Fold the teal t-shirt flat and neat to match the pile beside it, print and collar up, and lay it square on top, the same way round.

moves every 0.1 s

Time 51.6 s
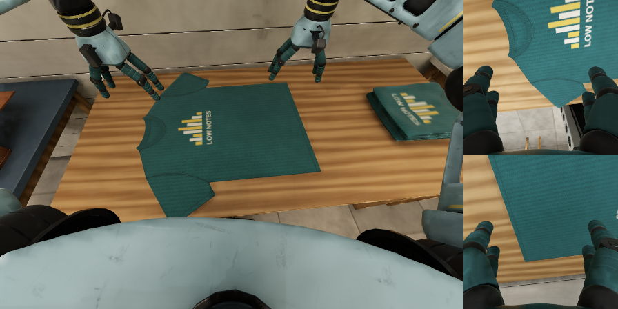C562 R547573356500600500400500508111t519434631i519566631m481566631r481434631e590530293 L436569335500600500600500493112t519566631i519434631m481434631r481566631e386528279 E504562

R501500499 L501499499
E490498
E466492
E432484
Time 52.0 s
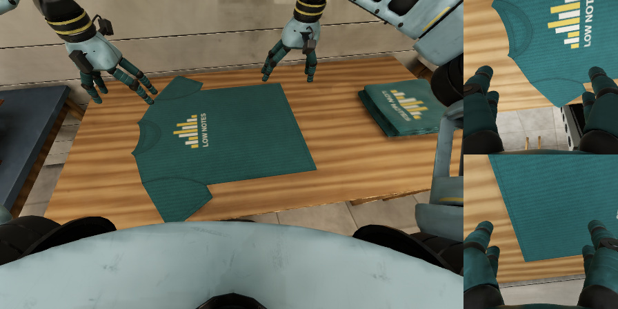C561 R538573359500600500400500501111t519434631i519566631m481566631r481434631e586530300 L429570330500600500600500500112t519566631i519434631m481434631r481566631e383528270 E500562

R500499498 E399477
E378472
E373471
E386474
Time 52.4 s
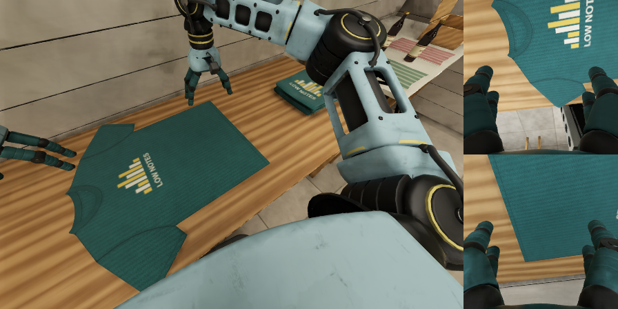C555 R474575360500600500412500453111t519434631i519566631m481566631r481434631e544532331 L392571283500600500588500548112t519566631i519434631m481434631r481566631e381530208 E471555

E415481
L501500499
hold
hold
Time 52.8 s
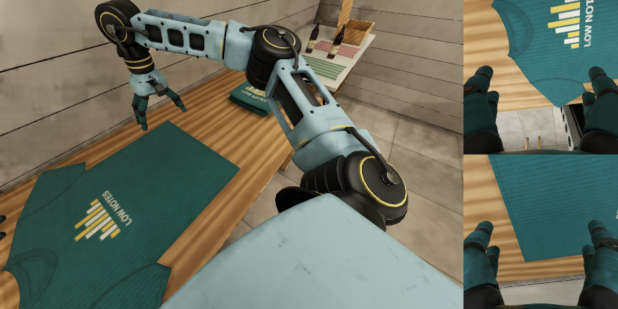C552 R446576350500600500425500434111t519434631i519566631m481566631r481434631e521533338 L384572257500600500575500566112t519566631i519434631m481434631r481566631e389530181 E458552

hold
hold
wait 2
B498499501
B489497506
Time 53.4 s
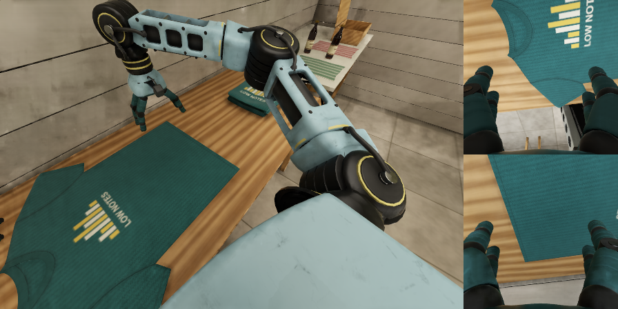C552 R446576350500600500425500434111t519434631i519566631m481566631r481434631e521533338 L384572256500600500575500567112t519566631i519434631m481434631r481566631e390530180 E458552

B475493513
B462489520
B452485526
B445483529
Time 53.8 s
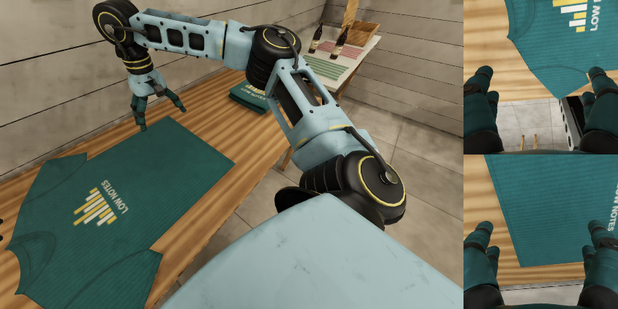C552 R447575349500600500425500434111t519434631i519566631m481566631r481434631e523532338 L385572255500600500574500567112t519566631i519434631m481434631r481566631e391531180 E458552

B443483530
B446484529
B453485526
B463489520
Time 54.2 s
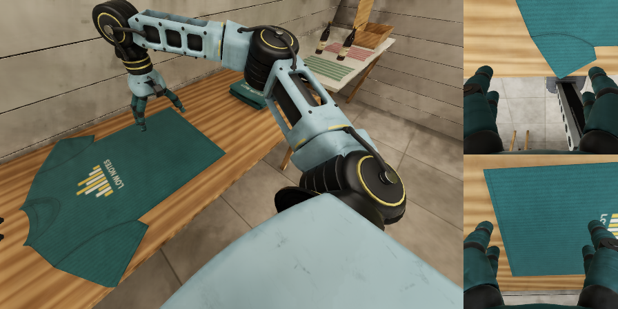C552 R445575350500600500425500434111t519434631i519566631m481566631r481434631e520533339 L384572256500600500575500567112t519566631i519434631m481434631r481566631e389531182 E458552

B477493512
B491497505
hold
hold
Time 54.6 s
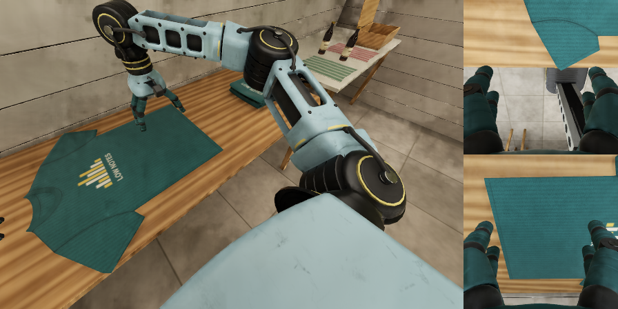C552 R445576350500600500425500434111t519434631i519566631m481566631r481434631e520533338 L383572256500600500574500567112t519566631i519434631m481434631r481566631e389530181 E458552

hold
hold
hold
hold
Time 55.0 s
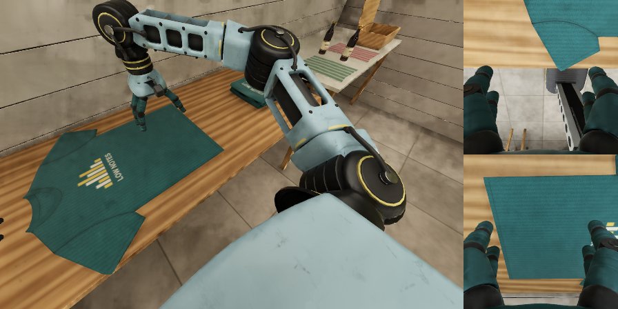C552 R446575350500600500425500434111t519434631i519566631m481566631r481434631e521533338 L384572256500600500575500567112t519566631i519434631m481434631r481566631e389531181 E458552

hold
hold
hold
hold
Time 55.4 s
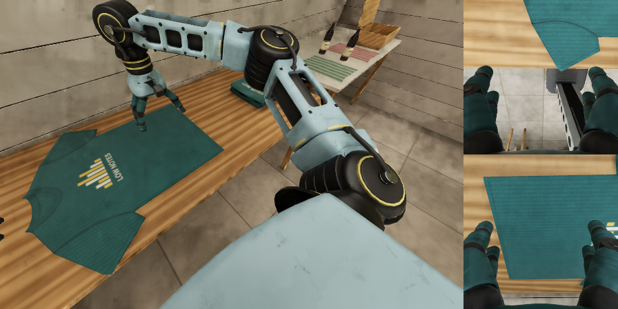C552 R446576350500600500425500434111t519434631i519566631m481566631r481434631e521533338 L384572256500600500575500567112t519566631i519434631m481434631r481566631e390530180 E458552

hold
hold
hold
E510499
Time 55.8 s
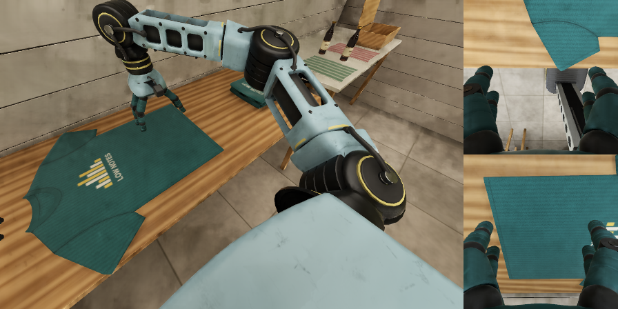C552 R446576350500600500425500434111t519434631i519566631m481566631r481434631e521533338 L384572256500600500575500567112t519566631i519434631m481434631r481566631e390531181 E458552

E535498
E569496
E598495
E613494
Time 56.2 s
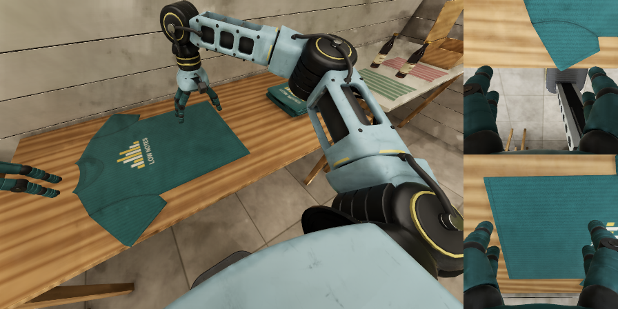C551 R482576360500600500409500458111t519434631i519566631m481566631r481434631e550533327 L396573288500600500591500543112t519566631i519434631m481434631r481566631e379531214 E475551

E608494
E583496
hold
hold
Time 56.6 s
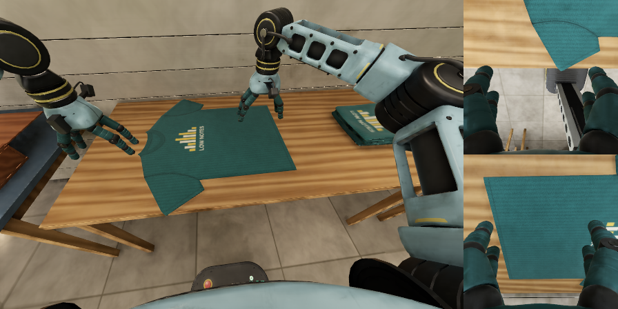C550 R525576359500600500400500491111t519434631i519566631m481566631r481434631e579533305 L420573319500600500600500510112t519566631i519434631m481434631r481566631e380531255 E494550

hold
hold
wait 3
R502501499500498500500t500509500i500491500m500491500r500509500 L501501500500502500500t500490500i500510500m500510500r500490500
R504503500500496500500t500512500i500488500m500488500r500512500 L500503502500504500500t500488500i500512500m500512500r500488500
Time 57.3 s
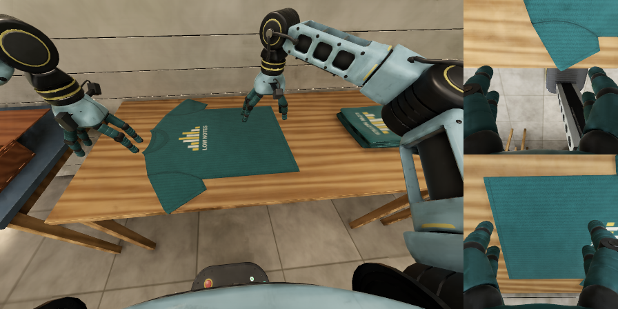C550 R527576358500600500400500492111t519436631i519564631m481564631r481436631e580533304 L421573321500600500600500508112t519564631i519435631m481435631r481565631e381531257 E495550

R507506500500492500500t500511500i500489500m500489500r500511500 L500507505500508500500t500489500i500512500m500512500r500488500
R510509501500489500500t500511499i500490499m500490499r500510499 L499510508500511500500t500489500i500511500m500511500r500489500
R513512502500485500500t500511500i500489500m500489500r500511500 L499513511500515500500t500489500i500511500m500511500r500489500
R515514503500483500500t500511500i500489500m500489500r500511500 L498515513501518500500t500489500i500511500m500511500r500489500
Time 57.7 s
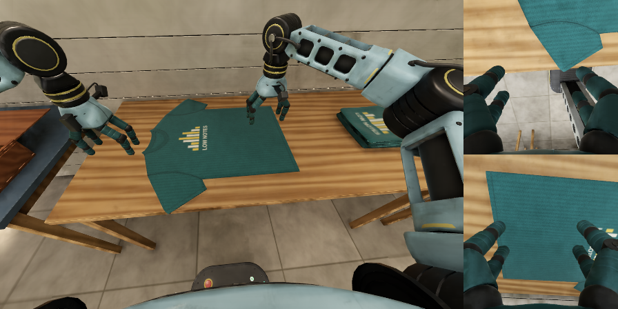C550 R530579359500600500402500481083t519451631i519550631m481550631r481450631e582535303 L421576323500600499600500498082t519549631i519450631m481450631r481550631e381532259 E495550

R517516503500480500500t500503500i500496500m500496500r500504500 L498517515501520500500t500500499i500501500m500501500r500499500
R517517503500479500500t500513499i500480499m500480499r500520499 L498518515501521500500t500492500i500514500m500514500r500486500
R518518504500478500500t500503500i500496500m500496500r500504500 L498519516501522500500t500497500i500504500m500504500r500496500
R518518504500478500500t500504500i500495500m500495500r500505500 L497519516500522500500t500496500
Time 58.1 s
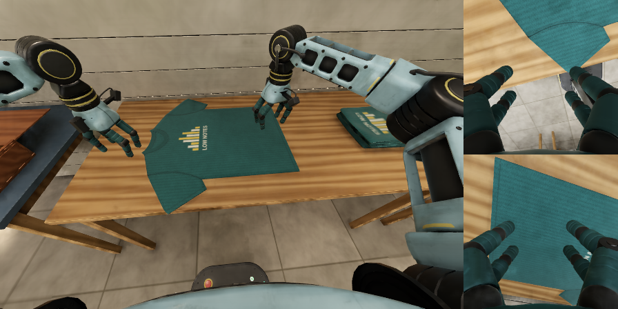C550 R535584360500600500409500460058t519463631i519536631m481536631r481464631e585538303 L420582328500600500597500475064t519541631i519460632m481460632r481540632e382533262 E495550

R519518504500478500500t500497500i500504500m500504500r500496500 L497520517500523500500t500491500i500511499m500511499r500489499
R519518504500478500500 L497520517501523500500t500500499i500499500m500499500r500501500
R519518504500477500500 L497520517501523500500t500501500e507503513
R518518504501477500500 L497520517501522500500i500495500m500495500r500505500
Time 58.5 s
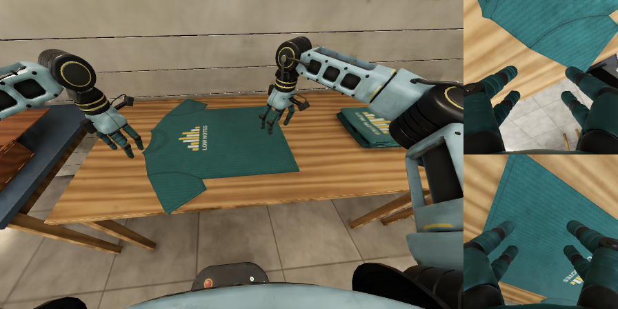C550 R541590362500600499421500438063t519460631i519540631m481540631r481460631e588541302 L419588334501600499588499452060t519539631i519462632m481462632r481538632e384535266 E495550

R518518504501477500500 L497519516501523501500
R519518504500478500500 L497519517501523500500
R519518504500478500500 L498519517501523500500
R518518503500478500500 L497520517501522500500
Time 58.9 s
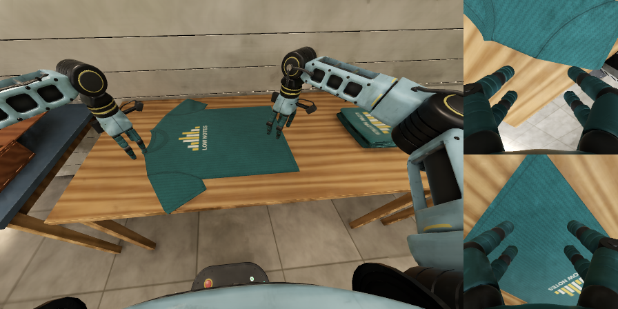C550 R546596364500600500439500421064t519460631i519540631m481540631r481460631e591544301 L418594340500600499573499431064t519540631i519460631m481460631r481540631e386536270 E495550

R518518503500477500500 L497520517501522500500
R518518503500477500500 L497520517501522500500
R518519504500477500500 L498520516501523500500
R519518504501478500500 L497519516501523500500
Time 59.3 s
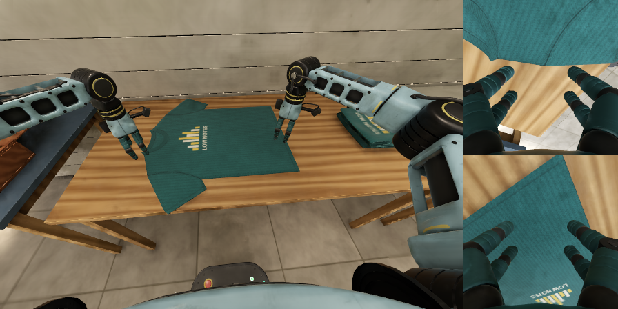C550 R552602365500600499461499408064t519460631i519540631m481540631r481460631e593546300 L417601345500600500554499416064t519540631i519460631m481460631r481540631e389539274 E495550

R519518504501478500500 L497519516501523500500
R518518504501478500500 L497519516501522500500e513506517
R517517503500478500500 L498519516501522500500
R516517503500480500500 L497518515501520501500
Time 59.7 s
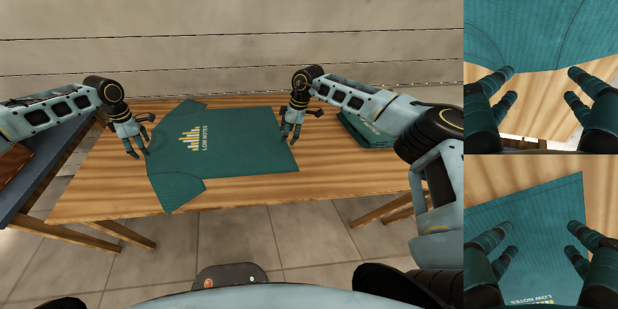C550 R557608367500600500484500401064t519460631i519540631m481540631r481460631e594549299 L416607351501600500531499405064t519540631i519460631m481460631r481540631e392542278 E495550

R515515503500482500500 L498516514501519501500
R513512503500484500500 L498514512500516501500
R510510501500487500500 L498510509500513500500
R508507501501491500500 L499508506501509500500
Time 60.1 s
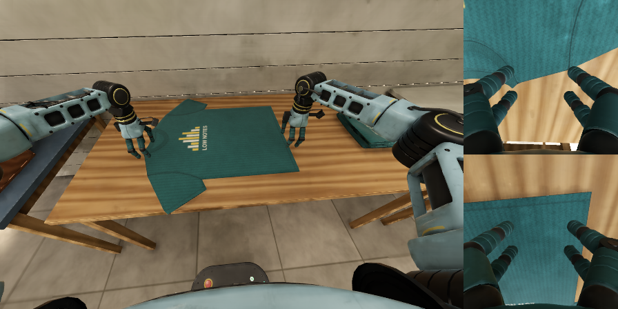C550 R561612368500600499501499400064t519460631i519540631m481540631r481460631e595551299 L415612355500600499515499401064t519540631i519460631m481460631r481540631e395544282 E495550

R505504500501495500500 L499504503501506500500
hold
hold
hold
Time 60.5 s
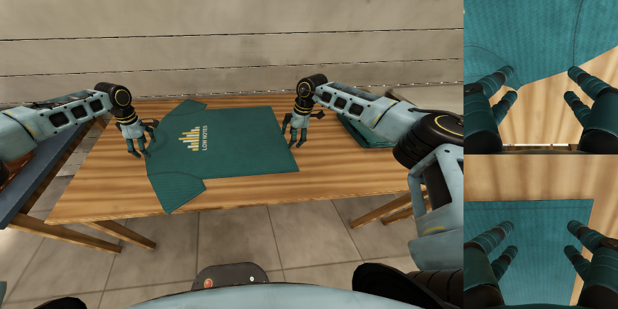C550 R563614368500600500507500400064t519460631i519540631m481540631r481460631e596551299 L415614356500600500508500400064t519540631i519460631m481460631r481540631e396545283 E495550

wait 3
R500499498
R500498497 L501499498
hold
hold
L500499498
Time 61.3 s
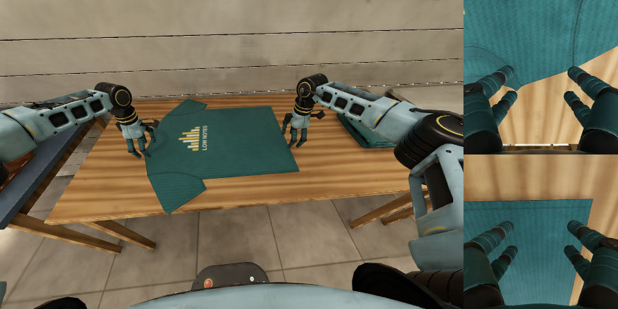C550 R563614368500600500507500400064t519460631i519540631m481540631r481460631e596551298 L415614356500600500508500400064t519540631i519460631m481460631r481540631e396545283 E495550

hold
hold
R500505499 L500504498
R501510499500499500500 L500510498
R501518498 L500517498
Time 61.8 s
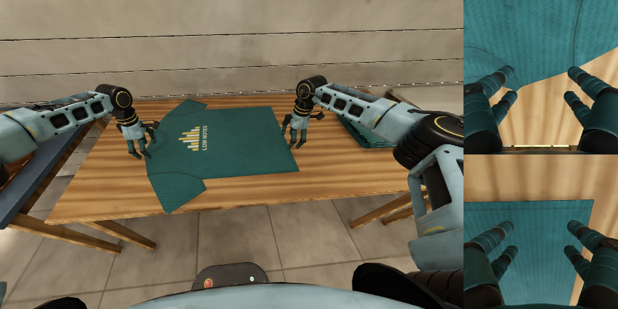C550 R563615368500600500508500400064t519460631i519540631m481540631r481460631e596552298 L415615356500600500508500400064t519540631i519460631m481460631r481540631e396546283 E495550

R502523498 L501522498
R502526498 L501526497
R502526498 L501527497
R502527497 L501527497
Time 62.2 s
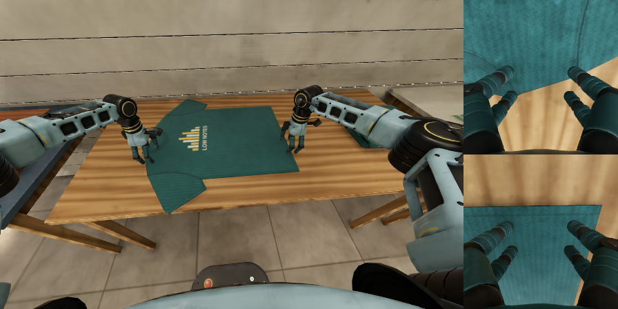C550 R564624368500600500508500400064t519460631i519540631m481540631r481460631e595555299 L415624355500600500508500400064t519540631i519460631m481460631r481540631e396549283 E495550

R502526497 L501526497
R502524497 L501524497500499500500
R502520498 L501519498
R501513498 L500513498
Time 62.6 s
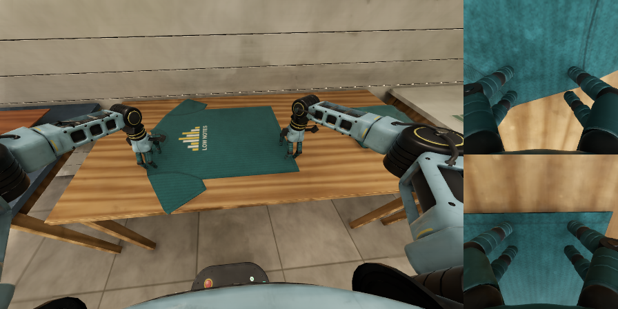C550 R564631367500600500508500400064t519460631i519540631m481540631r481460631e595558299 L416631355500600500508500400064t519540631i519460631m481460631r481540631e397553284 E495550

hold
hold
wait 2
R500500499 L500500499
R500501499 L500501499
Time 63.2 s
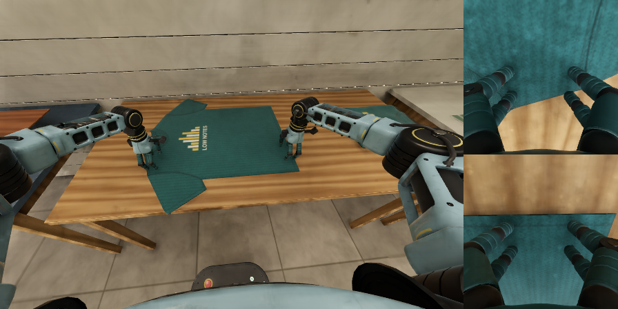C550 R564632367500600500508500400064t519460631i519540631m481540631r481460631e595559299 L416632355500600500509500400064t519540631i519460631m481460631r481540631e397554284 E495550

R500502499 L501502499
R500503499 L501503499
R500503499 L500503499
R500503499 L500503499
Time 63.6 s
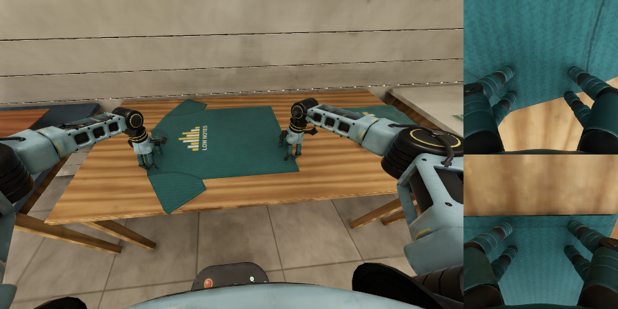C550 R564633367500600500508500400064t519460631i519540631m481540631r481460631e594559299 L416633355500600500509500400064t519540631i519460631m481460631r481540631e397554284 E495550

R500503499 L500503499
R500503499 L500503498
R500503499 L500503498
R500503499 L500503499
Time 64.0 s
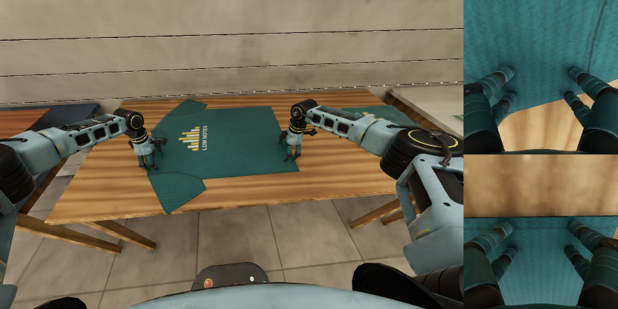C550 R564635367500600500508500400064t519460631i519540631m481540631r481460631e594560299 L416635355500600500509500400064t519540631i519460631m481460631r481540631e398555284 E495550

R500503499 L500503499
R500503499 L500503499
L500504499
L500503499
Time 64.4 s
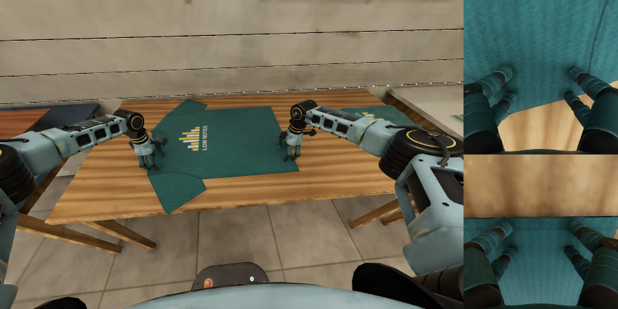C550 R564635368500600500508500400064t519460631i519540631m481540631r481460631e594560299 L416635356500600500509500400064t519540631i519460631m481460631r481540631e398555285 E495550

hold
R500502499
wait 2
Rt500505501i500495500m500496500r500504500 Lt500495500i500505500m500505500r500496500
Rt500505500
Rt500505500m500495500r500505500 Lr500496500
Rt500505500i500495500m500495500r500505500 Lt500495500i500505500m500505500r500495500
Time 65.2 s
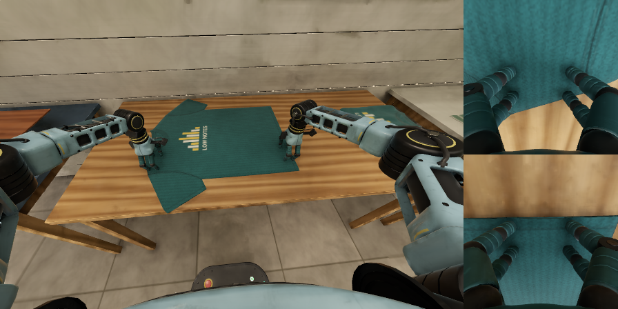C550 R564635368500600500508500400058t519463631i519537631m481538631r481462631e594560300 L416635356500600500509500400059t519537631i519462631m481462631r481538631e398555285 E495550

Rt500505500i500495500m500495500r500505500 Lt500495500i500505500m500505500r500495500
Rt500505500i500495500m500495500r500505500 Lt500495500i500505500m500505500r500495500
Rt500505500i500495500m500495500r500505500 Lt500495500i500505500m500505500r500495500
Rt500505500i500495500m500495500r500505500 L500502499t500495500i500505500m500505500r500495500
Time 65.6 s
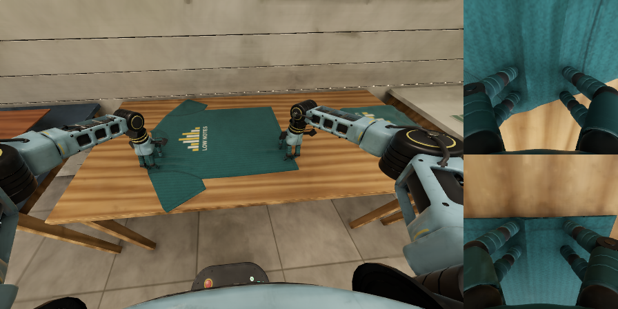C550 R564635368500600500508500400050t519467631i519534631m481534631r481466631e594560300 L416635356500600500509500400052t519533631i519465631m481465631r481533631e398555285 E495550

Rt500505500i500495500m500495500r500505500 Lt500495500i500505500m500505500r500495500
Rt500505500i500495500m500495500r500505500 Lt500495500i500505500m500505500r500495500
Rt500505500i500495500m500495500r500505500 L500503498t500495500i500505500m500505500r500495500
Rt500505500i500495500m500495500r500505500 Lt500495500i500505500m500505500r500494500
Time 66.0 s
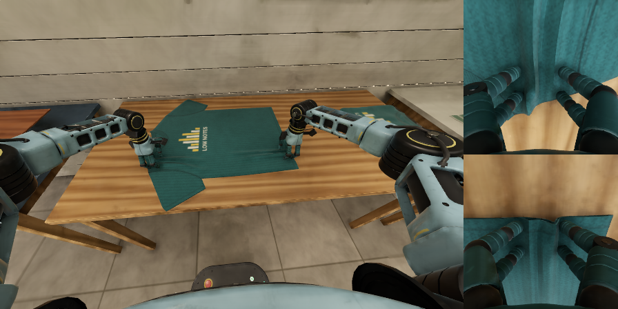C550 R564635368500600500508500400041t519472631i519529631m481530631r481470631e594560300 L416635356500600500509500400043t519528631i519469631m481469631r481529631e398555285 E495550

Rt500505500i500495500m500494500r500505500 Lt500495500i500505500m500505500r500494500
Rt500505500i500495500r500506500 Lt500495500i500505500m500505500r500494500
Rt500505500i500495500m500494500r500506500 L500503499t500495500i500505500m500505500r500494500
Rt500505500i500495500m500494500r500506500 Lt500495500i500505500m500506500r500494500
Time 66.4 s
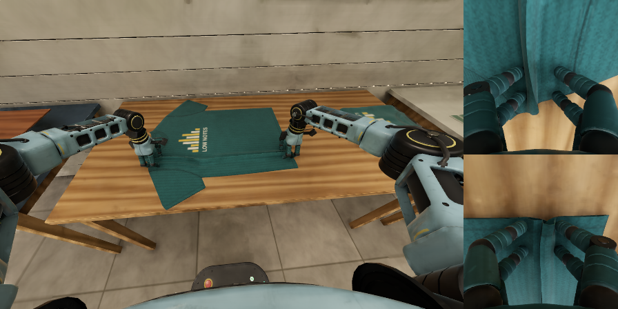C550 R564635368500600500508500400032t519477631i519525631m481525631r481475631e594560300 L416635356500600500509500400034t519523631i519472631m481472631r481522631e398555285 E495550

Rt500505500i500495500m500494500r500506500 Lt500495500i500506500m500506500r500494500
Rt500505500i500495500m500494500r500506500 Lt500495500i500506500m500506500r500494500
Rt500505500i500495500m500494500r500506500 Lt500495500i500506500m500506500r500494500
Rt500505500i500495500m500494500r500506500 Lt500495500i500506500m500506500r500494500
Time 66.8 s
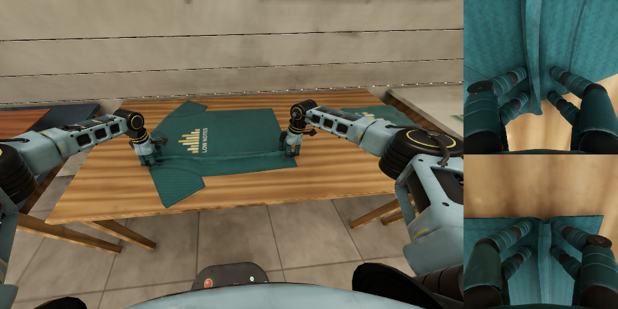C550 R564635368500600500508500400021t519482631i519520631m481519631r481481631e594560300 L416635356500600500509500400023t519517631i519477631m481478631r481516631e398555285 E495550

Rt500505500i500495500m500494500r500506500 L500502498t500495500i500506500m500506500r500494500
Rt500505500i500495500m500494500r500506500 Lt500495500i500506500m500506500r500494500
R500502499t500505500i500495500m500494500r500506500 L500503499t500495500i500506500m500506500r500494500
Rt500505500i500494500m500494500r500506500 L500503499t500495500i500506500m500506500r500494500
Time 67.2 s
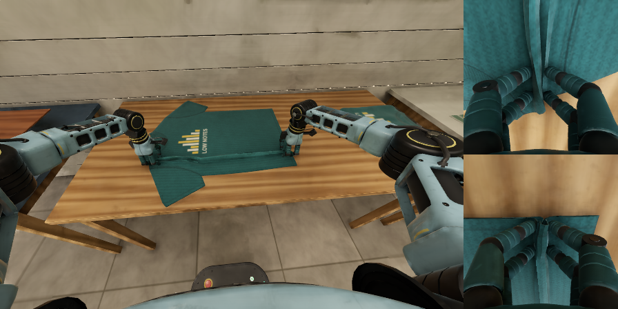C550 R564635368500600500508500400011t519487631i519515631m481514632r481486632e594560300 L416635356500600500509500400013t519512631i519483631m481483632r481510632e398555285 E495550

Rt500506500i500494500m500494500r500506500 Lt500495500i500506500m500506500r500494500
Rt500506499i500494499m500493499r500507499 Lt500495500i500506500m500506500r500494500
Rt500506499i500493499m500493499r500507499 Lt500494499i500506499m500507499r500493499
Rt500506499i500493499m500492499r500508499 Lt500494499i500507499m500507499
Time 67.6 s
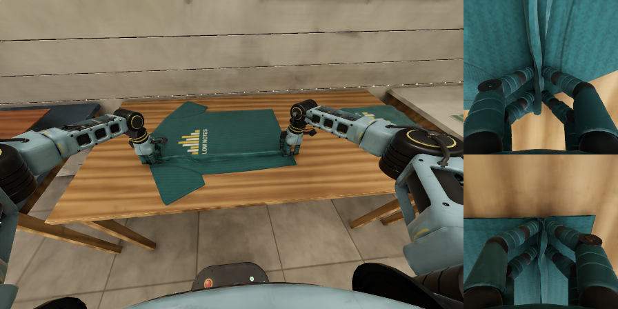C550 R564635368500600500508500400003t519492631i519512632m481511632r481490632e594560300 L416635356500600500509500400005t519507632i519486632m481486632r481506632e398555285 E495550

Rt500506500m500497499r500502499 L500503498t500494500i500505499m500503499r500496499
Rt500506497i500490496m500488495r500511495 Lt500498499i500504498m500505498r500496498
R501503499t500518490i500472485m500471484r500528484 Lt500487493i500521490m500522490r500479488
Rt500527481i500459470m500458469r500540470 Lt500477485i500537477m500537477r500464475
R501502499t500530479i500456465m500455464r500543465 Lt500471479i500545466m500545466r500457463
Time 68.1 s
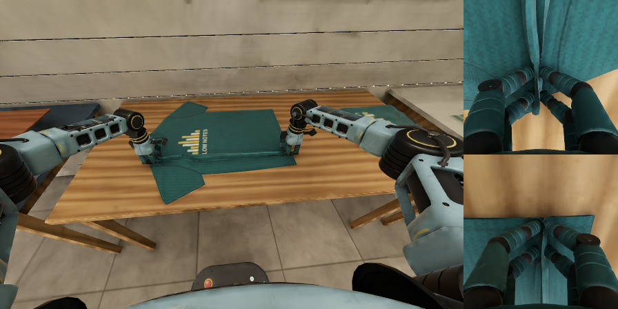C550 R564635368500600500508500400001t519494631i519510632m481509632r481492631e594560300 L416635356500600500509500400001t519504631i519487632m481487632r481504632e398555285 E495550

Rm500456464
hold
Li500544467
hold
R500503499
hold
R500502499
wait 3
R501503499
hold
hold
R500502499 L500502499
hold
L500503499
R500503499
hold
R501502499
hold
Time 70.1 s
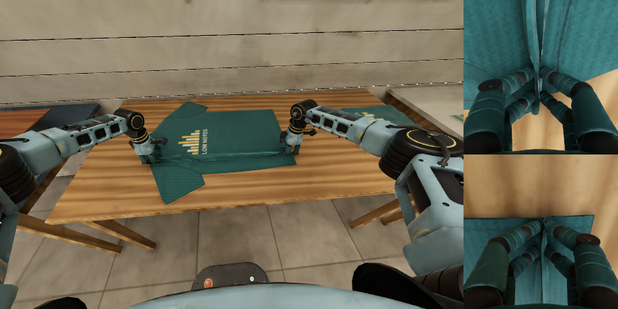C550 R564635368500600500508500400000t519494631i519510632m481509632r481492631e594560300 L416635356500600500509500400001t519504631i519487632m481487632r481504632e398555285 E495550

hold
R500503499
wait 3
R500502499
hold
hold
R501500499 L500500498
R501496499 L500497498
R501491499 L499492499
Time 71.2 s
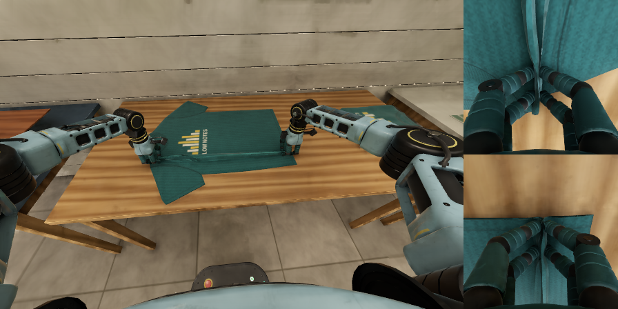C550 R564634367500600500508500400000t519494631i519510632m481509632r481492632e594560299 L416634355500600500509500400001t519504631i519487632m481487632r481504632e398555284 E495550

R501486499 L499486499
R500480498 L499479498
R500476498 L500475498
R500473498 L500473498500501500500
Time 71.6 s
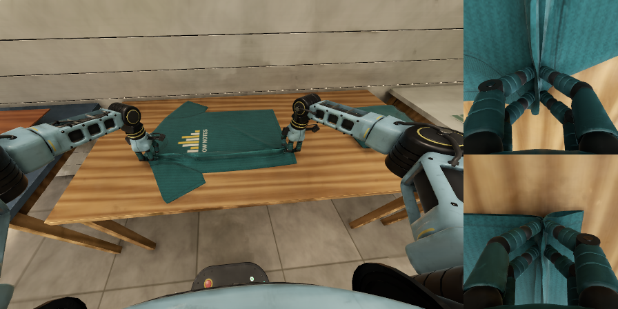C550 R564628367500600500508500400000t519494631i519510632m481509632r481492632e595558298 L416628355500600500509500400001t519504631i519487632m481487632r481504632e396553283 E495550

R501471499 L500471499
R501470499 L500470499
R501468499500500499500 L500469499
R501468499 L499468499
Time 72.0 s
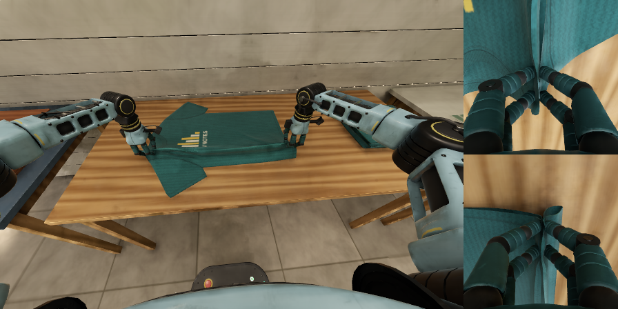C550 R565619367500600500508500400000t519494631i519510632m481509632r481492632e597554298 L416619355500600500508500400001t519504631i519487632m481487632r481504632e395549282 E495550

R500468499 L500468499
R500469499 L500468498499500500500e502486500
R501468498 L500469498
R501468498 L500469498
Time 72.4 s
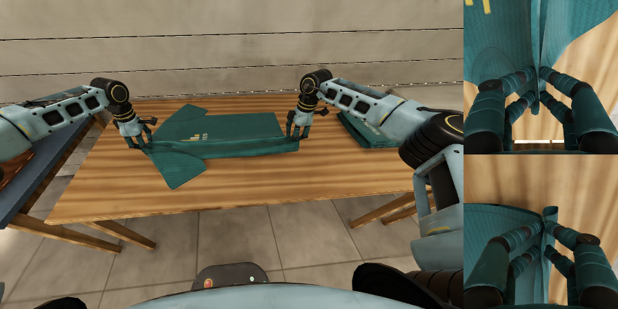C550 R565609367501600500508500400000t519494631i519510632m481509632r481492632e597551297 L416609355500600500508500400001t519504631i519487632m481487632r481504632e395545281 E495550

R501468498 L500468498
R501469497 L500468497
R500469496 L500468496
R500469496 L500469496
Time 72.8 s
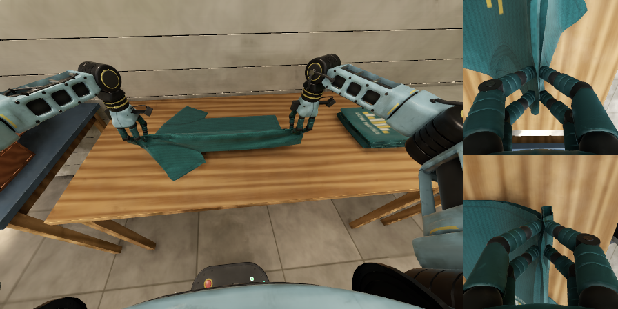C550 R565599366501600500508500400000t519494631i519510632m481509632r481492632e598547297 L416599354500600499508499400001t519504631i519487632m481487632r481504632e394541281 E495550

R501468495 L500469496
R501468495 L500469495
R501468494 L500469494e502487498
R500469494 L501469494
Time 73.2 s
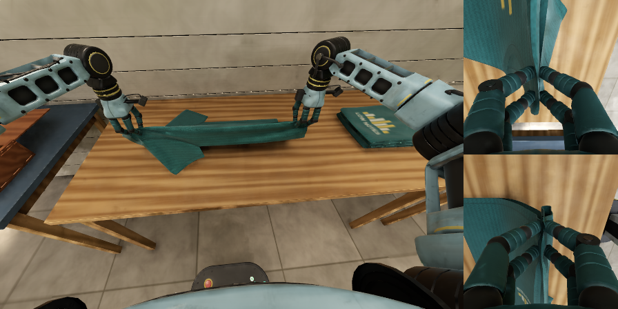C550 R565589365501600500508500400000t519494631i519510632m481509632r481492632e598544296 L416589353500600499508499400001t519504631i519487632m481487632r481504632e394538280 E495550

R500469494 L500468493
R500469493 L501468493
R501469493 L500469493
R501470492 L500471493
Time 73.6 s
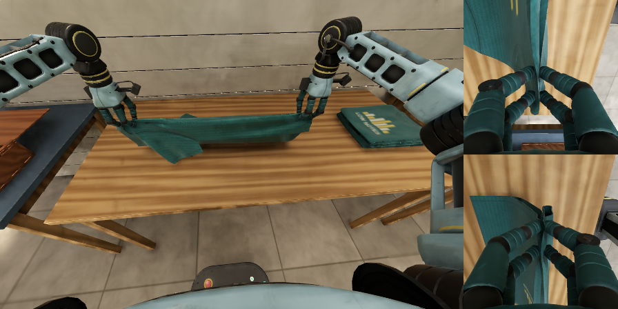C550 R565579364501600500508500400000t519494631i519510632m481509632r481492632e598540296 L416579352500600499508499400001t519504631i519487632m481487632r481504632e394534278 E495550

R501472493 L501473493t500472480
R500475493 L501475493
R500478494 L501479494
R500483495 L500483495
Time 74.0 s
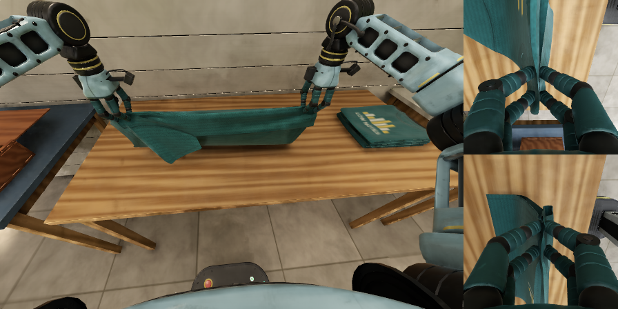C550 R565572362501600500508500400000t519494631i519510632m481509632r481492632e598537295 L416572350500600499508499400001t519504631i519487632m481487632r481504632e395531278 E495550

R500488496e497492500 L500487496
R500492497 L500492497
hold
hold
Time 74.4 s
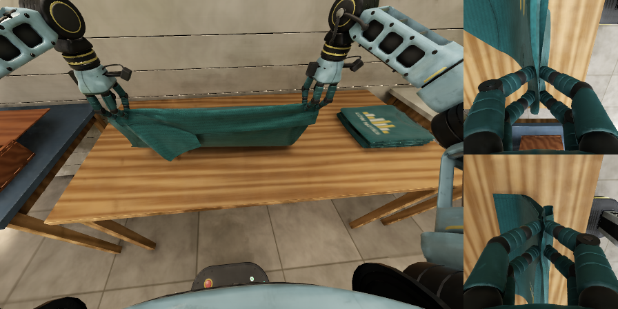C550 R565569361501600500508500400000t519494631i519510632m481509632r481492632e597535295 L416569349500600499508499400001t519504631i519487632m481487632r481504632e395530277 E495550

hold
hold
hold
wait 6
R501497499e498498501 L500496498e502495501
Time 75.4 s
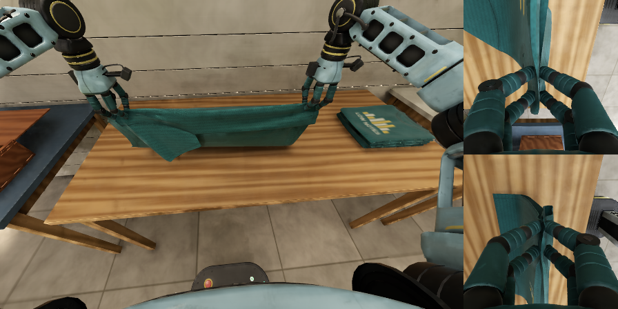C550 R565569361501600500508500400000t519494631i519510632m481509632r481492632e597535295 L416569349500600499508499400001t519504631i519487632m481487632r481504632e395530277 E495550

R501492499e498493501 L500492498e502490501
R500486498e498487501 L500486498e502485501
R500481498e498482502 L500480499e502481502
R500475498e498477502 L500475499e502477502
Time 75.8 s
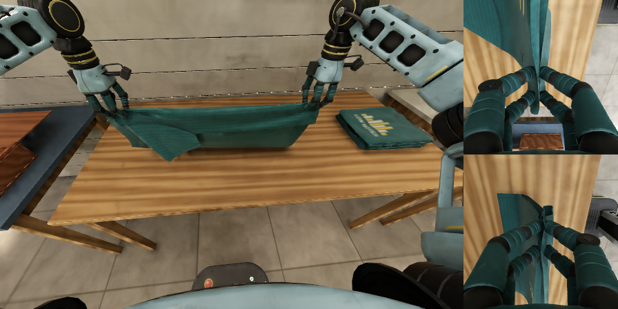C550 R565569361501600500508500400000t519494631i519510632m481509632r481492632e597536295 L416569349500600499508499400001t519504631i519487632m481487632r481504632e395530277 E495550

R500470499e497473502 L500470499e502473502
R500466499e497470502 L500466498e502470502
R500464498e497468502 L500464498e503469502
R500466498e497469501 L500466498e502469502
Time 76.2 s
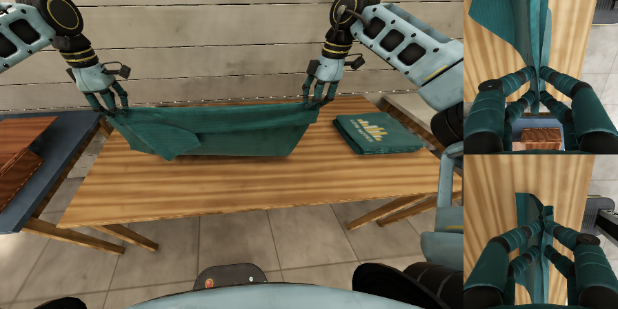C550 R565568361501600500508500400000t519494631i519510632m481509632r481492632e597536295 L416568349500600499508499400001t519504631i519487632m481487632r481504632e395531277 E495550

R500469498e498470501 L500469499e502470502
R500469499e498469502 L500469499e502470502
R500469499e498469501 L500469499e502470502
R500470499e498470501 L500470498e501470501
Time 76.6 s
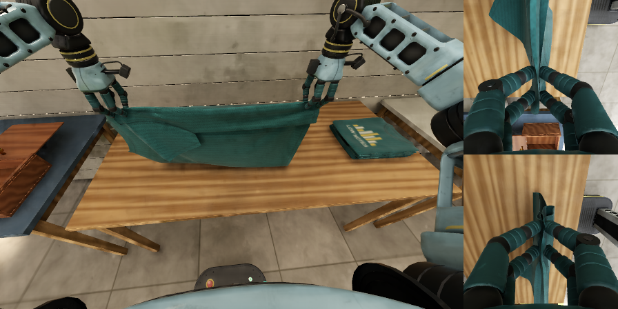C550 R565568361501600500508500400000t519494631i519510632m481509632r481492632e597536295 L416568349500600499508499400001t519504631i519487632m481487632r481504632e395530277 E495550

R500470498e498470501 L500470498e501470501
R501469498e498470501 L500469498e502470502
R501470498e498471501 L500470498e502471502
R501470498e497472502 L500470498e502472502
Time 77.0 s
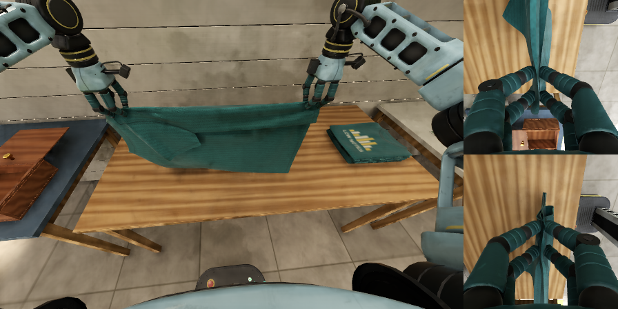C550 R565568361501600500508500400000t519494631i519510632m481509632r481492632e597536295 L416568349500600499508499400001t519504631i519487632m481487632r481504632e395530277 E495550

R500472499e497473502 L500471499e502473502
R500471499e497472502 L500471499e502472502
R500470499e498471502 L500471499e502472502
R500470498e498470501 L500470498e501471502
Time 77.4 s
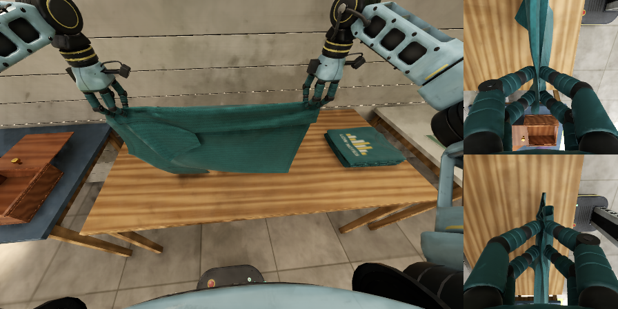C550 R565568361501600500508500400000t519494631i519510632m481509632r481492632e597536295 L416568349500600499508499400001t519504631i519487632m481487632r481504632e395530277 E495550

R500469498e498470501 L500469498e501470502
R500469498e498470501 L500469498e502470502
R500469498e497470502 L500469498e502470502
R500470498e497471502 L500469498e502471502
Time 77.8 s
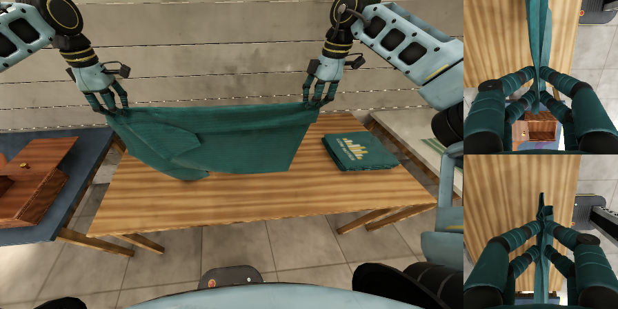C550 R565568361501600500508500400000t519494631i519510632m481509632r481492632e597536295 L416568349500600499508499400001t519504631i519487632m481487632r481504632e395530277 E495550

R500471498e498471502 L500470498e502471502
R500471498e498471502 L500471498e502471502
R501472498e498472501 L500473498e501472502
R501476498e499474501 L500476498e501474502
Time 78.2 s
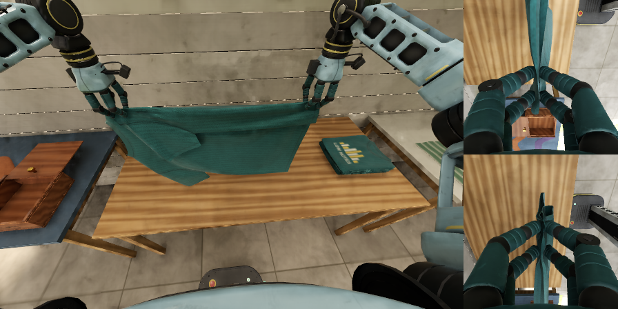C550 R565568361501600500508500400000t519494631i519510632m481509632r481492632e597536295 L416568349500600499508499400001t519504631i519487632m481487632r481504632e395530277 E495550

R501481498e499479501 L500482498e501479502
R500488499e498486502 L500488499e501486502
hold
hold
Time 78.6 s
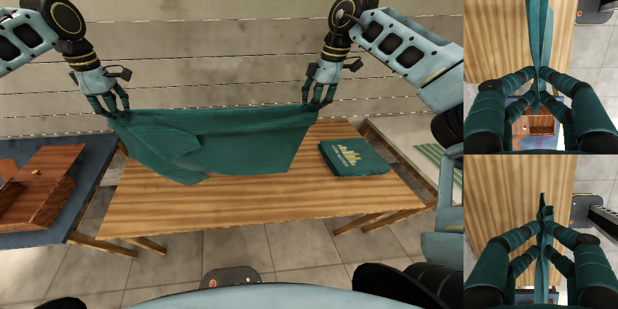C550 R565570361501600500508500400000t519494631i519510632m481509632r481492632e598536295 L416570349500600499508499400001t519504631i519487632m481487632r481504632e395530277 E495550

hold
L500498498
hold
hold
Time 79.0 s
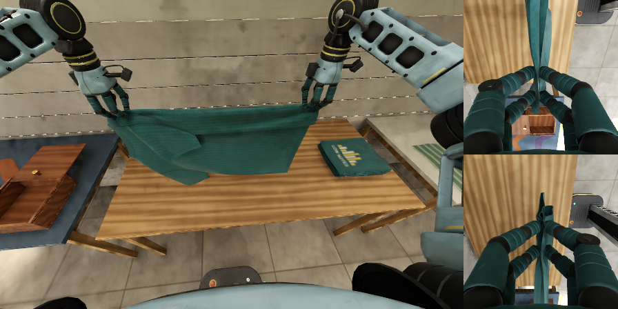C550 R565570361501600500508500400000t519494631i519510632m481509632r481492632e598535295 L416570349500600499508499400001t519504631i519487632m481487632r481504632e395530277 E495550

hold
hold
hold
hold
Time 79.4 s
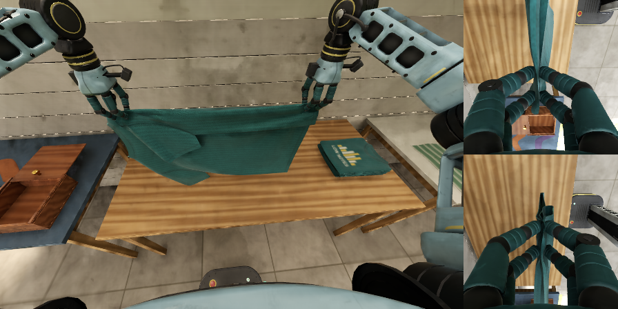C550 R565570361501600500508500400000t519494631i519510632m481509632r481492632e598535295 L416570349500600499508499400001t519504631i519487632m481487632r481504632e395530277 E495550

hold
hold
hold
hold
R501499495 L500499496
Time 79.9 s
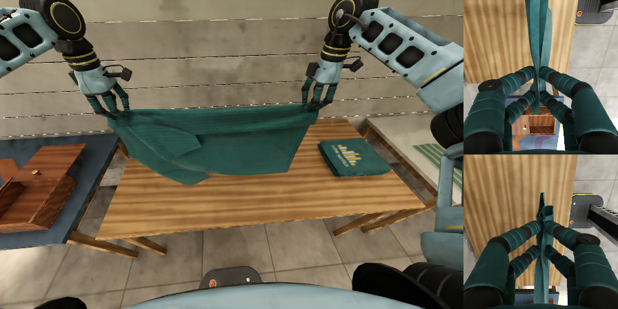C550 R565570361501600500508500400000t519494631i519510632m481509632r481492632e598535295 L416570349500600499508499400001t519504631i519487632m481487632r481504632e395530277 E495550

R501499492 L501499493
R501499488 L501499488
R501499484 L501499483
R502499479 L502499479
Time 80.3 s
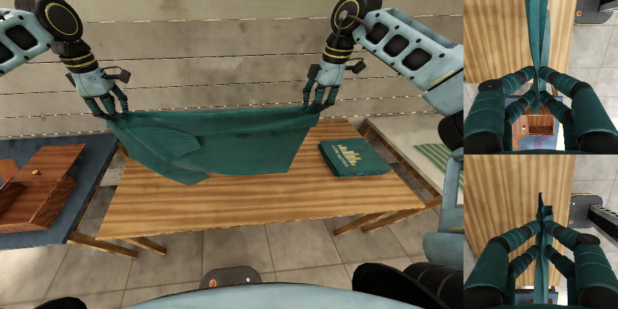C550 R565570358501600500508500400000t519494631i519510632m481509632r481492632e600536293 L416570346500600499508499400001t519504631i519487632m481487632r481503632e393530275 E495550

R502499476 L502499476
R503499473 L502499473
R503499471 L502499471
R503499470 L502499470500500499500
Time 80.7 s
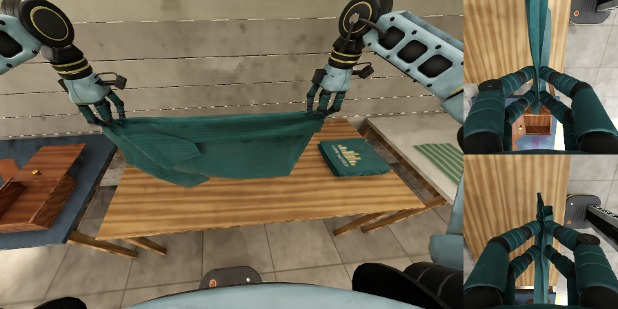C550 R566570350501600500508500400000t519494631i519510632m481509632r481492632e605537289 L417570338500600500508500400001t519504631i519487632m481487632r481503632e388531270 E495550

R503499469 L502499469
R503499468 L502499468
R503499468 L502499468e488502480
R503499468 L503499469
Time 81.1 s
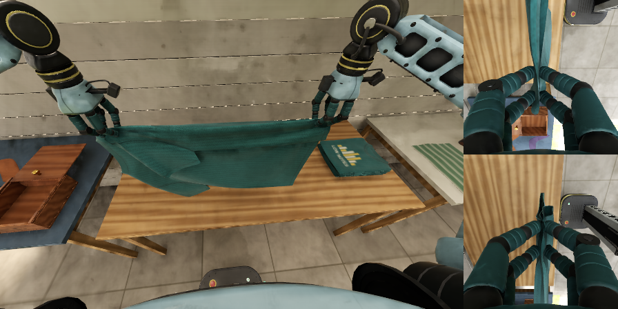C550 R567569341501600501508501400000t519494631i519510632m481509632r481492632e611538283 L418570329500600500508500400001t519504631i519487632m481487632r481503632e383533263 E495550

R503500469499500501500 L503499469
R503500470 L503499469
R503500470 L502499470500500500500
R502499470 L502499470
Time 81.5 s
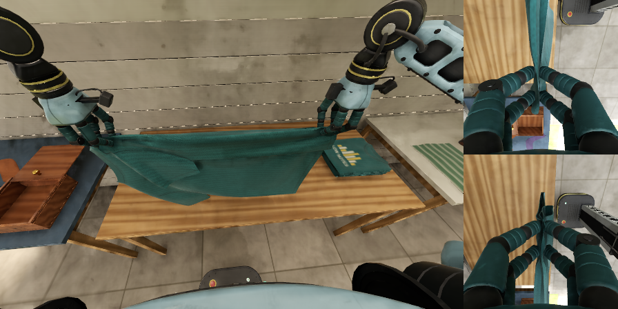C550 R568569332500600500508500400000t519494631i519510632m481509632r481492632e615540278 L418569320500600500508500400001t519504631i519487632m481487632r481503632e380534257 E495550

R502499470 L502499470
R502499470 L502499470
R503499471 L502499471
R503499471 L503499471
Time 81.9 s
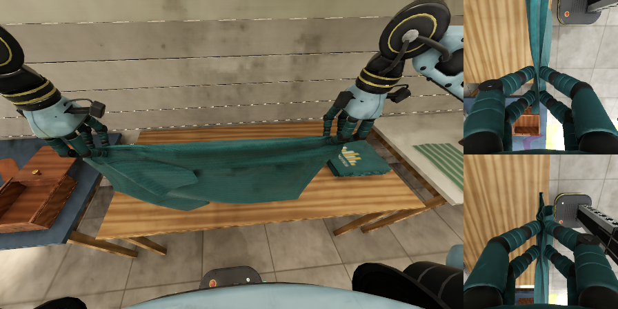C550 R568569323500600500508500400000t519494631i519510632m481509632r481492632e619541273 L419569311500600501507501400001t519504631i519487632m481487632r481503632e377536251 E495550

R503499472 L503500472
R503500472 L502500472
R503500472 L502499472
R502500472 L502499472
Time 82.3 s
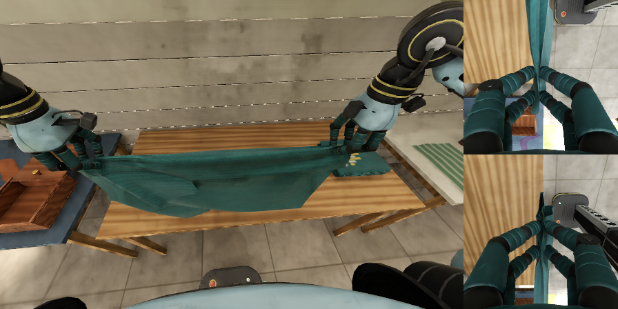C550 R569569314500600500508500400000t519494631i519510632m481509632r481492632e621543267 L420569303500600501507501400001t519504631i519487632m481487632r481503632e375539246 E495550

R502500472 L502499472
R502502473 L502502473
R502504473 L502504473
R503508474 L502509475
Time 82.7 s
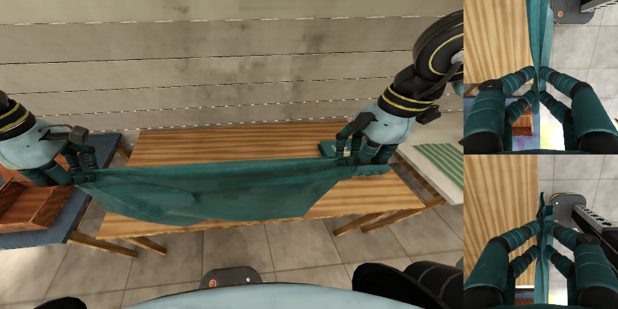C550 R569570307500600500508500400000t519494631i519510632m481509632r481492631e624545262 L420570295500600501508501400001t519504631i519487632m481487632r481503632e373542241 E495550

R502511475 L502512475
R502514477 L502514477
R502515479 L502515479
R502514481 L502514482
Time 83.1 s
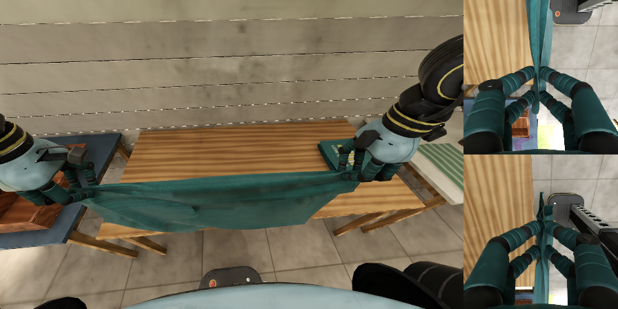C550 R570575300500600500508500400000t519494631i519510632m481509632r481493631e626547256 L421575288500600500508500400001t519504631i519487632m481487632r481503632e372546235 E495550

R502513484 L502512484
R501510487 L501509487
R501507491 L501507490
R501504494
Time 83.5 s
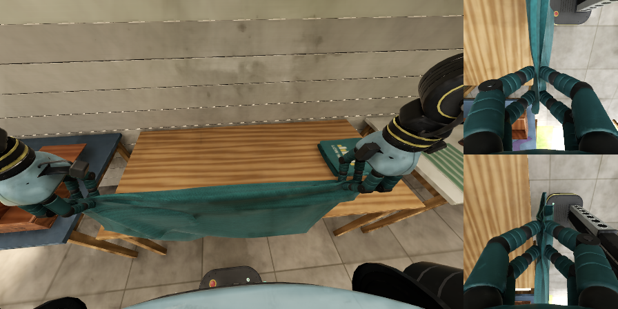C550 R570578296500600500508500400000t519494631i519510632m481509632r481493631e626549251 L421578284500600500508500400001t519504631i519487632m481487632r481503632e372549231 E495550

hold
hold
hold
R500499498
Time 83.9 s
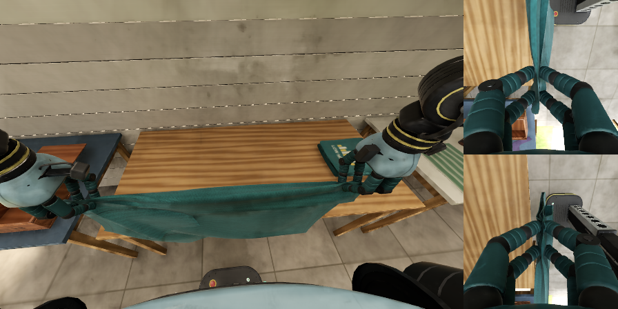C550 R571579296500600500508500400000t519494631i519510632m481509632r481493631e627549250 L421578284500600500508500400001t519504631i519487632m481487632r481503632e372549231 E495550

hold
hold
hold
hold
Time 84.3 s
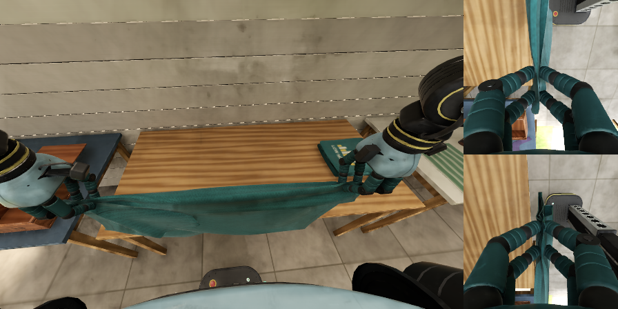C550 R570578296500600500508500400000t519494631i519510632m481509632r481493631e627549250 L421578284500600500508500400001t519504631i519487632m481487632r481503632e372549231 E495550

hold
hold
hold
hold
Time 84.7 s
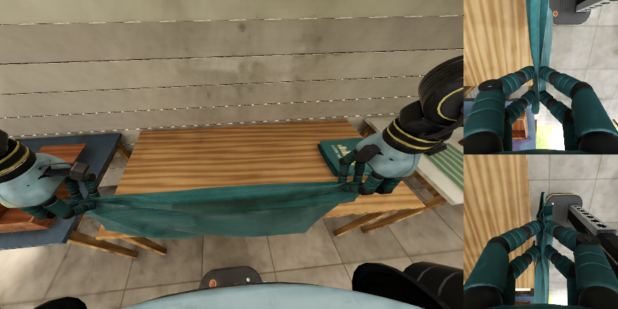C550 R570578296500600500508500400000t519494631i519510632m481509632r481493631e627549250 L421578284500600500508500400001t519504631i519487632m481487632r481503632e372549231 E495550

hold
hold
hold
hold
hold
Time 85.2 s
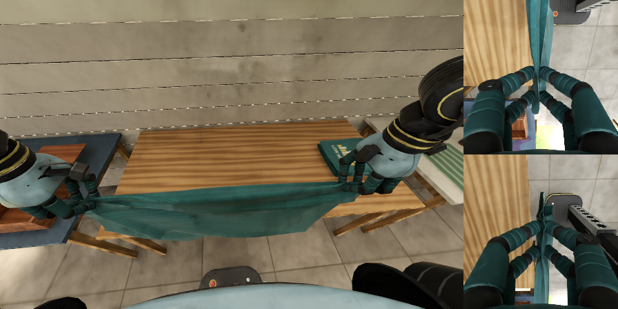C550 R570578296500600500508500400000t519494631i519510632m481509632r481493631e627549250 L421578284500600500508500400001t519504631i519487632m481487632r481503632e372549231 E495550

hold
hold
hold
R500501499 L500501498
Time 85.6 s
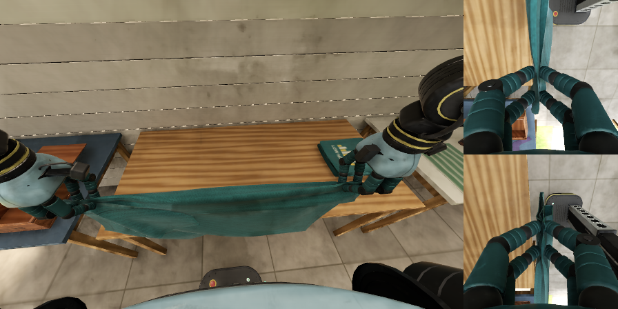C550 R570578296500600500508500400000t519494631i519510632m481509632r481493631e627549250 L421578284500600500508500400001t519504631i519487632m481487632r481503632e372549231 E495550

R500505499e500506500 L500504498e500506499
R500510499e500512500 L500510498e500511500
R500516498e500518500 L500516499e500518500
R500522499e500524500 L500522499e500523500
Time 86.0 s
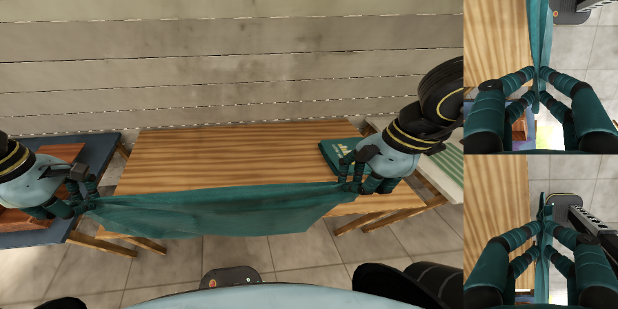C550 R570579296500600500508500400000t519494631i519510632m481509632r481493631e627550251 L421578284500600500508500400001t519504631i519487632m481487632r481503632e372550231 E495550

R500528499e500528499 L500528499e500528500
R500533499e500531498 L500533499e500532498
R501536498e501533497 L500536499e500534498
R501534498e500533498 L500534498e500533498
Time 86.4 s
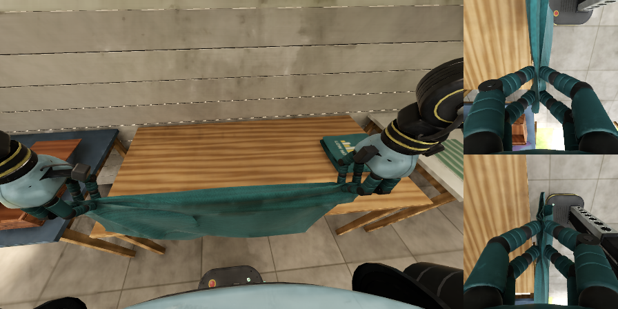C550 R570579296500600500508500400000t519494631i519510632m481509632r481493631e627549250 L421579284500600500508500400001t519504631i519487632m481487632r481503632e372549231 E495550

R500533498e500532498 L500533498e500532499
R500531499e500531499 L500531499e500531499
R500531499e500531500 L500530499e500531500
R500530499e500531500 L500530499e500531500
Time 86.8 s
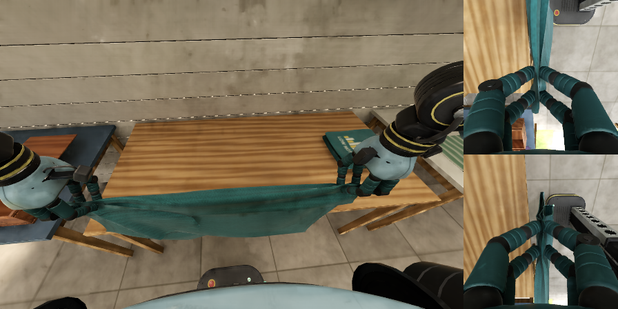C550 R570580296500600500508500400000t519494631i519510632m481509632r481493631e627551250 L421580284500600500508500400001t519504631i519487632m481487632r481503632e372551230 E495550

R500530499e500531500 L500530499e500531500
R500530499e500531499 L500530499e500531499
R500530499e500531499 L500530499e500531499
R500530499e500531500 L500530499e500531500
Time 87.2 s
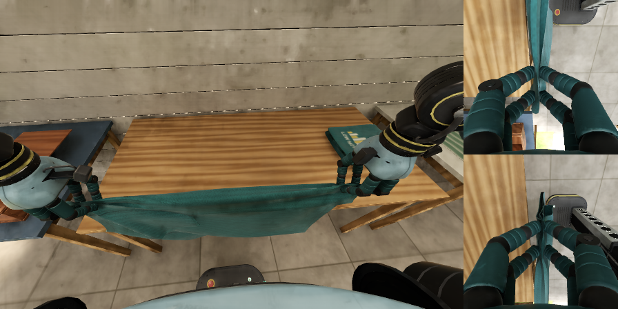C550 R570580296500600500508500400000t519494631i519510632m481509632r481493631e627551250 L421580284500600500508500400001t519504631i519487632m481487632r481503632e372551230 E495550

R500529499e500531500 L500529499e500531500
R500530499e500532500 L500530499e500531500
R500530499e500532499 L500531499e500532499
R500530499e500532499 L500531498e500532499
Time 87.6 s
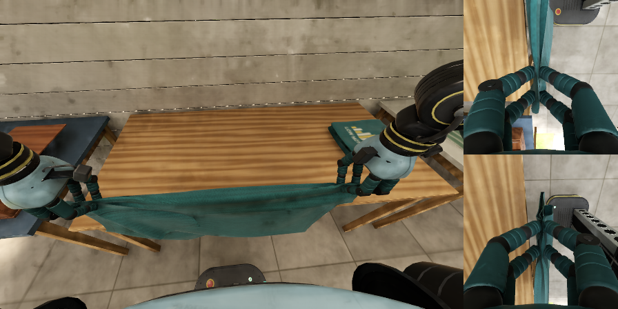C550 R570580296500600500508500400000t519494631i519510632m481509632r481493631e627551250 L421580284500600500508500400001t519504631i519487632m481487632r481503632e372551230 E495550

R501531498e500532499 L500530498e500532499
R501531499e500532499 L500530499e500532500
R500531499e500532499 L500530499e500532500
R500528499e500531501 L500529499e500531501
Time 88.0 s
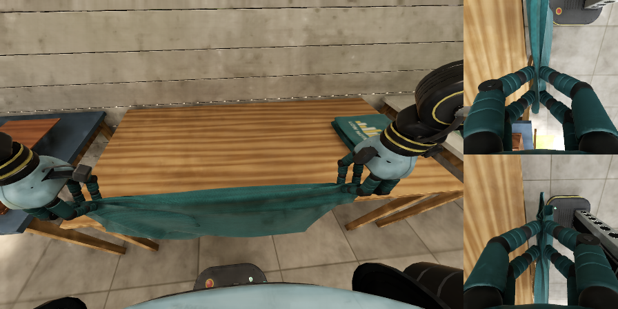C550 R571580296500600500508500400000t519494631i519510632m481509632r481493631e627549250 L421580284500600500508500400001t519504631i519487632m481487632r481503632e372549231 E495550

R500524499e500530502 L500524499e500529501
R500518499e500524502 L500519499e500523501
R500512499e500516501 L500512499e500515501
hold
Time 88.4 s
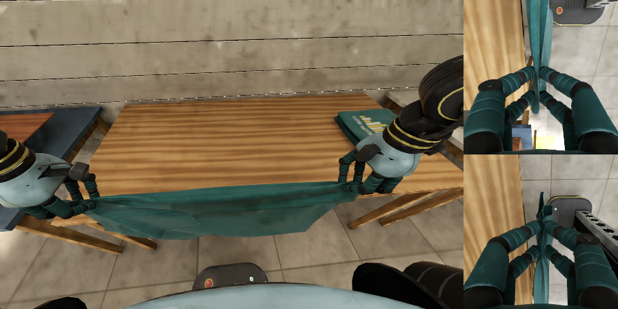C550 R570578296500600500508500400000t519494631i519510632m481509632r481493631e627549251 L421578284500600500508500400001t519504631i519487632m481487632r481503632e372549231 E495550

hold
hold
hold
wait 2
B502500500
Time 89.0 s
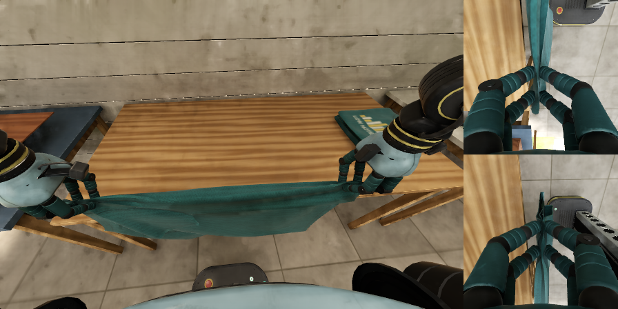C550 R570578296500600500508500400000t519494631i519510632m481509632r481493631e627549251 L421578284500600500508500400001t519504631i519487632m481487632r481503632e372549231 E495550

B509500500
B519500500
B530500500
R500501504 L499501504 B540500500
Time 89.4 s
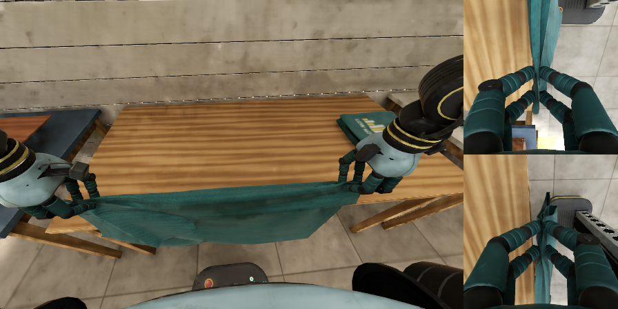C550 R570578296500600500508500400000t519494631i519510632m481509632r481493631e627549250 L421578284500600501508501400001t519504631i519487632m481487632r481503632e372549230 E495550

B548500500
B554500500
B558500500
B560500500
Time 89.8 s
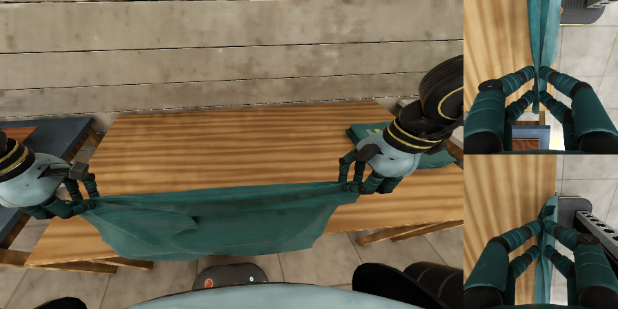C550 R570578296500600500508500400000t519494631i519510632m481509632r481493631e627549248 L421578284500600500508500400001t519504631i519487632m481487632r481503632e372549228 E495550

B559500499
B557499499
B553499500
B547500500
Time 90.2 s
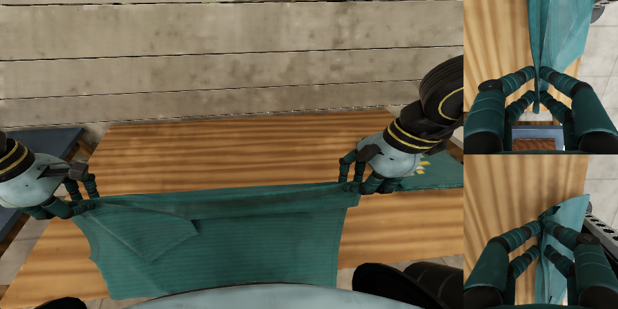C550 R571578295500600500508500400000t519494631i519510632m481509632r481493631e627549250 L421578284500600500508500400001t519504631i519487632m481487632r481503632e372549230 E495550

B538500500
B528500500
B518500500
B508500500
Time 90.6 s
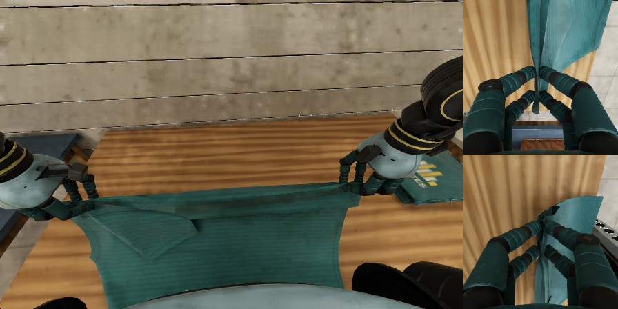C550 R571578295500600500508500400000t519494631i519510632m481509632r481493631e627549249 L421578283500600500508500400001t519504631i519487632m481487632r481503632e372549229 E495550

hold
hold
hold
hold
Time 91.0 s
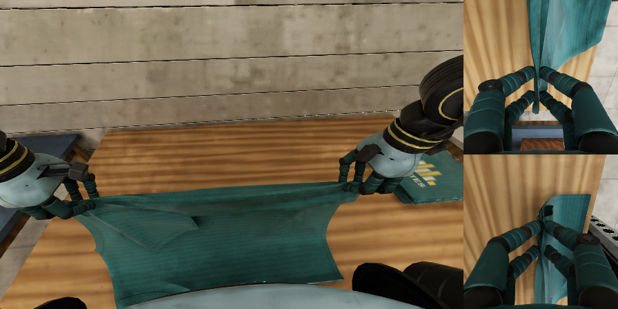C550 R570578296500600500508500400000t519494631i519510632m481509632r481493631e626549251 L421578284500600500508500400001t519504631i519487632m481487632r481503632e372549231 E495550

hold
hold
hold
hold
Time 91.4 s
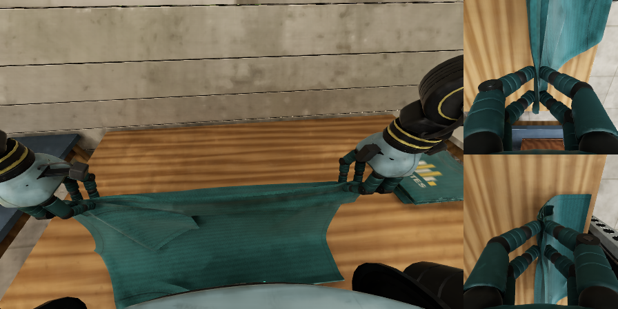C550 R570578296500600500508500400000t519494631i519510632m481509632r481493631e627549251 L421578284500600500508500400001t519504631i519487632m481487632r481503632e372549231 E495550

hold
hold
hold
hold
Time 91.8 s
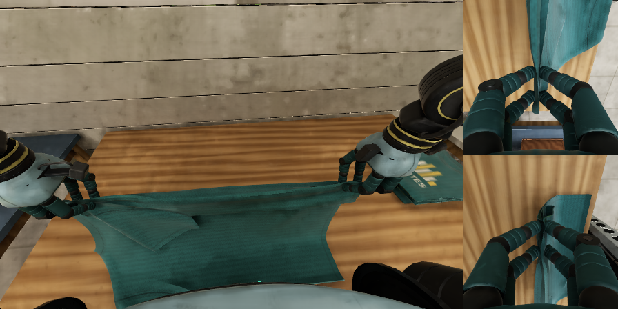C550 R570578296500600500508500400000t519494631i519510632m481509632r481493631e627549251 L421578284500600500508500400001t519504631i519487632m481487632r481503632e372549231 E495550

hold
hold
hold
hold
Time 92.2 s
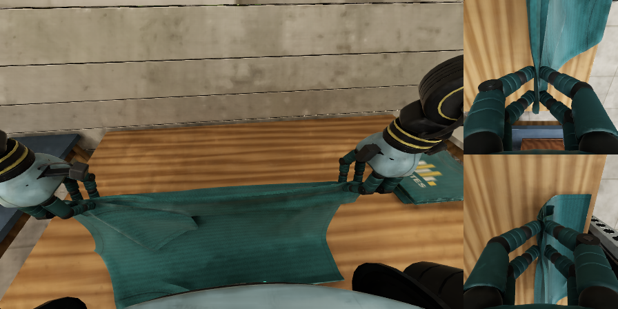C550 R570578296500600500508500400000t519494631i519510632m481509632r481493631e627549251 L421578284500600500508500400001t519504631i519487632m481487632r481503632e372549231 E495550

hold
hold
hold
hold
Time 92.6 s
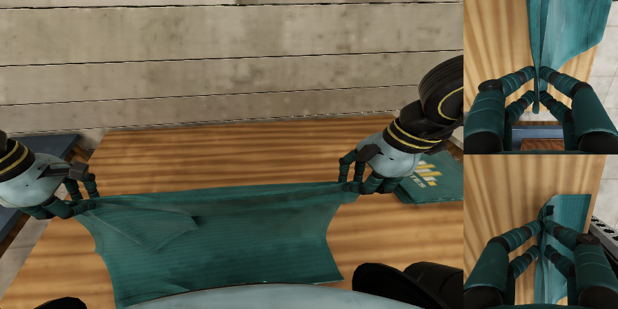C550 R570578296500600500508500400000t519494631i519510632m481509632r481493631e627549251 L421578284500600500508500400001t519504631i519487632m481487632r481503632e372549231 E495550

R500501501 L500501501
R500502503 L500502503
R500504506 L499504506
R499505508 L499505509
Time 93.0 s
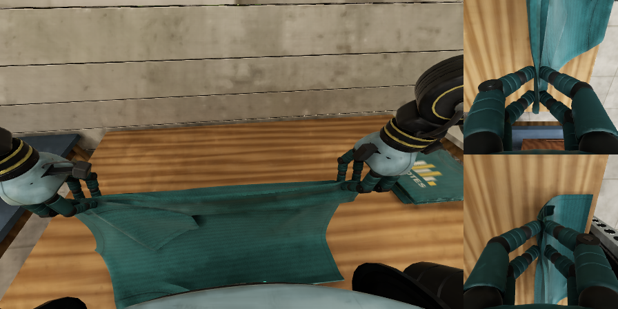C550 R570579297500600500508500400000t519494631i519510632m481509632r481493631e626549251 L421579285500600500508500400001t519504631i519487632m481487632r481503632e372549232 E495550

R499507512 L499507512
R499509514 L499508514
R499511517 L499510517
R499512519 L498512519
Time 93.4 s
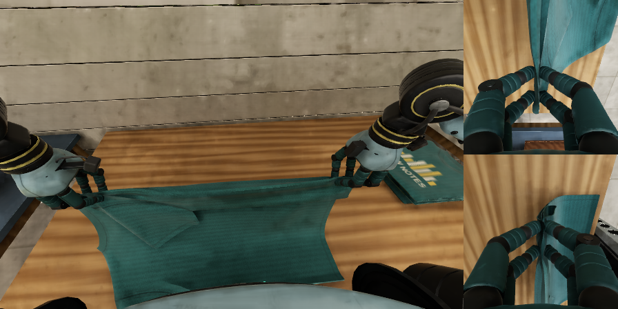C550 R570582302500600499508499400000t519494631i519510632m481509632r481493631e626549254 L421582290500600500508500400001t519504631i519487632m481487632r481503632e372548234 E495550

R498513521 L498513521
R498514523 L498515522
R498515524 L498515524
R498516525 L498516525
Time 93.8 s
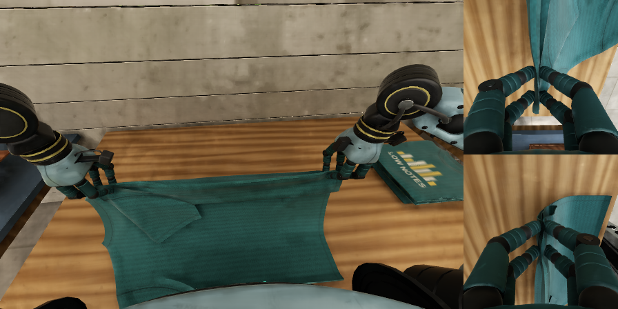C550 R569587309500600499508499400000t519494631i519510632m481509632r481493631e625548259 L420587298500600499508499400001t519504631i519487632m481487632r481503632e373546239 E495550

R498516525 L498516525
R498517525 L498517525
R498517525 L497517525
R498517525 L498517525
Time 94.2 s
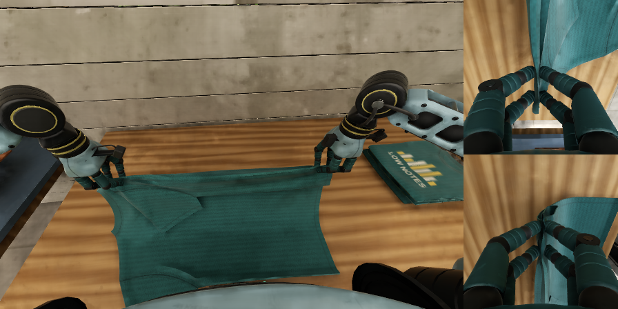C550 R569592318500600499508499400000t519494631i519510632m481509632r481493631e623548264 L420592306500600499508499400001t519504631i519487632m481487632r481503632e374546245 E495550

R498517525 L497517525
R498517525 L498517525
R498517525 L498517525
R498518525 L498517525e506496519
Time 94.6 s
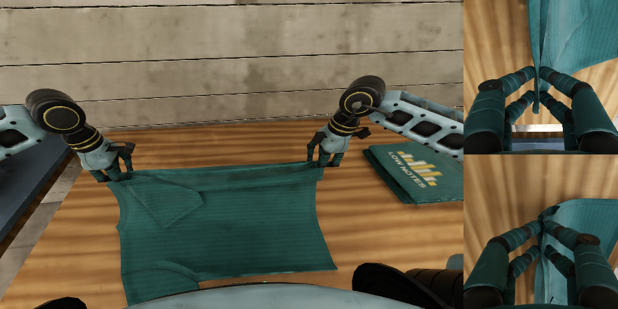C550 R568598326500600499508499400000t519494631i519510632m481509632r481493631e621549270 L419598314500600499508499400001t519504631i519487632m481487632r481503632e375545250 E495550

R498518525 L498518525
R498518525 L497518525
R498518524 L497518525
R498518524e489501517 L498518525
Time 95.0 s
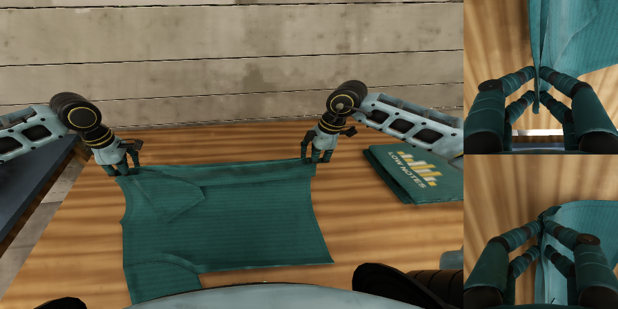C550 R568603333500600499508499400000t519494631i519510632m481509632r481493631e618550276 L418603321500600499508499400001t519504631i519487632m481487632r481503632e377545257 E495550

R498518524e489501517 L498518524
R499518524e488502518 L498518524
R499518524e488503517 L498519524
R498519524 L498519524
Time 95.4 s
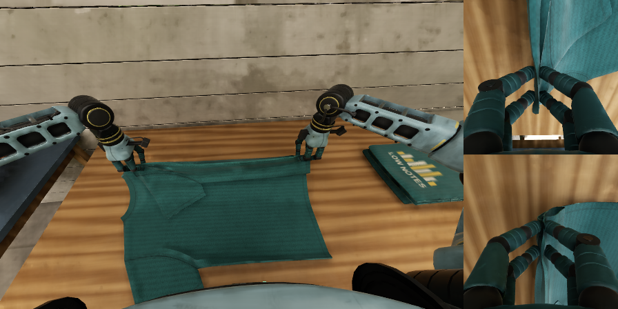C550 R567610342500600499508499400000t519494631i519510632m481509632r481493631e614551281 L418610330500600499508499400001t519504631i519487632m481487632r481503632e380545263 E495550

R498519523 L498519524
R498520523 L498519523
R498520523 L498520523
R498520523 L498520523
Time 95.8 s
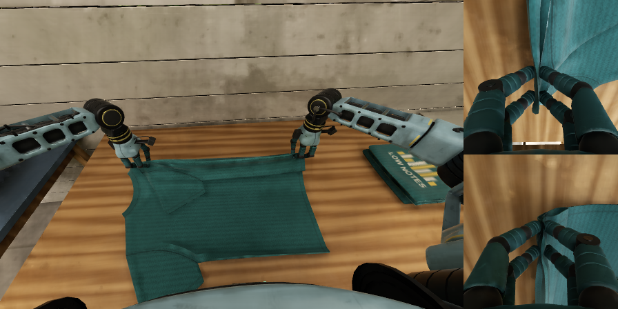C550 R566617349500600499508499400000t519494631i519510632m481509632r481493631e610553286 L417617338500600499508499400001t519504631i519487632m481487632r481503632e384547269 E495550

R498520523 L498520523
R498520523 L498520523
R498519523 L498519523501500501500
R498519523 L498519523
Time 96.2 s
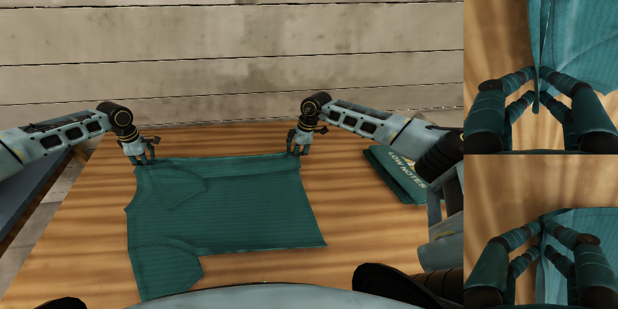C550 R566623357500600499508499400000t519494631i519510632m481509632r481493631e605555291 L417623346500600499508499400001t519504631i519487632m481487632r481503632e388550275 E495550

R498519524 L498519523e519507521
R498518524 L498519524
R498518523 L497518524
R498517523 L498517523
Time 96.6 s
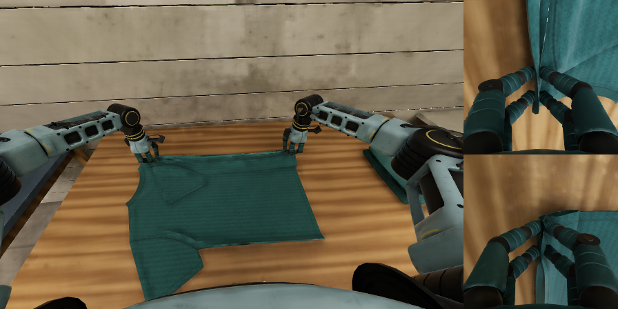C550 R565629364500600499508499400000t519494631i519510632m481509632r481493631e598558296 L416629352500600499508499400001t519504631i519487632m481487632r481503632e395553282 E495550

R498516522 L498515522
R498514521 L498515521
R498513519 L498513519
R499511517 L499512517
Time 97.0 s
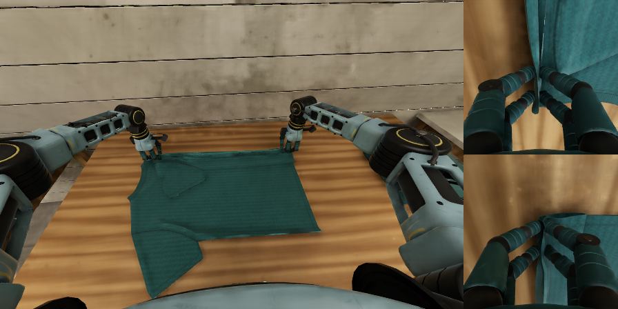C550 R565634372500600499508499400000t519494631i519510632m481509632r481493631e590561301 L415634360500600499508499400001t519504631i519487632m481487632r481503632e402557287 E495550

R499510515 L499510515
R499508513 L499508512
R499506510 L499506509
R499504506 L499504506
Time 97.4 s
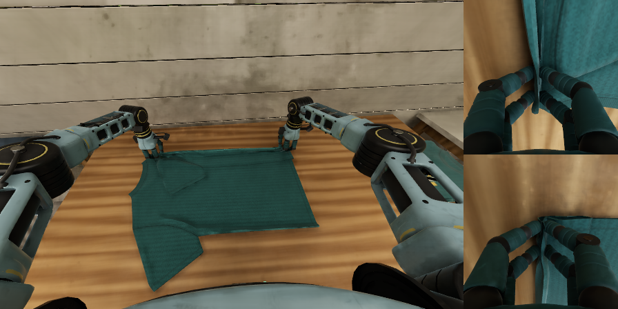C550 R564637376500600499508499400000t519494631i519510632m481509632r481493631e583563304 L415637365500600500508500400001t519504631i519487632m481487632r481503632e408560291 E495550

R500502503 L500502504
L500501501
hold
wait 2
E503507
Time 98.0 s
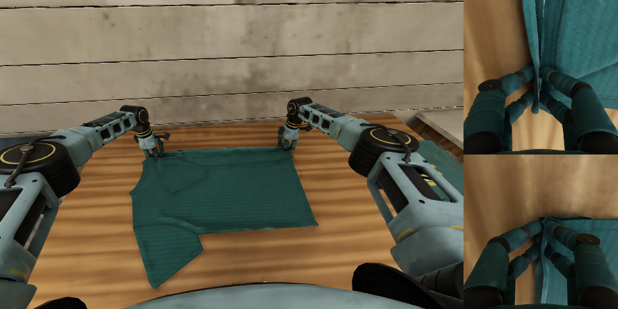C550 R564638377500600500508500400000t519494631i519510632m481509632r481493632e581564304 L415637366500600500508500400001t519504631i519487632m481487632r481503632e410561292 E495550

E509528
E517552
E520564
E517553
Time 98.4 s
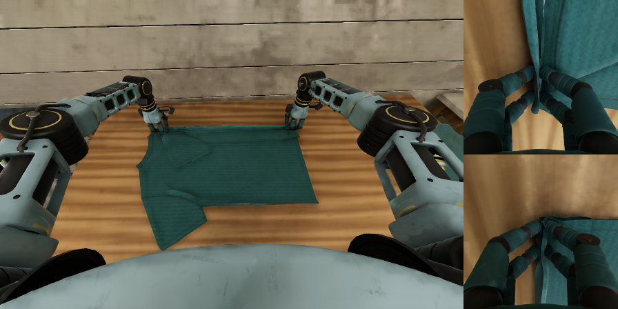C560 R572635376500600500503500400000t519494631i519510632m481509632r481493632e585561302 L422635373500600500502500400001t519504631i519487632m481487632r481503632e413558299 E498560

hold
hold
hold
hold
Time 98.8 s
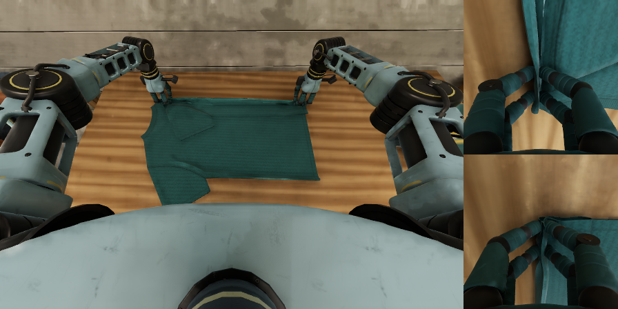C566 R577633375500600500499500400000t519494631i519510632m481509632r481493632e587560301 L428633377500600500498500400001t519504631i519487632m481487632r481503632e416557304 E500566

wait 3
R500499499t500524484i500462472m500462471r500537472 L500500499t500477484i500539473m500540472r500464471
R500499500501501500500t500505494i500484489m500484489r500514490 L500499500t500497495i500518490m500518489r500488490
R500499502502501500500t500483499i500511498m500512498r500486499 L500499501501500500500t500519500i500491499m500492498r500518499
R500499503t500477500i500521500m500521499r500477500 L500499502502500500500t500525501i500482500m500483499r500527500
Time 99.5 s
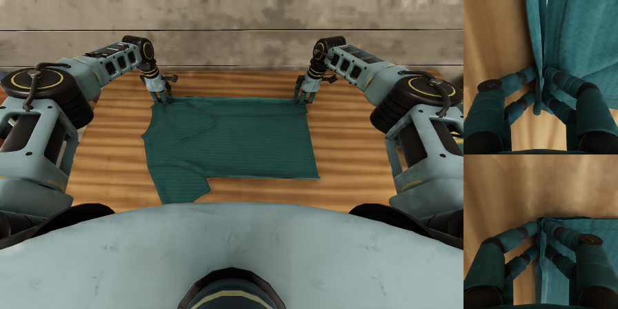C566 R577633376500600501498501400009t519487630i519512629m481513630r481488630e587560301 L427633378500600500499500400010t519513630i519487630m481486630r481509630e416557304 E500566

R500498503502500500500t500474501i500525501m500524500r500474500 L500498503503500500500t500527501i500477501m500479500r500529500
R499498503503500500500t500486501i500517501m500517500r500482500 L501498503t500515500i500484501m500485501r500519500
R499497503t500496500i500507500m500507500r500493500 L501497503503500500500t500505500i500494500m500494500r500507499
R500498503503500500500i500501500m500501500r500499500 L501498503503500500500t500499500
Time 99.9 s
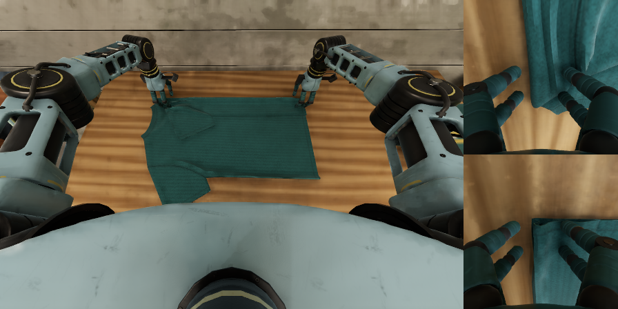C566 R577633377500600503498503400048t519468631i519532631m481532631r481468631e587559301 L428633379500600503499503400048t519533631i519469631m481469631r481532631e416557304 E500566

R500498503503500500500t500502500i500499500m500499500r500502500 L500498504503500500500t500497500i500506499m500505499r500495499
R500498503503500500500 L500498504503500500500t500493499i500512498m500512498r500488498
R500498503503500500500m500499500 L500498504t500490498i500518496m500517496r500483497
R500498504503500500500 L500498503503500500500i500512498m500512498r500488498
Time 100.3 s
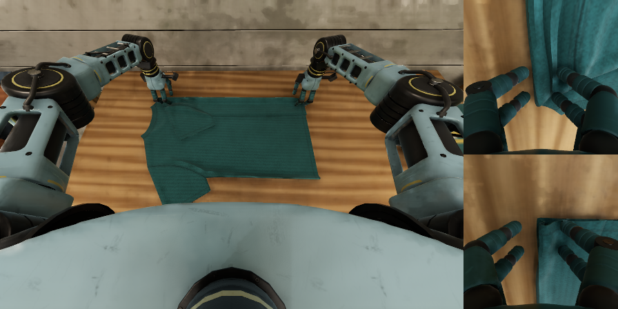C566 R577632379500600506498506400045t519469631i519531631m481531631r481469631e587559301 L428632381500600506499506400027t519524630i519481629m481481629r481520629e417557304 E500566

R500498504503500500500 L500498503i500506499m500506499r500494499
R499498504503500500500 L500498503503500500500t500498501i500501501m500501501r500499501
R499497503 L500498503t500509502i500485503m500486503r500514503
R500498503502500500500 L500498503503500500500t500509502
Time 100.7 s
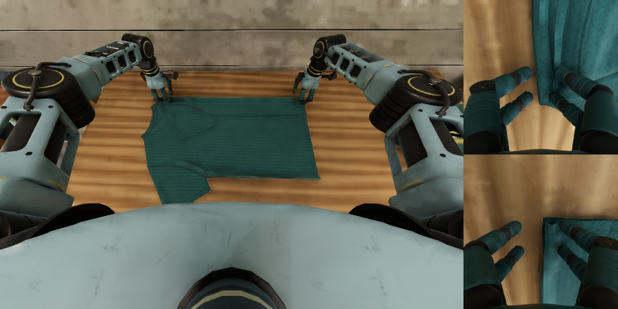C566 R577632381500600509498509400045t519469631i519531631m481531631r481469631e587559301 L428632383500600508499508400031t519526631i519479630m481479630r481522630e417557304 E500566

R500498502502500500500 L500498502
L500498501i500494500
hold
R500499499
Lm500499500
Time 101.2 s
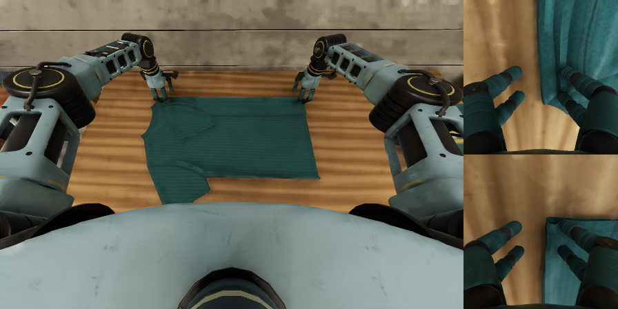C566 R577632382500599510498510401045t519469631i519531631m481531631r481469631e587559301 L428632384500599510499510401045t519530631i519470631m481470631r481530631e417557304 E500566

hold
hold
R500496498t500504500i500496500m500496500r500504500 L500496498t500499500i500501500m500501500r500499500
R500492498t500508499i500488498m500488498r500511498 L500493498t500496499i500506499m500507499r500493499
R500487497t500503500i500496500m500496500r500504500 L500487497t500492499i500512498m500512498r500488498
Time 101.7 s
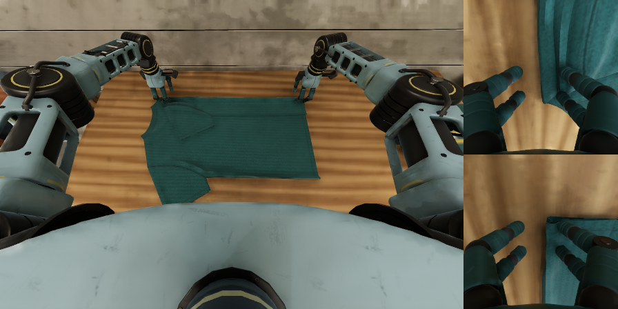C566 R577631382500599510498510401034t519474631i519525630m481525630r481475630e587559301 L428631384500599510499510401040t519528631i519472631m481473631r481528631e417556304 E500566

R500483496499500499500t500509498i500486497m500486497r500514497 L500483496499500499500t500491498i500513497m500514497r500486497
R500479493t500498501i500503501m500502501r500498501 L501479494t500502501i500497501m500496501r500504501
R499476492i500503501m500503501 L501477492498500500500t500505501r500508501
R499482493499500500500 L501482493t500506501
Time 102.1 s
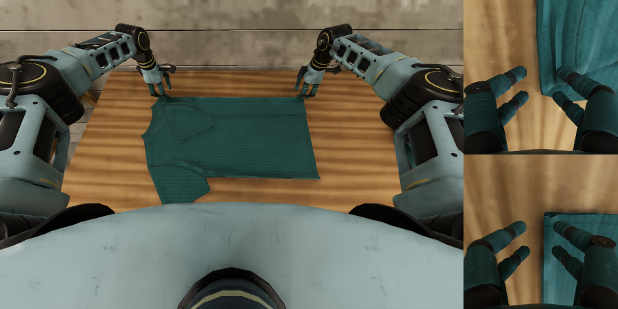C566 R577624380501600510498510400034t519474631i519524631m481524631r481476631e590556300 L428625382500600509499509400037t519527631i519474631m481474631r481526631e414553304 E500566

R500489495
Lm500498500
R500498498 L500498498
hold
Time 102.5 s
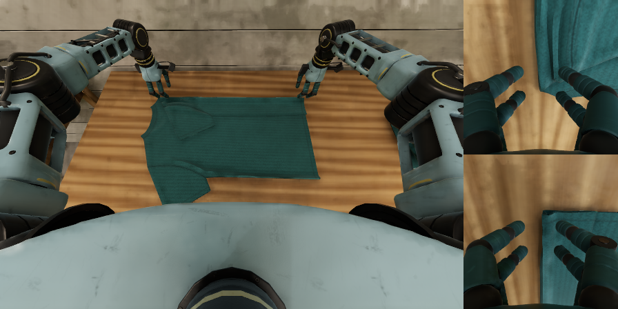C566 R577623380501600509498509400036t519473631i519526631m481526631r481474631e591555300 L428623382500600508499508400041t519529631i519471631m481471631r481529631e413552303 E500566

hold
hold
B494498500
B481494500
B467488500
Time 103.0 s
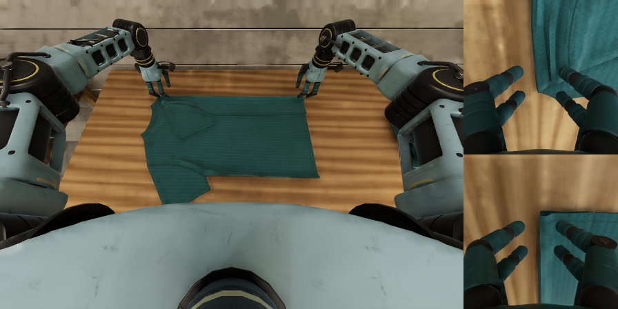C566 R577623379501600508498508400036t519473631i519526631m481526631r481474631e592554297 L428624381500600507499507400041t519529631i519471631m481471631r481529631e413552301 E500566

B457485499
B454484499
B459486499
B471490500
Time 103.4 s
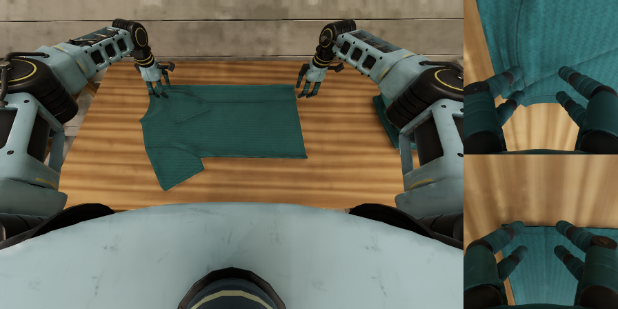C566 R577622380500600509498509400036t519473631i519526631m481526631r481474631e591555299 L428622382500600509499509400041t519529631i519471631m481471631r481529631e413552302 E500566

B487495500
hold
hold
hold
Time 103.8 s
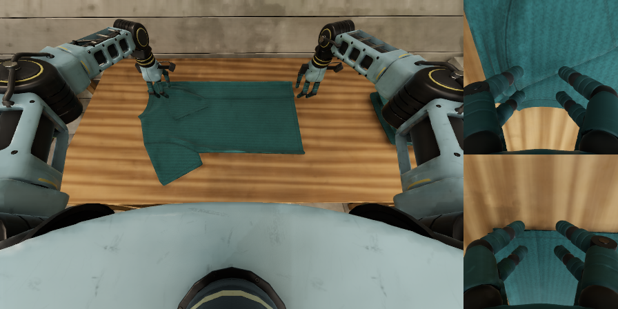C566 R577623380501600508498508400036t519473631i519526631m481526631r481474631e590555300 L428623382500600508499508400041t519529631i519471631m481471631r481529631e414552303 E500566

hold
hold
hold
hold
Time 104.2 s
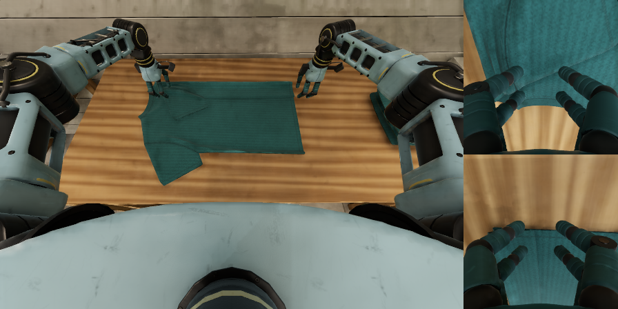C566 R577622380501600509498509400036t519473631i519526631m481526631r481474631e591555300 L428622382500600508499508400041t519529631i519471631m481471631r481529631e413552304 E500566

hold
hold
hold
R499497494 L501497492
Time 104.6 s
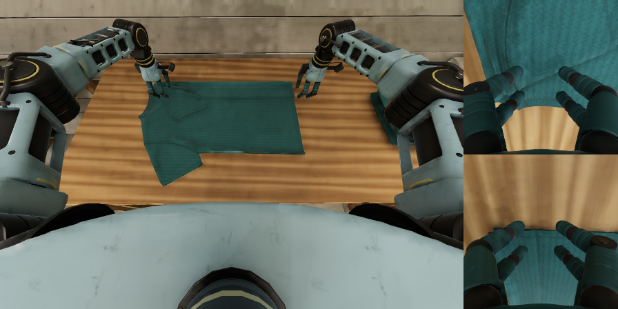C566 R577623380501600509498509400036t519473631i519526631m481526631r481474631e591555300 L428623382500600508499508400041t519529631i519471631m481471631r481529631e413552303 E500566

R498496490499500500500 L503495486
R496494482 L504492475499500500500
R495492476498500500500 L506489466498500500500
R494490469498500500500 L507488457497500500500
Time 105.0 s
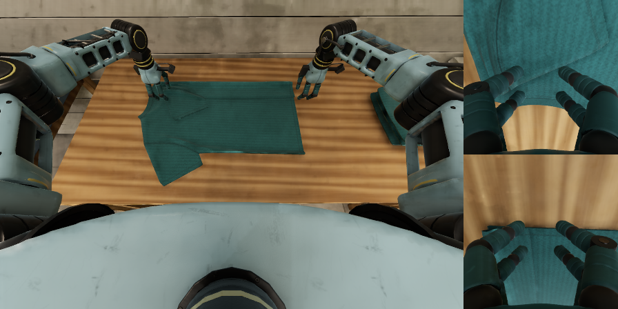C566 R577622376501600508498508400036t519473631i519526631m481526631r481474631e595554297 L429621377500600508499508400041t519529631i519471631m481471631r481529631e406550300 E500566

R493489465497500501500 L509487450497500499500
R493490462497500501500 L509488446497500499500
R493491461496500501500 L510489445496500499500
R492492460496500500500 L510490444e475490475
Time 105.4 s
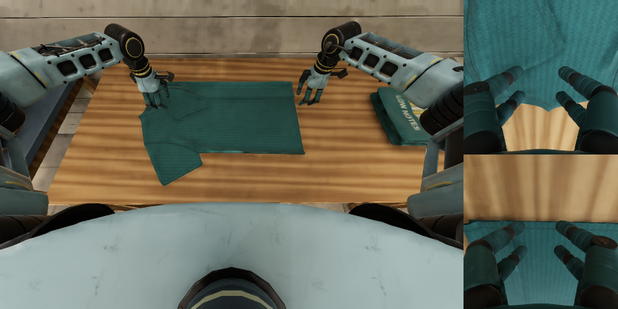C566 R574618365500600506498506400036t519473631i519526631m481526631r481474631e604552292 L432617361500600506498506400041t519529631i519471631m481471631r481529631e395547292 E500566

R493493460496500500500 L510492444496500500500
R493494460496500500500 L510494444496500500500
R493496460496500501500 L511496444496500500500
R493497460 L510499445
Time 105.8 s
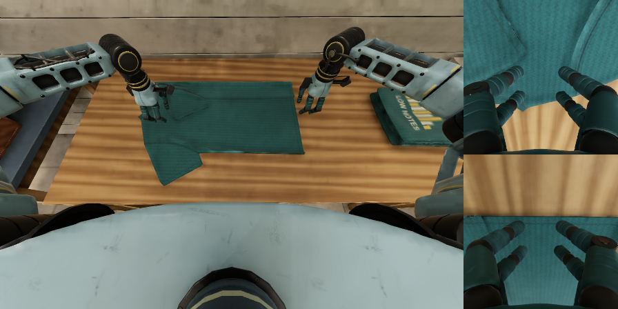C566 R572617353501600502498502400036t519473631i519526631m481526631r481474631e610551286 L435615343500600503498503400041t519529631i519471631m481471631r481529631e387545284 E500566

R493499460 L510500445497500499500
R493500460 L510502446
R493501460 L510504446
R493502460 L510506446e489501478
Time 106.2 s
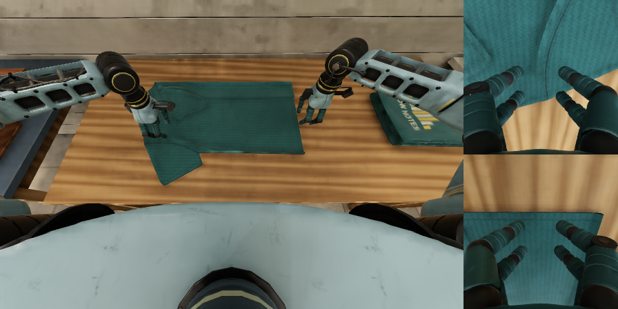C566 R569617340500600501498501400036t519473631i519526631m481526631r481474631e615551279 L438616327500600501498501400041t519529631i519471631m481471631r481529631e382546276 E500566

R494503460 L510508446
R494504460 L510509447
R494505461 L510511449
R494506464 L510512453
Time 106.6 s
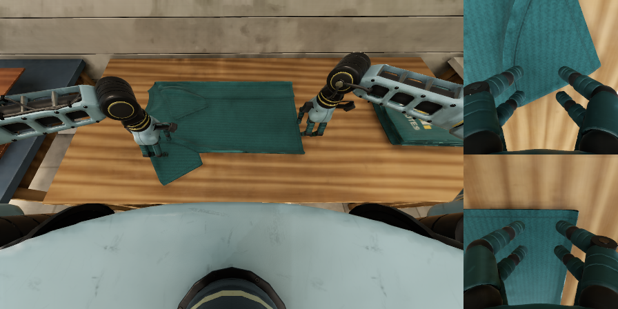C566 R567618328500600501498501400036t519473631i519526631m481526631r481474631e619551273 L441618310500600501498501400041t519529631i519471631m481471631r481529631e378546269 E500566

R495506468 L509511459
R496505474 L507509467
R498504481 L505507475
R498503488 L503505484
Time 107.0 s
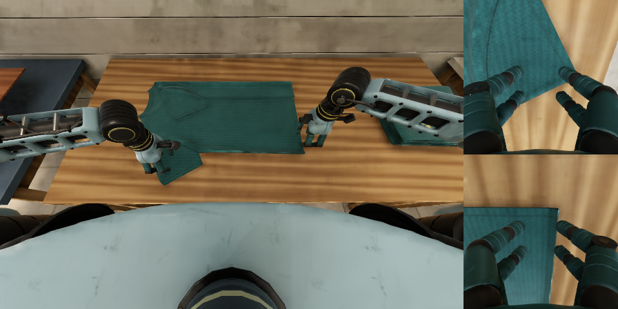C566 R566619320500600501498501400036t519473631i519526631m481526631r481474631e622551268 L443622299500600500498500400041t519529631i519471631m481471631r481529631e377548266 E500566

hold
hold
hold
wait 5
R500503499 L499503500
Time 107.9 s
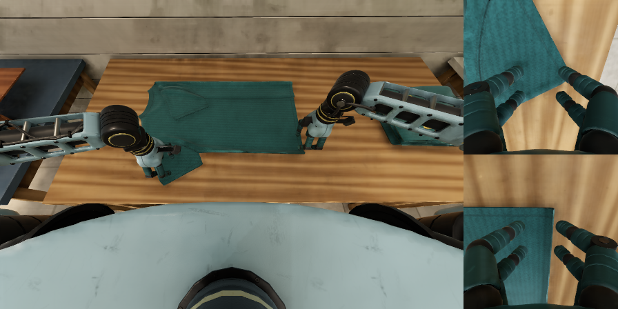C566 R566620318500600500498500400036t519473631i519526631m481526631r481474631e622551268 L443623297500600500498500400041t519529631i519471631m481471631r481529631e376549265 E500566

R500508499 L499507499
R500513500e498501504 L499511499
R499516501500499500500e497501506 L499514499
R499518501 L499515499
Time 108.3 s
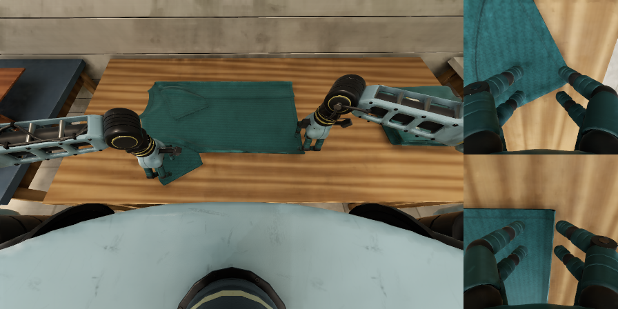C566 R566623318500600500498500400036t519473631i519526631m481526631r481474631e621552269 L443626297500600500498500400041t519529631i519471631m481471631r481529631e377549266 E500566

R499519500 L499516500
R499520500 L498516499
R499519500 L498516499
R499518500 L499514499
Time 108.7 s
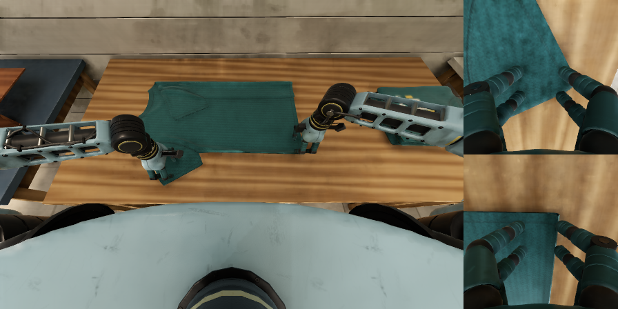C566 R565630319500600500499500400036t519473631i519526631m481526631r481474631e620553270 L443631298500600500498500400041t519529631i519471631m481471631r481529631e377551267 E500566

R499515500 L499512499
hold
hold
hold
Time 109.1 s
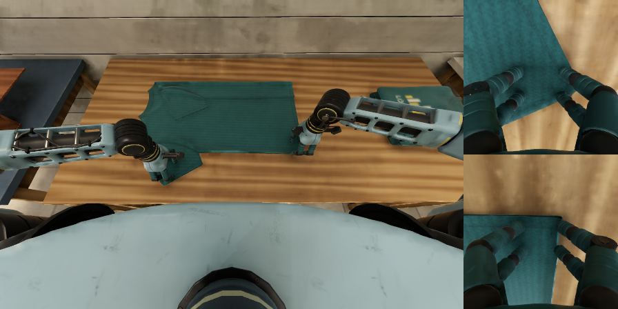C566 R565634319500600500499500400036t519473631i519526631m481526631r481474631e620555271 L443634298500600500498500400041t519529631i519471631m481471631r481529631e377552267 E500566

hold
Ri500501500 L500500499
Rm500501500
R501501500
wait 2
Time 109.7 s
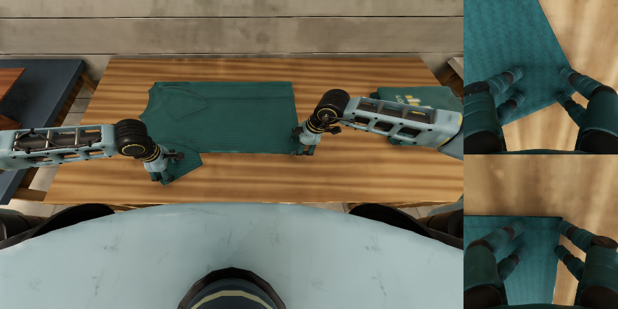C566 R565634319500600500499500400037t519473631i519526631m481527631r481474631e620555271 L443634298500600500498500400041t519529631i519471631m481471631r481529631e378552267 E500566

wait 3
Ri500501500 L500501499
R500501499
R500502499 L500502499
L500503499
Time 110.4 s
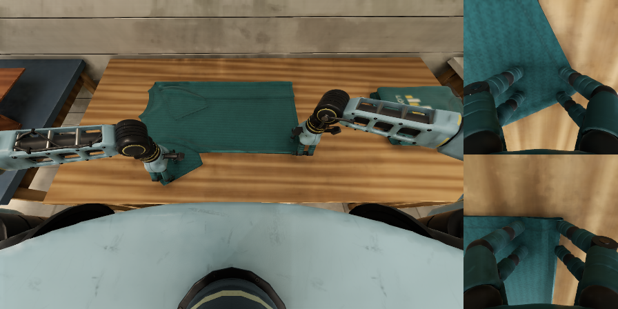C566 R565634319500600500499500400037t519473631i519527631m481527631r481474631e620555271 L442635297500600500498500400041t519529631i519471631m481471631r481529631e378552267 E500566

L500503499
L500503499
R500501500 L500503500
L500503500
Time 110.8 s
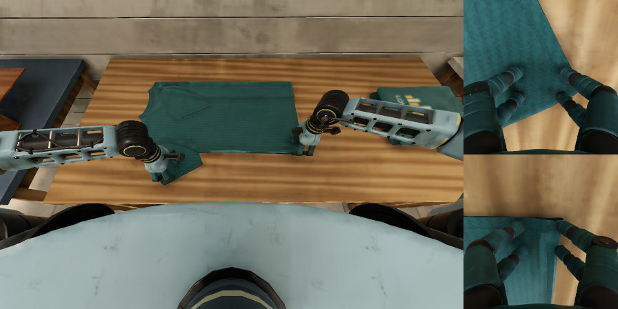C566 R565635319500600500499500400037t519473631i519527631m481527631r481474631e620555272 L442635298500600500498500400041t519529631i519471631m481471631r481529631e378552268 E500566

R500502500
hold
Li500499500
R500500499 Lr500500501
hold
Ri500499500
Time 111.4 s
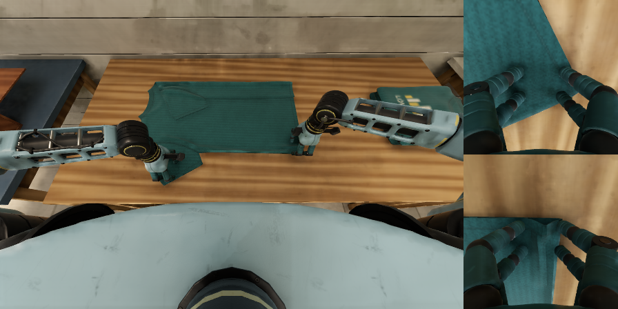C566 R565635320500600500499500400037t519473631i519527631m481527631r481474631e620555272 L442635298500600500498500400042t519529631i519471631m481471631r481529631e378552268 E500566

hold
Rt500500499
hold
L500502499i500498500
R500501499t500501500
R500502499
R500503499 Lt500500501
R500503499 Lm500499500
Rr500499500 Lr500501500
hold
R500502499t500500501
hold
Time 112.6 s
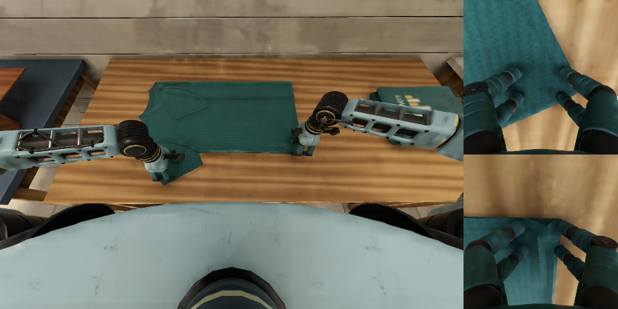C566 R565636320500600501499501400036t519474631i519526631m481527631r481474631e620555272 L443635298500600500498500400042t519529632i519470631m481471631r481529631e378552268 E500566

Rr500498501 Lt500501500
Li500500501
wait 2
Rt500505500i500495500m500495500r500505500 Lt500495500i500505500m500505500r500495500
Li500506500
Rt500505500r500505500 Lt500494500
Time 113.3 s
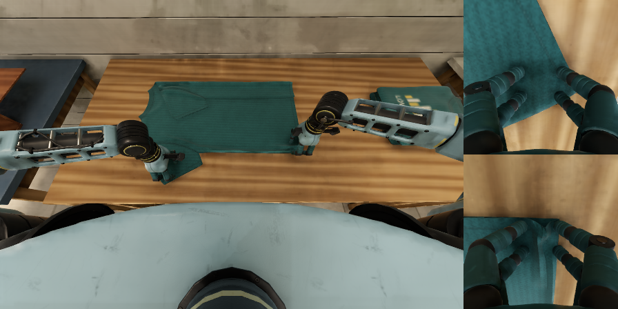C566 R565635320500600501499501400030t519477631i519523631m481523631r481477631e620555272 L443635298501600500498500400036t519526631i519474632m481474631r481526631e378552268 E500566

Rt500505500i500495500m500495500r500505500 Lt500494500i500506500m500505500r500495500
R500502498t500505500i500495500m500495500r500505500 Lt500494500i500506500m500505500r500495500
Rt500505500m500495500r500505500 Lt500494500i500506500r500495500
Rt500505500i500495500m500495500r500505500 Lt500494500i500506500m500505500r500495500
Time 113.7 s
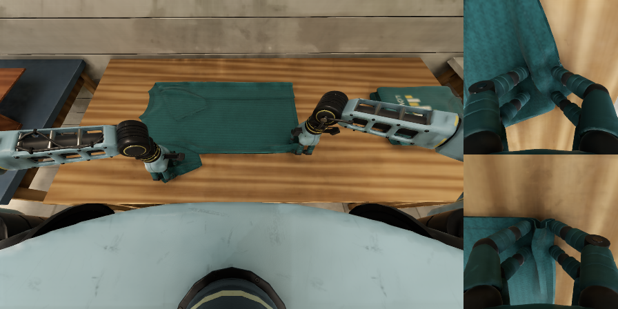C566 R565635320500600501499501400020t519481631i519518631m481518631r481481631e620555272 L443635298501600500498500400024t519519631i519479632m481478631r481521631e378552268 E500566

Rt500505500i500495500m500495500r500505500 L500501499500500501500t500494500i500506500m500505500r500495500
Rt500505500m500495500r500505500 L500502499t500494500i500506500m500505500r500495500
Rt500505500i500495500m500495500r500505500 Lt500494500i500506500m500505500r500495500
Rt500505500i500495500m500495500r500505500 Lt500494500i500506500m500505500r500495500
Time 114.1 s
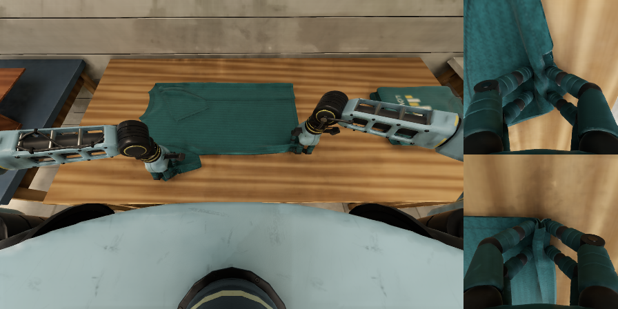C566 R565635320500600501499501400010t519487631i519513631m481513631r481486631e620555272 L443635298500600500498500400012t519512631i519484632m481483631r481516631e378552268 E500566

Rt500505500i500495500m500495500r500505500 Lt500495500i500506500m500505500r500495500
Rt500505500i500495500m500495500r500505500 Lt500495500i500506500m500505500r500495500
Rt500505500i500495500m500495500r500505500 Lt500495500i500506500m500505500r500495500
Rt500505500i500494500m500494500r500505500 Lt500495500i500506499m500505500r500495500
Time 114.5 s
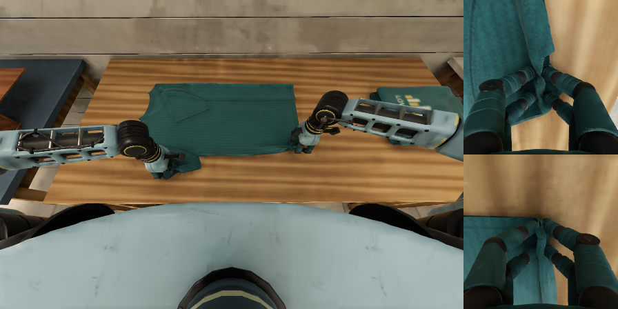C566 R565635320500600501499501400003t519490632i519510632m481510632r481489632e620555272 L443635298500600500498500400003t519507632i519488632m481487631r481511631e378552268 E500566

Rt500500499i500493500m500494500r500506500 L499502499t500494500i500502499m500505500r500495500
Rt500499499i500492499m500492499r500502499 Lt500498499m500505500r500495500
Ri500497498m500491498 Lm500506500r500495500
Rt500513495i500481490m500481490r500519491 Lm500506500r500494500
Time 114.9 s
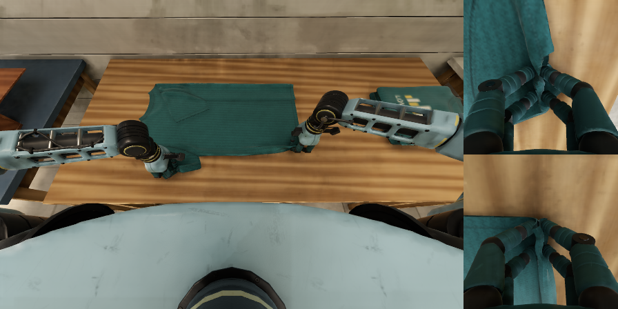C566 R565635320500600500499500400003t519488631i519507633m481508633r481489632e620555272 L443635298500600500498500400003t519506632i519487632m481490632r481508632e378552268 E500566

Rt500524488i500468478m500467477r500534479 Li500502499m500502499r500493499
R500502499t500531481i500459465m500459464r500543466 Lt500493497i500510496m500511495r500490495
Lt500483491i500526486m500527484r500474484
L500502500t500474483i500539473m500540470r500462470
Lt500472480i500542468m500543465r500459465
Li500541469m500542466
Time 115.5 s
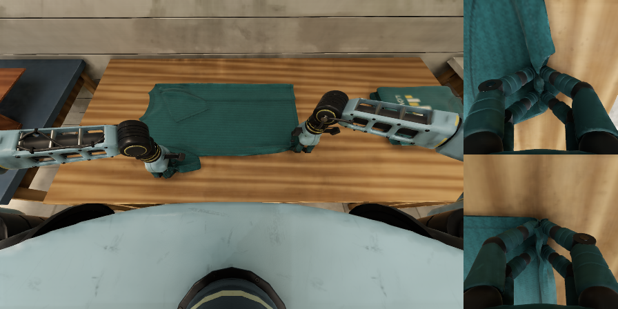C566 R565635320500600500499500400000t519491631i519506631m481506632r481490631e620555272 L443635298500600500498500400000t519505631i519488631m481491632r481506632e378552268 E500566

hold
L500502500
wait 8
R500501499 L499501500
R500500499 L500498500500500499500
R500499499500500499500 L500494500
R500497500 L500490500
R500495500 L500486500
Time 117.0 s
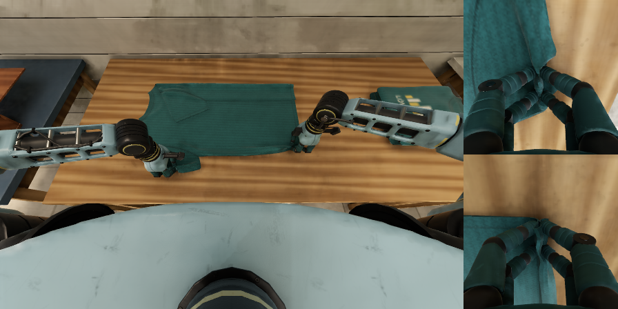C566 R565635319500600500499500400000t519491631i519506631m481506632r481490631e620555272 L443634298500600500498500400000t519505631i519488631m481491632r481506632e378552267 E500566

R500494500 L500483502
R501492500 L500480504
R501492501 L500478506
R501491502 L500476508
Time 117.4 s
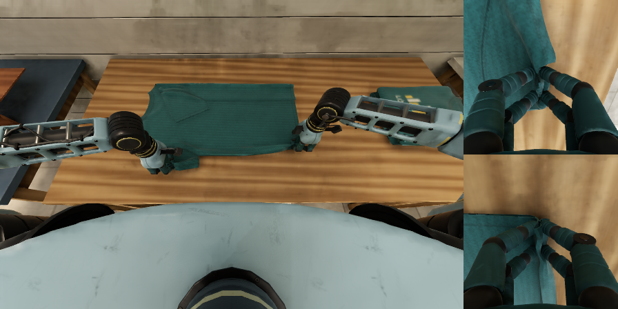C566 R565633320500600500499500400000t519491631i519506631m481506632r481490631e620555271 L443628299500600500498500400000t519505631i519488631m481491632r481506632e377550266 E500566

R500490503 L500475510
R500490504 L500474513
R500490505 L500474515
R500490507 L500474519
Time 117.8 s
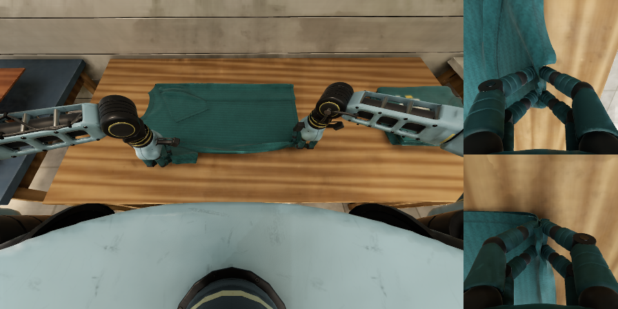C566 R565630321500600500499500400000t519491631i519506631m481506632r481490631e620554272 L443620303500600500498500400000t519505631i519488631m481491632r481506632e377548266 E500566

R500490508 L500475521
R500491508 L500477523
R500492508 L500478525
R501492509 L500480527
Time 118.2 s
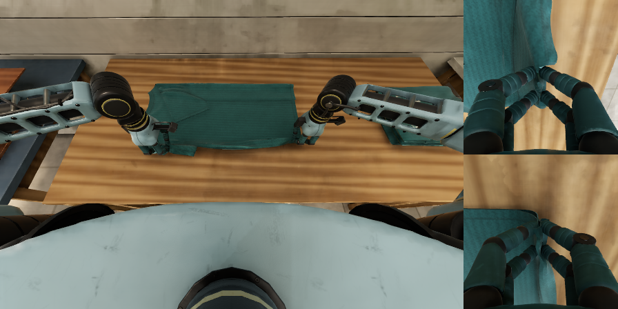C566 R565627324500600500499500400000t519491631i519506631m481506632r481490631e619553273 L443612310500600500498500400000t519505631i519488631m481491632r481506632e378546270 E500566

R500493510 L500482528
R500493510 L500484530e508490516
R500494511500501500500 L500486531
R501495511 L500488533
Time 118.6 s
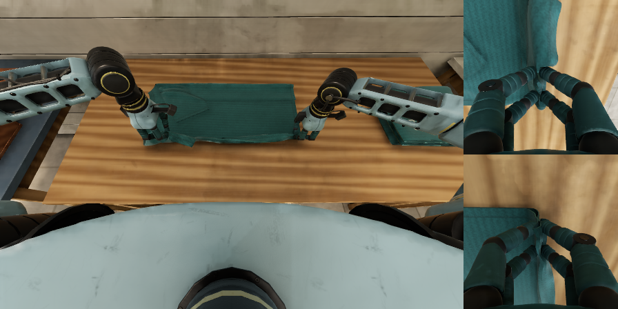C566 R565625327500600500499500400000t519491631i519506631m481506632r481490631e618553275 L443607320500600499498499400000t519505631i519488631m481491632r481506632e381544275 E500566

R500496511 L500490534
R500496512 L500492534
R500497512 L500494534
R501498512 L501497534
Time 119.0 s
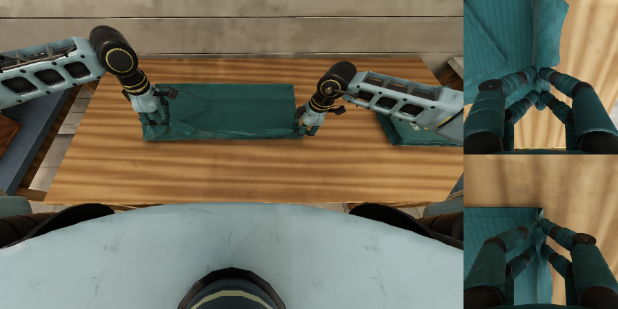C566 R566624331500600500498500400000t519491631i519506631m481506632r481490631e617553277 L443604331500600499498499400000t519505631i519488631m481491632r481506632e385542281 E500566

R501499512 L501499535
R501500512 L500501535
R500500512 L500503534
R500501511 L500506533e518499519
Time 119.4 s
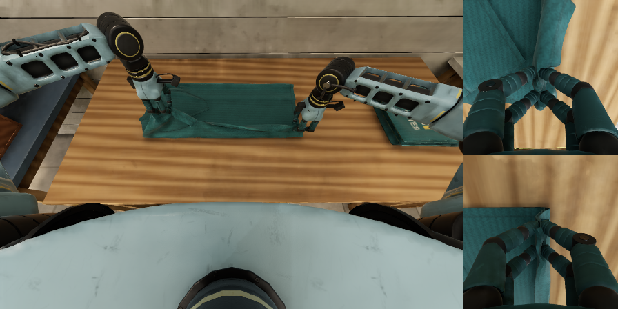C566 R566624335500600500498500400000t519491631i519506631m481506632r481490631e615553279 L443605342500600499498499400000t519505631i519488631m481491632r481506632e390542287 E500566

R500502511e494501508 L500508532
R500503510e494500508 L500510532
R500503510 L500511531
R500504510 L500514529
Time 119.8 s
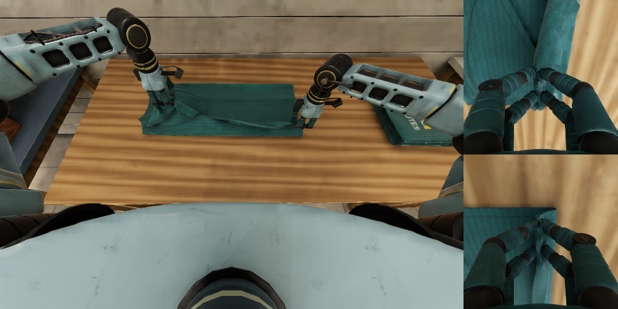C566 R566625339500600500498500400000t519491631i519506631m481506632r481490632e614553281 L443607352501600499498499400000t519505631i519488631m481491632r481506632e396542293 E500566

R500505509 L500516527
R500506509 L499518525
R500506508 L499520524
R500506507 L500521522
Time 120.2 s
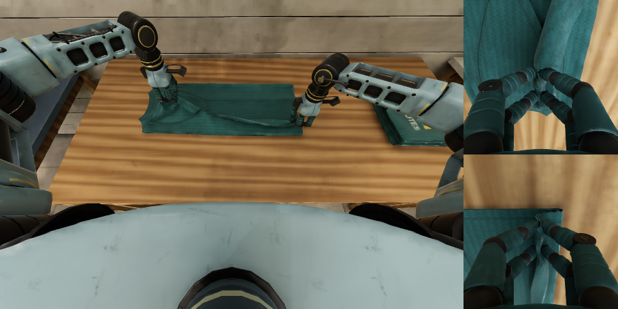C566 R566626342500600500498500400000t519491631i519506631m481506632r481490631e612554283 L443613361501600499498499400000t519505631i519488631m481491632r481506632e402545297 E500566

R500506506 L500522519
R501507505 L500523516
R501507504 L500523514
R500508503 L499523511
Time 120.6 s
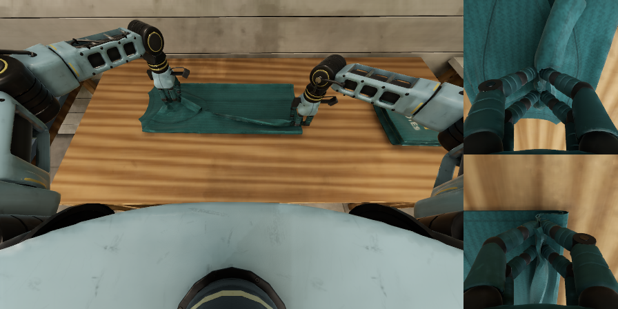C566 R566629344500600500498500400000t519491631i519506631m481506632r481490632e611555284 L443620367501600499498499400000t519505631i519488631m481491632r481506632e408549301 E500566

R500507503 L500522509
R500507502 L500521506
R500506501 L500518504
R500505500 L500516502
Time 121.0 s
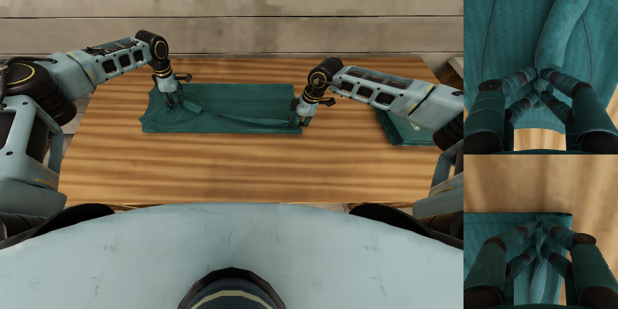C566 R566631345500600500498500400000t519491631i519506631m481506632r481490632e610556285 L443627370501600499498499400000t519505631i519488631m481491632r481506632e411553302 E500566

R500504499 L499513501
R500503499 L499511499
R500502499 L499508499
L500505499
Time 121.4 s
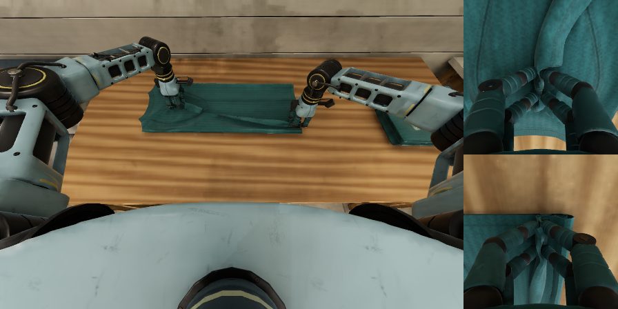C566 R566632345500600500498500400000t519491631i519506631m481506632r481490632e609556285 L443631370501600500498500400000t519505631i519489631m481491632r481506632e412555303 E500566

hold
hold
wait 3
R500499500i500460466r500542467 L500499499r500460466
R500499501t500520488i500469477m500469476r500533478 L500499500t500481487i500532479m500533477r500470477
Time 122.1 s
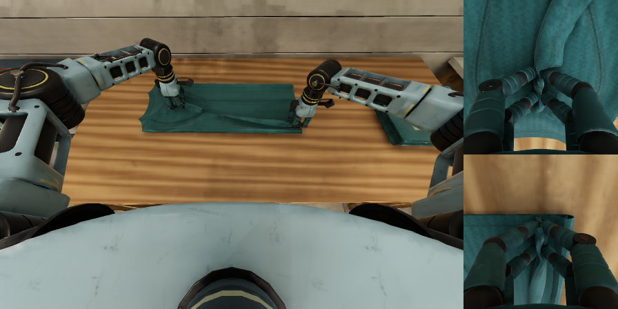C566 R566633345500600500498500400000t519491631i519506631m481506632r481490632e609556286 L443632370501600500498500400000t519505631i519488631m481491632r481506632e413555303 E500566

Rt500500497i500496494m500495493r500507494 L500498501t500503497i500507495m500507494r500496494
R499499502t500483500i500519499m500519498r500485499 Lt500521500i500486500m500484499r500519499
Rt500479501i500524500m500523499r500479500 L500498501t500524501i500481501m500479500r500523500
R500498502t500478502i500526501m500525500r500476501 L499498501t500523502i500478502m500476501r500526501
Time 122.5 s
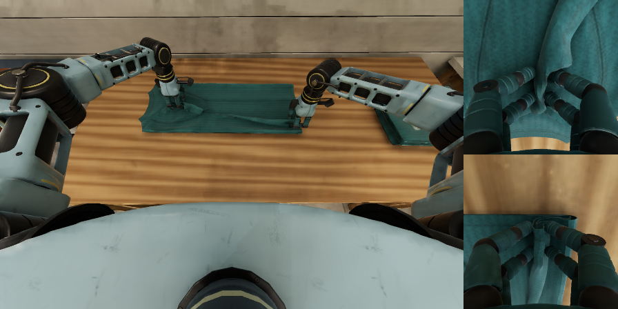C566 R566633346500600500498500400022t519479630i519518630m481518630r481482630e609556286 L443632371500600500498500400023t519521631i519482630m481482631r481518630e413555303 E500566

R500498502t500491501i500513501m500513501r500487501 L499498501t500510501i500488501m500488501r500513501
Rt500499500i500504500m500504500r500496500 L500499501t500502500i500496500m500496500r500504500
R500498501500499500500i500499500r500501500 L500499501t500498500
R500498501m500498500 L500499501
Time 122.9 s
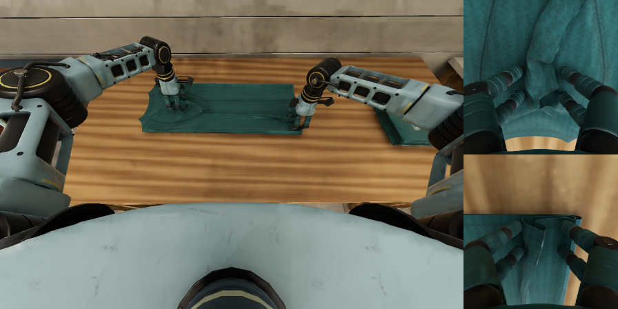C566 R566632347500600500498500400043t519470631i519530631m481530631r481470631e609556286 L443631372500600500498500400044t519530631i519470631m481470631r481530631e414556303 E500566

R500498502 L500498501m500501500r500499500
R500498502 L500498501
R500498502 L500498501
R500498502 L500497501501499501500
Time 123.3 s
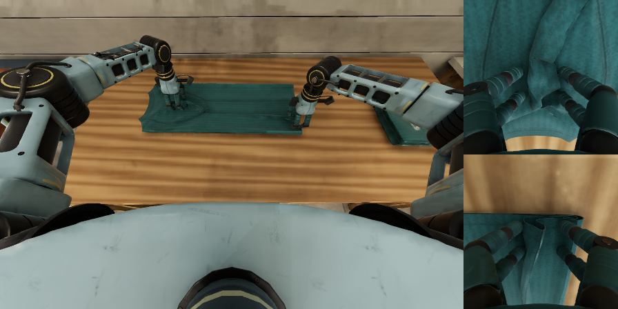C566 R566632348500600500499500400042t519471631i519529631m481529631r481471631e608556287 L443631373501600500498500400042t519529631i519470631m481471631r481530631e415556304 E500566

R500493502 L500493501
R500488501 L500488501
R499483501 L500484500500500500500
R499481501 L500482500
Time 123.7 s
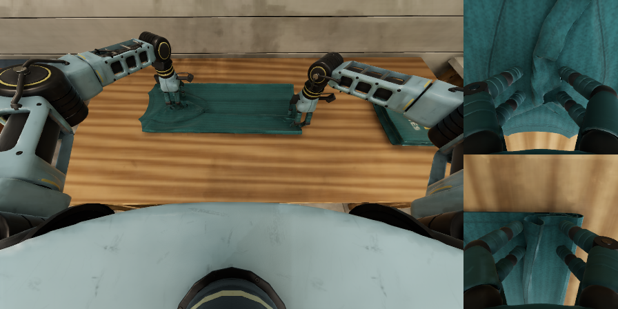C566 R566629348500600500499500400042t519471631i519529631m481529631r481471631e608555287 L443628373500600501499501400042t519529631i519470631m481471631r481529631e415554304 E500566

R500480502 L499482500
R500481502 L499482501
R500481502 L499482501
R500481501 L500481501e503489502
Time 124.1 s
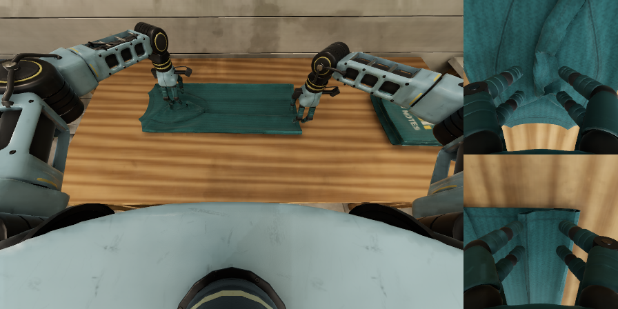C566 R566623349500600500499500400042t519471631i519529631m481529631r481471631e608553287 L443623374500600500499500400042t519529631i519470631m481471631r481529631e414552304 E500566

R500480501 L500481500
R500481501 L500482500
R499486501 L500487500
R499492500
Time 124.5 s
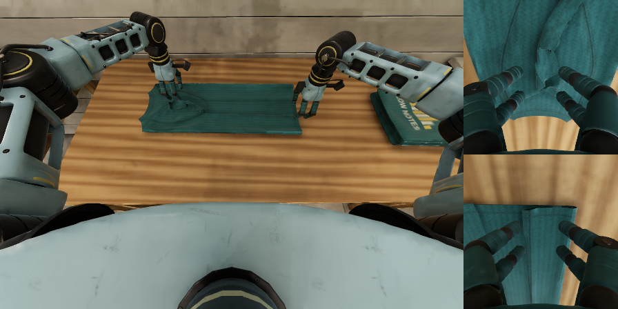C566 R566617350500600500499500400042t519471631i519529631m481529631r481471631e609551287 L443617374500600500499500400042t519529631i519470631m481471631r481529631e414549304 E500566

hold
L500498499
hold
hold
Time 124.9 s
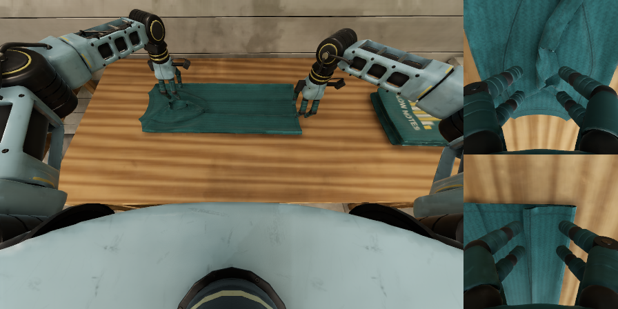C566 R566617350500600500499500400042t519471631i519529631m481529631r481471631e609551287 L443617374500600500499500400042t519529631i519470631m481471631r481529631e414549304 E500566

hold
hold
Le501506499
Le502513501
Le501520499
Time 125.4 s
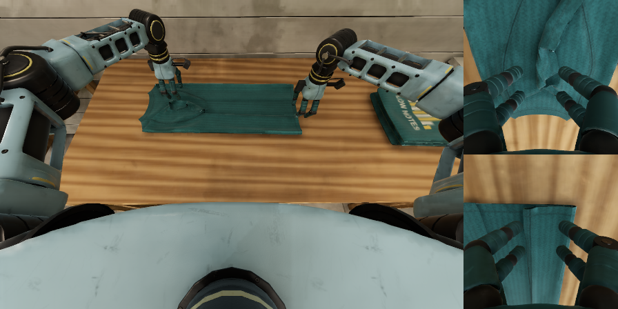C566 R566617350500600500499500400042t519471631i519529631m481529631r481471631e609551287 L444617374500600500499500400042t519529631i519470631m481471631r481529631e414550304 E500566

Le502524499
Le503527498
Le505527498
L499501497
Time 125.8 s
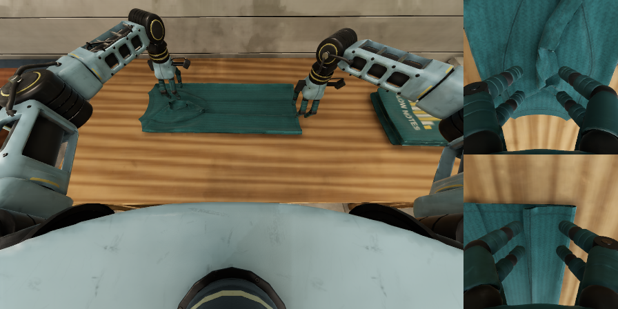C566 R566617350500600500499500400042t519471631i519529631m481529631r481471631e609551287 L444616374500600500499500400042t519529631i519470631m481471631r481529631e414557303 E500566

L499501494e500515497
L500502489499500500500
L501503485498500500500
L501504482497500500500
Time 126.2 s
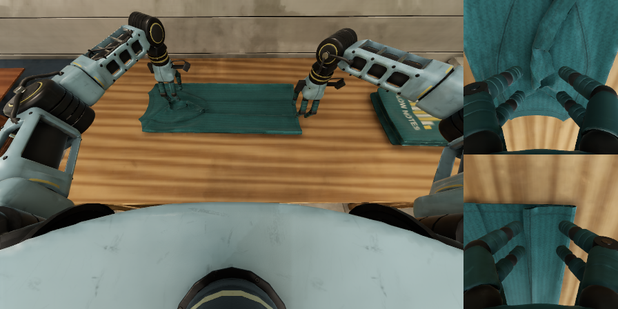C566 R566617350500600500499500400042t519471631i519529631m481529631r481471631e609551287 L443617371500600499499499400042t519529631i519470631m481471631r481529631e413561302 E500566

L502505479497500500500
L502507476496500500500
L501509474496500500500
L501511474495500500500
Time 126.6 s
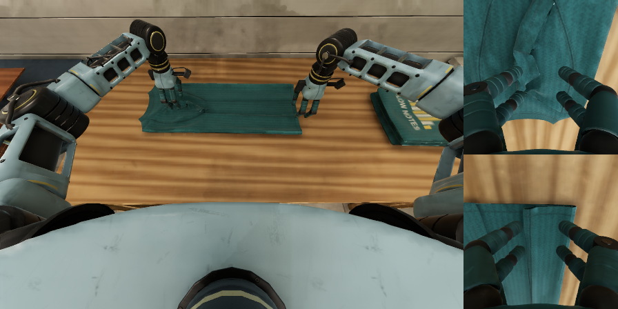C566 R566617350500600500499500400042t519471631i519529631m481529631r481471631e609551287 L444620364500600495499495400042t519529631i519470631m481471631r481529631e409563299 E500566

L501512475494500500500
L502514478494501500500
L502517480494500500500
L502519482495500500500
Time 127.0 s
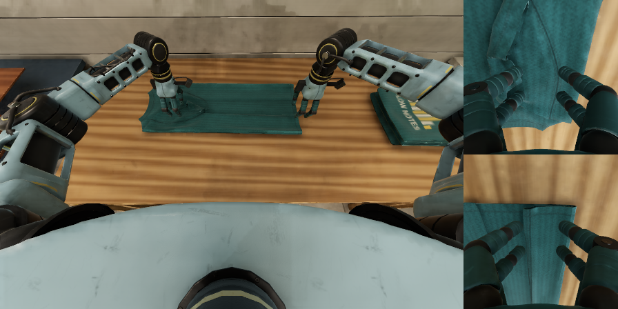C566 R566617350500600500499500400042t519471631i519529631m481529631r481471631e609551287 L445625358499599489499489401042t519529631i519470631m481471631r481529631e406566297 E500566

L501521483495500499500
L501520486495500499500
L500516490495500500500
L500511495
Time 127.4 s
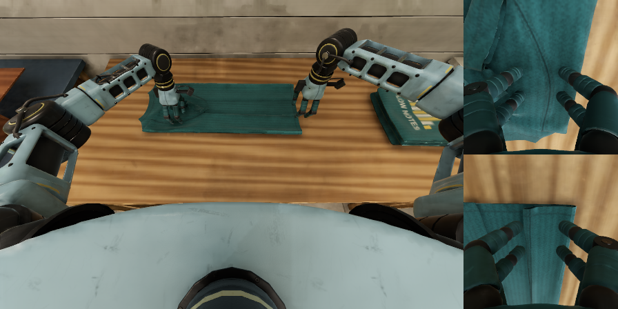C566 R566617350500600500499500400042t519471631i519529631m481529631r481471631e609551287 L445631354500599484499484401042t519529631i519470631m481471631r481529631e406569296 E500566

L500506500
L500502505500500500500
L500501509
L500500513
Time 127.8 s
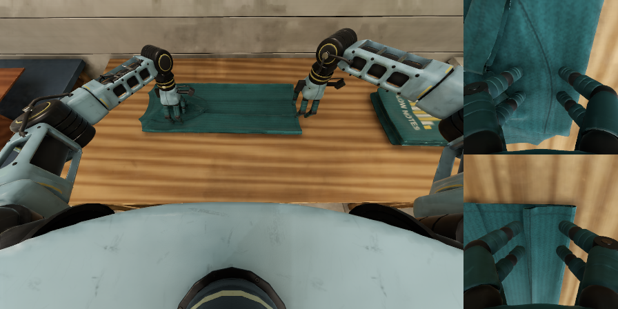C566 R566617350500600500499500400042t519471631i519529631m481529631r481471631e609551287 L445632355500599483499483401042t519529631i519471631m481471631r481529631e408569297 E500566

L501500516
L501500517501500500500
L500500518
L500499518
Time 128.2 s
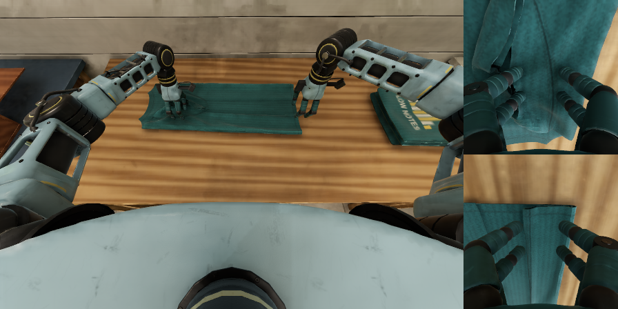C566 R566617350501600500499500400042t519471631i519529631m481529631r481471631e609551287 L445632360500599483499483401042t519529631i519471631m481471631r481529631e413569300 E500566

L500499518502500500500
L500500516
L500500515503500500500
L499500515504500500500
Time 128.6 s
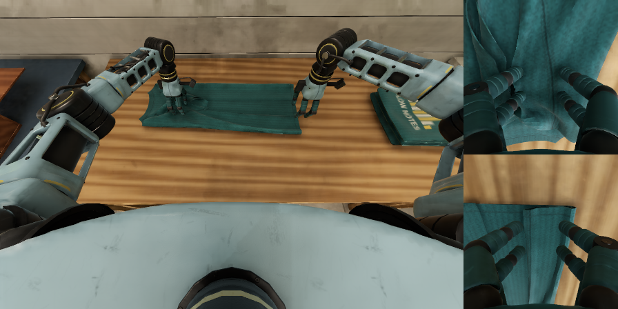C566 R566617350500600500499500400042t519471631i519529631m481529631r481471631e608551287 L445632367500599485499485401042t519529631i519471631m481471631r481529631e419568303 E500566

L499499515504500500500
L500500516504500500500m500499500
L500500516504500500500
L500500516505500500500
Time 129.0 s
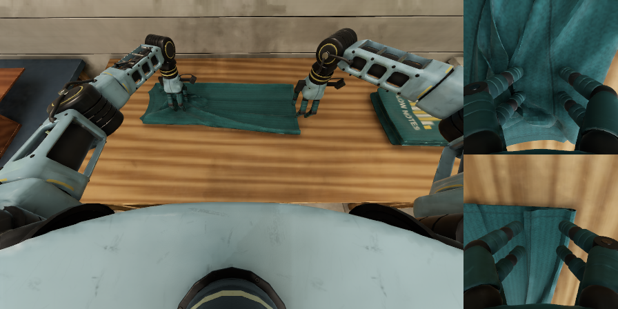C566 R566617350500600500499500400042t519471631i519529631m481529631r481471631e609551287 L445632372501599489499489401042t519529631i519471631m481471631r481529631e424566305 E500566

L500500515
L499500515505500501500
L500500515
L500500515504500500500i500500501
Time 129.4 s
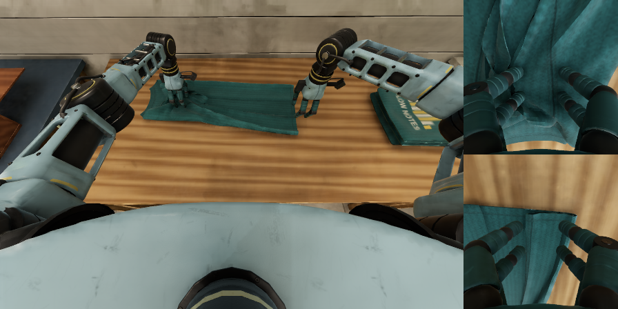C566 R566617350501600500499500400042t519471631i519529631m481529631r481471631e609551287 L445633378500600493499493400042t519529631i519471631m481471631r481529631e431565307 E500566

L500499513505500500500e545488507
L500497511506500501500e531491503
L500496510507501501500e506497501
L499493510508501501500i500499500e482502499
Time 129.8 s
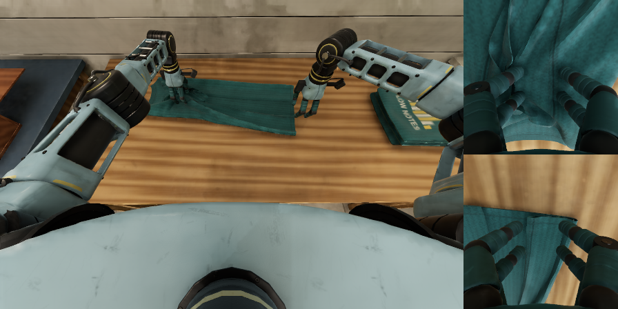C566 R566617350500600500499500400042t519471631i519529631m481529631r481471631e608551287 L445632383500600499498499400041t519529631i519472632m481471631r481529631e441562308 E500566

L499490509509500500500e466506496
L499487505508500500500
L499484501
L499482498
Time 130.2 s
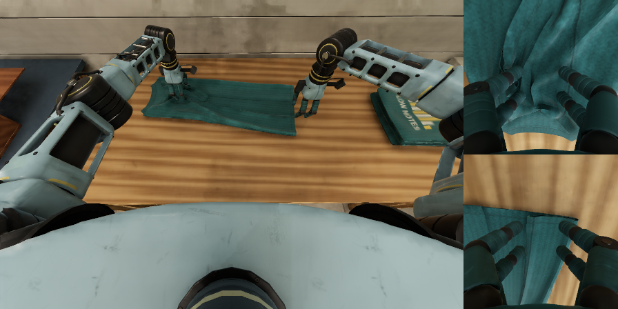C566 R566617350500600500499500400042t519471631i519529631m481529631r481471631e609551287 L446628385500600506498506400042t519529631i519471632m481471631r481529631e431563307 E500566

L499480497
L500479497501500499500
L500479497
L499481497
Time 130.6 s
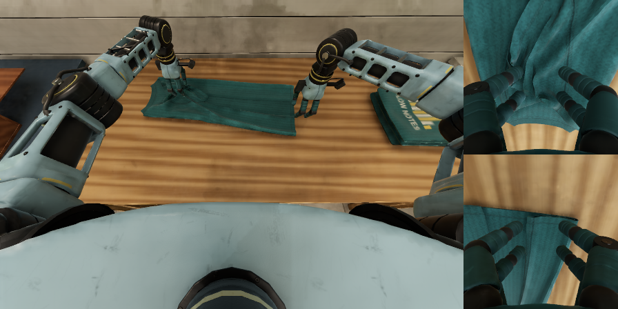C566 R566617350500600500499500400042t519471631i519529631m481529631r481471631e609551287 L445622385500600507498507400042t519529631i519471632m481471631r481529631e427562306 E500566

L499482496
L499485496
L500488497
L500491497
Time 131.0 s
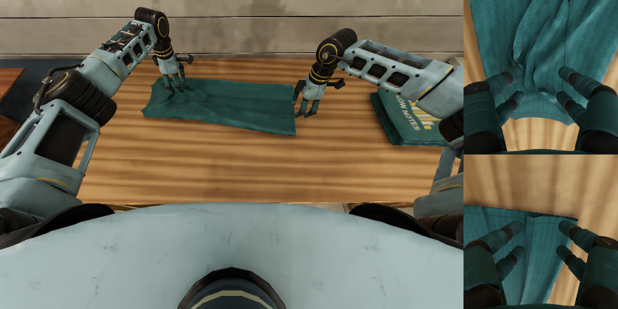C566 R566617350500600500499500400042t519471631i519529631m481529631r481471631e609551287 L445617385500600507498507400042t519529631i519471632m481471631r481529631e424560306 E500566

L500495498
hold
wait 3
L500499498
L500498497
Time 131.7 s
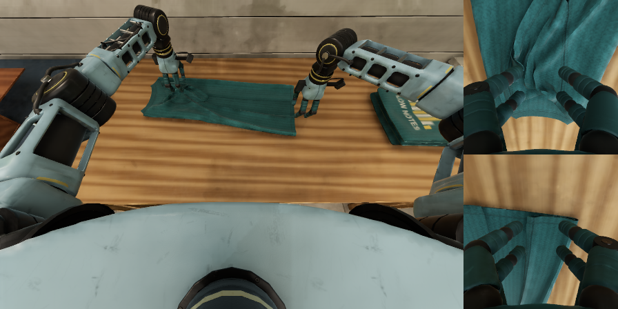C566 R566617350500600500499500400042t519471631i519529631m481529631r481471631e609551287 L445617385500600507498507400042t519529631i519471632m481471631r481529631e424560306 E500566

hold
hold
hold
hold
B504499500
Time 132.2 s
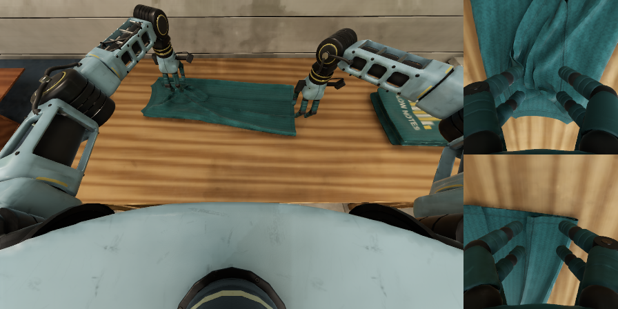C566 R566617350500600500499500400042t519471631i519529631m481529631r481471631e609551287 L446616384500600507498507400042t519529631i519471632m481471631r481529631e424560306 E500566

B514497500
B526494500
B535491500
B538490500
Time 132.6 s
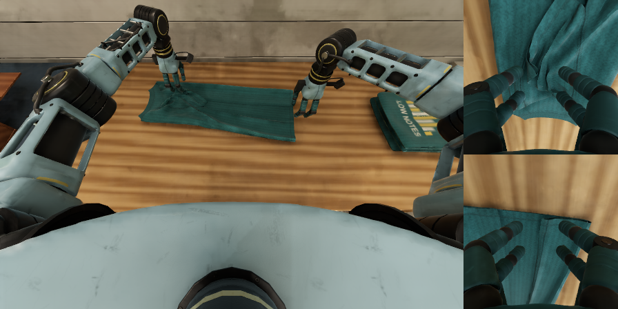C566 R566617351501600500499500400042t519471631i519529631m481529631r481471631e609551289 L446616385501600507498507400042t519529631i519471632m481471631r481529631e425560307 E500566

L501500500 B535491500
B527494500
B514497500
hold
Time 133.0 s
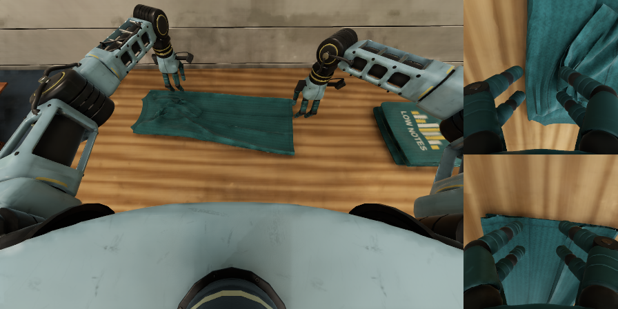C566 R566617349500600499499499400042t519471631i519529631m481529631r481471631e608551285 L445617383500600507498507400042t519529631i519471632m481471631r481529631e423560305 E500566

hold
hold
hold
hold
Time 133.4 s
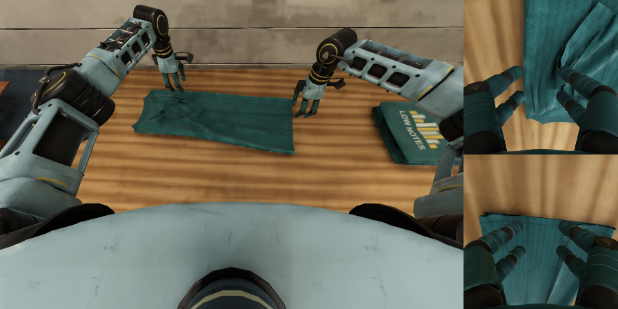C566 R566617350500600500499500400042t519471631i519529631m481529631r481471631e609551288 L445616384500600507498507400042t519529631i519471632m481471631r481529631e424560307 E500566

hold
hold
hold
hold
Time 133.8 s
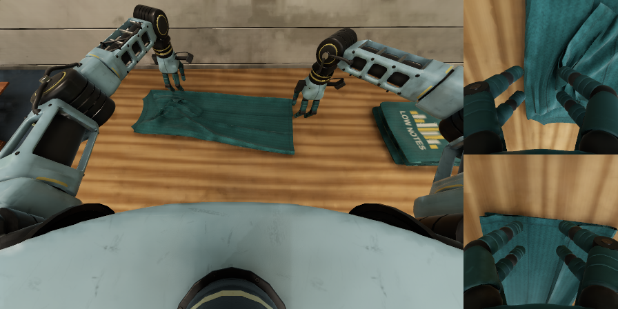C566 R566617350500600500499500400042t519471631i519529631m481529631r481471631e609551287 L445616384500600507498507400042t519529631i519471632m481471631r481529631e424560306 E500566

hold
R497500495 L500501498t500497500i500503500m500502500r500498500
R495500489500501500500 L500502496500501500500t500495500i500506500m500505500r500495500
R491500481 L500504494499502500500t500495500
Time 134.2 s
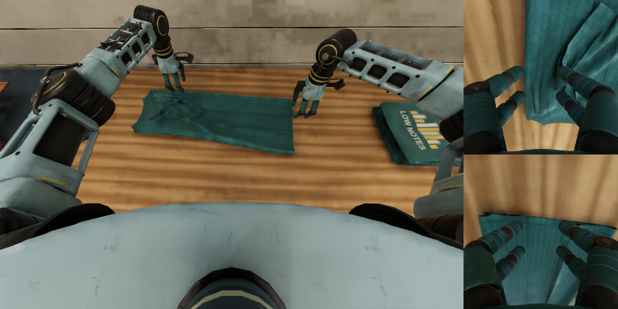C566 R566617349500600500499500400042t519471631i519529631m481529631r481471631e609551286 L446617384500600507498507400038t519527631i519473632m481472631r481528631e424560306 E500566

R489501476500502500500 L500505493t500495500i500505499m500505500r500495500
R487503473 L500507492498503500500t500498500m500502500r500499500
R486506472500502500500 L500508491498503500500t500494498i500510497m500509498r500492498
R486508472500502500500 L500508491498503500500t500499500i500501500m500502500r500498500
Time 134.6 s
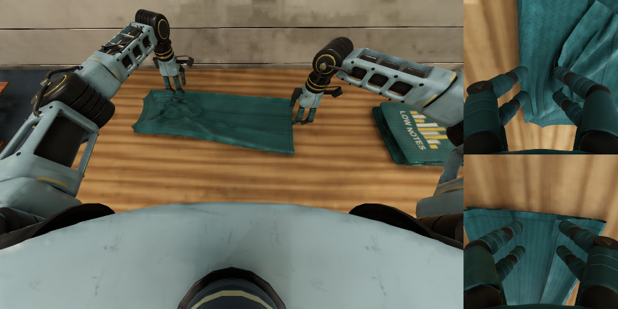C566 R562618342501600500497500400042t519471631i519529631m481529631r481471631e611552284 L446619382500600505495505400027t519522631i519478631m481477631r481524631e423561306 E500566

R487509473 L500508491498503500500
R488510475500502501500 L500508491498503500500t500502501
R489511477500502501500 L500508491498504500500
R490512479499502501500 L500508491498504500500
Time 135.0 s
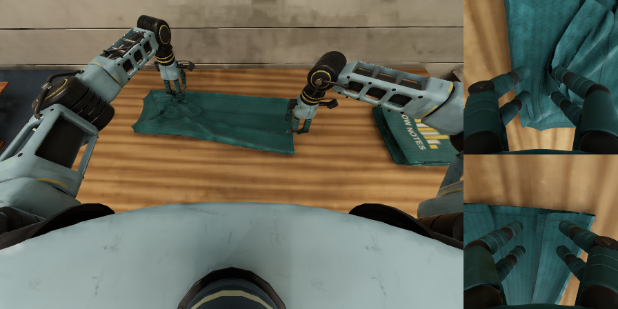C566 R558621334500600501495501400042t519471631i519529631m481529631r481471631e613553282 L446622380500600503492503400027t519522631i519478631m481479631r481522631e422563305 E500566

R491514481499502500500 L500508492498503500500
R492518483499502500500 L500508492498503500500
R493521485500502500500 L500508492498503500500
R494520488 L500506493
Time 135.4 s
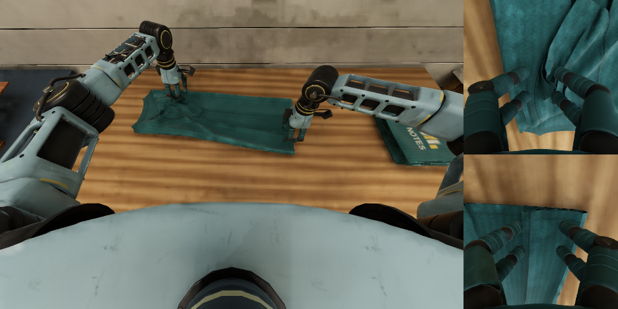C566 R556625329500600500493500400042t519471631i519529631m481529631r481471631e613555281 L446624378500600501489501401027t519522631i519478631m481478631r481522631e421564304 E500566

R496516491 L500505494499502500500
R497510494
hold
hold
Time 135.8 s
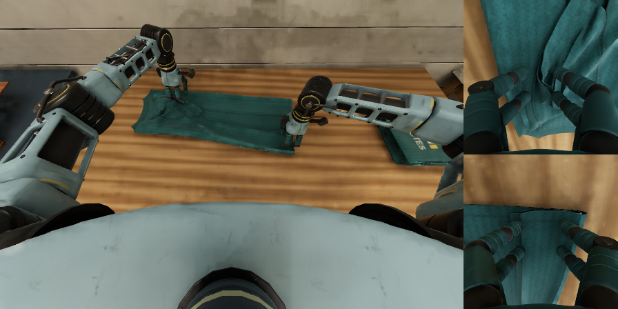C566 R554631327500600500492500400042t519471631i519529631m481529631r481471631e613557281 L446626377500600500486500401027t519522631i519478631m481478631r481522631e420565304 E500566

hold
R500500499
hold
L501499499
R500500499 L503499498500501500500
R500501499 L505500498500502501500
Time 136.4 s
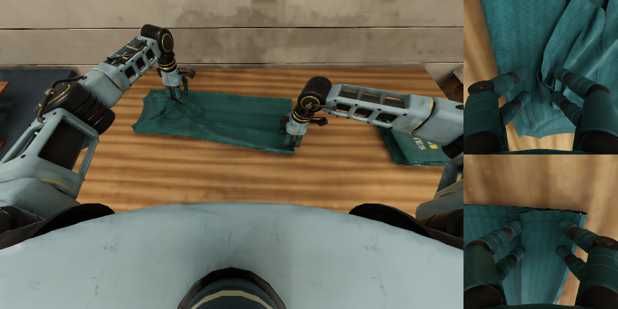C566 R554631326500600500492500400042t519471631i519529631m481529631r481471631e613557281 L446626377500600500486500401027t519522631i519478631m481478631r481522631e421565304 E500566

R500502499 L508501497500504501500
R500503499 L510502497500506500500
R500504499 L510504497500506500500
R500504499 L509505497500506500500
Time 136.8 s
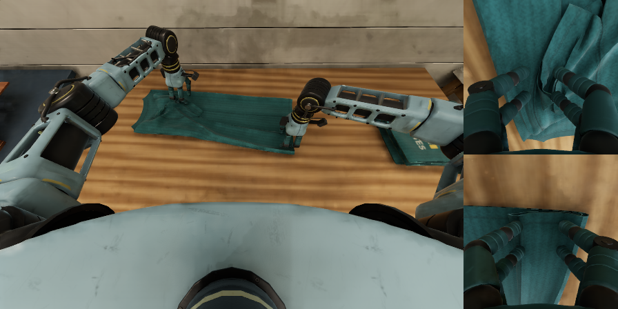C566 R554632327500600500492500400042t519471631i519529631m481529631r481471631e613557281 L449627376500600500480500402027t519522631i519478631m481478631r481522631e422565304 E500566

R500505499 L506506498500505500500
R500505499500501500500 L504506498500504500500
R500504499 L502508498
R500504499 L501509498
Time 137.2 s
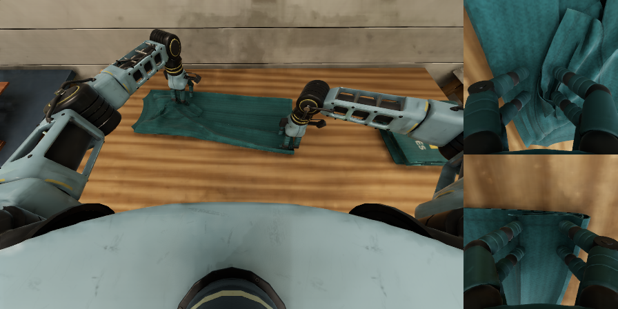C566 R554634327500600500491500400042t519471631i519529631m481529631r481471631e613558281 L451629376500600500476500403027t519522631i519478631m481478631r481522631e423566304 E500566

R500503499500500500500 L500509499
R500503499 L500508499
hold
hold
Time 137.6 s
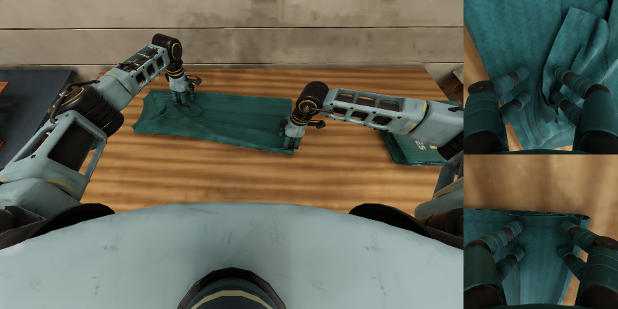C566 R555635327500600500491500400042t519471631i519529631m481529631r481471631e613558281 L451632376500600500476500403027t519522631i519478631m481478631r481522631e424567304 E500566

hold
hold
Lt500495500i500505500m500505500r500496500
hold
Lt500495500m500505500r500496500
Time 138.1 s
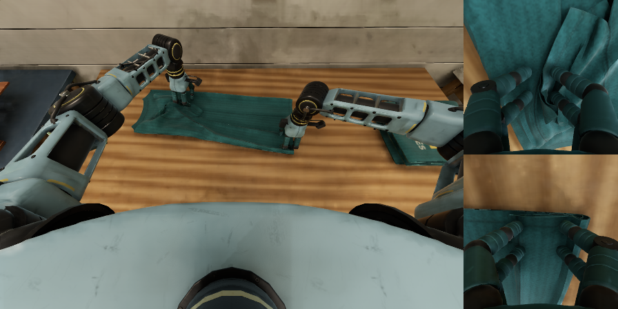C566 R555635327500600500491500400042t519471631i519529631m481529631r481471631e613558281 L451632376500600500476500403020t519518631i519482631m481482631r481519631e425567305 E500566

Lt500495500i500505500m500505500r500496500
Rm500500501r500501501 Lt500495500i500505500m500505500r500496500
Lt500495500m500505500r500496500
Lt500495500i500505500m500505500r500496500
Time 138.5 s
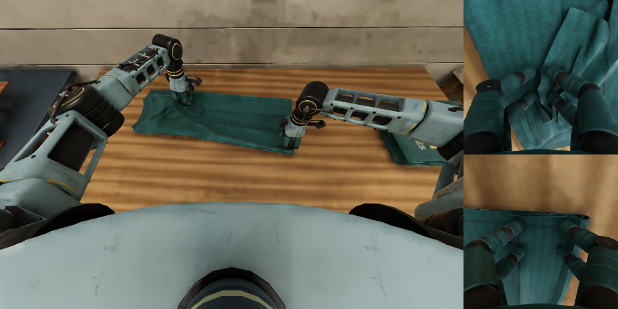C566 R555635327500600500491500400042t519471631i519529631m481529631r481471632e613558281 L451632376500600500476500403009t519512631i519487631m481487631r481515631e425567305 E500566

Lt500495500i500505500m500505500r500496500
Ri500499501 Lt500495500i500505500m500505500r500496500
Lt500494500i500505500m500505500r500496500
Lt500494500i500505500m500505500r500496500
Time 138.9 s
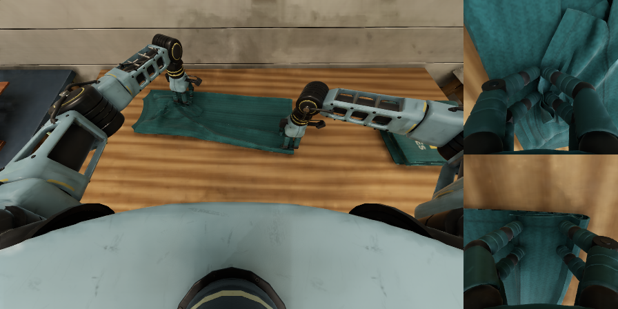C566 R555635327500600500491500400042t519471631i519529632m481529632r481471632e613558281 L451632376500600500476500403000t519506632i519491631m481493631r481511631e425567305 E500566

Rm500500499r500500499 Lt500494500i500505500m500505500r500496500
Lt500494499i500506499m500505500r500498500
Li500508499m500506500r500500499
Rm500501500 Lm500506499r500500499
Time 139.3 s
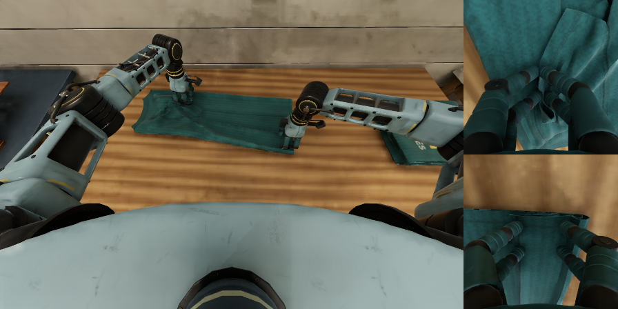C566 R555635327500600500491500400042t519471631i519529632m481529631r481471631e613558281 L451632376500600500476500403000t519504633i519492633m481495632r481512632e425567305 E500566

Ri500500499 Lt500491496i500512494m500510495r500490496
Rt500501501 Lt500480489i500528483m500525484r500472486
Lt500471480i500540468m500537469r500459472
Lt500469477i500542464m500540464r500457467
hold
Lt500471479
Rt500500499
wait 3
Rr500500501 L499497498
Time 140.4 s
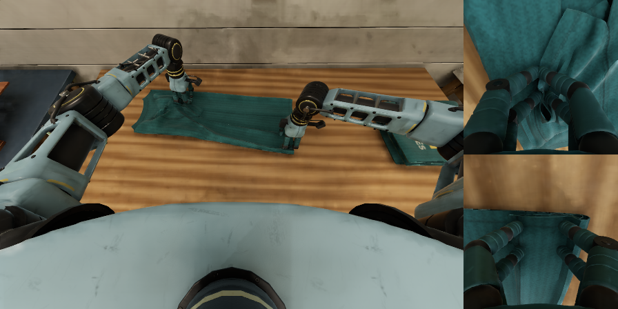C566 R555635327500600500491500400042t519471631i519529631m481529631r481471631e613558281 L451632376500600500476500403000t519502631i519493632m481496632r481511631e424567304 E500566

L499494497
L500490496
L500487495
L500483494
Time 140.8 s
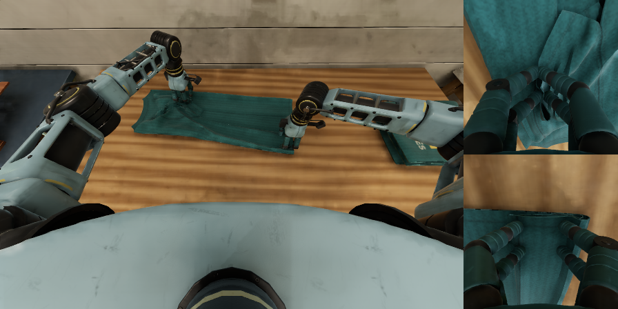C566 R555635327500600500491500400042t519471631i519529631m481529631r481471632e613558281 L451629375500600500476500403000t519502631i519493632m481496632r481511631e423567304 E500566

L500480493
Rm500500501 L500477492
L500475490
Rr500500499 L501474489
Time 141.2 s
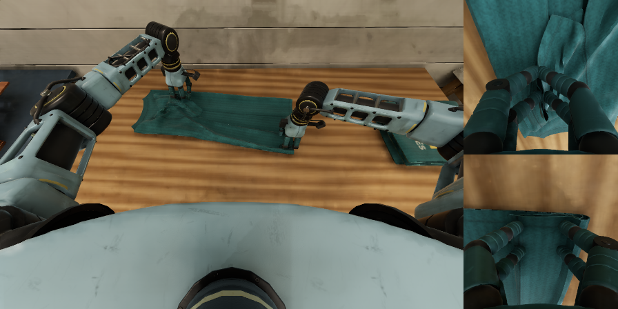C566 R555635327500600500491500400042t519471631i519529631m481529632r481471632e613558281 L451622373500600500476500403000t519502631i519493632m481496632r481511631e419565303 E500566

L501475487500500500500e486490497
Ri500500501 L501476485
L501477483500499500500
Rm500500499 L500477482
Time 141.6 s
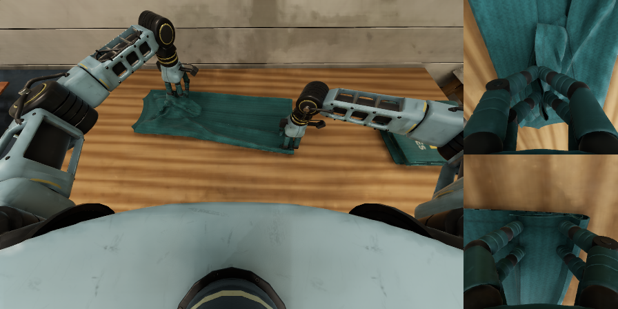C566 R555635327500600500491500400042t519471631i519529631m481529632r481471631e613558281 L452614369499600501476501403000t519502631i519493632m481496632r481511631e414562302 E500566

L501477480
L501478478499498500500
L501479477
L501480476499498500500
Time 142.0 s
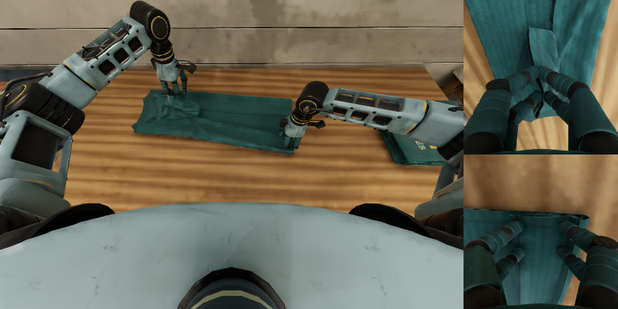C566 R555635327500600500491500400042t519471631i519529632m481529631r481471631e613558281 L452608362499600501478501402000t519502631i519493632m481496632r481511631e408561300 E500566

Ri500500499 L501481475
Rr500500501 L500482474499498500500
Rt500500501 L500483474
L500484474499498500500
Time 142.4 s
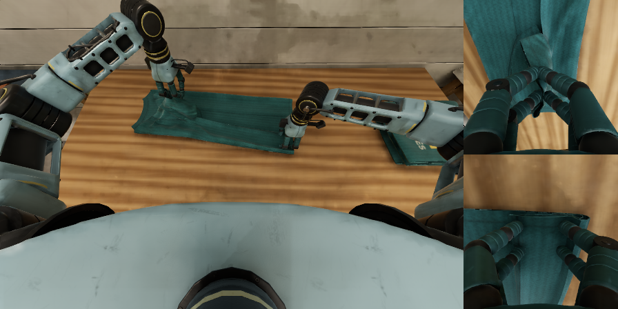C566 R555635327500600500491500400042t519471631i519529631m481529631r481471631e613558281 L452602354499600501480501402000t519502631i519493632m481496632r481511631e403560297 E500566

L501485474
Rm500500501 L501486474500498500500
L501487474499498499500
L500487474499498499500
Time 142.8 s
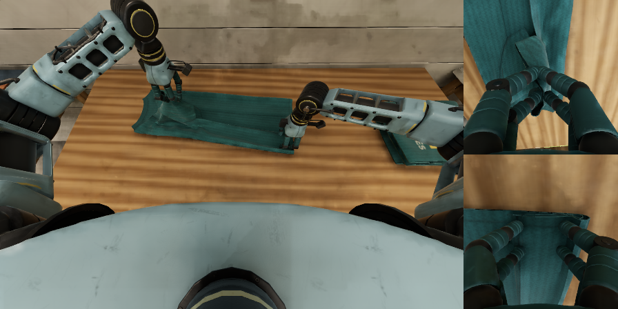C566 R555635327500600500491500400042t519471632i519529631m481529631r481471631e613558281 L452598348499600501481501402000t519502631i519493632m481496632r481511631e399560294 E500566

Rt500500499 L500488473499498500500
L500488472499498500500e488492491
Ri500501501 L501489472499497500500e487487491
L501490472e488488491
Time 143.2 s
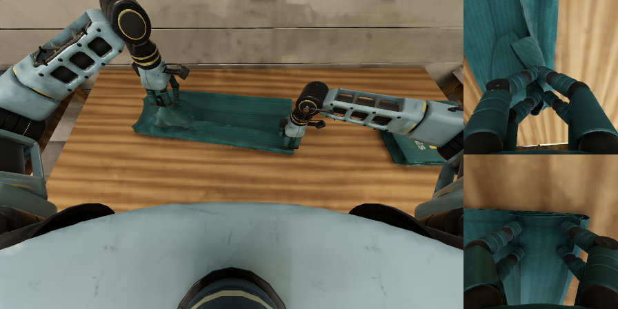C566 R555635327500600500491500400042t519471631i519529631m481529632r481471632e613558282 L452594338500600501484501401000t519502631i519493632m481496632r481511631e395558291 E500566

L500491472499497500500e489491491
Rm500500499r500500499 L500492473
L500493475500498500500
L500494478
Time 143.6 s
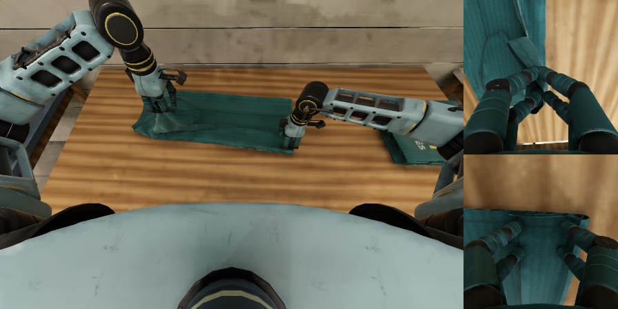C566 R555635327500600500491500400042t519471631i519529631m481529631r481471631e613558282 L452591330500600501486501401000t519502631i519493632m481496632r481511631e391555288 E500566

L501495480499499500500
Rm500501500 L500497484499499500500
Ri500500499 L500498488
hold
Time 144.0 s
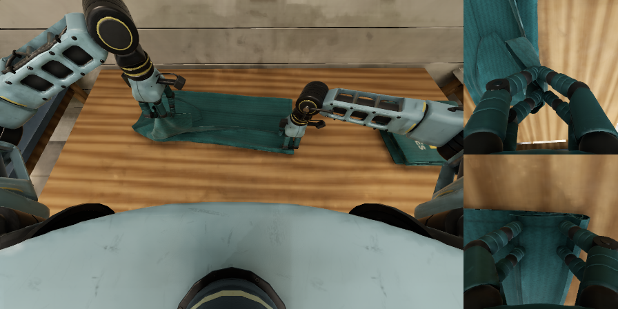C566 R555635327500600500491500400042t519471631i519529631m481529631r481471631e613558282 L452591325500600501487501401000t519502631i519493632m481496632r481511631e390555286 E500566

L500499496
hold
Ri500500501m500500501r500500501
hold
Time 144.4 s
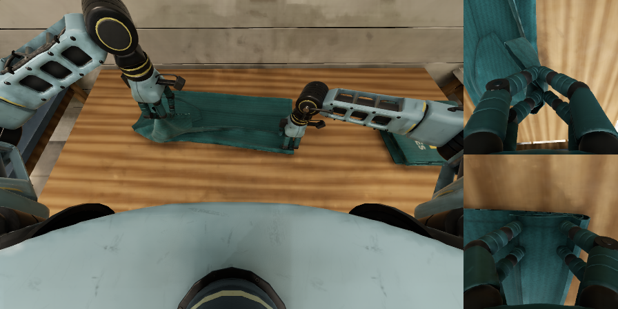C566 R555635327500600500491500400042t519471631i519529631m481529631r481471631e613558282 L452590325500600500487500401000t519502631i519493632m481496632r481511631e389555286 E500566

Rt500501501
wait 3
L501500500
hold
hold
Rt500500499
L500499499
Ri500500499m500500499
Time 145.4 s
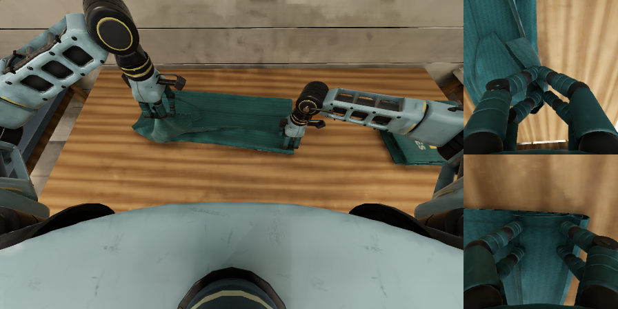C566 R555635327500600500491500400042t519471631i519529631m481529631r481471631e613558282 L452591325500600500487500401000t519502631i519493632m481496632r481511631e390555286 E500566

hold
hold
Rr500500499
hold
hold
hold
Ri500500501m500501501
hold
hold
hold
Rr500500501
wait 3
Rt500499501
hold
Rm500499500
Rm500499500
hold
Rm500500499
Rt500500499
Rm500501500
Ri500500499
hold
Rr500501499
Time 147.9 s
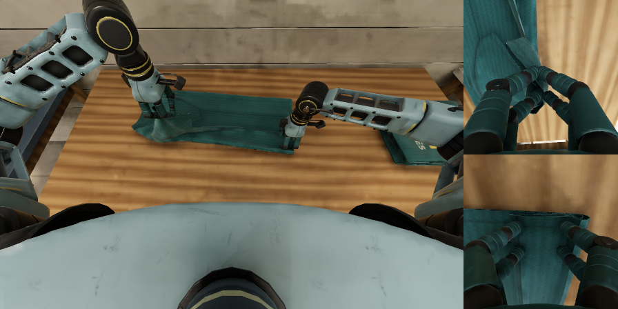C566 R555635327500600500491500400042t519471631i519529630m481529631r481471631e613558282 L452590325500600500487500401000t519502631i519493632m481496632r481511631e390555286 E500566

Rt500501500
hold
hold
hold
Rt500500501i500500501
Rr500499501
hold
hold
Rm500500501
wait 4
Rt500500499m500500499
hold
hold
L500500495
L499501491499499500500
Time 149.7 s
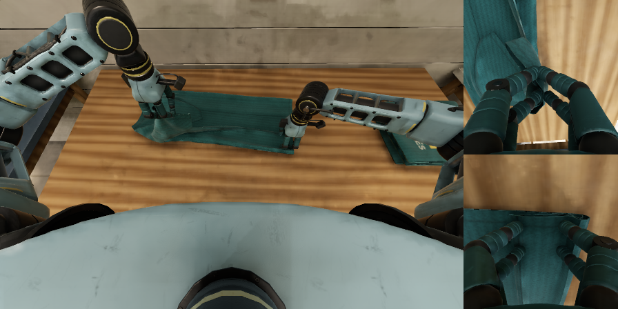C566 R555635327500600500491500400042t519471631i519529631m481529631r481471631e613558282 L452590325500600500487500401000t519502631i519493632m481496632r481511631e390555286 E500566

L498502485
L497503480498499500500
L497505477497500500500
Rt500500501 L497507475496500500500
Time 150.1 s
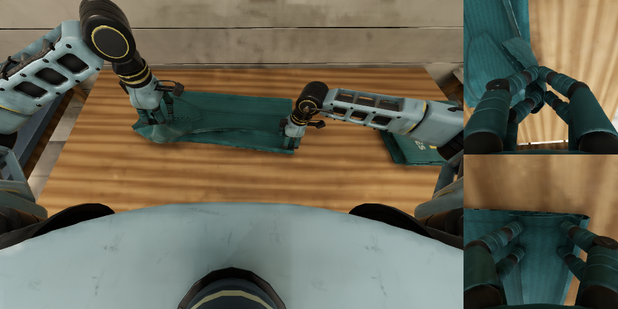C566 R555635327500600500491500400042t519471631i519529631m481529631r481471631e613558282 L452592320500600499488499401000t519502631i519493632m481496632r481511631e388555283 E500566

L497508474496500500500
L497509474496500500500
Rr500500499 L496510475496499500500
L497511476496499500500
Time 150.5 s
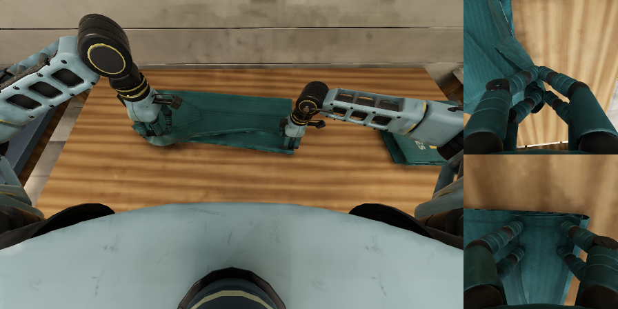C566 R555635327500600500491500400042t519471631i519529631m481529631r481471631e613558282 L451594313500600495488495401000t519502631i519493632m481496632r481511631e385556280 E500566

L497513477495499500500
Rm500500501 L497514478495499500500
Ri500500499 L497516478495499500500
Rr500500501 L497517479496499500500
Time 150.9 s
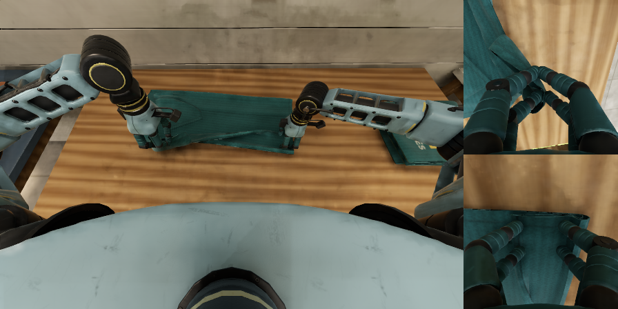C566 R555635327500600500491500400042t519471632i519529631m481529631r481471630e613558282 L449599305500599490489490401000t519502631i519493632m481496632r481511631e383557276 E500566

Rt500500499 L497518480496499500500
Rm500501500 L497518482496500500500
L498515485
Ri500500501 L499512488497500500500
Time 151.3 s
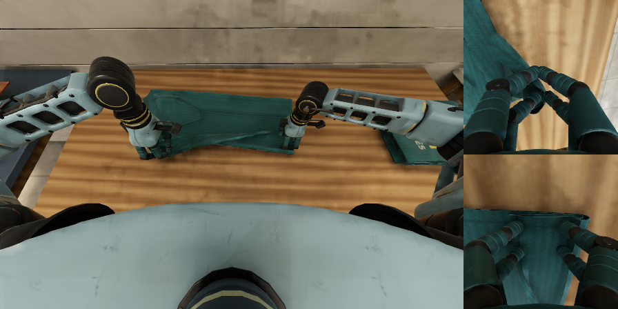C566 R555635327500600500491500400042t519471631i519529630m481529631r481471631e613558282 L448605299500599486490486402000t519502631i519493632m481496632r481511631e381558273 E500566

hold
hold
L500501498
Rt500500501
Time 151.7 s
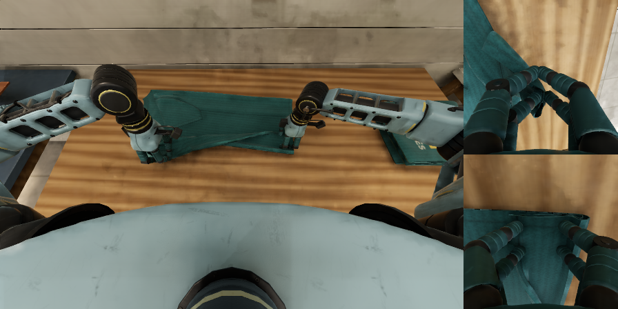C566 R555635327500600500491500400042t519471631i519529631m481529631r481471631e613558282 L448606298500599484490484402000t519502631i519493632m481496632r481511631e381558272 E500566

hold
Rm500500499
hold
hold
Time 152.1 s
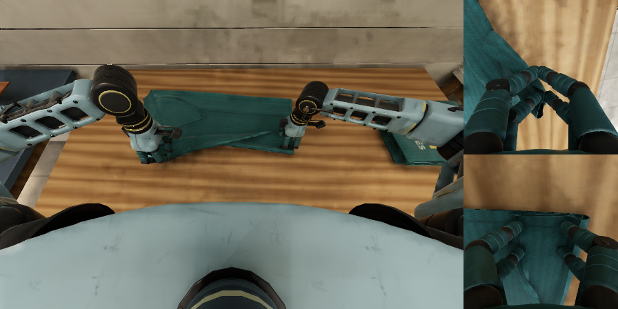C566 R555635327500600500491500400042t519471631i519529631m481529631r481471631e613558282 L448607298500599484490484402000t519502631i519493632m481496632r481511631e381558272 E500566

Rr500499500
hold
hold
Rm500500501
hold
hold
Rt500500499
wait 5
Rt500501501
hold
Rm500501500
Ri500501499
hold
hold
hold
Rm500500499r500500499 L500498501501500500500
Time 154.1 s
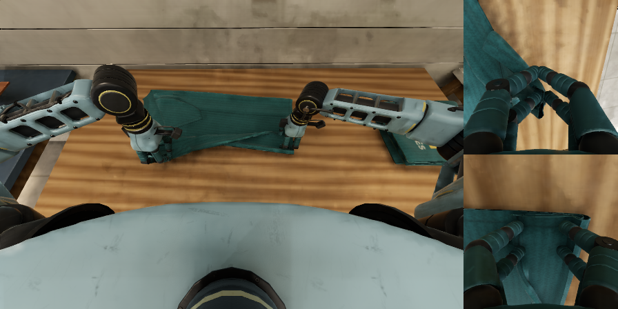C566 R555635327500600500491500400042t519471631i519530630m481529631r481471631e613558282 L448607298500599484490484402000t519502631i519493632m481496632r481511631e381558272 E500566

Rt500500499i500500501 L499496502
L499493505
L499491507502500500500
L499488510
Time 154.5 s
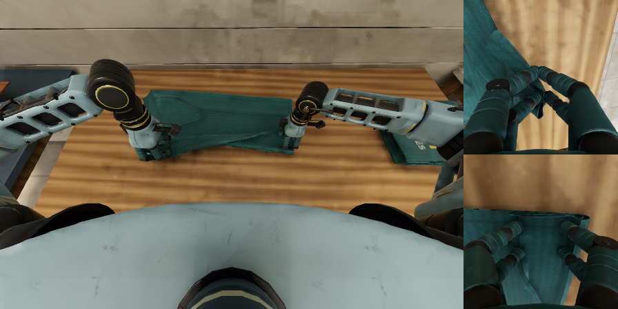C566 R555635327500600500491500400042t519471631i519529631m481529630r481471630e613558282 L448604300500599486490486402000t519502631i519493632m481496632r481511631e381558272 E500566

Rr500499500 L499487512503501500500
Rt500499501m500500501r500499501 L499485514
L500485516503501500500
Rr500500501 L500485519503501500500
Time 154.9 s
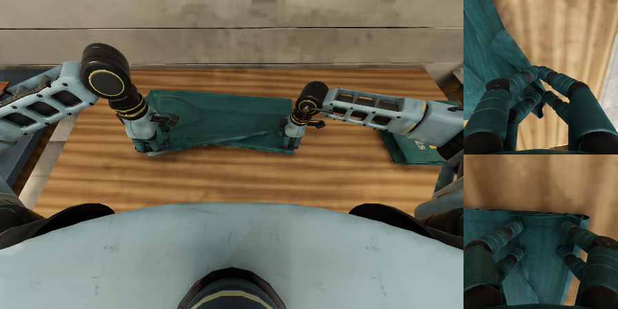C566 R555635327500600500491500400042t519470631i519529631m481529631r481471631e613558282 L448600304500599488489488401000t519502631i519493632m481496632r481511631e381557274 E500566

Ri500499500 L499486521504501500500
L499488523504501500500
L499490524504501500500e505495510
L500491525505501500500
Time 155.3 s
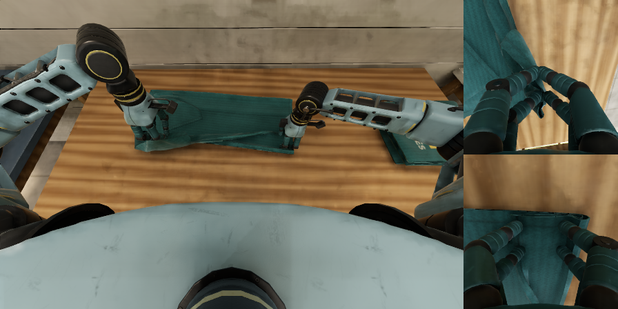C566 R555635327500600500491500400042t519471631i519529631m481529631r481471631e613558282 L448596312500600492488492401000t519502631i519493632m481496632r481511631e383556277 E500566

Rt500501500 L500492526505502500500
Ri500501500 L500492527505502500500
L500493528504502500500
L500495528505501500500
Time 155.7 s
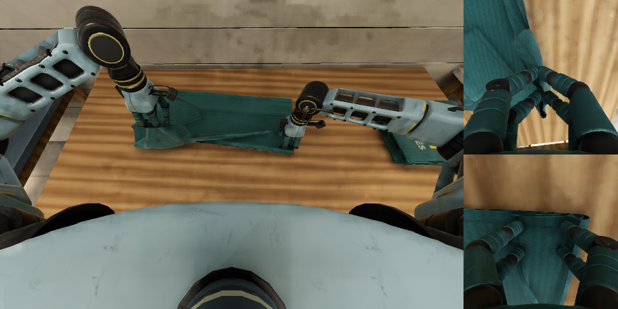C566 R555635327500600500491500400042t519471631i519529631m481529631r481471631e613558282 L448594320500600496486496401000t519502631i519493632m481496632r481511631e385555281 E500566

Rm500501500 L501496528505502500500
L501499527504503500500
L502501526503504500500
L502504526501505500500
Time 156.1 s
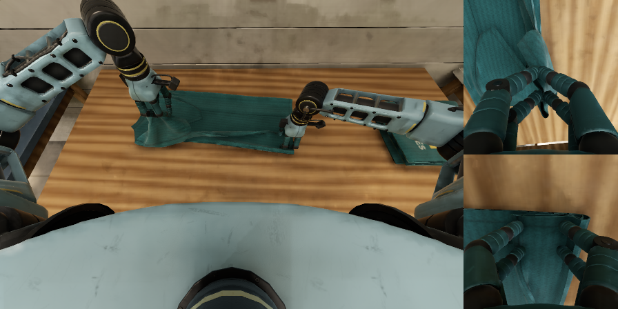C566 R555635327500600500491500400042t519471631i519529631m481529631r481471631e613558282 L448594330500600500483500401000t519502631i519493632m481496632r481511631e388556284 E500566

Rt500500499i500499500 L502507526501505500500
L502510525501505500500
L503513525501505500500
L503515524501506500500
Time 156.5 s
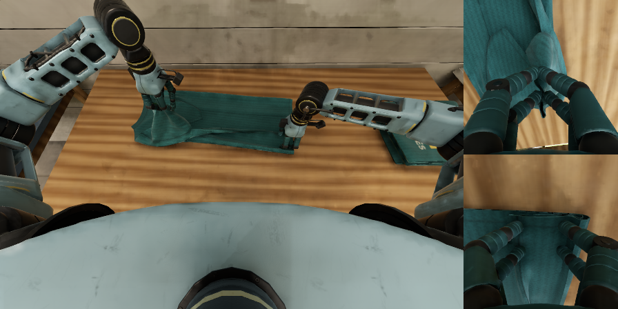C566 R555635327500600500491500400041t519471630i519529631m481529631r481471631e613558282 L449597338500600500477500403000t519502631i519493632m481496632r481511631e392557288 E500566

L503517524501506500500
L503518523501506500500
L502518523501506500500
Rt500500501 L503518523501506500500
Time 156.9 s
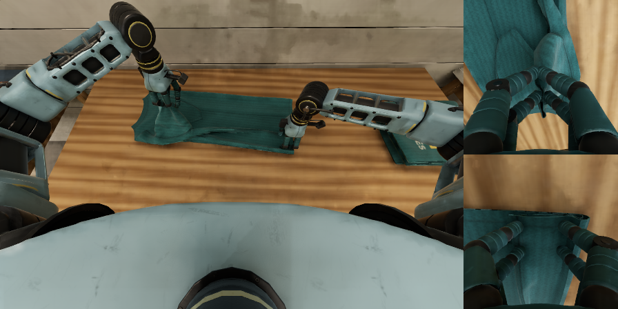C566 R555635327500600500491500400041t519471630i519529631m481529631r481471631e613558282 L450603346500600500471500404000t519502631i519493632m481496632r481511631e396559292 E500566

Ri500501500 L502517523501506500500
Ri500501500m500500501 L502517522501505500500
Rm500499500 L503517521501505500500
Rm500499500 L503518521501506500500
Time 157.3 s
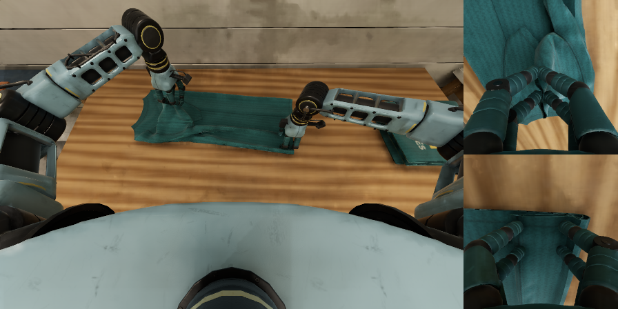C566 R555635327500600500491500400042t519471631i519529631m481529631r481471631e613558281 L450608353500600500466500406000t519502631i519493632m481496632r481511631e400561295 E500566

Ri500499500m500500499 L503518521501506500500
L503519520501506500500
L502519519501506500500
L502519518501505500500
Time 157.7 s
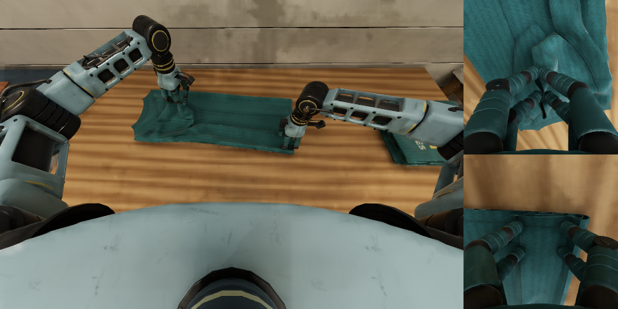C566 R555635327500600500491500400041t519471631i519529631m481529631r481471631e613558281 L451614360500600500459500409000t519502631i519493632m481496632r481511631e405563298 E500566

L502518517501505500500
Rm500500501 L502517516501505500500
Ri500501500 L502515514501505500500
L502513512
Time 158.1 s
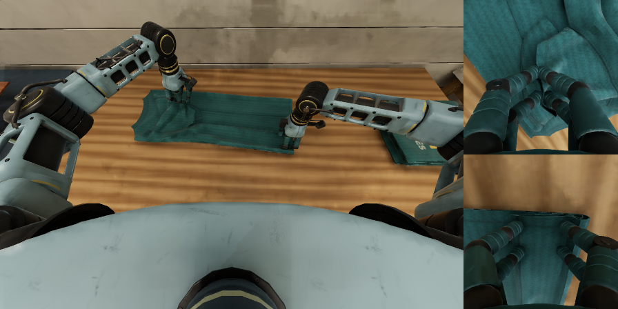C566 R555635327500600500491500400042t519471631i519529631m481529631r481471631e613558281 L452620365501600500454500411000t519502631i519493632m481496632r481511631e410564300 E500566

L501512509501503500500
L500509507
L500507505501502500500
hold
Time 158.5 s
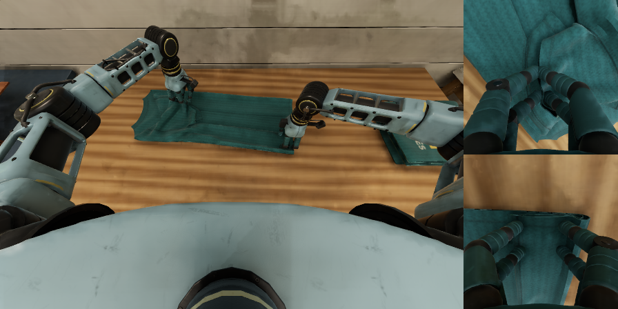C566 R555635327500600500491500400042t519471631i519529631m481529631r481471631e613558281 L452623368501600500452501412000t519502631i519493632m481496632r481511631e413565301 E500566

Rm500501500
Ri500499500 L500500500
hold
Rt500500499
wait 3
Ri500500501
hold
Rt500500501
hold
Ri500500499
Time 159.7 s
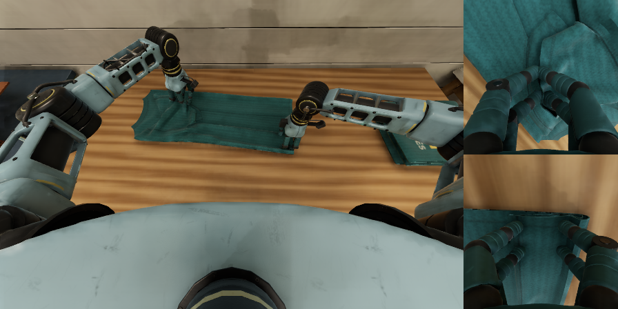C566 R555635327500600500491500400042t519471631i519529631m481529631r481471631e613558281 L452623368501600501452501412000t519502631i519493632m481496632r481511631e414565301 E500566

hold
Rm500500499
hold
hold
hold
hold
Rm500500501
hold
hold
hold
hold
hold
Ri500501501
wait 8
Ri500500499
hold
hold
hold
Rt500500499
Rm500500499
hold
hold
Ri500500501
hold
Rt500500501m500500501
hold
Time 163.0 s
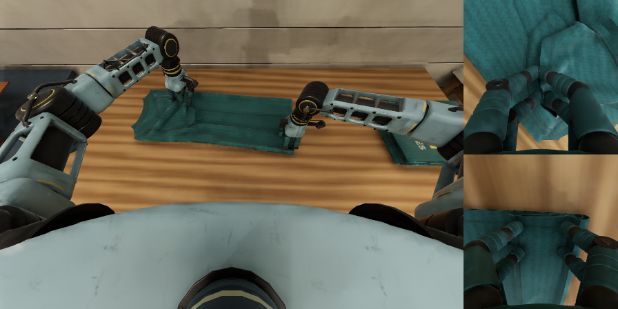C566 R555635327500600500491500400042t519471631i519529631m481529631r481471631e613558281 L452623368501600501452501412000t519502631i519493632m481496632r481511631e414565301 E500566

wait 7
Rm500501500
hold
hold
Ri500500499
hold
hold
hold
Rr500499499
hold
Ri500500501m500499500
Rm500499500
Rm500499500r500500501
Rm500501500
Rm500501500
hold
hold
hold
hold
hold
Rm500499500
hold
L500500499
Ri500501500 L501502500500501500500
Rr500501500 L502504501500502500500
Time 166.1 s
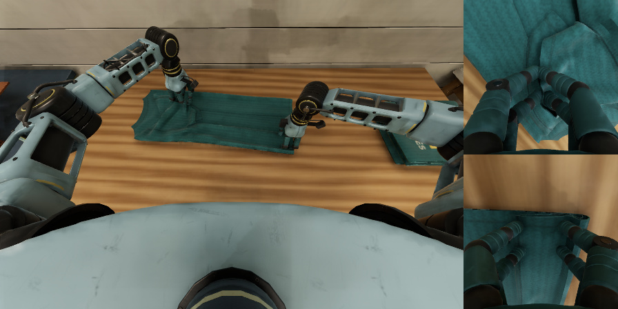C566 R555635327500600500491500400042t519471631i519529631m481529631r481471631e613558281 L452624368501600501452501412000t519502631i519493632m481496632r481511631e414565301 E500566

Rm500501500 L503505502500503500500
Rt500500499 L504506503500503500500
L504507503500503500500
L504507503500503501500
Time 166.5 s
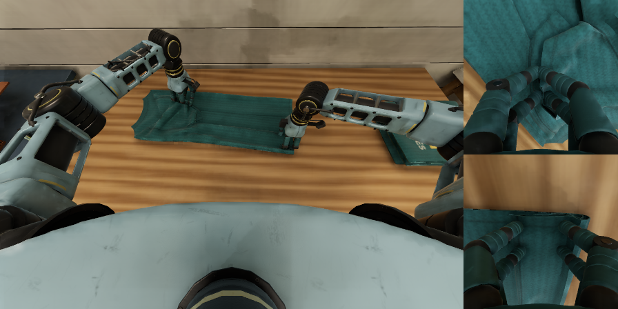C566 R555635327500600500491500400042t519471631i519529631m481529631r481471631e613558281 L453625369501600500450501414000t519502631i519493632m481496632r481511631e416566302 E500566

Ri500500499 L504508503500503501500
Rm500499500 L504507504500503500500
Rt500500501 L503508504500504500500
Rr500499500 L503507504500504500500
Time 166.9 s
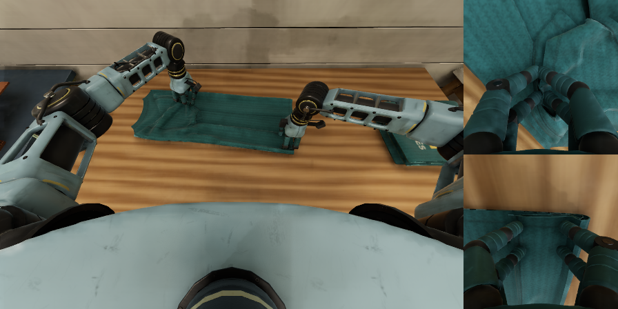C566 R555635327500600500491500400042t519471630i519529630m481529631r481471631e613558281 L455628371500600500446500416000t519502631i519493632m481496632r481511631e419566303 E500566

L504507503
Ri500500501 L503506503500503500500
L503505502
L502504501
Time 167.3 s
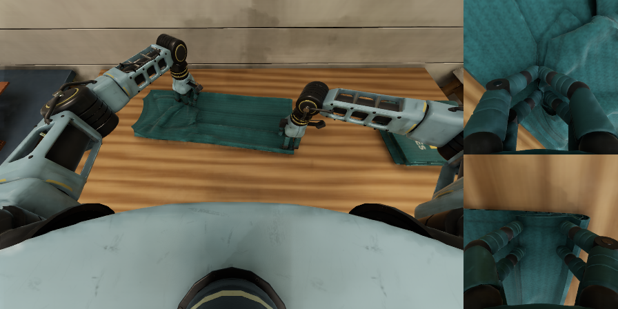C566 R555635327500600500491500400042t519471631i519529631m481529631r481471631e613558281 L456630372500600499443500418000t519502631i519493632m481496632r481511631e422567304 E500566

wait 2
Rr500501500
hold
Rm500501500
hold
Rt500499500i500501500r500499500
R499499499t500497500i500503500m500503500r500497500 L500499499t500477483i500537470m500535470r500463473
R499497499 L500498500t500497494i500515488m500513489r500483490
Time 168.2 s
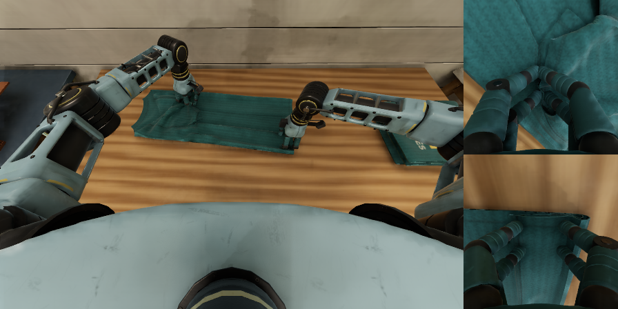C566 R555635327500600500491500400043t519470631i519529631m481530631r481471631e613558281 L456631373500600500443500418000t519502631i519493632m481496632r481511631e423567304 E500566

R499495499i500503500r500497500 L501498501t500517500i500488498m500485498r500509499
R500493499 L501498502t500522500i500479499m500477499r500518500
R500492499i500501500m500501500r500499500 L502498502501501500500t500522502m500474500r500522501
R500492499t500501500i500499500m500499500r500501500 L502498502i500485501m500483501r500515501
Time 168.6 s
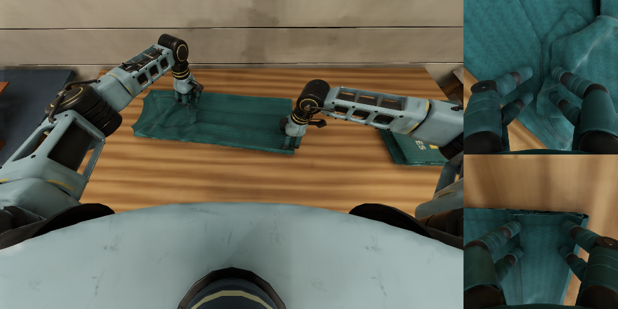C566 R554633326500600500491500400047t519468631i519532631m481532631r481468631e613558281 L457631373500600500443500418027t519522631i519478631m481478631r481523631e424567304 E500566

R499492499i500499500m500499500r500501500 L502498502m500494500r500506500
R499493499 L501498502r500501500
R499493499 L501498502
R499493499 L502498502r500499500
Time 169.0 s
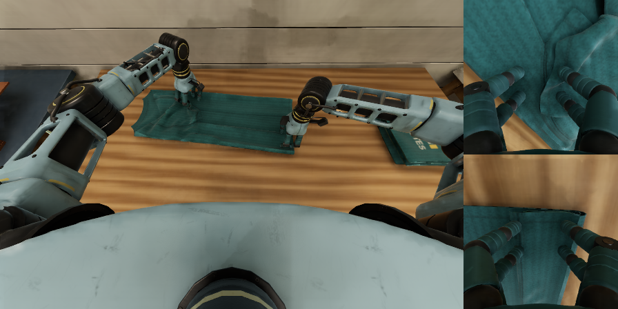C566 R554631326500600500491500400046t519469631i519531631m481531631r481469631e613557281 L457630374500600500442500418039t519528631i519472631m481471631r481529631e425566305 E500566

R500491499 L502494501
R500489499 L502489501
R500488500e500493501 L501484500e501490503
R499487499 L502481500
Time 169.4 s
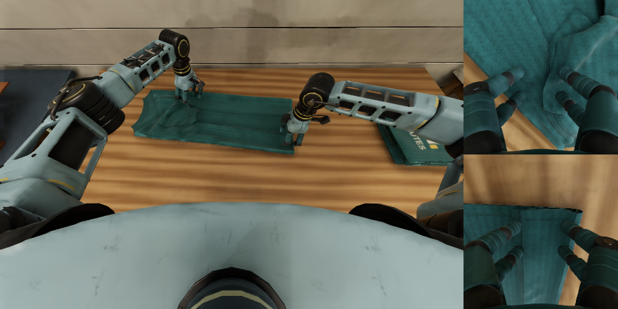C566 R554628326500600500491500400046t519469631i519531631m481531631r481469631e613556281 L458628375500600500442500418039t519528631i519472631m481471631r481528631e426565305 E500566

R499487499 L501480499
R499486499 L502480499
R499486499 L502480499
R500486499 L502480500
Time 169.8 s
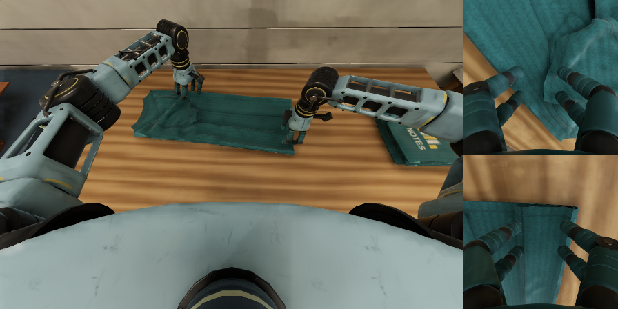C566 R554624326500600500491500400046t519469631i519531631m481531631r481469631e614554281 L459623375500600500442500418039t519528631i519472631m481471631r481528631e425562306 E500566

R500486499 L502480500
R500486499 L502480500
R499487499 L502480499
R499487499 L502480500
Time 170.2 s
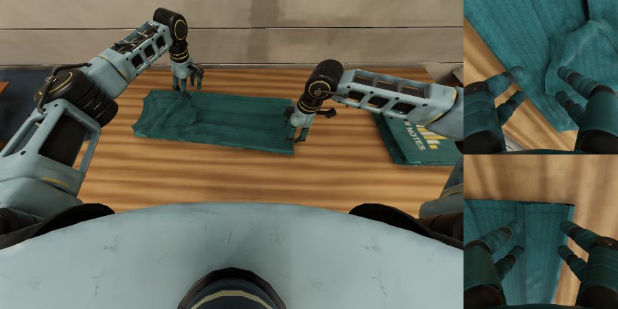C566 R554620326500600500491500400046t519469631i519531631m481531631r481469631e614553280 L459616376500600500442500418039t519528631i519472631m481471631r481528631e425560307 E500566

R499489499 L502484499
L501490499
hold
hold
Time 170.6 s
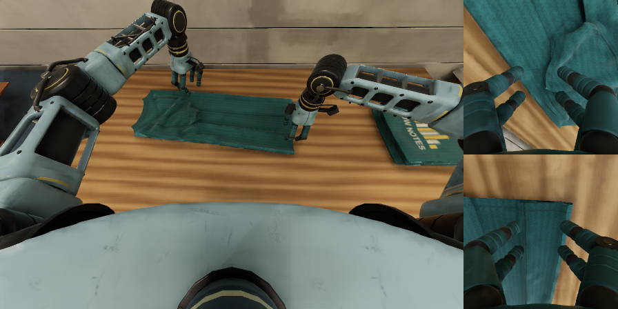C566 R554617326500600500491500400046t519469631i519531631m481531631r481469631e614552280 L460612376500600500442500418039t519528631i519472631m481471631r481528631e425558307 E500566

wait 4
R499499499 L499499498
hold
hold
L500499498
L504498498
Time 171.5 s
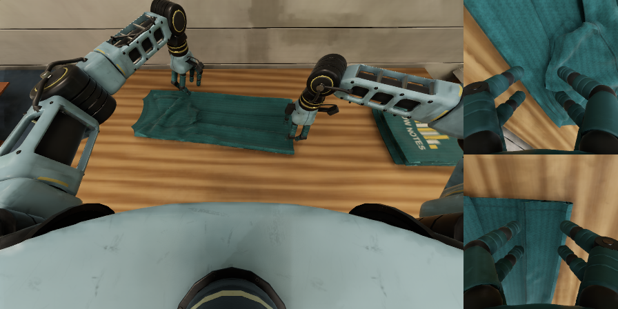C566 R554617326500600500491500400046t519469631i519531631m481531631r481469631e614552280 L460612376500600500442500418039t519528631i519472631m481471631r481528631e425558307 E500566

L509497497500501500500
L516495497500502500500
L521494496500503500500
L525494496500503500500
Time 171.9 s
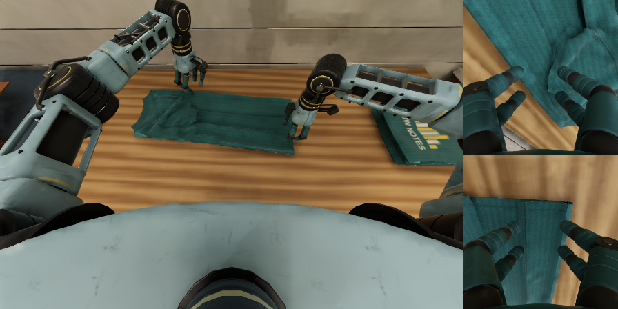C566 R554617326500600500491500400046t519469631i519531631m481531631r481469631e614552280 L464611375500600500441500419039t519528631i519472631m481471631r481528631e427558307 E500566

L527494495500503500500
L528494495500503500500
L528493495500504500500
L528493495500504500500
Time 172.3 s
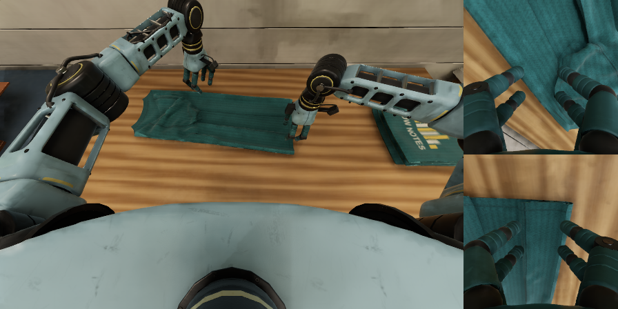C566 R554617326500600500491500400046t519469631i519531631m481531631r481469631e614552280 L473609374500600500438500421039t519528631i519472631m481471631r481528631e433557308 E500566

L527493496500504500500
L523494496
L518495496500502500500
L512497497
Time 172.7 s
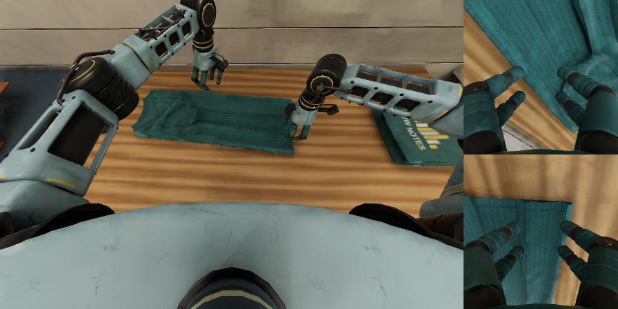C566 R554617326500600500491500400046t519469631i519531631m481531631r481469631e614552280 L481607373499600500435499424039t519528631i519472631m481471631r481528631e439556309 E500566

L505498498
hold
hold
hold
B501498496
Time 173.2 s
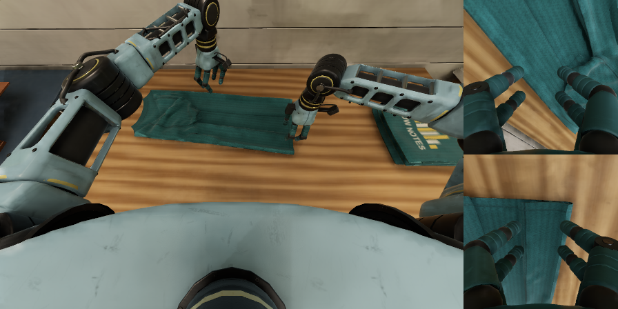C566 R554617326500600500491500400046t519469631i519531631m481531631r481469631e614552280 L482607373499600500435499424039t519528631i519472631m481471631r481528631e440556309 E500566

B504493484
B509486467
B513480451
B515475439
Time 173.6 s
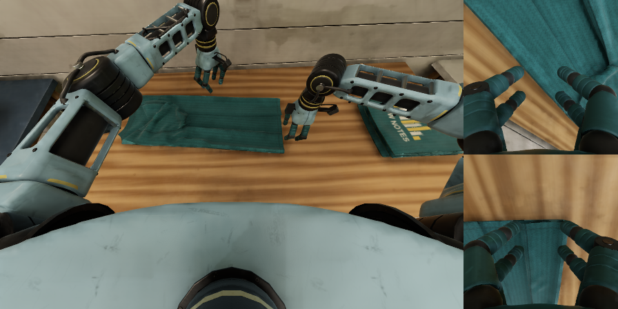C566 R554617327501600500491500400046t519469631i519531631m481531631r481469631e615552281 L483607373500600500435500424039t519528631i519472631m481471631r481528631e441556310 E500566

B517472433
B517471433
B515473439
B513478449
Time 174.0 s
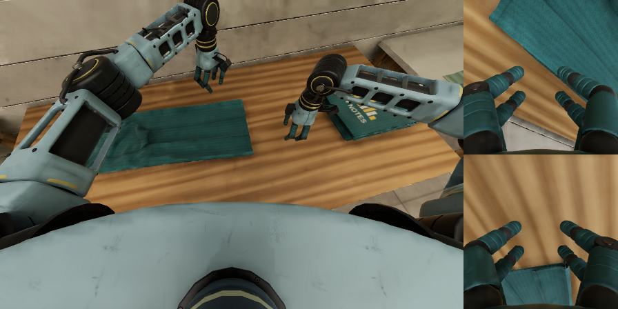C566 R554617326500600500491500400046t519469631i519531631m481531631r481469631e614552279 L482607373499600500435499424039t519528631i519472631m481471631r481528631e439556308 E500566

B510485463
B505492480
hold
hold
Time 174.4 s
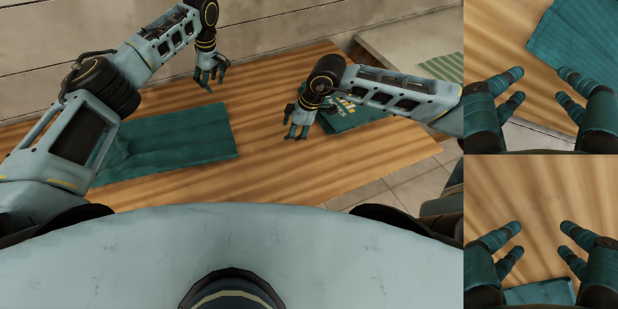C566 R553617326500600500491500400046t519469631i519531631m481531631r481469631e613552280 L482607373499600500435499424039t519528631i519472631m481471631r481528631e438556309 E500566

hold
hold
hold
hold
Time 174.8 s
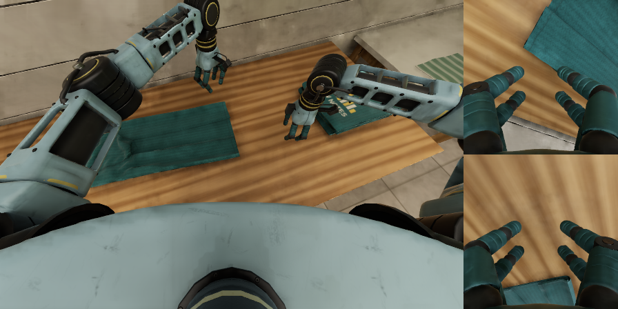C566 R554617327500600500491500400046t519469631i519531631m481531631r481469631e614552280 L482607373499600500435499424039t519528631i519472631m481471631r481528631e440556309 E500566

hold
hold
hold
hold
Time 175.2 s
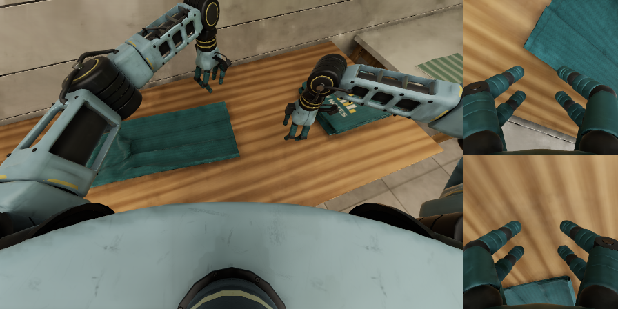C566 R554617326500600500491500400046t519469631i519531631m481531631r481469631e614552280 L482607373499600500435499424039t519528631i519472631m481471631r481528631e440556309 E500566

Rt500501500i500499500m500499500r500501500 Lt500498500i500501500r500499500
R496500499500502500500t500503499i500495499m500495499r500505499 L499500498500501500500t500497500i500503500m500503500r500497500
R493500498500504500500t500513497i500480495m500480495r500520495 L500501497500502500500t500493498i500510498m500510498r500490498
R487500497500508500500t500505499i500493499m500493499r500507499 L500502497500504500500t500497500i500503500m500503500r500497500
R483500496500511500500t500515496i500478493m500478493r500522493 L501504497500506500500t500501500i500499500r500501500
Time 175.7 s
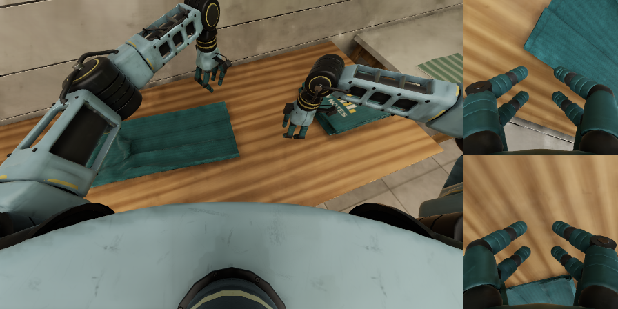C566 R552617326500600500488500401025t519478629i519519629m481519629r481481629e613552281 L482607373499600500434499425028t519523630i519478630m481477630r481522630e440556309 E500566

R477501496500515500500t500496501i500507502m500507502r500493502 L502505496500507500500i500496501m500497501r500504501
R474501495500517500500t500495502 L502506495500509500500
R471501495500519500500t500492503 L503507495500509500500
R470501495500520500500 L503507495500510499500t500501500
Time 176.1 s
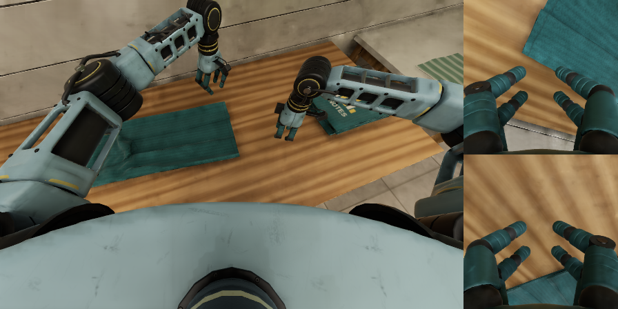C566 R546617325500600500473500404030t519475630i519522630m481522630r481478630e610553286 L483609372499600500428499430035t519525631i519474631m481475631r481526631e440557309 E500566

R469501495500520500500 L503507495500510499500
R468501495500520500500 L503507495500510499500
R468501495501521500500 L503507495500510500500
R468502495501521500500 L503507495500511500500
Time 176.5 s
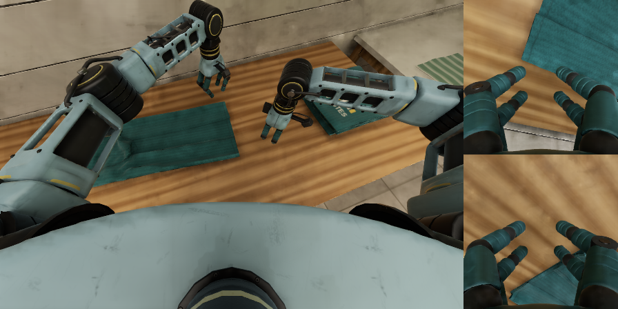C566 R535618324500600500450500413036t519474631i519526631m481526631r481474631e604555291 L485612371500600500420500440036t519526631i519474631m481474631r481526631e440558309 E500566

R469502494500521500500 L504507495500511500500
R469502494500520501500 L504507494500510500500
R469501494500520501500 L504508494500510500500
R469501494500520500500 L503508494500510500500
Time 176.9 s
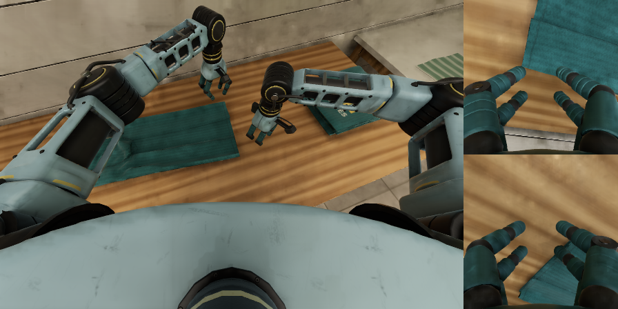C566 R525619323500600500432500427036t519474631i519526631m481526631r481474631e597557296 L486614370499600500414499449036t519526631i519474631m481474631r481526631e440560308 E500566

R469501495500521500500e473502515 L503508495500510499500
R468502495500521500500 L503507495500510499500
R468502495501521500500 L503507495500511499500
R469502494501520500500 L503507495500511500500
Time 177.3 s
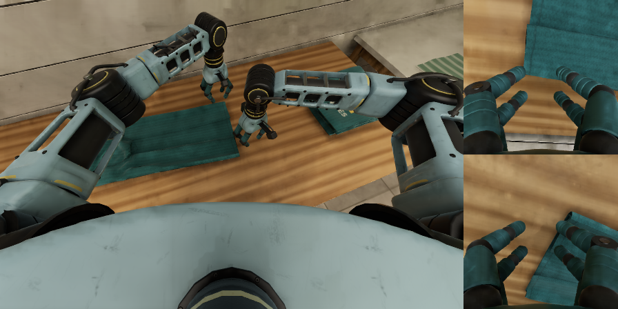C566 R516620321501600499417500445036t519474631i519526631m481526631r481474631e588557301 L487617368500600500409500459036t519526631i519474631m481474631r481526631e439561308 E500566

R470501495501520500500 L503507495500510500500
R471501495500519501500 L504507495500510500500
R473501495500518501500 L504506495500509500500
R476501495500516501500 L503506496500508500500
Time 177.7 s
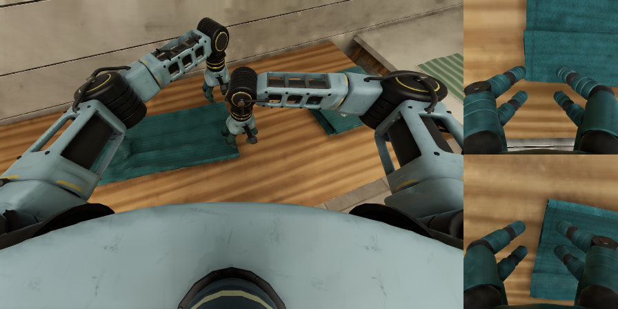C566 R506620320501600500407500464036t519474631i519526631m481526631r481474631e580559304 L488619367500600500405500470036t519526631i519474631m481474631r481526631e440562308 E500566

R481501496500513500500 L502504496501506500500
R486501497501509500500 L501503497501505500500
R491500498501506500500
hold
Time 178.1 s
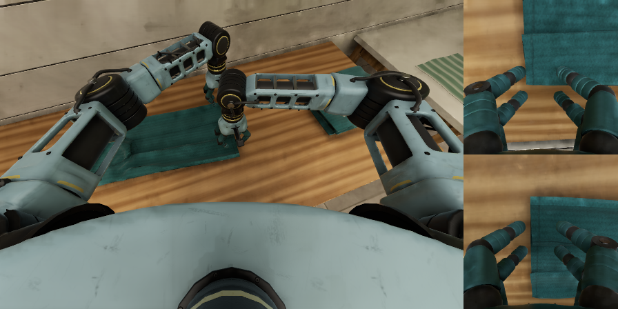C566 R501621320501600500403501475036t519474631i519526631m481526631r481474631e576560305 L489620367500600500403500476036t519526631i519474631m481474631r481526631e440563308 E500566

hold
hold
hold
R500502499 L500502498
R499506499 L499505498
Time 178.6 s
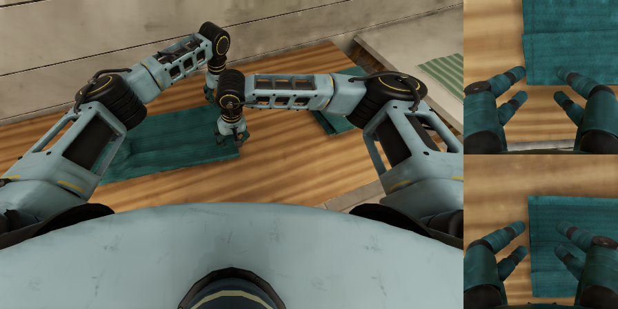C566 R501621320501600500403501476036t519474631i519526631m481526631r481474631e575560305 L489621367500600500403500476036t519526631i519474631m481474631r481526631e439563308 E500566

R498510498 L499510498
R497514498 L498513498
R497516498500499501500 L498516497
R497517498 L497517497
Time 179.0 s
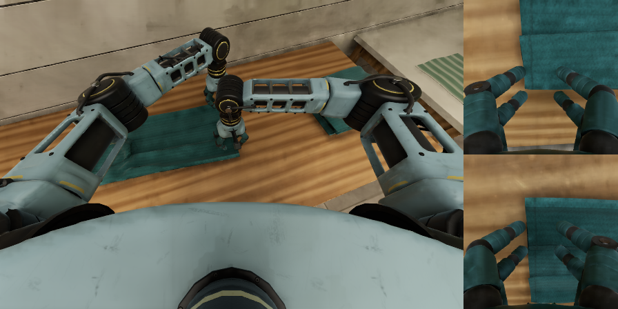C566 R500625319500600500403500476036t519474631i519526631m481526631r481474631e574562305 L489624366500600500403500476036t519526631i519474631m481474631r481526631e440565307 E500566

R497517498 L497517497
R497517498 L497516497500499499500
R496517498 L497516497
R497516498 L498516497
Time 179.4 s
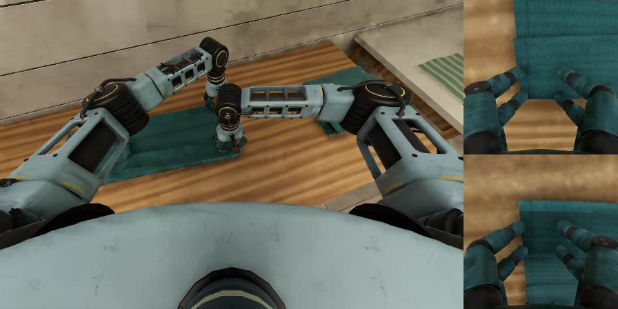C566 R499630319500600500403500475036t519474631i519526631m481526631r481474631e573565305 L488630366500600500403500476036t519526631i519474631m481474631r481526631e439567306 E500566

R497514498 L498514497500500500500
R498511498 L498511497
L499507498
hold
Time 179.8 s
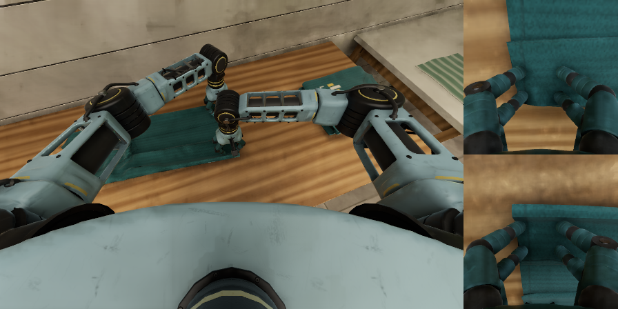C566 R498634319500600500403500475036t519474631i519526631m481526631r481474631e572567304 L487634365500600500403500476036t519526631i519474631m481474631r481526631e439569306 E500566

R500501499
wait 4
R500501499 L500501499
Lm500499500
R500502499
L500501498
Rr500500501 L500502498
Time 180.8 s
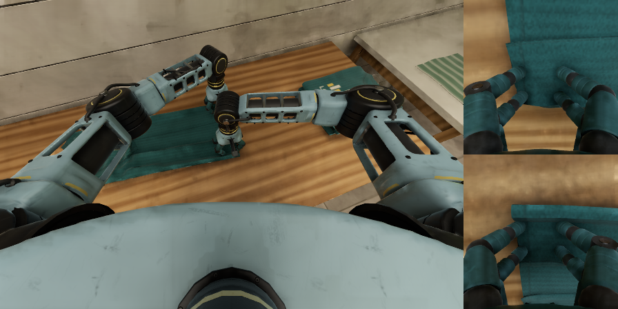C566 R498635319500600500403500475036t519474631i519526631m481526631r481474631e572567304 L487635366500600500403500476036t519526631i519474631m481474631r481526631e440569306 E500566

hold
R499502499
Rt500500499 Lm500498501
Rr500501500 L500502499
Ri500500501m500500501
R500501499
Ri500499500m500499500r500503499
Rt500503500i500494499m500494499r500508499
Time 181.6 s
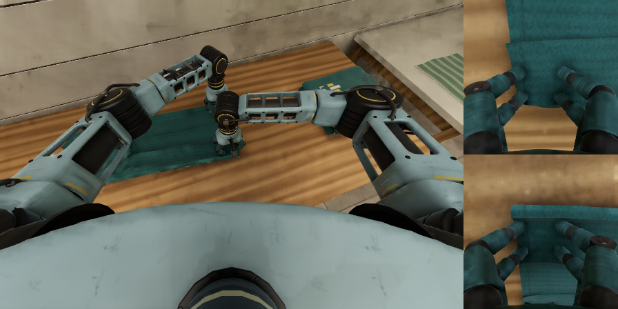C566 R498635319500600500403500475035t519474630i519525631m481525631r481474631e572567305 L487635366501600500403501476036t519526631i519474631m481475631r481526631e440570306 E500566

Rt500506499i500490497m500490497r500511497
Ri500491498m500492498r500509498
Rt500503500i500495499r500505499
Ri500499500m500499500
Ri500501501m500501501r500500501 Li500499501m500497501
Rt500500501i500502501r500498501
R500501499m500502501
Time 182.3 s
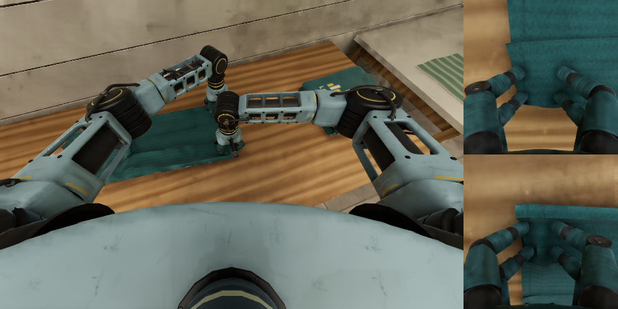C566 R498635319500600500403500475024t519479631i519519630m481519630r481482630e572567305 L487635366501600500403501476036t519526631i519474631m481474631r481526631e440570306 E500566

R500502499m500501501
hold
Rr500499501 Li500499500
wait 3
Rt500507498i500491497m500490497r500509497 Lt500495500i500505500m500505500r500495500
Rt500517494i500476490m500476489r500524489
Rt500526488i500464479m500463478r500536478 Lt500495500i500505500m500505500
R500501500t500525487i500465477m500465477r500534477 Lt500495500i500505500m500505500r500495500
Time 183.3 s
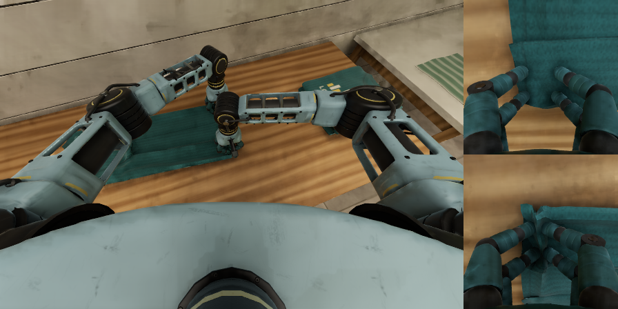C566 R498635319500600500403500475004t519488628i519508627m481509627r481492627e572567305 L488635366501600500403501476029t519522631i519477631m481477631r481523631e440570306 E500566

Ri500471480 Lt500495500i500505500m500505500r500495500
R500501500t500521489m500468478 Lt500495500i500505500m500505500
R500502500r500531478 Lt500495500i500506500m500505500r500495500
Lt500495500i500506500m500505500r500495500
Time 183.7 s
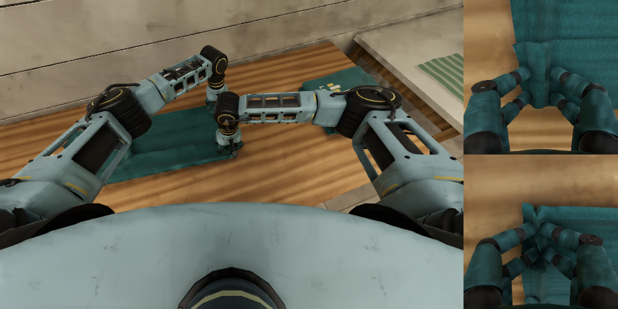C566 R498635319500600500403500475000t519489628i519505626m481509627r481493627e572567305 L488635366501600500403501476019t519517631i519482631m481481631r481518631e440570306 E500566

Rm500468477 L499503499t500495500i500506500m500505500r500495500
Rr500532477 Lt500494500i500506500m500506500r500495500
L499502499t500494500i500506500m500506500r500495500
Lt500494500i500507500m500506500r500494500
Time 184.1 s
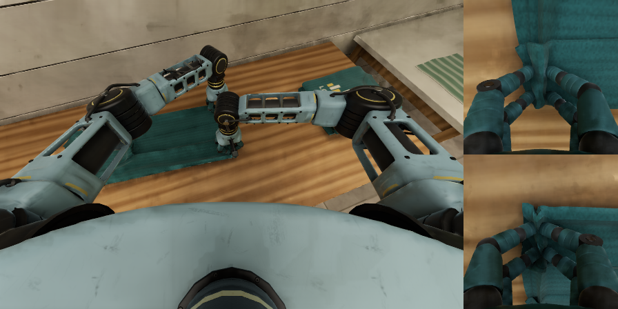C566 R498635319500600500403500475000t519489628i519505626m481509628r481493627e572567305 L487635366501600500403501476012t519513632i519485632m481485632r481515631e440570306 E500566

L499503499t500493499i500507499m500506499r500494499
Lt500498499i500508499m500507499r500493499
Li500509499m500507499r500493499
L500502499i500503499
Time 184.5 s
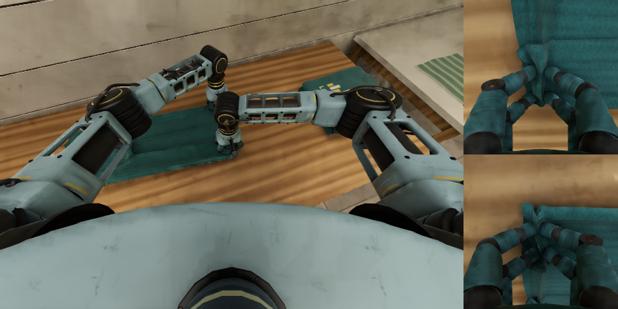C566 R498635319500600500403500475000t519489628i519505626m481509628r481493627e572567305 L487634366501600500403501476006t519511632i519489633m481489632r481510632e440570306 E500566

Lm500502499r500493499
Lt500487494i500519490m500518491r500482491
L499503499t500477488i500534478m500533479r500468479
Rt500522488 Lt500470481i500542466m500542467r500459466
Lt500471481r500460467
hold
hold
hold
hold
hold
hold
hold
hold
Rm500467477
hold
hold
hold
Ri500471479
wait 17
Rm500467476
hold
hold
hold
hold
hold
hold
hold
R500500499 L499500499
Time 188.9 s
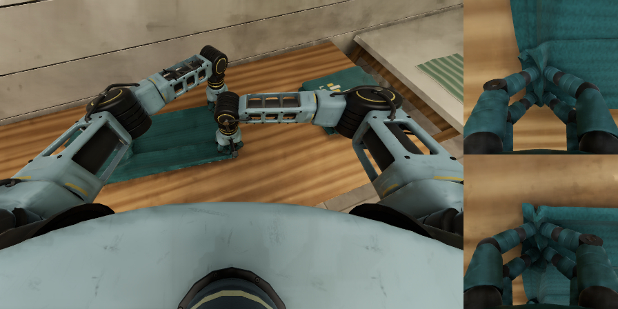C566 R498635319500600500403500475000t519489628i519506626m481509628r481493627e572567305 L487635366500600500403500476001t519510631i519493631m481490631r481507631e440570306 E500566

R499497499 L499498499
R499494499 L498494499
R498490499 L498490499
R498485499 L498485498
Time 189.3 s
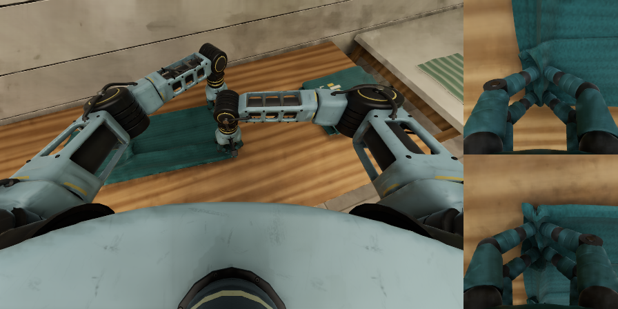C566 R498633319500600500403500475000t519489628i519506626m481508628r481493627e572567304 L487633365500600500403500476001t519510631i519493631m481490631r481507631e439569306 E500566

R498481498 L498481498
R498478498499501500500 L498478498
R498477499 L498477498
R499476499 L498475498499500501500
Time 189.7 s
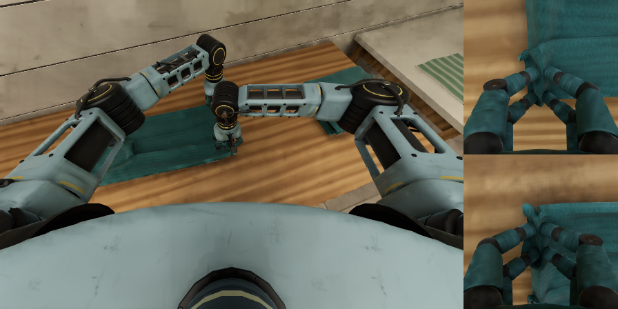C566 R497627319500600500403500476000t519490628i519506626m481508628r481493627e572564305 L486626365500600500403500476001t519510631i519493631m481490631r481507631e437567306 E500566

R499475499 L499475499
R500474499500500499500 L500474499500500500500
R500474499501500498500 L501474499501500499500
R501474499 L501473499501500498500
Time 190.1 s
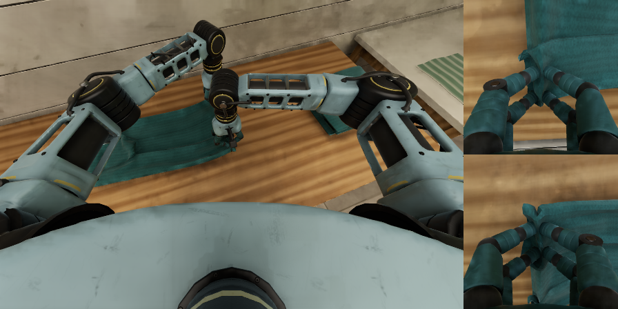C566 R497620318500600500403500476000t519490628i519506626m481508628r481493627e572561306 L486619365500600500403500476001t519510631i519493631m481490631r481507631e435564307 E500566

R501474499501500497500 L502474499501500497500
R503474499501500497500 L502474499501500497500
R503474500501500497500 L503474499501500497500
R504473500501500496500 L504474500501500497500
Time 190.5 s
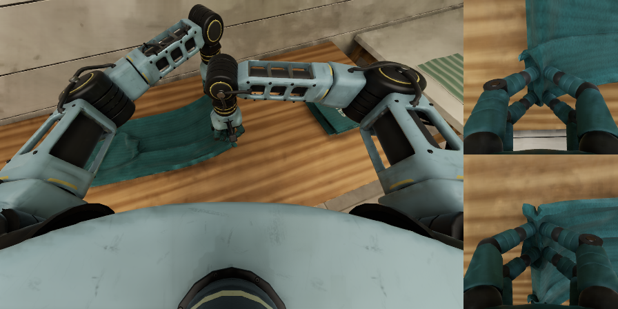C566 R498611319503600501403503476000t519490628i519506626m481508628r481493628e572557307 L487611365504600501403504476001t519510631i519493631m481490631r481507631e434561308 E500566

R505474500501500496500 L505474500501500497500
R505474500501500496500 L505474500501500496500
R506474500501500497500 L506474500501500496500
R506474501501500497500 L505474500501500496500e501487503
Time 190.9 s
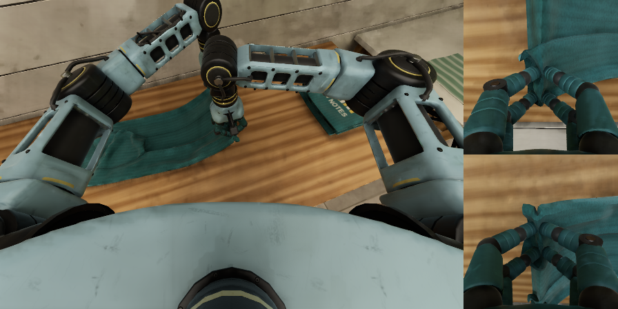C566 R499602319507600502403508476000t519490628i519506626m481508628r481493628e571552307 L489602366508600502403508476001t519510631i519493631m481490631r481507631e433559308 E500566

R506474500501500496500 L506474500501500497500
R506474501502500496500e497478501 L506474500501500496500r500461468e503490502
R505475500502500495500e497471500 L506475500501500496500e502490501
R506475501502500495500r500533476e498466499 L506475500502500495500
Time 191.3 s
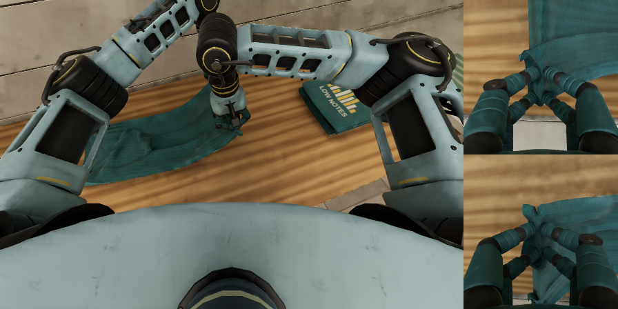C566 R501594319512599504404512476000t519490628i519506626m481508628r481493628e570546307 L491594366512599503404512476001t519510631i519492631m481490631r481507631e433555309 E500566

R506475500501500495500e496466498 L506475500502500495500
R507474501501500495500e498465496 L506475500502500495500
R508474501502500495500e497466495 L507474501502500495500
R508475501502500495500e499465493 L508475501502500495500
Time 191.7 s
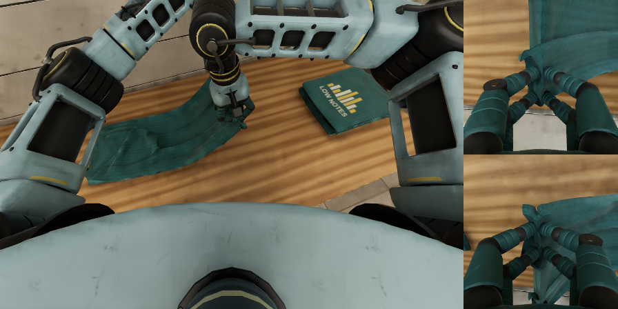C566 R504586320517598506404518477000t519490628i519506626m481508628r481493628e570535306 L493586367517598505404518477001t519510631i519492631m481490631r481507631e433552309 E500566

R508476500502500495500e498466492 L508476501502500496500
R508478500501500496500e498468491 L508478500502499496500
R507479501501500496500e498470490 L507479500501499496500
R507481501501500496500e498475491 L507482500501500496500
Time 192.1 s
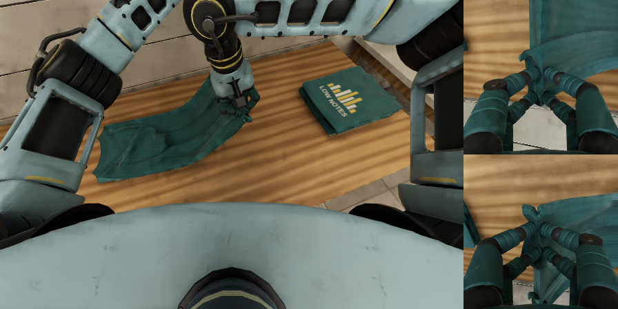C566 R506579321521597507405522477000t519490628i519505626m481508628r481493628e570524304 L495579367521597507405523476001t519509631i519492631m481490631r481507631e434549309 E500566

R506483501e498479492 L506484500501500497500
R505487500501500498500e499483493 L505487500
R504491499501500498500e499486494 L503490500501500498500
R502494499 L502494499
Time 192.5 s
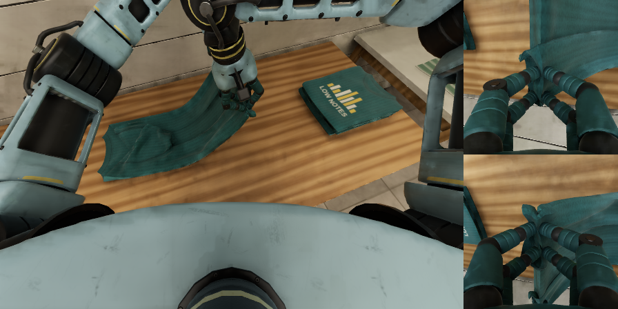C566 R508575321524597508406525477000t519490628i519505626m481508628r481493628e569518301 L497575368524597508406525477001t519509631i519492631m481490631r481507631e435547309 E500566

hold
hold
hold
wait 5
R501503499e500504500 L500503499e503503500
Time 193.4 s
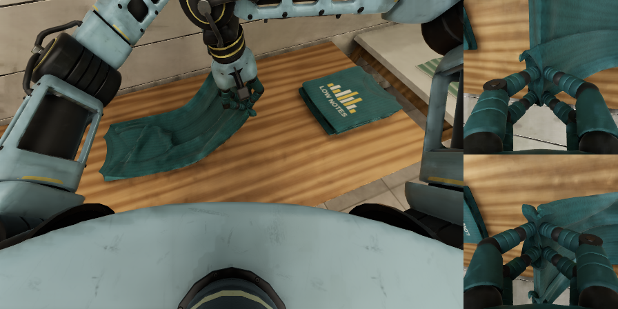C566 R508575321524597508406526477000t519490628i519505626m481508628r481493628e569517301 L497575368524597508406526477001t519509631i519492631m481490631r481507631e435547309 E500566

R501510499e500511500 L500510499e503510500
R501518499e500519500 L500517499e503518500
R500521499e500523500 L500521499e502522500
R500519499e500521500 L500518499e502519500
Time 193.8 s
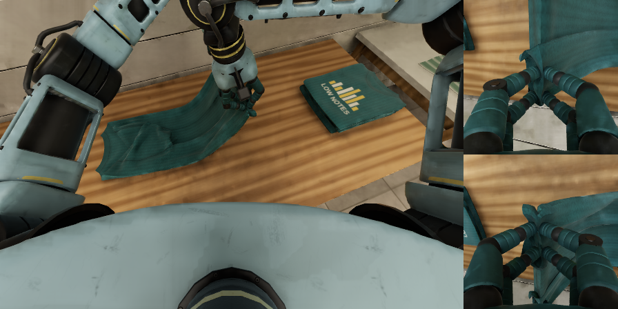C566 R508575321524597508406526477000t519490628i519505626m481508628r481493628e569517301 L497575368524597508406526477001t519509631i519492631m481490631r481507631e435547309 E500566

L500511498
hold
hold
hold
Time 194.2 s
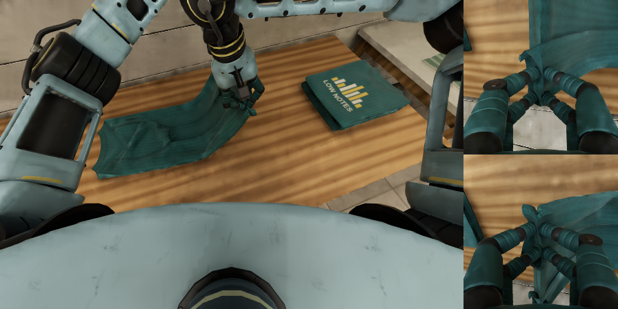C566 R508574321524597508406526477000t519490628i519505626m481508628r481493628e569517301 L497575368524597508406526477001t519509631i519492631m481490631r481507631e435547309 E500566

hold
hold
hold
B499504500
B495514500
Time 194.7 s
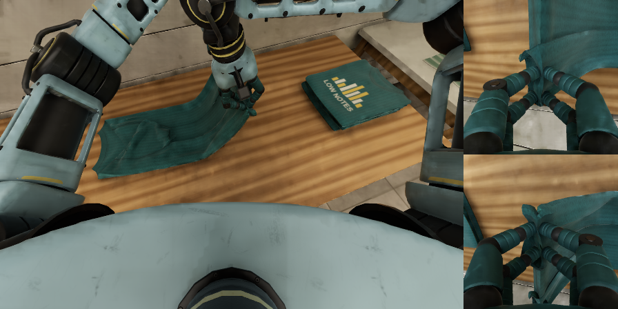C566 R507575321524597508406525477000t519490628i519505626m481508628r481493628e568517300 L497575368524597508406525477001t519509631i519492631m481490631r481507631e435547309 E500566

B491526500
B488538500
B485547500
B482555500
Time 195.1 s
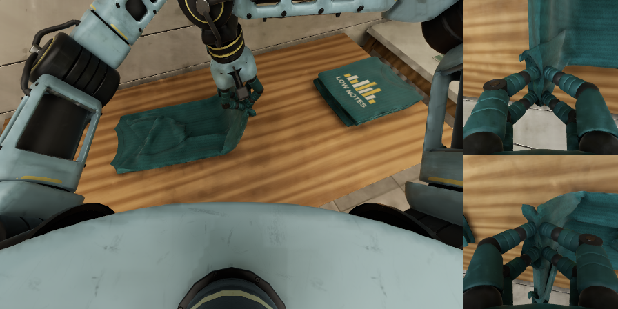C566 R507575321524597508406526477000t519490628i519505626m481508628r481493628e571516301 L496575367524597508406526477001t519509631i519492631m481490631r481507631e437547310 E500566

L500500499 B480560501
B479561501
B480560500
B481556500
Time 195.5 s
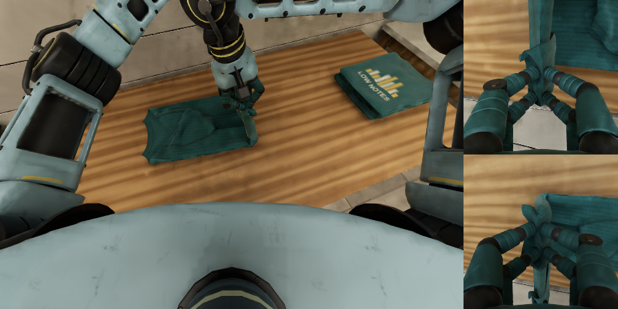C566 R508575321525597508406526477000t519490628i519505626m481508628r481493628e572517302 L497575368525597508406526477001t519509631i519492631m481490631r481507631e439547311 E500566

B483550500
B486542500
B490531500
B494518500
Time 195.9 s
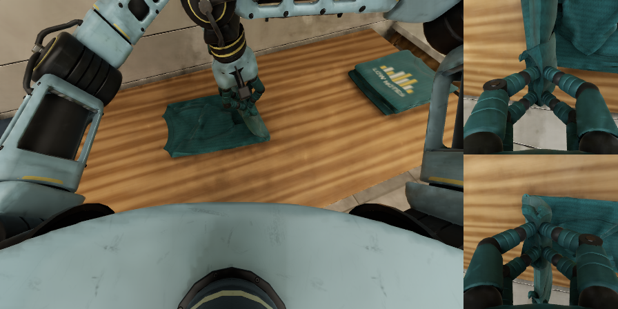C566 R508575321525597508406526477000t519490628i519505626m481508628r481493628e572517301 L498575368525597508406526477001t519509631i519492631m481490631r481507631e438547310 E500566

hold
hold
hold
hold
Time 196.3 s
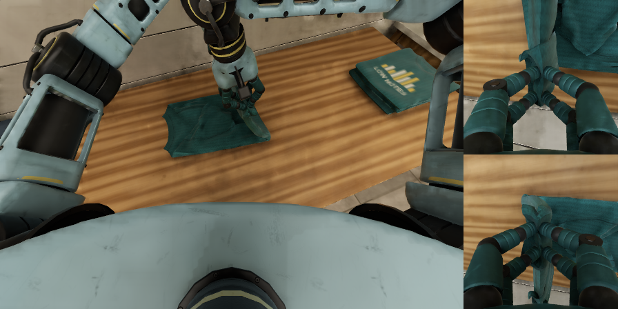C566 R508575321524597508406525477000t519490628i519505626m481508628r481493628e568517300 L497575368524597508406525477001t519509631i519492631m481490631r481507631e435547309 E500566

hold
hold
hold
hold
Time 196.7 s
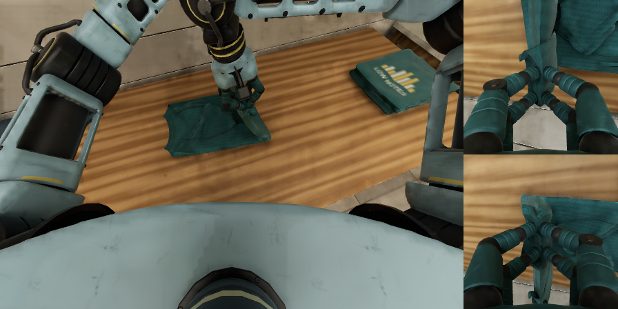C566 R508575321525597508406526477000t519490628i519505626m481508628r481493628e569517301 L497575368525597508406526477001t519509631i519492631m481490631r481507631e435547309 E500566

hold
hold
hold
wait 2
R499498500 L498498499
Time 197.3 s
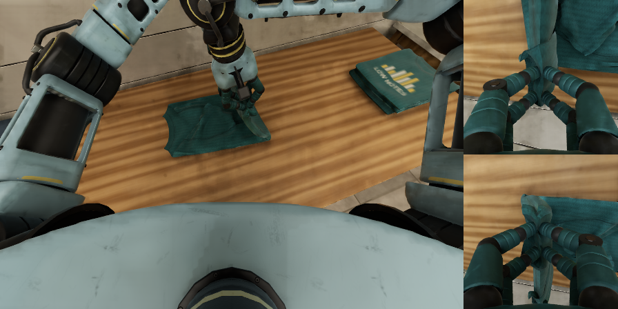C566 R508575321524597508406526477000t519490628i519505626m481508628r481493628e569517301 L497575368524597508406526477001t519509631i519492631m481490631r481507631e435547309 E500566

R496496500 L496496500
R493493501500500501500 L493493501500500501500
R490491501500501502500e491492497 L490490502
R487489502e488488495 L488488502500501502500
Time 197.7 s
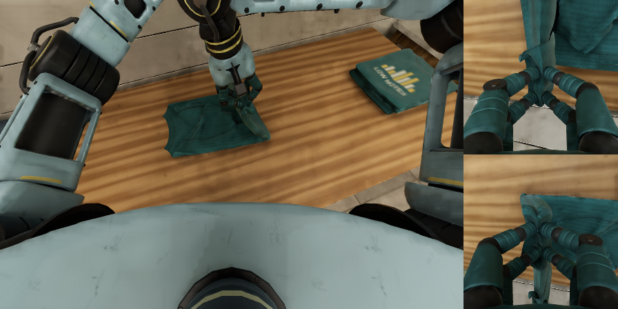C566 R506573322524597508406525477000t519490628i519505626m481508628r481493628e567516300 L495573368524597508406525477001t519509631i519492631m481490631r481507631e435546309 E500566

R485488503500501502500e486489495 L485487503500501503500
R483488503500501503500 L483488503500501503500
R481489503500501503500 L481489503499501503500
R480491502499501504500 L479491501499501504500
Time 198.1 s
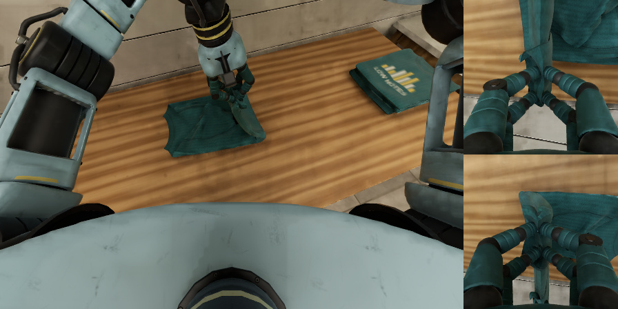C566 R501569323521597507405522478000t519490628i519505626m481508628r481493628e563513299 L490569370521597507405522478001t519509631i519492631m481490631r481507631e434543309 E500566

R478493500 L479493500499501504500
R478497498499501504500 L478497497500501504500
R477501496 L478501496500500504500
R477506494500500504500 L477506494499500504500
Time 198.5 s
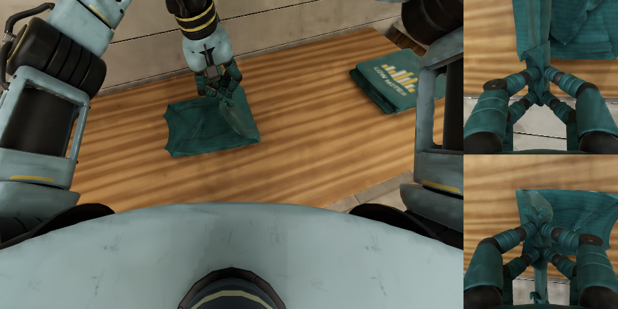C566 R495568323518598506404519479000t519490628i519505626m481508628r481493628e557513299 L484568370518598506404519479001t519509631i519492631m481490631r481507631e431542309 E500566

R477510494499500504500 L477510494
R478514494499500504500 L477514493498500503500
R478517494499500504500 L478517493498500504500
R479519493499500504500 L478519493
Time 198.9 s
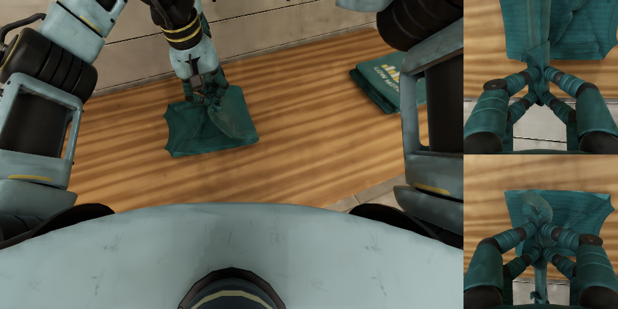C566 R486572322514599505403515479000t519490628i519505626m481508628r481493628e553515300 L476572368514599505403515479001t519510631i519492631m481490631r481507631e426545308 E500566

R479521493499500504500 L479521493499500504500
R480521494499500504500 L479521494499500504500
R480522494499500504500 L480522494499500504500
R481521494499500504500 L481521494498500503500
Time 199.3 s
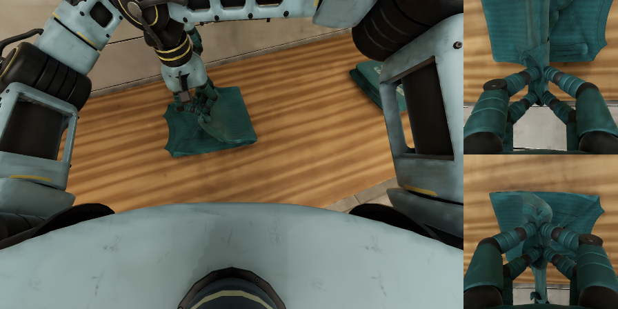C566 R479579320511599503403511479000t519490628i519506626m481508628r481493628e548519301 L469579367510599504403510478001t519510631i519492631m481490631r481507631e420549306 E500566

R483521494499500504500 L483521494498500503500
R484520495 L483520495499500503500
R485521495500500503500 L484521495499500503500e488505495
R485522495500500503500 L485522495499500503500e489505495
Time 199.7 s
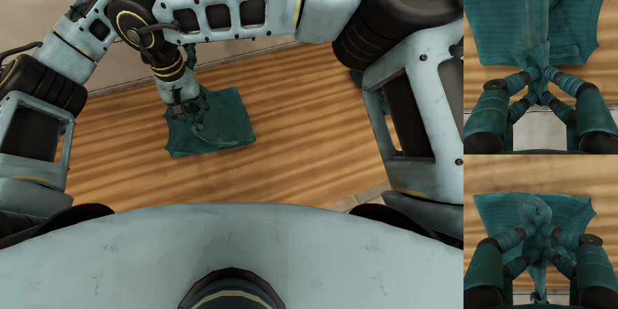C566 R474585319508600502403508479000t519490628i519506626m481508628r481493628e544523302 L464585366507600503403508478001t519510631i519492631m481490631r481507631e416553304 E500566

R485523495499500504500 L485522495499500503500e490507495
R485523495 L486523495499500503500
R486524495499500504500 L486524495499500503500
R487524495 L487524495499500503500
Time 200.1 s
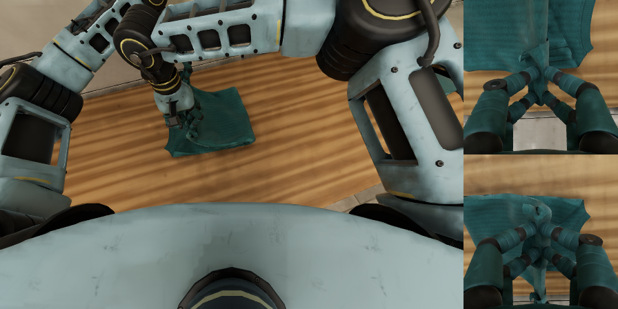C566 R469592318505600501402505479000t519490628i519506626m481508628r481493628e541527303 L459593364504600502402504478001t519510631i519493631m481490631r481507631e412555303 E500566

R488524496500500503500 L487524495499500503500
R488524496499500503500 L488524496499500503500
R488524496499500503500e492520502 L488524496
R489525496 L489525496499500502500
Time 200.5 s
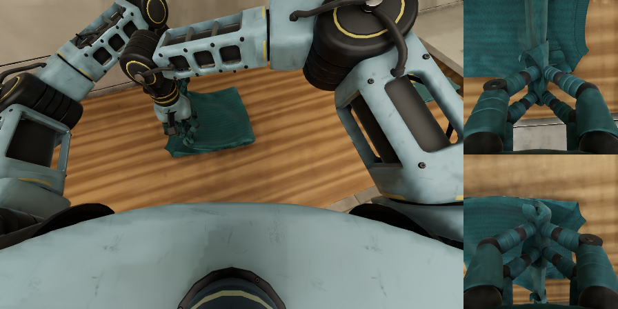C566 R464601317502600500402502479000t518490628i519506626m481509628r481493628e538532303 L454601363501600501402501478001t519510631i519493631m481490631r481507631e410558301 E500566

R489525496 L489524496
R489525496 L490524496
R490524496 L490524496
R491523496 L490523496
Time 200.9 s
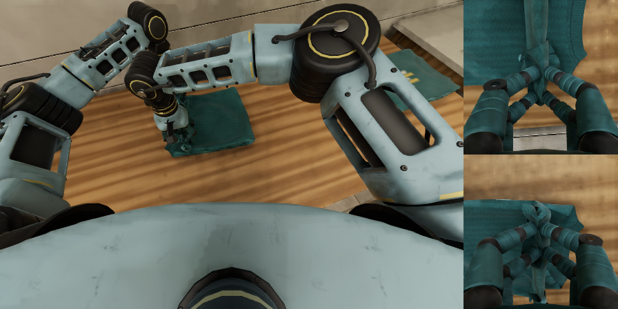C566 R461610316501600500402501479000t518490628i519506626m481509628r481493628e534537303 L450610362500600500402500479001t519510631i519493631m481490631r481507631e408561299 E500566

R492522497 L491523497
R493521497 L493521497
R494519497 L494519497
R495517498 L494516497
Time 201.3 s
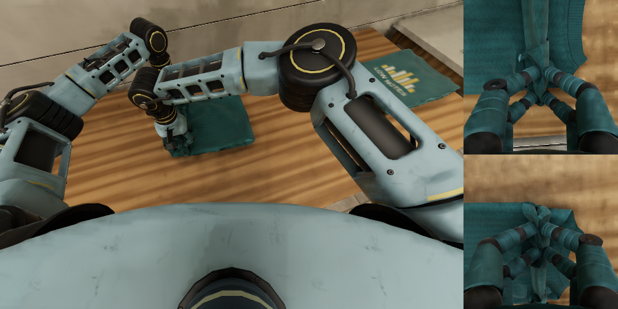C566 R458617315501600500402501479000t518490628i519506626m481509628r481493628e530541302 L448617362500600500402500478001t519510631i519493631m481490631r481507631e406564297 E500566

R496514498 L495514497
R497511498 L497511498
R498508498 L498508498
R499505498
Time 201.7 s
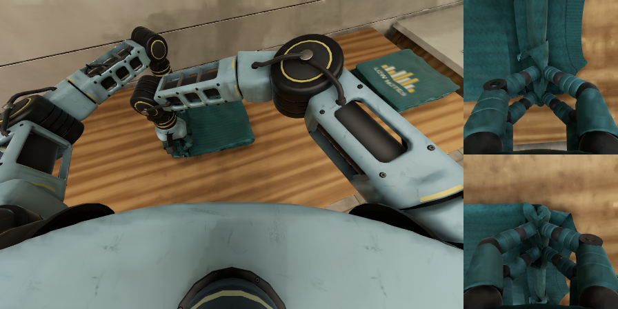C566 R456621315501600500402501479000t518490628i519506626m481509628r481493628e528544301 L446621362500600500402500479001t519510631i519493631m481490631r481507631e406566296 E500566

L500502499
hold
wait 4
R502499500 L502499499
hold
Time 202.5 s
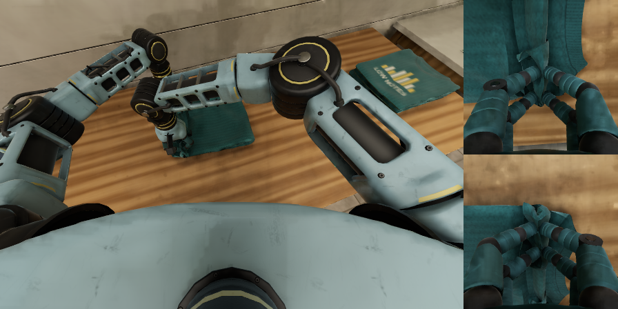C566 R456622315501600500402501479000t518490628i519506626m481509628r481493628e528544301 L446621362500600500402500478001t519510631i519493631m481490631r481507631e405566296 E500566

hold
L502500499
hold
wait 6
R501500499500500501500t500519490i500473482m500470479r500530479 L500499499t500474484i500537471m500538471r500464472
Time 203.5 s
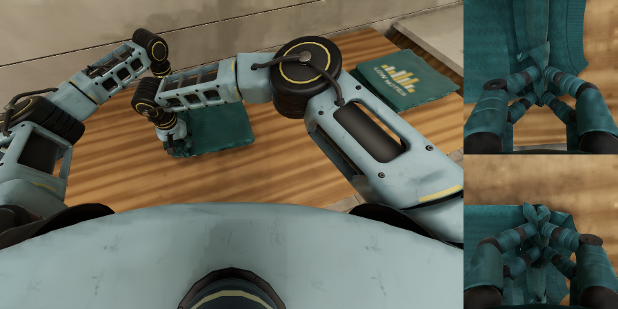C566 R456621315501600500402500479000t518490628i519506626m481509628r481493628e528544301 L446622362500600500402500478001t519510631i519493631m481490631r481507631e406566296 E500566

R500500498t500505497i500491495m500487492r500512493 Lt500491494i500518488m500519488r500484488
R500499498t500485503i500517504m500513502r500485502 L499499499500500501500t500514500i500487499m500490499r500513499
R499499498500500501500t500477503i500528505m500525503r500473503 L499499499t500524500i500474500m500476500r500526500
R499499499500500502500t500475503i500532504m500529503r500470503 L499499499500500502500t500526501i500469501m500472501r500529501
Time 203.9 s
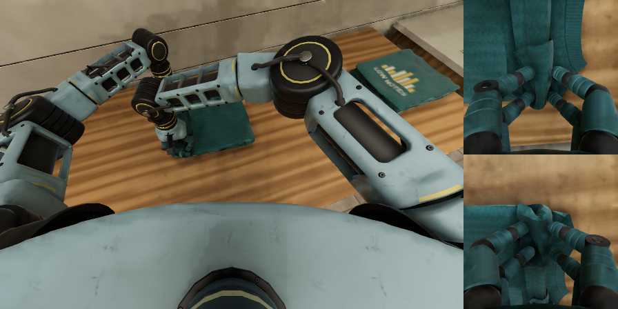C566 R456621315500600500402500479021t518479630i519516629m481516629r481484629e529544301 L446621361499600500402499479019t519520630i519485630m481484630r481516630e406566296 E500566

R499499499t500485501i500521502m500520502r500480502 L499498499t500516501i500478501m500479501r500522501
Rt500495500i500508500m500508500r500492500 L499498499t500505500i500491500m500491500r500509500
R500498498500500501500t500501500i500501500m500501500r500499500 L499498499500500501500t500499500m500499500r500501500
R499499498499500502500t500501500i500498500m500498500r500502500 L499499499499500501500i500501500
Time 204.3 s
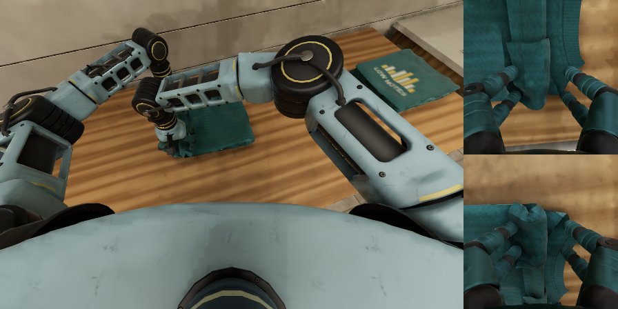C566 R455621315498600500402498479053t518465631i519535631m481535631r481465631e529544301 L445621361498600500402498478053t519535631i519465631m481465631r481535631e406566296 E500566

Rt500504499i500493499m500493499r500507499 L499499499
R499499499t500508499i500487498m500487498r500513498 L499499498499500502500
R499499499500500501500t500506500i500491499m500490499r500509499
R499498499500500501500t500505500 L499498498
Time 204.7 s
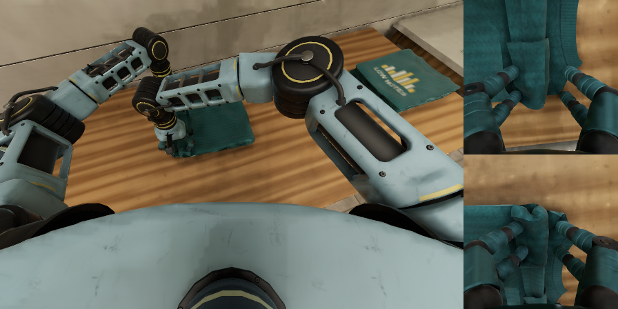C566 R455621315497600499402496479037t518472631i519525630m481524630r481475630e529545301 L445621361497600499402496479052t519534631i519466631m481466631r481535631e406566297 E500566

R499498498500499502500t500503500i500498500r500502500 L499498499500500501500
L498498499500500501500
R500498499 L499498499
R500493499500500501500i500500501r500500501 L499493499500500501500
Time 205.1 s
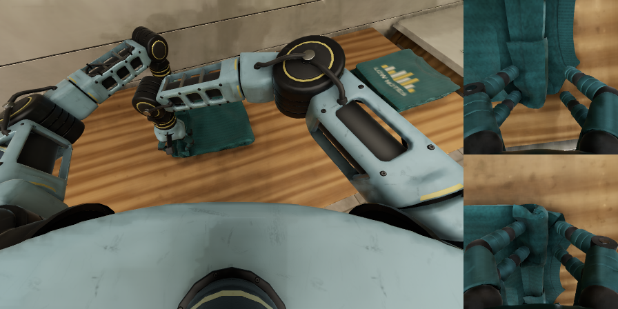C566 R454621314495600499403495478033t518474630i519524630m481523630r481476630e530544302 L444621361496600499402496479052t519534631i519466631m481466631r481535631e406565297 E500566

R500488499m500501501 L500487499
R501483499t500495501i500507501m500508501r500492501 L500482499
R501481499t500492501i500510501m500511501r500490501 L501480499
R501480499 L501480499
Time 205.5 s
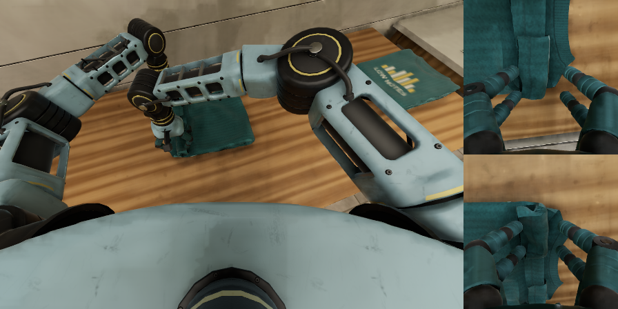C566 R454617314495600499403494478042t518470631i519528631m481528631r481471631e530542302 L444616361495600499402495479052t519534631i519466631m481466631r481535631e406564297 E500566

R501480498 L501480499
R501480499 L501480499
R501480499 L501480499
R501480499 L501480498e500489503
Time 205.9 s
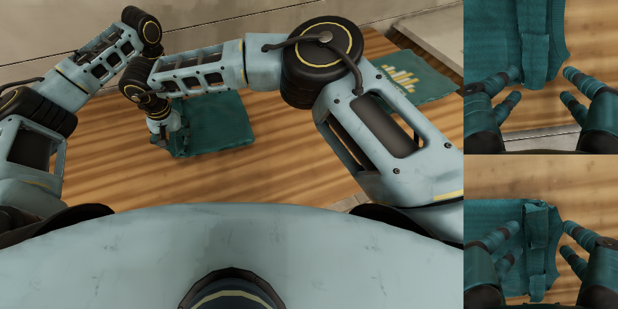C566 R454610314495600499403494478051t518466631i519534631m481534631r481467631e531539302 L444610361495600499402495479052t519534631i519466631m481466631r481535631e405562297 E500566

R501481499 L501481499
R501486499 L501485499
hold
hold
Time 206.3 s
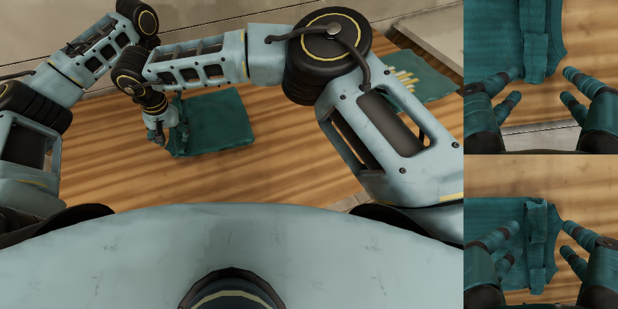C566 R454605314495600499403494478051t518466631i519534631m481534631r481467631e531537302 L444605361495600499402495479052t519534631i519466631m481466631r481535631e405559298 E500566

hold
hold
R503500499499500502500 L503500499499500502500
R504502499499500504500 L504502499499500504500
R506504501498500506500 L507504500498500506500
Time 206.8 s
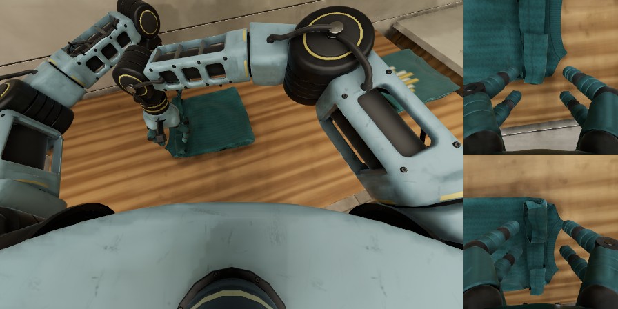C566 R455606315493600498403493478051t518466631i519534631m481534631r481467631e533537302 L444606361494600498403494479052t519534631i519466631m481466631r481535631e406559299 E500566

R508505501497500508500 L508505500497500508500
R509506502496500509500 L509506500497500509500
R509506502496500510500 L509506500497500510500
R509506502496500510500 L510506500497500511500
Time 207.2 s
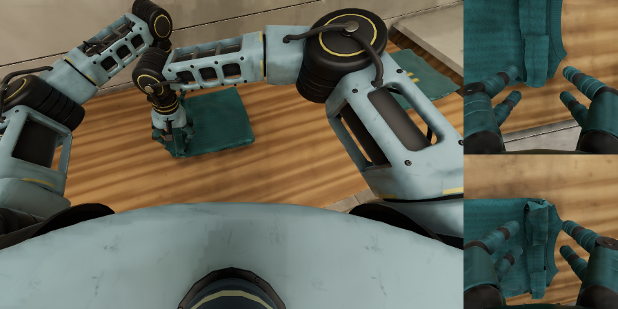C566 R456608315484599495404483479051t518466631i519534631m481534631r481467631e539539305 L446608362485599495404484479052t519534631i519466631m481466631r481535631e411559301 E500566

R509506502496500510500 L510506499496500511500
R510506502496500510500 L510506500496500511500
R509506501496500509500 L509506500497500510500
R508505501497500508500 L508505500498500509500
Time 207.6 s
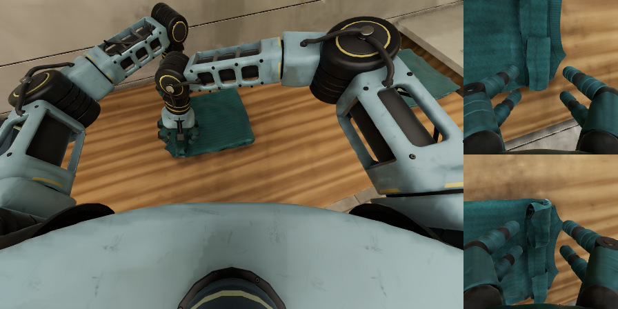C566 R459610316474596491406472480051t518466631i519534631m481534631r481467631e547542307 L449610362474596490406472480052t519534631i519466631m481466631r481535631e418559305 E500566

R506504500498500507500 L506504499498500507500
R504503500
R503501500 L503500499
L502499499500500501500
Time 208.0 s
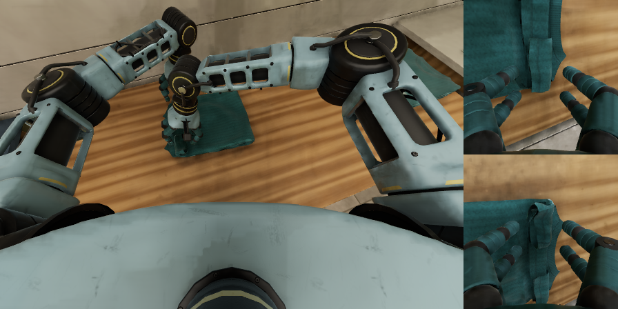C566 R460611316468594489408466480051t518466631i519534631m481534631r481467631e551544308 L450611362468594489408466481052t519534631i519466631m481466631r481535631e422559306 E500566

L501499499
hold
hold
B501496500
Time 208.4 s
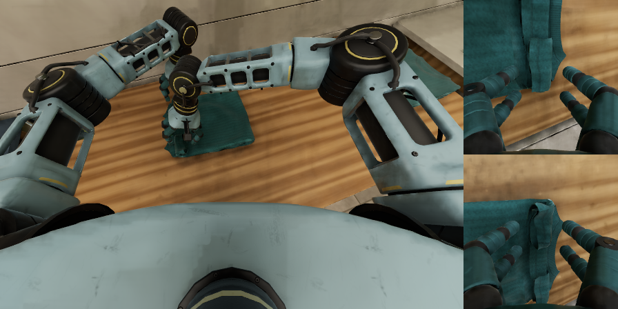C566 R460611316468594489408466480051t518466631i519534631m481534631r481467631e551544308 L450611362468594489408466480052t519534631i519466631m481466631r481535631e423559306 E500566

B504486500
B509472500
B514459499
B517450499
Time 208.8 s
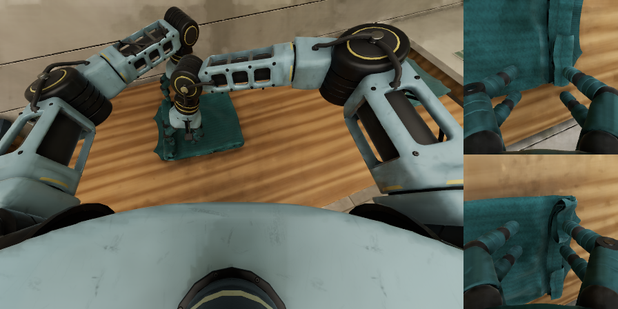C566 R461611317468594489408466480051t518466631i519534631m481534631r481467631e550544308 L451611362468594489408466480052t519534631i519466631m481466631r481535631e422559306 E500566

B518445499
B517445499
B515451499
B513461499
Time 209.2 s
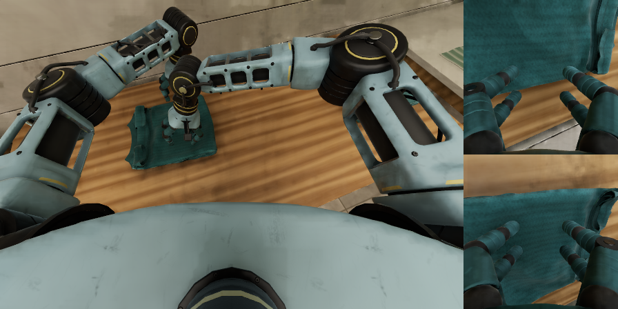C566 R459611316467594489408466480051t518466631i519534631m481534631r481467631e548544307 L450611362467594489408465480052t519534631i519466631m481466631r481535631e419559305 E500566

B509473499
B504487500
hold
hold
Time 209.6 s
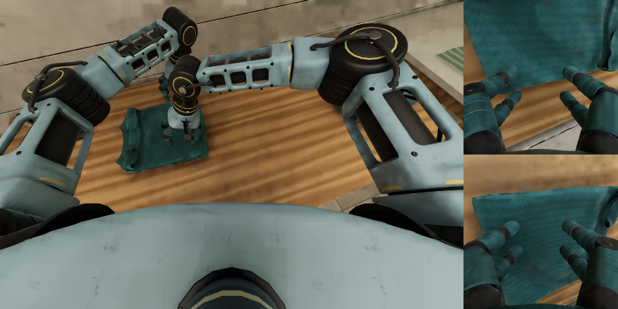C566 R460611316468594489408466480051t518466631i519534631m481534631r481467631e551544308 L450611362467594489408466480052t519534631i519466631m481466631r481535631e422559306 E500566

hold
hold
hold
hold
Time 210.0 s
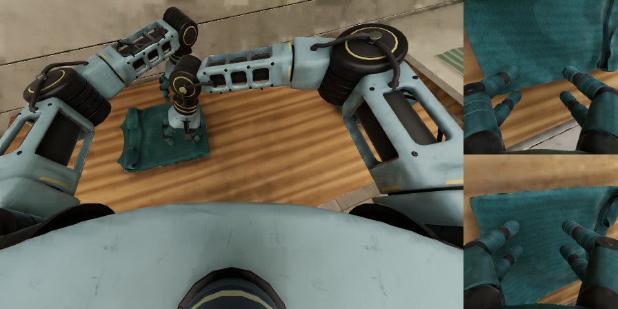C566 R460611316468594489408466480051t518466631i519534631m481534631r481467631e551544308 L450611362467594488408466480052t519534631i519466631m481466631r481535631e422559306 E500566

hold
hold
R504500499 L504500499
R509500500 L508500500
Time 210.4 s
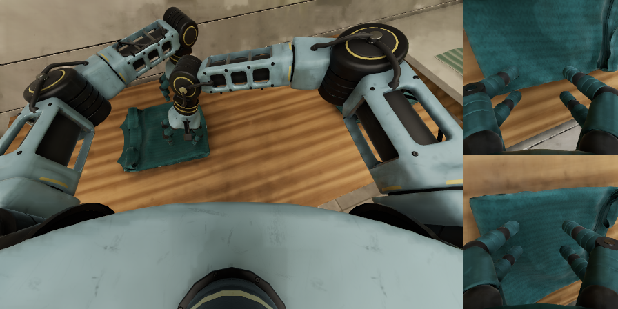C566 R460611316468594489408466480051t518466631i519534631m481534631r481467631e552544308 L450611362468594489408466480052t519534631i519466631m481466631r481535631e423559306 E500566

R515501501 L514501500501500499500
R519501502501499499500 L518501500501499499500
R521502501 L520501501
R523502502 L521501501501499499500
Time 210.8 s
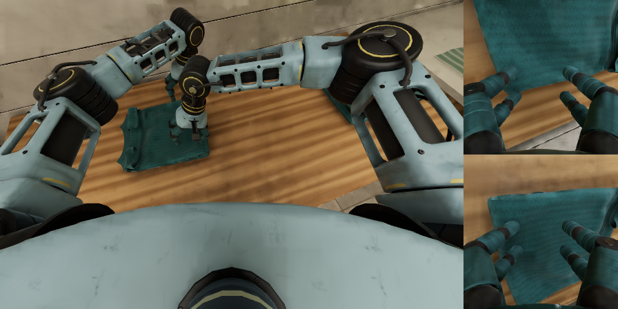C566 R466611317468594490408467479051t518466631i519534631m481534631r481467631e556543308 L456612362468594489408467480052t519534631i519466631m481466631r481535631e426559307 E500566

R523502502500499498500 L522501501
R523502502 L522501501501499498500
R523501502500499498500 L522502501
R522501501501499499500 L521502501
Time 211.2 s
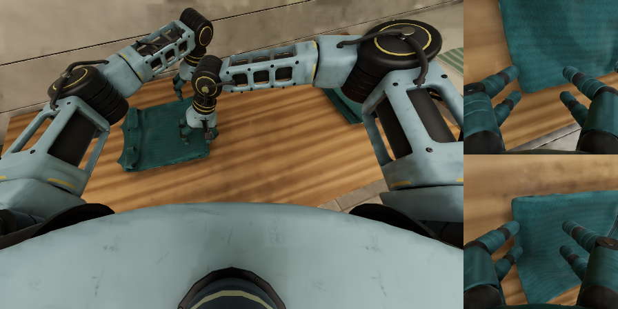C566 R473612318470595489408468478051t518466631i519534631m481534631r481467631e562543308 L462612363470595489408468478052t519534631i519466631m481466631r481535631e431559308 E500566

R520501501 L518501500501500499500
R516501500 L514500500
R510501500500500499500 L509500499
L505500499
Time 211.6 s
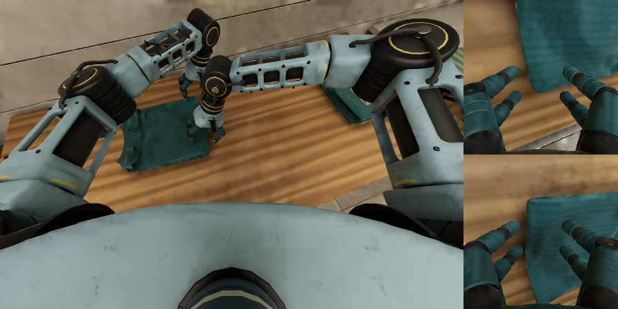C566 R477613318470595490408469478051t518466631i519534631m481534631r481467631e566542308 L466613363471595490407469478052t519534631i519466631m481466631r481535631e435559308 E500566

R502500499
hold
hold
R500501499t500505500i500495500m500495500r500505500 L500501499t500495500i500505500m500505500r500495500
R500503499 L499502499501499499500
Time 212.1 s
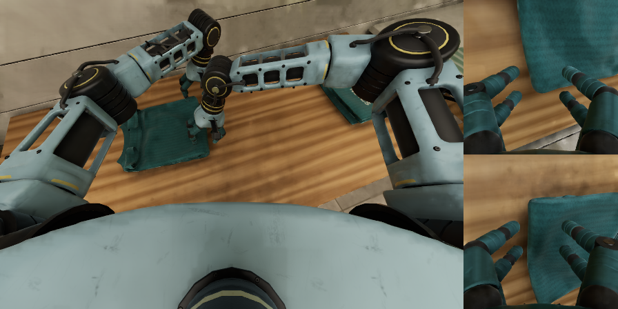C566 R478613318471595490407469478048t518468631i519532632m481532631r481468631e567542308 L467613364471595490407469478048t519532631i519468631m481467631r481533631e436559308 E500566

R500506498501499499500t500505500i500495500m500495500r500505500 L499505498501499498500t500495500i500505500m500505500r500495500
R500508498501499498500t500504500i500495500m500495500r500505500 L498508498t500495500i500505500m500505500r500495500
R499510497501499497500t500507498i500490498m500490498r500510498 L498510498501500497500i500505499m500506499r500495499
R499511497501500497500t500502500i500497500m500497500r500503500 L498511498501500497500t500488497i500518495m500518495r500482495
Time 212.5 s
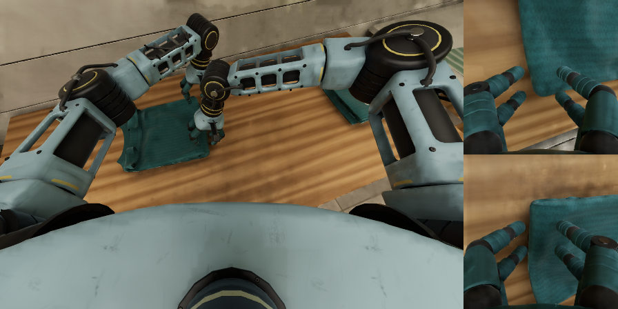C566 R478616318473596490407471477033t518475631i519525631m481525631r481476631e565543308 L466616363473596491407472477037t519526631i519473631m481474631r481527631e434561308 E500566

R499511497501500497500i500499500 L498511498501500497500t500496499i500506499m500507499r500494499
R499511498 L498511498t500501501i500498501m500498501r500501501
R499512498501500498500r500498500 L499511498501500498500
R499512498 L499511498t500504501
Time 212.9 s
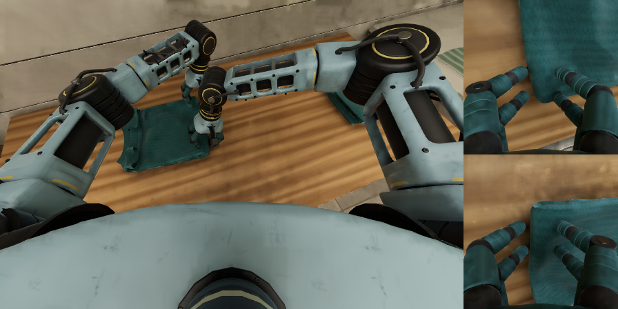C566 R477619317476597491406474477035t518474631i519525631m481526631r481475631e563544308 L466619363476597491406474477033t519525631i519476631m481476631r481524631e433563307 E500566

R499512498 L499511498
R499511499 L499511498
R499511499 L499511498r500501500
R500510499 L499511498
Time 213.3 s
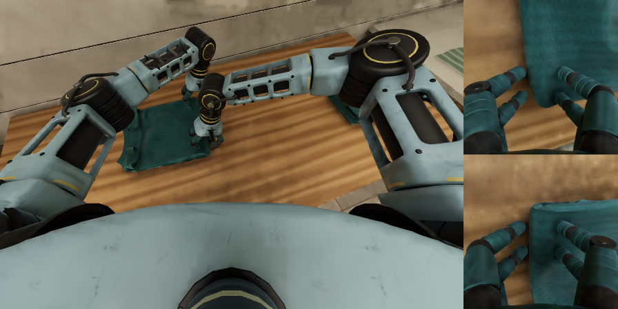C566 R477623317476597491406475477035t518474631i519525631m481526631r481474631e562546308 L466623363476597492406475477036t519526631i519474631m481474631r481525631e432565307 E500566

R500509498 L499509498
R500507498 L499507499
hold
R500502499
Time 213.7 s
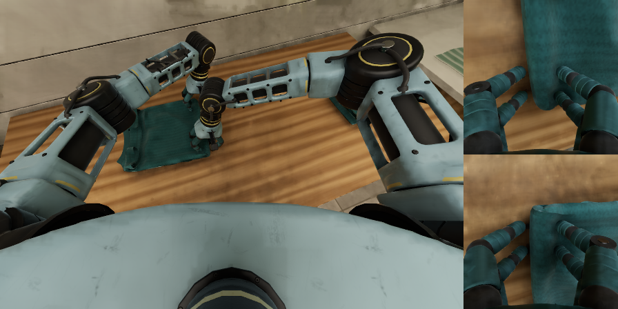C566 R477625317476597491406475477035t518474631i519525631m481526631r481474631e561547308 L465625363476597492406475477036t519526631i519474631m481474631r481526631e432566306 E500566

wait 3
L500500498
R500500499 L500501498
R500501499
L500502499
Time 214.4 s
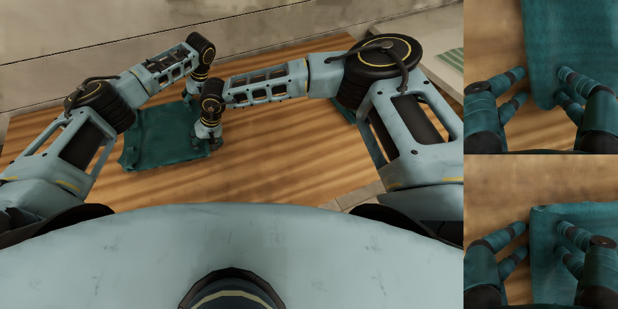C566 R477626317476597491406475477035t518474631i519525631m481526631r481474631e561547308 L465626363476597492406475477036t519526631i519474631m481474631r481526631e432566306 E500566

R500501499 L500502499
R500501499 L500503498
L499503498
Lm500499500
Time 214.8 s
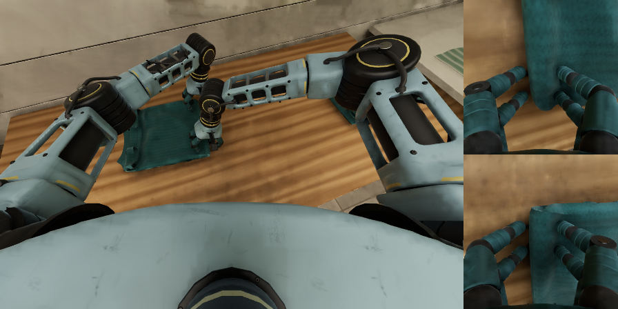C566 R476626317476597491406474477035t518474631i519525631m481526631r481474631e561548309 L465626363476597492406475477036t519526631i519474631m481475631r481526631e432566306 E500566

Ri500501500
R500501499 L499501499
Lm500498500
Lr500501500
L500502499m500498501
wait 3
Lm500497501
Rt500506500i500495500m500495500r500504501 Lt500495500i500505500m500503501r500495500
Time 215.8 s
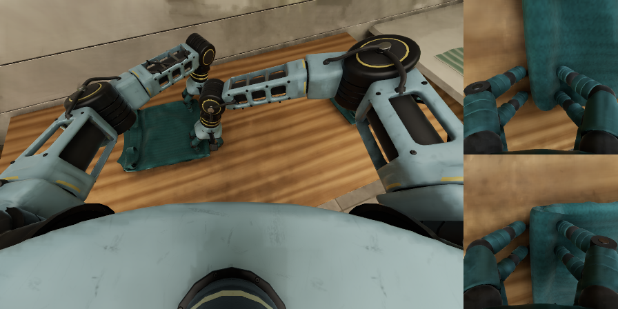C566 R476626317476597492406475477036t518474631i519526631m481526631r481474631e561548309 L465626363476597492406475477036t519526631i519474631m481475631r481527631e432566307 E500566

Rr500504500 L499501498m500504500
Rt500506500i500495500m500495500r500505500 Lt500495500r500495500
Rt500506500i500494500m500495500r500505500 Lt500495500i500505500m500505500r500495500
Rt500506500i500494500m500495500r500505500 Lt500495500i500505500r500495500
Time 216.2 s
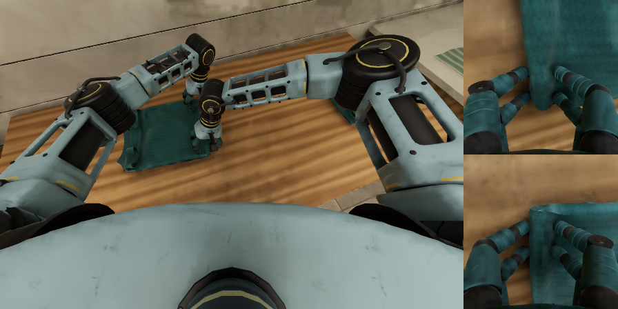C566 R476626317476597491406475477025t518481631i519522631m481522631r481479631e561548309 L465627363476597492406475477026t519521631i519479631m481479631r481523631e432566306 E500566

Rt500506500i500494500m500494500r500505500 L500501499t500495500i500505500m500504501r500495500
Rt500506500i500494500m500494500r500505500 Lt500494500i500505500m500504500r500494500
R500501499t500506499i500493499m500494499r500505500 Lt500494500i500505500m500505500r500494500
Rt500506499i500493499m500494499r500505500 Lt500494500i500505500m500505500r500494500
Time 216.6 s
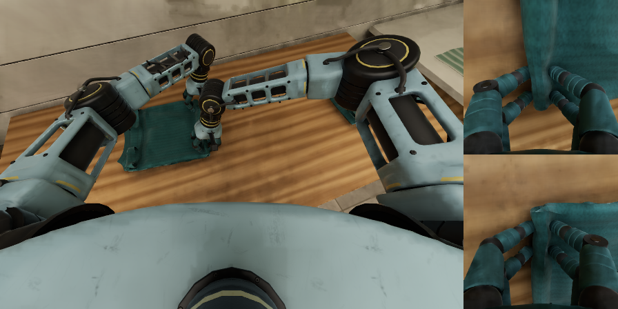C566 R476626317476597491406474477014t518487632i519518632m481517632r481483631e561548309 L465627363476597492406475477016t519516632i519484631m481483631r481519632e432566306 E500566

R500501500t500506499i500493499m500494499r500505500 Lt500493499i500505500m500505500r500493499
Rt500505500i500493499m500494500r500505500 Lt500493499i500506500m500505500r500493499
Rt500505500i500493499r500506500 L501502499t500498499i500506500m500506500r500493499
Rt500505500i500497499m500493500r500506500 Li500507499r500493499
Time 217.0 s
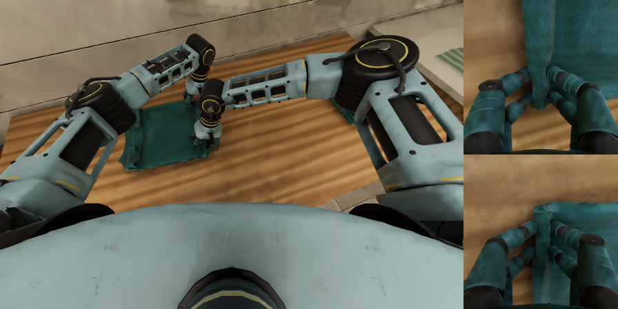C566 R476626318476597491406474477008t518492632i519516633m481515633r481488632e561548309 L465627363476597492406475477011t519514632i519487632m481487632r481517632e432566307 E500566

Rt500502500m500497499r500506500 Li500508499m500507499r500498499
Rt500501499r500507499 Li500508499m500508499
Rr500508499 L500501499i500508499
Rr500508499 Li500504499m500508499
R500501499t500502499m500494498r500504498 Lt500497499i500503498m500508499r500497499
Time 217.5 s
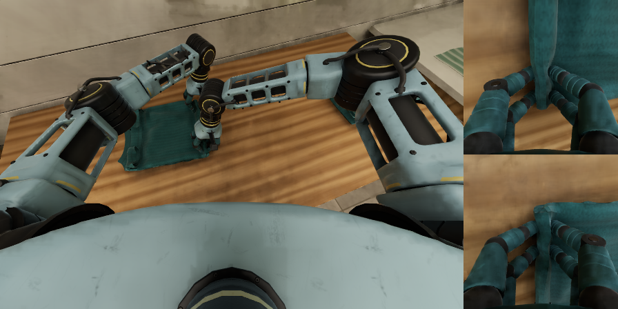C566 R476626318476597491406474477009t518491632i519517632m481517633r481492633e561548309 L465627363476597492406475477009t519516632i519490633m481490633r481519632e432566307 E500566

Rt500513494i500479491m500477490r500519490 Lt500493497i500512495m500511495r500489496
Rt500523487i500464479m500462478r500533477 Lt500481491i500529484m500526484r500472487
Rt500529480i500456467m500454466r500541465 Lt500472484i500541470m500538470r500459474
R501501499t500527481i500458469m500456467r500540466 L500502499t500470482i500542465m500540466r500457470
hold
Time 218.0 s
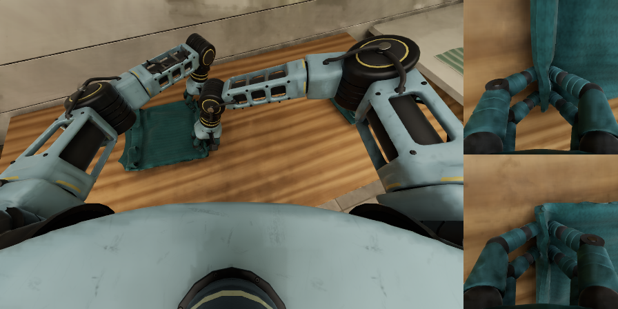C566 R476626318476597491406474477002t518495630i519513631m481514632r481494631e561548309 L465626363476597492406475477003t519513630i519494631m481495631r481515631e432566307 E500566

Rm500457468 L500502499
hold
hold
R501501499
L499501499
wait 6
R500499500 L500499499
R500497499500500499500 L499497499
R499493499 L499493499500499499500
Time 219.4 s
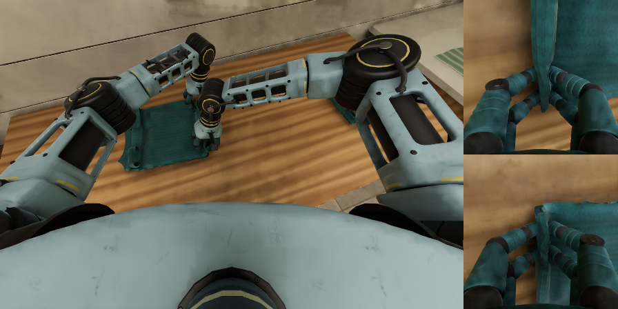C566 R476626317476597491406474477002t518495630i519513631m481514632r481494631e561547309 L465626363476597492406475477003t519513630i519494631m481495631r481515631e432566306 E500566

R499489499501500498500r500539467 L498490498501499498500
R498485498501500497500 L497486498501500497500
R497482498501500496500 L497482497501500497500
R496480498502500496500 L496479498501500496500
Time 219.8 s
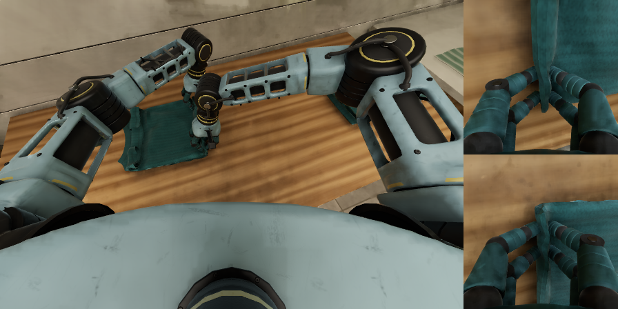C566 R476622317478597492406477476002t518495630i519513631m481514632r481494631e560545308 L464622363478597493406477476003t519513630i519494631m481495631r481515631e429565306 E500566

R495478497502500496500 L496477498501500496500
R495476497502500496500 L494475498502500496500
R494474497501500495500 L494474497502500496500
R494474497501500495500 L494474497502500495500
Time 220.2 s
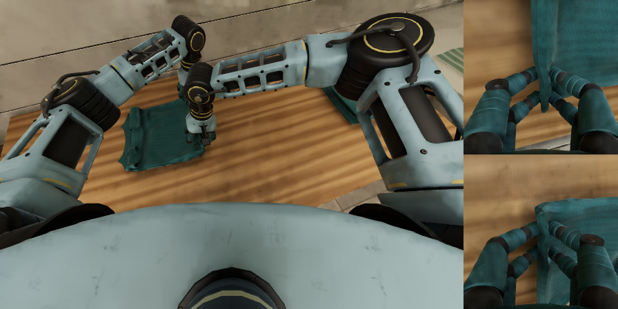C566 R475616317482598494405481476002t518495630i519513631m481514632r481494631e557540308 L463616362482598494405481476003t519513630i519494631m481495631r481515631e424563305 E500566

R493474497501500495500 L493474497501500495500
R493474497502500495500 L493474497501500495500
R492474497502500495500 L492474496501500495500
R491474496502500495500 L491473496501500495500
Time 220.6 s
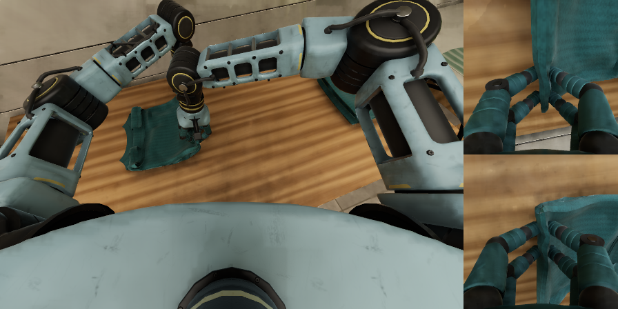C566 R472607316488599496404488476002t518495630i519513631m481513632r481494631e552536307 L461607362489599496404488476003t519513630i519494631m481495631r481515631e419561304 E500566

R490475496502500495500 L490474496502500496500
R490475496502500495500 L489474496502500496500
R490475496502500495500 L489475496502500496500
R489475495502500496500 L489475496501500495500e485485496
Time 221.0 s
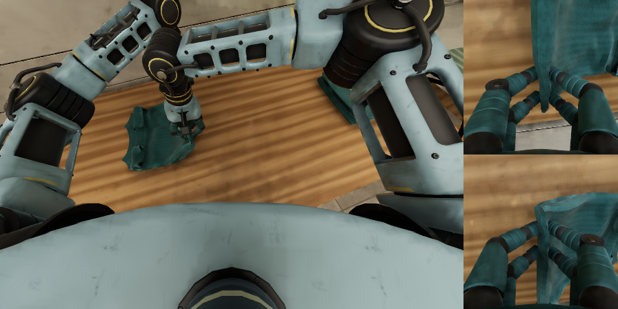C566 R469599315494600497403494476002t518495630i519513631m481513631r481494631e547532306 L457599361493600498403493476003t519513630i519494631m481495631r481515631e414559303 E500566

R489475496502500496500 L489475496501500495500e484482495
R489475495502500496500 L489474496501500495500e485482495
R489475495502500495500 L489474496501499495500
R489475496502500495500 L489475495501500495500
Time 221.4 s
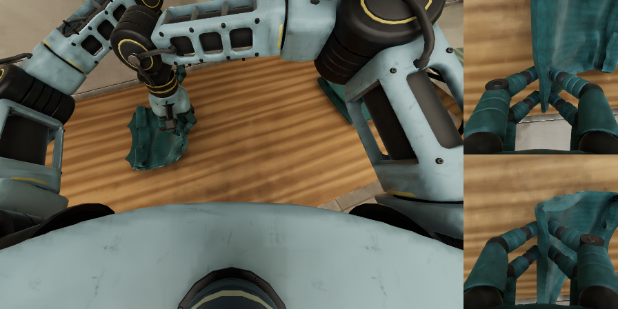C566 R465591314499600499403499476002t518494630i519513631m481513631r481494631e541528303 L453591360499600499403499475003t519513630i519494631m481495631r481515631e409554301 E500566

R489475496502500495500 L489475496502500496500
R490475496502500496500 L489475496502500496500e489487495
R490475496502500496500 L490474496502500496500e489486494
R491475496502500496500 L491474496501500496500e490485494
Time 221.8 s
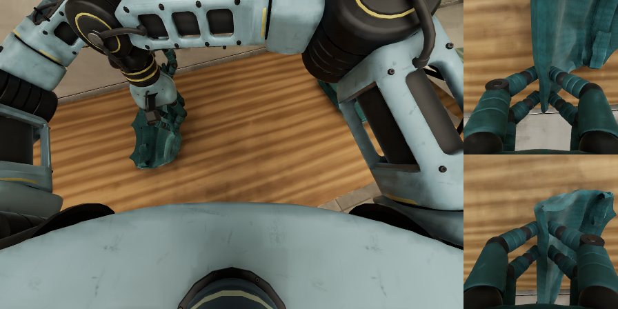C566 R462583314504600501403504476002t518494630i519513631m481513631r481494631e535525300 L450583359504600501403504475003t519513630i519494631m481495631r481515630e405550299 E500566

R491474496502500496500 L491474496501500496500
R491476496e482497490 L491474496501500496500
R494482497501500498500e487500493 L491475497501500496500e493488495
L494481497
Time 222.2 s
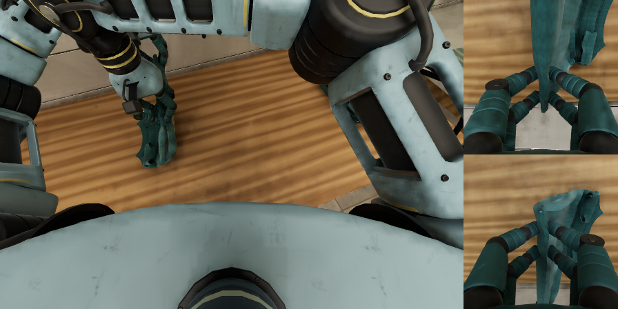C566 R459576313508600502403508476002t518494630i519513631m481513631r481494631e530523297 L447575358508600503403509476002t519513630i519494631m481495631r481514630e402547297 E500566

R500496498
hold
hold
hold
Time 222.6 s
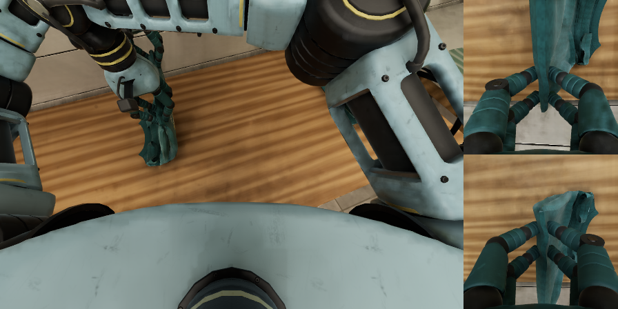C566 R458575313508600503403509476002t518494630i519513631m481513631r481494631e529523296 L446573358509600503404510476002t519513630i519494631m481495631r481514630e401545297 E500566

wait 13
R501496499 L501496499
R501490499e498493499 L501490499e500491500
R501482499e498485499 L501482499e500483500
R502474498e498477499 L501473499e501476500
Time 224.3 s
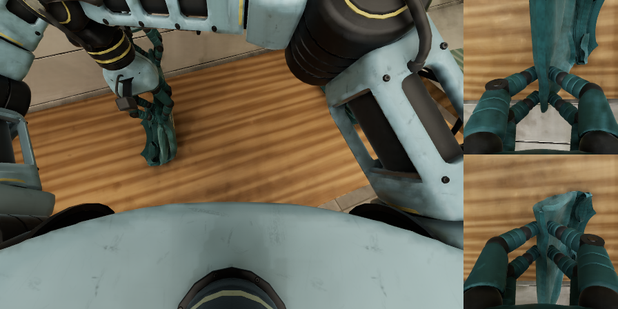C566 R458574313508600503403508476002t518494630i519513631m481513631r481494631e529523296 L446572358509600503404510476002t519513630i519494631m481495631r481514630e402544297 E500566

R502470498e498474499 L501469498e501474501
R502470498e498474499 L501469498e501473501
R502472499e498475500 L501472499e501475501
R501473499e498475500 L501474499e501475501
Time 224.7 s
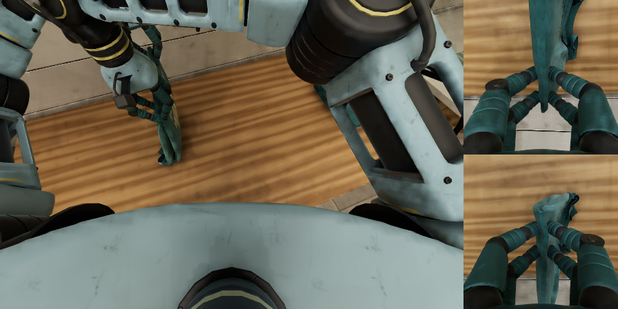C566 R458573313508600503403509476002t518494630i519513631m481513631r481494631e529522296 L446571358509600503404510476002t519513630i519494631m481495631r481514630e402544297 E500566

R501473499e498474500 L501473499e501474500
R501472499e498474500 L501472499e500473500
R501471498e498473500 L501470498e501472500
R502470498e498472500 L502470498e501471500
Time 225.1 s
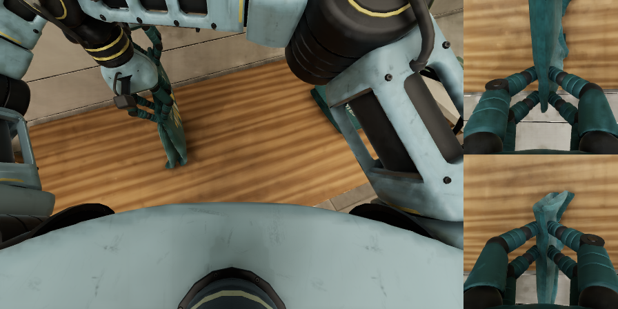C566 R458573313508600503403509476002t518494630i519513631m481513631r481494631e529522296 L446571358509600503404510476002t519513630i519494631m481495631r481514630e402544297 E500566

R502471498e498473500 L502471499e501472500
R502473499e498474500 L501472499e501473500
R501474499e498475500 L501474499e500474500
R501478499e498476501 L501478499e499476500
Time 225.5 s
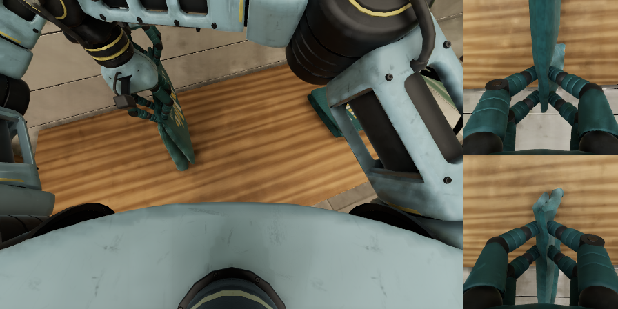C566 R458573313508600503403509476002t518494630i519513631m481513631r481494631e529521296 L446571358509600503404510476002t519513630i519494631m481495631r481514630e402543297 E500566

R501485498e499482501 L501484498e499482500
L501491498
hold
hold
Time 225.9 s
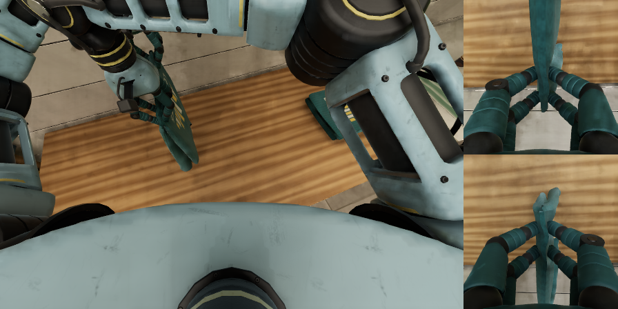C566 R458575313508600503403509476002t518494630i519513631m481513631r481494631e529523296 L446573358509600503403510476002t519513630i519494631m481495631r481514630e401545297 E500566

R502498499
hold
hold
hold
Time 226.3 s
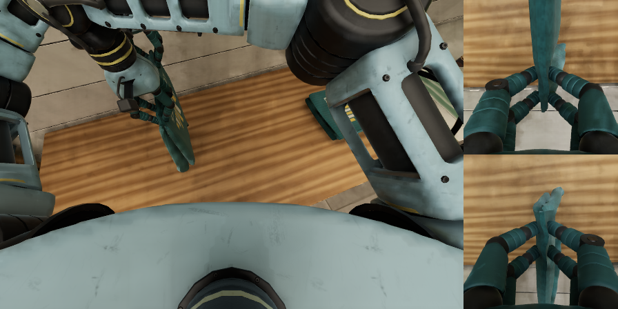C566 R458575313508600503403508476002t518494630i519513631m481513631r481494631e529523296 L446573358509600503404510476002t519513630i519494631m481495631r481514630e401545296 E500566

hold
hold
hold
hold
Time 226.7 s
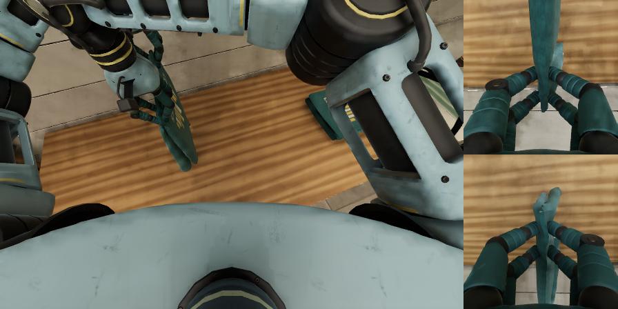C566 R458575313508600503403508476002t518494630i519513631m481513631r481494631e529523296 L446573358509600503404510476002t519513630i519494631m481495631r481514630e401545296 E500566

hold
hold
hold
hold
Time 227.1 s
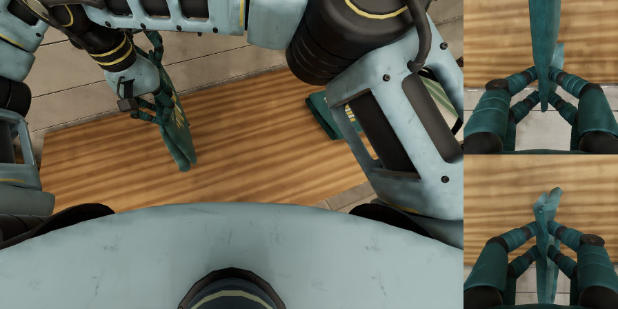C566 R458575313508600503403509476002t518494630i519513631m481513631r481494631e529523296 L446573358509600503404510476002t519513630i519494631m481495631r481514630e401545296 E500566

hold
hold
hold
hold
hold
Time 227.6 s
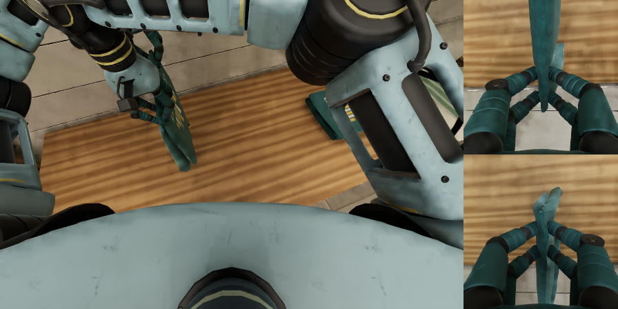C566 R458575313508600503403509476002t518494630i519513631m481513631r481494631e529523296 L446573358509600503404510476002t519513630i519494631m481495631r481514630e401545296 E500566

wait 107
R505498500500499499500 L505498500501499500500
R510497501 L509497501501499499500
R517495504501498498500 L515494503501498498500
R524493506502498497500 L520493505502498497500
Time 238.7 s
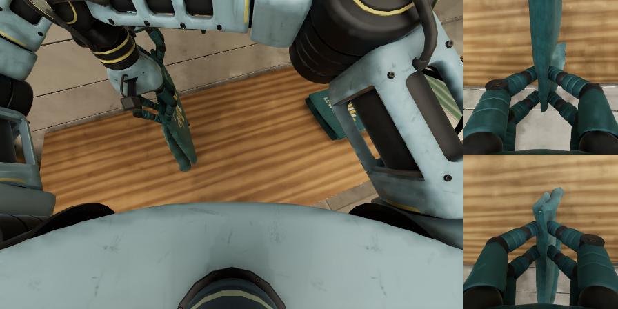C566 R461574313509600503404509475002t518494630i519513631m481513631r481494631e531522297 L448572359510599503404511475002t519513630i519494631m481495631r481514630e403545297 E500566

R530490508502497496500 L526491506502497496500
R535489509502497495500 L530490507502496495500
R539488510502496494500i500460470 L533489508502496495500
R541488511502496494500 L535489509503496495500
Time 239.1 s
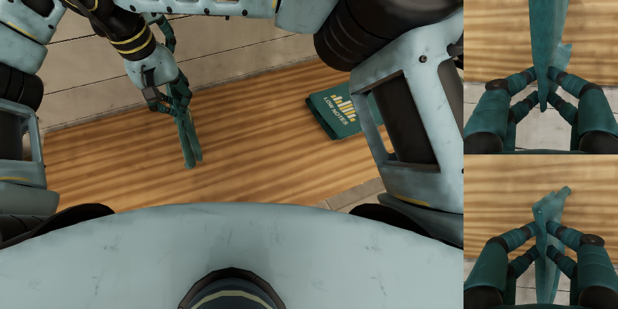C566 R470571317513599506405514472002t518494630i519512631m481513631r481494631e538519299 L456570361515599505405515471002t519512630i519494631m481495631r481514630e407544300 E500566

R543488512502496494500e528485501 L536489509503496494500
R543488512502495494500t500527482e528483499 L536489509503495494500
R543489512502495493500e528484498 L536490509503495494500r500460472
R543489512502495493500 L536490509503495494500
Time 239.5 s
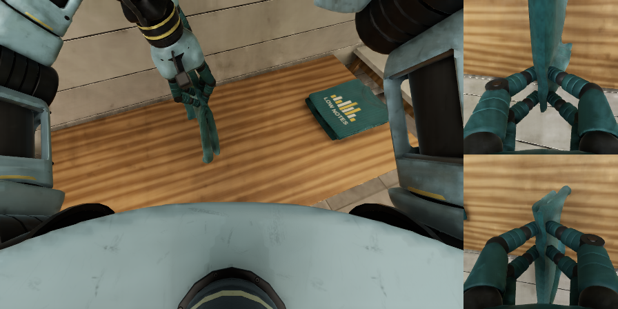C566 R483568321519598509408521467002t518494630i519512630m481513631r481494631e548514299 L467567364520598509408522467002t519512630i519494631m481495631r481514630e413543303 E500566

R543490512502496493500 L537491509503495494500
R543491513503496494500 L537492509503495494500
R543492513503496494500e528488494 L537493510503495494500
R543493512503496494500e527486492 L537494509503495494500
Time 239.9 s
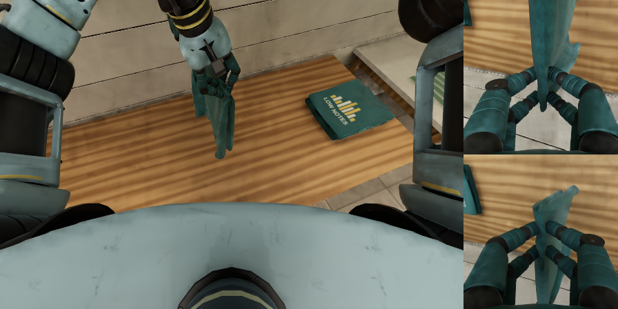C566 R497565325525596513411528464002t518494630i519512630m481513631r481494631e557511298 L479564368525596512411528463002t519512630i519494631m481495631r481514630e421542306 E500566

R543494512502495493500e527488491 L537495509503496494500
R543495511502495493500 L536495509503496494500
R543495512502495493500 L536496509503495494500
R543496512502496494500 L536497510503495494500
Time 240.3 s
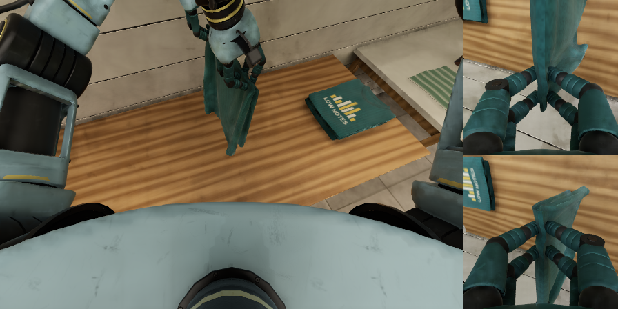C566 R509564329530594516415534460002t518494630i519512630m481512631r481494631e566508296 L489563371530594515415534460002t519512630i519494631m481495631r481514630e428541308 E500566

R543497512502496494500 L536498509503495494500
R542498512503496494500 L536498509503495494500e524497502
R541498511503496494500i500461471 L535499508503495494500e524497502
R539498511503496494500 L533499508503495494500e523497501
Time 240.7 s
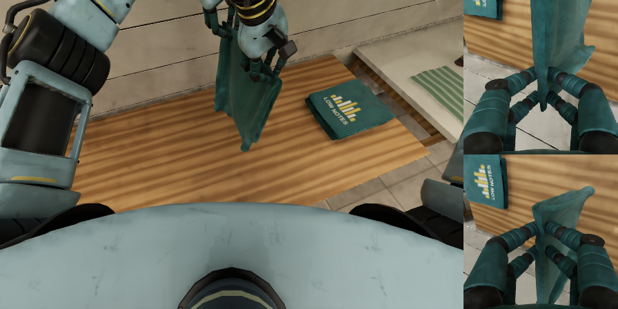C566 R524563334535591520419540457002t518494630i519512630m481512631r481493631e575508294 L501562375535592520420540456002t519512630i519494631m481495631r481514630e436540309 E500566

R535499510502496494500 L530499507503496495500
R531499508502496495500 L526499507503497495500
R524499506501497496500 L520500505502497496500
R518499504501498497500 L514500503502498497500
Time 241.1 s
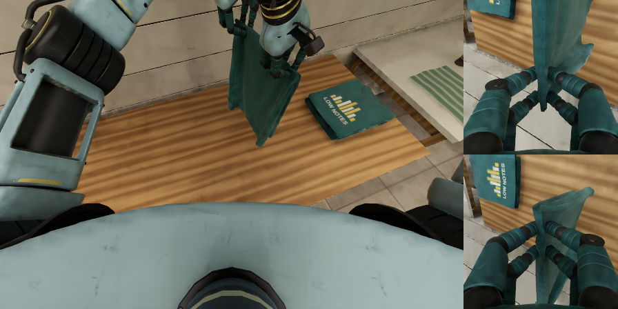C566 R534563337539589524423545455002t518494630i519512630m481512631r481493632e582508291 L510562377539589523423545454002t519512630i519494631m481495631r481514630e442539309 E500566

R510499502 L508499501
L504499500501499499500
Lt500472484
hold
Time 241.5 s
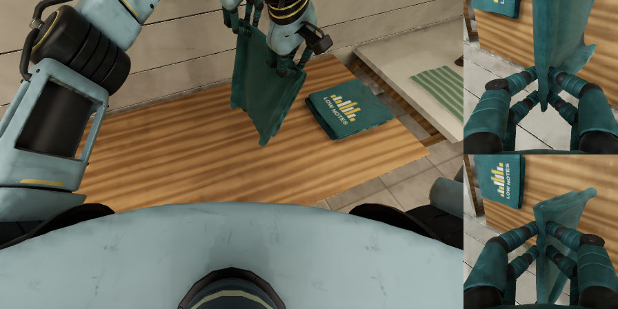C566 R537563338540589524424547454002t518494631i519512630m481512631r481493632e584509291 L513563378540588524424547454002t519512630i519494632m481494631r481514630e444539309 E500566

R500499499
hold
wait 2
R499499498 L498499497
L497499497
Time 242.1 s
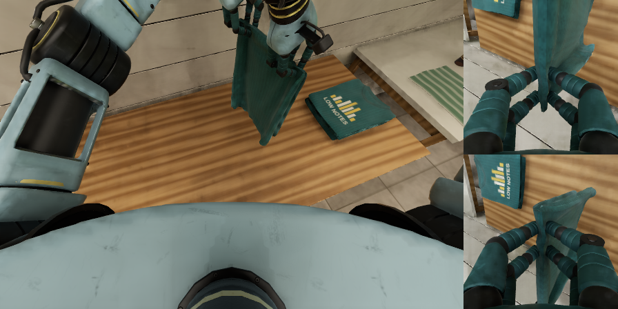C566 R537563338540588524424547454002t518494631i519512630m481512631r481493632e584509291 L513562378540588525425547454002t519512630i519494632m481494631r481514630e444539309 E500566

R498499497
hold
R499499498
hold
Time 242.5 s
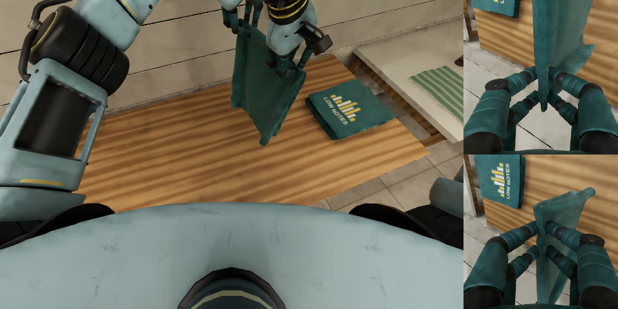C566 R537563338540588524424547454002t518494631i519512630m481512631r481493632e584509291 L512562378540588525425547454002t519512630i519494632m481494631r481514630e443539309 E500566

hold
hold
hold
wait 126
B501497499
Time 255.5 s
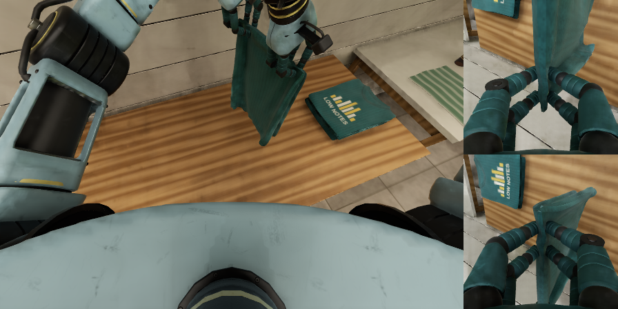C566 R537562338540588524424547454002t518494631i519512630m481512631r481493632e584509291 L512562378540588525425547454002t519512630i519494632m481494631r481514630e443539309 E500566

B504491498
B508484497
B511477495
B514470493
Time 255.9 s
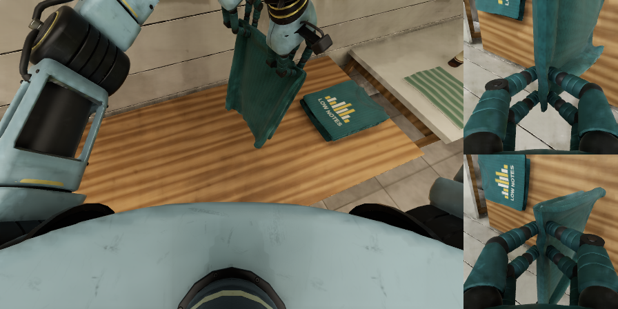C566 R537562338540588524424547454002t518494631i519512630m481512631r481493632e583509291 L513562378540588525425547454002t519512630i519494632m481494631r481514630e443539308 E500566

Rr500540466 B516463492
B519457491
B521452490
B524448489
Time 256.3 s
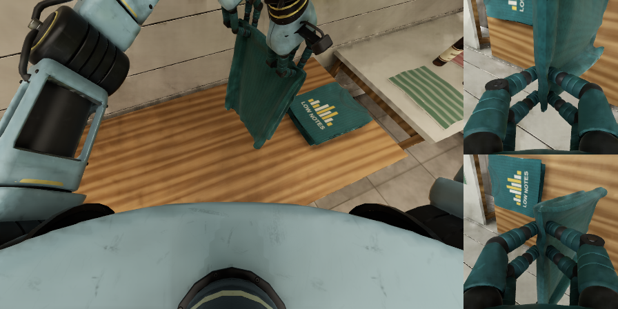C566 R537562338540588524424547454002t518494631i519512630m481512631r481493632e581509290 L512562378540588525425547454002t519512630i519494632m481494631r481514630e441539308 E500566

B525443488
B527440487
B528437486
B529435486
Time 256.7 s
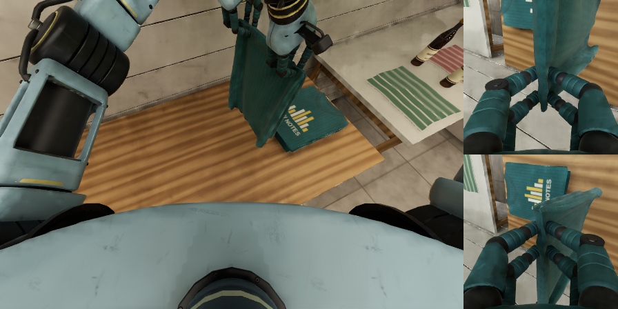C566 R537563338540588524424547454002t518494631i519512630m481512631r481493632e580509290 L512563378540588525425547454002t519512630i519494632m481494631r481514630e440539307 E500566

B529434486
B529433486
B529434486
B529435486
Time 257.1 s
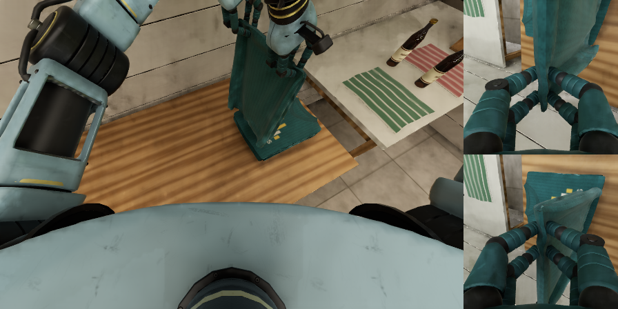C566 R537563338540588524424547454002t518494631i519512630m481512631r481493632e580509290 L512562378540588525425547454002t519512630i519494632m481494631r481514630e439539307 E500566

B529437486
B527439487
B525443488
B523448489
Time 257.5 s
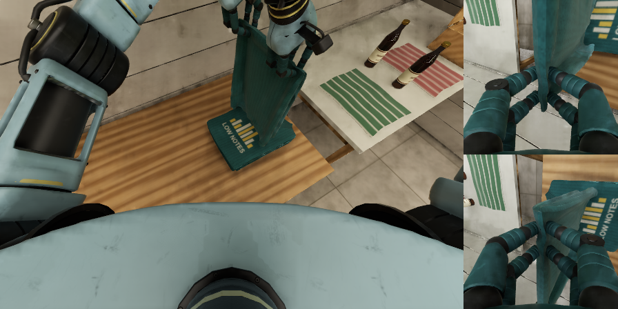C566 R537563337540589524424546454002t518494631i519512630m481512631r481493632e580509289 L512563378539589525425546454002t519512630i519494632m481494631r481514630e439539307 E500566

B522452490
B519457491
B517463492
B514470493
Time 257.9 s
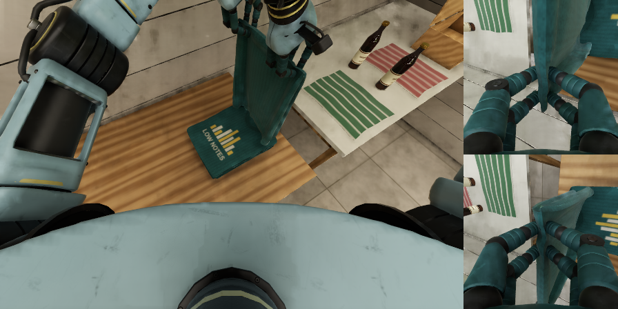C566 R536563338540589524424546454002t518494631i519512630m481512631r481493632e581508290 L512563378539589525425547454002t519512630i519494632m481494631r481514630e440539308 E500566

B511477495
B507483497
B504490498
hold
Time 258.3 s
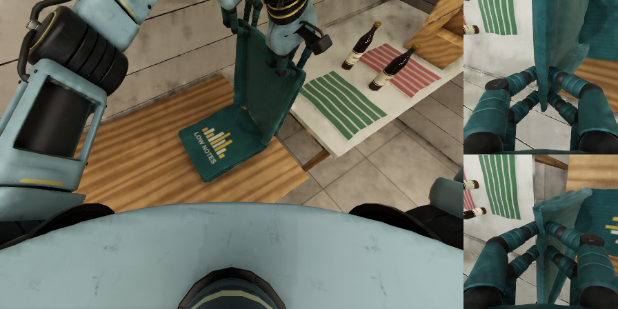C566 R536563337540589524424547454002t518494631i519512630m481512631r481493632e582508291 L512562378540588525425547454002t519512630i519494632m481494631r481514630e442539308 E500566

hold
hold
hold
hold
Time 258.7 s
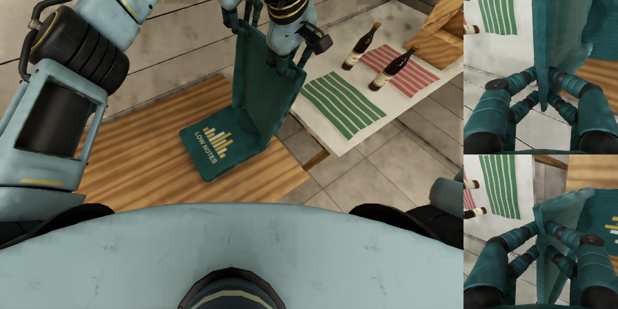C566 R537562338540588524424547454002t518494631i519512630m481512631r481493632e584509291 L512562378540588525425547454002t519512630i519494632m481494631r481514630e444539309 E500566

hold
hold
hold
hold
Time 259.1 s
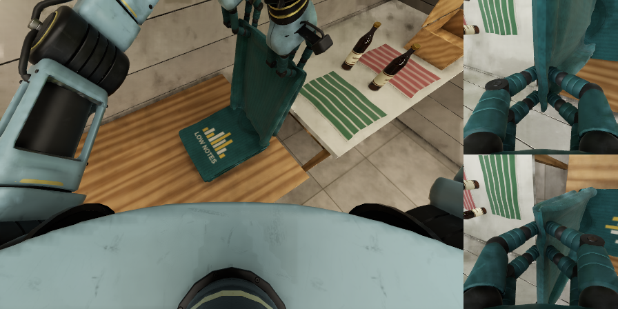C566 R537563338540588524424547454002t518494631i519512630m481512631r481493632e584509291 L512562378540588525425547454002t519512630i519494632m481494631r481514630e443539309 E500566

hold
hold
hold
hold
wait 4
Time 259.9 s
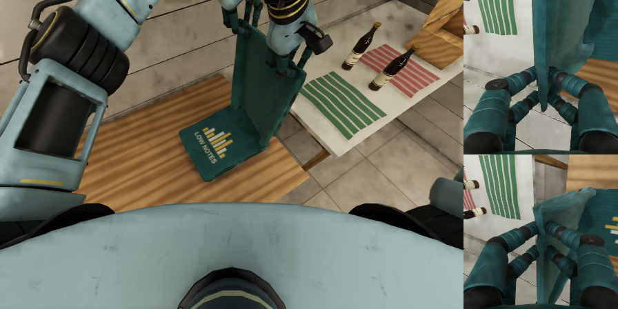C566 R537563338540588524424547454002t518494631i519512630m481512631r481493632e584509291 L512562378540588525425547454002t519512630i519494632m481494631r481514630e443539309 E500566

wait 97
R502500500501500499500 L502499500501500499500
R504500502501500498500 L504500501501500498500
R508500504502501497500 L508500504502501497500
R511500506502501496500 L512500506503501496500
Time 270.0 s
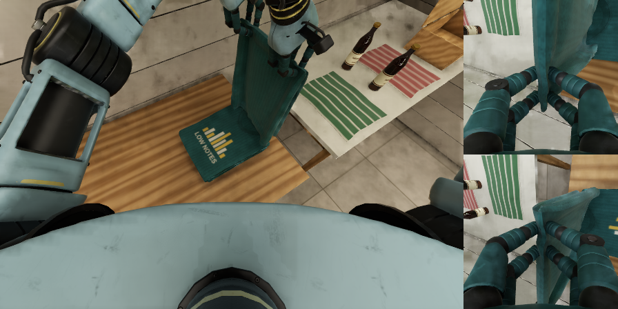C566 R539563339542587525425549455002t518494631i519512630m481512631r481493632e584509291 L514563379542587525425549455002t519512630i519494632m481494631r481514630e444539309 E500566

R514500507503501495500 L515501508503501495500
R515501508504501494500 L516501508504501494500
R516502508504501494500 L517502509504501493500
R515503508504500494500 L516503509504501493500
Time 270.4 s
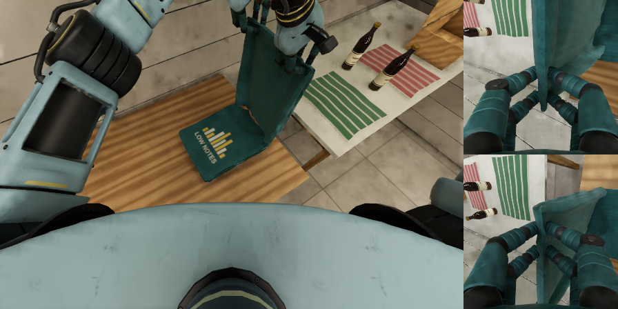C566 R544563342547584527428554457002t518494631i519512630m481512631r481493632e585509291 L520563382547584528428555457002t519512630i519493632m481494631r481514630e448540309 E500566

R515504508504500494500 L516504509504500493500
R515505508504500493500 L515505508505500494500
R515508508505500493500 L515508508505500494500
R515510508504500493500m500459470 L514510507505500493500
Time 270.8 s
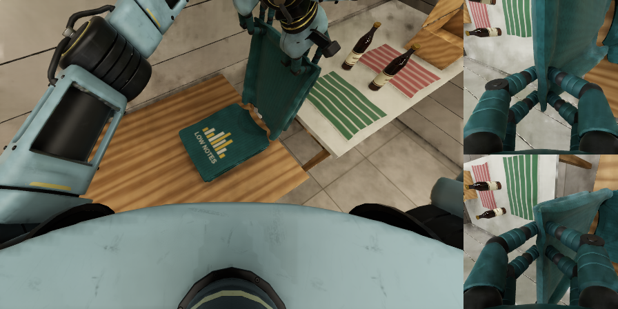C566 R549565345553579531432561460002t518494631i519512630m481512631r481493632e585510291 L525565386553579531432561460002t519512630i519493632m481494631r481513630e452542308 E500566

R513513507504500494500 L513513506504500493500
R511515505504500494500 L510514505504500494500
R508516503 L507517503503500495500
R505517501 L504517501
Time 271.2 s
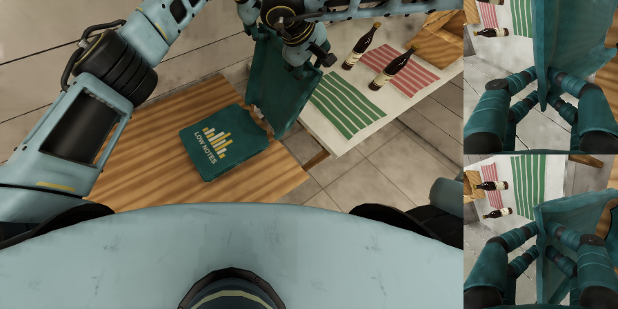C566 R552569347557575534435566462002t518494631i519512630m481512631r481493632e586511291 L528569388557575533435566462002t519512630i519493632m481494631r481513630e453545308 E500566

R502517500 L502518500
R501517500 L501517499
R500515500 L500515499
R500512499 L500511498
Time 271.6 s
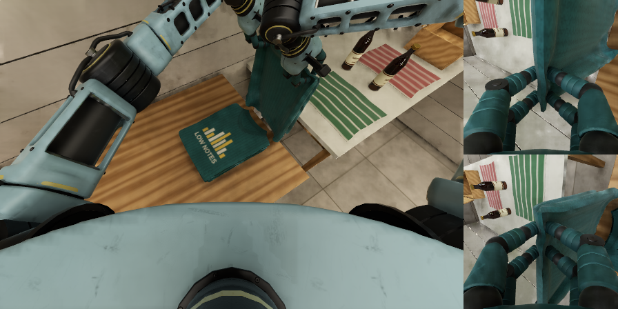C566 R553576348557575534436567462002t518494631i519512630m481512631r481493632e586513293 L529576388558574534436567463002t519512630i519493632m481494632r481513630e453549308 E500566

L499506498
hold
hold
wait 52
R498501499 L498501499
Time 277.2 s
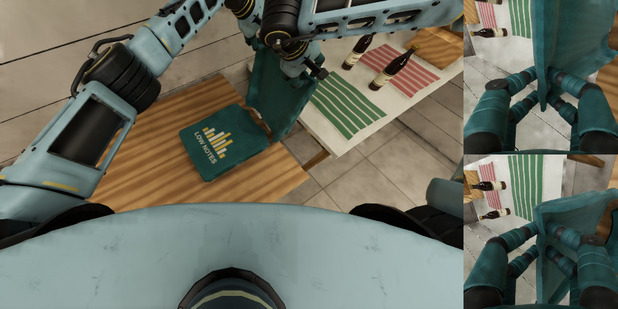C566 R553577348557575534436567462001t518494631i519511630m481512631r481493632e586514293 L529577388558574534436567462002t519512630i519493632m481494632r481513630e452550308 E500566

R497502500 L496502500500500500500
R494505501 L494504500
R492506502500501499500 L491506501
R490508501 L489508500
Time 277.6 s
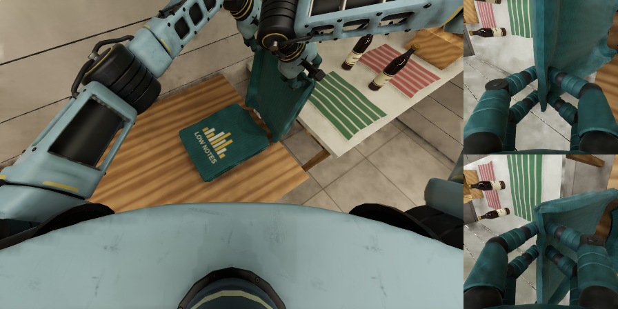C566 R552578348558575534436567462001t518494631i519511630m481512631r481493632e584515295 L528578389558574534436567462002t519512630i519493632m481494632r481513630e452551308 E500566

R488509500 L487509499500500500500
R486509497500500501500 L485509496500500501500
R484509494499500502500 L484509493499500502500
R483508491499500503500 L482508490498500503500
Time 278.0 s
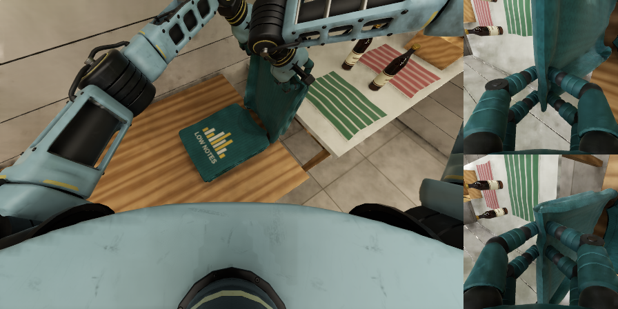C566 R548581348558575533435566462001t518494631i519511630m481512631r481493632e581516297 L524582388557575534435566462002t519512630i519493632m481494631r481513630e448553309 E500566

R482507489498500503500 L481507489498500504500
R481506487498500504500e491500503 L481506487498500504500e480502500
R482504485498500504500 L481504485498500504500
R483502484498500504500 L482502483498500503500
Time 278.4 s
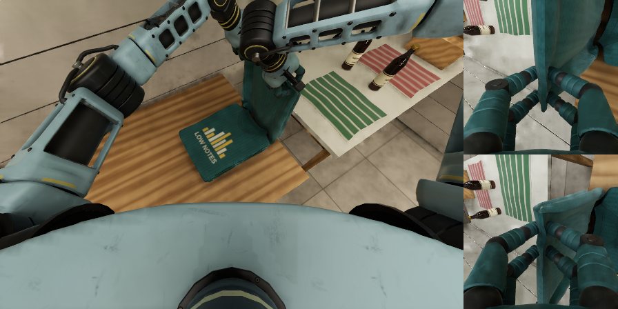C566 R542584345555578532433563461001t518494631i519512630m481512631r481493632e579516298 L519584385554578532433563461002t519512630i519493632m481494631r481513630e441555309 E500566

R484501482498500504500 L483501481497500503500
R484500481498500503500 L484501480497501503500
R484500480498500503500 L484500480497501504500
R483500482498500503500 L483500482
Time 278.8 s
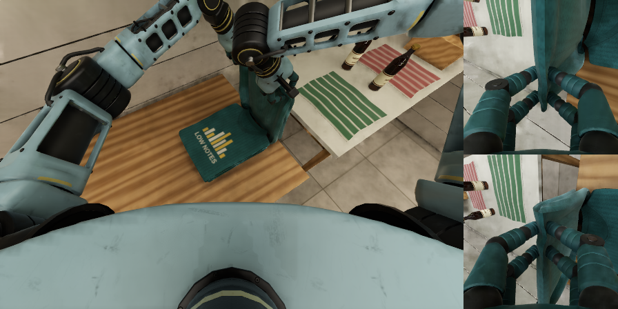C566 R537584339552580530431560460001t518494631i519512630m481512631r481493632e577516298 L513584380551581530430559459002t519512630i519493632m481494631r481513630e433556308 E500566

R483501483498500504500 L482500483498500503500
R482501484497500504500 L481501484498500503500
R481501485 L481501485497500504500
R481502486498500503500 L481502486
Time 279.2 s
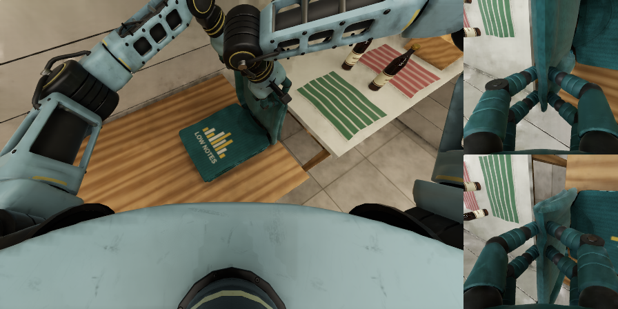C566 R532585335549583528429556458001t518494631i519512630m481512631r481493632e575516299 L508585375548583529428556458002t519512630i519493632m481494631r481513630e427557307 E500566

R480502486498500503500 L480502486498500503500
R480503487498500504500 L480502487498500503500
R480503487498501504500 L480502487498500504500
R481505488498500504500 L481504488498500504500
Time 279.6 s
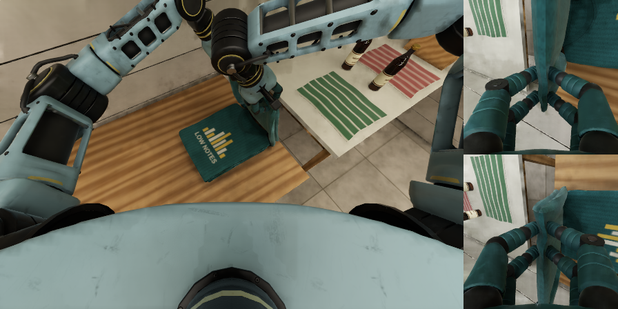C566 R525586331546585527427553457001t518494630i519512630m481512631r481493632e571517300 L501586371545585527427552457002t519512630i519493632m481494631r481513630e422557306 E500566

R481506488498500504500 L481506488498500504500
R482508488498500503500 L481508488497500503500
R482509488498500503500 L481510489497500503500
R482510489498500504500 L482511489497501503500
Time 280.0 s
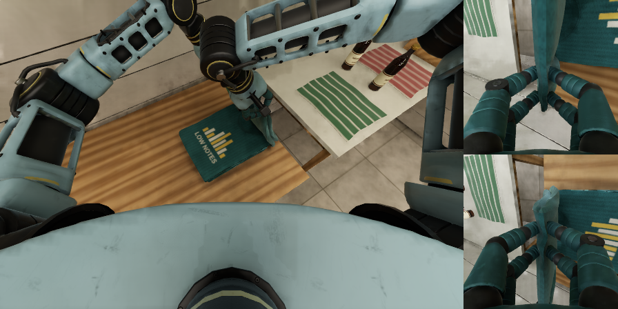C566 R520588328543587525425550456001t518494630i519512630m481512631r481493632e568518301 L496588368542587525425549456002t519512630i519493632m481494631r481513630e417558304 E500566

R482511489498500504500 L482511489498501504500e488500495
R483512490498500504500 L483511489498500503500
R483512489498500503500 L484511489498500503500
R484512489498500503500 L484512489498500503500
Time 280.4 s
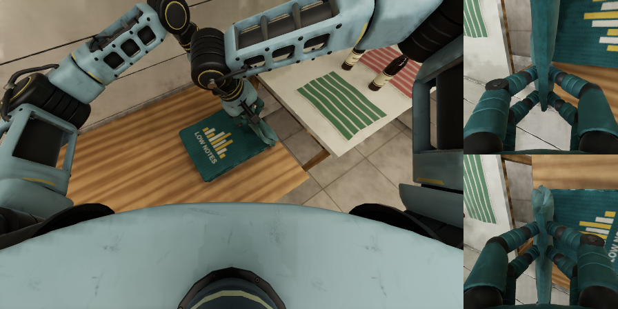C566 R513592325540589523423546455001t518494630i519512630m481512631r481493632e564520303 L489592365539589523423545455002t519512630i519493632m481494631r481514630e412559302 E500566

R485512490 L485512490
R487511491499500503500 L486511490499500502500
R488511491499500502500 L488510491499500502500
R490509492499500502500 L490509492499500502500
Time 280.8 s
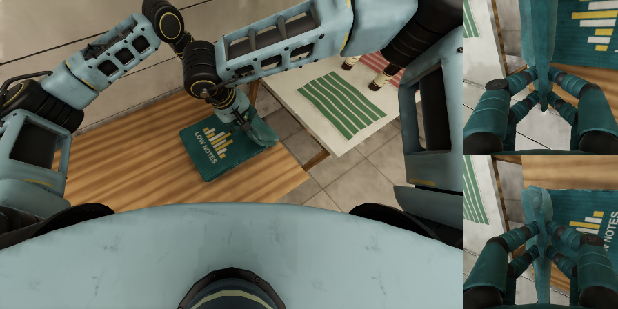C566 R509596322538590522422543455001t518494630i519512630m481512631r481493632e561523304 L485596362537590522422543454002t519512630i519493632m481494631r481514630e408560300 E500566

R492508493499500502500m500459469 L492508493499500502500
R494506494 L493506494499500502500
R496505495 L495505496
L497502497499500501500
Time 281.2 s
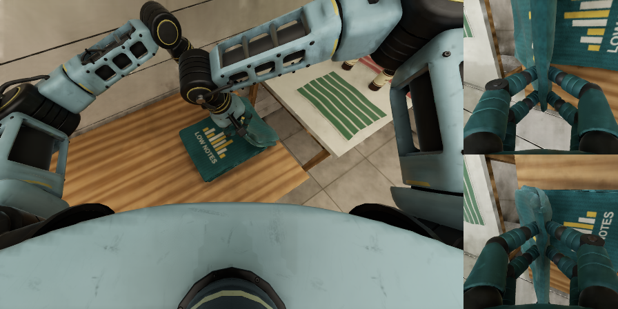C566 R506599320536591521422542454001t518494630i519512630m481512631r481493632e559524304 L482599361535591521421541454002t519512630i519493632m481494631r481514630e407561298 E500566

R499501498 L499501498
hold
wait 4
R502500499 L502499499
hold
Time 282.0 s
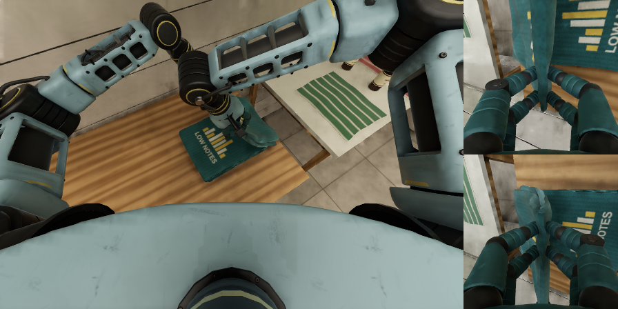C566 R506599320536591521422542454001t518494630i519512630m481512631r481493632e558524304 L482599361535591520421541454002t519512630i519493632m481494631r481514630e406561298 E500566

hold
hold
hold
R499499497499500501500 L499498497
R497499496 L497498496
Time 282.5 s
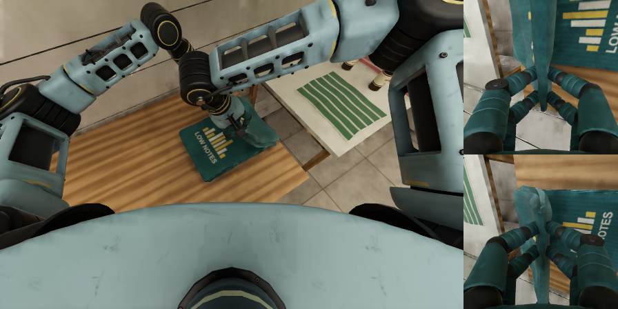C566 R506599320536591521422542454001t518494630i519512630m481512631r481493632e558524305 L482599361535591521421541454002t519512630i519493632m481494631r481514630e407561298 E500566

R494499494 L493498494
R492499492500499501500 L490499492500499501500
R489499491499499502500 L487499490
R487499489 L486499489499499501500
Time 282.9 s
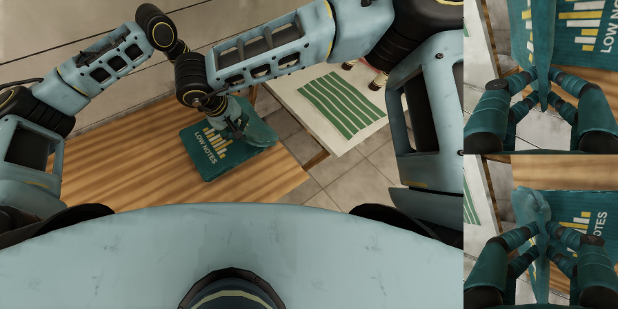C566 R503599318535591520421540453001t518494630i519512630m481512631r481493632e557524305 L479599359534592521421540453002t519512630i519493632m481494631r481514630e404561297 E500566

R485499489499499502500 L485499489
R485500489499499502500 L484501488499500502500
R485503488 L484503488499500502500
R485505488499500502500 L484505488499500502500
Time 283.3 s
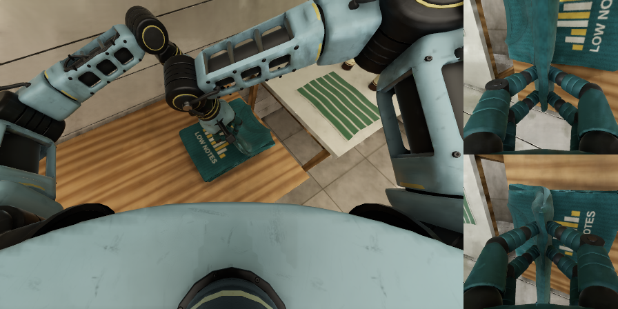C566 R499599315533592520421539452001t518494630i519512630m481512631r481493632e553525305 L474599356533592520421539453002t519512630i519493632m481494631r481514630e400561294 E500566

R486507489 L486507489
R487508490499500502500 L487508490499500502500
R488511491 L488510491
R489513491500500502500 L489512492
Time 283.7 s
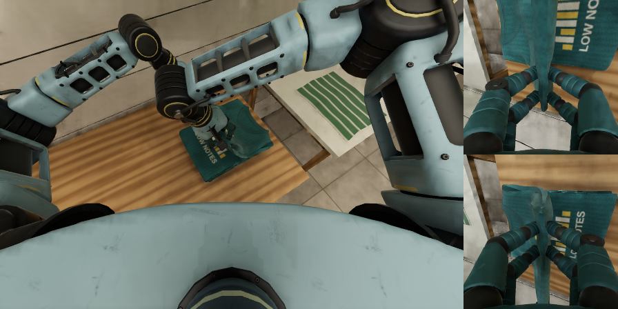C566 R494602313532593519421537452001t518494630i519512630m481512631r481493632e549527305 L470602353532593520421538452002t519512630i519493632m481494631r481514630e396562290 E500566

R489514492500500502500 L489514492499500501500
R490515492 L489515492499500501500
R490516492499500502500 L490516492
R491516492 L491516493499500502500
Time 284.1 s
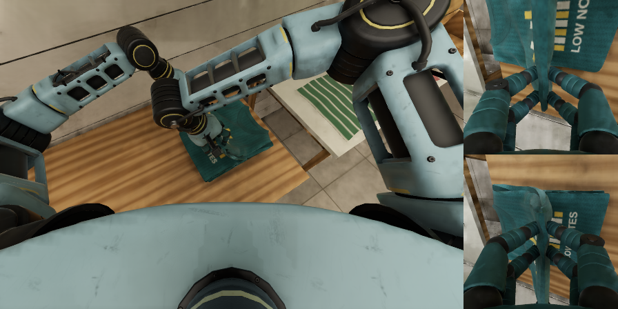C566 R490607310531593519420536452001t518494630i519512630m481512631r481493632e545530305 L466607350531593519420536452002t519512630i519493632m481494631r481514630e393563287 E500566

R491516493 L492515493
R492515493 L492515493
R493514494500500501500 L492514494499500501500
R494513494 L493512494
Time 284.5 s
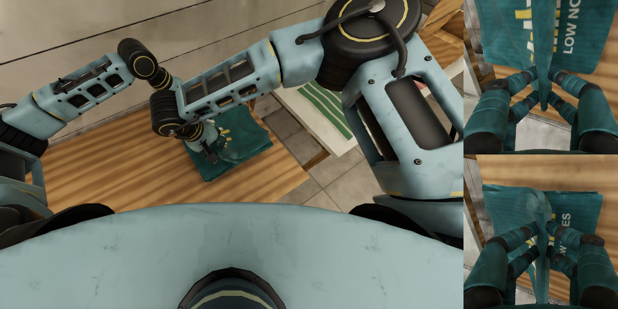C566 R487612309530594518420535451001t518494630i519512630m481512631r481493632e542533305 L463612349530594518420535452002t519512630i519493632m481494631r481514630e392564285 E500566

R495510495499500502500 L495510495
R497507497 L497507496
R498504497 L498504498500500501500
R500502498
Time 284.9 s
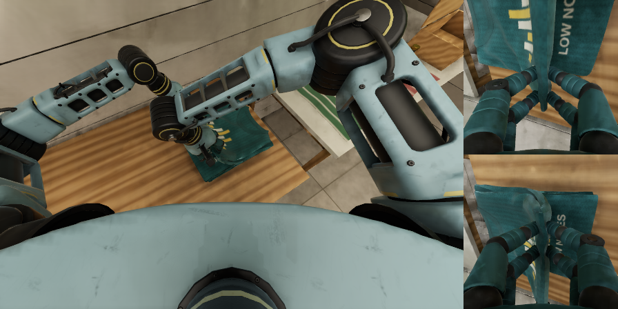C566 R486615308529594517419534451001t518494630i519512630m481512631r481493632e541535305 L461615348530594518420535451002t519512630i519493632m481494631r481514630e391565284 E500566

hold
hold
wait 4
R500501498 L501501498
R499503498 L500503497
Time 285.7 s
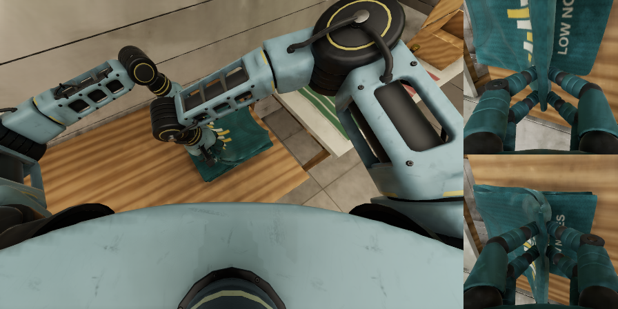C566 R485615307529594517419533451001t518494630i519512630m481512631r481493632e540535305 L461615348529594518420534451002t519512630i519493632m481494631r481514630e391565284 E500566

R498507497 L498507496e498497499
R496509496 L496510496e497499497
R495512496501500500500 L495512495
R494514495 L494514495
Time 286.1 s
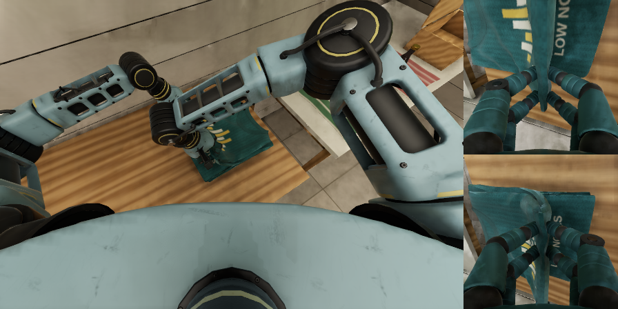C566 R484619307529594518420534451001t518494630i519512630m481512631r481493632e539537304 L460619347529594518420534452002t519512630i519493632m481494631r481514630e390565283 E500566

R494516495 L493515495
R494517494500500500500 L493517494
R494517495 L493517494
R494517495 L494517495
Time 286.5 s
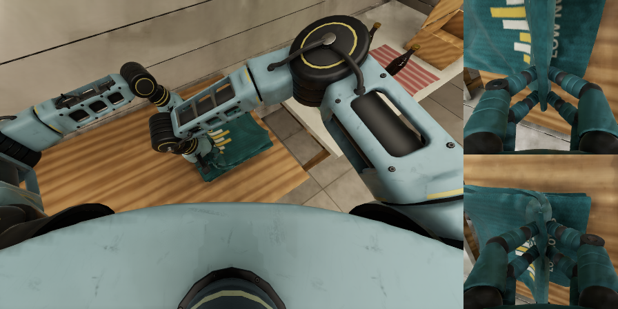C566 R482624305530594518420534451001t518494630i519512630m481512631r481493632e535540304 L457624345529594518420534451002t519512630i519493632m481494631r481514630e389566281 E500566

R494517495e493522499 L494517495
R494517495e496526500 L494517495
R494518495e499531500 L494518495499500501500e499503497
R495518495e499532499 L495518495
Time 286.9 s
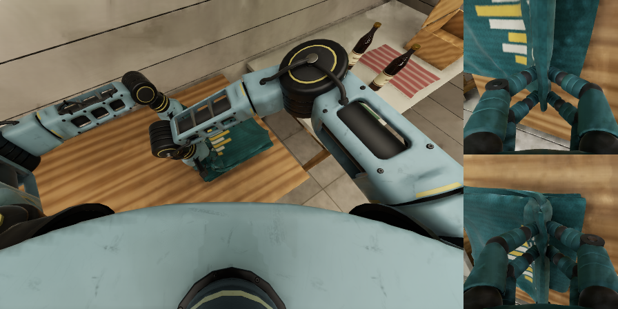C566 R479630304530594517420534451001t518494630i519512630m481512631r481493632e533547303 L455630344529594517420534451002t519512630i519493632m481494631r481514630e388567279 E500566

R495518495500500501500e500531498 L495518495
R495518495e501530497 L495517495
R495518495e501529496 L495517495
R495518495e498529494 L495518495
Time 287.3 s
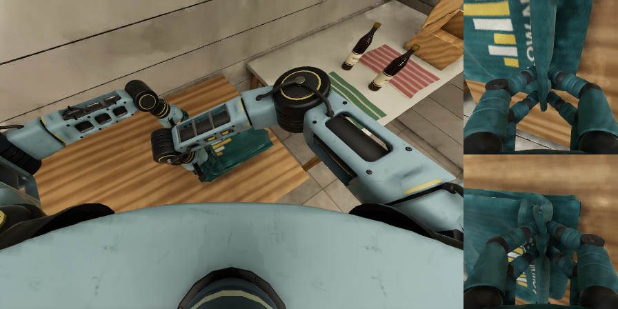C566 R478635303529594517420534451001t518494630i519512630m481512631r481493632e533557302 L453635343529594517419533451002t519512630i519493632m481494631r481514630e388568278 E500566

R495518495500500501500e499526494 L495518495500499501500
R496517495e499522494 L495517496
R496516496e500519494 L496516496
R497514496e499518494 L497514496500500501500
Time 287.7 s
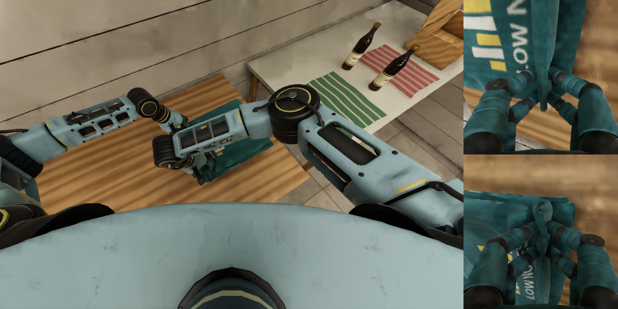C566 R476641302529594517419533451001t518494630i519512630m481512631r481493632e532564301 L451641342528594517420533451002t519512630i519493632m481494631r481514630e387570277 E500566

R498512497500500501500e501515495 L498511497
R499510498e501515495 L498509497
Re501510497
R501504500500500501500
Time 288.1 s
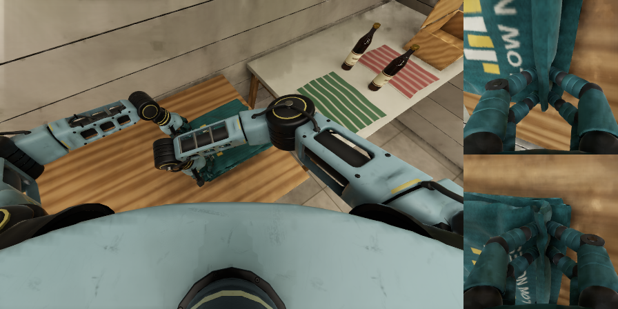C566 R475643302528594517419533451001t518494630i519512630m481512631r481493631e532569300 L451643342528594518419533451002t519512630i519494632m481495631r481514630e387570277 E500566

R502503500
hold
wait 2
R502501501t501523485i500465476m500463474r500536472 L500502499t500476486i500537471m500534472r500464476
R501499501t501503496i500485492m500484491r500514490 L499501499t500493495i500514489m500512490r500484491
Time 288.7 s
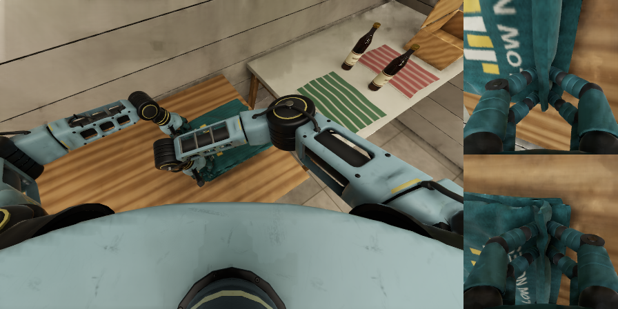C566 R475643302528595517419533451002t518494630i519512630m481513631r481493631e532569300 L451643342528594518419533451003t519512630i519494631m481494631r481514630e387570277 E500566

R501498500t501479500i500513500m500512499r500483499 L498500499498500501500t500515501i500483499m500482500r500511500
R500497500t500471501i500523501m500523500r500472500 L498498498t500523501i500471500m500471500r500521501
R499497498t500470501i500528501m500526500r500469499 L498497498t500525501i500468500m500468500r500525501
R498496497499500500500t500484501i500520501m500519501r500478500 L498496497t500515500i500478500m500477500
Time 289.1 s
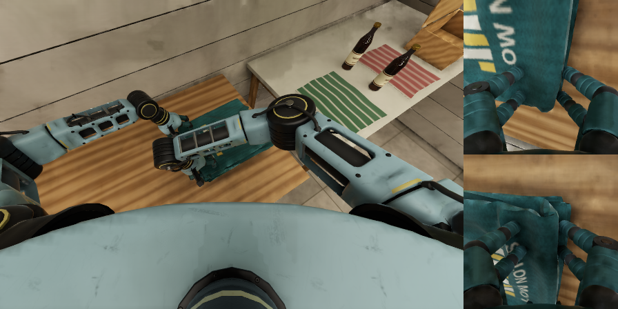C566 R474643301528595517419532451052t519465631i519533631m481533631r481468631e532569299 L450643341527595516419532451051t519535631i519468631m481468631r481532631e387570276 E500566

R497496496499500501500t500496500i500508500m500507500r500492500 L497496496t500504500i500491500m500491500r500507500
R497497497i500501500 L497496496500500501500i500499500m500499500
R497497497t500503500i500494500m500494500r500506500 L497497497499500501500m500502500
R497498497500500501500t500507499i500486498m500487498r500513498 L497497497t500499500
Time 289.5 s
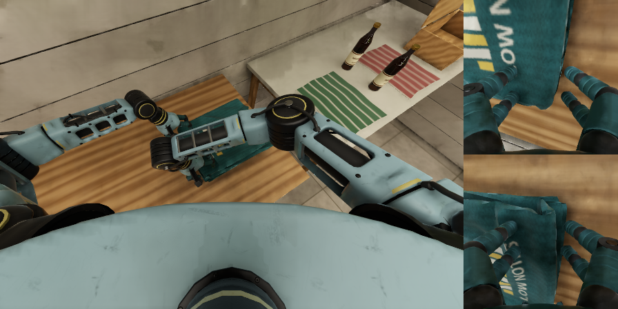C566 R473642301527595516419532451056t519464631i519536631m481536631r481464631e532568299 L449642341527595516419531451057t519536631i519463631m481463631r481536631e386569276 E500566

R497497497t500501500i500499500m500499500r500501500 L497497497499500501500
R497497497499500501500t500499500m500503500r500497500 L497497497
R497497497499500501500 L497497497500500502500
R497497497 L497497497
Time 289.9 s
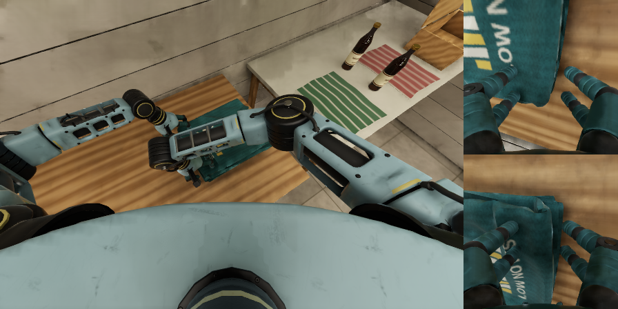C566 R472641300526595515419530450053t519465631i519534631m481534631r481466631e531568299 L447641340526596515418530450056t519536631i519464631m481464631r481536631e386569275 E500566

R497498497500500502500i500502500 L497497497499500502500
R497498496 L496497497
R497498496499500502500 L496497497
R497497496 L497497497
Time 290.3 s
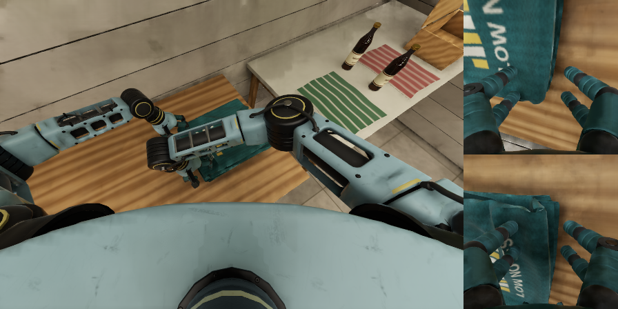C566 R470641299525596515418529450054t519465631i519535631m481535631r481465631e531568299 L446641339524596514418528450056t519536631i519464631m481464631r481536631e385568274 E500566

R497497497 L497497497499500501500
R497497497 L497497497
R497494497499500502500 L497495497499500502500
R497491497 L497492496499500502500
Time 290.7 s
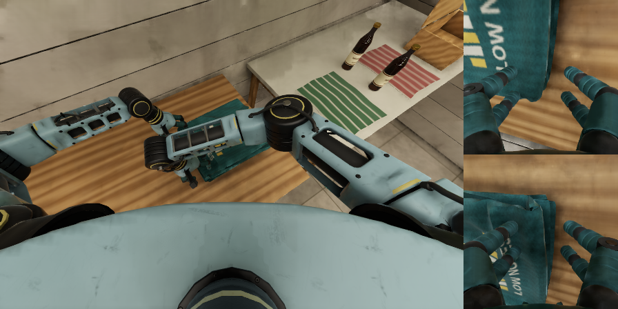C566 R469640299524596514418528450054t519465631i519535631m481535631r481465631e530568298 L445640339523596513418527450056t519536631i519464631m481464631r481536631e385567274 E500566

R497489497499500503500 L497489496499500503500
R498488497498500503500 L498487496498500503500
R498485497498500503500 L498484497498500503500
R500482498498500504500 L499482498498500504500
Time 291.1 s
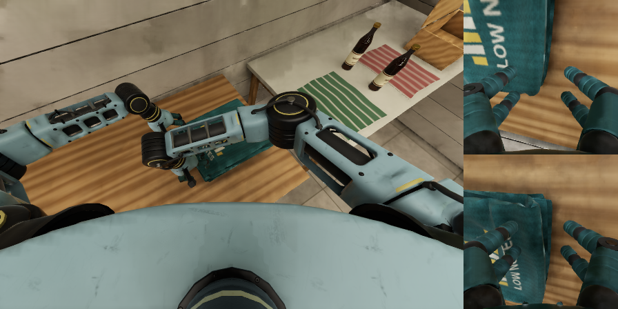C566 R468635298520597512417524449054t519465631i519535631m481535631r481465631e531567299 L443636338520597512417523449056t519536631i519464631m481464631r481536631e384566274 E500566

R500480499498500504500 L500479499498500504500
R501479499498500504500 L501478499497500504500
R502477500497500504500 L503477500497500504500
R504475500497500504500 L504475501497500505500
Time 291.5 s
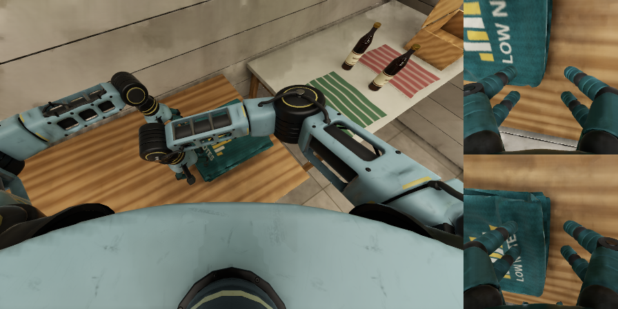C566 R468629298516598510416518449054t519465631i519535631m481535631r481465631e534565301 L443629338516598509416518449056t519536631i519464631m481464631r481536631e385564275 E500566

R505474501497500504500 L505474501497500505500
R505474501497500504500 L505473502497500505500
R505474501497500504500 L505473502497500505500
R505474502498500504500 L504475501497500504500
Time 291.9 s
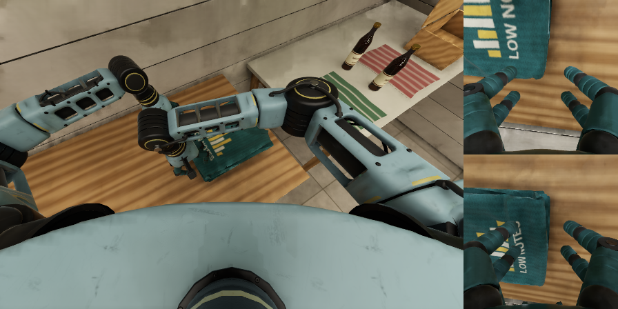C566 R469620298511599507415513448054t519465631i519535631m481535631r481465631e538562304 L444621338511599506415512448056t519536631i519464631m481464631r481536631e386563279 E500566

R504481501498500503500 L503481500498500503500
hold
hold
hold
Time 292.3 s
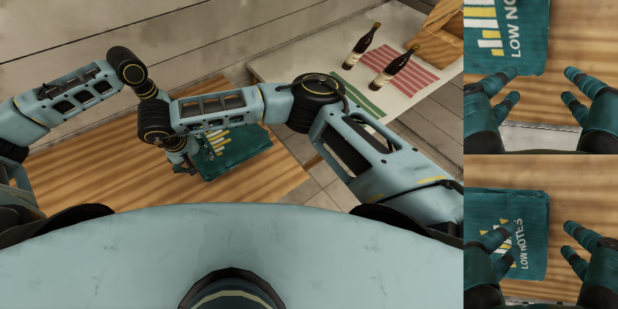C566 R469617299509599505415510448054t519465631i519535631m481535631r481465631e540560305 L444617338509600504415510448056t519536631i519464631m481464631r481536631e387562280 E500566

hold
R504496498t500494500i500506500m500506500r500494500 L500497498500501500500t500506500i500494500m500494500r500506500
R507492498t500482500i500518500m500518500r500482500 L499493496t500518500i500482500m500482500r500518500
R513486497500501501500t500471500i500529500m500529500r500471500 L497488492500502501500t500529500i500471500m500471500r500529500
R518481497t500478500i500526500m500526500r500474500 L495484489500503501500t500523500i500475500m500475500r500525500
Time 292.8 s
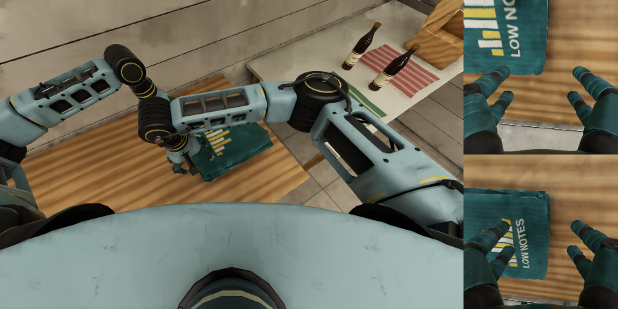C566 R471615298509599505415510448084t519449632i519549632m481549632r481451632e542560305 L444616338509600504415510449086t519552632i519450632m481450632r481550632e387561280 E500566

R523476496499501502500t500485499 L492480486500505502500t500514499
R528473495499501502500 L490478484500505502500
R532472495499501502500 L488476481500506502500
R535473495499501502500 L487476480500506502500
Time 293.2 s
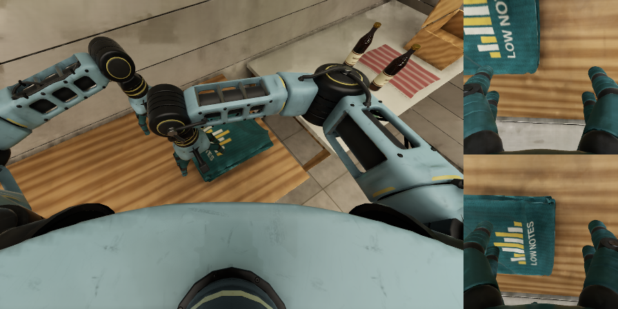C566 R479607297506600504414507449111t519434631i519566631m481566631r481434631e551557307 L441609333507600505412508453112t519566631i519434631m481434631r481566631e383558276 E500566

R537476496499502502500 L486478478499506502500
R538479496498502501500e538483503 L485480477499505502500
R539482497498502501500e539482501 L484482477499504501500
R540484498499503500500 L483483477499504501500
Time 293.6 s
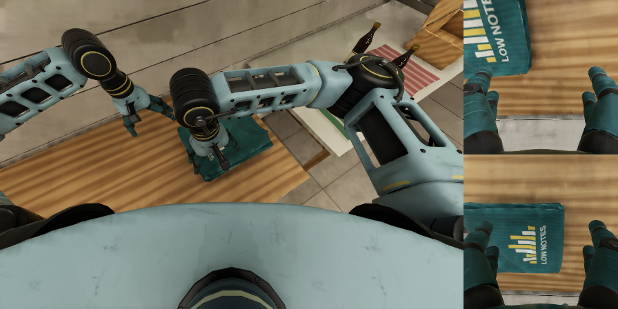C566 R490600296504600503413505451111t519434631i519567631m481566631r481434631e563553308 L436603327506600504409507459112t519566631i519434631m481434631r481566631e379555270 E500566

R541485497499503500500 L483483476499504501500
R542486498499503500500e542487494 L483483476499504502500
R543487498499503500500e545482492 L482484475499504502500
R544488498499503500500e545484489 L481485475498504502500
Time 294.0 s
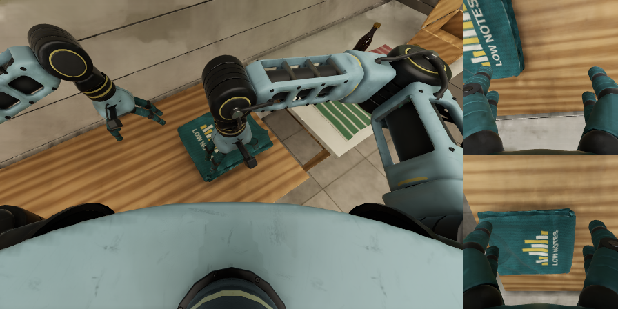C566 R503596296503600503412504453111t519434631i519567631m481566631r481434631e576549307 L430598320505600504407506463112t519566631i519434631m481434631r481566631e376551261 E500566

R545488498499503500500e546490486 L480486474498504502500
R545489499499503500500e547493481 L480486474
R546490500499503500500e546497478 L480487473499503502500
R547491500499503500500e547499474 L479488473499504502500
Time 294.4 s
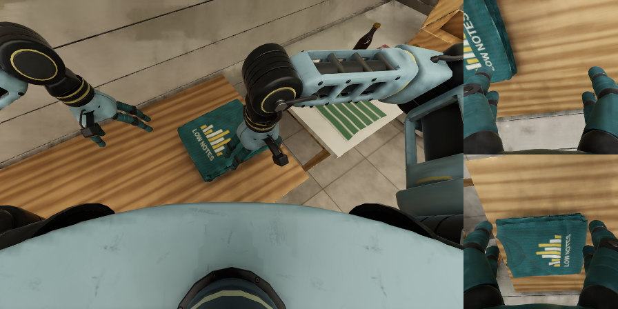C566 R515593296502600502410503456111t519434631i519567631m481566631r481434631e591547301 L424594313503600502406504466112t519566631i519434631m481434631r481566631e373547251 E500566

R548492500499503500500e549498469 L478489472499504502500
R549493500499503500500e548499465 L478490472498504501500
R548494501499503500500 L478492472498503501500
R547495501499503500500 L479493473499503501500
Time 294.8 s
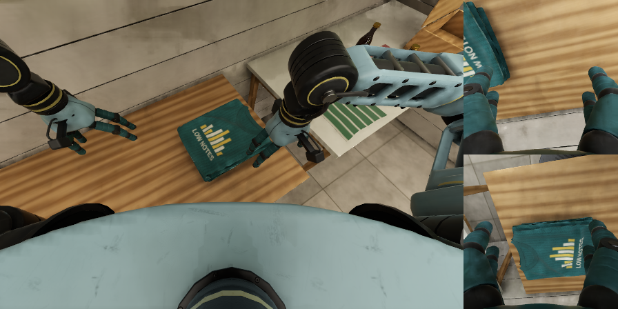C566 R531590296501600501409501459111t519434631i519567631m481566631r481434631e606546291 L415590303502600501405502470112t519566631i519434631m481434631r481566631e373543239 E500566

R543497502500503500500 L480495475499503502500
R539498501500503500500 L482496478499503502500e504496469
R531499501 L485498482
R524499501 L489498486499502501500
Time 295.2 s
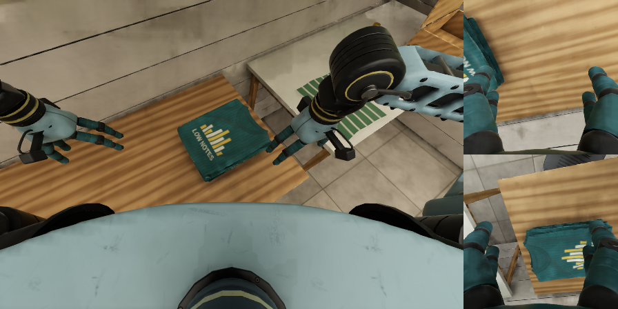C566 R543589297500600501408500462111t519434631i519567631m481566631r481434631e616547278 L409589297500600501404501473112t519566631i519434631m481434631r481566631e374540228 E500566

hold
L497499495
R503500499
R502500499500500500500
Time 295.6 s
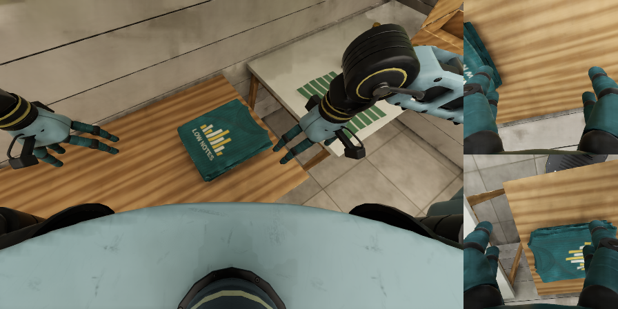C566 R547589297500600501407501462111t519434631i519567631m481566631r481434631e619547275 L407589295500600500403500474112t519566631i519434631m481434631r481566631e375540226 E500566

hold
hold
R498500502
R495501506
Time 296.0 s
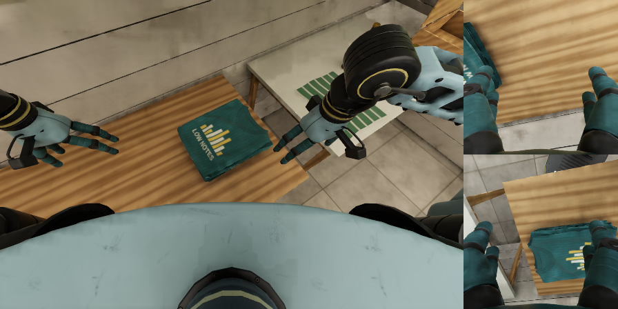C566 R547589297500600500407500462111t519434631i519567631m481566631r481434631e619547275 L407589294500600500403500474112t519566631i519434631m481434631r481566631e375540226 E500566

R490502513501499500500
R486503518501498501500
R482505524502497501500
R479506528502497502500
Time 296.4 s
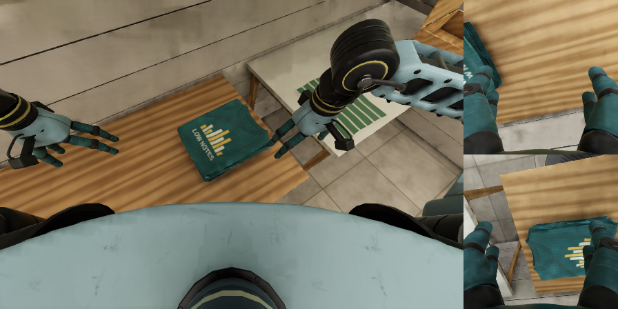C566 R543590303500600501408500461111t519434631i519567631m481566631r481434631e615547280 L407589295500600500403500474112t519566631i519434631m481434631r481566631e375540226 E500566

R476508531503496502500
R474510534503496502500
R472512536503496502500
R472513536503496502500
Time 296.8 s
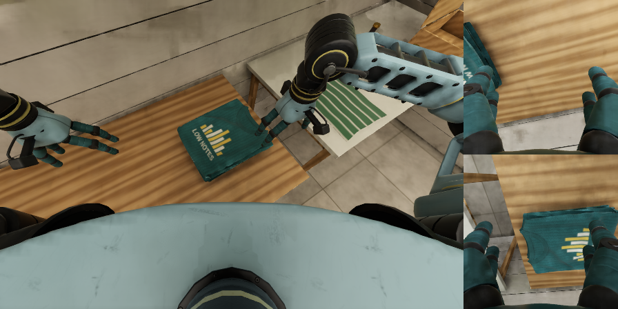C566 R535593314498600503410500457111t519434631i519567631m481566631r481434631e608549289 L407589294500600500403500474112t519566631i519434631m481434631r481566631e375540226 E500566

R472514536503495502500
R473514536504495502500
R473515536504496502500
R473516535504496502500
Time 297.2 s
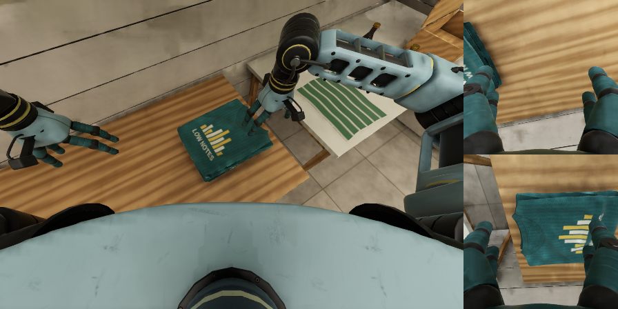C566 R528597324497600505412499453111t519434631i519567631m481566631r481434631e600552296 L407589294500600500403500474112t519566631i519434631m481434631r481566631e375540225 E500566

R473517535504496502500e472505517
R474517535504495502500e471504516
R474517535504495502500e470505515
R474518534504496502500e471506513
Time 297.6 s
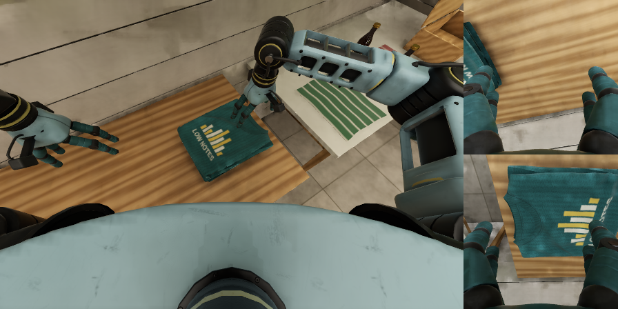C566 R518603337495600507415499448111t519434631i519567631m481566631r481434631e590553301 L407589294500600500403500474112t519566631i519434631m481434631r481566631e375540225 E500566

R474519534503496502500
R474519535503496502500
R473520536503496502500 L501500499
R473522536503496502500
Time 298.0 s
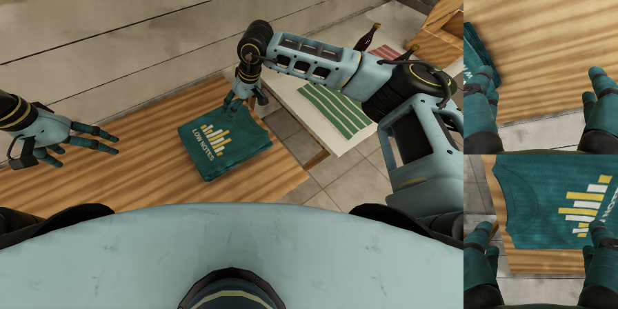C566 R509609348493599509417499444111t519434631i519567631m481566631r481434631e580556305 L407589294500600500403500474112t519566631i519434631m481434631r481566631e375540225 E500566

R473524536503497502500
R473525534503497502500
R475527532504497502500
R478528529504497502500
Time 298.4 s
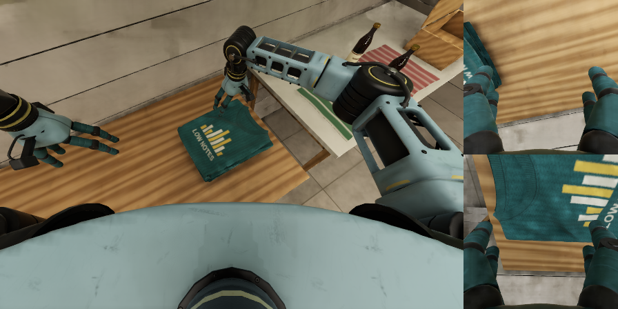C566 R501617360491599510419499441111t519434631i519567631m481566631r481434631e567559307 L408589294500600500403500474112t519566631i519434631m481434631r481566631e375540225 E500566

R483529524504497502500
R487530519
R491529513502498501500
R493528509
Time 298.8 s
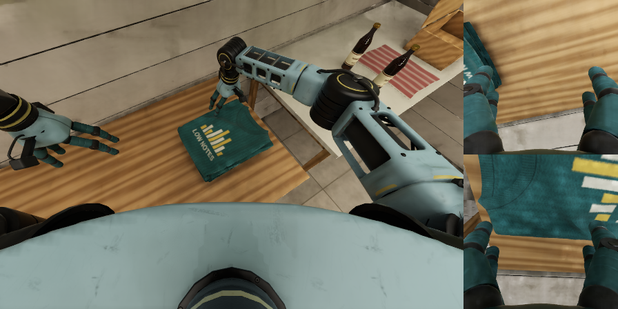C566 R496627367490599512421499439111t519434631i519567631m481566631r481434631e556562307 L408589294500600500403500474112t519566631i519434631m481434631r481566631e375540225 E500566

R496524506
R498519504
R499512502
hold
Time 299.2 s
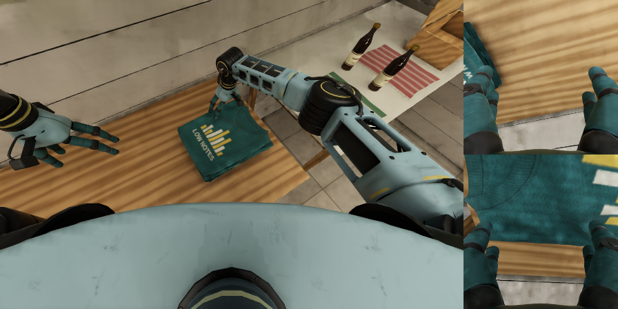C566 R494634369489599512421499438111t519434631i519567631m481566631r481434631e551565306 L408589294500600500403500474112t519566631i519434631m481434631r481566631e375540225 E500566

hold
hold
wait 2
R501502498
R501504498
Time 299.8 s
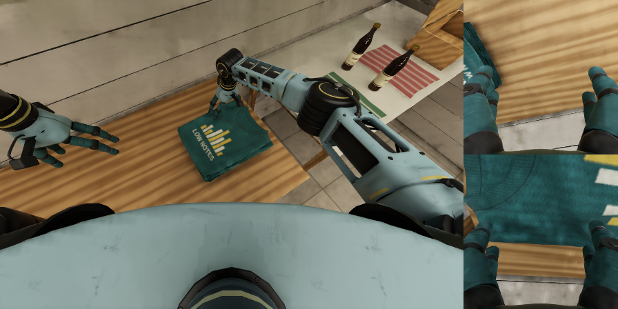C566 R494634369489599513421499438111t519434631i519567631m481566631r481434631e551565306 L408589294500600500403500474112t519566631i519434631m481434631r481566631e375540225 E500566

R501506498
R501507499
R502507499
R502507499
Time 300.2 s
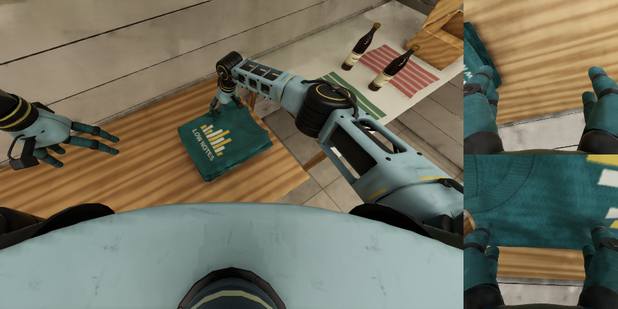C566 R494637369489599513421499439111t519434631i519567631m481566631r481434631e550566305 L408589294500600500403500474112t519566631i519434631m481434631r481566631e375540225 E500566

R501507499
R501507499
R501507499
R501507498
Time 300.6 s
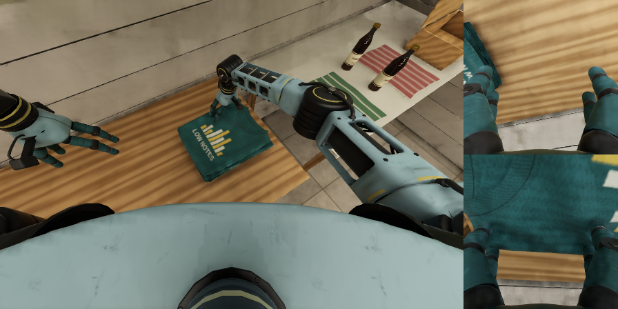C566 R494639369489599513421499439111t519434631i519567631m481566631r481434631e549567305 L408589294500600500403500474112t519566631i519434631m481434631r481566631e375540225 E500566

R501507498
R501506498
R501506499
R501505499
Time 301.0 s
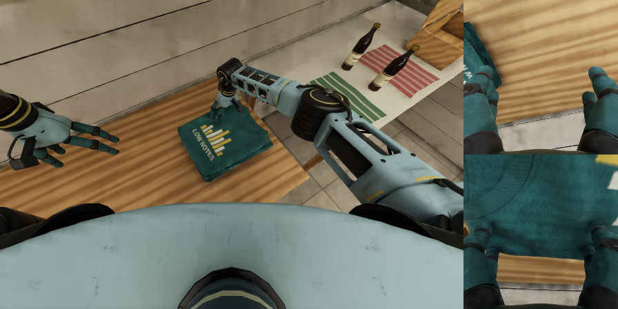C566 R494641369489599513421499439111t519434631i519567631m481566631r481434631e548568304 L408589294500600500403500474112t519566631i519434631m481434631r481566631e375540225 E500566

R501505499
R501505499
R501505499
R501504498i500499500
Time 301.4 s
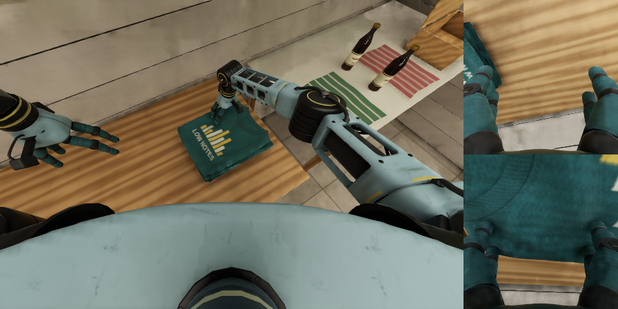C566 R494643369489599513421499438111t519434631i519567631m481566631r481434631e546569304 L408589294500600500403500474112t519566631i519434631m481434631r481566631e375540225 E500566

R501505498
R501505498
R501506499r500501500
R501507499
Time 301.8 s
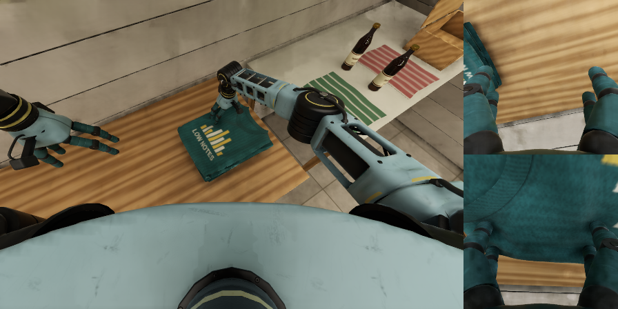C566 R494644369489599513421499438111t519433631i519567631m481566631r481433631e546570304 L408589294500600500403500474112t519566631i519434631m481434631r481566631e375540226 E500566

R501508499t500501501
R501509499i500498501
R501499499
R501499499
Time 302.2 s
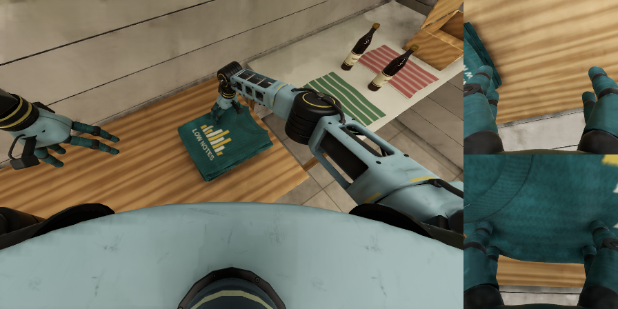C566 R494644370489599512421499438111t518433631i519567630m481566631r481434631e544570304 L408589295500600500403500474112t519566631i519434631m481434631r481566631e375540226 E500566

hold
hold
hold
Rt500501500i500497502
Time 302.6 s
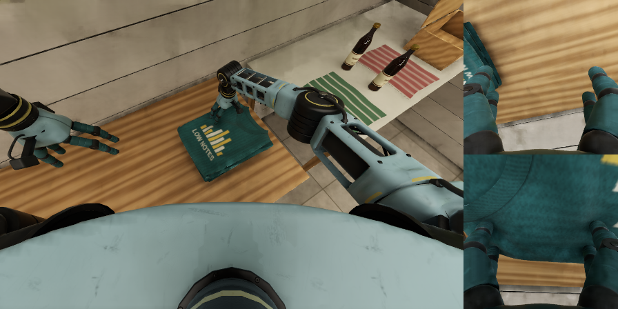C566 R494644369489599513421499438111t519434631i519567631m481566631r481434631e546569304 L408589294500600500403500474112t519566631i519434631m481434631r481566631e375540226 E500566

R501500498
R501498499
R502495499
R501493499
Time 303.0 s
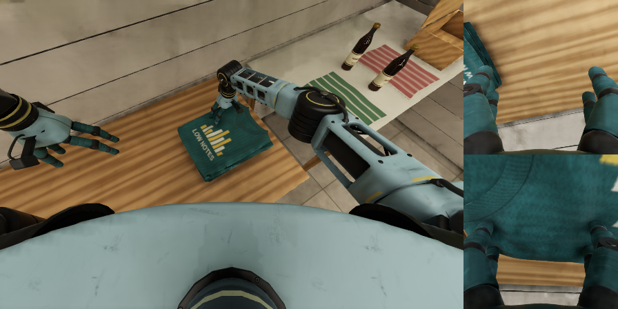C566 R494643369489599513421499438111t519434631i519566632m481566631r481434631e546569304 L408589294500600500403500474112t519566631i519434631m481434631r481566631e375540225 E500566

R501489498
R501484498i500498500
R502480499t500499500i500499500
R502478499i500501499
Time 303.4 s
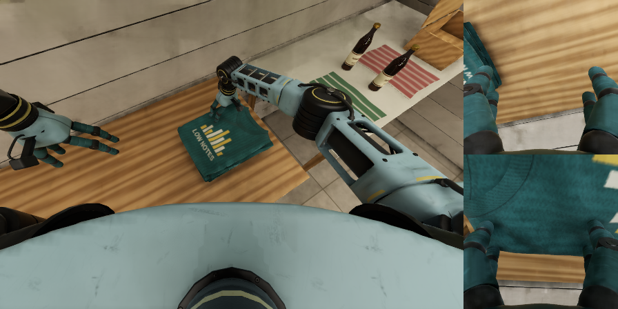C566 R494639369489599513421500439111t519434631i519564632m481566631r481434631e549567305 L408589294500600500403500474112t519566631i519434631m481434631r481566631e375540225 E500566

R502477497i500502499
R503473496
R504471494
R505469493
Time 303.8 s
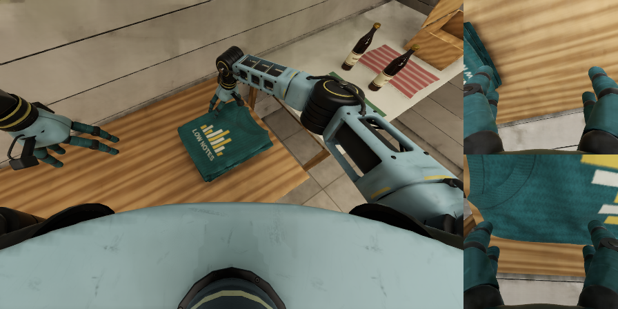C566 R495631368489599513421500439111t519433631i519566631m481566631r481434631e553564306 L408589294500600500403500474112t519566631i519434631m481434631r481566631e375540225 E500566

R504473493500500500500
R504482494
R502490496
hold
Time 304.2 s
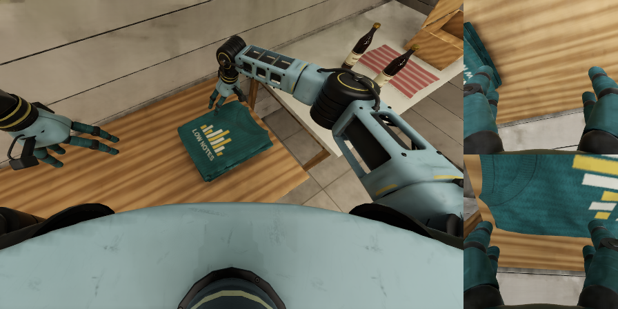C566 R495624367489598514421500439111t519433631i519566631m481566631r481434631e557561307 L408589294500600500403500474112t519566631i519434631m481434631r481566631e375540225 E500566

hold
R501499499
hold
R502498498
R504495495
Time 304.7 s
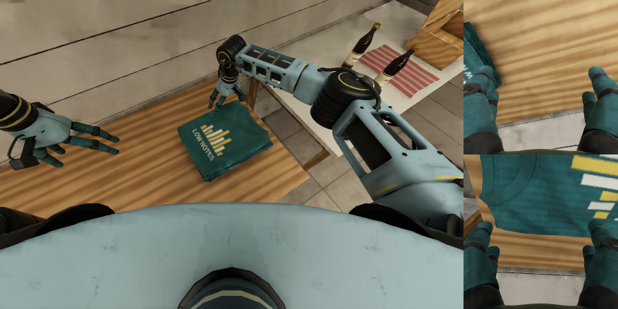C566 R495624367489599513421500439111t519433631i519566631m481566631r481434631e557561307 L408589294500600500403500474112t519566631i519434631m481434631r481566631e375540225 E500566

R507489492499501500500
R512483487499502499500
R515477483499503499500
R519472478498503498500
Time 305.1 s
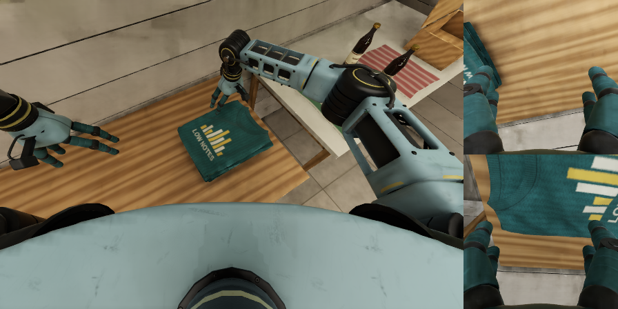C566 R499619363490599513420500440111t519433631i519566631m481566631r481434631e563560307 L408589294500600500403500474112t519566631i519434631m481434631r481566631e375540225 E500566

R522470475497503498500
R524468472497503498500
R526469470497504498500
R527471468497504498500
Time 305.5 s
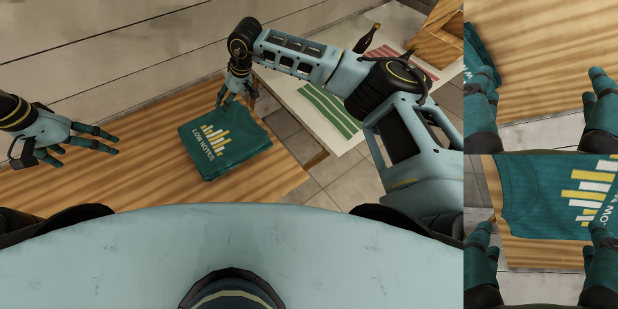C566 R505610355492599511418500443111t519433631i519566631m481566631r481434631e573556307 L408589294500600500403500474112t519566631i519434631m481434631r481566631e375540225 E500566

R527474467497504498500
R528477466496504498500
R529480465496504498500
R529481465
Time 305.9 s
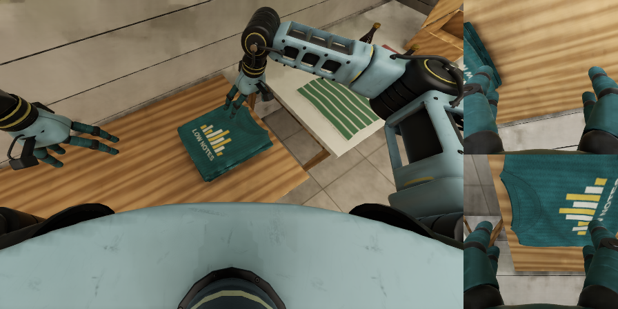C566 R514602344495599509415500447111t519433631i519566631m481566631r481434631e584553304 L407589294500600500403500474112t519566631i519434631m481434631r481566631e375540225 E500566

R529482464497503498500
R530482463497504498500
R531483462496504498500
R531484462496504499500
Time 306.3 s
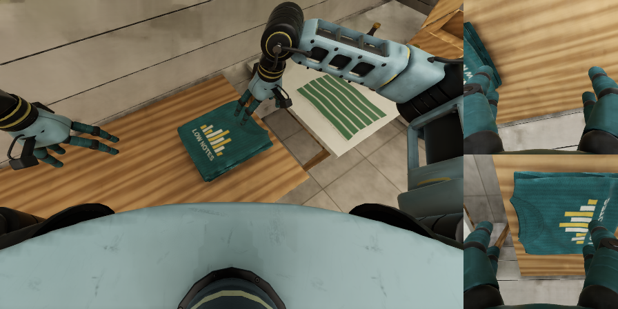C566 R523596333496600507413500450111t519433631i519566631m481566631r481434631e594551300 L407589294500600500403500474112t519566631i519434631m481434631r481566631e375540225 E500566

R532485461496503499500
R532486461497504499500
R532488460497504498500
R532489460497504498500
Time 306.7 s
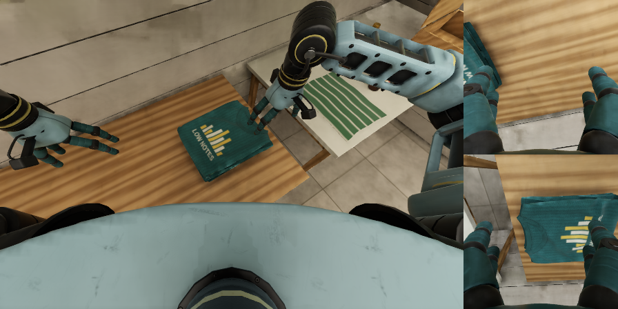C566 R532592321497600505411500454111t519433631i519566631m481566631r481434631e604550293 L407589294500600500403500474112t519566631i519434631m481434631r481566631e375540225 E500566

R532490459497503498500
R532492460497503498500
R530494462497503499500
R528496465497503499500
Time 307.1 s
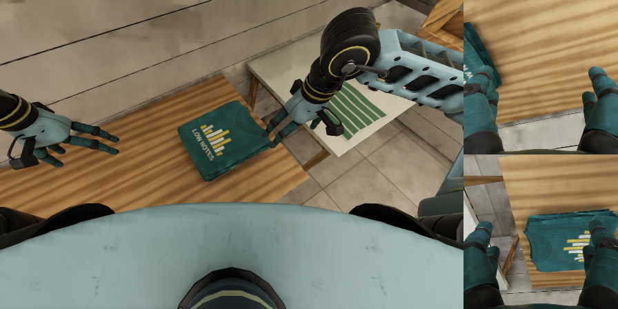C566 R542590308499600503410500457111t519433631i519566631m481566631r481434631e613548283 L407589294500600500403500474112t519566631i519434631m481434631r481566631e375540225 E500566

R524497470497503499500
R519498476
R513499483
hold
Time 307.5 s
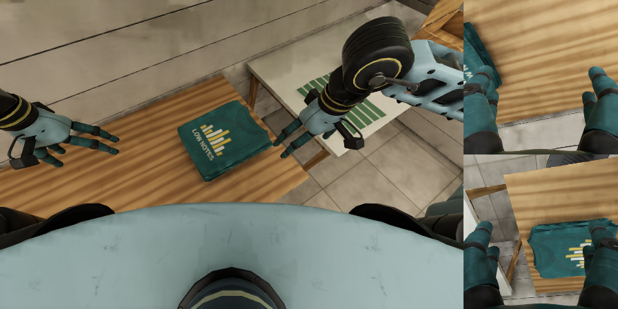C566 R548589301499600501409500459111t519433631i519566631m481566631r481434631e618548276 L407589295500600500403500474112t519566631i519434631m481434631r481566631e375540226 E500566

R504500495
R502500497499500499500
R501500498
hold
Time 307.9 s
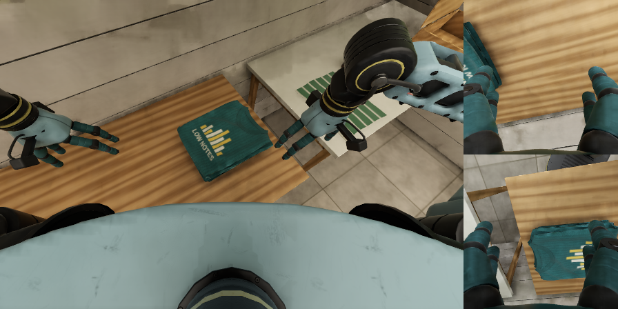C566 R548589301500600500409500459111t519433631i519566631m481566631r481434631e619548275 L407589295500600500403500474112t519566631i519434631m481434631r481566631e375540226 E500566

hold
hold
hold
hold
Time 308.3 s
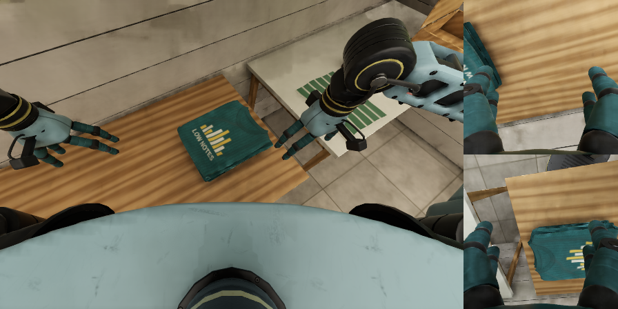C566 R548589301500600500409500459111t519433631i519566631m481566631r481434631e619548275 L407589295500600500403500474112t519566631i519434631m481434631r481566631e375540226 E500566

hold
hold
hold
hold
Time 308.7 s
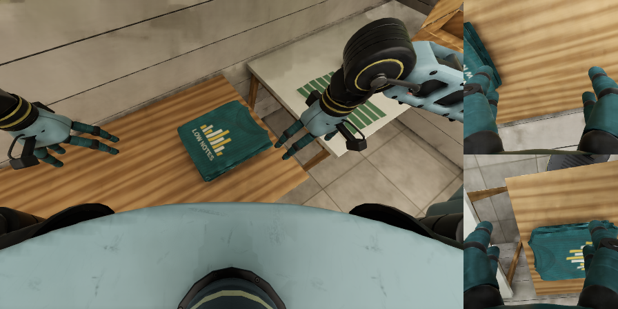C566 R548589301500600500409500459111t519433631i519566631m481566631r481434631e619548275 L407589295500600500403500474112t519566631i519434631m481434631r481566631e375540226 E500566

done
